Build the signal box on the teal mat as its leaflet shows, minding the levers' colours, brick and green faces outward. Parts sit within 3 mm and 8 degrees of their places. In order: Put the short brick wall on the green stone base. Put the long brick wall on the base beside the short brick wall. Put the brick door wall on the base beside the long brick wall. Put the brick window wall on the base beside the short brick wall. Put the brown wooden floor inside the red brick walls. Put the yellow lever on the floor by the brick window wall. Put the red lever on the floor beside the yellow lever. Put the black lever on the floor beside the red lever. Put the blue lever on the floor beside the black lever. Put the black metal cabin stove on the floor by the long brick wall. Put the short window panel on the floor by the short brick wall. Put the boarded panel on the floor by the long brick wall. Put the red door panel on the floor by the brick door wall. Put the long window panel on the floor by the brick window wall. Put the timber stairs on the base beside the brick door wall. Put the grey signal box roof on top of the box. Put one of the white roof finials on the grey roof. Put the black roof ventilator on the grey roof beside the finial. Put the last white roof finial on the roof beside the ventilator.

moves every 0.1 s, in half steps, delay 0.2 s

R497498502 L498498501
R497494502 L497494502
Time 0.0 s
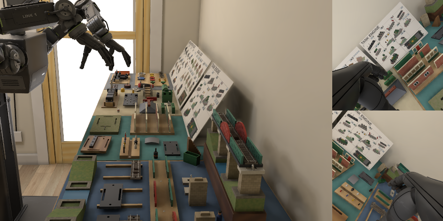C519 R447557534500600500600500502081t513490603i518589604m503590605r489590602l476588586e359528498 L450576640500600500400500497081t513510603i518411604m503410605r489410602l476412586e399515709

R498482501e501482502 L497482502e502484499
R498464501e501464502 L497464502e500466500
R497446502e501448502 L498448501e500452500
R497438502e502442503 L498440501e500448500
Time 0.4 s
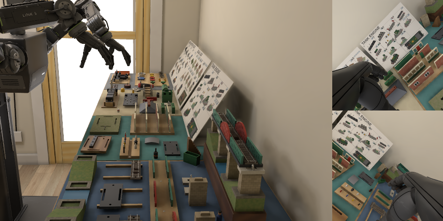C519 R447555534500600500600500502081t513490603i518589604m503590605r489590602l476588586e358527498 L450574640500600500400500497081t513510603i518411604m503410605r489410602l476412586e399514709

R497438502e502442503 L498440501e500448500
R497446502e501446502 L497446502e500450500
R497450502e503450501 L498450504e500452500
R498450501e503450501 L498452504e500452500
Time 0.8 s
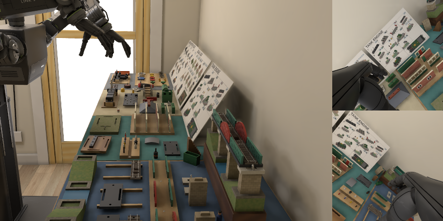C519 R447545534500600500600500502081t513490603i518589604m503590605r489590602l476588586e358517498 L450563640500600500400500497081t513510603i518411604m503410605r489410602l476412586e398505709

R498450501e503450501 L498450501e502452499
R497456502e502452499 L498456501e504454499
R497470502e502464496 L498472501e506464498
L497488502
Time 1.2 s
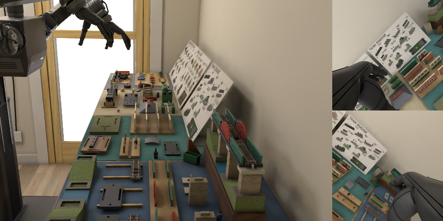C519 R447536534500600500600500502081t513490603i518589604m503590605r489590602l476588586e358509498 L450555640500600500400500497081t513510603i518411604m503410605r489410602l476412586e398496709

hold
hold
hold
hold
R497498502
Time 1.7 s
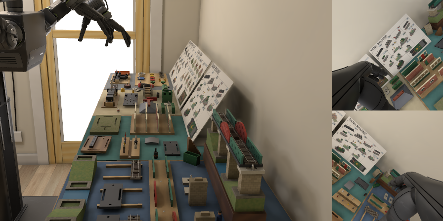C519 R447534534500600500600500502081t513490603i518589604m503590605r489590602l476588586e359504498 L450553640500600500400500497081t513510603i518411604m503410605r489410602l476412586e399492709

Lr500502500
Li501500500m501500500r500521501l501508504
Li502500500r501546487l503534504
Lm502500500r502549465l506552486
Lr502531455l505542464
Lr501510469l502519464
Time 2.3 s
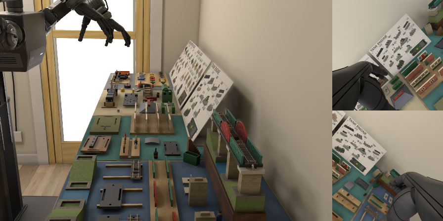C519 R447534534500600500600500502081t513490603i518589604m503590605r489590602l476588586e358504498 L450552640500600500400500497081t513510603i519411604m504410605r490435601l478426591e399492709

Ll500502478
Lr500500496l500500494
R499502503500498500500 L500502500t500497501i500506501m500503500l501500497
R504514507500490500500 L505510489t500491501i500512501m500509500
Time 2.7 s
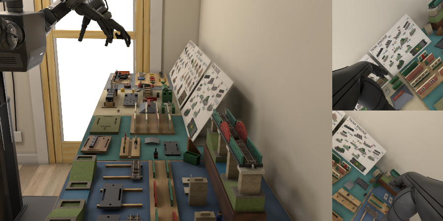C519 R447534534500600500600500502081t513490603i518589604m503590605r489590602l476588586e358504498 L449552640500600500400500497081t513511603i520411604m505410605r491466557l482467553e399492709

R511532509500478500500 L512526478t500489501i500514501m500512500
R516552513499468498500 L519548461t500488500i500512500m500512500
R521568513500460500500 L528570448500498500500t500489500i500511500m500512500
R522576514500456500500 L531584438t500488500i500511500m500512500e559530427
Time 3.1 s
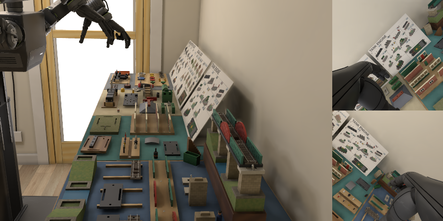C519 R448536535500600500600500508081t513490603i518589604m503590605r489590602l476588586e360506497 L450554639499600500400500497069t513502605i520423606m505419605r492466555l482467551e401492707

R522578514500454500500 L534592432499498498500t500487500i500511500m500512500e561538418
R523576516501454497500 L534596432t500488500m500512500e558548415
R521576517501454497500 L534596432498498497500t500490500i500506500m500505500e557562416
R521576517502454499500 L534596432t500497500m500505500e556584426
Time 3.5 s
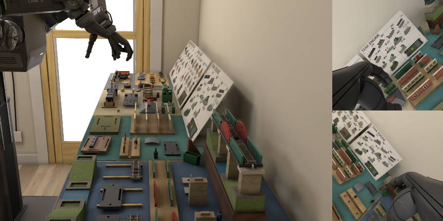C519 R452549537499600499594501533081t513490603i518589604m503590605r489590602l476588586e364511496 L456568628499600501400499496040t513488605i520437606m505434605r492466555l482467550e411497695

R521576517500454500500 L534596432499498498500t500497500m500503500e550592428
R523576516500456500500 L535596431499498498500t500493498i500505499m500505499r500500499l500500499e541590424
R523574516501458497500 L535596431t500498500i500501500m500501500r500500501e531590421
R519566514501462497500 L535596431498498497500r500500501e525602426
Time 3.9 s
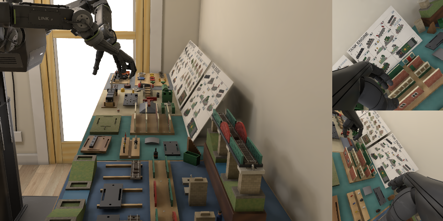C519 R457563540500600500581501559081t513490603i518589604m503590605r489590602l476588586e371515496 L463585615499600501400499495025t513480605i520443606m505442605r492466555l482467550e421510681

R512552511501470497500 L534594432e517616433
R506530508 L531590436e510624440
L528580445498498497500e499618445
R497500502500498500500 L521566459r500500499e493598457
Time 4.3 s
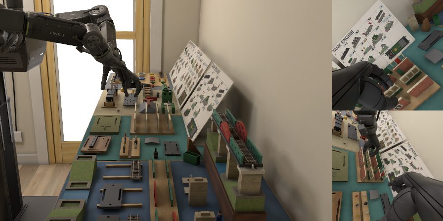C519 R461575542500600500565500576081t513490603i518589604m503590605r489590602l476588586e379517498 L470603602499600501400499494021t513478605i520444606m505443605r492466556l482467550e425527668

L512548475e492574470
L507528488e493546483
Ll500500501
hold
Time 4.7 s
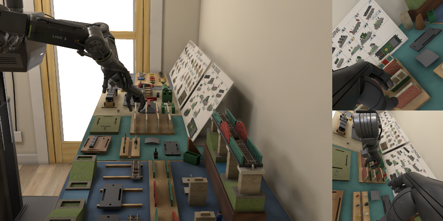C519 R461577542500600500562500578081t513490603i518589604m503590605r489590602l476588586e380517498 L474615594500600500400500493022t513478605i520444606m505443605r492466555l482467550e425545660

hold
hold
L497498502500500500500
hold
R495496503
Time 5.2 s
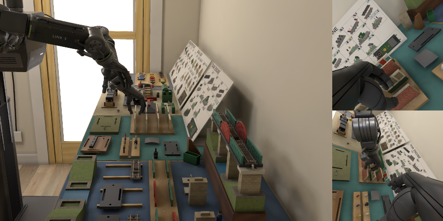C519 R461577542500600500562500578081t513490603i518589604m503590605r489590602l476588586e380517498 L474617593500600500400500493022t513478605i520444606m505443605r492466555l482467550e425547659

R493496504
hold
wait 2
L498516501t500496500i500504500m500504500e494522499
L497532502t500495500i500506500m500505500e494542494
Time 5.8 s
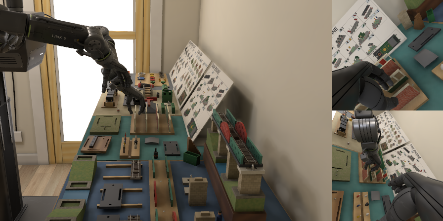C519 R460577542500600500562500578081t513490603i518589604m503590605r489590602l476588586e379517498 L474617593500600500400500493022t513478605i520444606m505443605r492466555l482467550e425547659

L497536502t500495500i500506500m500505500e491548497
L497528502t500495500i500506500m500505500e492536496
Lt500495500i500506500m500505500e495520496
L497506502t500495500i500507500m500506500
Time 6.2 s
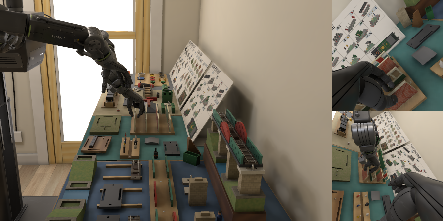C519 R460577542500600500562500578081t513490603i518589604m503590605r489590602l476588586e379517498 L474621593500600500400500493013t513473605i520449606m505448605r492466555l482467550e424553659

Lt500495500i500506500m500506500
Lt500499500i500503499m500506500
Lt500494498i499505499m500501499l500500499
Lt501488495i498506497m499502497r500500498l501500498
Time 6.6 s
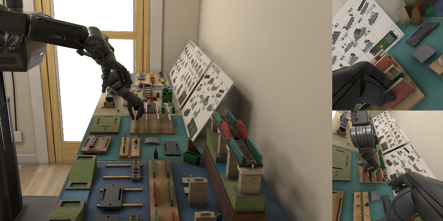C519 R460577542500600500562500578081t513490603i518589604m503590605r489590602l476588586e379517498 L474623593500600500400500493003t513470605i520455606m506454606r492466555l482467550e423555659

Lt502483493i498508497m499504496
Lt502485494r500500497l501500498
Ll501500498
Lt501487495m500506497r500500498
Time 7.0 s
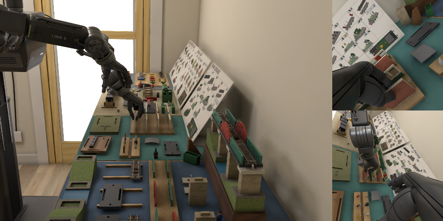C519 R461577542500600500562500578081t513490603i518589604m503590605r489590602l476588586e379517498 L474623593500600500400500493001t513468604i520455606m505454605r492466554l482467549e423555659

Lr500500498l500500498
hold
Lr500500498l500500498
hold
Li497509496r500499498l500499498
L497496502
L495496503
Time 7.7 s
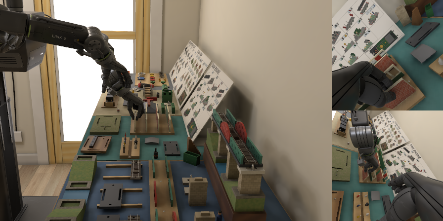C519 R461577542500600500562500578081t513490603i518589604m503590605r489590602l476588586e379517498 L474623593500600500400500493000t513468604i521455606m506455605r492467549l482467545e423555659

hold
Lt502486495m499505498r500499499l500499499
hold
hold
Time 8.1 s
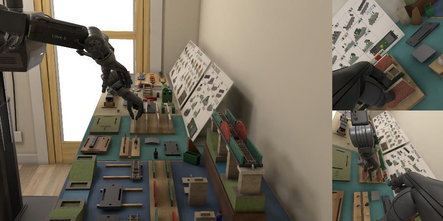C519 R461577542500600500562500578081t513490603i518589604m503590605r489590602l476588586e379517498 L474623593500600500400500493000t513468604i520456606m505455605r492465548l482466543e423555659

L497490502
L497482502r499499499l500499500e501502502
L498470501e500506507
L498458501e499508510
L498434504e503496515
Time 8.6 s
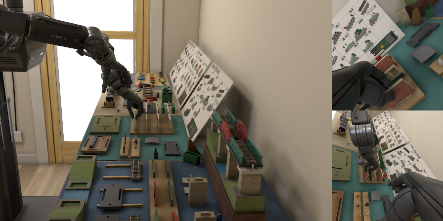C519 R461577542500600500562500578081t513490603i518589604m503590605r489590602l476588586e379517498 L474622593500600500400500493000t513468604i520456606m505455605r492465547l482465543e423554660

L494418509500504500500
L480418521500524500500
L466432535500546500500
L450462551500562500500
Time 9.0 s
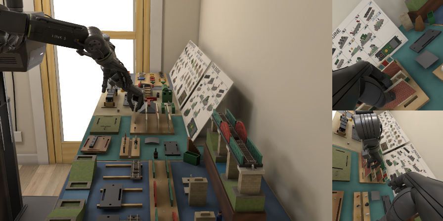C519 R461577542500600500562500578081t513490603i518589604m503590605r489590602l476588586e379517498 L474612594500600500400500494000t512468604i520456606m505455605r491464547l482465543e424554663

L442488561499568498500
L437508564500570500500e486490615
L437516564500570500500
R498498501 L437518564500570500500
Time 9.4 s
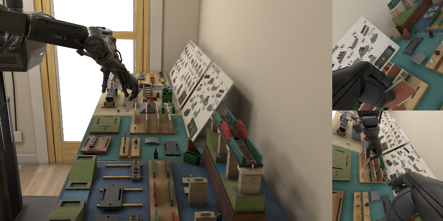C519 R460577542500600500562500578081t513490603i518589604m503590605r489590602l476588586e379517498 L467603601501600500403501526000t512468604i520456606m505455605r491464547l481465543e425549681

L435518565500570500500
L436516567498570501500
L436516567498572501500
L437518564498572501500e466468571
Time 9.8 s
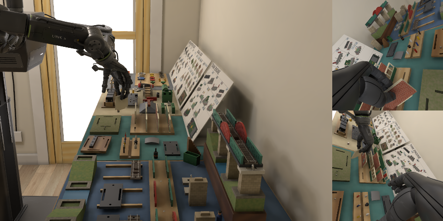C519 R461577542500600500562500578081t513490603i518589604m503590605r489590602l476588586e379517498 L456606612502600499423502564000t512468604i520456606m505455605r491464547l481465543e420548700

L439520563497570499500
L444526557497570499500
L453536551498566501500
L469544533498552501500
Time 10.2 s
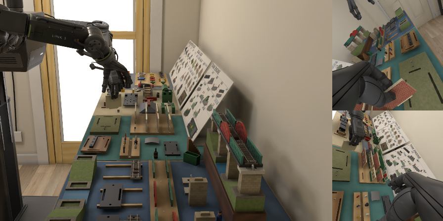C519 R461577542500600500562500578081t513490603i518589604m503590605r489590602l476588586e379517498 L445610623502600498457503590000t512468604i520456606m505455605r491464547l481465543e414544714

L485546517498534501500
L494534506498518501500
L497516502
hold
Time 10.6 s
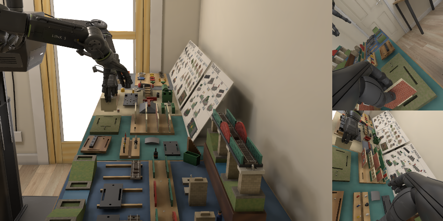C519 R461577542500600500562500578081t513490603i518589604m503590605r489590602l476588586e379517498 L439617629501600496489504599000t512468604i520456606m505455605r491464547l481465543e411545717

hold
L497500502
L497504499500496500500
L496508498498494501500
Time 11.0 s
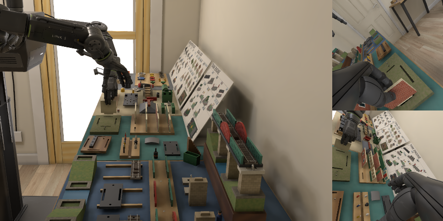C519 R461577542500600500562500578081t513490603i518589604m503590605r489590602l476588586e379517498 L439619630501600496493504600000t512468604i520456606m505455605r491464547l481465543e411547717

L493508497497492502500
L494508499496492501500
L496506501
L498506501500496500500
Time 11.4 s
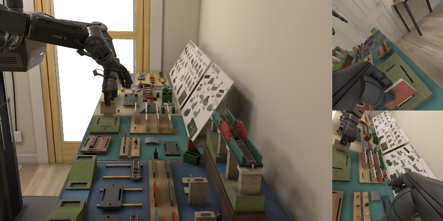C519 R461577542500600500562500578081t513490603i518589604m503590605r489590602l476588586e379517498 L438620629500600495489505599000t512468604i520456606m505455605r491464547l481465543e411547717

L498506501500498500500
L497508499
L497510499
L498510501
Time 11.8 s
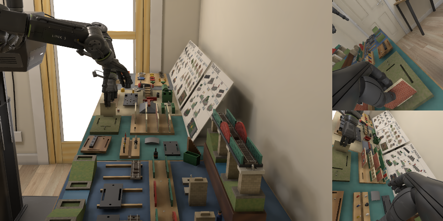C519 R461577542500600500562500578081t513490603i518589604m503590605r489590602l476588586e379517498 L438621629500600494487506599000t512468604i520456606m505455605r491464547l481465543e411548717

hold
L497502502
hold
Li499508497
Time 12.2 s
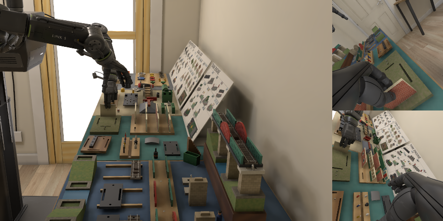C519 R461577542500600500562500578081t513490603i518589604m503590605r489590602l476588586e379517498 L438623629500600494487506599000t512468604i520456606m505455605r491464547l481465543e411549717

hold
Lt502489496i499506498m500505498
Lt501496499i499502499m500502499
Lt500501500i499500500m500499500
L498498501t500501500i499499500
L498496501t500501500i500498500m500498500
L498490501t500502500i500497500m500497500
L498482501t500505500i499494500m500495500r500500501l500500501
L497472499t500508500i499490500m500491500r500501503l500502502
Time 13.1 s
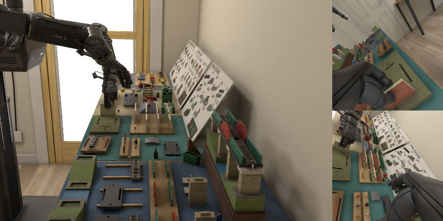C519 R461577542500600500562500578081t513490603i518589604m503590605r489590602l476588586e379517498 L438623629500600494487506599005t512470605i520454606m505453605r491464547l481465543e411549717

L500462500500498500500t501506500m500493500l501502505e503476501
L519460499501484497500i500495500r500502505l500501503
L542462498502466496500r500500503l501502503
L564474495503448493500r500500503l501501502
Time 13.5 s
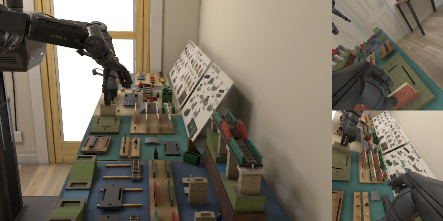C519 R461577542500600500562500578081t513490603i518589604m503590605r489590602l476588586e379517498 L439618629500600494486506599021t512477605i519444606m505444605r491465550l482467546e411546717

L579486495504438492500r500500502l501501502
L589494496506432491500
L593498495509430492500r500500502l500500501
L596498496509430492500
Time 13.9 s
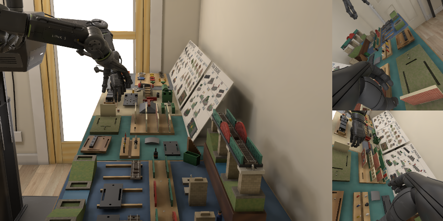C519 R461577542500600500562500578081t513490603i518589604m503590605r489590602l476588586e379517498 L451614628505600498456504590022t513478605i519444606m505444605r491466554l482468549e413543716

L595498494509430492500r500500501
L595498494510430493500e531518431
L595498494510430493500e533512417
L595500494511432495500e531512409
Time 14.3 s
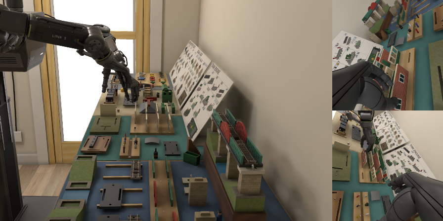C519 R461577542500600500562500578081t513490603i518589604m503590605r489590602l476588586e379517498 L468614627508600506423502564022t513478605i519444606m505444605r491466555l482468550e417549708

L595500494509432496500e529514396
L593500495511432498500e524512385
L589500496511434498500e517510375
L565510497509446499500e510514385
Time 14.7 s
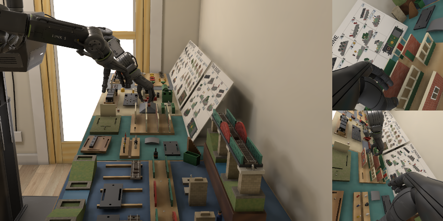C519 R461577542500600500562500578081t513490603i518589604m503590605r489590602l476588586e379517498 L486614626504599515404500527022t513478605i519444606m505444605r491466555l482468550e422551692

L538524499506460498500
L514522503504476499500
L502514503
hold
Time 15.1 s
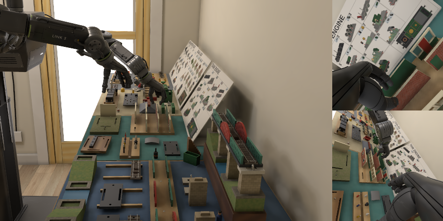C519 R461577542500600500562500578081t513490603i518589604m503590605r489590602l476588586e379517498 L497616626498598520400499496022t513478605i519444606m505444605r491466555l482468550e425553673

hold
hold
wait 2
L498514501t500495500i501507500m500505500
L498530501499500498500
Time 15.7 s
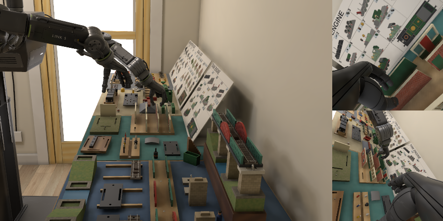C519 R461577542500600500562500578081t513490603i518589604m503590605r489590602l476588586e379517498 L497617626498598521400499493022t513478605i519444606m505444605r491466555l482468550e424554670

L497534499t500495500i500507499m500505500
L496526501t500495500i500507499m500505500
L497514502t500495500i500506500m500505500
Lt500495500i500505500m500505500
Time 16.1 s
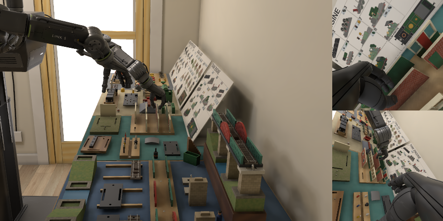C519 R461577542500600500562500578081t513490603i518589604m503590605r489590602l476588586e379517498 L497622626498598521400500493012t513473605i520450606m505448605r491466555l482468550e424557669

Lt500495500i500504500m500505500
Lt500500499i499501500m500505500
Lt500494498i498505498m500502499
Lt501488496i498507497m500503497r500500498l500499499
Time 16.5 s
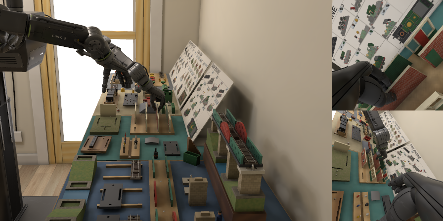C519 R461577542500600500562500578081t513490603i518589604m503590605r489590602l476588586e379517498 L497623626499598521400500493003t513470605i521455606m505454606r491466555l482468550e423558668

Lt502483494i499506497m500503497l501500498
Li499505498r500500498l501499498
Lr500500498l501499498
Lt501485495r500500498l501500498
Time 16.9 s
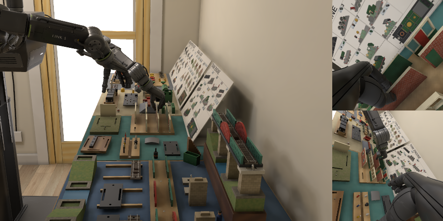C519 R461577542500600500562500578081t513490603i518589604m503590605r489590602l476588586e379517498 L497624626499598521400500493001t513470605i520458606m505456604r491466554l482467549e423558668

Lr500500498l500500498
hold
Lr500500498l500500498
hold
L497490502
L497482502r500499498l500499499
L497468502
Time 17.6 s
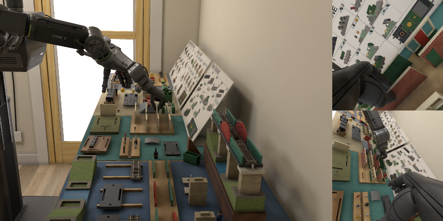C519 R461577542500600500562500578081t513490603i518589604m503590605r489590602l476588586e379517498 L497623626499598520400500493000t513470605i520457606m506456604r492466550l482467544e423558668

L494454502
L486432504500502500500t503485494m499504498r500499499l500499499
L475414505500508500500e510450544
L455412511500526500500e507442575
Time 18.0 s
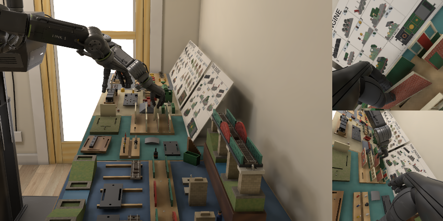C519 R461577542500600500562500578081t513490603i518589604m503590605r489590602l476588586e379517498 L497619626499598520400500493000t511469605i520458605m506455605r492465548l482466544e424556670

L434422516501548502500
L417444520501564502500
L405462520501570502500
L399478522501572502500
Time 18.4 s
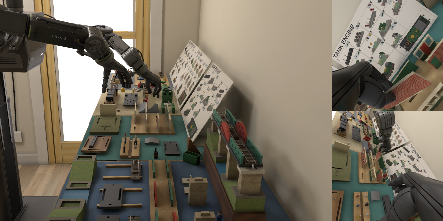C519 R461577542500600500562500578081t513490603i518589604m503590605r489590602l476588586e379518498 L490605627502598521400501507000t511469604i520458605m505454605r492464547l482465543e425546683

L397484523499572503500t505485495i499504498
L397488523499572503500e459484593
L397490523499572503500e456482585
L397490523501574502500e454478579
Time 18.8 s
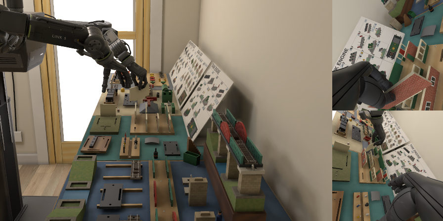C519 R461577542500600500562500578081t513490603i518589604m503590605r489590602l476588586e379518498 L474599630511598519412501548000t511469604i520458605m505454605r492464547l482465543e420543703

L397490523499574503500e453478573
L397492523499572503500
L404490521499568503500
L419496519499558503500
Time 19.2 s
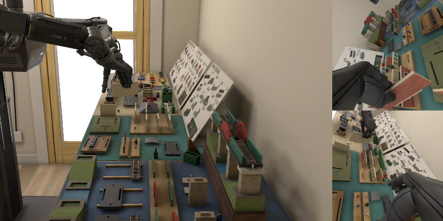C519 R461577542500600500562500578081t513490603i518589604m503590605r489590602l476588586e379517498 L457598634518598513442500581000t512469604i520458605m505455605r492464547l482465543e412539717

L440500514498544501500
L464504507498526501500
L483502504
L494500502501504502500
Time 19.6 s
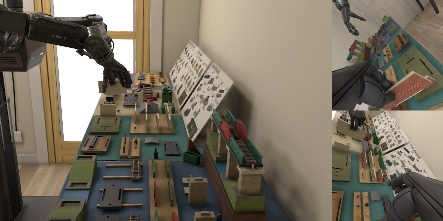C519 R461577542500600500562500578081t513490603i518589604m503590605r489590602l476588586e379517498 L442597637521598505475500597000t512469604i520458605m505455605r492464547l482465543e405537726

hold
hold
B500500499
B503502490
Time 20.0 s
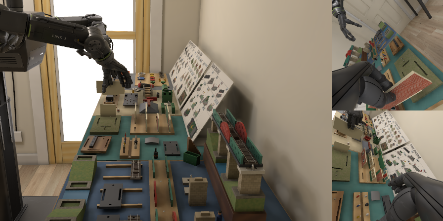C519 R461577542500600500562500578081t513490603i518589604m503590605r489590602l476588586e379517498 L440597637521598504480500598000t512469604i520458605m505455605r492464547l482465543e404537727

B508505473
B513508456
B516510445
B517510441
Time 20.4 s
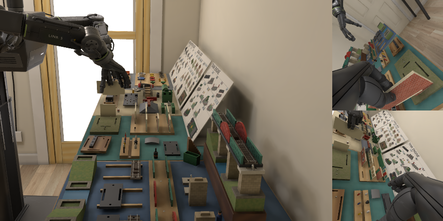C519 R458577537500600500566500575081t513490603i518589604m503590605r489590602l476588586e374517497 L443597633521598503485500599000t512469604i520458605m505455605r492464547l482465543e415537723

B516510443
B514508452
B509506468
Lt505484494 B504503486
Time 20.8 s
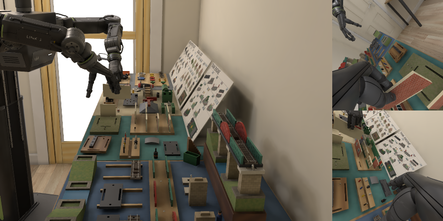C519 R451577523500600500577500564081t513490603i518589604m503590605r489590602l476588586e362517496 L451597620521598500501500600000t512469604i520458605m505455605r492464547l482465543e433537715

hold
hold
hold
hold
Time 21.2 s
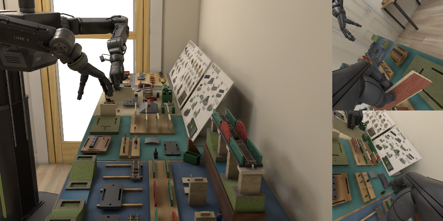C519 R447577517500600500581500559081t513490603i518589604m503590605r489590602l476588586e357517496 L453597614521598499507500600000t512469604i520458605m505455605r492464547l482465543e441537710

hold
L499482503500518500500
L498464504500536500500
L499450503497552499500
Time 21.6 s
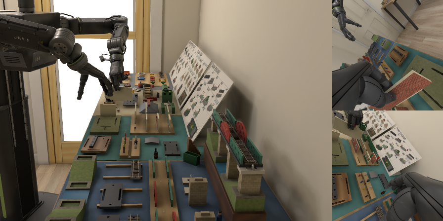C519 R447577517500600500581500559081t513490603i518589604m503590605r489590602l476588586e357517496 L453597614521598499506500600000t512469604i520458605m505455605r492464547l482465543e441537710

L499450503498560501500
L502462503498564501500
L499482503498568501500
L499510503497568502500
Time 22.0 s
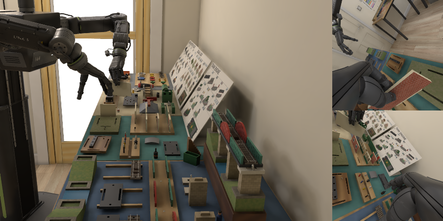C519 R447577518500600500581500559081t513490603i518589604m503590605r489590602l476588586e357517496 L453590615520598493533500594000t512469604i520458606m505455605r492464547l482465543e441533711

L499532503497568502500
L499548503498568501500e520540455
L501552502498566501500e522536447
L501554502500566500500e521532442
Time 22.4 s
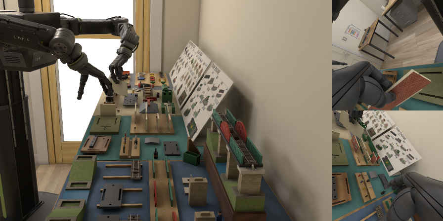C519 R447577518500600500581500559081t513490603i518589604m503590605r489590602l476588586e357517496 L453590615514598485568502573000t512469604i520458606m505454605r492464547l482465543e443539707

L499554503500566500500e519530442
L499552503500568500500e521516431
L499556503501564502500e520504426
L498566501500546500500e517496436
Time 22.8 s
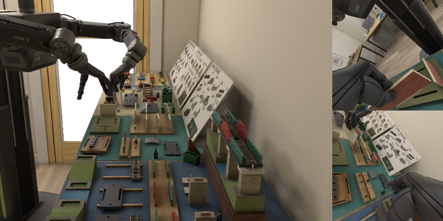C519 R447577517500600500581500559081t513490603i518589604m503590605r489590602l476588586e357517496 L453600615506598480592503539000t513469604i520457606m505455605r492464547l482465543e446545698

L498576501500526500500e512502446
L499570503e505512468
L501556504501504497500e501518480
L498534504
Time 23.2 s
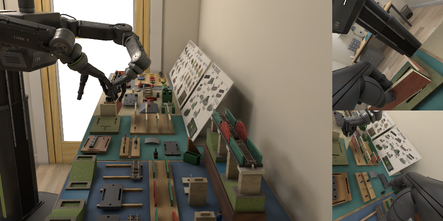C519 R447577517500600500581500559081t513490603i518589604m503590605r489590602l476588586e357517496 L453612614498598479599504509000t513469604i520457606m505454605r492464547l482465543e449545687

hold
L498502501500500500500
hold
hold
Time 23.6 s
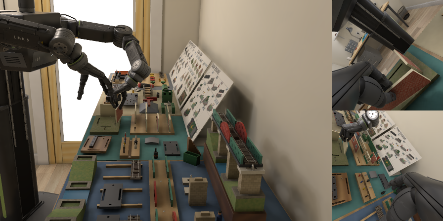C519 R447577517500600500581500559081t513490603i518589604m503590605r489590602l476588586e357517496 L453619615498598479600503507000t513469604i520457606m505454605r492464547l482465543e449548684

hold
L495500503500496500500
L492500503500494500500
L489500502501492502500
L491500501501492502500
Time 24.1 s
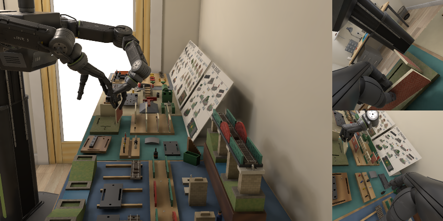C519 R447577517500600500581500559081t513490603i518589604m503590605r489590602l476588586e357517496 L453620614498598479600504508000t513469604i520457606m505454605r492464547l482465543e449548685

L489500502499492503500
L489500502499490503500
L489502502499490503500
L491502501501490502500
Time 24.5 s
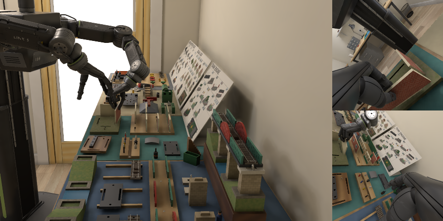C519 R447577517500600500581500559081t513490603i518589604m503590605r489590602l476588586e357517496 L451620614498598480599505513000t513469604i520457606m505454605r492464547l482465543e449548685

L490500499501492502500
L490500499501492502500
L492502503
Lt506484494i498505497
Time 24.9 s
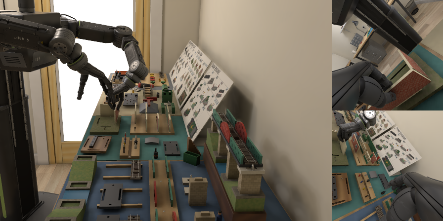C519 R447577517500600500581500559081t513490603i518589604m503590605r489590602l476588586e357517496 L450620614498598480598506519000t513469604i520457606m505454605r492464547l482465543e449549687

L498504504
L498506501
L498510501
L498510501
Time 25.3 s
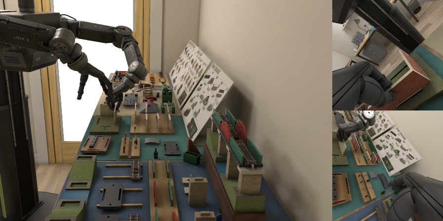C519 R447577517500600500581500559081t513490603i518589604m503590605r489590602l476588586e357517496 L449621614498598480598507521000t513469604i520457606m505455605r492464547l482465543e449549688

L499508503
hold
hold
hold
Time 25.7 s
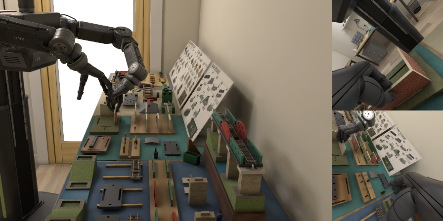C519 R447577517500600500581500559081t513490603i518589604m503590605r489590602l476588586e357517496 L449623614498598481598507521000t513469604i520457606m505455605r492464547l482465543e449550687

hold
R497498499500502500500
R495494489502508499500
R490492475506516498500 Lt505485494
R485488460511528498500e469512494
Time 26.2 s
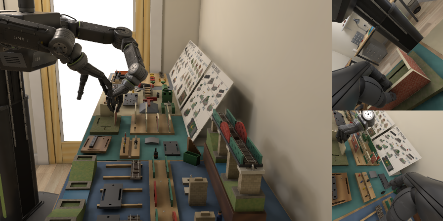C519 R447577517500600500581500559081t513490603i518589604m503590605r489590602l476588586e357517496 L449623614498598480598507521000t513469604i520457606m505455605r492464547l482465543e449550687

R480488446517538496500e459518494
R478488435523546494500e449528493
R474494429530554494500e442540493
R472502430537558494500e442558493
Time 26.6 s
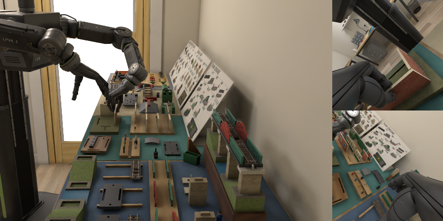C519 R445575509503600507590494543081t513490603i518589604m503590605r489590602l476588586e352520495 L449623614498598480598507521000t513469604i520457606m505455605r492464547l482465543e449550687

R474516436547560495500e445574496
R480532448553560496500
R492550467558554497500e471604503 Le501500497
R510568493559546499500e491616508
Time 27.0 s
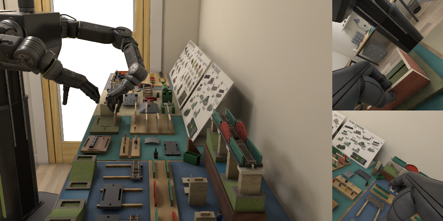C519 R441576497513595529599485506081t513490603i518589604m503590605r489590602l476588586e341530494 L449623614498598480598507521000t513469604i520457606m505455605r492464547l482465543e449550687

R535580530560536503500e519624514
R561586570559524506500e549628520
R591580610556512508500e584624528
R616564651550500510500e613608535
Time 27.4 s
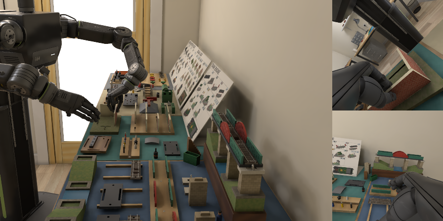C519 R446590499525576560595492471081t513490603i518589604m503590605r489590602l476588586e340556496 L449623614498598480598506521000t513469604i520457606m505455605r492464547l482465543e449550687

R632542686539488512500e640586543 Lt504485495m500504499
R635520715526478514500e660558551
R627502735507470514500e673526560
R608492743488464515500e674494566
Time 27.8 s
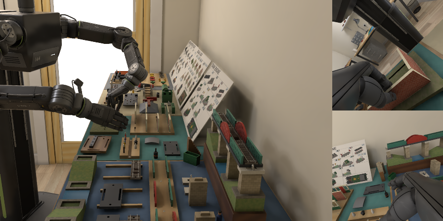C519 R465599525518559578596506474081t513490603i518589604m503590605r489590602l476588586e356570501 L449623614498598480598506521001t513469604i520457606m505455605r492464547l482465543e449550687

R587484733470460513500e672464573
R566482709453460510500e661440578
R552478677442466503500e644420582
R542476645435472496500e625406582
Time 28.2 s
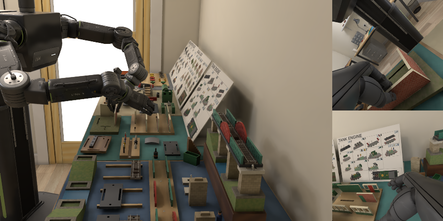C519 R483599567494565575599514495081t513490603i518589604m503590605r490590602l476588586e386572512 L449623614498598480598507521000t513469605i520457606m506455605r492464547l482465543e449550687

R538472610431478491500e604402582
R536468579432484485500e585400580
R534464554437490482500e562404571
R531462535443494480500e545414564
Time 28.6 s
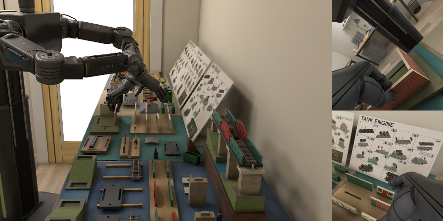C519 R491596590485589543599514507081t513490603i518589604m503590605r490590602l476588586e409556526 L449623614498598480598507521000t513469605i520457606m506455605r492464547l482465543e449550687

R526462521451498480500e532432555
R522464512462500482500e525446544 Lt504485494i499505498m499505497
R516472506471500486500e516462535
R509482503e509474520 Le502502496
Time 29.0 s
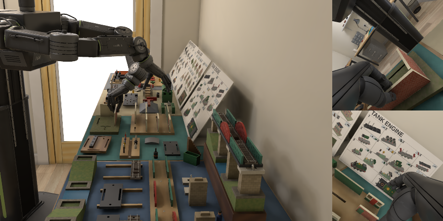C519 R497590595495599510600505507081t513490603i518589604m503590605r490590602l476588586e419541538 L449623614497598480598507521000t512469605i520457606m506455605r492464547l482465543e449550687

R503490501492500496500
Li499504498m500504498
R497498499
hold
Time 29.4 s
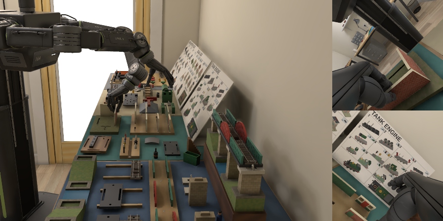C519 R499587596500600500600500507081t513490603i518589604m503590605r490590602l476588586e421535542 L449623614498598480598507521000t512469604i520458606m505455605r492464547l482465543e449550687

hold
hold
hold
R497500499
R496500498
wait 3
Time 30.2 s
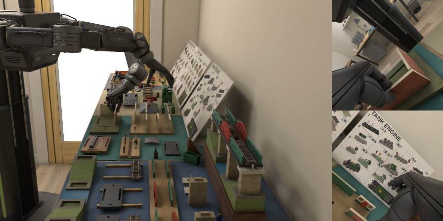C519 R499587595500600500600500507081t513490603i518589604m503590605r490590602l476588586e421535542 L449623614498598480598507521000t512469604i520457606m505455605r492464547l482465543e449550687

hold
Rr500498500
Ri501500500m501500500r500479500l501492504
Ri502500500r501454487l503466504
Rm502500500r502451465l506448486
Rr502469455l505458464
Rr501491471l503481464
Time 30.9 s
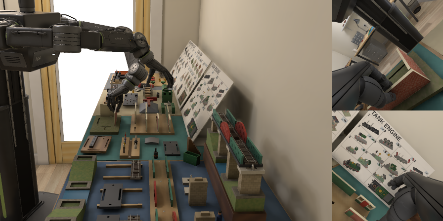C519 R499587595500600500600500507081t513490603i519589604m504590605r490565601l478574591e420535542 L449623614498598480598507521000t512469604i520457606m505455605r492464547l482465543e449550687

Rr500499488
Rr500500496
Rt500503501i500494501m500497500l500500496 Lt504489497i499503499m500503499
Rt500509501i500488501m500491500 Lt501497499i500501500m500501500
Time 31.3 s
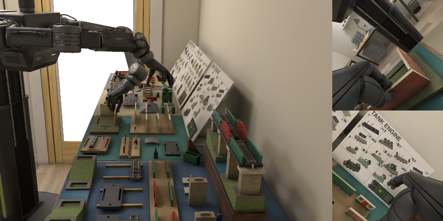C519 R499587595500600500600500507081t513489603i520589604m506590605r491534558l482532554e420535542 L449623614498598480598507521000t512469604i520457606m505455605r492464547l482465543e449550687

Rt500511501i500486501m500488500 L497498499t500501500i500499500m500499500
Rt500512500i500489500m500488500 L497496499t500501500i500499501m500499500
Rt500511500i500489500m500488500 L497494499t500501500i500498501m500498500
Rt500512500i500489500m500488500 L498488501t500502500i500497501m500497500
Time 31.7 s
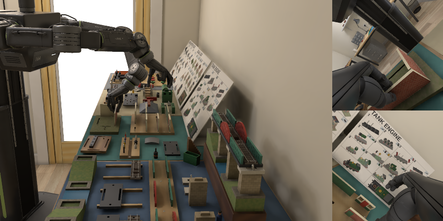C519 R499587595500600500600500507069t513498605i520577606m505581605r492534556l482532550e420535542 L449623614498598480598507521002t512471605i520457606m505454605r492464547l482465543e449550687

Rt500513500i500489500m500488500 L498480501t500506500i499492500m500494500r500500501l500500501
R497498499t500512500i500492500m500488500 L499466503t501506500i500489500m500493500l500501503
R497502499t500510500i500494500m500495500 L503458508500494500500t501503500i500490500r500502505
R497522499t500503500i500496500m500495500 L515456533502480499500i500495499m500497500r500501503l501501504
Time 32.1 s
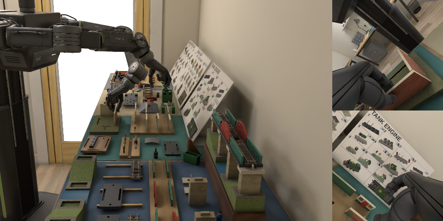C519 R499587595500600500600500507040t513512605i520563606m505566605r492534556l482532550e420535542 L449621615498598480598507521009t512473605i520453607m505450605r492464548l482465543e449549687

R497546499t500503500m500497500 L531460561504464499500i500499499l500500503e484468569
R497578499t500507498i500495499m500495499r500500499 L548470589507448500500r500500502e472468591
R499598498t500502500i500499500m500499500r500499500 L556478605508438502500l500500501e462478598
R499610498i500501500r500499500 L560486611509434503500l500500501e453486599
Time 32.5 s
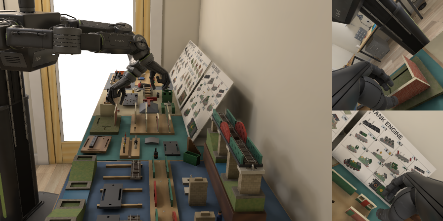C519 R499592595500600500600500507024t513521605i520557606m505557605r492534556l482532550e421539542 L453613622501598482594506535019t513477605i520445606m505445605r492466551l482466548e446543699

R497604499r500500501 L561486613508432504500r500500502e453486587
R496586498r500501500 L560488611508432504500e450488580
R496562498 L560486611508432504500r500500502l501501501e454488567
R496534498 L560486611509432506500e452488561
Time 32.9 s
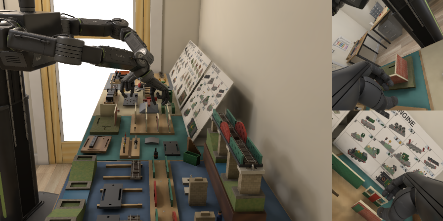C519 R499609595499600500600501507022t513522605i520556605m505557605r492533556l482532550e421546544 L463611639505599487575505566019t513477605i520445605m505445605r492466553l481466549e440541713

L561486613509434506500e457490551
L561488613507434507500e460496541
L562486610507434507500e466496535
L558488603504436507500e472500526
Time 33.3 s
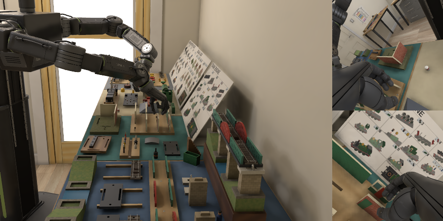C519 R499617595500600500600500507022t513522605i520557605m505557605r492534555l482532550e421551546 L474609660505600494542503591019t513477605i520445605m505445605r492466555l482467550e430538725

L553490592504442507500e479498519
L539494573503456505500
L527498551502470503500
L515500526503484501500
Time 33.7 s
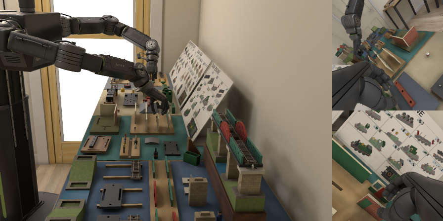C519 R499617595500600500600500507022t513522605i520557605m505557605r492534555l482532550e421551546 L485607679501600498503502600019t513477605i520445605m505445605r492466555l482467550e424538731

hold
hold
hold
hold
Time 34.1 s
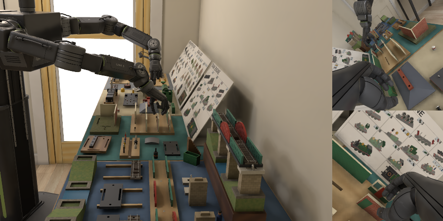C519 R499617595500600500600500507022t513522605i520557605m505557605r492534555l482532550e421551546 L489607686500600500489500599019t513477605i520445605m505445605r492466555l482467550e423538731

hold
hold
L497498495
L496498493
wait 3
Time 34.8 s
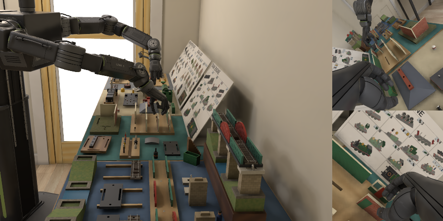C519 R499617595500600500600500507022t513522605i520557605m505557605r492534555l482532550e421551546 L489607685500600500489500599019t513477605i520445605m505445605r492466555l482467550e423538731

R498514497t500502500i500498500m500498500
R498530497t500506500i500495500m500495500
R498534497i500495500m500495500
R496526498t500505500i500494500m500495500
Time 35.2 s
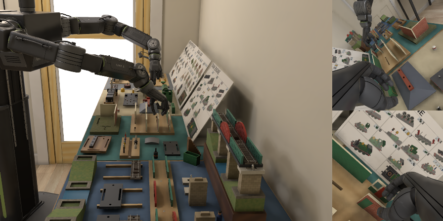C519 R499619595500600500600500507020t513523605i520556605m505556605r492534555l482532550e421551546 L489607685500600500489500599019t513477605i520445605m505445605r492466555l482467550e423538731

R496514498t500505500i500494500m500495500
Rt500505500i500494500m500495500
Rt500505500i500494500m500494500
Rt500506500i500494500m500494500
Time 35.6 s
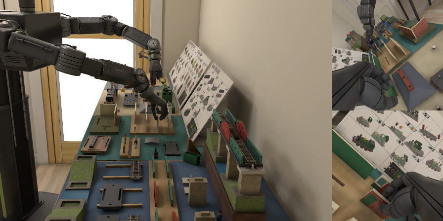C519 R499623595500600500600500507006t513530605i520548606m505549606r492534555l482532550e420555547 L489607685500600500489500599019t513477605i520445605m505445605r492466555l482467550e423538731

Rt500503499i500497499m500499499
Rt501509497i499496498m499498498r500500499l500501499
Rt501515494i498495497m499496497r500500497l501500498
Rt502515494i498493497m499494497l501500498
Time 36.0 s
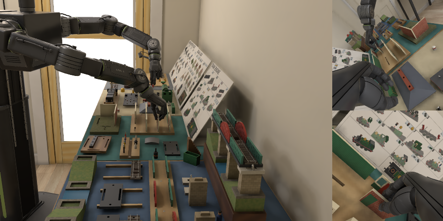C519 R499623595500600500600500507002t513531606i520545606m506546606r492534555l482532550e420555547 L489607685500600500489500599019t513477605i520445605m505445605r492466555l482467550e423538731

Rr500500498l501500498
Rr500500498l501500498
Ri498492497r500500498l500500498
hold
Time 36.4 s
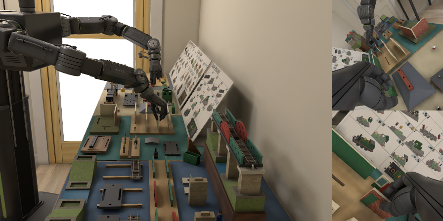C519 R499623595500600500600500507000t513533604i520546606m505546605r492534552l483533547e420555547 L489607685500600500489500599019t513477605i520445605m505445605r492466555l482467550e423538731

Rt501513495r500500498l500500498
hold
hold
Rr500501498l500501499
R498498497
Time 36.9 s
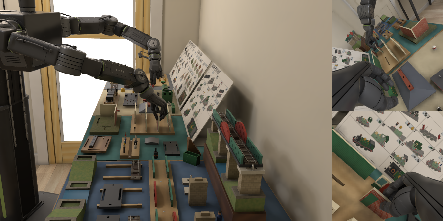C519 R499623595500600500600500507000t512533604i520546606m505546605r492534549l482533544e420555547 L489607685500600500489500599019t513477605i520445605m505445605r492466555l482467550e423538731

hold
hold
Rr499501499l500501499
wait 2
R497490499
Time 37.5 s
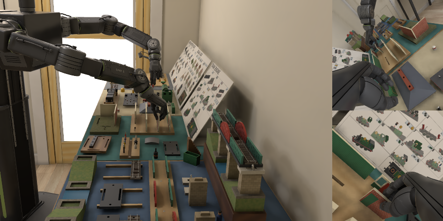C519 R499623594500600500600500507000t512533604i520546606m505546605r491535548l482535543e420555547 L489607685500600500489500599019t513477605i520445605m505445605r492466555l482467550e423538731

R497482499
R496468498
R494458499
R489436498
R478420500500496500500e498452472
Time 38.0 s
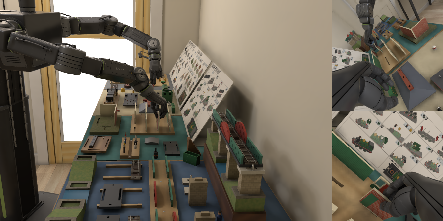C519 R499621595500600500600500507000t512533604i520546606m505546605r491535547l482535543e420553546 L489607685500600500489500599019t513477605i520445605m505445605r492466555l482467550e423538731

R457408500500478500500e488442450
R433412501500458500500e477444434
R412426501500440500500e464454421 Le506498494
R399446503502432499500e458464423
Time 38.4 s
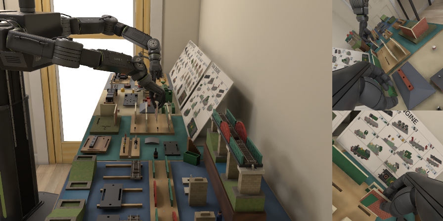C519 R496608595500600500599500511000t512533604i520546606m505546605r491535547l482535543e420546540 L489607685500600500489500599019t513477605i520445605m505445605r492466555l482467550e423538732

R389460503502430499500e451476424
R384470503501430502500e453484433 L497500499
R382474504501430502500e454486439
R384476506501430502500
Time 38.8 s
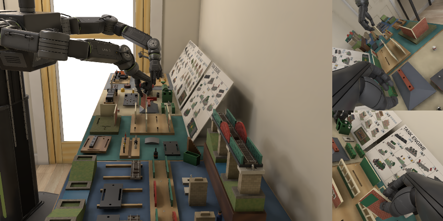C519 R480597595502600500588498547000t512533604i520546606m505546605r491535547l482535543e412539526 L489607685500600500489500599019t513477605i520445605m505445605r492466555l482467550e423538731

R382478504501430502500
R384484503501430502500
R389506503502430503500
R399534503502428503500
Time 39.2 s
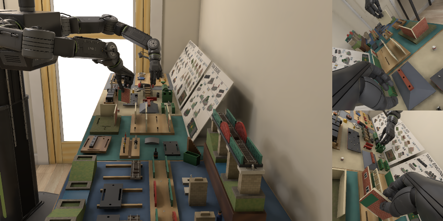C519 R460593596502600501561498579000t512533604i520546606m505546605r491535547l482535543e404536516 L489607685500600500489500599019t513477605i520445605m505445605r492466555l482467550e424537731

R423566504504428502500
R451592502503432501500
R474604501501444502500e515566522
R487602499501460502500e517556525
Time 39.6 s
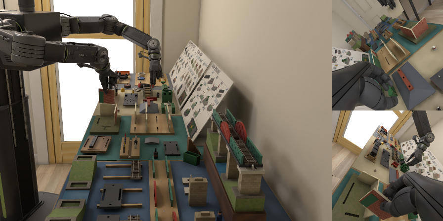C519 R442597597501600502522498598000t512533604i520546606m505546605r491535547l482535543e399541512 L489607685500600500489500599019t513477605i520445605m505445605r492466555l482467550e424537731

R494584499501478502500e512546521
R497560499
R497534499
hold
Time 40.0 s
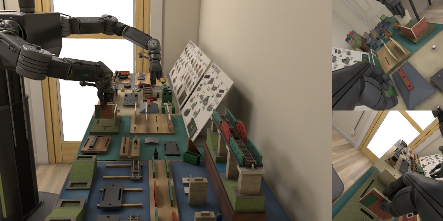C519 R439615597500600503494497600000t512533604i520546606m505546605r491535547l482535543e401552515 L489607685500600500489500599019t513477605i520445605m505445605r492466555l482467550e423538731

hold
R497500499
hold
hold
hold
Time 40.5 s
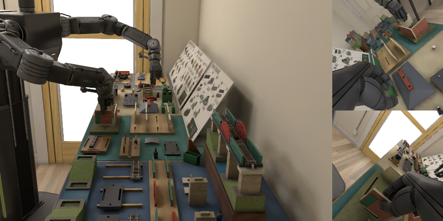C519 R439620597499600503493497600000t512533604i520546606m505546605r491535547l482535543e401554516 L489607685500600500489500599019t513477605i520445605m505445605r492466555l482467550e423538731

R501500497502500499500
R503502498504502499500
R506504498504504499500
R508504497507504500500
R506504498
hold
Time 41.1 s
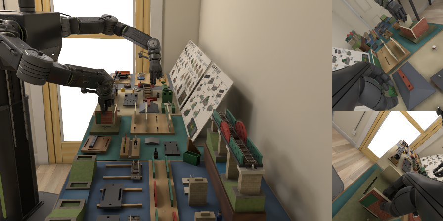C519 R440620597500600505494495600000t512533604i520546606m505546605r491535547l482535543e401555516 L489607685500600500489500599019t513477605i520445605m505445605r492466555l482467550e423538731

R499504498
R497504499
R497508499t501512495i498491496m500493496r500501499
R497510499
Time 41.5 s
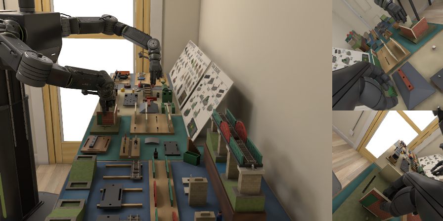C519 R441621597500600507495493600000t512533604i520546606m505546605r491535547l482535543e400557516 L489607685500600500489500599019t513477605i520445605m505445605r492466555l482467550e423538731

R497510499
Rt502514495i499493497m500495497
hold
hold
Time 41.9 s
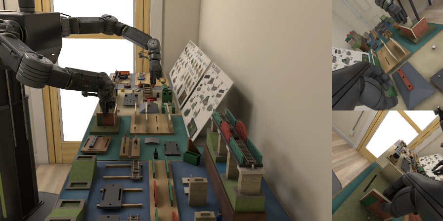C519 R441623597500600507495493600000t512532604i519545605m505545605r491536547l482535543e400558516 L489607685500600500489500599019t513477605i520445605m505445605r492466555l482467550e423538731

R499498498t501507498i499496499m500497499
Rt500501500i499499500m500499500
R499496498t500499500i499500500m500501500
R497496499t500498500i500501500
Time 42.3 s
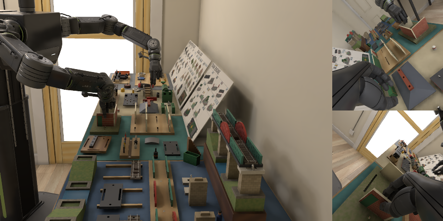C519 R441623597500600507495493600001t512532604i520545606m505546605r491536547l482535543e400558517 L489607685500600500489500599019t513477605i520445605m505445605r492466555l482467550e423538731

R497490499t500498499i500502499m500502499
R497482499t500498500i500503500m500503500
R499470498t500493500i500509500m500508500r500500501l500499502
R501464502500504500500t500493500i500509500r500498505l500498505
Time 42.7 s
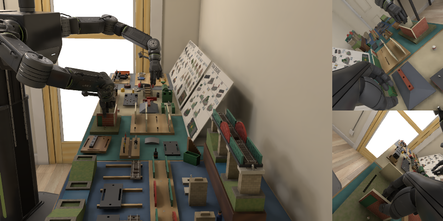C519 R441622597500600507495493600005t512530604i520547605m505548604r491536547l482535543e400558516 L489607685500600500489500599019t513477605i520445605m505445605r492466555l482467550e423538731

R512460511500520500500m500506501r500499504l500500503
R526464524500538500500r500497504l500500502e515468504
R535474534498552501500r500498503l501500501e527460515
R543486539498562501500e533462524
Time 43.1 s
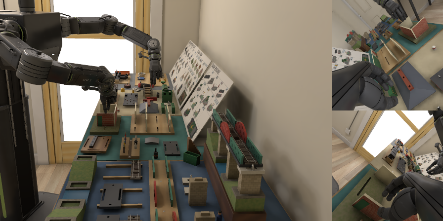C519 R443616598500600507502493600021t512523604i520556605m505556605r491535551l481534546e401555516 L489607685500600500489500599019t513477605i520445605m505445605r492466555l482467550e423538731

R544494540497566499500r500500502l500500501e533480531
R545498542499568498500l500500501e531500535
R545498542499568498500l500500501
R545498542499568498500r500501501l500500501
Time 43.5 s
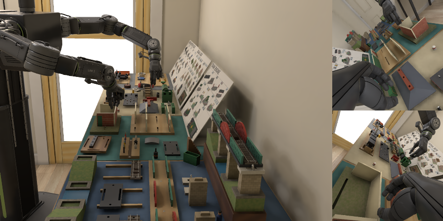C519 R451614605501600504539496592022t512522604i519557605m505557606r491533554l482533548e406549519 L489607685500600500489500599019t513477605i520445605m505445605r492466555l482467550e423538731

R546498544497570499500l500500501
R548498543497570499500
R548498543498570501500l501500501
R547498541498568501500
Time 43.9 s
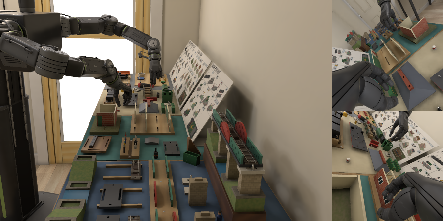C519 R459614613502600502573497568022t512522604i519557605m505557606r491534555l481533549e411553527 L489607685500600500489500599019t513477605i520445605m505445605r492466555l482467550e423538731

R547500541498568501500e534524586
R543502539498568501500e530518588
R533514531497558499500
R522524522499546498500
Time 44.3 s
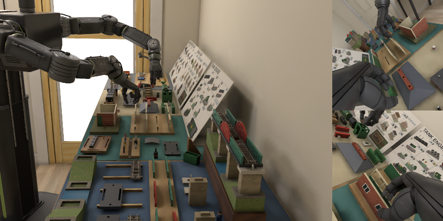C519 R468614620500600501594499533022t512522604i520557605m505557606r491534555l482533550e417559540 L489607685500600500489500599019t513477605i520445605m505445605r492466555l482467550e423538731

R511522509499528498500
hold
R499502498
hold
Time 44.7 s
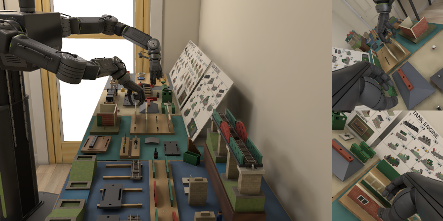C519 R472617624501600500600499507022t512522604i520557605m505557606r491534555l482533550e419563552 L489607685500600500489500599019t513477605i520445605m505445605r492466555l482467550e423538731

hold
R497516499t501502500i500498500m500496499
R497530499501500502500t501504500i500496500m500494499
R497534499t500504500i500496500m500495500
R499526498t500504500i500496500m500496500
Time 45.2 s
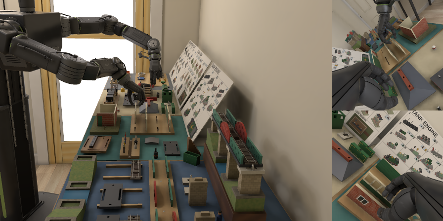C519 R472618624501600500600499507021t512523604i519556605m505556605r491534555l482533550e419563552 L489607685500600500489500599019t513477605i520445605m505445605r492466555l482467550e423538731

Rt500503500i500496500m500496500
Rt500504500i500496500m500495500
R496500498t500504500i500495500m500495500
Rt500504500i500495500m500495500
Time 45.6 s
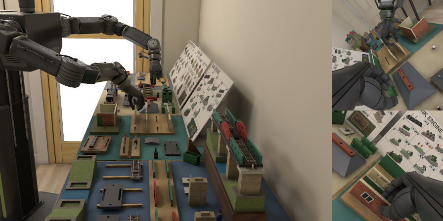C519 R472623624500600500600500507010t513527604i520551605m505549605r491534555l482533550e418566553 L489607685500600500489500599019t513477605i520445605m505445605r492466555l482467550e423538731

Rt500504500i500495500m500495500
Rt500501500i500496500m500499500
Rt500506498i500498499m500498498
Rt501511496i499497498m499495497r500500498l500500498
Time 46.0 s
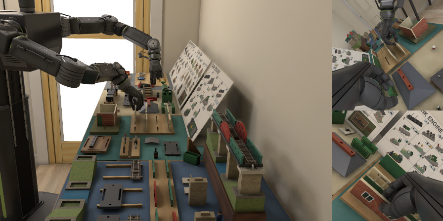C519 R472623624500600500600500507003t513530605i520546606m506545606r491534555l482533550e418566553 L489607685500600500489500599019t513477605i520445605m505445605r492466555l482467550e423538731

Rt501515494i499496497m499494496
Rt501513495i499495497r500500497
Ri499493498m500492497l501500498
R497498499r500500498
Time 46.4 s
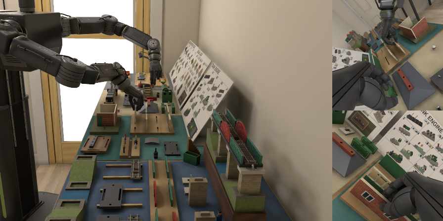C519 R472623624500600500600500507001t513532604i520545605m505545605r492534554l482533548e418566553 L489607685500600500489500599019t513477605i520445605m505445605r492466555l482467550e423538731

Rr500500498l501500498
hold
R497492499t501514495i498495497m498493496r500500498l500500498
R497484499
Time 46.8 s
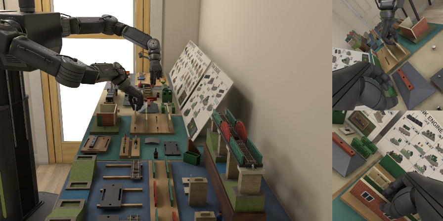C519 R472623624500600500600500507000t513531604i521544605m506544606r492534551l483533546e418566553 L489607685500600500489500599019t513477605i520445605m505445605r492466555l482467550e423538731

R497472499i498495498r500501498l500500498
R497460499
R496440498e513460494
R489424495e519432489
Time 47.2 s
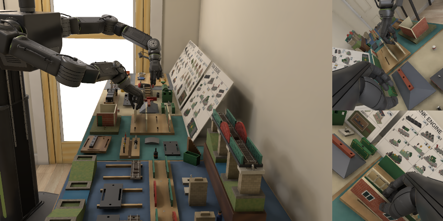C519 R472621624500600500600500507000t513532604i520545605m505544605r492534549l482533544e419566553 L489607685500600500489500599019t513477605i520445605m505445605r492466555l482467550e423538731

R461422488499500498500t501513495i499493497r500501499l500501500e518408473
R429432480e513396465
R402448472e505394461
R388460469500500500500e500394468
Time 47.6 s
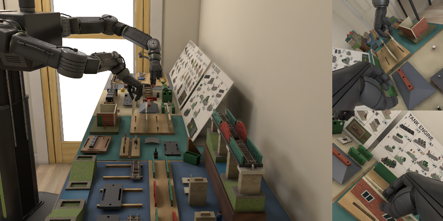C519 R470610624501600500600499507000t513532604i520545605m505544605r492535548l482534543e421555550 L489607685500600500489500599019t513477605i520445605m505445605r492466555l482467550e423538731

R382468468e495396479
R381472467r499501499l500501499e493392493
R381478467498500501500e492392506
R384488467e491400523
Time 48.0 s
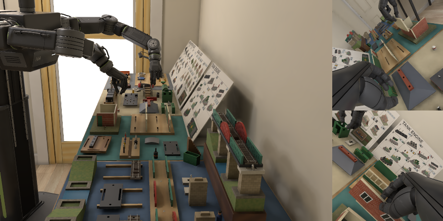C519 R452602619503600501600497507000t513532604i520545605m505544605r492535548l482534543e421537544 L489607685500600500489500599019t513477605i520445605m505445605r492466555l482467550e423538731

R399524472e500434539
R422560478498500501500e512490543
R452586486e520538537
R478592493500500500500
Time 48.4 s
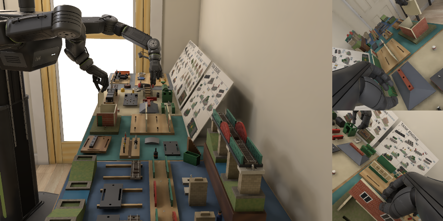C519 R432600614503600501600497507000t513532604i520545605m505544605r491536547l482535542e420520547 L489607685500600500489500599019t513477605i520445605m505445605r492466555l482467550e423538731

R492578496e512576507
R496558498e507558503
R494532499e503534498
hold
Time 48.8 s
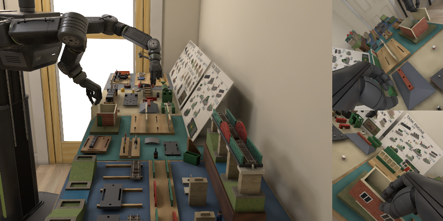C519 R427615612503600500600497507000t513532604i520545605m505544605r491536547l482535542e423530552 L489607685500600500489500599019t513477605i520445605m505445605r492466555l482467550e424538731

hold
hold
hold
R502502499501500502500
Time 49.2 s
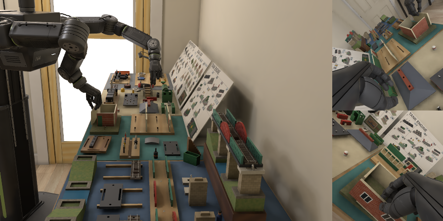C519 R427619612503600500600497507000t513531604i520545605m505544605r491536547l482535542e424534552 L489607685500600500489500599019t513477605i520445605m505445605r492466555l482467550e423538731

R504502499501498504500
R507504500500496507500
R509504499499496510500
R510504501499496510500
R510506501499496510500
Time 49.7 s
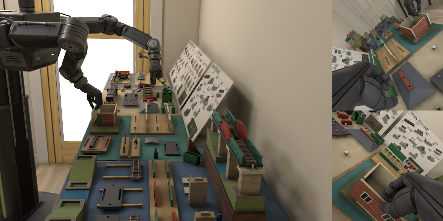C519 R428620612501600500600499508000t513531604i520545605m505544605r491536547l482535542e423533551 L489607685500600500489500599019t513477605i520445605m505445605r492466555l482467550e424538731

R510506501498496508500
R510506501498496508500e498500494
R507508500498496508500e497512485
Re496522483
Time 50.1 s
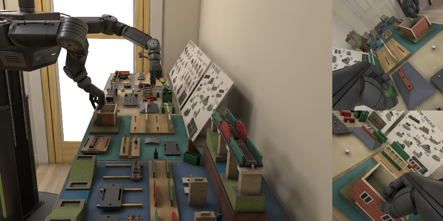C519 R430620612495600500599505511000t513532604i520545605m505544605r491536547l482535542e423532550 L489607685500600500489500599019t513477605i520445605m505445605r492466555l482467550e424538731

R499510498
R496512498
R494514499
R496498498i498492497
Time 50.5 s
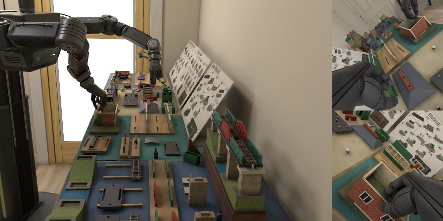C519 R431620613491600499599509512000t513532604i520545605m505544605r491536547l482535542e422533547 L489607685500600500489500599019t513477605i520445605m505445605r492466555l482467550e423538731

Rt500511497
hold
R497500499
hold
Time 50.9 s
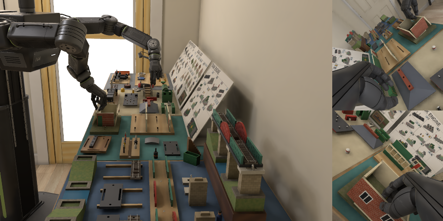C519 R431620613491600499599509512000t513532604i520546605m505545605r491536547l482535542e422534547 L489607685500600500489500599019t513477605i520445605m505445605r492466555l482467550e423538731

hold
R496500498
R496498498
R497496499
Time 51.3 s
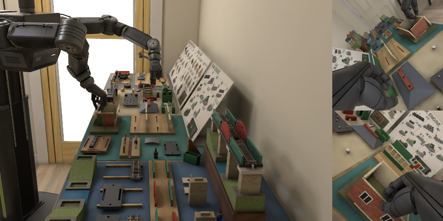C519 R431620613491600499599509512000t513532604i520546605m505545605r491536547l482535542e422534547 L489607685500600500489500599019t513477605i520445605m505445605r492466555l482467550e423538731

R497494499
R497492499
hold
R499496498
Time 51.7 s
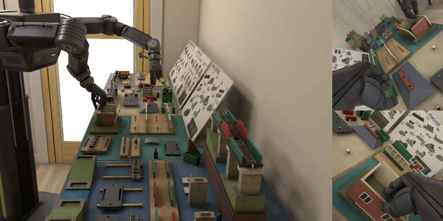C519 R431620613491600499599509512000t513532604i520545605m505545605r491536547l482535542e422533547 L489607685500600500489500599019t513477605i520445605m505445605r492466555l482467550e423538731

hold
hold
hold
hold
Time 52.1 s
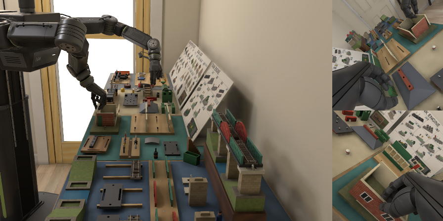C519 R431619613491600499599509512000t513531605i520545605m505544605r491536547l482535542e422533547 L489607685500600500489500599019t513477605i520445605m505445605r492466555l482467550e423538731

R497498499499502496500t501513495
R497498499500502493500
R494498499499502491500
R494498499499500491500
R494498499498500489500
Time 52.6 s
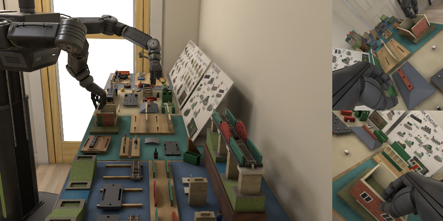C519 R431619613494600498599506511000t513532604i520545605m505544605r491536547l482535542e422534547 L489607685500600500489500599019t513477605i520445605m505445605r492466555l482467550e423538731

R496498501498500489500
R497498499498502489500
R497498499499502491500
R496500498
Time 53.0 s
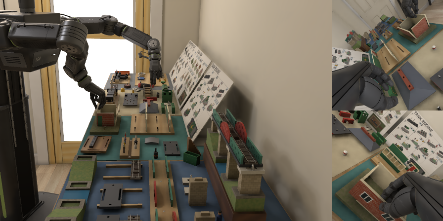C519 R431619613500600497599500511000t513532604i520545605m505544605r491536547l482535542e423534549 L489607685500600500489500599019t513477605i520445605m505445605r492466555l482467550e423538731

R496502498
R497504499e501500509
R497506499
R497508499
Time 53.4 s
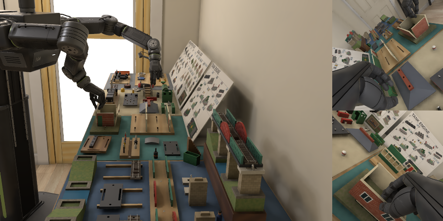C519 R431619613503600497599497510000t513532604i520545605m505544605r491536547l482535542e423536550 L489607685500600500489500599019t513477605i520445605m505445605r492466555l482467550e423538731

R499510498
R499508498
hold
hold
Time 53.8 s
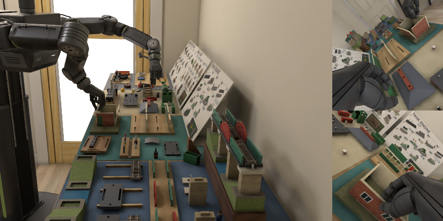C519 R431621613503600497599497510000t513532604i520545605m505544605r491536547l482535542e423536550 L489607685500600500489500599019t513477605i520445605m505445605r492466555l482467550e423538731

hold
Rt500507497i499496498m500496498
R497498499t500501500i500499500m500499500
R497496499t500499500i500501500m500501500
R497494499t500499500i500502500m500502500
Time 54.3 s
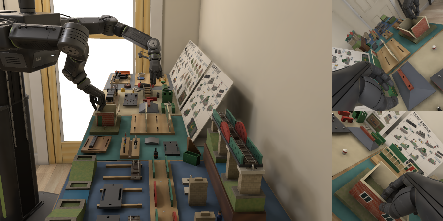C519 R431621613503600497599497510001t513531604i520545605m505544605r491536547l482535542e423537551 L489607685500600500489500599019t513477605i520445605m505445605r492466555l482467550e423538731

R496490498t500499500i500503500m500502500
R498482497t500498500i500503500m500503500
R501472497t500493500i500508500m500509500r500500501l500499501
R507466500t500488500i500513500m500514500r500498505l500498504
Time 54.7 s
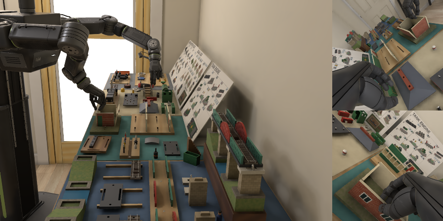C519 R430620613503600497599497510006t513529605i520548605m505547606r491536547l482535542e423536550 L489607685500600500489500599019t513477605i520445605m505445605r492466555l482467550e423538731

R534470501501502502500t500486500i500515500m500515500r500499504l500499503e496470493
R563476501504504502500t500491500r501498504l501499505e494470492
R586486502504504502500r501498503
R592494504505504504500r500499503l501499503e496504486
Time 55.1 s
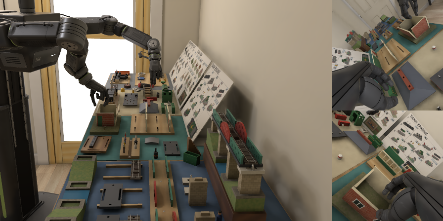C519 R436614613502600497600498509036t512515605i520563605m505563606r491534551l482534546e423530549 L489607685500600500489500599019t513477605i520445605m505445605r492466555l482467550e423538731

R570508501504504502500e497534485
R543520500l500500501
R518520498r500501501
R504512499502500499500
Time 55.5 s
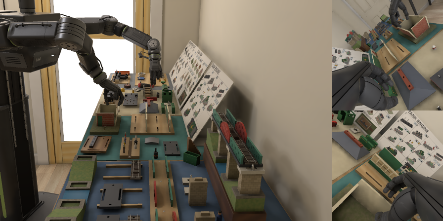C519 R449615614500600499600500507038t512514605i520565605m505565606r492533554l482533549e422531547 L489607685500600500489500599019t513477605i520445605m505445605r492466555l482467550e423538731

hold
hold
hold
R497514499e499526496
R497528499e497546492
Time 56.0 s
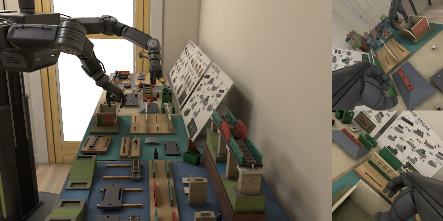C519 R450617614500600500600500507038t512514605i520565605m505565606r492534555l482533550e422535546 L489607685500600500489500599019t513477605i520445605m505445605r492466555l482467550e423538731

R499532498e496550491
R499526498e498532497
hold
hold
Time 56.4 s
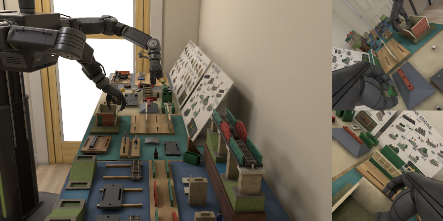C519 R450621614500600500600500507038t512514605i520565605m505565606r492534555l482533550e422541545 L489607685500600500489500599019t513477605i520445605m505445605r492466555l482467550e423538731

hold
hold
Rt500505500i499495500m500494500
hold
Rt500505500i500495500m500494500
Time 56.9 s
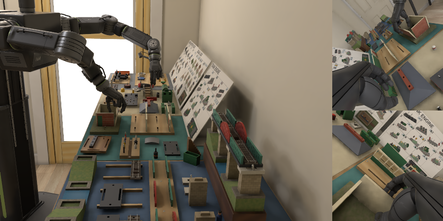C519 R450623614500600500600500507038t512514605i520565605m505565606r492534555l482533550e422543545 L489607685500600500489500599019t513477605i520445605m505445605r492466555l482467550e423538731

Rt500505500i500495500m500494500
Rt500505500i500495500m500494500
Rt500505500i500495500m500494500
Rt500505500i500495500m500494499
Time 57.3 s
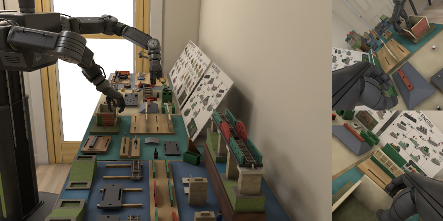C519 R450623614500600500600500507026t513520605i520559605m505557606r492534555l482533550e422543545 L489607685500600500489500599019t513477605i520445605m505445605r492466555l482467550e423538731

Rt500505500i500495500m500494499
Rt500505500i500495500m500494500
Rt500506500i500495500
Rt500506500i500495500m500495500
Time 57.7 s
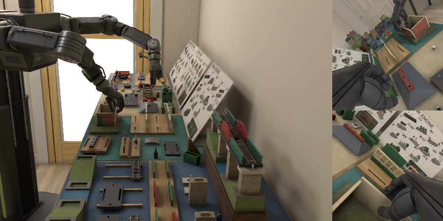C519 R450623614500600500600500507013t513526605i520552605m505549605r492534555l482533550e422543545 L489607685500600500489500599019t513477605i520445605m505445605r492466555l482467550e423538731

Rt500506500i500495500m500496500
Rt500501499i500494500m500499499
Rt500505498i500499499m500497498
Rt501510496i499498498m500495497r500500499l500500499
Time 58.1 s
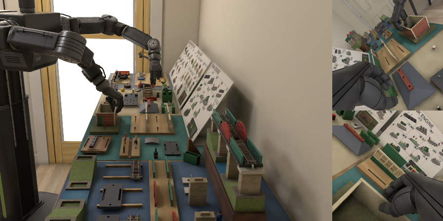C519 R450623614500600500600500507003t513530605i520546606m505545606r492534555l482533550e422543545 L489607685500600500489500599019t513477605i520445605m505445605r492466555l482467550e423538731

Rt501513496i499498498r500500497l501500498
Rt501511497
Ri499496499m500494498r500500498l501500498
Rm499494497r500500498l500500498
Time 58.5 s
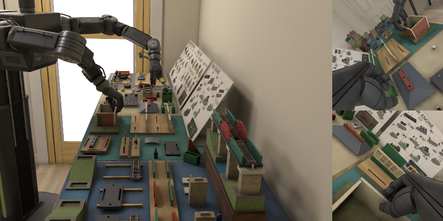C519 R450623614500600500600500507001t513532604i520546605m505545606r492534554l482533549e422543545 L489607685500600500489500599019t513477605i520445605m505445605r492466555l482467550e423538731

Rr500500498l500500498
hold
Ri499496498m500494497r500500498l500500498
hold
R496500498
R497502499r500501498l500501499
hold
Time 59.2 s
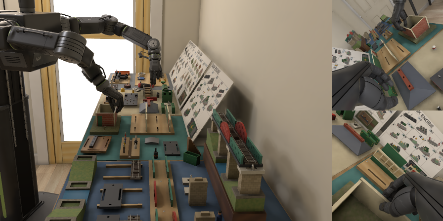C519 R450623614500600500600500507001t513532605i520546605m505545606r492534549l482533545e422543545 L489607685500600500489500599019t513477605i520445605m505445605r492466555l482467550e423538731

R499502498
hold
hold
Rt501505499i500498500m500497499
R496500498t499500500i500500501m500499500
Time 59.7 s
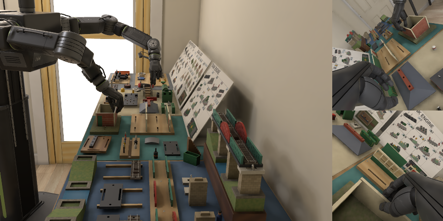C519 R450623614500600500600500507001t513532605i520545605m505545605r492535548l482534544e422543545 L489607685500600500489500599019t513477605i520445605m505445605r492466555l482467550e423538731

R496498498t500499500i500501500m500501500
R497496499t500499500i500502500m500502500
R499490498t500498499i500503499m500503499
R499482498t500498500i500503500m500503500
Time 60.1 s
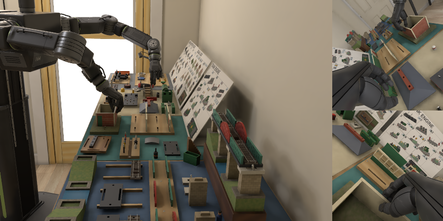C519 R450623614500600500600500507004t512530605i520546606m505546606r492535548l482534544e422543545 L489607685500600500489500599019t513477605i520445605m505445605r492466555l482467550e423538731

R498470497t500493500i500508500m500509500r500500502l500500501
R496460493t500488500i500513500m500513500r500499503
R490452471m500512500l500499504e489462469 Le504500499
R485454442500502500500i500507500r500500505e476458444
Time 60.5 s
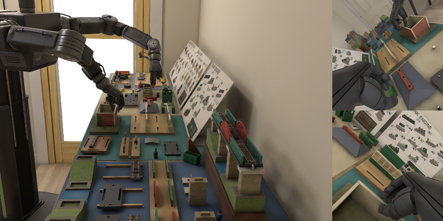C519 R450619614500600500600500507015t512525605i520553605m506553605r492534549l482534544e421541544 L489607685500600500489500599019t513477605i520445605m505445605r492466555l482467550e423538731

R480476410r500500504e462472422
R476502389500504500500r500500503l500500501e450484408
R473518378500504500500r500500502l501500502
R472526376501504502500
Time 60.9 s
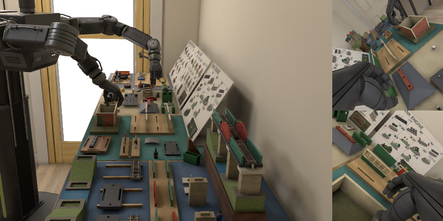C519 R448613603501600500600499506032t512517605i520562605m506562606r492534554l482533548e418535536 L489607685500600500489500599019t513477605i520445605m505445605r492466555l482467550e423538731

R472526376501504502500e412524395
R470526376500504500500l500500501e396538399
R471526375e387538407
R471528375498504501500e379536417
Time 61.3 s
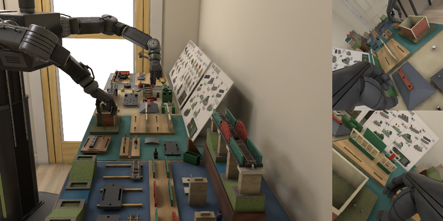C519 R444617581500600501600500503033t512517605i520562605m506562606r492534555l482533550e405536517 L489607685500600500489500599019t513477605i520445605m505445605r492466555l482467550e423538731

R474526383498504501500e385526433
R476526393e401520453
R482532423500504500500e427524470
R489534455
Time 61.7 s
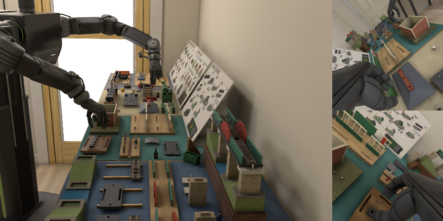C519 R439622559500600500600500502033t512517605i520562605m506562606r492534555l482533550e384542502 L489607685500600500489500599019t513477605i520445605m505445605r492466555l482467550e423538731

R495526479
R497512492
hold
hold
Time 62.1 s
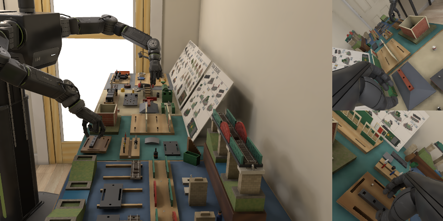C519 R438627551500600501600500500033t512517605i520562605m506562606r492534555l482533550e374546498 L489607685500600500489500599019t513477605i520445605m505445605r492466555l482467550e423538731

hold
hold
R500500500
R501500502
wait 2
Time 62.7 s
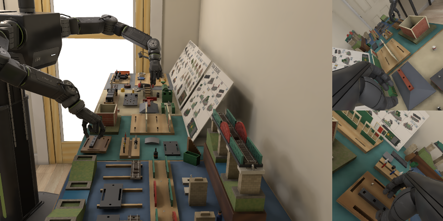C519 R438628551500600501600500500033t512517605i520562605m506562606r492534555l482533550e374546498 L489607685500600500489500599019t513477605i520445605m505445605r492466555l482467550e423538731

hold
R497512499499500498500t500504500i500497500m500497500
R496522498t500506500i500495500m500494500
R497526499t500506500
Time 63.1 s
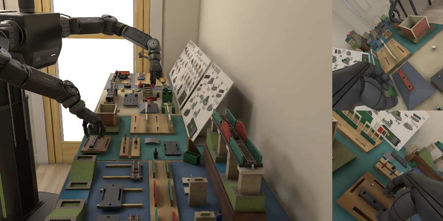C519 R438628551500600500600500500032t512518605i520561605m506562606r492534555l482533550e375547498 L489607685500600500489500599019t513477605i520445605m505445605r492466555l482467550e423538731

R497522499t500505500i500495500m500495500
R497514499t500504499i500498500m500498499
R497508499t501508498i500496499m500496498r500500498l500500498
Rt501500500i500499500m500499500r499500500l500499500
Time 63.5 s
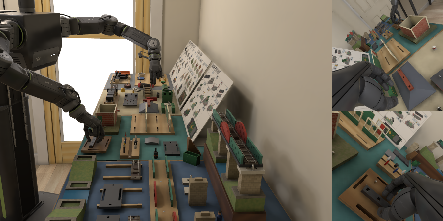C519 R438632551500600500600500500020t512524605i520556605m506556606r492534555l482533550e375549499 L489607685500600500489500599019t513477605i520445605m505445605r492466555l482467550e423538731

Rt500498501r500500501l500500501
Rt500497501r500500501l500500501
hold
Rt500497501
hold
Rt500496501
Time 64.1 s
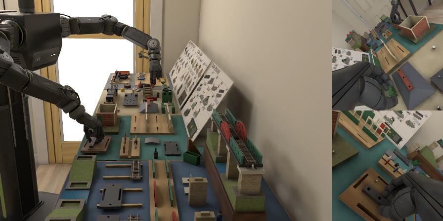C519 R438632551501600500600499500016t513526605i520554605m506554605r492534556l482533550e376549499 L489607685500600500489500599019t513477605i520445605m505445605r492466555l482467550e424538731

hold
Rt500496500
Rt500502500i500497500m500497500
R497500499t500504500i500495500m500495500
Ri500495500m500495500
Rt500505500i500495500m500494500
Rt500503499i500498499m500498499
Rt501508498i499497499m499497498r500500499l500500499
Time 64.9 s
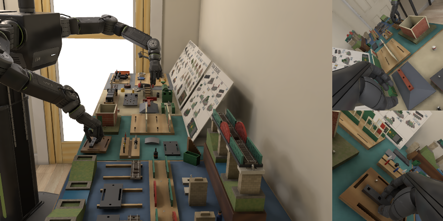C519 R438632551500600500600500500012t513527605i520551606m506551606r492534556l482533550e376549499 L489607685500600500489500599019t513477605i520445605m505445605r492466555l482467550e423538731

Rt501513496i499495498m499495497r500500497l501500498
Rt501513496
Ri499494498m500493497r500500497l501500498
Rl501500498
Rr500500498l500500498
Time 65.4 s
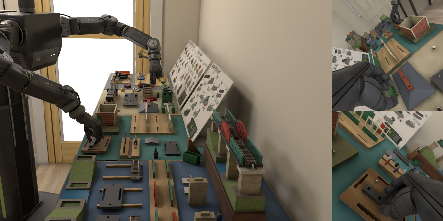C519 R438632551500600500600500500010t513528605i520550605m505550605r492534553l483533548e376549499 L489607685500600500489500599019t513477605i520445605m505445605r492466555l482467550e423538731

Rr500500498l500500498
R497498499
R497492499r500500498l500500498
R497484499
R500472500
R500460500r500501499l500501499
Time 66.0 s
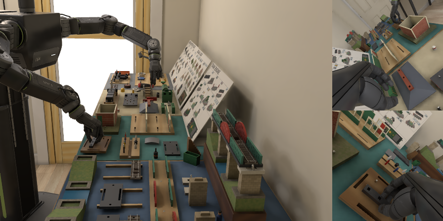C519 R438632551500600500600500500010t513528605i520550605m506550605r492533550l482533545e375549499 L489607685500600500489500599019t513477605i520445605m505445605r492466555l482467550e423538731

R498438504e494464494
R497422514500498500500e494460494
R496424544e521466505
R496438577500496500500r499501499l500501499
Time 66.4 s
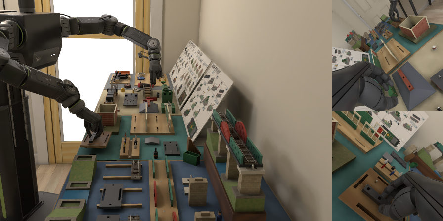C519 R438626551501600500600499500010t513528605i520550605m506550605r492534548l482534544e374546498 L489607685500600500489500599019t513477605i520445605m505445605r492466555l482467550e423538731

R497454606
R497466618500496500500
R496474623e608508564
R495476622501496497500e607506573
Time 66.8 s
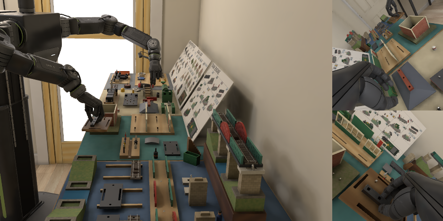C519 R438614563501600500600499502010t513528605i520550605m506550605r491535547l482535543e381541500 L489607685500600500489500599019t513477605i520445605m505445605r492466555l482467550e423538731

R493476623e610496588
R493476623502496499500e612468605
R494476624502496499500e609442622
R497478620e596430636
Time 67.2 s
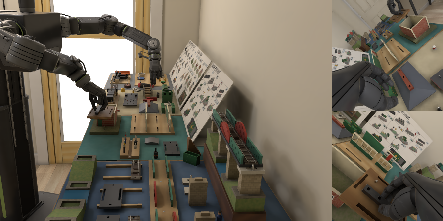C519 R437610584502600500600499504010t513528605i520550605m506550605r491535547l482535543e400542512 L489607685500600500489500599019t513477605i520445605m505445605r492466555l482467550e423538731

R495490607500496500500e574438636
R496506587e553454618
R495524554e532484580
R497534524502498499500e516510542
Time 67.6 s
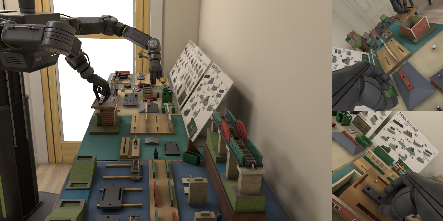C519 R437607606502600500600498506010t513528605i520550605m506550605r491535547l482535543e417532535 L489607685500600500489500599019t513477605i520445605m505445605r492466555l482467550e423538731

R498526504
R498512497
hold
hold
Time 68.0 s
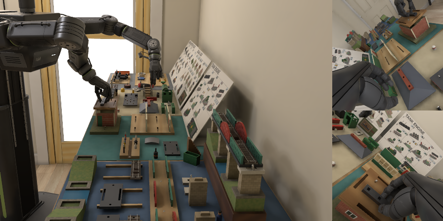C519 R437612613502600500600498507010t513528605i520550605m506550605r491535547l482535543e422531546 L489607685500600500489500599019t513477605i520445605m505445605r492466555l482467550e423538731

hold
R497500499
R499502498
R502506499
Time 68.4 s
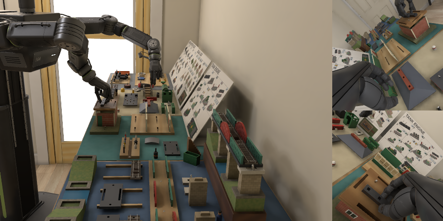C519 R437612613502600500600498507010t513528605i520550605m506550605r491535547l482535543e422531546 L489607685500600500489500599019t513477605i520445605m505445605r492466555l482467550e423538731

hold
R499504498
R499504498
R499506498
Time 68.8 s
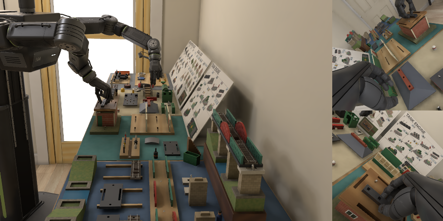C519 R437613613502600500600498507010t513528605i520550605m506550605r491535547l482535543e422532546 L489607685500600500489500599019t513477605i520445605m505445605r492466555l482467550e423538731

R499506498
R496506498
R496506498
R497506499
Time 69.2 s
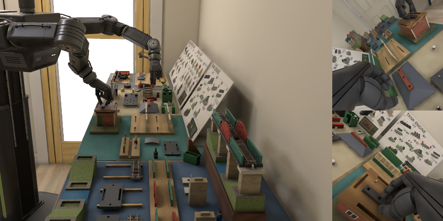C519 R437614613502600500600498507010t513528605i520550605m506550605r491535547l482535543e422533546 L489607685500600500489500599019t513477605i520445605m505445605r492466555l482467550e423538731

hold
hold
hold
Rt501509497i499495498m499496498r500501500
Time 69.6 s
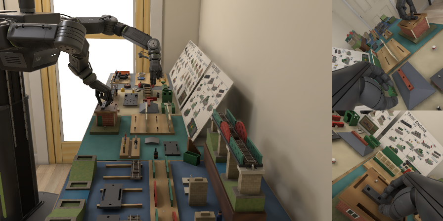C519 R437615613502600500600498507010t513528605i520550605m506550605r491535547l482535543e422534546 L489607685500600500489500599019t513477605i520445605m505445605r492466555l482467550e423538731

Rt500503499i500498499m500498499
R496496498t500499500i500501500m500501500r500499500
Rt500499500i500502500m500501500r500499500
R499494498t500499500i500502500m500502500
R499494498t500498500i500503500m500502500
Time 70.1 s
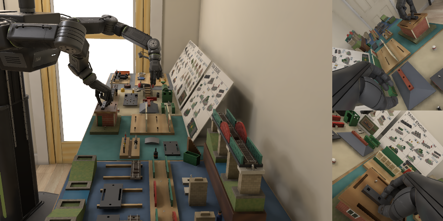C519 R437615613502600500600498507013t512526605i520551605m506551606r491535547l482535543e422534546 L489607685500600500489500599019t513477605i520445605m505445605r492466555l482467550e423538731

R499490498t500495500i500505500m500505500r500500501l500500501
R497486499t500494500i500506500m500506500l501498502
R497484499t500496500r500499505l500499504
R496484498r500499504l500499503
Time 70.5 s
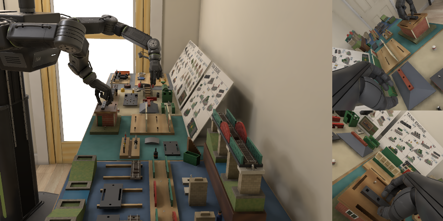C519 R437614613502600501600498507020t512523605i520556605m506555606r492535548l482535543e422534546 L489607685500600500489500599019t513477605i520445605m505445605r492466555l482467550e423538731

R498488497
Rr500500502l500500502
Rl500501502
R497498499r500500502l500500502
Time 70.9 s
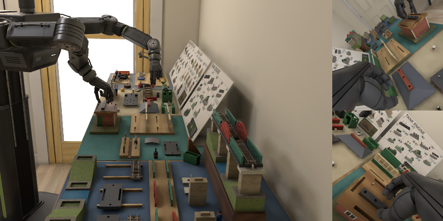C519 R437612613502600500600498507026t512520605i520559605m506559606r492534552l482533547e422532545 L489607685500600500489500599019t513477605i520445605m505445605r492466555l482467550e423538731

Rr500500502
Rl501500501
Rt500497500i499504501m499497498l501500501
Rt500488501i497514502m499486488
Rt500477500i497522500m499480474
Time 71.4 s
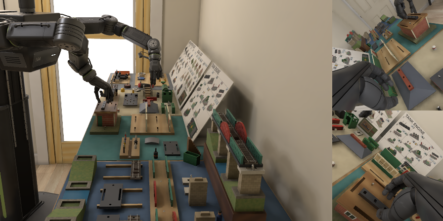C519 R437611613502600500600498507026t512520605i520559605m505558605r492534555l482533549e422532545 L489607685500600500489500599019t513477605i520445605m505445605r492466555l482467550e423538731

Rt501474499i496523498m500483467
Rt501481498i495516497m501494474
Rm501500485
Rm500500493
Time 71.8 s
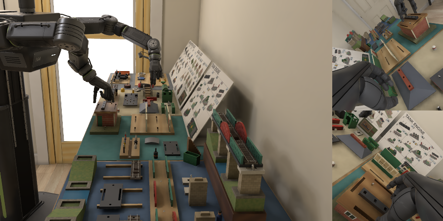C519 R437611613502600500600498507053t513495605i516584606m504537574r492534555l482533550e422532545 L489607685500600500489500599019t513477605i520445605m505445605r492466555l482467550e423538731

Rm500499496
R498498497t499507501i499498501
R503490486t500513501i500492501
R510482472t500515501i500489501e488476475
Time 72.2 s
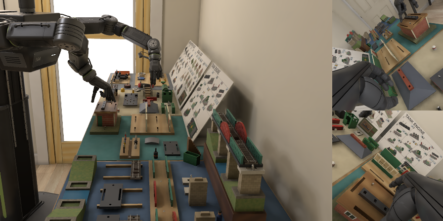C519 R437611613502600500600498507060t513490603i513588604m505537563r492534555l482533550e422532545 L489607685500600500489500599019t513477605i520445605m505445605r492466555l482467550e423538731

R522488447t500513500i500488500e478476452
R531502421t500513500i500488500e468480435
R540512401t500514500i500487500
R546516392t500513500i500487500
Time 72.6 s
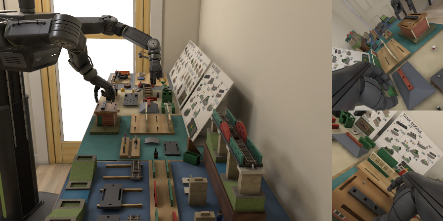C519 R440610607502600501600498507036t513507605i513575605m505537562r492534555l482533550e420529541 L489607685500600500489500599019t513477605i520445605m505445605r492466555l482467550e423538731

R546518389t500509500i500488500e441520409
R546518389498500501500t500500499i500497500e433540408
R545518388t500506499i501493499m500500498r500500499l500500499e433540418
R547516387t500502500i500496500m500500501r500500501l500499500e433536429
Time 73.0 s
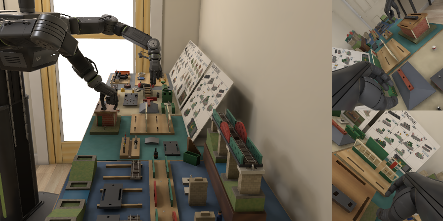C519 R449613586501600500600499507014t513521604i513559605m505537562r492534555l482533550e408530521 L489607685500600500489500599019t513477605i520445605m505445605r492466555l482467550e423538731

R547518387t500502500i500496500m500500501r500500501
R547518387i499500500m500500501l500500501e447522454
R547516387t500502500i500497500e458514466
R546518389t500507498i500493498m500500498r500500498l500501499e465514473
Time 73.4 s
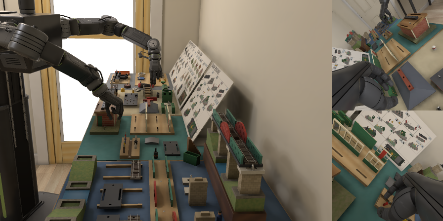C519 R458617566501600500600499507010t513523604i513555605m505537563r492534556l482532550e397535510 L489607685500600500489500599019t513477605i520445605m505445605r492466555l482467550e423539732

R543518396t500501500i500499500m500500499r500500499l501500500e472514480
R538520407498500501500t500497501i500503501m500500501e482516488
R527524433m500500501r500500501l500500501
R515528461
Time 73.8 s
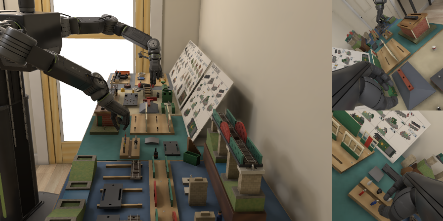C519 R466620549501600500600499507005t513527603i513552605m505536561r492534555l482533550e392537506 L489607685500600500489500599019t513477605i520445605m505445605r492466555l482467550e423538731

R505522482
hold
hold
hold
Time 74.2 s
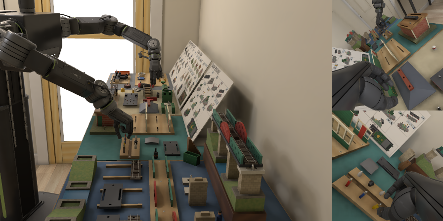C519 R469624542500600500600500507010t513523605i513555606m505537562r492534556l482533550e392540506 L489607685500600500489500599019t513477605i520445605m505445605r492466555l482467550e423538731

R497518502t500504500i500496500
R497536502502502499500t500506500i500494500
R498540501i500493500
R497530499t500505500i501493500
R497516499t500505500i501493500
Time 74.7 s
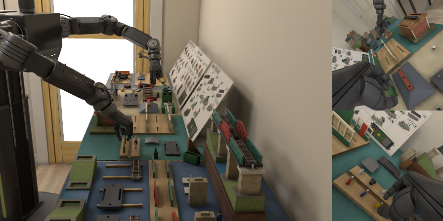C519 R469627542500600500600500507006t513526605i513552606m505536562r492534556l482533550e392542506 L489607685500600500489500599019t513477605i520445605m505445605r492466555l482467550e423538731

Rt500505500i501494499
Ri500497499
Rt500505498i501494498r500500499l500500499
Rt501511496i502490497m500500497r500500498l500500498
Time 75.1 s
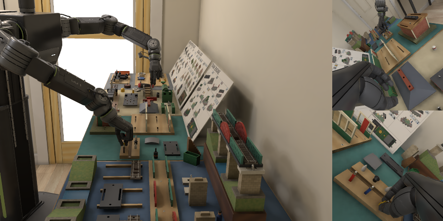C519 R469631543500600500600500506000t513530605i514545606m505536562r492534556l482533550e392545507 L489607685500600500489500599019t513477605i520445605m505445605r492466555l482467550e423538731

Rr500500497l501500498
Rm500500497l501500498
Rm500500497r500500498l501501498
Rr500500498
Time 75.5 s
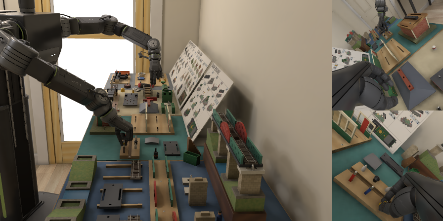C519 R469631543500600500600500506000t513531605i515544606m505537560r492534554l482533549e392545507 L489607685500600500489500599019t513477605i520445605m505445605r492466555l482467550e423538731

Rm500500497r500500498l500500498
hold
Rm500500498r500500498l500500498
Rm500500498r500500498
R497498499
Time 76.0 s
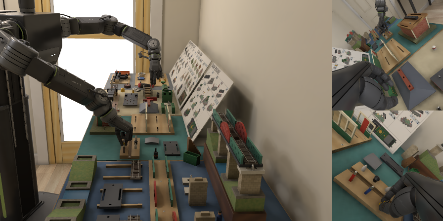C519 R469631543500600500600500506000t513531605i515544606m505537555r492534549l482534545e392545507 L489607685500600500489500599019t513477605i520445605m505445605r492466555l482467550e423538731

R497492499m500501498r500501498l500501498
R497482499
R496468501
R496452505e497466495
R491434518t503510496r499501499e497456495
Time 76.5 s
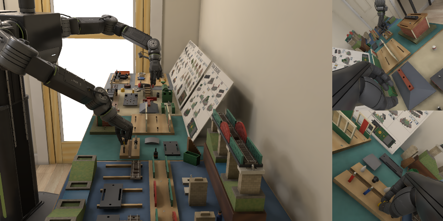C519 R469630542500600500600500506000t513531605i515544606m505538553r492534548l482535543e392545507 L489607685500600500489500599019t513477605i520445605m505445605r492466555l482467550e423538731

R484420537
R471426568499502498500
R460444594
R453462613501502497500
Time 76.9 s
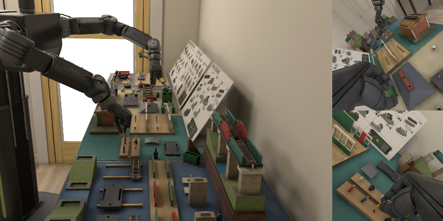C519 R466616549501600500600499506000t513531604i515544606m505538553r491535547l482535543e390537505 L489607685500600500489500599019t513477605i520445605m505445605r492466555l482467550e423538731

R451474620e541506528
R450480623502502499500e549506537
R450484623501502497500e561506548
R449484621501502497500e565508557
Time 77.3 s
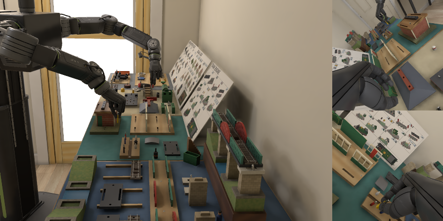C519 R459611566502600500600498505000t513531604i515544606m505538553r491535547l482535543e394537507 L489607685500600500489500599019t513477605i520445605m505445605r492466555l482467550e423538731

R449482621501502497500e570510571
R450482623e576500584
R448482624502502499500e580472605
R448482624502502499500e579452625
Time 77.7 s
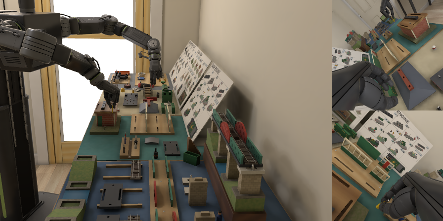C519 R451608588504600500600496503000t513531604i515544606m505538553r491535547l482535543e405538517 L489607685500600500489500599019t513477605i520445605m505445605r492466555l482467550e423538731

R449482621501504497500t503510497r500501500e572432647
R452484614e556428651
R455488602501502497500e536432647
R466504576e522466611
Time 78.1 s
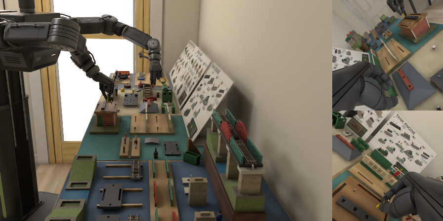C519 R442605611505600500600495501000t514531604i515544606m505538553r491536547l482535543e419531538 L489607685500600500489500599019t513477605i520445605m505445605r492466555l482467550e423538731

R478518546e513508566
R487518521500500500500e508526523
Re504520509
R497502499
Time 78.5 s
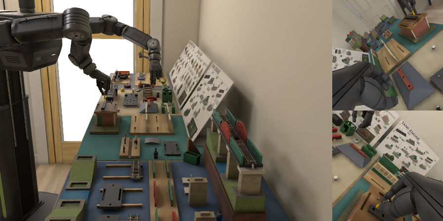C519 R437606624506600500600494501000t514531604i515544606m505538553r491536547l482535543e424524559 L489607685500600500489500599019t513477605i520445605m505445605r492466555l482467550e423538731

hold
hold
hold
hold
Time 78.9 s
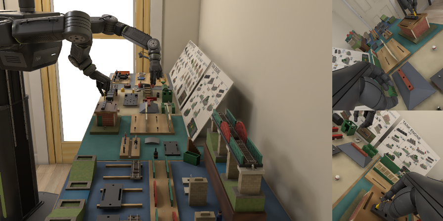C519 R436607624506600500600494501000t514531604i515544606m505538553r491536547l482535543e425527560 L489607685500600500489500599019t513477605i520445605m505445605r492466555l482467550e424538731

hold
R498500497
hold
hold
R496498498
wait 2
R498500497
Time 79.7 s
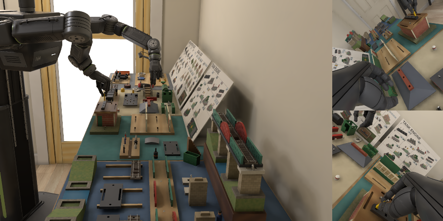C519 R436607624506600500600494501000t514531604i515544606m505538553r491536547l482535543e425527560 L489607685500600500489500599019t513477605i520445605m505445605r492466555l482467550e424538731

R499502496503502501500e499492498
R500502493504502502500e497490499
R499502496
R498504497
R499506498
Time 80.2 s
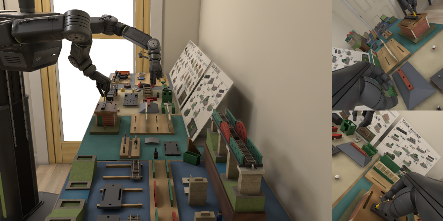C519 R437608623506600501600494500000t514531604i515544606m505538553r491536547l482535543e424526560 L489607685500600500489500599019t513477605i520445605m505445605r492466555l482467550e423538731

R499508498
R497508499
R496508498
R496510498e502518499
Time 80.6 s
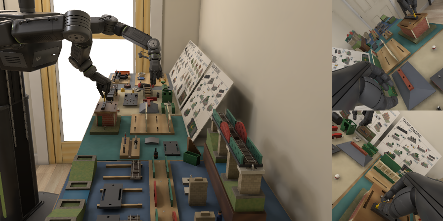C519 R437609623505600501600495500000t514531604i515544606m505538553r491536547l482535543e424526560 L489607685500600500489500599019t513477605i520445605m505445605r492466555l482467550e423538731

Re501520494
R499504498
hold
hold
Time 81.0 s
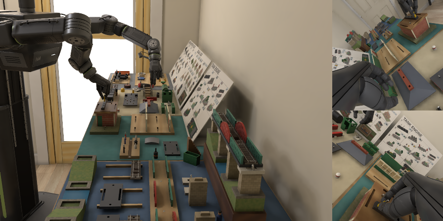C519 R436611623505600501600495500000t514531604i515544606m505538553r491536547l482535543e425528560 L489607685500600500489500599019t513477605i520445605m505445605r492466555l482467550e423538731

hold
R497500499t502505499i500495499
Rt500501500i500501500
Rt500499500
Rt500499499i500502500
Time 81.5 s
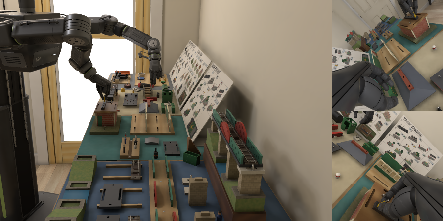C519 R437611623505600501600495500000t514530605i515544606m505538553r491536547l482535543e425529559 L489607685500600500489500599019t513477605i520445605m505445605r492466555l482467550e423538731

R496498498t500499499i500503500
R496494498t500498500i500505501
R499488498t500492500i499515499m500499503r500499503l500500502e498488501
R499482498t499491500i498518498m500499506l500499503e497476507
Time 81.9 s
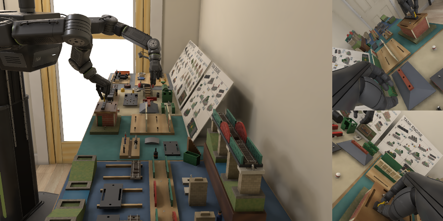C519 R436611623505600501600495500001t514527604i515543606m505538553r491536547l482535543e425529559 L489607685500600500489500599019t513477605i520445605m505445605r492466555l482467550e423538731

R497472499t499495500i498510498m500499506r500498504l500498505e496466508
R498466497t499500500i498502500m500500505r500499504e493456504
R505466479t499503500m500500504r500499504l500500502e489456483
R516472460500498500500t500503500m500500502r500500504l501500501
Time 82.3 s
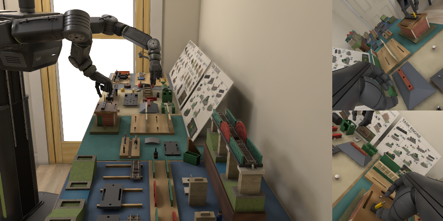C519 R437607623505600501600495500015t513520605i513558605m505536559r491534551l481533547e424526560 L489607685500600500489500599019t513477605i520445605m505445605r492466555l482467550e423538731

R531494431499498503500i500498500m500500502r500500502l501500501e481492426
R542516412r500500501
R547532398499498503500l500500501
R549536394498496501500l500500501
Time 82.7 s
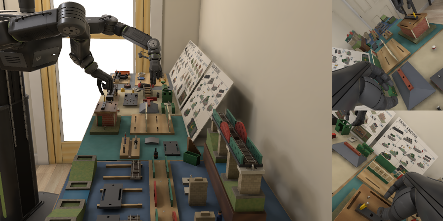C519 R440604615505600501600495501011t513523605i513556605m505536562r491534555l482533549e422519553 L489607685500600500489500599019t513477605i520445605m505445605r492466555l482467550e423538731

R548536396498496501500e464524406
R548536396498496501500e457544404
R548538396499496503500e450562404
R549538394e445564407
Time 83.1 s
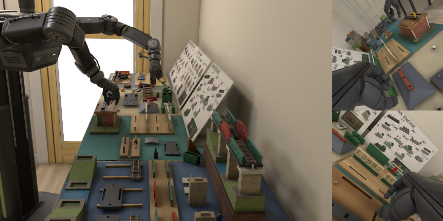C519 R450610597503600501600497503010t513523605i513556605m505536562r491534555l482533550e417523537 L489607685500600500489500599019t513477605i520445605m505445605r492466555l482467550e423538731

R548538393498498501500e447556425 Le503502498
R548536396498498501500e453548440
R545536402498498501500e460538455
R540530413500498500500
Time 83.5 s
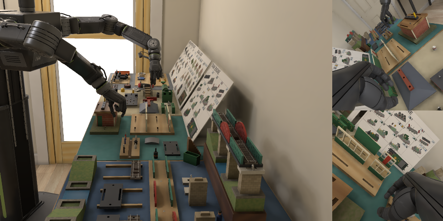C519 R459618579501600500600499505010t513523605i513556605m505536562r491534555l482533550e407533520 L489607685500600500489500599019t513477605i520445605m505445605r492466555l482467550e423537731

R531528431500498500500
R519522453
R509514474
hold
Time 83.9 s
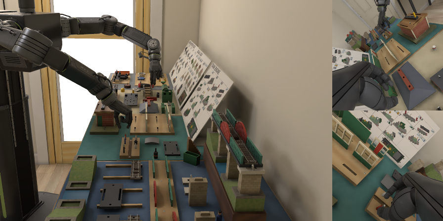C519 R466623564500600500600500506010t513523605i513556605m505536562r491534555l482533550e401538514 L489607685500600500489500599019t513477605i520445605m505445605r492466555l482467550e423538731

hold
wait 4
R498498501
hold
hold
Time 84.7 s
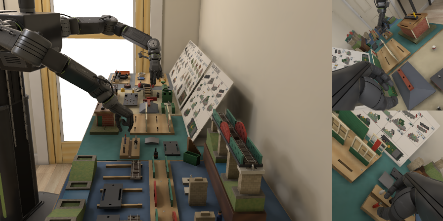C519 R467625562500600500600500506010t513523605i513556605m505536562r491534555l482533550e401539513 L489607685500600500489500599019t513477605i520445605m505445605r492466555l482467550e423538731

hold
R497516499t500505500i500495500
R498532501
R498536501t500505500i501495500
R500528500t500505500i501495500
R499516498500500500500t500505500i501495500
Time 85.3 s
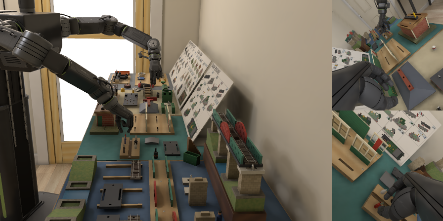C519 R467627562500600500600500506005t513526605i513552605m505536562r491534555l482533550e401541514 L489607685500600500489500599019t513477605i520445605m505445605r492466555l482467550e423538731

Rt500505500i501495500
Rt500505500i501495500
Rt500503499i500497499
Rt501506497i501493497m500500498r500500499l500500499
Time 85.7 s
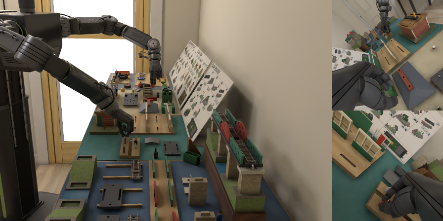C519 R467631563500600500600500507000t513532605i514547606m505536562r491534555l482533550e402544515 L489607685500600500489500599019t513477605i520445605m505445605r492466555l482467550e423538731

Rt501509496i501490495m500500497r500500497l501500498
Ri501493496
Rm500500497l501500498
Rr500500498l501500498
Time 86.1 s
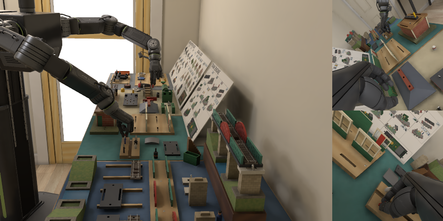C519 R467631563500600500600500506000t513532604i514545606m505536560r491534553l482533548e402544515 L489607685500600500489500599019t513477605i520445605m505445605r492466555l482467550e423538731

Rm500500497r500500498
Rr500500498l500500498
hold
Rm500500497r500500498l500500498
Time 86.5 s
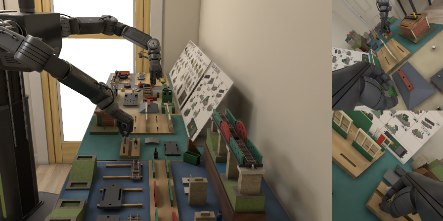C519 R467631563500600500600500506000t512533604i514546605m505536557r492533551l483533546e402544515 L489607685500600500489500599019t513477605i520445605m505445605r492466555l482467550e423538731

R497498499
R497490499
R497482499m500501498r500501499l500501499
R496470501
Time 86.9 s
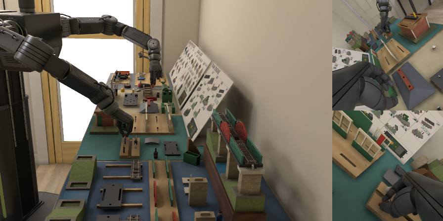C519 R467631563500600500600500506000t512533604i514546605m506537554r492533549l482533544e402544515 L489607685500600500489500599019t513477605i520445605m505445605r492466555l482467550e423538731

R493458507e502468499
R481448529
R468444553r500501499l500501499
R454446579499502498500
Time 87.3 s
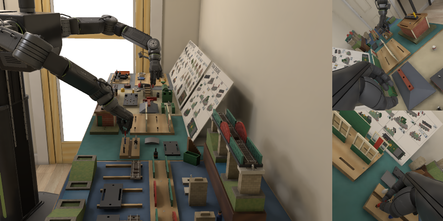C519 R467626563500600500600500506000t512533604i514546605m506538553r492534548l482534543e401541514 L489607685500600500489500599019t513477605i520445605m505445605r492466555l482467550e423538731

R444450596501504497500
R439454603e535492537
R438454605501502497500t502509497r499501499e542490549
R438454605501502497500e546490554
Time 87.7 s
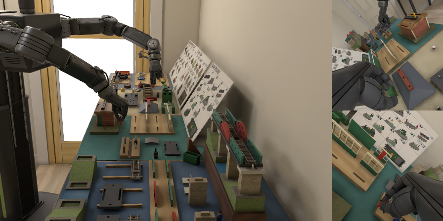C519 R460617575501600500600499505000t512533604i514546605m506538553r492535547l482535543e403537516 L489607685500600500489500599019t513477605i520445605m505445605r492466555l482467550e423539732

R436454606501504497500e551488565
R437454607e558466589
R439456606501502497500e559438612
R442468600501502497500e552428624
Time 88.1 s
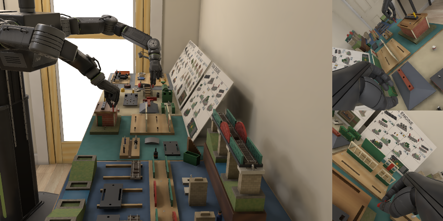C519 R449609594503600500600497503000t513533604i514546605m506538553r491536547l482535542e411535525 L489607685500600500489500599019t513477605i520445605m505445605r492466555l482467550e423538731

R445484587e539436623
R461508560500502500500e526462600
R476526533e516492564
R491524511e508506530
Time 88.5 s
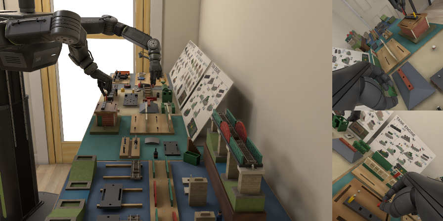C519 R439603613505600500600495502000t513533604i514546605m506538553r491536547l482535542e421524545 L489607685500600500489500599019t513477605i520445605m505445605r492466555l482467550e423538731

R496514501
hold
hold
hold
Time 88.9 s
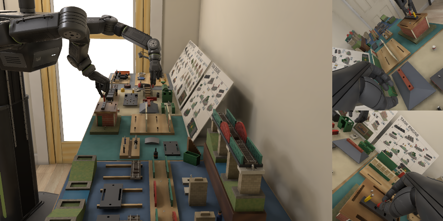C519 R437607617505600500600495501000t513533604i514546605m506538553r491536547l482535542e423523554 L489607685500600500489500599019t513477605i520445605m505445605r492466555l482467550e423538731

R497500499
R499502498499502503500
R499504498499502506500
R500504500498502508500
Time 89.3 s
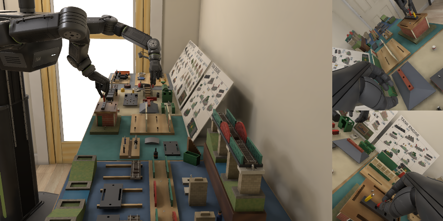C519 R437607617505600500600495501000t513533604i514546605m506538553r491536547l482535542e423523554 L489607685500600500489500599019t513477605i520445605m505445605r492466555l482467550e423538731

R500504500498500508500
R497504499
R497504499
R497506499
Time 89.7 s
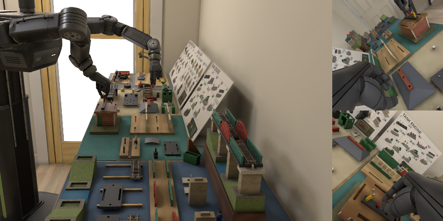C519 R437608617500600499600500500000t513533604i514546605m506538553r491536547l482535542e423524554 L489607685500600500489500599019t513477605i520445605m505445605r492466555l482467550e423538731

R499508498
R498508497
R498510497
R497510499
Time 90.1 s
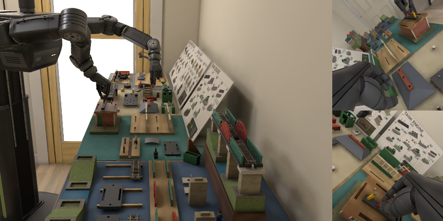C519 R437609617499600499600501500000t513533604i514546605m506538553r491536547l482535542e423525554 L489607685500600500489500599019t513477605i520445605m505445605r492466555l482467550e423538731

R497508499
hold
hold
hold
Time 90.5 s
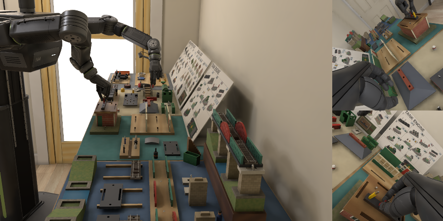C519 R437611617499600499600501500000t513533604i514546605m506538553r491536547l482535542e423526554 L489607685500600500489500599019t513477605i520445605m505445605r492466555l482467550e423538731

hold
hold
Rt501504499i500496499
R497500499t499500500i500499500
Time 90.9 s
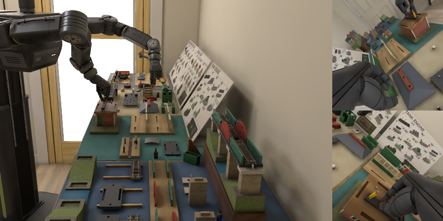C519 R437611617499600499600501500000t513533604i514546605m506538553r491536547l482535542e423526554 L489607685500600500489500599019t513477605i520445605m505445605r492466555l482467550e423538731

Rt500499500i500501500
Rt500498500i500501500
R498498497t501498500i500502500
R498494497t501497500i500503500
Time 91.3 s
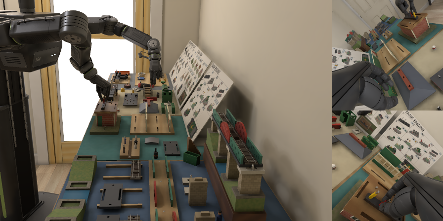C519 R437611617499600499600501500000t512531604i513547605m506538553r491536547l482535542e423526554 L489607685500600500489500599019t513477605i520445605m505445605r492466555l482467550e423538731

R499488498t500493500i499507500m500499504r500500502l500499503
R497480499r500499503
R498468497i499505500m500498504r500498506l501498505
R499460491m500500505r500500504l500499502e491468489
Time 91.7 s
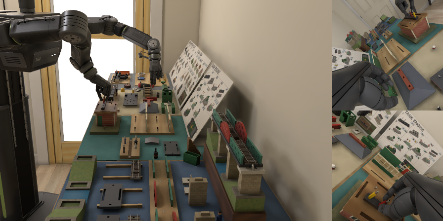C519 R437610617499600499600501500004t513528604i513551605m506537554r491536547l482535543e423526554 L489607685500600500489500599019t513477605i520445605m505445605r492466555l482467550e423538731

R510466464r500500503l500500501e483466463
R521480435l500500501e475472437
R533500406500498500500m500500502r500500502e466486417
R539516389e460498404
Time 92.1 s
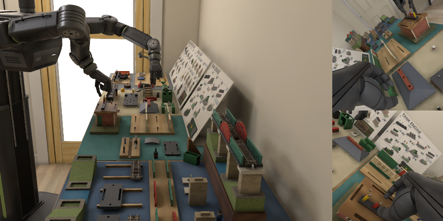C519 R437605615499600499600501500010t512524604i513556605m506536560r491535553l481533547e422521551 L489607685500600500489500599019t513477605i520445605m505445605r492466555l482467550e423538731

R543526382500498500500m500500502l501500501
R543530382501498497500l501500501e444536388
R543530382501496497500r500499501l501500501e434560388
R542532380l500500501e424568387
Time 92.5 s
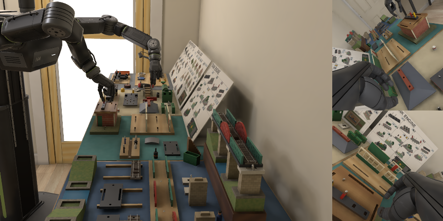C519 R444606597499600499600501501010t512523604i513556605m506536562r491535554l482533548e415520534 L489607685500600500489500599019t513477605i520445605m505445605r492466555l482467550e423538731

R541530378l500500501e421566404
R543532377500498500500e428550425
R542532380e434544441
R542530380499498498500e443534454
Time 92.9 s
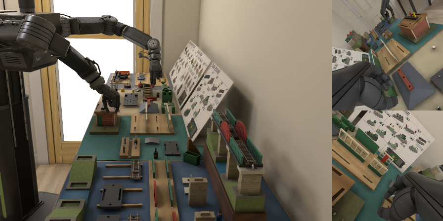C519 R453612576500600500600500503010t512523604i513556605m506536563r491534555l482533549e402530515 L489607685500600500489500599019t513477605i520445605m505445605r492466555l482467550e423538731

R542530380501498497500
R542528380e466518475
R539528387499498498500e479516487
R536526396499498498500e484518491
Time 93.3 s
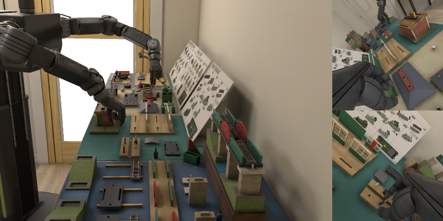C519 R461618555500600500600500505010t512523604i513556605m506536563r491534555l482533550e391537506 L489607685500600500489500599019t513477605i520445605m505445605r492466555l482467550e423538731

R530522419e492522496
R520520443
R510512469
hold
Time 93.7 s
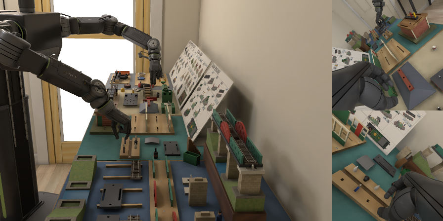C519 R468623536500600500600500507010t512523604i513556605m506536563r491534555l482533550e388539504 L489607685500600500489500599019t513477605i520445605m505445605r492466555l482467550e423538731

hold
hold
hold
hold
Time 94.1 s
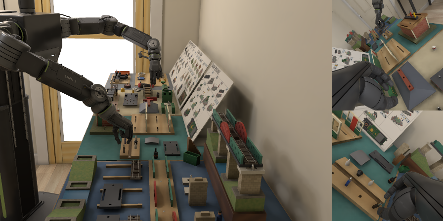C519 R469624532500600500600500506010t512523604i513556605m506536563r491534555l482533550e388541504 L489607685500600500489500599019t513477605i520445605m505445605r492466555l482467550e423538732

R498518501500498500500t500505500i500495500
R497534502
R497538502i501494500
R497528499t500504500i501494500
R497514499502500499500t500504500i501494500
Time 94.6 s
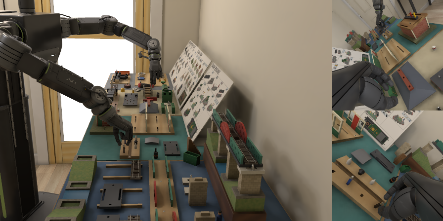C519 R469627533500600500600500507005t512527604i513552606m506536563r491534555l482533550e389542504 L489607685500600500489500599019t513477605i520445605m505445605r492466555l482467550e423538731

Rt500504500i501494500
Rt500504500i500495499
Rt500502499
Rt501506498i501492497m500500498r500500499l500500499
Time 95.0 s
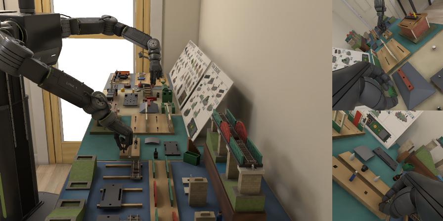C519 R469631533500600500600500507000t513531605i514546606m506536563r491534555l482533550e389545505 L489607685500600500489500599019t513477605i520445605m505445605r492466555l482467550e423538731

Rt501509496i502490496m500500497r500500497l501500498
hold
Rt501510497m500500497l501501498
Rm500500497r500500498l501500498
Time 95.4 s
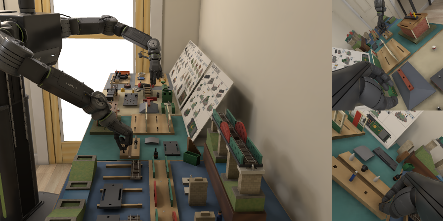C519 R469631533500600500600499507000t513531604i514544605m506536561r491534554l482533549e389545505 L489607685500600500489500599019t513477605i520445605m505445605r492466555l482467550e423538731

Rr500500498l500500498
Rm500500497r500500498l500500498
hold
Rt501509497m500500497r500500498l500501498
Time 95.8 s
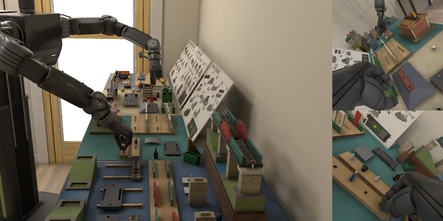C519 R469631533501600500600499507000t513532604i514545606m506536557r492534551l482533546e389545505 L489607685500600500489500599019t513477605i520445605m505445605r492466555l482467550e423538732

hold
R498492501
R498484501m500501499r500501498l500501499
R494476506
R491472516
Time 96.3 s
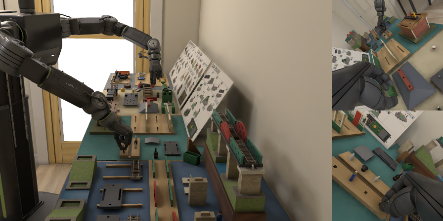C519 R469631533500600500600499507000t512532604i514545606m506536554r492533549l482534544e389545505 L489607685500600500489500599019t513477605i520445605m505445605r492466555l482467550e423538732

R481472539
R471472565
R462470586499502498500t502509497r500501499e500498500
R454468601501502497500
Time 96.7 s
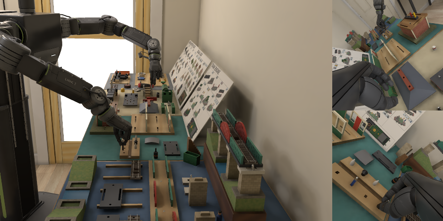C519 R468626535501600500600499507000t512532604i514545606m506537553r492534548l482535543e388543504 L489607685500600500489500599019t513477605i520445605m505445605r492466555l482467550e423538731

R452466607501502497500
R451466610502502499500
R454464611502502499500
R454464611502502499500e539506526
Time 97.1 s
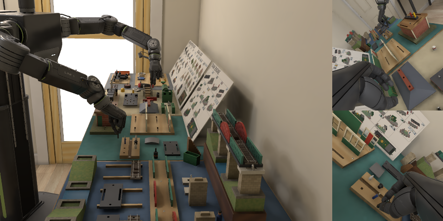C519 R460620555502600500600498506000t512532604i514545606m506537553r492535547l482535543e388544504 L489607685500600500489500599019t513477605i520445605m505445605r492466555l482467550e423538731

R453464609501502497500e550500534
R451466610501502497500
R451466610
R451464610502502499500e570496564
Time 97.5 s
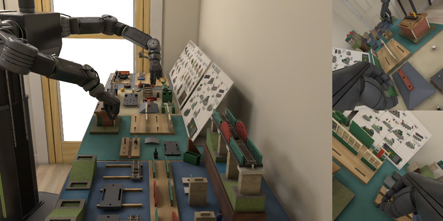C519 R453615572503600500600497504000t512532604i514545606m506537553r492535547l482535543e394545508 L489607685500600500489500599019t513477605i520445605m505445605r492466555l482467550e423538731

R451464610e582466582
R452464607501502497500e589440599
R454468601e580432608
R458474588e565434611
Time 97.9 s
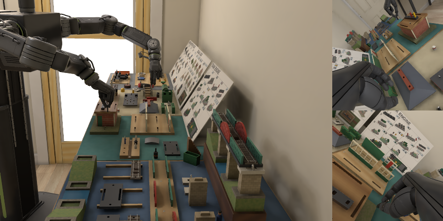C519 R445608592505600501600495503000t512532604i514545606m506537553r492535547l482535543e406543519 L489607685500600500489500599019t513477605i520445605m505445605r492466555l482467550e423538731

R469494562500502500500e545450588
R482514534e527470566
R492516513e513486534
R495510503
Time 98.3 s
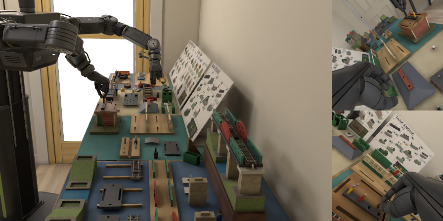C519 R437604608506600501600494502000t512532604i514545606m506537553r492535547l482535543e419532538 L489607685500600500489500599019t513477605i520445605m505445605r492466555l482467550e423538731

hold
Rt503509497i501491497r500501500
hold
hold
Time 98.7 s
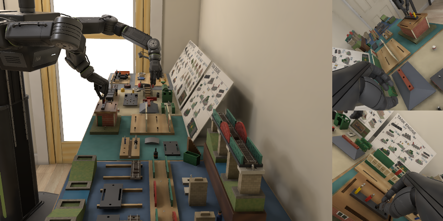C519 R437607610506600501600494501000t512532604i514545606m506537553r492535547l482535543e420531542 L489607685500600500489500599019t513477605i520445605m505445605r492466555l482467550e423538731

R499500498498500497500e503492508
R501502497494500494500e506486520
R501502497493500493500e507486524
R500502500491500494500
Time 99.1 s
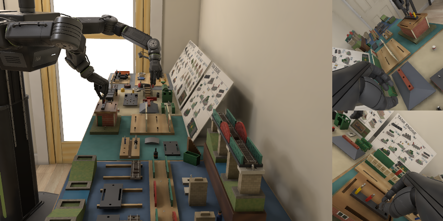C519 R437607610506600500600494501000t514532604i514545606m506537553r492536547l482535543e420530542 L489607685500600500489500599019t513477605i520445605m505445605r492466555l482467550e423538731

R500502500491500494500e508484526
R501502497491500494500e507476536
R499502498e506474530
R497504499e504478524
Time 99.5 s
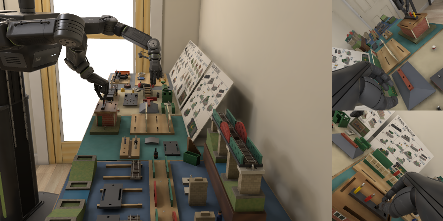C519 R437607610510599495600490502000t514532604i514545606m506537553r492536547l482535543e422528547 L489607685500600500489500599019t513477605i520445605m505445605r492466555l482467550e423538731

R499504498
R498506497
R498508497
R496510498t501508497i502490496
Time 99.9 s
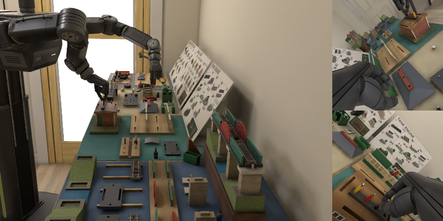C519 R438608610512599493599489502000t514532604i514545606m506537553r492536547l482535543e422524551 L489607685500600500489500599019t513477605i520445605m505445605r492466555l482467550e423538731

R497498499
hold
hold
hold
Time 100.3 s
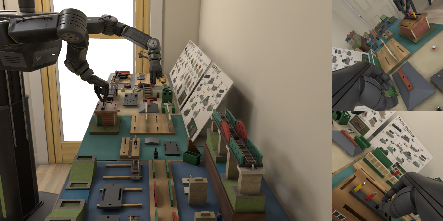C519 R438609610512599493599489502000t514532604i514544605m506537553r492536547l482535543e423525552 L489607685500600500489500599019t513477605i520445605m505445605r492466555l482467550e423538731

hold
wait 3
Rt500509497i501491497
R496496498
R496494498
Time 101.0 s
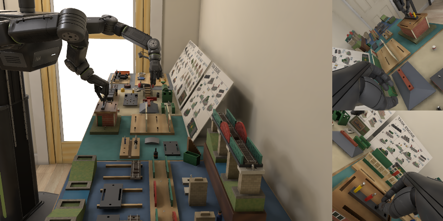C519 R438608610511599493599489502000t514532604i515544605m506537553r492536547l482535543e423525551 L489607685500600500489500599019t513477605i520445605m505445605r492466555l482467550e423538731

hold
R499496498
hold
hold
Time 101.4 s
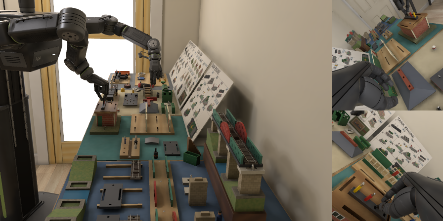C519 R438608610511599493599489502000t513532604i514545606m506537553r492536547l482535543e422524551 L489607685500600500489500599019t513477605i520445605m505445605r492466555l482467550e423538731

R497498499
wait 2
R496498498502500499500
R496500498506500501500
R496500498508500502500
R498500497510500501500
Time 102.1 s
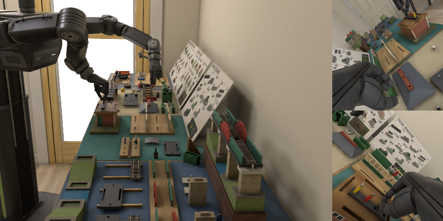C519 R438608610512599493599488502000t513532604i514545606m506537553r492536547l482535543e422524551 L489607685500600500489500599019t513477605i520445605m505445605r492466555l482467550e423538731

R498500497510500501500
R496502498510502501500
hold
R497502499
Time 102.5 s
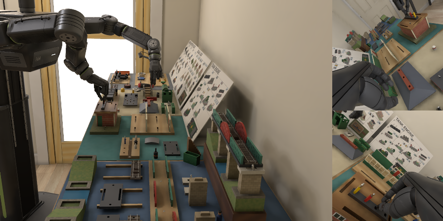C519 R437608610511599500599489501000t513532604i514545606m506537553r492536547l482535543e421525547 L489607685500600500489500599019t513477605i520445605m505445605r492466555l482467550e423538731

R499504498
R499506498
R499506498
R497506499
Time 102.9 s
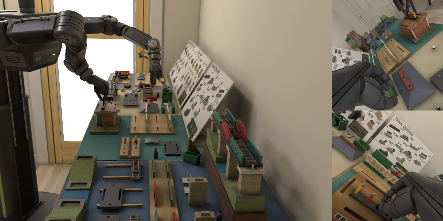C519 R437609610511599501599489501000t513532604i514545606m506537553r492536547l482535543e421526547 L489607685500600500489500599019t513477605i520445605m505445605r492466555l482467550e423538731

hold
hold
hold
hold
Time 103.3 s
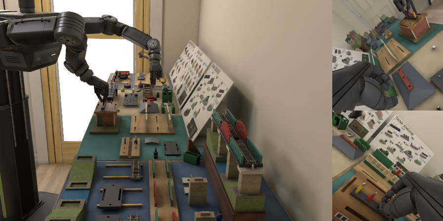C519 R437610610511599501599489501000t513532604i514545606m506537553r492536547l482535543e422527547 L489607685500600500489500599019t513477605i520445605m505445605r492466555l482467550e423538731

R498500497
R498502497
R496504498
R497506499
R497506499
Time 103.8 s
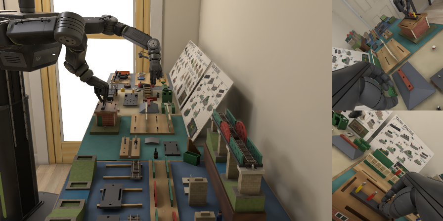C519 R437610610511599501599489501000t513532604i514545606m506537553r492536547l482535543e422527547 L489607685500600500489500599019t513477605i520445605m505445605r492466555l482467550e423538731

R499506498
hold
R497502499
hold
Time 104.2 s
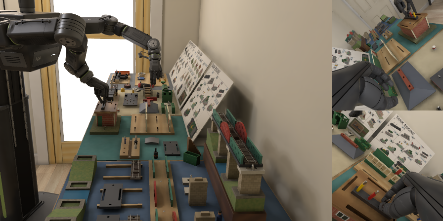C519 R437611610511599501599489501000t513532604i514545606m506537553r492536547l482535543e422528547 L489607685500600500489500599019t513477605i520445605m505445605r492466555l482467550e423538731

hold
Rt500504499i500495498
R498502497t501500500i500499500
Rt500499500i500501500
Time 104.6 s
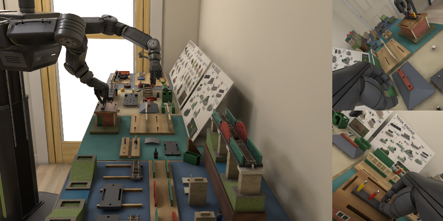C519 R437611610511599501599489501000t513532604i514545606m506537553r492536547l482535543e422529547 L489607685500600500489500599019t513477605i520445605m505445605r492466555l482467550e423538731

R497500499t500498500i500501500
R497496499t500498500i500502500
R497494499t500498500i500505500e500492500
R499488498t500492500i499515499m500499503r500499503l500499502e499484498
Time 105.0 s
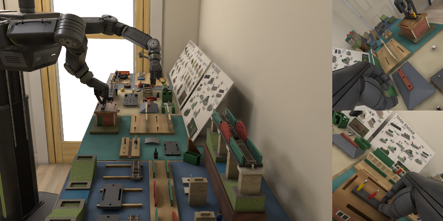C519 R437612610511599501599489501000t513529604i514544606m506537553r492536547l482535543e422529547 L489607685500600500489500599019t513477605i520445605m505445605r492466555l482467550e423538731

R499482498m500500505l501498503e498480497
R497472499t500496500i499508498m500500505r500497504l501498505e496480493
R498464497t499500500i499501500m500498504r500499504l500500503e492474488
R504452488501500502500t500501500m499500504l500500503e484458477
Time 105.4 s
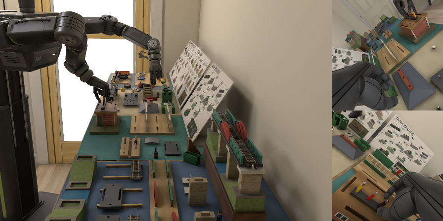C519 R437609610511599501599489501013t513522605i513557605m506537558r492534550l482533546e422526547 L489607685500600500489500599019t513477605i520445605m505445605r492466555l482467550e423538731

R511448473501498502500m500500503r500501503e475450463
R525472447499498503500r500500502
R539508421499496503500m500500501r500500502l500500501
R549534404501498504500
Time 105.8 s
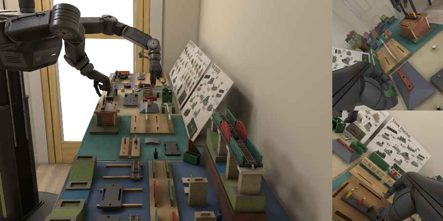C519 R439601607510599502600490501011t513523605i513556606m505536561r492534554l482533549e419521544 L489607685500600500489500599019t513477605i520445605m505445605r492466555l482467550e423538731

R552542398501498504500e453540409
R550542399499498506500e445560400
R550542399499496506500e440570408
R550544399e441568424
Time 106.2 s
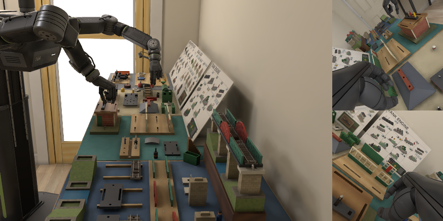C519 R448607591507600502600493503011t513523605i513556606m505536562r492534555l482533550e412522529 L489607685500600500489500599019t513477605i520445605m505445605r492466555l482467550e423538731

R551544396499496503500e448550441
R552544398499498503500e454544454 Le503500498
R550542399498498504500e465538466
R546542404498498504500
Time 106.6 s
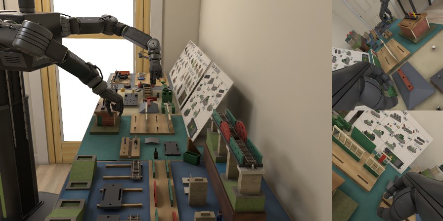C519 R458616571503600501600497505011t513523605i513556606m505536562r492534555l482533550e400534512 L489607685500600500489500599019t513477605i520445605m505445605r492466555l482467550e424537731

R544534415499498503500
R533530434499498503500e491524494
R520524455
R510516476
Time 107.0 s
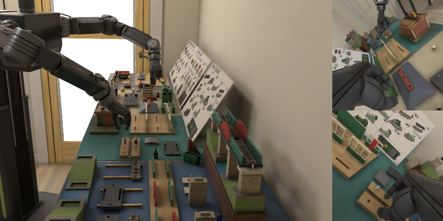C519 R467623555500600501600500507011t513523605i513556606m505536562r492534555l482533550e396539509 L489607685500600500489500599019t513477605i520445605m505445605r492466555l482467550e423538731

hold
R499500498
hold
hold
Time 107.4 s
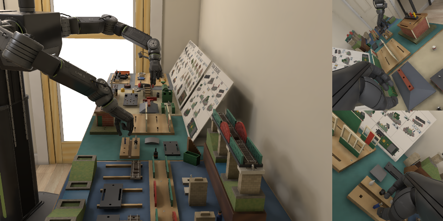C519 R468625552500600500600500507011t513523605i513556606m505536562r492534555l482533550e396541509 L489607685500600500489500599019t513477605i520445605m505445605r492466555l482467550e423538731

R497514499t500505500i501494500
R497528499
R497534499t500505500i501493500
R497526499t500505500i501493500
R497516499t500504500i501494500
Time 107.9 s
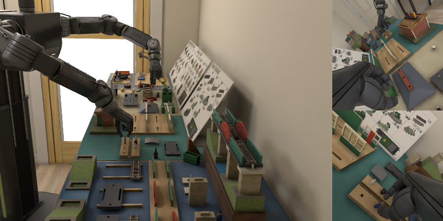C519 R468627552500600500600500507006t513526605i513552606m505536562r492534555l482533550e396542509 L489607685500600500489500599019t513477605i520445605m505445605r492466555l482467550e423538731

R497506499t500505500i501494499
Rt500505500i500496499
Rt500504499i500494498
Rt501508496i501489496m500500498r500500498l500500498
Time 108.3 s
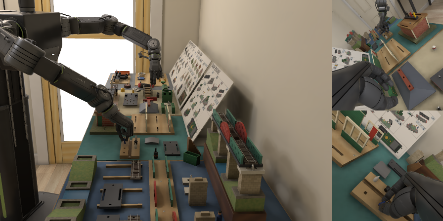C519 R468631552500600500600500507000t513530605i514546606m505536562r492534555l482533550e396545510 L489607685500600500489500599019t513477605i520445605m505445605r492466555l482467550e423538731

Rt501509496m500500497l501500498
Rt501510496i502489496r500500498
Rt501510497m500500497r500500498l501500498
Rr500500498
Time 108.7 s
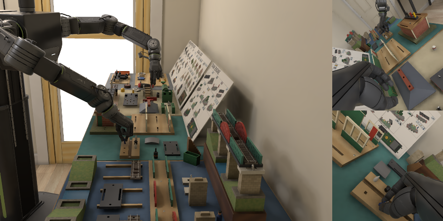C519 R468631552500600500600500507000t513531604i514544606m505536560r492534554l482533548e396545510 L489607685500600500489500599019t513477605i520445605m505445605r492466555l482467550e423538731

Rm500500497r500500498l500500498
hold
Rm500500497r500500498l500500498
hold
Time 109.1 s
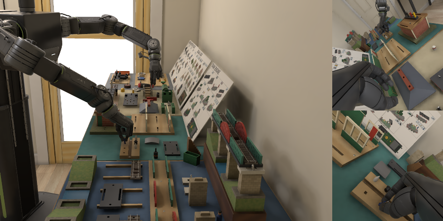C519 R468631552500600500600500507000t513531604i514544606m505536556r492534551l483533546e396545510 L489607685500600500489500599019t513477605i520445605m505445605r492466555l482467550e423538731

R497498499r500500498l500501498
R497492499m500501499r500501498
R497484499
R495476503
R489470512499500498500
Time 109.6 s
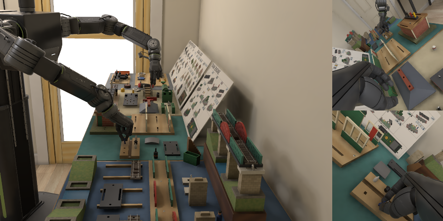C519 R468630552500600500600500507000t513531604i514544606m505537554r492534548l482534544e396545510 L489607685500600500489500599019t513477605i520445605m505445605r492466555l482467550e423538731

R478466532m500501499r499501499l500501499
R466466554501502497500e503486501
R454462575e509490506
R445458587501502497500e514492510
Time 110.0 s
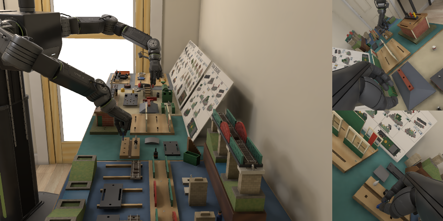C519 R466625556501600500600499507000t512531604i514544606m505538553r492535548l482535543e395543509 L489607685500600500489500599019t513477605i520445605m505445605r492466555l482467550e423538731

R442454592501502497500
R441454595501504497500
R441454595
R439454596502502499500
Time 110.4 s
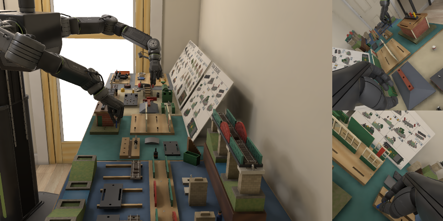C519 R457618571503600500600497505000t512531604i514544606m505538552r491536547l482535543e397541510 L489607685500600500489500599019t513477605i520445605m505445605r492466555l482467550e423538731

R438454595502502499500e547492545
R440454593501502497500e557480560
R445458587501504497500e565460575 Le504502499
R450466580e562446581
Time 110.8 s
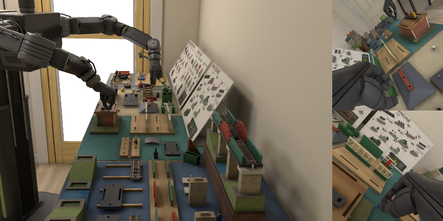C519 R446610588504600501600496503000t512531604i514544606m505538552r491536547l482535543e404541516 L489607685500600500489500599019t513477605i520445605m505445605r492466555l482467550e423538731

R461488557e548452571
R475508534e533468560
R487514516500500500500e519484535
Re508494516
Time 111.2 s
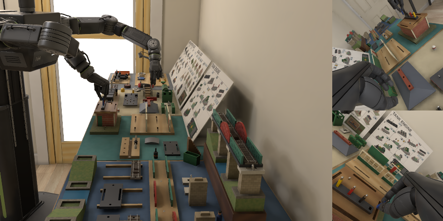C519 R438605602505600501600495501000t512531604i514544606m505538552r491536547l482535543e414534529 L489607685500600500489500599019t513477605i520445605m505445605r492466555l482467550e423538731

hold
hold
hold
R499500498
R501504497501502502500e501494502
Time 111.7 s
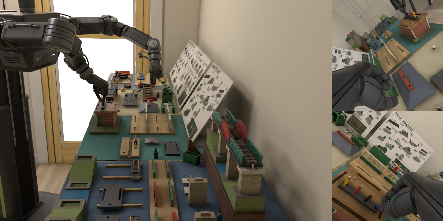C519 R438607603505600501600495501000t512531604i514544606m505538552r491536547l482535543e417532534 L489607685500600500489500599019t513477605i520445605m505445605r492466555l482467550e423538731

R502508496503504501500e503490508
R501506497e504484509
R499506498e504490509
R497504499500500500500e503492505
R497508499
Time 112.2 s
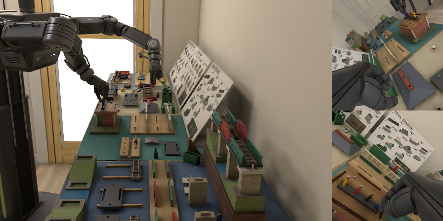C519 R438608603505600502600495500000t512531604i514544606m505538552r491536547l482535543e417530535 L489607685500600500489500599019t513477605i520445605m505445605r492466555l482467550e423538731

R498508497t503510497
R498510497
R498510497
R497508499
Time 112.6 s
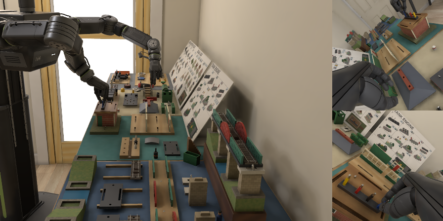C519 R438609603505600501600495500000t512531604i514544606m505538552r491536547l482535543e417530536 L489607685500600500489500599019t513477605i520445605m505445605r492466555l482467550e423538731

hold
hold
hold
Rt501508498i501492498
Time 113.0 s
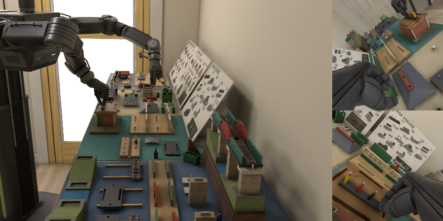C519 R438611603505600501600495500000t513531604i514544606m505538552r491536547l482535543e418531536 L489607685500600500489500599019t513477605i520445605m505445605r492466555l482467550e423538731

Rt500503499i500497499
Rt500499500i500500499
R499502498t500499500i500502500
Rt501499499i500503500
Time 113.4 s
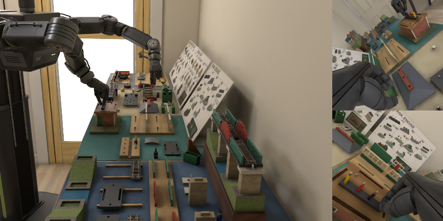C519 R438611603505600501600495500000t513531605i514544606m505538552r491536547l482535543e418531536 L489607685500600500489500599019t513477605i520445605m505445605r492466555l482467550e423538731

Rt501499499i500504500
Rt501495500i499512501m500499501r500500501l500499501
Rt500489500i498519499m500499505r500499504
Rt500488500i499519498m500498506r500499503l500498504
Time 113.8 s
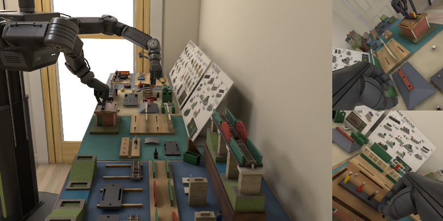C519 R438611603505600501600495500001t513528604i514544606m505538552r491536547l482535543e418532536 L489607685500600500489500599019t513477605i520445605m505445605r492466555l482467550e423538731

Rt499494500i499510498m500499506r500499505
Ri500503500m500500504
Rm500500503r500499504l501500501
Rm500500502r500500502l501500501
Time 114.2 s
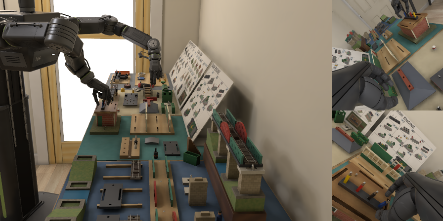C519 R438611603505600501600495500020t513517604i513562605m505536559r491534551l482533546e418532536 L489607685500600500489500599019t513477605i520445605m505445605r492466555l482467550e423538731

R496498498r500500502l500500501
R496496498l500500501
Rm500500501l500500501
R497494499l500500501
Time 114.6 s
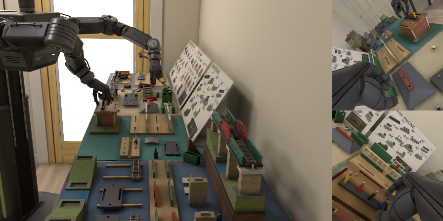C519 R438611603505600501600495500019t513517605i513562606m505536562r491534555l482533548e418532536 L489607685500600500489500599019t513477605i520445605m505445605r492466555l482467550e423538731

R497488499l500500501
R497482499l500500501
R499470498l501500501e497462507
R501462494e494442506
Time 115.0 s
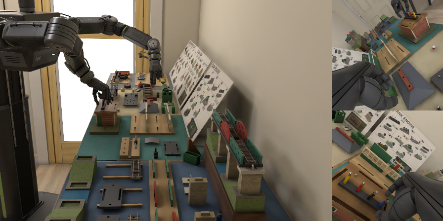C519 R438610603505600501600495500019t512517605i513562606m505536562r491534556l482533549e417531536 L489607685500600500489500599019t513477605i520445605m505445605r492466555l482467550e423538731

R514452481e483434492
R529452461500502500500e469450465
R550476438501504502500e461482442
R563504419499506503500
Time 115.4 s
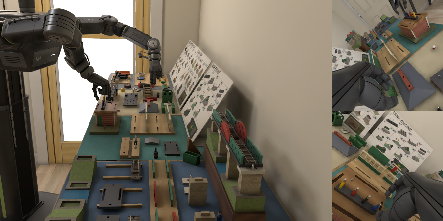C519 R439604602505600501600495500019t513517605i513562606m505536562r491534556l482533550e416523536 L489607685500600500489500599019t513477605i520445605m505445605r492466555l482467550e423538731

R573526408499508503500
R576532405498508501500
R576534405500508500500e468542449
R574534407500508500500e472550454
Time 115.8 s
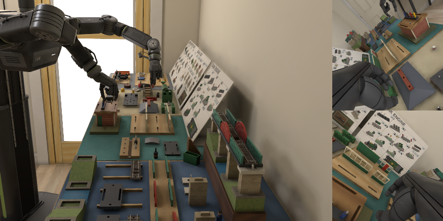C519 R450603589503600501600497497019t512517605i513562606m505536562r491534556l482533550e409521525 L489607685500600500489500599019t513477605i520445605m505445605r492466555l482467550e423538731

R575536404500508500500
R575536404e484544477
R575536404497506499500e490544485
R576534405497508499500e494538492
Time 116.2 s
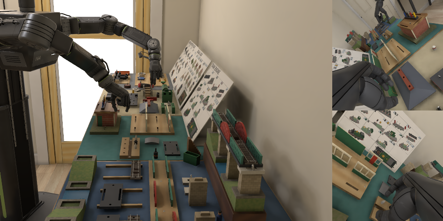C519 R464609573502600501600498492019t512517605i513562606m505536562r491534556l482533550e404528517 L489607685500600500489500599019t513477605i520445605m505445605r492466555l482467550e423538731

R574534407500508500500e505526504
R576532408500508500500e511532509
R577532407500508500500e516540516
R574534407500508500500
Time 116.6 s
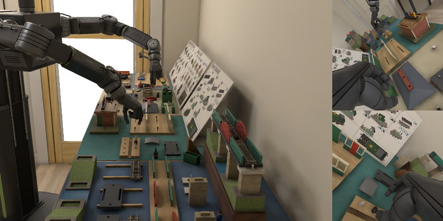C519 R477616556501600501599499488019t512517605i513562606m505536562r491534556l482533550e403534516 L489607685500600500489500599019t513477605i520445605m505445605r492466555l482467550e423538731

R571532412499508498500
R563528422499506498500
R549526440497506499500
R534522458
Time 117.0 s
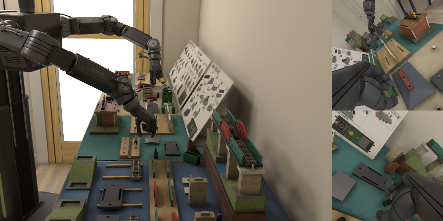C519 R491622539500600501599500483019t512517605i513562606m505536562r491534556l482533550e406541519 L489607685500600500489500599019t513477605i520445605m505445605r492466555l482467550e423538731

R519514478
hold
hold
hold
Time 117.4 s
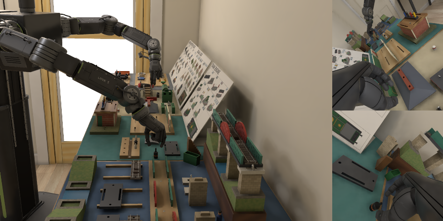C519 R499626530499600500598501481019t512517605i513562606m505536562r491534556l482533550e410547524 L489607685500600500489500599019t513477605i520445605m505445605r492466555l482467550e423538732

R496500501
R496504501t500503500i500496500
R497524502t500505500i500494500
R497542502502500499500t500505500i500493500
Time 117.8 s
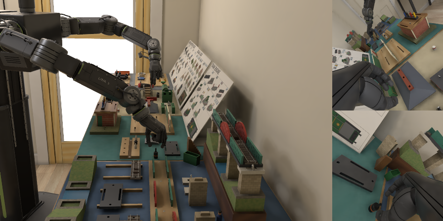C519 R499626530500600500598500481019t512517605i513562606m505536562r491534556l482533550e410547524 L489607685500600500489500599019t513477605i520445605m505445605r492466555l482467550e423538732

R497546502t500505500i500493500
R496536501t500505500i500493500
R496520501t500504500i501493500
Rt500505500i501493500
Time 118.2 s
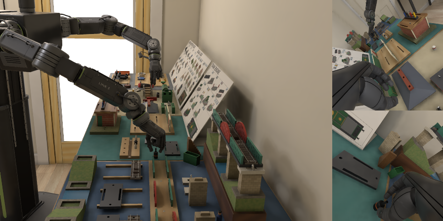C519 R499632531500600500598500481010t513523605i513554606m505536562r491534556l482533550e411551526 L489607685500600500489500599019t513477605i520445605m505445605r492466555l482467550e423538731

Rt500503499i501495498
R497500499t500508497i501491496m500500498r500500498l500500499
Rt501511496i502489495m500500497l500500498
Rr500500497
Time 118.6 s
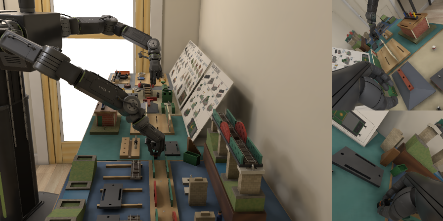C519 R499635531500600500598500481005t513525605i513550607m505536562r491534556l482533550e411553527 L489607685500600500489500599019t513477605i520445605m505445605r492466555l482467550e423538732

Rt501512497m500500497l501500498
Rm500500497r500500498l501501498
Rt502511497r500500498
Rm500500497r500500498l500500498
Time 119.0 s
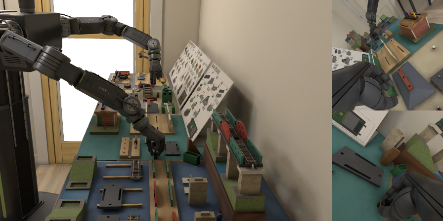C519 R499635531500600500598500481004t512526604i514549605m505536559r492534553l482533547e411554527 L489607685500600500489500599019t513477605i520445605m505445605r492466555l482467550e423538731

hold
Rm500500497r500500498l500500498
hold
Rm500501498r500501498
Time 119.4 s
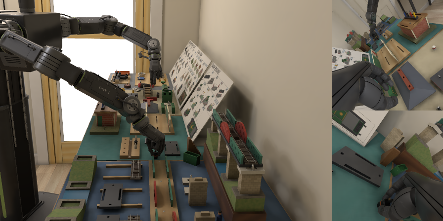C519 R499635531500600500598500481004t513526604i514549605m505536555r492534551l482533545e411554527 L489607685500600500489500599019t513477605i520445605m505445605r492466555l482467550e423538731

R496490501
R496482501e502484499
R496468501
R493456504r500501499l500501499
R487436513
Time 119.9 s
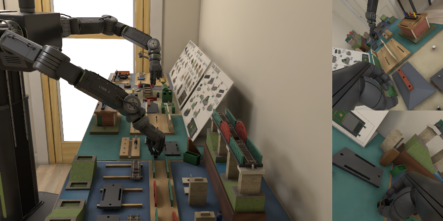C519 R499634531500600500598500481005t513526604i514549605m505537553r492534549l482534544e411552527 L489607685500600500489500599019t513477605i520445605m505445605r492466555l482467550e423538731

R477424530500496500500
R461428557500490500500
R448442583500486500500e482446473
R437462600501484502500e486460483
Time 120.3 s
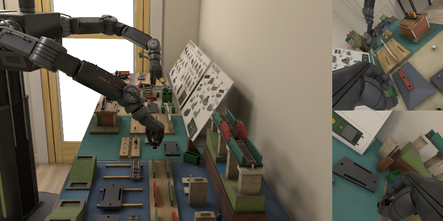C519 R497622534501600500598499482005t513526604i514549605m505537553r492535548l482535543e408542521 L489607685500600500489500599019t513477605i520445605m505445605r492466555l482467550e423538731

R433476608501482502500e491474489
R432482611501480502500e499484498
R431486612501480502500e501488502
R431486612501480502500e508492509
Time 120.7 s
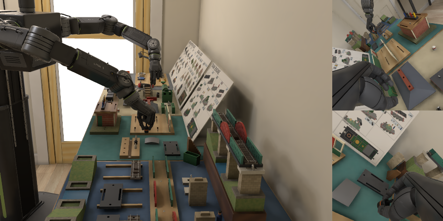C519 R488616549501600500600499490005t513526604i514549605m505537553r492535548l482535543e406536518 L489607685500600500489500599019t513477605i520445605m505445605r492466555l482467550e423538731

R431486612501482502500t503511497i501490497r499501499l500501500e511494512
R431486612501482502500e519498521
R431486612501482502500e522498526 Le504506499
R432486613501480502500e526494531
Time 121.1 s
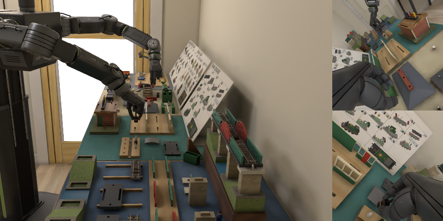C519 R476613569501600500600499502005t513526604i514549605m505537553r492536547l482535543e406534519 L489607685500600500489500599019t513477605i520445605m505445605r492466555l482467550e423537731

R432488611501480502500e530502540
R432484611501480502500e532500544 Le504500499
R431486609500482500500e535504551
R432484611502482499500e536502558
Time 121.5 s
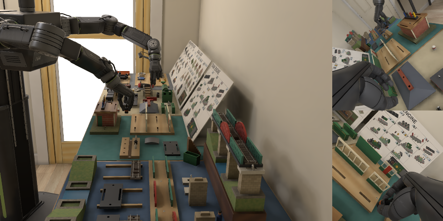C519 R465611589500600500599500514005t515527604i514550606m505537553r491536547l482535543e411534524 L489607685500600500489500599019t513477605i520445605m505445605r492466555l482467550e423538731

R433488608503482501500e536504565
R437486603501482502500e535502570
R443490594500484500500e531506568
R456506568500488500500e523512552
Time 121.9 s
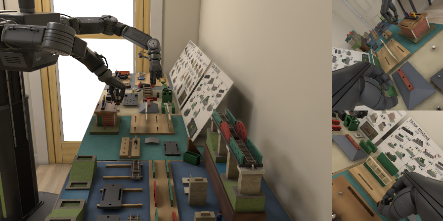C519 R453609609501600500597499525005t515527604i514550606m505537553r491536547l482535543e417534534 L489607685500600500489500599019t513477605i520445605m505445605r492466555l482467550e423538731

R471520543502492499500
R486518519
R493510504501498502500t500510497i501489496
hold
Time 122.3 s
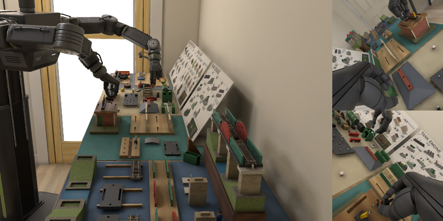C519 R445609623501600500595499532005t515527604i514550606m505537553r491536547l482535543e421536544 L489607685500600500489500599019t513477605i520445605m505445605r492466555l482467550e423538731

hold
R497498499
hold
R497502499499500498500
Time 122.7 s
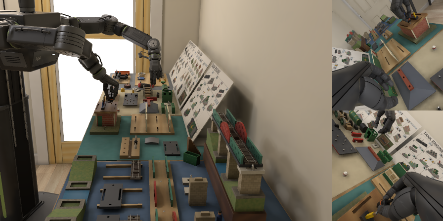C519 R444611623500600500594500533004t514526604i513549606m506537553r491536547l482535543e422537545 L489607685500600500489500599019t513477605i520445605m505445605r492466555l482467550e423538731

R498504501496500498500
R498504501
R498504501
R497506499
R498506497
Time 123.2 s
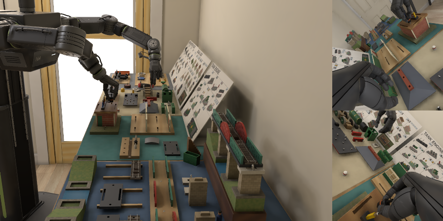C519 R444611624501600499594500533004t514526604i513549606m506537553r491536547l482535543e422538546 L489607685500600500489500599019t513477605i520445605m505445605r492466555l482467550e423538731

R498506497
R499506498
R497508499
R497508499
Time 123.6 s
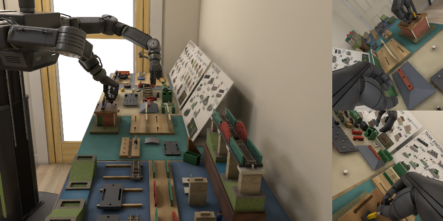C519 R445612624501600499594500533004t514526604i513549606m506537553r491536547l482535543e422539546 L489607685500600500489500599019t513477605i520445605m505445605r492466555l482467550e423538731

hold
hold
hold
hold
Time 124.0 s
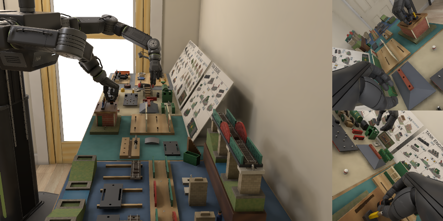C519 R445614624501600499594500533005t514526604i513549606m506537553r491536547l482535543e422540546 L489607685500600500489500599019t513477605i520445605m505445605r492466555l482467550e423538731

Rt499510497
Rt500505499i501495499 Lt500501500i500499500m500498500
Rt501500500i500501500
Rt501499500 Lm500499500
Rt501498500i500501500 Lt500501500
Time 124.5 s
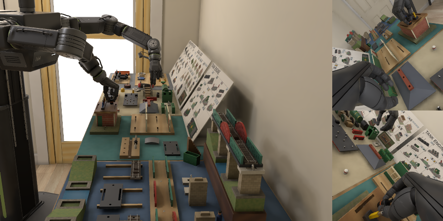C519 R445614624501600499594500533005t513526604i513550606m506537553r491536547l482535543e422540546 L489607685500600500489500599020t513477605i520445605m505445605r492466555l482467550e423538731

Rt500498500i500502500
Rt500497500i500503500
Rt499494500i499509500m500499504r500500502l500500502
Rt499496500r501498505l500498504
Ri500505500m500498504r500499503l501497504
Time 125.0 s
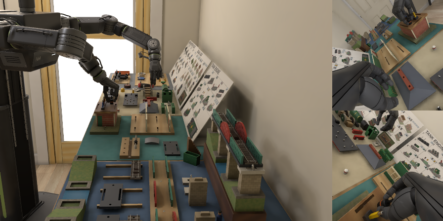C519 R445614624501600499594500533009t514523605i513552606m506537553r491536547l482535543e422540546 L489607685500600500489500599022t513478605i520444605m505443605r492466555l482467550e423538731

Ri500501499m500500505r500499505l501498504
Rt499500500m500501505r500499504l500500502
Rl500500502
Rm500500502 L497496488500496500500
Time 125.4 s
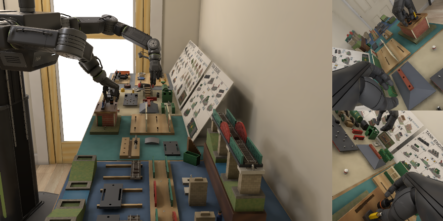C519 R445614624501600499594500533016t513519605i513560605m506536559r491534553l482533548e422540546 L489607685500600500489500599022t513478605i520444605m505443605r492466555l482467550e423538731

R497496499r500500501l500500501 L497494471498488501500
Rl500500501 L496498445499476503500
L495502421499462506500
R498492497 L493508401499452506500
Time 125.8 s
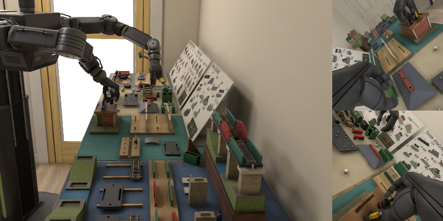C519 R445614624501600499594500533016t513519605i513560605m506536562r492534555l482533549e422540546 L489607683500600500487500599022t513478605i520444605m505443605r492466555l482467550e423538731

R498486497 L495510388496446505500
R496476498 L495512381494442506500
R497466499 L493512379494442506500e547480449
R498454489499496498500e494464487 L492512377494442506500e550494445
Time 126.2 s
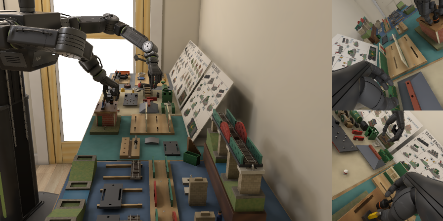C519 R445613624501600499594500533016t513519605i513560605m506536562r492534555l482533550e422539546 L489608668496600499461499592022t513478605i520444605m505443605r492466555l482467550e427536729

R500446476500492500500e486452468 L492512377493442504500e550518442
R502454446500482500500e471452435 L491512376492440503500e547532437
R504474413500474500500e452462407 L494512376491440501500e544542429
R503494387500466500500e434472388 L496512375491440501500e546546418
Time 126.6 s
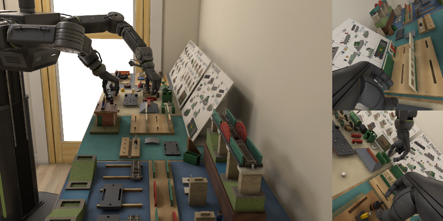C519 R445605622501600498594500535016t513519605i513560605m506536562r492534555l482533550e421533544 L488611647492600495431498572022t513478605i520444605m505443605r492466555l482467550e435534719

R504502377501464502500e422474388 L494512376491440501500e544550408
R504504374501462502500e419468400 L494512376491438501500e543548396
R506504376501462502500 L493514379490438499500e537548383
R506504376500462500500e421466430 L493514386492442498500e531544378
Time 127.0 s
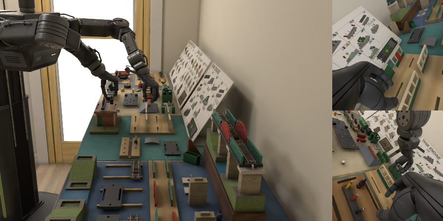C519 R446603605501600499586500552016t513519605i513560605m506536562r492534555l482533550e411527525 L487614625493599488410499543022t513478605i520444605m505443605r492466555l482467550e443542706

R506504376500464500500e426474444 L492512395492446498500e519540381
R507504377500464500500e432490449 L492512413494456499500e513526397
R509504381500466500500e430526446 L495512436496468498500e506516416
R511504384500464500500e425568442 L497510463497480499500e502510446
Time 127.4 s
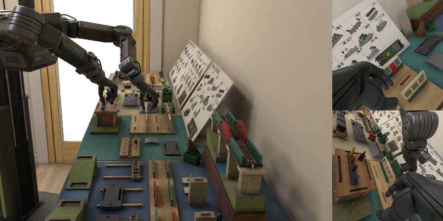C519 R447604582501600499571500570016t513519605i513560605m506536562r492534555l482533550e396522511 L487616604498598482400500509022t513478605i520444605m505443605r492466555l482467550e449549685

R506504383500462500500 L498506482
R502504381500460500500 L498502497499496498500
R503504380500460500500
R505504386500462500500
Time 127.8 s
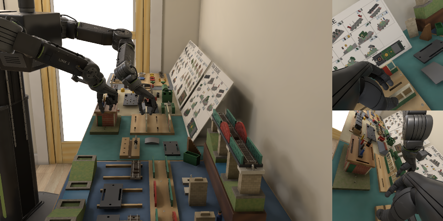C519 R449605560501600500555500584016t513519605i513560605m506536562r492534555l482533550e383530501 L486618595501598480400500494022t513478605i520444605m505443605r492466555l482467550e450551674

R505504393500466500500
R506504412500470500500e509514503
R504508435498478501500
R503506462498486501500
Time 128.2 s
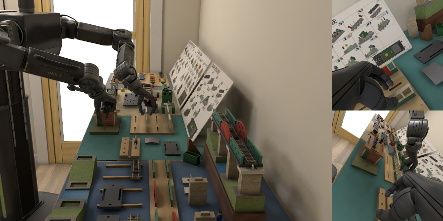C519 R450606539501600501534499594016t513519605i513560605m506536562r492534555l482533550e377538498 L486618595502598479400500493022t513478605i520444605m505443605r492466555l482467550e450551674

R499504484
hold
hold
R499498503
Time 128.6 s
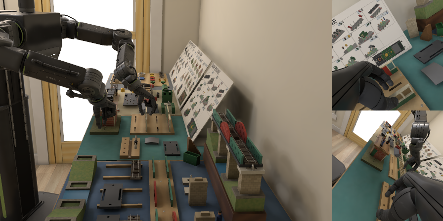C519 R451607530500600501524499597016t513519605i513560605m506536562r492534555l482533550e378539499 L486618595502598479400500493022t513478605i520444605m505443605r492466555l482467550e450551674

hold
hold
hold
R499498506 L499500506
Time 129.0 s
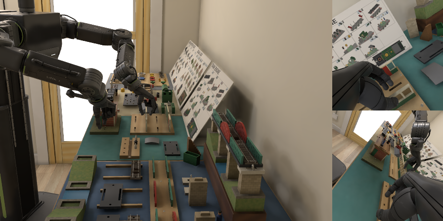C519 R451607530500600501524499597016t513519605i513560605m506536562r492534555l482533550e378539499 L486618595502598479400500493022t513478605i520444605m505443605r492466555l482467550e450551674

L500500507
hold
R499498503
hold
hold
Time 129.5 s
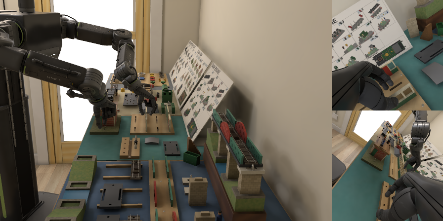C519 R451607530500600501524499597016t513519605i513560605m506536562r492534555l482533550e378539499 L487619595502598479400500493022t513478605i520444605m505443605r492466555l482467550e450552675

L498514501t500498500i500502500m500501500
L498528501t500494500i500506500m500505500
L498532501
L498526501500498500500t500494500i500506500m500505500
L498514501t500495500i500506500m500505500
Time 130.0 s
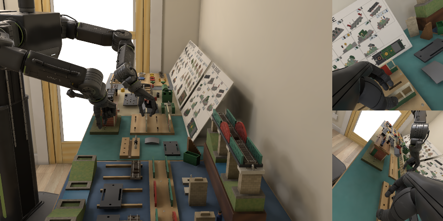C519 R451607530500600501524499597016t513519605i513560605m506536562r492534555l482533550e379539499 L487621595502598479400500493018t513476605i520446606m505445605r492466555l482467550e450553674

Lt500495500i500506500m500505500
Lt500495500i500506500m500505500
Lt500497500i500503500m500505500
Lt500499499i500501499m500505500
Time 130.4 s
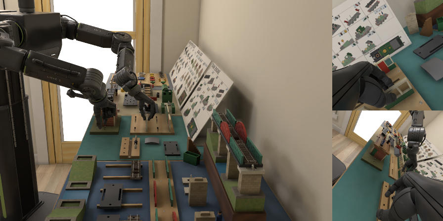C519 R451607530500600501524499597016t513519605i513560605m506536562r492534555l482533550e379539499 L487624595502598480400500492004t513469605i520453606m505452605r492466555l482467550e449555673

Lt500493498i499505498m500502499
Lt501486495i499506498m499502498r500500498l500500499
Lt502481493i499506498m499504497l500500498
Lr500500497
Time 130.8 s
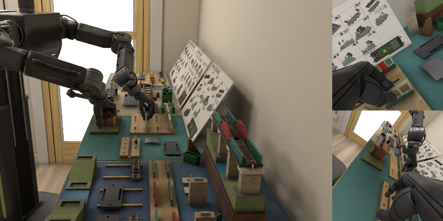C519 R451607530500600501524499597016t513519605i513560605m506536562r492534555l482533550e379539499 L487624595502598479400500492002t513471605i520457606m506456606r492466555l482467550e449555673

Lt502483494i498506497l501500498
Lr500500498l501499498
hold
Lr500500498l500500498
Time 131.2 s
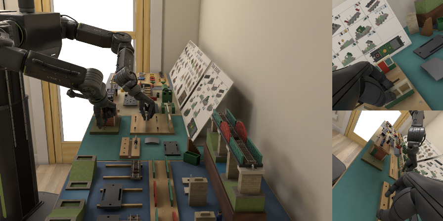C519 R451607530500600501524499597016t513519605i513560605m506536562r492534555l482533550e379539499 L487624595502598479400500492000t513469605i521457606m505455605r492466552l483467547e449555673

hold
L499492503r500500498l500500498
L498484504500502500500
L494474506500504500500r500499498
L488466511500512500500e505474521
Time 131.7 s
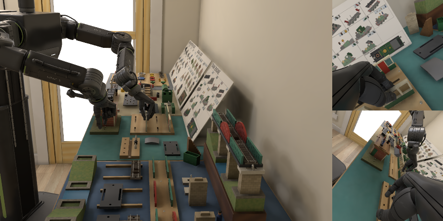C519 R451607530500600501524499597016t513519605i513560605m506536562r492534555l482533550e379539499 L487624595502598479400500492000t513469605i520457606m505455605r492466550l482466544e449555673

L471456522500526500500e504464545
L454450536500542500500e500456572
L439442546500554500500m500505497r499499499l500499499
L430436554499562498500
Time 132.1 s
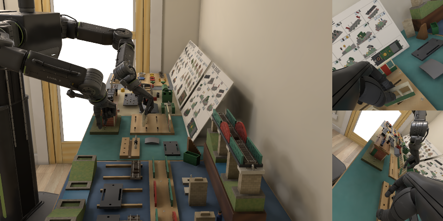C519 R451607530500600501524499597016t513519605i513560605m506536562r492534555l482533550e379539499 L484618597500598480400501503000t512469605i520458605m505455605r492465548l482466544e450551677

L427434556499566498500
L425434557500568500500
Re506502501 L424434556498568501500e465438591
L424432556498568501500
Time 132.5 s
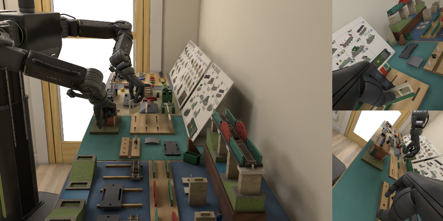C519 R451607530500600501524499597016t513519605i513560605m506536562r492534555l482533550e379539499 L472607606494598481408502539000t511469605i520458605m505454605r491464547l482465543e448543695

L424432556498568501500
L423430554498568501500
L423434554498568501500
L423442554497568499500
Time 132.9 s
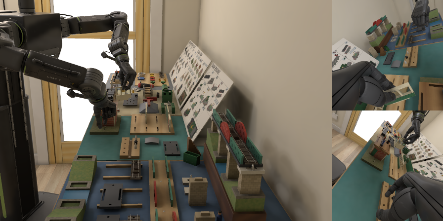C519 R451607530500600501524499597016t513519605i513560605m506536562r492534555l482533550e379539499 L458595616487598484431502573000t511469605i520458605m505454605r491464547l482465543e441532711

L425474553497568499500t505483494m499506497
L431512549498566501500e470516542
L451552535498558501500e493532514
L473574521498546501500e512534492
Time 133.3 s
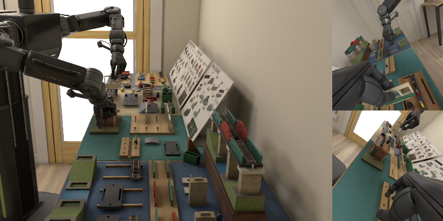C519 R451607530500600501524499597016t513519605i513560605m506536562r492534555l482533550e379539499 L445587626483598490466504594000t512469605i520458605m505454605r491464547l482465543e431526722

L488574508501528502500e519534485
L494558502e518524483
L496534501500504500500
hold
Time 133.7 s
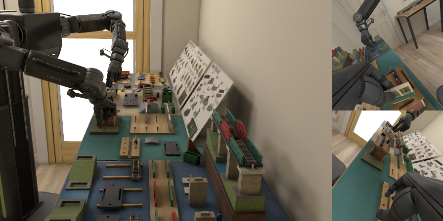C519 R451607530500600501524499597016t513519605i513560605m506536562r492534555l482533550e379539499 L440600629479598494491504600000t512469605i520458605m505454605r491464547l482465543e432533723

L497504502
hold
hold
hold
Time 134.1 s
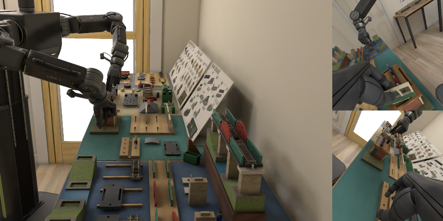C519 R451607530500600501524499597016t513519605i513560605m506536562r492534555l482533550e379539499 L440602630480598494492505600000t512469605i520458606m505454605r491464547l482465543e432534723

hold
hold
L497498499
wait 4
L497500499503496501500
L497502499503492501500
L497502499504490502500
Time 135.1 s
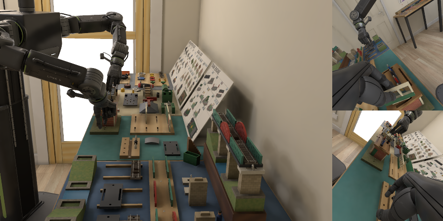C519 R451607530500600501524499597016t513519605i513560605m506536562r492534555l482533550e379539499 L440602629480598494492504600000t512469605i520458606m505454605r491464547l482465543e432534722

L497502499504490502500
L497500499503490501500
L498500501503490501500
L498502501504490502500
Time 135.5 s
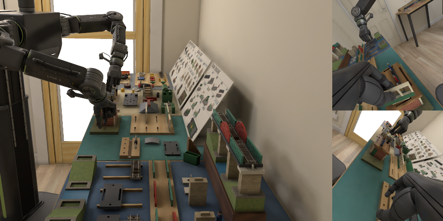C519 R451607530500600501524499597016t513519605i513560605m506536562r492534555l482533550e379539499 L440603629479598495487502599000t512469605i520457606m505454605r491464547l482465543e433533722

L497502499506490501500
L497502499506490501500
L497502499504490499500t506483494
L497502499503490501500
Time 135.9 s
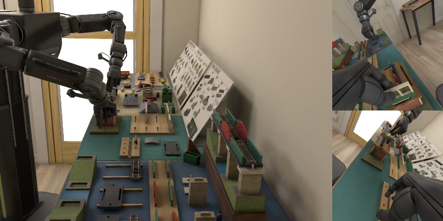C519 R451607530500600501524499597016t513519605i513560605m506536562r492534555l482533550e379539499 L440603629478598497480499598000t512469605i520457606m505454605r491464547l482465543e433532721

L497502499503490501500
L497502499
L497502499
L498504501
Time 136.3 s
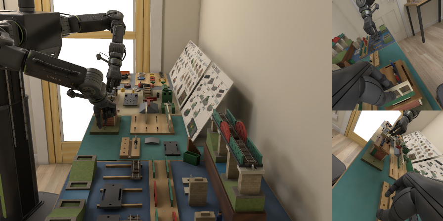C519 R451607530500600501524499597016t513519605i513560605m506536562r492534555l482533550e379539499 L440604629478598497474497597000t513468605i520457606m505454605r491464547l482465543e434532721

L498506501
L497510502
L497512502
hold
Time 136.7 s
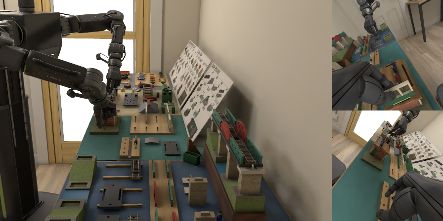C519 R451607530500600501524499597016t513519605i513560605m506536562r492534555l482533550e379539499 L440605629478598497473497596000t513468605i520457606m505454605r491464547l482465543e434532720

L498504501
hold
hold
hold
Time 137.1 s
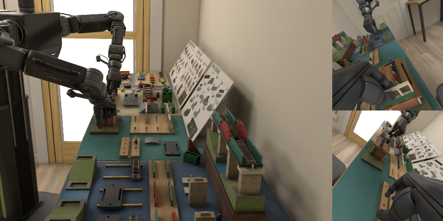C519 R451607530500600501524499597016t513519605i513560605m506536562r492534555l482533550e379539499 L440606629478598497473497596000t513468605i520457606m505454605r491464547l482465543e434533720

Lt502491498i499503499m500503499
L498498501t499500500i500499500m500501500
Lt500501500m500499500
L498496501t501501500i500498501m500498500
L498490501t501501499i500496501m500497500
L498482501t501502499i501493501m500497500
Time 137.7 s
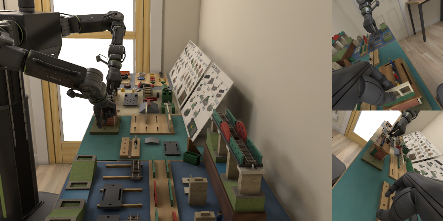C519 R451607530500600501524499597016t513519605i513560605m506536562r492534555l482533550e379539499 L440606629478598497473497596003t512471606i520457606m505453605r491464547l482465543e434533720

L498470501t500507499i500488500m500492500r500500501l500500502e498482497
L503460501500498500500t500507500i499488500m500491500r500501505l500501503
L523454499501488497500i499493499m500494500l501502503
L549458498503476493500m500498500r500501502l500501504
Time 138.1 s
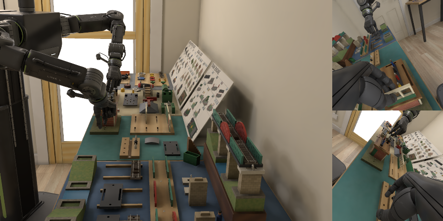C519 R451607530500600501524499597016t513519605i513560605m506536562r492534555l482533550e379539499 L440603629478598497473497596011t513473605i521450607m505449605r491464548l482465543e434531721

L581482499504460488500r500500502
L600508498506446484500l500500503
L610526498509438482500r500500502
L611532497511434481500r500500502
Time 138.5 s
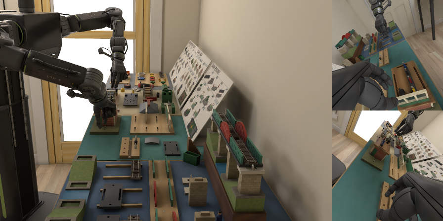C519 R451607530500600501524499597016t513519605i513560605m506536562r492534555l482533550e379539499 L450597629483598496457496590023t513478605i520443606m505443605r491466552l482467548e434528720

L613534496513432479500e540522444
L615534495514432481500e544522432
L615534495515434483500r500501501e544522425
L615534495516434484500e545524409
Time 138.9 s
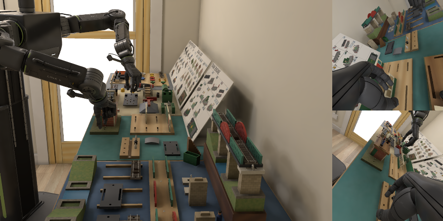C519 R451607530500600500524499597016t513519605i513560605m506536562r492534555l482533550e379539499 L468602628493600498428496570023t513479605i520443606m505443605r491466554l482467550e438530714

L615534495520434487500
L614534493521434488500
L609534494519436489500
L598534495519442492500
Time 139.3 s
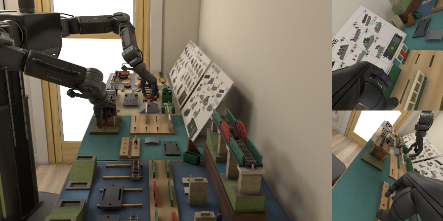C519 R451607530500600500524499597016t513519605i513560605m506536562r492534555l482533550e379539499 L489608628500600507407497535023t513479605i520443606m505443605r492467555l482467550e446534700

L570536496514454496500
L540538499509468496500e507534425
L517528500
hold
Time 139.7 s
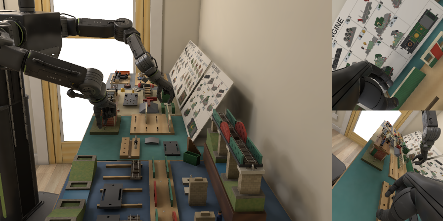C519 R451607530500600501524499597016t513519605i513560605m506536562r492534555l482533550e379538499 L507615627498598519400498500023t513479605i520443606m505443605r492467555l482467550e451540681

hold
L497500502502500499500
hold
hold
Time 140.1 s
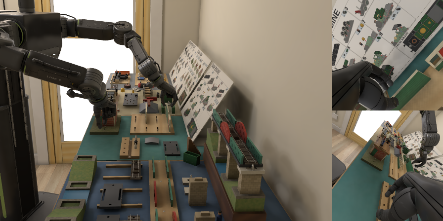C519 R451607530500600501524499597016t513519605i513560605m506536562r492534555l482533550e379539499 L509618627498598520400500493023t513479605i520443606m505443605r492467555l482467550e451543676

L499516503t500496500i500504500m500503500
L499532503t500494500i500506500m500505500
L499536503t500494500i500506500
L499526503t500494500i500507500m500505500
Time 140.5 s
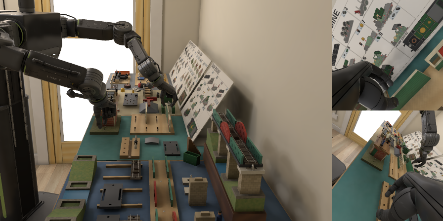C519 R451607530500600501524499597016t513519605i513560605m506536562r492534555l482533550e379539499 L509619627498598521400500493021t513478605i520444606m505444605r492467555l482467550e451543676

L497514502t500494500i500506500m500505500
Lt500494500i500507500m500505500
Lt500494499i500506499m500505500
Lt500499499i500503499m500505500
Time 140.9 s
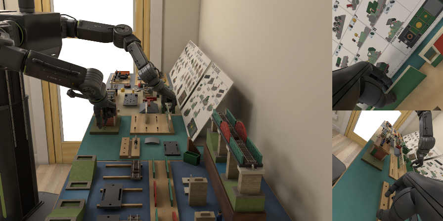C519 R451607530500600501524499597016t513519605i513560605m506536562r492534555l482533550e379539499 L510624627498598521400500493006t513470605i520452606m505450605r492467555l482467550e451547674

Lm500505500
Lt501491498i499506499m500501499
Lt501485496i498507498m500502498r500500498l501500498
Lt502481494i498509497m500504497
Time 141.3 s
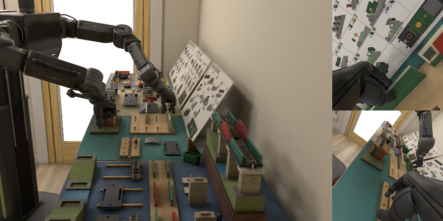C519 R451607530500600501524499597016t513519605i513560605m506536562r492534555l482533550e379539499 L509624627498598521400500493003t512470605i520455606m505455606r492467555l482467550e451547674

Lt502484494m500506497r500500497
Li497510496m499506496l501500498
Lr500500498
Lr500500498l500500498
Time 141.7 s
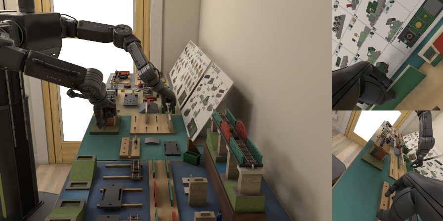C519 R451607530500600501524499597016t513519605i513560605m506536562r492534555l482533550e379539499 L509624627499598521400500493000t513467605i521455606m506454605r492467553l483467547e451547674

hold
Lr500500498l500500498
L498492501
L498482501r500499498l500499498
L498468501
L495452503
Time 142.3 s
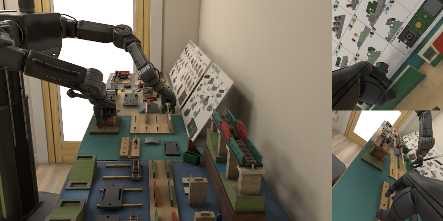C519 R451607530500600501524499597016t513519605i513560605m506536562r492534555l482533550e379539499 L509624627498598521400500493000t512467605i520455606m505454605r492467550l482467545e451547674

L486430500498502501500e502458518
L474416498498510501500r500499499l500499499e502444528
L466424496500530500500e496444544
L463444496500552500500e491458559
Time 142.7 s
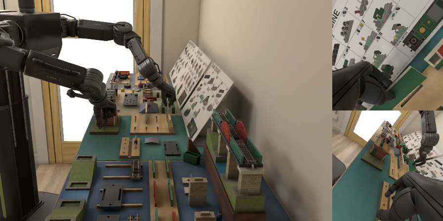C519 R451607530500600501524499597016t513519605i513560605m506536562r492534555l482533550e379539499 L509617626499598521400500493000t512467605i520455606m505454605r492466549l482466543e451542677

L461464495500566500500e490470560
L459474496500572500500t502485494r500499499
L456480496500574500500
L453484495500574500500
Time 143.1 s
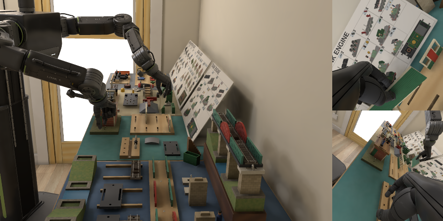C519 R451607530500600501524499597016t513519605i513560605m506536562r492534555l482533550e379539499 L503606625505598520402501519000t512467605i520455606m505454605r492465548l482465543e450533686

L451490495499574498500e483486550
L449494493499574498500
L451496495498574501500
L452498494498572501500
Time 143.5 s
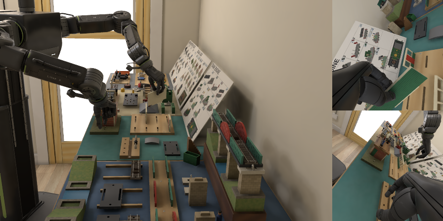C519 R451607530500600501524499597016t513519605i513560605m506536562r492534555l482533550e379539499 L496603624514598517420501560000t512467605i520455606m505454605r492464547l482465543e447530697

L452498494498572501500
L453498495499572498500e490500524
L452498494497574499500e491516526
L452498494497574499500e492528524
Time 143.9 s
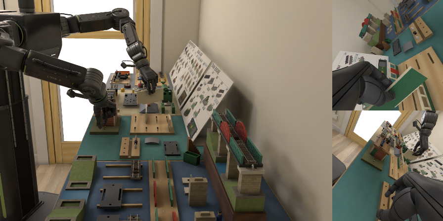C519 R451607530500600501524499597016t513519605i513560605m506536562r492534555l482533550e379539499 L488602622519598509454501589000t512467605i520455606m505454605r492464547l482465543e444527703

L452500494498574501500
L454500492498574501500
L454500492498574501500
L454498492498574501500
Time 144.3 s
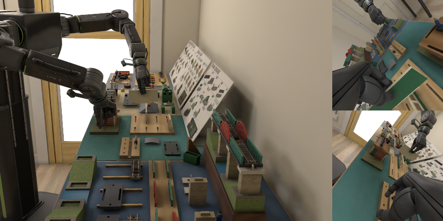C519 R451607530500600501524499597016t513519605i513560605m506536562r492534555l482533550e379539499 L479602621522598499497501600000t512467605i520455606m505454605r492464547l482465543e443531707

L453498495498574501500
L454498492498574501500e510528479
L454500492498572501500e513520469
L454500492498572501500
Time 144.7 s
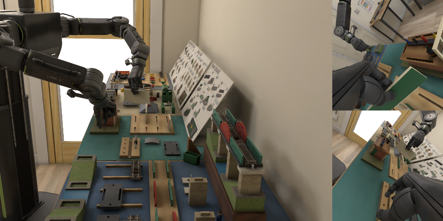C519 R451607530500600501524499597016t513519605i513560605m506536562r492534555l482533550e379539499 L472602619519598490541502591000t512467605i520455606m505454605r492464547l482465543e443539707

L454498492499572503500
L454500492499574503500e520508448
L456498491499574503500e521500442
L456498491500572500500e520498441
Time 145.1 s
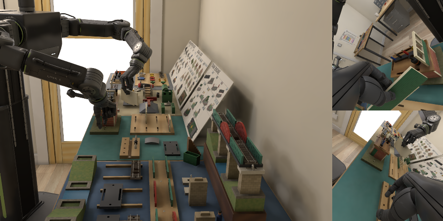C519 R451607530500600501524499597016t513519605i513560605m506536562r492534555l482533550e379538499 L463602617512598482577503564000t512467605i520455606m505454605r492464547l482465543e445542702

L458502492500566500500e516490446
L464506493500558500500e515480447
L476504497501538502500e511482456
L488502501
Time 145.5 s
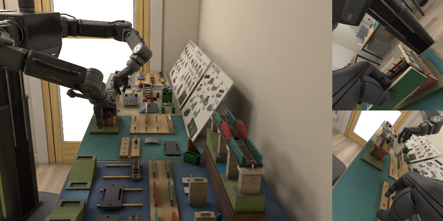C519 R451607530500600501524499597016t513519605i513560605m506536562r492534555l482533550e379538499 L456602615502598478597504525000t512467605i520455606m505454605r492464547l482465543e448541693

hold
hold
hold
hold
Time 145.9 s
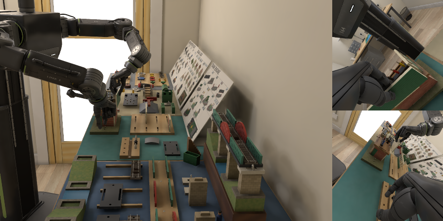C519 R451607530500600501524499597016t513519605i513560605m506536562r492534555l482533550e379539499 L453603615498598478600504508000t512467605i520455606m505454605r492464547l482465543e449539688

L494500499502498499500
L490502499503496501500
L486502500504494502500
L487502502504494502500
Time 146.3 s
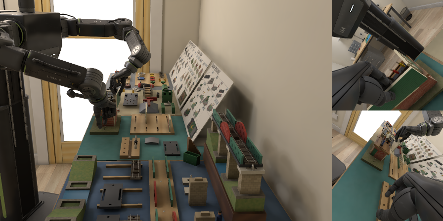C519 R451607530500600501524499597016t513519605i513560605m506536562r492534555l482533550e379539499 L453603615498598479600504509000t512467605i520455606m505454605r492464547l482465543e449539688

L487502502504494502500
L487502502504494502500m500505498
L491504501
L494504502
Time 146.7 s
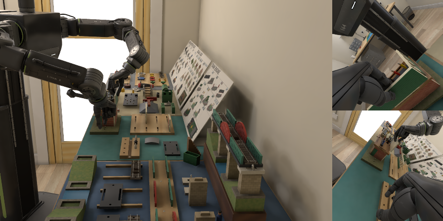C519 R451607530500600501524499597016t513519605i513560605m506536562r492534555l482533550e379539499 L450604615497598481599505512000t512467605i520455606m505454605r492464547l482465543e449539688

L497504502
L497506502
L498508501
L498512501
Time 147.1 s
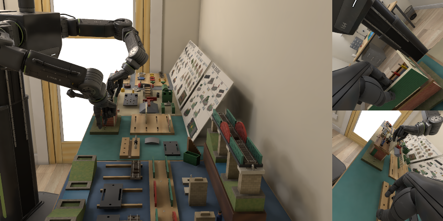C519 R451607530500600501524499597016t513519605i513560605m506536562r492534555l482533550e379539499 L449604614497598482599506514000t512467605i520455606m505453605r492464547l482465543e449540688

hold
L499500503t504486495m500507497
hold
hold
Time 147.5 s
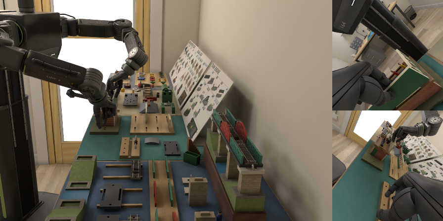C519 R451607530500600501524499597016t513519605i513560605m506536562r492534555l482533550e379539499 L449605614497598482599506514000t511467604i520455606m505453605r492464547l482465543e449540688

L499500503
hold
hold
hold
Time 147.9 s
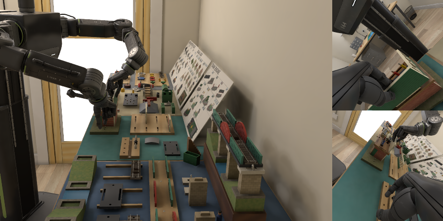C519 R451607530500600501524499597016t513519605i513560605m506536562r492534555l482533550e379539499 L449605614497598482599506514000t512467604i520456606m505453605r492464547l482465543e449540688

hold
L499500503500498500500
L499498503
hold
L499496503
hold
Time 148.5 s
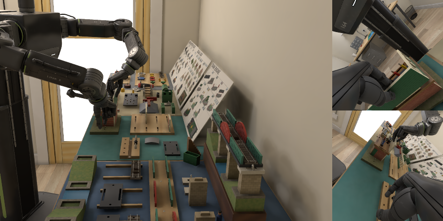C519 R451607530500600501524499597016t513519605i513560605m506536562r492534555l482533550e379539499 L449605614497598482599506515000t512467605i520456606m505453605r492464547l482465543e449540688

hold
L497498502t504485495
hold
hold
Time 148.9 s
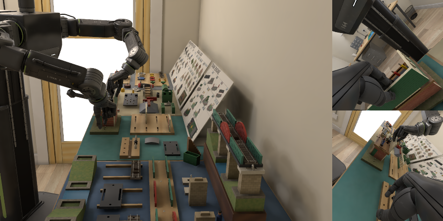C519 R451607530500600501524499597016t513519605i513560605m506536562r492534555l482533550e379539499 L450604614497598482599506515000t512467605i520456606m505454605r492464547l482465543e449540688

hold
hold
L498498501499500503500
L497498502498498504500
L497498502496498505500
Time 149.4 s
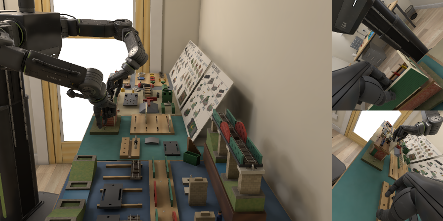C519 R451607530500600501524499597016t513519605i513560605m506536562r492534555l482533550e379539499 L449604614497598482599506515000t512467605i520455606m505454605r492464547l482465543e449540688

hold
L497500502
L498504501
L498506501
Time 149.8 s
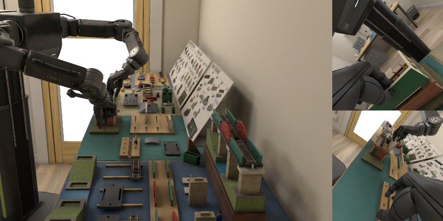C519 R451607530500600501524499597016t513519605i513560605m506536562r492534555l482533550e379539499 L449604614495598481598509516000t512467605i520456606m505454605r492464547l482465543e449541689

L498508501
L498512504
L499514503
L498500501
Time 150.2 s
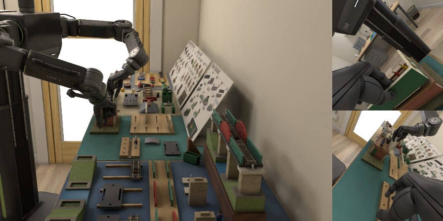C519 R451607530500600501524499597016t513519605i513560605m506536562r492534555l482533550e379539499 L449605614495598481598509516000t512467605i520456606m505454605r492464547l482465543e449541689

L498498501
hold
hold
hold
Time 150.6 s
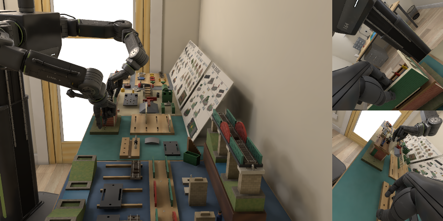C519 R451607530500600501524499597016t513519605i513560605m506536562r492534555l482533550e379539499 L449605614495598481598509516000t512467605i520456606m505454605r492464547l482465543e449541689

hold
hold
L499498503t505485494i499508497m499507496
L499496503
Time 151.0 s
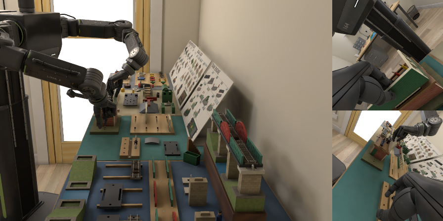C519 R451607530500600501524499597016t513519605i513560605m506536562r492534555l482533550e379539499 L449605614495598481598509516000t512467605i520456606m505454605r492464547l482465543e449541689

hold
L498494501
hold
hold
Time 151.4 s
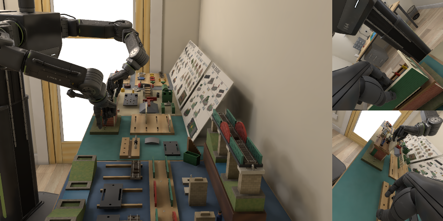C519 R451607530500600501524499597016t513519605i513560605m506536562r492534555l482533550e379539499 L449604614494598481598509516000t513468605i521456606m505454605r492464547l482465543e449541689

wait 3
L498498501501500502500
hold
L498502501
L499504503
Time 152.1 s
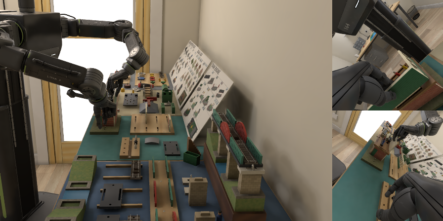C519 R451607530500600501524499597016t513519605i513560605m506536562r492534555l482533550e379539499 L449604614494598481598509516000t513468605i521456606m505454605r492464547l482465543e449541689

L499506503
L499508503
L497510502
L497508502
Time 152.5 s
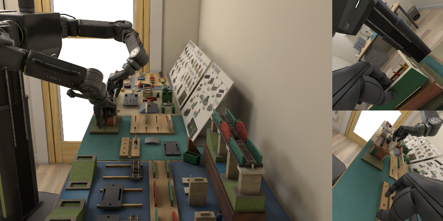C519 R451607530500600501524499597016t513519605i513560605m506536562r492534555l482533550e379539499 L449605614494598481598509516000t513468605i521456606m505454605r492464547l482465543e449542689

hold
hold
hold
hold
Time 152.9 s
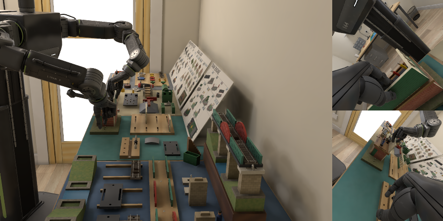C519 R451607530500600501524499597016t513519605i513560605m506536562r492534555l482533550e379539499 L449606614494598481598509516000t513468605i521456606m505454605r492464547l482465543e449543688

hold
Rt500499500i500501501m500500501
Rt500493501i501509502m499501510
Rt500482501i502516501m498510527
Rt500475499i504522499m498533538
Rt500478497i505517498m500549530
Ri505512498m502538514
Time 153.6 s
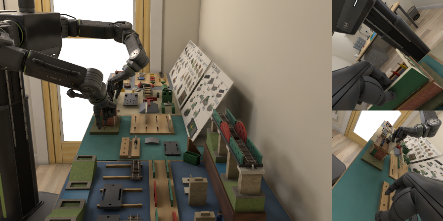C519 R451607530500600501524499597029t512512606i514569607m505537575r492534555l482533550e379539499 L449606614494598481598509516000t513468605i521456606m505454605r492464547l482465543e449543688

Rt500494499i503506499m502523502
Ri502503499m501509500
Rm500505500
hold
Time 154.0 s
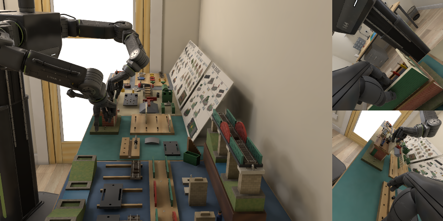C519 R451607530500600501524499597081t512490603i519588605m505585605r492534555l482533550e379539499 L449606614494598481598509516000t513468605i521456606m505454605r492464547l482465543e449543688

R504498509500504500500t500510501i500496500m500494500 Lt501492498i498504499m500503499
R517496522500510500500t500512501i500491500m500488500 L498498501t501500500i500501500m500501500
R536498543500522500500t500513501i500492500m500489500 Lt500501500i500499500m500499500
R556502561500532500500t500512500i500494499m500489500 L498496501t500501500i500498500m500498500
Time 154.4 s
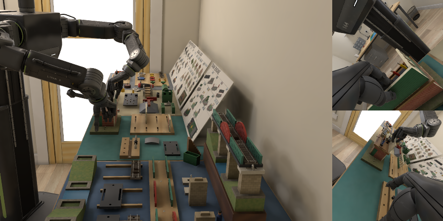C519 R451607530500600501525499597081t512492604i520584606m505588605r492534555l482533550e379539499 L449606614494598481598509516001t513468605i521455606m505454605r492464547l482465543e449543688

R567508575500540500500t500513500i500493499m500488500e557492527 L499492503t500501500i500497500m500497500
R575510582499544498500t500512500i500491499m500488500 L499486503t500502499i501495500
R576510584499548498500t500512500i500490500m500488500 L499474503t500507499i500489498m500492500r500500502l500501503
R577510586501548497500t500509500i500488500m500489500 L499462506t500507499i500485499m500494500r500501503
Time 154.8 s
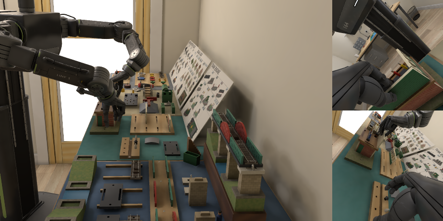C519 R460608539499600501541500591052t512509605i520573606m505572606r492534555l482533550e385538502 L449606614494598481598509516005t512471605i520456606m505452605r492464547l482465543e449542688

R577512586501548497500t500503500i500490500m500494500e578476563 L506460523500492500500t500504500i499491499r500502506l500501505e494476523
R577512586501546497500t500503500m500496500 L515466550502480499500i500497500e487476552
R577510586501546497500t500502499i500499499m500498499e582474582 L525480577504468499500r500500503e474480576
R577510586499548498500t501508498i500497499m500495498r500500498l501500499e577486590 L530494595507460500500r500500503l501501502e471490589
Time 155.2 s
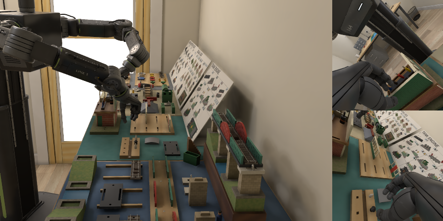C519 R474610554499600501565500576027t512520605i520559606m505559606r492534555l482533550e398535511 L450600615494598481598509517020t512477604i520443605m505445605r492466550l482466546e449540691

R577510586499548498500t500501500i500499500m500499500r501500500l501500500e572498593 L534502600507456500500l501501502e458494588
R577510586499548498500t500504500i500497500m500498500r500500499e567508600 L535506602509454499500e458496584
R579510585501546497500t500497501i500501501m500502501r500500501l500500501e561524601 L534506600510454501500e455496576
R579510585499546496500e552544602 L534508600508454502500e454498572
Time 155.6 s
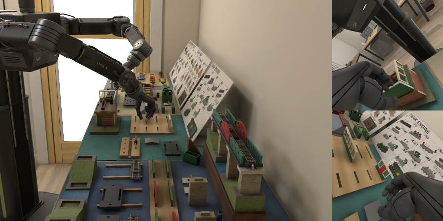C519 R488613569499600500584501554018t513525604i520556605m505555604r492534555l482533549e412532526 L455598630499599484592508539020t513477605i520444606m505445605r492466555l482467549e443537706

R577510583499546496500 L535508599508454502500
R575512580499546496500e536574611 L535508599508454502500
R563512569501542497500e524570607 L535508599508454502500
R548514550499534498500e513564598 L535508599509456503500
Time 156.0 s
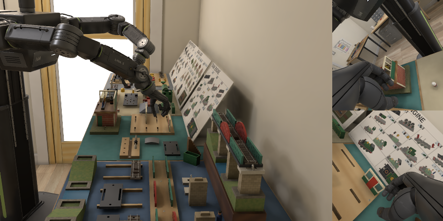C519 R502615584499600501596501529022t513523604i520557606m505557605r492534555l482533550e421538543 L462600649502599488577506564020t513477605i520444606m505445605r492466555l482467550e435536720

R528512532499522498500 L534508597509456503500
L534506597508454504500
R502502503 L534508597508454504500
L533508596508456504500
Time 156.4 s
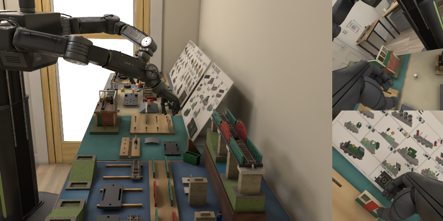C519 R512617594499600501600501508022t513522605i520557606m505557605r492534556l482533550e425548560 L469602667502600494556503583020t513477605i520444606m505445605r492466555l482467550e426537729

L529514582507462503500
L519524557504472502500
L508526530504482502500
L503516512
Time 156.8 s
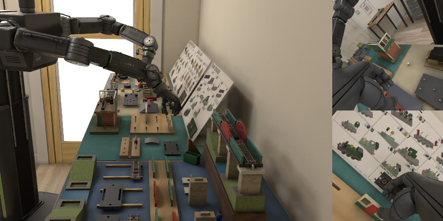C519 R513618595500600500600500507022t513522605i520557606m505557605r492534556l482533550e425549562 L475603684500600498531501595020t513477605i520444606m505445605r492466555l482467550e420538734

L499506503
hold
hold
hold
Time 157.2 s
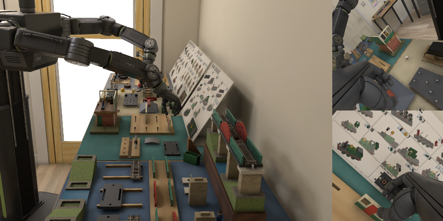C519 R513618595500600500600500507022t513522605i520557606m505557605r492534555l482533550e425549562 L477607688499600500524500597020t513477605i520444606m505445605r492466555l482467550e419539734

hold
hold
R494498494 L497496495
R491498494
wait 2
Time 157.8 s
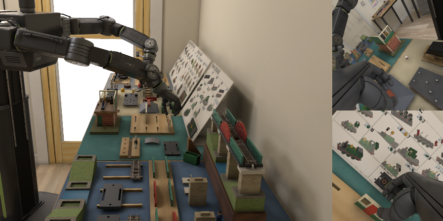C519 R512618595500600500600500507022t513522605i520557606m505557605r492534556l482533550e425549561 L477607688499600500524500597020t513477605i520444606m505445605r492466555l482467550e419539734

hold
R496516501t500502500i500498500m500499500
R496532501t500505500i500494500m500495500e495538518
R496536501t500505500i500494500e493544519
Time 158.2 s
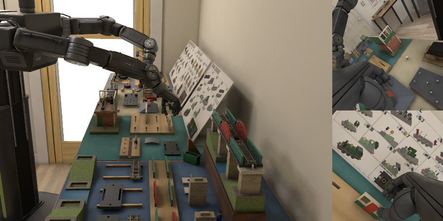C519 R512618594500600500600500507022t513522605i520557606m505557605r492534556l482533550e425549561 L476607688499600500524500597020t513477605i520444606m505445605r492466555l482467550e419539734

R494528499t500505500i500493500m500495500e496536515
Rt500505500i500493500m500495500e497520509
R494506499499500498500t500504500i500493500m500495500
Rt500505500i500493499m500494500
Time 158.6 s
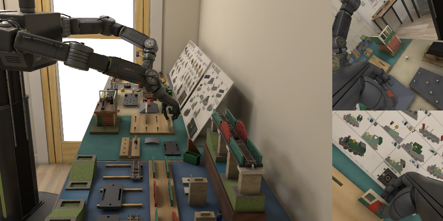C519 R512623595500600500600500507011t513527605i520550606m505552605r492534556l482533550e424554563 L477607688499600500524500597020t513477605i520444606m505445605r492466555l482467550e419539734

R496498498m500494500
Rt500502499m500498499
Rt500507497i499495498m500499498r500500499l500500499
Rt501513495i498493497m500497497r500500497l500500498
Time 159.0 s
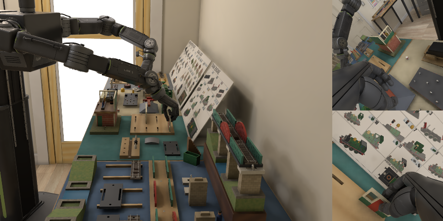C519 R512624595500600500600500507002t513530605i521544606m505545606r492534556l482533550e424555563 L476607688499600500524500597020t513477605i520444606m505445605r492466555l482467550e419539734

Rt501516494i497492497m499495497l501500498
Rt501514495l501500498
Rr500500498l501500498
Rr500500498
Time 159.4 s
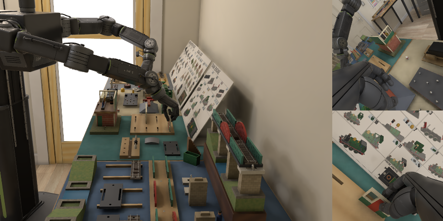C519 R512624595500600500600500507001t513531604i521544606m505545604r492534553l482533548e424555563 L477607688499600500524500597020t513477605i520444606m505445605r492466555l482467550e420539734

Rr500500498l500500498
hold
R494496499r500500498l500500498
R494490499
R494482499
R487472499500496500500m500496498r500501498l500501499e499494477
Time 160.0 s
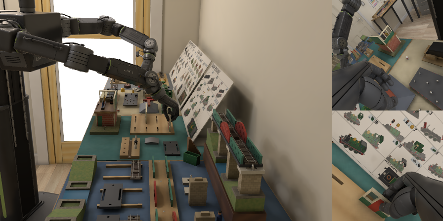C519 R512624595500600500600500507001t512531604i520544606m504545604r492534550l482533545e424555563 L477607688499600500524500597020t513477605i520444606m505445605r492466555l482467550e419539734

R477464498500490500500
R454454500500476500500
R431446501502462499500
R407436502502450499500r499501499l500501499
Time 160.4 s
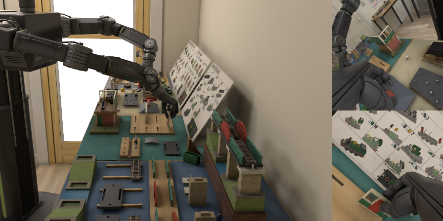C519 R511620595500600500600500509000t512531604i520544606m505545605r492534548l482534544e423553558 L477607688499600500524500597020t513477605i520444606m505445605r492466555l482467550e420539734

R394430504502442499500e467450394
R389426503500438500500e461448403 Le507496496
R387426504501438502500e456452414
R388426505501438502500e457460425
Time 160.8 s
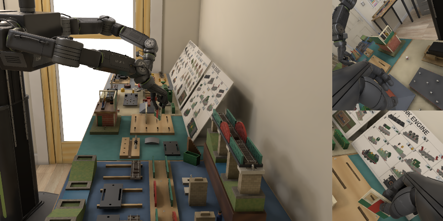C519 R497610595502600500594498535000t512532604i520544606m505545605r491535547l482535543e419545539 L476607688499600500524500597020t513477605i520444606m505445605r492466555l482467550e419539734

R388426505501438502500e455466434 Le503500498
R389428503502438503500e455472441 Le502502499
R389426503504438502500e454474446
R389426503504438502500 Le503500498
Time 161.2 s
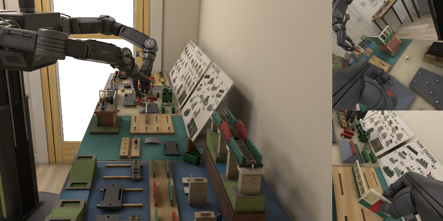C519 R478597596503600500574497567000t512532604i520544606m505545605r491535547l482535543e411537525 L476607688499600500524500597020t513477605i520444606m505445605r492466555l482467550e420538734

R388428505501438502500
R385438505501438502500
R385464505502436503500
R406516503502436503500
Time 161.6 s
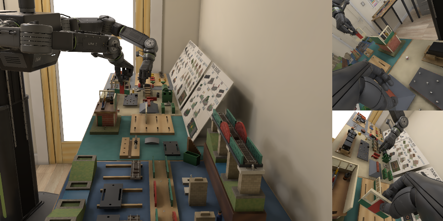C519 R459584597503600502545496589000t512532604i520544606m505546605r491535547l482535543e403532516 L477607688499600500524500597020t513477605i520444606m505445605r492466555l482467550e420539734

R433566501502440503500
R464598500502450503500
R483604500501464502500t503514495i498491496r500501500
R493588500501480502500
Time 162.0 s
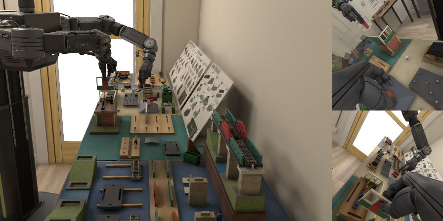C519 R442584597501600504508496600000t512532604i520544606m505546605r491535547l482535543e399537512 L476607688499600500524500597020t513477605i520444606m505445605r492466555l482467550e420538734

R496566501e507532510
R497536499
R496516498
hold
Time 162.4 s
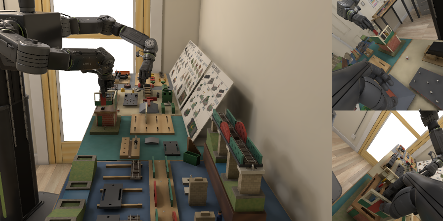C519 R440601598499600505492495600000t512531604i520543606m505546605r491536547l482535543e401547514 L477607688499600500524500597020t513477605i520444606m505445605r492466555l482467550e420539734

hold
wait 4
R500498500
hold
hold
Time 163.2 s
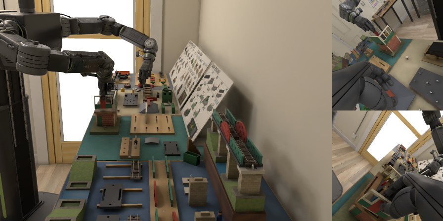C519 R440603598499600505492495600000t512531604i520543606m505546605r491536547l482535543e401547514 L476607688499600500524500597020t513477605i520444606m505445605r492466555l482467550e420539734

hold
hold
R499500498502502499500
R501502497502506499500
R502502499503508501500
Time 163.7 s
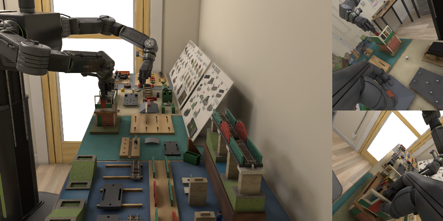C519 R440603598499600505492495600000t512531604i520543606m505546605r491536547l482535543e401547514 L476607688499600500524500597020t513477605i520444606m505445605r492466555l482467550e420539734

R502502499503508501500
R502502499503508501500
R502502499503508501500
R502502499503508501500
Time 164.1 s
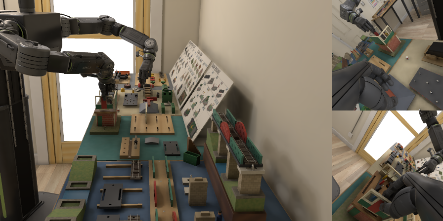C519 R441603598499600506497494600000t512531604i520543606m505546605r491536547l482535543e401548514 L476607688499600500524500597020t513477605i520444606m505445605r492466555l482467550e420539734

R502502499503508501500
hold
R499502498
R497504499t504514495m500496499
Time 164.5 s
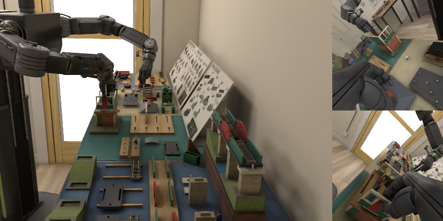C519 R442604598499600508501492600000t512531604i520543606m505546605r491536547l482535543e400548513 L476607688499600500524500597020t513477605i520444606m505445605r492466555l482467550e420539734

R497508499
R497510499
R499510498
R499508498
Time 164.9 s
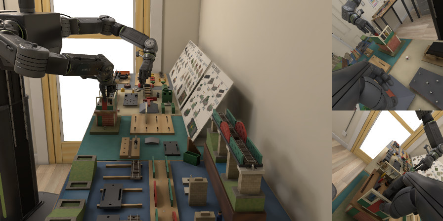C519 R442605598499600508502492600000t512532604i520544606m505546605r491536547l482535543e400549513 L476607688499600500524500597020t513477605i520444606m505445605r492466555l482467550e420539734

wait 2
R497500499t503511496i498493497
R497498499t501504499i499497499m500499499
Rt500499500i500501500m500501500
R497496499t500499500i500501500m500501500
R496490498t500498500i500502500m500502500
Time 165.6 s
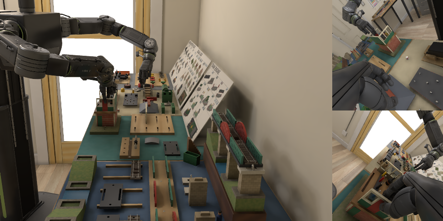C519 R442606598499600508502492600002t512531604i519544606m505546605r491536547l482535543e400550514 L476607688499600500524500597020t513477605i520444606m505445605r492466555l482467550e420539734

R496480498t500498500i500502500m500503500
R499468498t500495500i500506500m500505500r500500501l500500501
R504458502500504500500t500492500i500511500m500508500r500499504l500500502
R519452514499516498500t501495500r500499503l500499502e512470507
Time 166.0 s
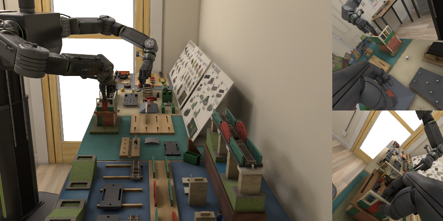C519 R442604598499600508502492600007t512528604i520547606m505549605r491536547l482535543e400549513 L476607688499600500524500597020t513477605i520444606m505445605r492466555l482467550e420539734

R538456528498532497500r500499505l501498504e523462516
R556476540497550492500r500499504l500499503e533460528
R566498545496562491500r500499504l500500503e542466541
R570512547493568490500l500500502
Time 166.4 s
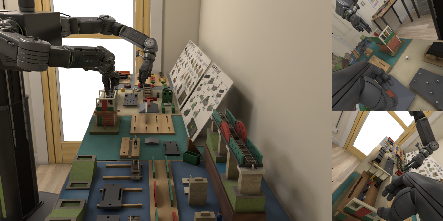C519 R447597601501600507514493599021t513523604i520557606m505556605r492534552l482533547e402544514 L476607688499600500524500597020t513477605i520444606m505445605r492466555l482467550e420538734

R571518549493570490500
R572520550493572490500r500500501
R573518552492572491500l500500501
R575518551492572491500
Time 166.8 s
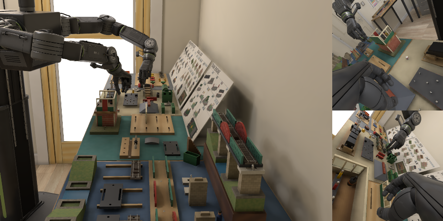C519 R460599609507600500552496585022t513522604i520557606m505556605r492534555l482533549e410539523 L476607688499600500524500597020t513477605i520444606m505445605r492466555l482467550e420538734

R575520551490572492500
R571528549488572493500e547528620
R567536546489572495500l501500500e539528626
R558550540488572496500e527538629
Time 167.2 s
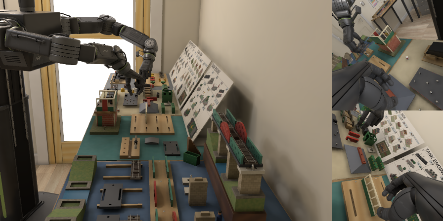C519 R473603618508599490583498555022t513522604i520557606m505556605r492534556l482533550e419544539 L477607688499600500524500597020t513477605i520444606m505445605r492466555l482467550e420538734

R546562532489568498500e510564623
R527564518491550497500e496572592
R510556508495530496500e489570558
R501536502e490546528
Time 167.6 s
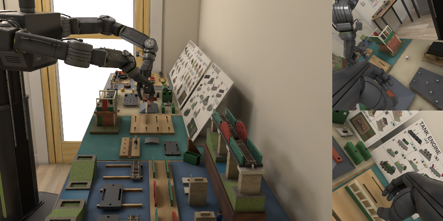C519 R484612625503598481599500516022t513522604i520557606m505556605r492534556l482533550e424551561 L477607688500600500524500597020t513477605i520444606m505445605r492466555l482467550e420538734

R497518499499504498500
hold
hold
hold
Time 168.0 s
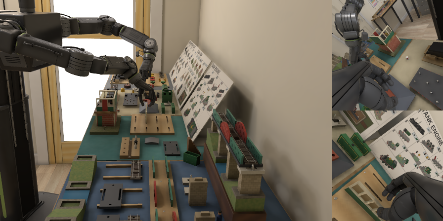C519 R485618626502598479600500507022t513522604i520557606m505556605r492534556l482533550e423560568 L476607688499600500524500597020t513477605i520444606m505445605r492466555l482467550e420539734

R498516497t500503500i500495500m501497500
R497530495t500505500i500493500m501495500
R498534497i500493499m500495500
R498526497t500504500i500493499m500495500
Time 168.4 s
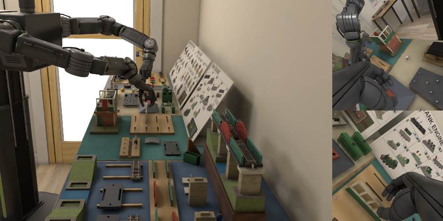C519 R485620625502598479600500507018t513524604i520555606m505555605r492534556l482533550e423560568 L476607688499600500524500597020t513477605i520444606m505445605r492466555l482467550e420539734

Rt500504500i500494500m500495500e494520509
Rt499504500m500495500
R496500498t499504500i500495500m500494500
Rt500505500m500494500
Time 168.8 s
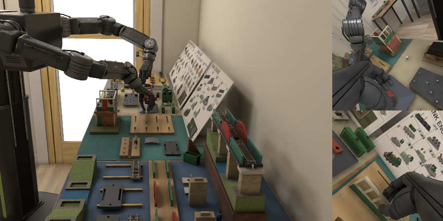C519 R485624625502598479600500507005t513530605i520546606m506547606r492534556l482533550e421564569 L477607688499600500524500597020t513477605i520444606m505445605r492466555l482467550e420538734

Rt501504499i499497499m500498499
R499500498t501510496i499495497m499498497r500500498l500500498
Rt502515494i498494497m499496496
Rt502513495r500500497l500500498
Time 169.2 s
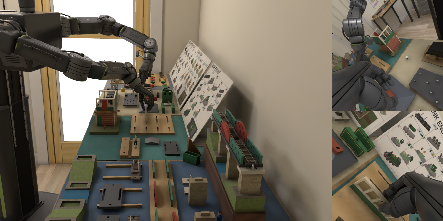C519 R485624625502598479600499507002t513530605i520544606m506545606r492534555l482533550e421564569 L476607688499600500524500597020t513477605i520444606m505445605r492466555l482467550e420538734

Rt502513495i498492497m500494497l500500498
Rr500500498
Rr500500498l501501498
hold
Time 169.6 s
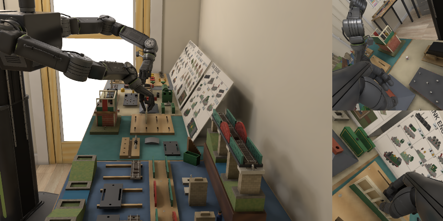C519 R485624625502598479600499507000t513532604i520545606m506545605r492534552l482533547e421565569 L476607688499600500524500597020t513477605i520444606m505445605r492466555l482467550e420538734

Rr500500498l500500498
hold
R497492499r500500498l500500498
R497482499
R496470498
R496460498m499494498r500501499l500501499
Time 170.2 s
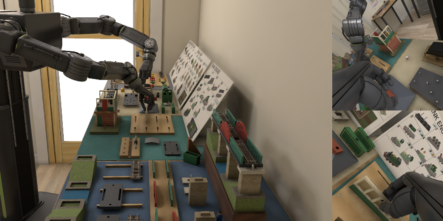C519 R485624625502598479600499507000t513532604i520545606m506545605r492534549l482534544e421564569 L477607688499600500524500597020t513477605i520444606m505445605r492466555l482467550e420538734

R496442498
R496420498e513458491
R491400497e518432483
R478390496m499494497r500501499e518412476
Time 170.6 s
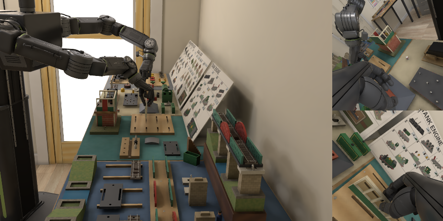C519 R485614625502598479600499507000t513532604i520544606m506545605r492534548l482535543e423560566 L477607688499600500524500597020t513477605i520444606m505445605r492466555l482467550e420538734

R452396489e515398468
R424412484500500500500e509382460
R401434478e498378458
R387452472500500500500e490380463
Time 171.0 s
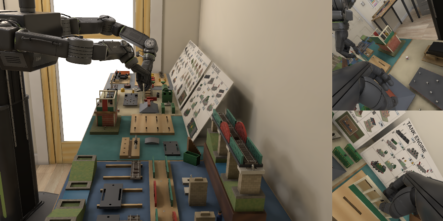C519 R480598624503598480600498508000t513532604i520544606m505545605r492535547l482535542e425548562 L477607688499600500524500597020t513477605i520444606m505445605r492466555l482467550e420539734

R382462471e483386475
R379464471498500501500e477384487
R379466471e470380498
R380466472498500501500e462378511
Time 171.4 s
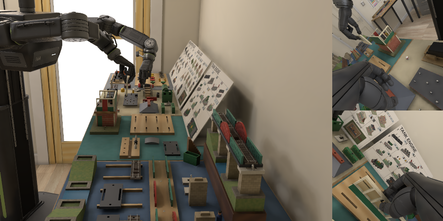C519 R461589620505598480600497508000t513532604i520544606m505545605r492535547l482535542e424527555 L476607688499600500524500597020t513477605i520444606m505445605r492466555l482467550e420538734

R380470472e454378524
R383480473498500501500e450386536
R397516475e469426550
R418554478498502501500e505496543
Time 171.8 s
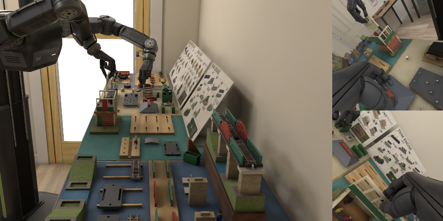C519 R440583616506598480600496509000t513532604i520544606m505545605r492535547l482535542e417505556 L476607688499600500524500597020t513477605i520444606m505445605r492466555l482467550e420539734

R449582486e538566525
R477590491500500500500e548594514
R492580496
R494560499
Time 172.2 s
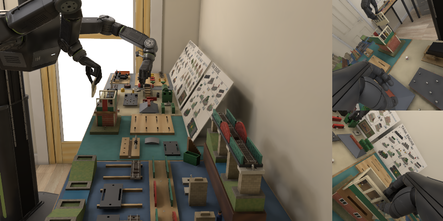C519 R427593612506598479600496508000t513532604i520545606m505545605r492535547l482535542e416501562 L476607688499600500524500597020t513477605i520444606m505445605r492466555l482467550e420539734

R494534502
R496514501
hold
hold
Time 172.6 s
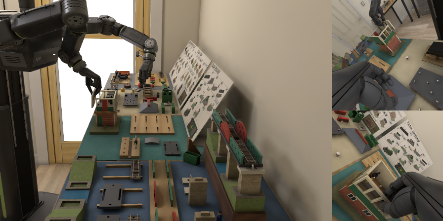C519 R427603612506598479599495509000t513532604i520545606m505545605r492535547l482535542e422512565 L476607688499600500524500597020t513477605i520444606m505445605r492466555l482467550e420538734

hold
hold
R500500500
R503500501501500497500
R507500500
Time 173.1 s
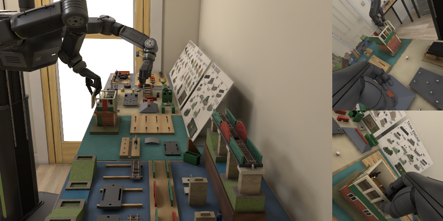C519 R427603612506598480600495509000t513532604i520545606m505545605r492535547l482535542e422513565 L477607688499600500524500597020t513477605i520444606m505445605r492466555l482467550e420539734

R507500500499500496500
R507502500499500496500e499498510
R507502500499500496500e499498513
R507502500499502496500
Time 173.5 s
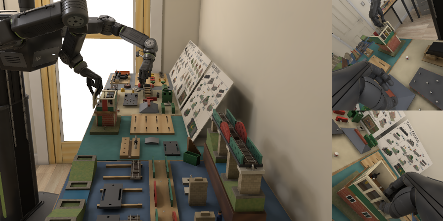C519 R428603613508598479599494509000t513532604i520545606m505545605r492535547l482535542e422513565 L476607688499600500524500597020t513477605i520444606m505445605r492466555l482467550e420539734

R507502500499502496500
hold
R501502497
R499504498
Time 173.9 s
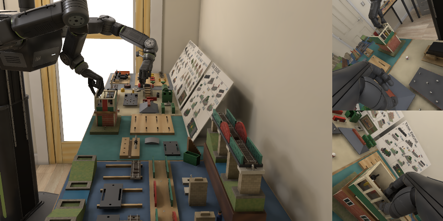C519 R430604613510597479599491508000t513532604i520545606m505545605r492535547l482535542e422513567 L476607688499600500524500597020t513477605i520444606m505445605r492466555l482467550e420539734

R497506499
R497510499
R497510499
R496508498
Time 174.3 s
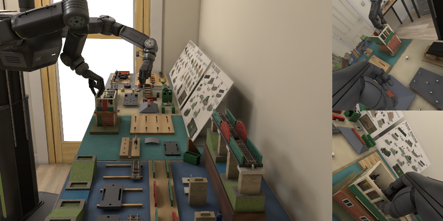C519 R430605613511597479599491508000t513532604i520544606m505545605r492535547l482535542e422514567 L476607688499600500524500597020t513477605i520444606m505445605r492466555l482467550e420539734

hold
hold
hold
R499500498
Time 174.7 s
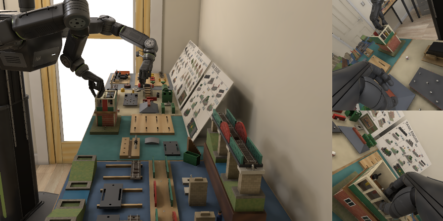C519 R430606613511597479599491508000t513532604i520544606m505545605r492535547l482535542e423515568 L476607688499600500524500597020t513477605i520444606m505445605r492466555l482467550e420538734

hold
Rt501510497m500495498r499501500 L498498497t500502500i499499500m500498500
Rt500504499i499497499m500498499r500501500 L503494483499494498500t500507500i499493500m500492500
Rt500499500i500501500m500501500r500499500 L509490467499490498500t500510500i500490500m500490500
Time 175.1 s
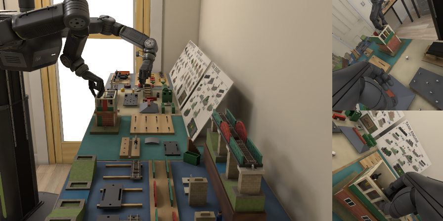C519 R430606613511597479599491508000t513532604i520544606m505545605r492535547l482535542e423515568 L476607688499600500524500597020t513477605i520444606m505445605r492466555l482467550e420539734

R498498497i500502500r500499500 L520488443500480500500
R498496497t500499500i500502500m500502500 L528488423500474500500
R499490498t500498500i500502500m500503500 L533490406500468500500
R497484499t500495500i500506500m500506500r500500501l500500501e498494497 L537490393499464498500e544488461
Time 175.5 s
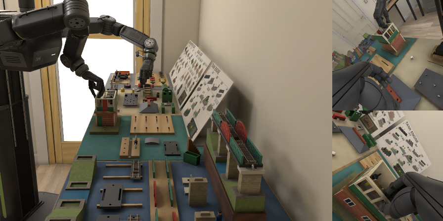C519 R430606613511597479599491508004t512530604i520546606m505546606r492535547l482535542e422515568 L478606683500600500518500598038t512486605i520435606m505435605r492466555l482467550e421538733

R497474499t500493500i500508500m500508500r500500503l500499503e492476496 L539490389499460498500
R497466495t500495500m500506500r500499503l501498503e490472485 L539490389499460498500
R502460474503494501500t500498500r500499505l500499504 L536490396499464498500
R510460447504490502500e471454425 L533492406499468498500
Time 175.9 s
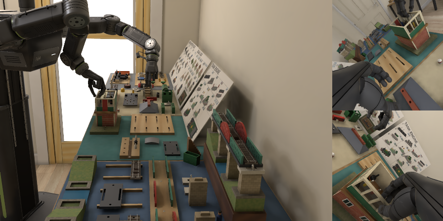C519 R430604613511597479599491508014t512526604i520552606m505552605r492535548l482535544e422513567 L485605666499600500497500600040t512487605i520434606m505434605r492466555l482467550e429537727

R519470417507484503500r500500503l500500502e463466380 L525496423499474498500
R523484395508480504500r500500502l500500501 L518500444499480498500
R524494382508478504500r500500502l500500501 L508502468499488498500
R522498379508478504500l500500501e411514328
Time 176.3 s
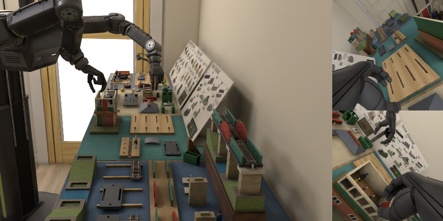C519 R433597605511598481599492513019t512524604i520555606m505555605r492534553l482533548e418506555 L492604649499600500477500597040t512487605i520434606m505434605r492466555l482467550e436534717

R523498381509478506500l500500501e391538323
R523498381507478507500l501499502e373556330
R526498377506478506500e366558359
R527498376506478506500e369552391
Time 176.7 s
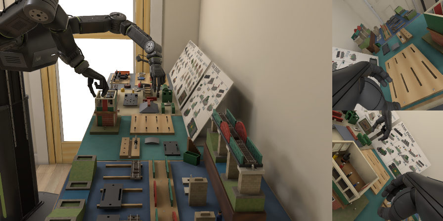C519 R437597585509599488596494526019t512524604i520555606m505555606r492534555l482533549e403508524 L493604645499600500472500596040t512487605i520434606m505434605r492466555l482467550e438534715

R527500376506476506500e384540424
R528498380507476507500e402526448
R528498380506476506500e424518466
R529496382506478506500e443524476
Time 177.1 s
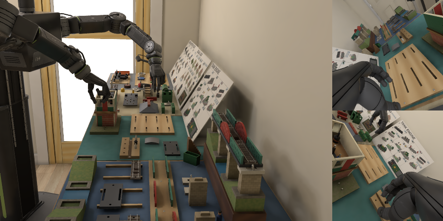C519 R442597563506600493592497540019t512524604i520555606m505555606r492534555l482532550e380517503 L493604645500600500472500596040t512487605i520434606m505434605r492466555l482467550e438534715

R528496387505480504500e461538481
R526496398503480505500e472548483
R517500421503482505500e481550486
R511504444502486503500e492544491
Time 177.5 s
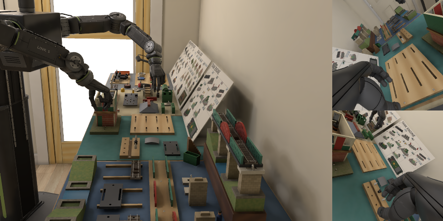C519 R448597542503600498586499551019t512524604i520555606m505555606r492534555l482532550e368521497 L493604645500600500472500596040t512487605i520434606m505434605r492466555l482467550e438534715

R504504471
R501502487
R499500498500500500500
hold
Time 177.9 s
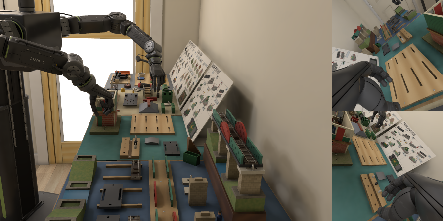C519 R450597530500600500581500559019t512524604i520555606m505555606r492534555l482532550e365529495 L493604645500600500472500596040t512487605i520434606m505434605r492466555l482467550e438533715

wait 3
L498500501
R498500504 L498500504
hold
hold
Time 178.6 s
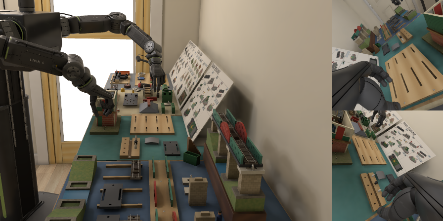C519 R451597530500600500581500559019t512524604i520555606m505555606r492534555l482532550e365530495 L493604645500600500472500596040t512487605i520434606m505434605r492466555l482467550e438533715

hold
hold
B502502494
B507505483
B513508470
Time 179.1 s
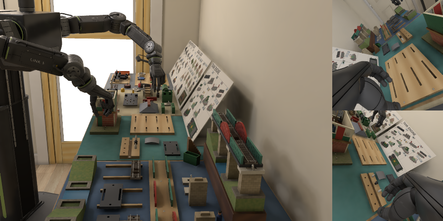C519 R450598530500600500581500559019t512524604i520555606m505555606r492534555l482532550e365530495 L493604645500600500472500596040t512487605i520434606m505434605r492466555l482467550e439534715

L503502501 B518511458
B522514447
B526517438
B528518432
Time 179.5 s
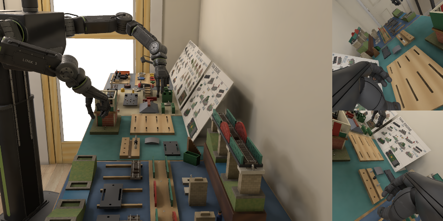C519 R448597523500600500586500552019t512524604i520555606m505555606r492534555l482532550e360530496 L500604635500600500480500598040t512487605i520434606m505434605r492466555l482467550e451534709

B530519427
B531519425
B532519425
B530519429
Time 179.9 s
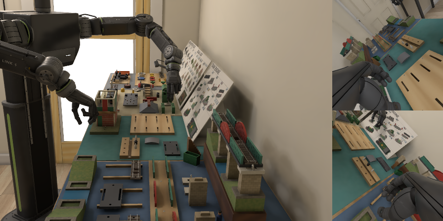C519 R439597509500600500594500533019t512524604i520555606m505555606r492534555l482532550e347530499 L512605607499600500500500600040t512487605i520434606m505434605r492466555l482467550e479534690

B528518434
B524516441
B520513451
B516510462
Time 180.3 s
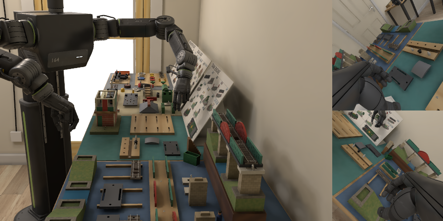C519 R427598495500600500599500512019t512524604i520555606m505555606r492534555l482532550e335530506 L520605575499600500522500598040t512487605i520434606m505434605r492466555l482467550e505534663

B511507474
B505503488
hold
hold
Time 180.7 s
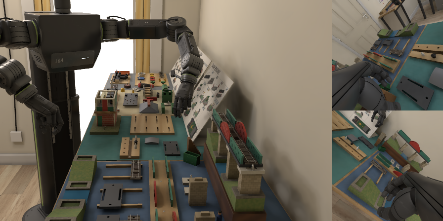C519 R418598489500600500600500500019t512524604i520555606m505555606r492534555l482532550e328530511 L520605557499600500534500594040t512487605i520434606m505434605r492466555l482467550e516534646

hold
hold
L511504488501492502500
L519508475499482503500
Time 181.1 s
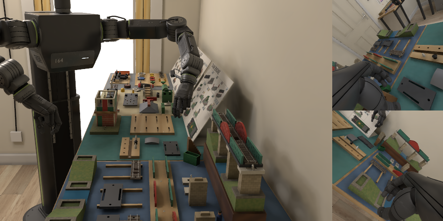C519 R417597489500600500600500500019t512524604i520555606m505555606r492534555l482532550e328530511 L520604557500600500534500594040t512487605i520434606m505434605r492466555l482467550e517534646

L528516462501470504500
L532524454501462504500
L534530450502460506500
L538532448501458504500
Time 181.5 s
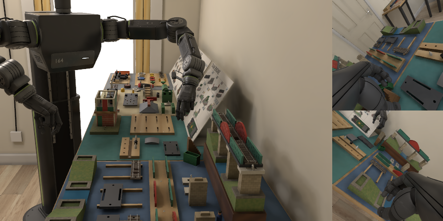C519 R418598489500600500600500500019t512524604i520555606m505555606r492534555l482532550e328530511 L524607552497600501522500597040t512487605i520434606m505434605r492466555l482467550e516535640

L538534448499458506500e487512434
L535534452498458504500
L525538466498466504500
L515536480498474501500
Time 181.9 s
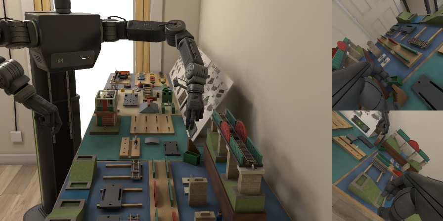C519 R418598489500600500600500500019t512524604i520555606m505555606r492534555l482532550e328529511 L530612543493600500500500600040t512487605i520434606m505434605r492466555l482467550e515537631

L507524493
L502512499
L498502501500498500500
hold
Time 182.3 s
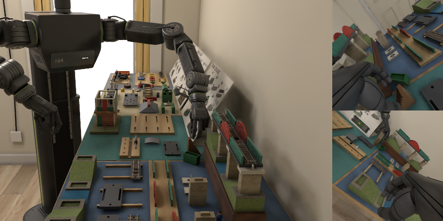C519 R418598488500600500600500500019t512524604i520555606m505555606r492534555l482532550e328529511 L533618538491600499483500599040t512487605i520434606m505434605r492466555l482467550e513539624

hold
L498530501t500496500i500503500m500503500
L497560502t500494500i500506500m500505500
L495568503t500494500m500505500
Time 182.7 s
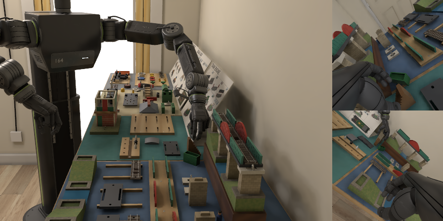C519 R418598489500600500600500500019t512524604i520555606m505555606r492534555l482532550e328529511 L533619538491600499482500598040t512487605i520434606m505434605r492466555l482467550e513539624

L498554504497500499500t500495500i500506500m500505500
L498530504t500495500i500506500m500505500
Lt500496500i500506500m501505500
Lt500495500i500506500m501505500
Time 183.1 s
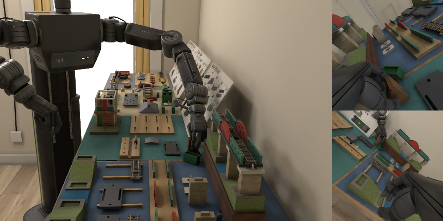C519 R418598488500600500600500500019t512524604i520555606m505555606r492534555l482532550e328529511 L533630538491600498483500598025t513479605i520443606m505442605r492466555l482467550e511549622

Lt500500499i500501500m500506500
Lt501495499i499503499m500502499
Lt501487497i499506498m499504498r500500498l500499498
Lt502480494i499509497m499506496l500500498
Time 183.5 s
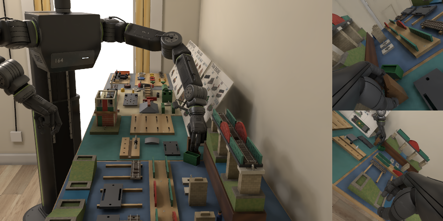C519 R418598489500600500600500500019t512524604i520555606m505555606r492534555l482532550e328529511 L533631538491600498482501598022t512480605i520445606m505446606r492466555l482467550e511549622

L498498501t502480494m500507497r500500497
Li498510497m500509497l501500498
Lr500500498
Lr500500498l501500498
Lr500500498l500500498
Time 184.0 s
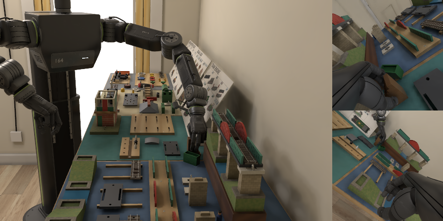C519 R418598489500600500600500500019t512524604i520555606m505555606r492534555l482532550e328529511 L533631538491600498482501598019t513477604i520446605m506445605r492466552l482467548e511549622

hold
Lr499500498l500500498
L499490503
L499482503
L499468503r500499499l500499499
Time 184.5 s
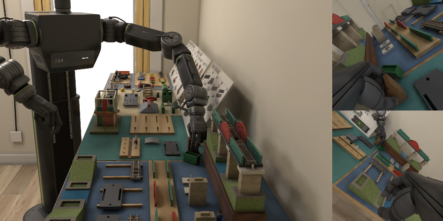C519 R418598489500600500600500500019t512524604i520555606m505555606r492534555l482532550e328529511 L533631538491600498482501598019t513477604i520446605m505446605r492466549l482467544e511549622

L497454502e506464501
L490432507500506500500e509448513
L478418515500514500500e513442523
L446432531500530500500t501481494i499510497r500499499l500499499
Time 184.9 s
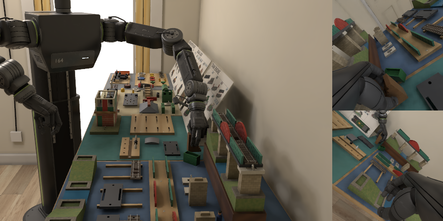C519 R418598489500600500600500500019t512524604i520555606m505555606r492534555l482532550e328529511 L532623538492600498483501599019t513477604i520446605m505446605r492466548l482466543e513542624

L414458548500544500500
L393484560501554502500
L387494564501558502500
Re502500499 L383500566501560502500e507506546
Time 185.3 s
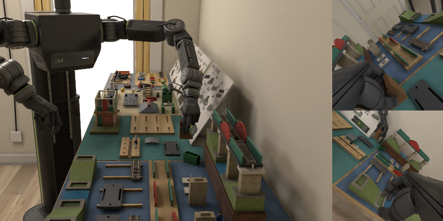C519 R418598489500600500600500500019t512524604i520555606m505555606r492534555l482532550e328530511 L522614544492600499502501600019t512477604i520446605m505445605r492465547l482465542e515536630

L382502565500560500500e505502535
L382502565501560502500
L383502566501560502500
L382502568501560502500
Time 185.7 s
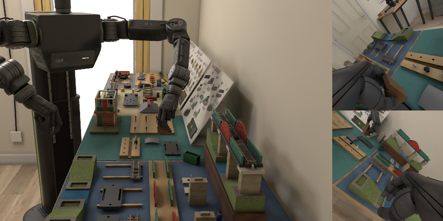C519 R418598489500600500600500500019t512524604i520555606m505555606r492534555l482532550e328530511 L502614555493600502537501593019t512477604i520446605m505445606r492465547l482465542e516535640

L382502568501560502500e502508506
L382502565501560502500e501506494
L382502565501558502500e499504488
L382504565501558502500e500506478
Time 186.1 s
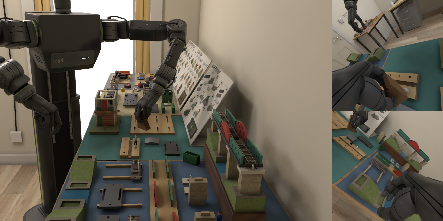C519 R418597489500600500600500500019t512524604i520555606m505555606r492534555l482532550e328530511 L482615566494600505567500574019t512477604i520446605m505445606r492465547l482465542e517537644

L382502568501560502500t503481494m499509496r500499500e498504468
L382502568501560502500e494504456
L383504566501560502500e492506445
L393514560501556502500e487514434
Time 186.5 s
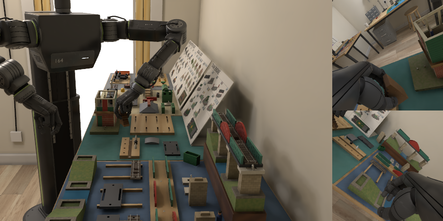C519 R418598489500600500600500500019t512524604i520555606m505555606r492534555l482532550e328530511 L461615578496600507589500546019t512477604i520446605m505446605r492464547l482465542e517537641

L409524551501550502500e486518432
L441536535500538500500e485530445
L472542519500524500500e488534465
L493530507e494524484
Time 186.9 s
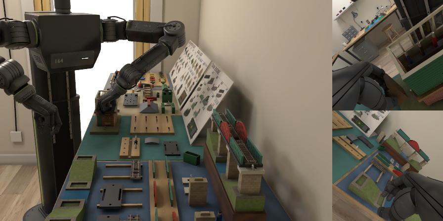C519 R418598489500600500600500500019t512524604i520555606m505555606r492534555l482532550e328530511 L443618587499600508599500515019t513477605i520446605m505446605r492464547l482465542e515538630

L498516504
hold
hold
hold
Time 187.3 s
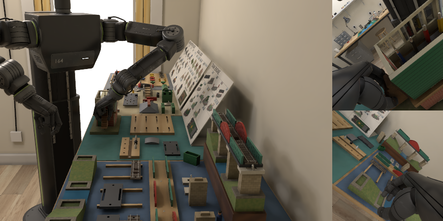C519 R418598489500600500600500500019t512524604i520555606m505555606r492534555l482532550e328530511 L442623589499600508600500507019t513477605i520446605m505446605r492464547l482465542e513542626

L499500503
L500502507501500502500
L499504510
L499504513
L498504511
L498504508502500499500
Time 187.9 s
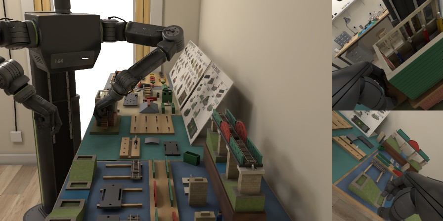C519 R418598488500600500600500500019t512524604i520555606m505555606r492534555l482532550e328530511 L441624589498600509600501507019t513477605i520446605m505446605r492464547l482465542e513543626

L499504506
L499504503
L499506503
L499508503
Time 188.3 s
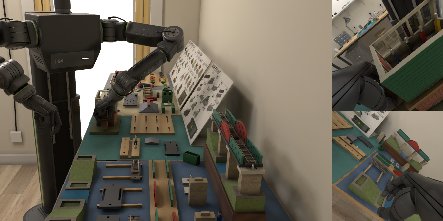C519 R418598489500600500600500500019t512524604i520555606m505555606r492534555l482532550e328530511 L441625590499600510600501507019t513477605i520446605m505446605r492464547l482465542e513543626

L499510503
L499508503
L499506503
hold
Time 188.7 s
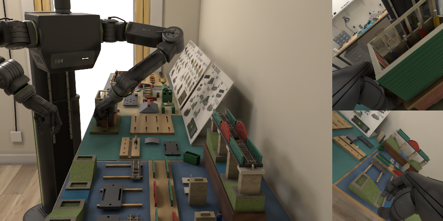C519 R418598489500600500600500500019t512524604i520555606m505555606r492534555l482532550e328530511 L441626591499600510600500507019t513477605i520446605m505446605r492464547l482465542e513544626

hold
Lt501481494m500508497
hold
hold
Lt500490498i499505499m500504499
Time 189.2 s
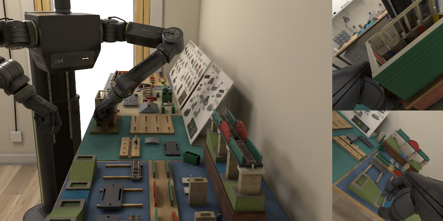C519 R418598489500600500600500500019t512524604i520555606m505555606r492534555l482532550e328530511 L441627591499600510600500507019t512477605i520446605m505446605r492464547l482465542e513545626

Lt501500500i500501500m499500500
L499498503t500501500i500499500m500499500
L501496502t500501500i500498500m500499500
L501490502t500501500i500498500m500498500
L499480503t500502500i500497500m500497500
L499468503t500505500i500494500m500494500r500500501l500502502
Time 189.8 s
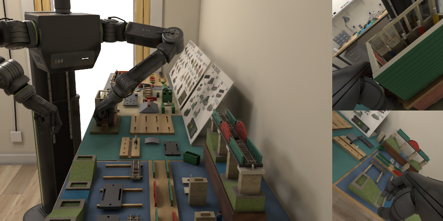C519 R418598488500600500600500500019t512524604i520555606m505555606r492534555l482532550e328530511 L441626591499600510600500507024t512480605i520444606m505444606r492464547l482465542e513544626

L501454502t500504500r500502505l500502504e505472511
L509436499498494501500t500502500r500501504l500501503e507458522
L524426493500488500500m501499500l501500505
L558444483500476500500r500502503
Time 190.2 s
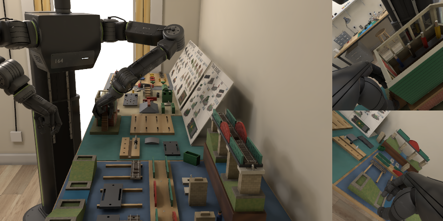C519 R418598489500600500600500500019t512524604i520555606m505555606r492534555l482532550e328530511 L442620590499600509600500507033t512484605i520438606m505438606r492465550l482467545e514541627

L592470472501464502500r500502503
L615492466501456502500
L622500466500452500500r500500501l500500501e507502575
L622500463500452500500r500499501e503502558
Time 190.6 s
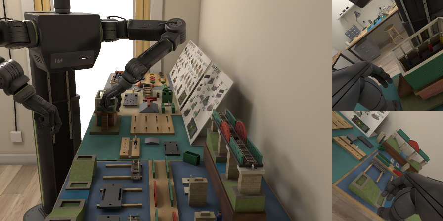C519 R418598489500600500600500500019t512524604i520555606m505555606r492534555l482532550e328530511 L453612587497600509597501524033t512484605i520438606m506438606r492467554l482467549e516535637

L622500463499452498500e500502543
L622500463499452498500e500502536
L622500463499452498500e500504524
L622500463500452500500e500506514
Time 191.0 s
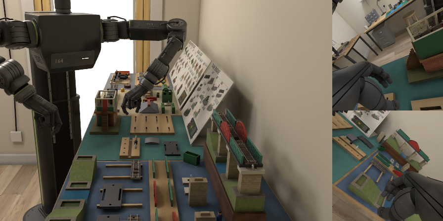C519 R418598489500600500600500500019t512524604i520555606m505555606r492534555l482532550e328530511 L474612580494599508586501551033t512484605i520438606m506438606r492466555l482467550e517536649

L622500463502452499500e501506502
L621500462501452497500e501504494
L621500462499452498500e501504487
L621500462499452498500
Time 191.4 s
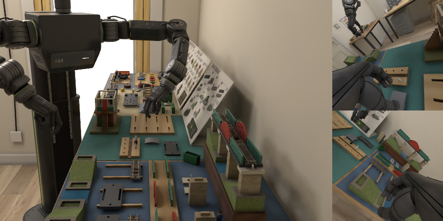C519 R418598489500600500600500500019t512524604i520555606m505555606r492534555l482532550e328530511 L499612572491599506565501576033t512484605i520438606m506438606r492466555l482467550e517537652

L620500463499454498500
L615500463501454497500
L607500466501458497500
L586504474501466497500
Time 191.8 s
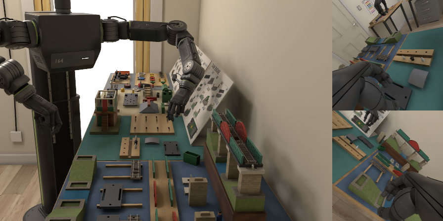C519 R418598489500600500600500500019t512524604i520555606m505555606r492534555l482532550e328530511 L518612566489599504544501590033t512484605i520438606m506438606r492466555l482467550e517538650

L560506481498476497500
L532506490498486497500
hold
hold
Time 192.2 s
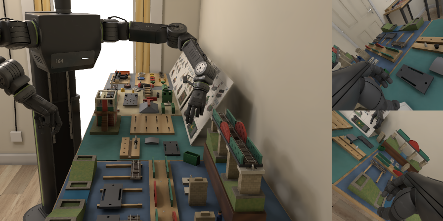C519 R418598489500600500600500500019t512524604i520555606m505555606r492534555l482532550e328530511 L532613561489599502526501597033t512484605i520438606m506438606r492466555l482467550e517541645

hold
hold
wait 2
L498498501 B496498507
B488495518
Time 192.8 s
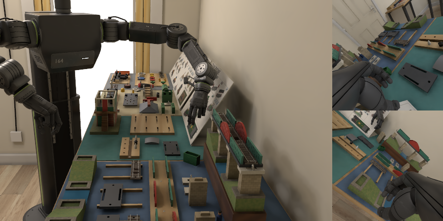C519 R418598489500600500600500500019t512524604i520555606m505555606r492534555l482532550e328530511 L533613561490600501524501597033t512484605i520438606m506438606r492466555l482467550e517541645

B480491532
B473488544
B466485554
B461482562
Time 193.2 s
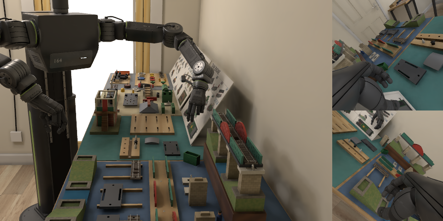C519 R422598494500600500600500507019t512524604i520555606m505555606r492534555l482532550e329530510 L532613574490600501517501599033t512484605i520438606m506438606r492466555l482467550e511541654

B457480569
B455478573
B454478575
B454478574
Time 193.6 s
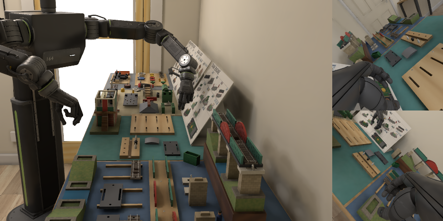C519 R430597513500600500596500529019t512524604i520555606m505555606r492534555l482532550e338530508 L520613616490600498495501600033t512484605i520438606m506438606r492466555l482467550e479541691

B456479571
B460481565
B465484557
B471486547
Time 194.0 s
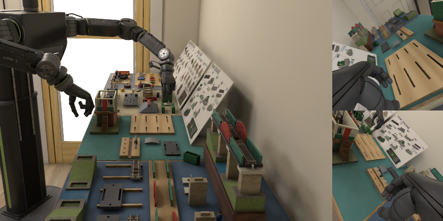C519 R434597533500600500587500549019t512524604i520555606m505555606r492534555l482532550e345530508 L499613652491600496474501596033t512484605i520438606m506438606r492466555l482467550e444541717

B478490536
B485494523
B493497510
hold
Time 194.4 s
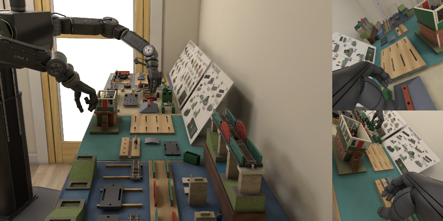C519 R434597542500600500582500558019t512524604i520555606m505555606r492534555l482532550e349530508 L486613668492600495463501593033t512484605i520438606m506438606r492466555l482467550e427541726

hold
hold
hold
hold
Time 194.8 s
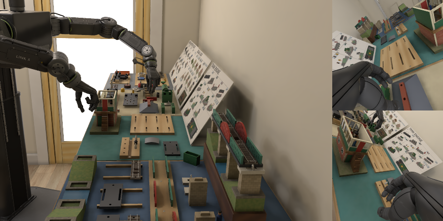C519 R435598543500600500581500558019t512524604i520555606m505555606r492534555l482532550e349530508 L486613669491600495463501593033t512484605i520438606m506438606r492466555l482467550e423541727

hold
hold
hold
L498504501502480499500
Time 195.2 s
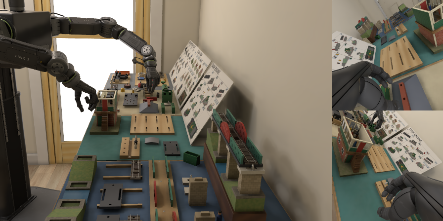C519 R434597543500600500581500558019t512524604i520555606m505555606r492534555l482532550e349530508 L485613669492600495463501593033t512484605i520438606m506438606r492466555l482467550e423541727

L497508499502458496500
L496514501502442496500
L496516501502434496500e502456496
L496516498502438496500e507452486
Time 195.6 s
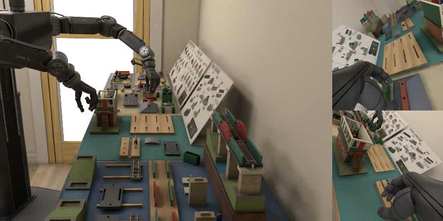C519 R434598543500600500581500558019t512524604i520555606m505555606r492534555l482532550e349530508 L486614669493600496449500586033t512484605i520438606m506438606r492466555l482467550e422539728

L495514496502442496500e513460477
L494516494502446499500e508492487
L495518496502440499500e497538509
Re503500501 L499520498503432498500e497556509
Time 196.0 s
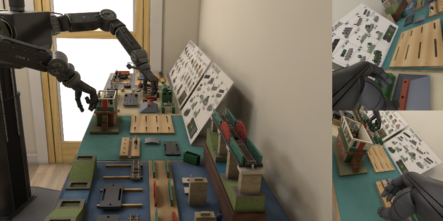C519 R434598543500600500581500558019t512524604i520555606m505555606r492534555l482532550e349530508 L485617669497600496421500561033t512484605i520438606m506438606r492466555l482467550e423532727

L501518502506428494500
L503516501506428494500
L502518499505432497500
L499518498504442499500
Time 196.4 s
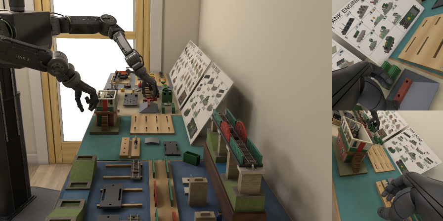C519 R434597543500600500581500558019t512524604i520555606m505555606r492534555l482532550e349530508 L485621669499600498403499525033t512484605i520438606m506438606r492466555l482467550e423538728

L499512498503464501500
hold
L498500501502496499500
hold
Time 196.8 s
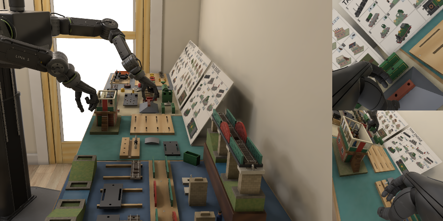C519 R434598543500600500581500558019t512524604i520555606m505555606r492534555l482532550e349530508 L486624668500600500400500493033t512484605i520438606m506438606r492466555l482467550e425543723

hold
hold
L498512501t500494500i500506500m500505500
L497526502i500507500m500506500
L497530502500498500500t500494500i500507500m500506500e505514487
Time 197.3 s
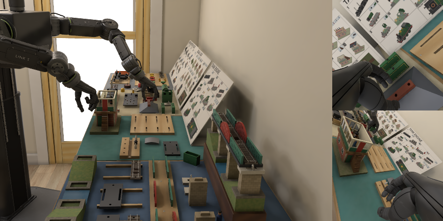C519 R434598543500600500581500558019t512524604i520555606m505555606r492534555l482532550e349530508 L485624668500600500400500493033t512484605i520438606m506438606r492466555l482467550e425543723

L498524501t500495500i500506500m500506500e507508486
L498514501t500498499i500503499m500502499
Lt501492498i499506498m500505498r500500499l500500499
L498500501t500498499i500502499m500502499r500500501l500501500
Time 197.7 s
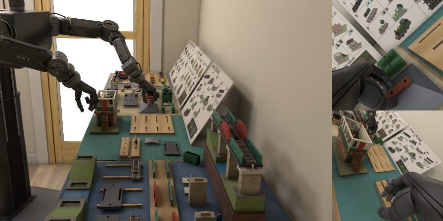C519 R434598543500600500581500558019t512524604i520555606m505555606r492534555l482532550e349530508 L485629669500600500400500492019t512477605i520446606m506445606r492466555l482467550e426545722

Lt501493498i499503499m500504499r500500499l500500499
Lt501487496i499507498m499506498r500500498l500500498
Lt501484495i499509498m499507498l501500498
Lr500500498l501500498
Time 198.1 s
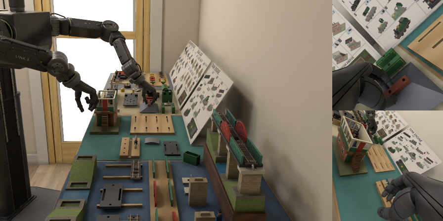C519 R434598543500600500581500558019t512524604i520555606m505555606r492534555l482532550e349530508 L485630669500600500400500492012t513473604i520449605m506448604r492466555l482467549e426546721

Lt501486496i499507498m500505498r500500498l501500498
Lt501490497i499505498m500503499r500500498
Lt501493498i499503499m500502499r500500498l500500498
Lt500496499i499502499m500501500r500500498l500500498
Li499503499l500499499
Lt501492497i499505498m500502499r499499499l500499499
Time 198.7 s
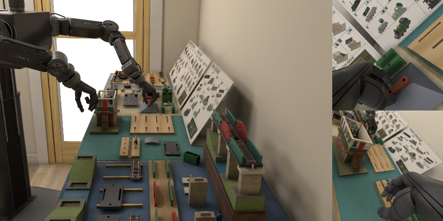C519 R434598543500600500581500558019t512524604i520555606m505555606r492534555l482532550e349530508 L485629669500600500400500492011t513473604i520450605m505449604r492467550l483467545e426546721

Lt501491497m500503499r499499499l500499499
Lt501490497i499506498m500504499r500499499
Lr500499498l500499499
hold
Ll500499499
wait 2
L498492501
L498482501r500499499
L498466501
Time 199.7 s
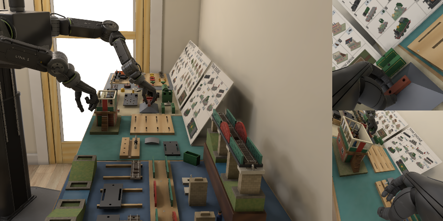C519 R434598543500600500581500558019t512524604i520555606m505555606r492534555l482532550e349530508 L485629669500600500400500492010t513473604i519450605m505450605r492465547l482465543e426546721

L498452501
L497428499
L497404499e492454520
L493384493e489444519
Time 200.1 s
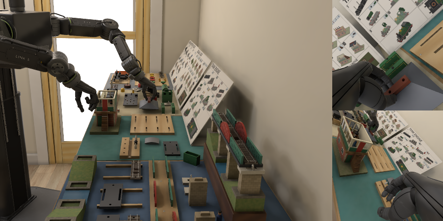C519 R434598543500600500581500558019t512524604i520555606m505555606r492534555l482532550e349530508 L485623669500600500400500492010t513473604i519450605m505450605r492464547l482465543e426543723

L486378486e490442514
L468386464e497446499
L448404441502500499500
L431432419
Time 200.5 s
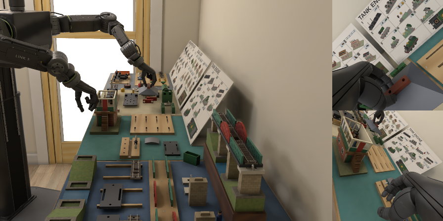C519 R434598543500600500581500558019t512524604i520555606m505555606r492534555l482532550e349529508 L484604667501600500400501492010t513472604i519450605m505450605r492464547l482465543e424534727

L419458405502500499500e527464441
L415476398502500499500e532448418
L414484397503500498500e531428395
L411486396e524420378
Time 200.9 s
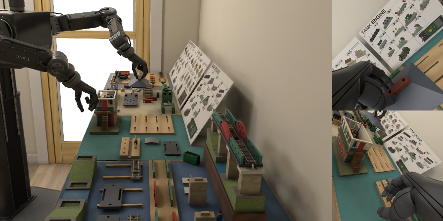C519 R434598543500600500581500558019t512524604i520555606m505555606r492534555l482532550e349530508 L472592653502600501400502492010t513472604i519450605m505450605r492464547l482465543e425528722

L412486398e512416364
L412486398502498499500e498416354
L414488401503498498500e483420345
L418488406e473436356
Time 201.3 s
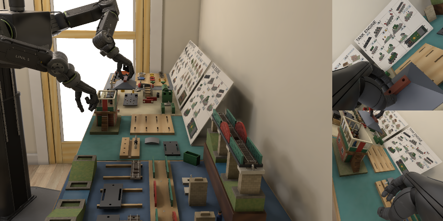C519 R434598543500600500581500558019t512524604i520555606m505555606r492534555l482532550e349530508 L457590634503600502400503492010t513472604i519450605m505450605r492464547l482465543e430514702

L424492416502500499500e476464381
L443506437e486494415
L464520461500500500500
L483520485
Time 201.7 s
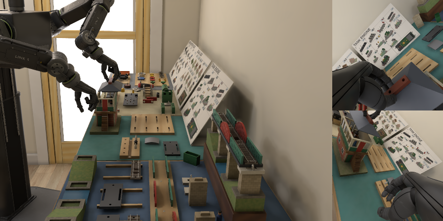C519 R434598543500600500581500558019t512524604i520555606m505555606r492534555l482532550e349530508 L443589617505600504401505491010t513472604i519450605m505450605r492464547l482465543e426502677

hold
hold
hold
hold
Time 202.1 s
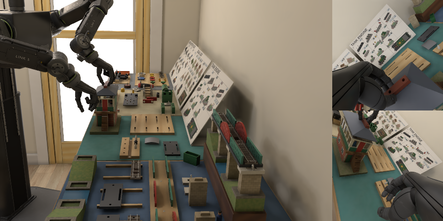C519 R434598543500600500581500558019t512524604i520555606m505555606r492534555l482532550e349530508 L440592613505600504401505491010t513472604i519450605m505450605r492464547l482465543e426504670

hold
hold
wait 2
L498500504t500490497i500505499
L498502504
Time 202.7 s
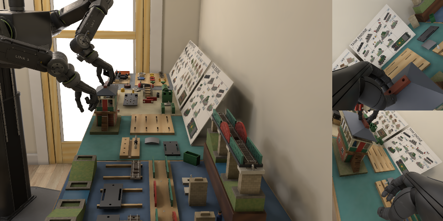C519 R434598543500600500581500558019t512524604i520555606m505555606r492534555l482532550e349530508 L440592613505600504401505491010t513472604i519450605m505450605r492464547l482465543e426504670

L498504504501498502500
L498506504
L498506504501498502500
hold
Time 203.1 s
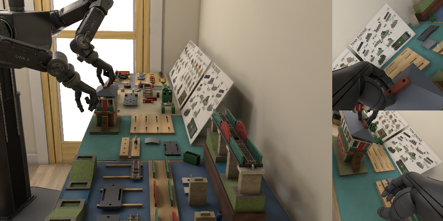C519 R434598543500600500581500558019t512524604i520555606m505555606r492534555l482532550e349530508 L440592614504600505401505491010t512472604i520450605m505449605r492464547l482465543e426504670

L498504504m499505497
L497504502
L498506501
L499506503
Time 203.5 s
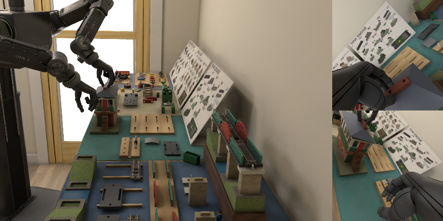C519 R434598543500600500581500558019t512524604i520555606m505555606r492534555l482532550e349530508 L440593614504600505401504490010t512472604i520450605m505449605r492464547l482465543e427505669

L499504503
L498502504
L498502501
L498504501
hold
L498504501t502491498i499506498m500504499
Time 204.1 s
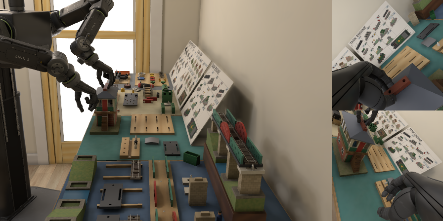C519 R434598543500600500581500558019t512524604i520555606m505555606r492534555l482532550e349530508 L440595614504600505401504490010t512472604i520450605m505450604r492464547l482465543e427506669

hold
hold
L499502503
L499500503
L499498503
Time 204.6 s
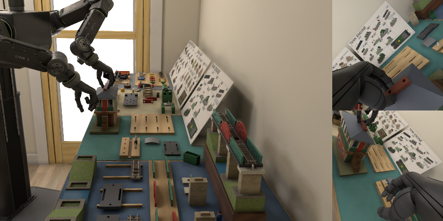C519 R434598543500600500581500558019t512524604i520555606m505555606r492534555l482532550e349530508 L440595613504600505401504490010t512473604i520451605m505450604r492464547l482465543e427506668

L499494503
hold
L498492501
L497494502
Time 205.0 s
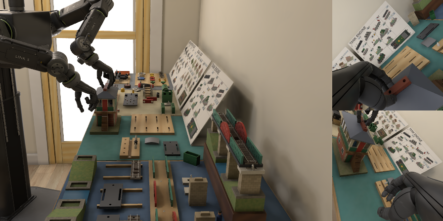C519 R434598543500600500581500558019t512524604i520555606m505555606r492534555l482532550e349530508 L440594613503600505401504490010t512473604i520451605m505450604r492464547l482465543e427506669

hold
hold
hold
hold
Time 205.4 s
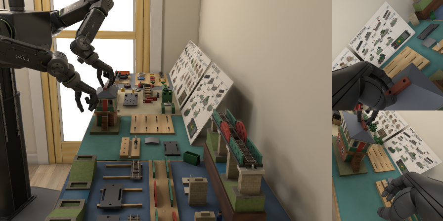C519 R434598543500600500581500558019t512524604i520555606m505555606r492534555l482532550e349530508 L440594613504600505401504490010t512473604i520451605m505450605r492464547l482465543e427506669

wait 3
L499496503498498501500
L499496503497498502500
L499496503497498502500
L498496504497498502500
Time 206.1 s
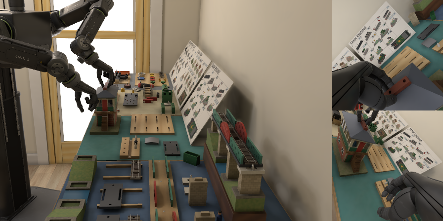C519 R434598543500600500581500558019t512524604i520555606m505555606r492534555l482532550e349530508 L440593613503600505401504489010t512473604i520451605m505450605r492464547l482465543e427506669

L498496504496498501500
L498494504496498501500
L498494504497498502500
L498496504497498502500
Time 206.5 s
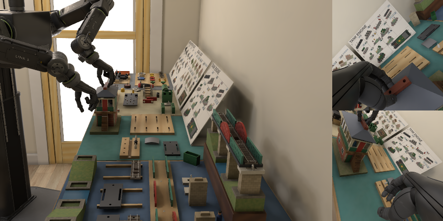C519 R434598543500600500581500558019t512524604i520555606m505555606r492534555l482532550e349530508 L440593614502600502401502488010t512473604i520451605m505450605r492464547l482465543e427506670

hold
L499498503
hold
hold
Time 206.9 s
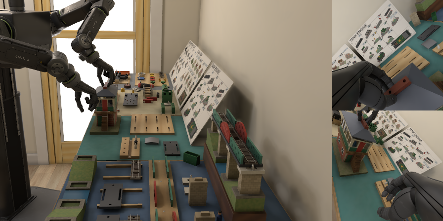C519 R434598543500600500581500558019t512524604i520555606m505555606r492534555l482532550e349530508 L440593614501600501401501487010t512473604i520451605m505450605r492464547l482465543e427505672

hold
L498500501t502490496i498507497m500503499
L498502501
hold
L497504502
L497504502
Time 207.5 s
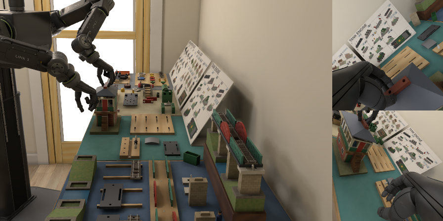C519 R434598543500600500581500558019t512524604i520555606m505555606r492534555l482532550e349530508 L440593613501600501401501487010t512473604i519451605m505450605r492464547l482465543e427506672

L498506504
L499506503
L499504503
L498502501
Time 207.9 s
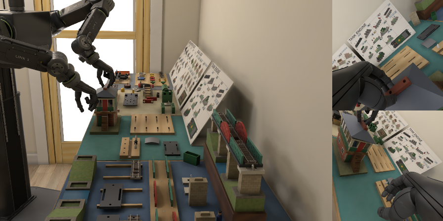C519 R434598543500600500581500558019t512524604i520555606m505555606r492534555l482532550e349530508 L440594614501600501401501487010t513473604i519451605m505450605r492464547l482465543e428506671

L498502501
L498502501
hold
L499500503
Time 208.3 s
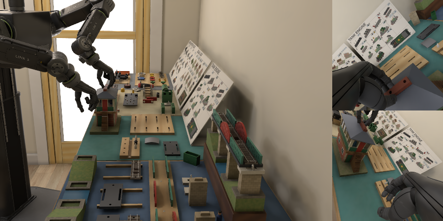C519 R434598543500600500581500558019t512524604i520555606m505555606r492534555l482532550e349530508 L440595613501600501401501487010t513473604i519451605m505450605r492464547l482465543e428507671

hold
Lt501490498i499506498
L498500501
hold
Rt500499500i500502500m500499499
Rt500492502i499510502m499493495
Rt500480502i498522502m499483480
Rt500472499i495528498m500482466
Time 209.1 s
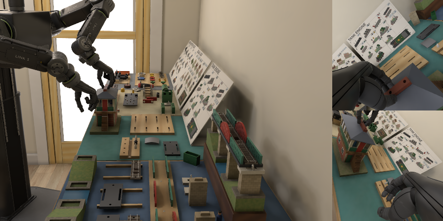C519 R434598543500600500581500558019t512523604i520555606m505555605r492534555l482532550e349530508 L440595613501600501401501487010t513473604i519451605m505450605r492464547l482465543e428507671

Rt500475497i494522496m501491470
Rm501499480
Rm500500491
Rm500500495 Lt500490497
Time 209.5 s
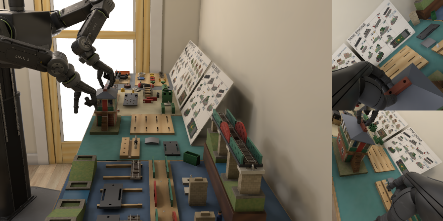C519 R434598543500600500581500558050t512497605i515583606m505536572r492534555l482532550e349530508 L440595613501600501401501487010t513473604i519451605m505450605r492464547l482465543e428507671

hold
hold
hold
R511504509500504500500t500509501i499495501e514506503 Lt500495498i500503499m500502499
R527510515500510500500t500511501i499489501e528510505 L499500503t501500500i500501500m500501500
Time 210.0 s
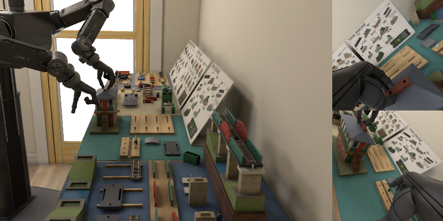C519 R434598543500600500581500558060t512490603i513589604m505537563r492534555l482532550e349530508 L440595613501600501401501487010t512473604i519451605m505450605r492464547l482465543e428507671

R548526525500518500500t500514501i500489501 Lt500501500i500499500m500499500
R566540533500524500500t500511500i500488500 L499498503t500501500i500498500m500498500
R580552540499528498500t500511500i500488500e592514532 Lt500502500i500497500m500497500
R585558544499532498500t500512500i500488500 L499494503t500503500i500497500m500497500
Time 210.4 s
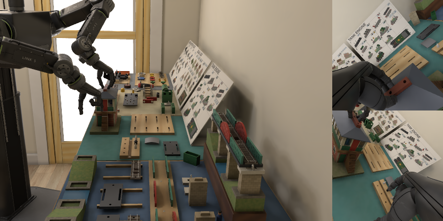C519 R440601545499600501585500552041t512503605i512577605m505537562r492534555l482532550e354531509 L440595613501600501401501487013t512475604i519450605m505449605r492464547l482465543e428507671

R589562546499534498500t500511500i500488500 L499488503t500505500i500494500m500495500r500501503l500502502e496490501
R591562545499534498500t500509500i500495500 L498480504i500494500m500495500l500501502
R592560547498534497500t500502500i500495500 L498472508r500501506l500502505
R591560545498532497500t500503500 L501468519498506501500i501498500r500500504l500500503
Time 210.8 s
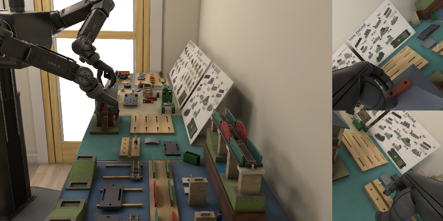C519 R458613553499600500595501533019t512518605i512561605m505537562r492534555l482532550e375534519 L441593613501600501401501487023t512479604i519444605m505443605r492465549l482466544e427506671

R585556544499530496500t501503499i501494499l500501499 L510476547500518500500r500500502l500500502
R574552539501528497500t500502500i500498500l500501500 L516488578500530500500r500500502l500500501
R557542531499522498500 L522500604500538500500l500500501
R539532522498516497500 L521506614498544501500r500501503l501501502e497522661
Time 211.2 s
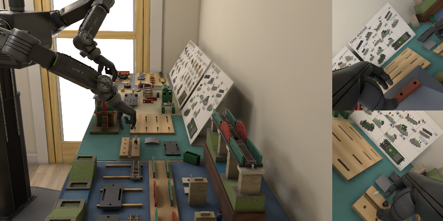C519 R471623560499600501599501517014t513521604i513557605m505536562r492534555l482533550e387540529 L442589618501600501400501494026t512480604i520442605m505442605r492465552l482466547e427503676

R521518513498510497500 L522508615500546500500l501501502e489552684
L522508615500546500500l500500501e472578695
L522508615500546500500l500500501e448592694
L523508617500546500500e423596679
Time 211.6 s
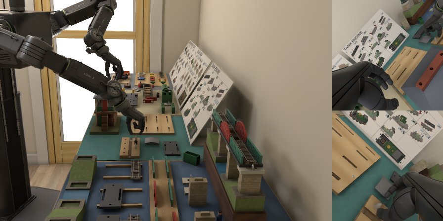C519 R478628563500600500600500507014t512521605i513558606m505536562r492534555l482533550e394546537 L446590637501600500402501521026t512480604i520442605m505442605r492466556l482467550e426506703

L525508616500546500500e406596655
L525508616502544499500e397588630
L525508613502544499500e398576602
L523510605502540499500
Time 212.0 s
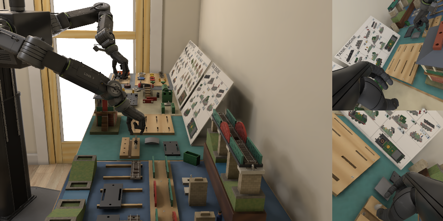C519 R478628563500600500600500507014t512521605i513558606m505536562r492534555l482533550e394547537 L450592658500600499412500547026t512480604i520442605m505442605r492466556l482467550e414522736

L516520578502532499500
L511528548501522497500
L505524521502514499500
L500512507500506500500
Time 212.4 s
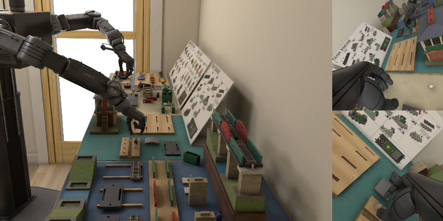C519 R478628564500600500600500507014t512521605i513558606m505536562r492534555l482533550e394547537 L454595675500600500425500566026t512480604i520442605m505442605r492466556l482467550e398533752

hold
hold
hold
hold
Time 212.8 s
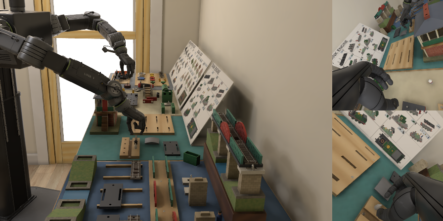C519 R478628563500600500600500507014t512521605i513558606m505536562r492534555l482533550e394547537 L455597677500600499428500569026t512480604i520442605m505442605r492466556l482467550e396535753

L498498497
R498498497 L497498495
hold
hold
L496498498
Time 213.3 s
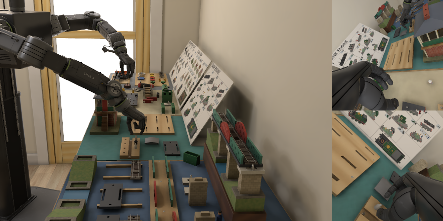C519 R478628563500600500600500507014t512521605i513558606m505536562r492534555l482533550e394547537 L455597676500600499428500569026t512480604i520442605m505442605r492466556l482467550e396534752

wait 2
R496514501t500503500i500497500
R494530502t500506500i500494500
R496534501
R497526499t500506500i500494500
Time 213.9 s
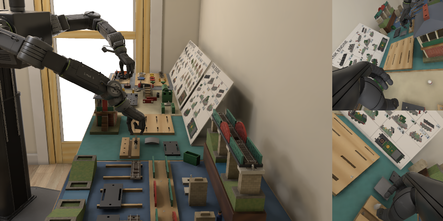C519 R478629563500600500600500507013t512521605i513557606m505536562r492534555l482533550e394547537 L454597676500600499428500569026t512480604i520442605m505442605r492466556l482467550e396534752

R497514499t500505500i501494500
Rt500506500i501494500
Rt500506500i501494500
Rt500502499
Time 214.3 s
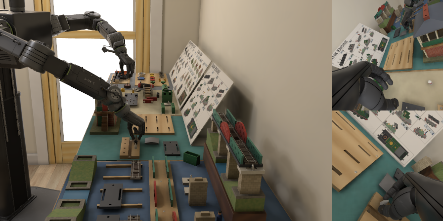C519 R478634563500600500600500507003t513528605i513550606m505537562r492534555l482533550e394551539 L454597676500600499428500569026t512480604i520442605m505442605r492466556l482467550e396534752

Rt500506497i501493497m500500499r500500499l500500499
Rm500500497r500500498l500500498
Rt501509498i502491497r500500497
Ri501491498m500500497l500500498
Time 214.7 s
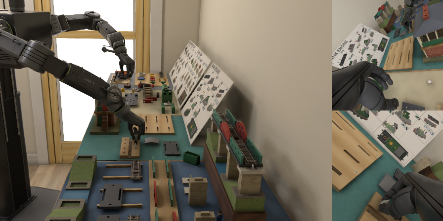C519 R478634563500600500600500507000t512530605i513549607m505537562r492534555l482533550e394551539 L454597676500600499428500569026t512480604i520442605m505442605r492466556l482467550e396534752

hold
hold
Rm500500499r500501499l500500499
hold
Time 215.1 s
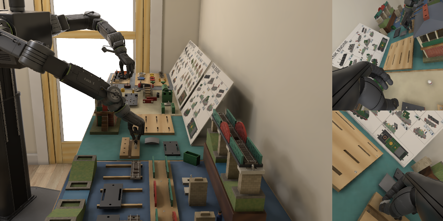C519 R478634563500600500600500507000t512530605i513548607m505537558r492534552l482533547e394551539 L454597676500600499428500569026t512480604i520442605m505442605r492466556l482467550e396534752

hold
R494494499
R494484499
R497470499
R497456499e500468493
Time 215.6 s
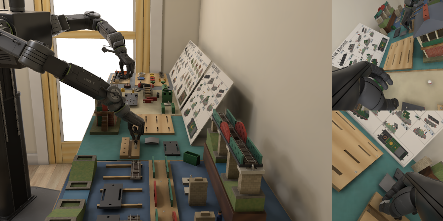C519 R478633563500600500600500507000t512530605i513548607m505537558r492535551l482533547e394551539 L454597676500600499428500569026t512480604i520442605m505442605r492466556l482467550e396534752

R496434501
R493412504
R485394517
R475388534e484430480
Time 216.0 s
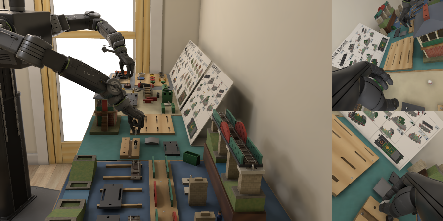C519 R478624563500600500600500507000t512530605i513548607m505537558r492535551l482533547e394546537 L454597676500600499428500569026t512480604i520442605m505442605r492466556l482467550e396534752

R460398556
R449416575
R438436590
R433450598
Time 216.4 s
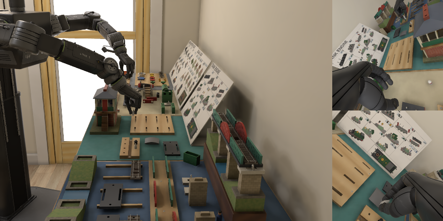C519 R473606570501600500600499507000t512530605i513548607m505537558r492535551l482533547e391534532 L454597676500600499428500569026t512480604i520442605m505442605r492466556l482467550e396535752

R431458602
R431462605e516472523
R429464606e521470532
R429462606
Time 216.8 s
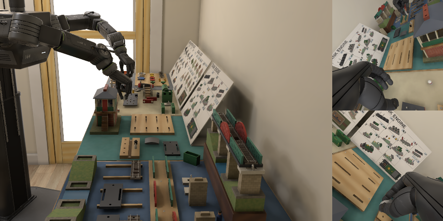C519 R462597587501600500600499507000t512530605i513548607m505537558r492535551l482533547e390528532 L454597676500600499428500569026t512480604i520442605m505442605r492466556l482467550e396535752

R429464606
R431462605
R433466598e531476556
R441472588e528476556
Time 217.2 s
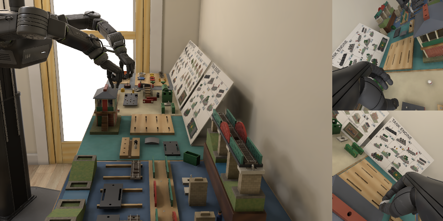C519 R450591606501600500600499507000t512530605i513548607m505537558r492535551l482533547e394523538 L454597676500600499428500569026t512480604i520442605m505442605r492466556l482467550e396534752

R454492565
R470510542
R483514518
R492508506
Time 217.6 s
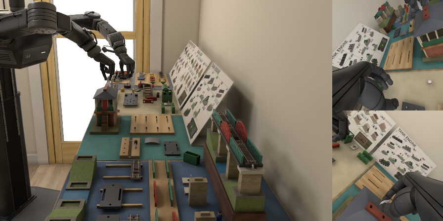C519 R441587621501600500600500507000t512530605i513548607m505537558r492535551l482533547e399519548 L454597676500600499428500569026t512480604i520442605m505442605r492466556l482467550e396534752

hold
hold
hold
R497500499501500497500
R497500499499500496500
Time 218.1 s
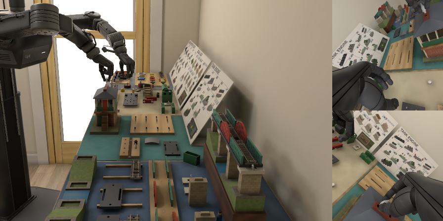C519 R440589622500600500600500507000t512530605i513548607m505537558r492535551l482533547e400520550 L454597676500600499428500569026t512480604i520442605m505442605r492466556l482467550e396534752

R496502501500500493500
R496502501499500491500
R493502500498500489500
R494502499498500489500e503490512
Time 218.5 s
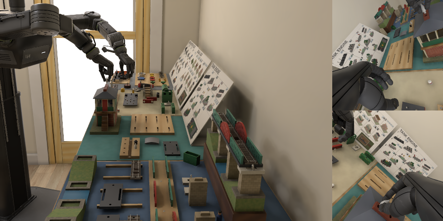C519 R440589622503600500600497507000t512530605i513548607m505537558r492535551l482533547e400521550 L454597676500600499428500569026t512480604i520442605m505442605r492466556l482467550e396534752

R496502501498500489500
R496500501498500489500e502480518
R496502501497500492500
R496502498
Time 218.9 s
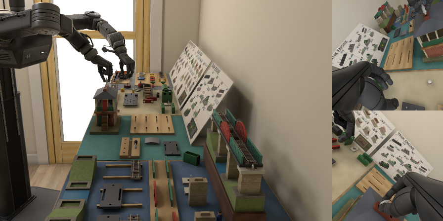C519 R439589623509600498599491507000t512530605i513548607m505537558r492535551l482533547e401519551 L454597676500600499428500569026t512480604i520442605m505442605r492466556l482467550e396534752

R496504498t502508498
R496504498
R497506499
R497506499
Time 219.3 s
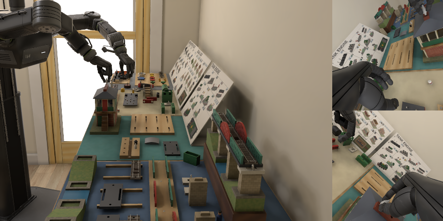C519 R439590623512599497599488507000t512530605i513548607m505537558r492535551l482533547e401518553 L454597676500600499428500569026t512480604i520442605m505442605r492466556l482467550e396534752

R497508499
R497506499
R499506498
hold
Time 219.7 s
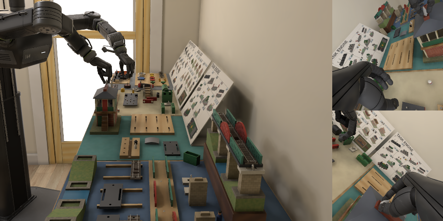C519 R439591623512599497599488507000t513530605i513548607m505537558r492535551l482533547e401519553 L454597676500600499428500569026t512480604i520442605m505442605r492466556l482467550e396534752

hold
hold
R496498498t501506498i501494498
Rt500502499i500498499
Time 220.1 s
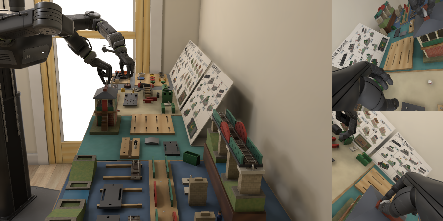C519 R439592623512599497599488507000t513530605i513548607m505537558r492535551l482533547e402519553 L454597676500600499428500569026t512480604i520442605m505442605r492466556l482467550e396534752

Rt500499500i500501500
Rt500499500i500501500
Rt500498500i500502500
Rt500498500i499502500
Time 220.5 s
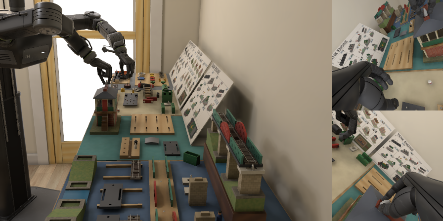C519 R439592623512599497599488507002t513529605i513549606m505537558r492535551l482533547e401519553 L454597676500600499428500569026t512480604i520442605m505442605r492466556l482467550e396534752

Rt500495500i499506500m500500501r500500501l500500501
Rt500492499i499509499m500500502r500500502
Rt500492499i500510499l500500501
Ri500506499m500500502r500500502l500500501
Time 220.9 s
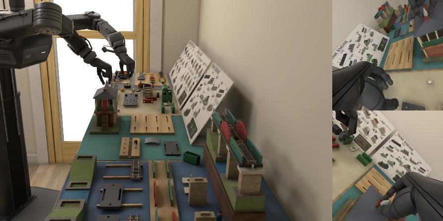C519 R439592623512599497599488507007t513525605i513553606m505537558r492535552l482533547e401519553 L454597676500600499428500569026t512480604i520442605m505442605r492466556l482467550e396534752

Rm500500502l500500501
Rm500500502l500500501
Rm500500502r500499501l500500501
R497498499l501499502
hold
R497496499
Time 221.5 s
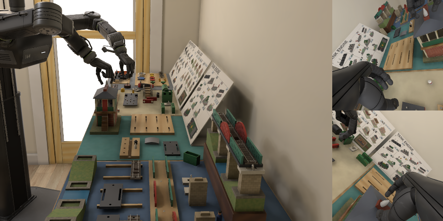C519 R439592623512599497599488507018t512518604i513561605m505536562r492534555l482533550e401519553 L454597676500600499428500569026t512480604i520442605m505442605r492466556l482467550e396534752

R499494498
R499488498e497486499
R498482497
R496472498
R498464494
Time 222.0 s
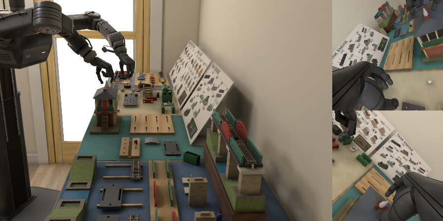C519 R439590623512599497599488507018t512518604i513561605m505536562r492534555l482532550e401518553 L454597676500600499428500569026t512480604i520442605m505442605r492466556l482467550e396534752

R509458477
R523464456
R537490429501500502500
R547520413502500503500e470514441
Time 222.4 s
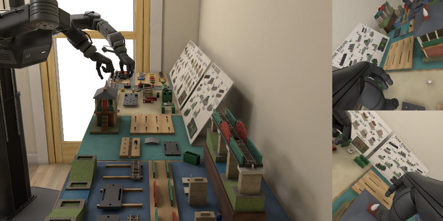C519 R440585621512599497599488507018t512518604i513561605m505536562r492534555l482532550e399515552 L454597676500600499428500569026t512480604i520442605m505442605r492466556l482467550e396534752

R552542402501500504500
R554548401501500504500
R553550399501500504500
R551550400502500503500
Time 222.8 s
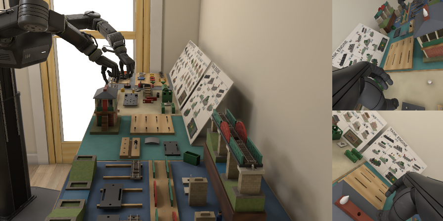C519 R449588606509600498599491507018t512518604i513561605m505536562r492534555l482532550e394516542 L454597676500600499428500569026t512480604i520442605m505442605r492466556l482467550e396534752

R553550399502502503500e482528469
R553550399502502503500
R554548401501500504500
R554548401e493544483
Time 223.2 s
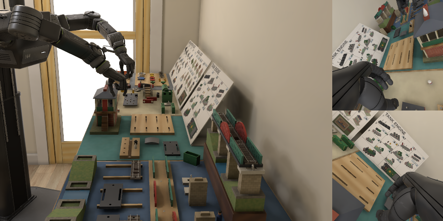C519 R459598588506600499600494507018t512518604i513561605m505536562r492534555l482532550e390522534 L454597676500600499428500569026t512480604i520442605m505442605r492466556l482467550e396534752

R554550401499500503500e497546488
R554550401501502502500e499554491
R551556403502502503500e508558502
R546564411502500503500
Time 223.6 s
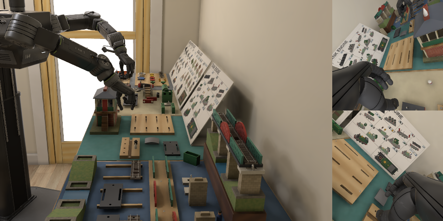C519 R469607571503600499600497507018t512518604i513561605m505536562r492534555l482532550e388528531 L454597676500600499428500569026t512480604i520442605m505442605r492466556l482467550e396534752

R537574429499500503500
R527578451
R515570473500500500500
R507556488
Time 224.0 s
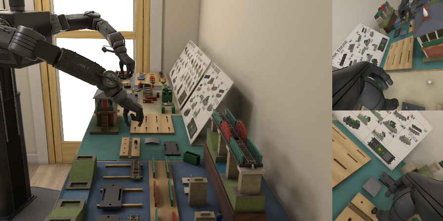C519 R478621555500600500600500507018t512518604i513561605m505536562r492534555l482532550e391541533 L454597676500600500428500569026t512480604i520442605m505442605r492466556l482467550e396534752

R501534497
hold
hold
hold
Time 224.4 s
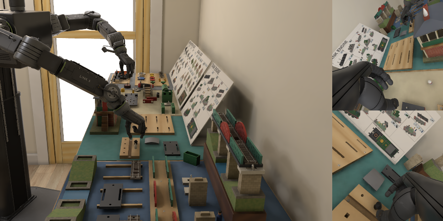C519 R479628553500600501600500507018t512518604i513561605m505536562r492534555l482532550e392547535 L454597676500600499428500569026t512480604i520442605m505442605r492466556l482467550e396534752

R498514501498502501500t500503500i500498500
R498528501t500505500i500496500
R497532502i500496500
R498524501t500504500i500495500
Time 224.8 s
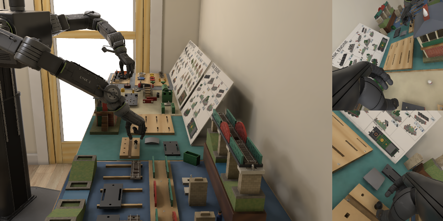C519 R479630553500600500600500507016t513520604i513560605m505536562r492534555l482532550e392547536 L454597676500600499428500569026t512480604i520442605m505442605r492466556l482467550e396534752

Rt500504500i500495500
R497504499i500495500
Rt500503500i500495500
Rt500504500i501495500
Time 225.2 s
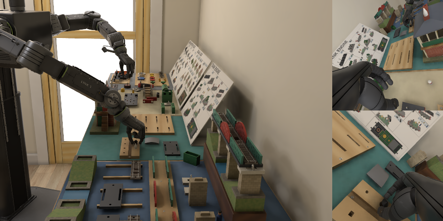C519 R479634553500600500600500506008t513524604i513554605m505536562r492534555l482532550e393551537 L454597676500600499428500569026t512480604i520442605m505442605r492466556l482467550e396534752

Rt500505500i500499500
Rt501504499i501495499m500500499l500501499
Ri501495498m500500498r500500498l500500498
Rt501504498m500500497l500500498
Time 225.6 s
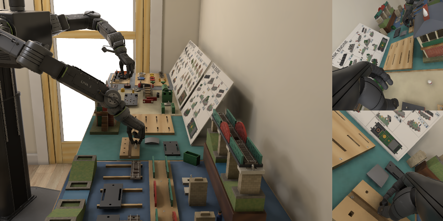C519 R479634553500600500600500506006t513526605i513552606m505537562r492534555l482532550e393551538 L454597676500600499428500569026t512480604i520442605m505442605r492466556l482467550e396534752

Rm500500497r500500498l500500498
Rt500505499r500500498
Rm500500498l500501498
Rr500501499
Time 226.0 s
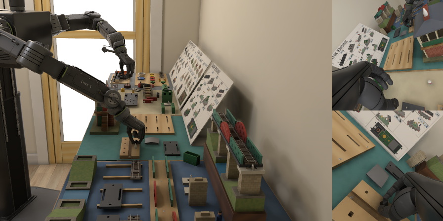C519 R479634553500600500600500506004t513527604i513551605m505537559r492534553l482533548e393551538 L454597676500600499428500569026t512480604i520442605m505442605r492466556l482467550e396534752

hold
R496498501r499501499
R496492501
R496484501
R497472499e499476496
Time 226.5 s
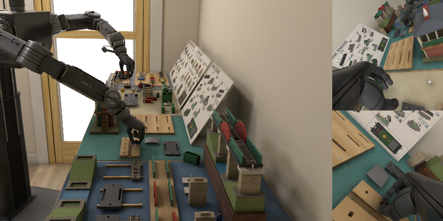C519 R479634553500600500600500506004t513528604i513551605m505537558r492534551l482534546e393551538 L454597676500600499428500569026t512480604i520442605m505442605r492466556l482467550e396534752

R495460503
R487442513
R478426529
R462422552t501504499
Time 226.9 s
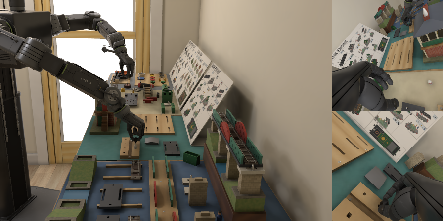C519 R479630553500600500600500506003t513528604i514549605m505537558r491535551l482534546e393547536 L454597676500600499428500569026t512480604i520442605m505442605r492466556l482467550e396534752

R450426572502500499500
R442432585501500497500
R439436592
R438436595e492460496
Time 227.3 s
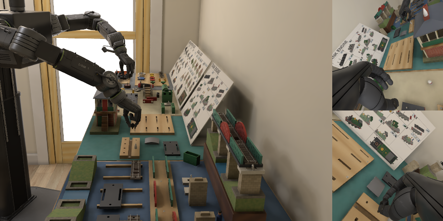C519 R474617561501600500600500506003t513528604i514549605m505537558r491535551l482534546e390538532 L454597676500600499428500569026t512480604i520442605m505442605r492466556l482467550e396534752

R438438595
R440438593502498499500
R440436593
R439436592
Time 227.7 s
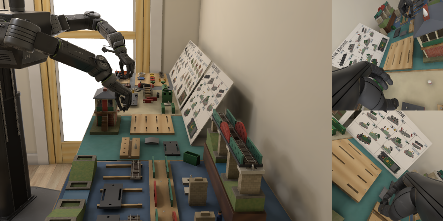C519 R463606577502600500600498506003t513528604i514549605m505537558r491535551l482534546e388531530 L454597676500600499428500569026t512480604i520442605m505442605r492466556l482467550e396535752

R437436593500500500500e518464527
R438438595499500498500e523462535
R438440595e526458543
R441452588e526468543
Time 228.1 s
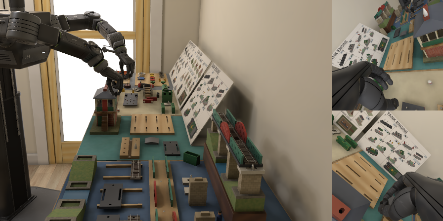C519 R453595594503600500600497506003t513528604i514549605m505537558r491535551l482534546e389525532 L454597676500600499428500569026t512480604i520442605m505442605r492466556l482467550e396534752

R447470579e527478544
R462498555502500499500e525498537
R477522530
R489524509
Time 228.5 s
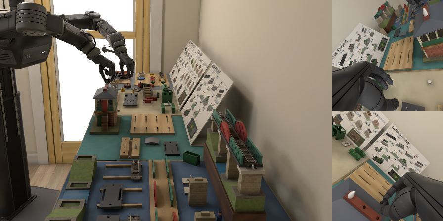C519 R443586610504600499600496506003t513528604i514549605m505537558r491535551l482534546e394519540 L454597676500600499428500569026t512480604i520442605m505442605r492466556l482467550e396534752

hold
R497502499
hold
hold
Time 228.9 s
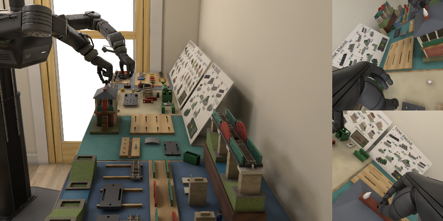C519 R441589614505600500600495506003t513528604i514549605m505537558r491535551l482534546e396521542 L455597676500600499428500569026t512480604i520442605m505442605r492466556l482467550e396534752

hold
R496502498
R495506496502500499500
R495506496
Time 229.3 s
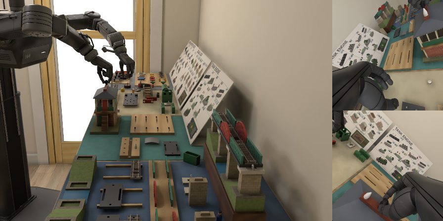C519 R441589614505600500600495506003t513528604i514549605m505537558r491535551l482534546e396521543 L454597676500600499428500569026t512480604i520442605m505442605r492466556l482467550e396534752

R495506496
R496506498
R497506499
R497506499499500498500
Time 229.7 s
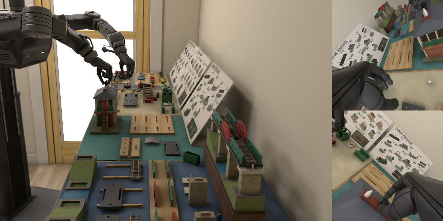C519 R440590613505600501600495506003t513528604i514549605m505537558r491535551l482534546e396522542 L454597676500600499428500569026t512480604i520442605m505442605r492466556l482467550e396534752

R497506499
R496506498
R497506499
hold
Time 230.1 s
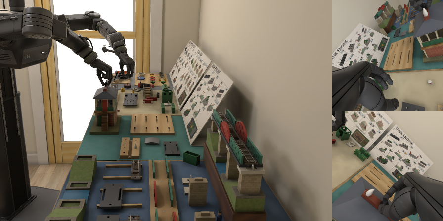C519 R440592614506600500600494506003t513528604i514549605m505537558r491535551l482534546e397523542 L454597676500600499428500569026t512480604i520442605m505442605r492466556l482467550e396534752

hold
hold
hold
Rt500503499i500498500
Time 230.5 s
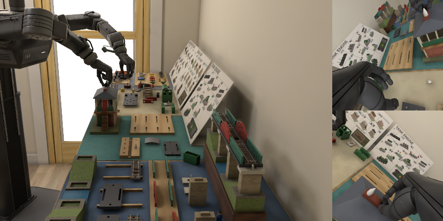C519 R440593614506600500600494506003t513528604i514549605m505537558r491535551l482534546e397524542 L454597676500600499428500569026t512480604i520442605m505442605r492466556l482467550e396534752

Rt500501500i500499500
Rt500499500i500501500
Rt500498500
Rt500498500i500502500
Rt500497500i500503500
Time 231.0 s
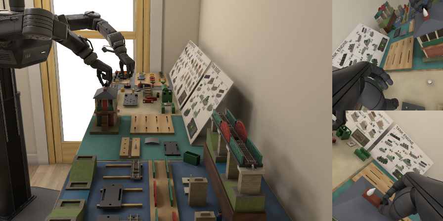C519 R440593614506600500600494506004t513527604i513550605m505537558r491535551l482534546e397524542 L454597676500600499428500569026t512480604i520442605m505442605r492466556l482467550e396534752

Rt500495500i499506500m500500501r500500501l500500501
Rm500500502r500500502l500499502
Rt500497500i499504500m500499503
Rr500500502l501499502
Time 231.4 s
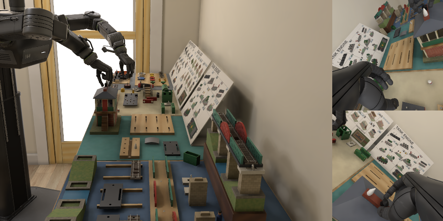C519 R440593614506600500600494506010t513523604i513555605m505537558r491534552l482534547e397524542 L454597676500600499428500569026t512480604i520442605m505442605r492466556l482467550e396534752

Rm500500502
R496498498r500500502l500500501
R496496498m500501501l500500501
hold
R499494498m500500501
R499488498r500499501
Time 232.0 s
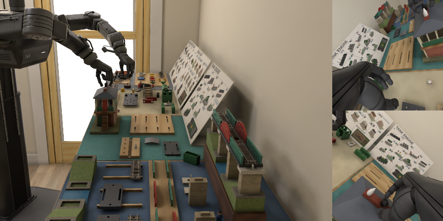C519 R440592614506600500600494506014t513521604i513558605m506536561r491534555l482533549e397524542 L454597676500600499428500569026t512480604i520442605m505442605r492466556l482467550e396534752

R499480498
R498468497
R501460490
R513466469e478476478
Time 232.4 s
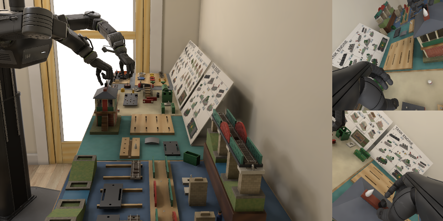C519 R440591614506600500600494506014t513521604i513558605m506536562r491534556l482532550e396523542 L454597676500600499428500569026t512480604i520442605m505442605r492466556l482467550e396534752

R529482442501500502500e470486467
R542514419
R550540406
R551558400499500503500
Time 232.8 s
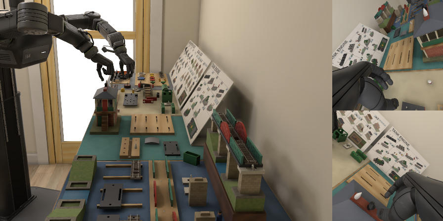C519 R443585609505600500600495506014t513521604i513558605m506536562r491533556l482532550e393519539 L454597676500600499428500569026t512480604i520442605m505442605r492466556l482467550e396534752

R553566399
R553566399e482536473
R553566399500500500500
R551566400498500501500
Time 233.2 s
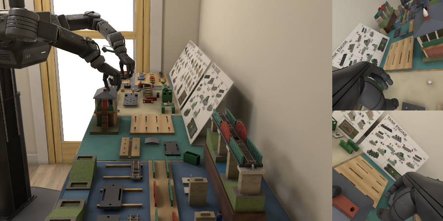C519 R452594592503600501600497506014t513521604i513558605m506536562r491533556l482532550e388525531 L455597676500600499428500569026t512480604i520442605m505442605r492466556l482467550e396534752

R551564400
R553566399498500501500
R553566399
R554564401500500500500
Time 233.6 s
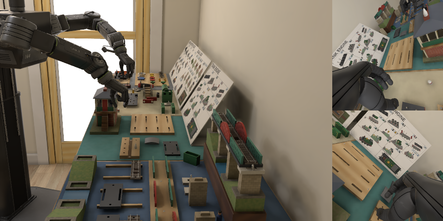C519 R462606575502600500600498507014t513521604i513558605m506536562r491533556l482532550e386531528 L454597676500600499428500569026t512480604i520442605m505442605r492466556l482467550e396534752

R554562401500500500500e516552516
R550560406
R544556415
R534546436499500498500
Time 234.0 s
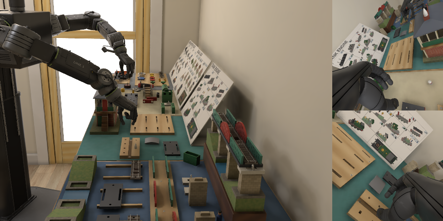C519 R472618557500600500600500507014t513521604i513558605m506536562r491533556l482532550e387538529 L454597676500600499428500569026t512480604i520442605m505442605r492466556l482467550e396534752

R523536456
R512522478
hold
hold
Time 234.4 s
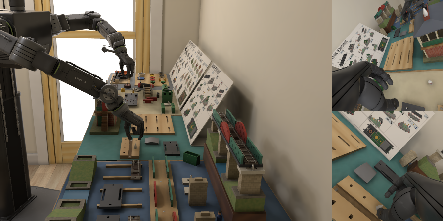C519 R479627544500600500600500507014t513521604i513558605m506536562r491533556l482532550e390548533 L454597676500600500428500569026t512480604i520442605m505442605r492466556l482467550e396534752

R498498501500500500500
hold
hold
hold
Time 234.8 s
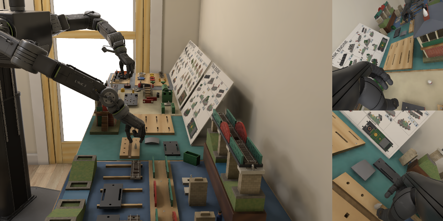C519 R480628543500600500600500508014t513521604i513558605m506536562r491533556l482532550e390550534 L454597676500600499428500569026t512480604i520442605m505442605r492466556l482467550e396534752

R497514499500502500500t500503500i500498500
R497526499t500504500i500496500
R497532499t500504500
R497526502t500504500i500496500
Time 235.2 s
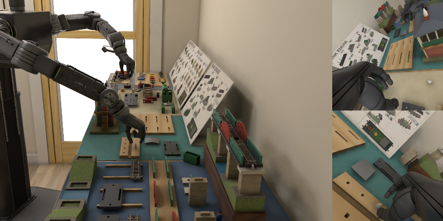C519 R480629543500600500600500507012t513522604i513557605m506536562r491533556l482532550e390550534 L454597676500600499428500569026t512480604i520442605m505442605r492466556l482467550e396534752

Rt500503500i501496500
R496504501t500503500i501496500
Rt500504500i501496500
Ri500499500
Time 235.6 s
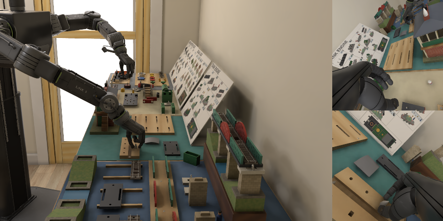C519 R480634543500600500600500507004t513527604i513551605m506536562r491533556l482532550e391554536 L454597676500600499428500569026t512480604i520442605m505442605r492466556l482467550e396534752

Rt500504500i499500500
R497500499t500501499i500497499
Rt500503499i501494499m500500498r500501498l500501499
Rm500500497r500500497l501501498
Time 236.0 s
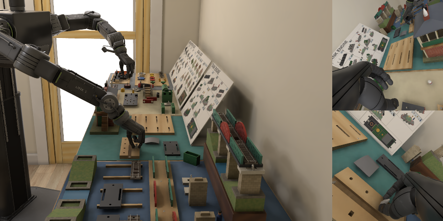C519 R480634543500600500600500507002t513530605i513551606m506536562r491533556l482532550e391554536 L454597676500600499428500569026t512480604i520442605m505442605r492466556l482467550e396534752

hold
Rm500500498r500500498l500500498
Rm500500498r500501498
Ri500495498
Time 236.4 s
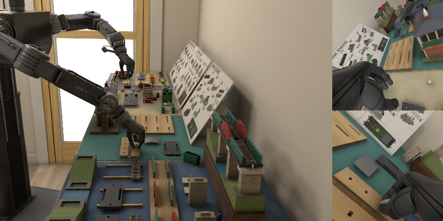C519 R480634543500600500600500507001t513529604i513550606m506536560r491534553l482533548e391554536 L454597676500600499428500569026t512480604i520442605m505442605r492466556l482467550e396534752

hold
R496498501t500505499r500500499l501500499
R496492501
R497484499
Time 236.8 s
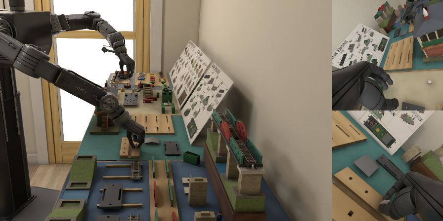C519 R480634543500600500600500507001t513529604i513549605m506536558r492534552l482533547e391554536 L454597676500600499428500569026t512480604i520442605m505442605r492466556l482467550e396534752

R497472499
R494462506
R483454526500496500500e496454483
R469450547500494500500
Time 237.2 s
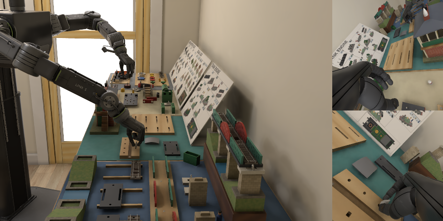C519 R480631543500600500600500507000t513530604i513549605m506536558r492534551l482533546e391552535 L454597676500600499428500569026t512480604i520442605m505442605r492466556l482467550e396534752

R454444567500492500500
R444440581500490500500
R441436588501490502500
R440436591501488502500
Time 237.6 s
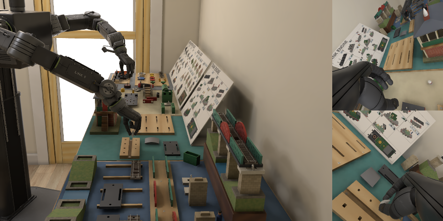C519 R475622552501600500599499510000t513530604i513549605m506536558r492534551l482533546e389543531 L454597676500600499428500569026t512480604i520442605m505442605r492466556l482467550e396534752

R442436592501488502500
R442436592501488502500
R442436592501488502500e494462499
R440436591501490502500e497460502
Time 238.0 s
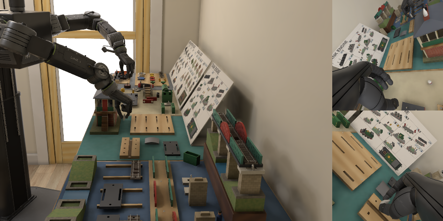C519 R465611567501600499599500517000t513530604i513549605m506536558r492534551l482533546e385534527 L454597676500600499428500569026t512480604i520442605m505442605r492466556l482467550e396534752

R440438591501490502500e504462509
R440438591501488502500
R440436591501488502500
R442438590501488502500
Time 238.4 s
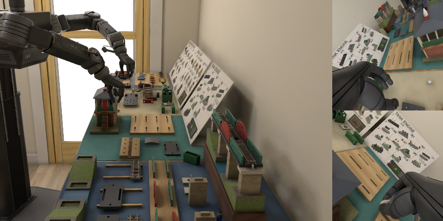C519 R455600583501600500597500523000t513530604i513549605m506536558r492534551l482533546e384527526 L454597676500600499428500569026t512480604i520442605m505442605r492466556l482467550e396534752

R444442586501490502500
R452450576500490500500
R464476553500492500500e516480523
R478502532
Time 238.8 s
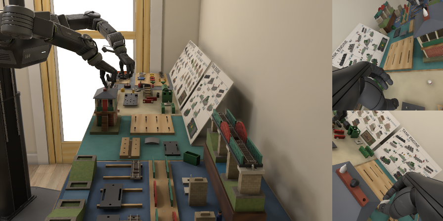C519 R445589599500600500596500529000t513530604i513549605m506536558r492534551l482533546e385522529 L454597676500600499428500569026t512480604i520442605m505442605r492466556l482467550e396534752

R489514512
R495510503501498502500
hold
hold
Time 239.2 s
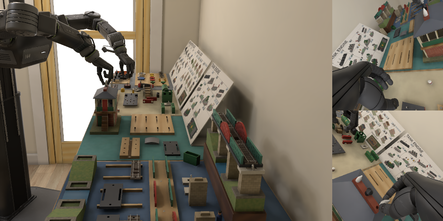C519 R441589605500600500595500532000t513530604i513549605m506536558r492534551l482533546e388520532 L454597676500600499428500569026t512480604i520442605m505442605r492466556l482467550e396534752

hold
R496498498501500497500
R494500499499500496500
R494502499498500494500
R494502499497500492500
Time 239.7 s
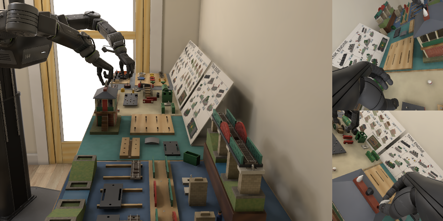C519 R441589605500600500595500533000t513530604i513549605m506536558r492534551l482533546e388520532 L454597676500600499428500569026t512480604i520442605m505442605r492466556l482467550e396534752

R494502499499500491500
R493502497498500489500
R492502498496500491500
R493502500497500492500
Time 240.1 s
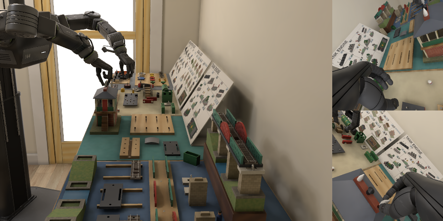C519 R441589605504600499594496533000t513530604i513549605m506536558r492534551l482533546e388521532 L454597676500600499428500569026t512480604i520442605m505442605r492466556l482467550e396534752

R494502499498500494500
R496504498
R496504498
R497506499
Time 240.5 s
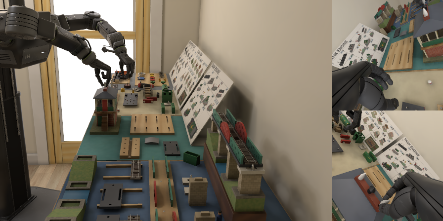C519 R440590605510600497594492533000t513530604i513549605m506536558r492534551l482533546e388522531 L454597676500600499428500569026t512480604i520442605m505442605r492466556l482467550e396534752

R497506499
R497508499
R497508499
R497508499
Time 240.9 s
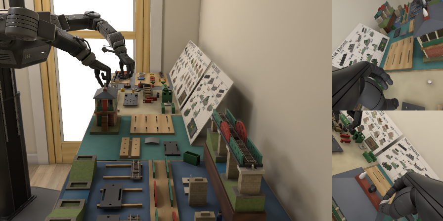C519 R440591605510599497594491533000t513530604i513549605m506536558r492534551l482533546e388523531 L454597676500600499428500569026t512480604i520442605m505442605r492466556l482467550e396534752

hold
hold
hold
hold
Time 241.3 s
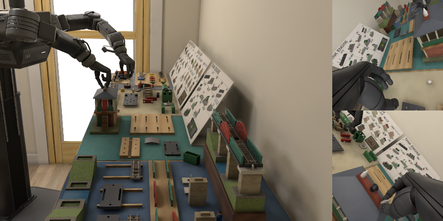C519 R440592605510599497594491533000t513530604i513549605m506536558r492534551l482533546e388524531 L454597676500600499428500569026t512480604i520442605m505442605r492466556l482467550e396534752

hold
Rt501504499i501498500
Rt500501500i500499500
Rt500499500i500501500
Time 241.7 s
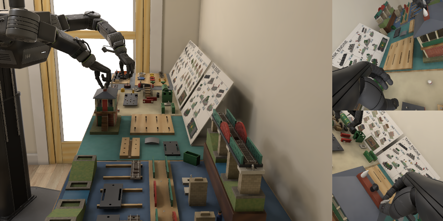C519 R440592605510599497594491533000t513530604i513549605m506536558r492534551l482533546e388524531 L454597676500600499428500569026t512480604i520442605m505442605r492466556l482467550e396534752

Rt500498500
Rt500498500i500502500
Rt500497500i499503500
Rt500494500i499506500m500500501r500500501l500500501
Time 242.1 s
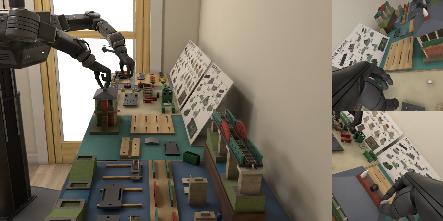C519 R440592605510599497594491533002t512529605i513550605m506536558r492534551l482533546e388524531 L454597676500600499428500569026t512480604i520442605m505442605r492466556l482467550e396534752

Rm500500502r500500502
Ri500503500m500499503r500500503l500500503
Rm500500502r500499502
Rm500500502r500500502
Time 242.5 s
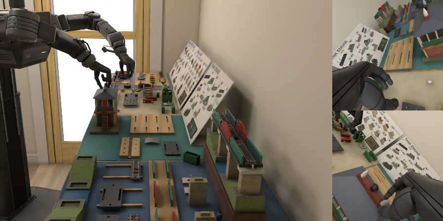C519 R440592605510599497594491533010t512524605i513555605m506536559r492534552l482533547e388524531 L454597676500600499428500569026t512480604i520442605m505442605r492466556l482467550e396534752

Rr500500502l500500501
R497496499
hold
R499494498
R499488498
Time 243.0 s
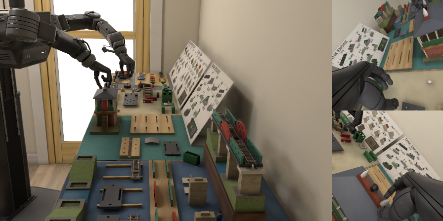C519 R440592605510599497594491533011t512522605i513556605m506536562r492534555l482533550e388524531 L454597676500600499428500569026t512480604i520442605m505442605r492466556l482467550e396534752

R496482498
R496472498
R496464493e489474498
R489464473500496500500e471470481
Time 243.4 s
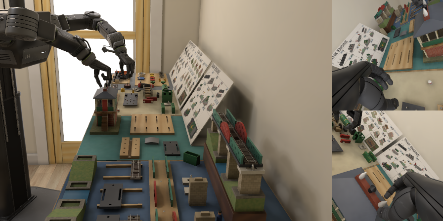C519 R440590605510599497594491533011t512522605i513556605m506536562r492534556l482533550e388523531 L454597676500600499428500569026t512480604i520442605m505442605r492466556l482467550e396534752

R481474447501492502500
R473494417501488504500
R467512397502486506500
R463522385502484506500
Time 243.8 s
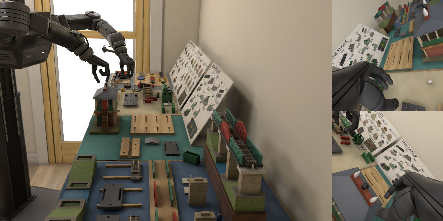C519 R439585599510599498593492535011t512522605i513556605m506536562r492534556l482533550e383519528 L455597676500600499428500569026t512480604i520442605m505442605r492466556l482467550e396534752

R462524383502484506500
R463526385502484506500e394532446
R462526386501484504500e391546453
R463526385499484506500e398546463
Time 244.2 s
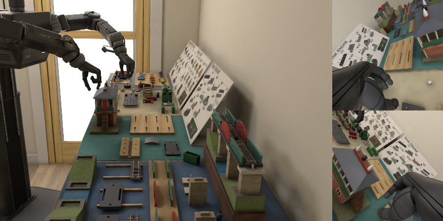C519 R432589579506600499589495544011t512522605i513556605m506536562r492534556l482533550e365522515 L454597676500600499428500569026t512480604i520442605m505442605r492466556l482467550e396534752

R463526385499484506500e408544475
R466524393499484506500e418538483
R468522406499486506500
R476518429499488506500
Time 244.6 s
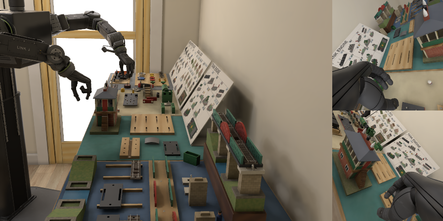C519 R426593559503600501585497553011t512522605i513556605m506536562r492534556l482533550e346530508 L454597676500600499428500569026t512480604i520442605m505442605r492466556l482467550e396534752

R483516453
R490510475
R495504489498498501500
hold
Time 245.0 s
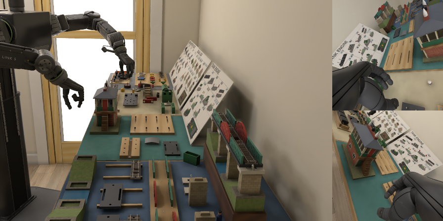C519 R422597546501600501582499558011t512522605i513556605m506536562r492534556l482533550e337534507 L454597676500600500428500569026t512480604i520442605m505442605r492466556l482467550e396534752

hold
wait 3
R499500503
hold
hold
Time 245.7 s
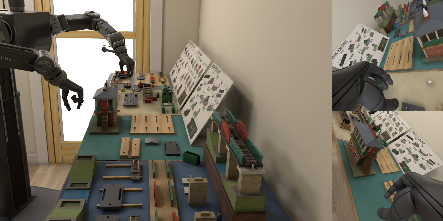C519 R422597545500600500581500558011t512522605i513556605m506536562r492534556l482533550e336535506 L454597676500600500428500569026t512480604i520442605m505442605r492466556l482467550e396534752

hold
hold
hold
hold
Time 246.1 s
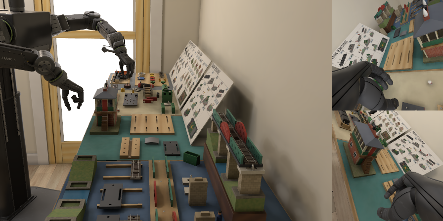C519 R422597546500600500581500558011t512522605i513556605m506536562r492534556l482533550e337535506 L454597676500600500428500569026t512480604i520442605m505442605r492466556l482467550e396534752

hold
hold
hold
hold
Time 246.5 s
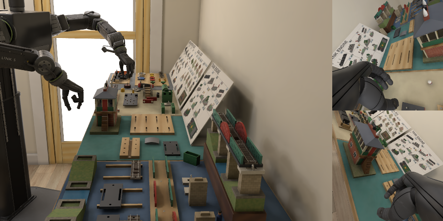C519 R422597546500600500581500558011t512522605i513556605m506536562r492534556l482533550e337535506 L454597676500600500428500569026t512480604i520442605m505442605r492466556l482467550e396534752

done
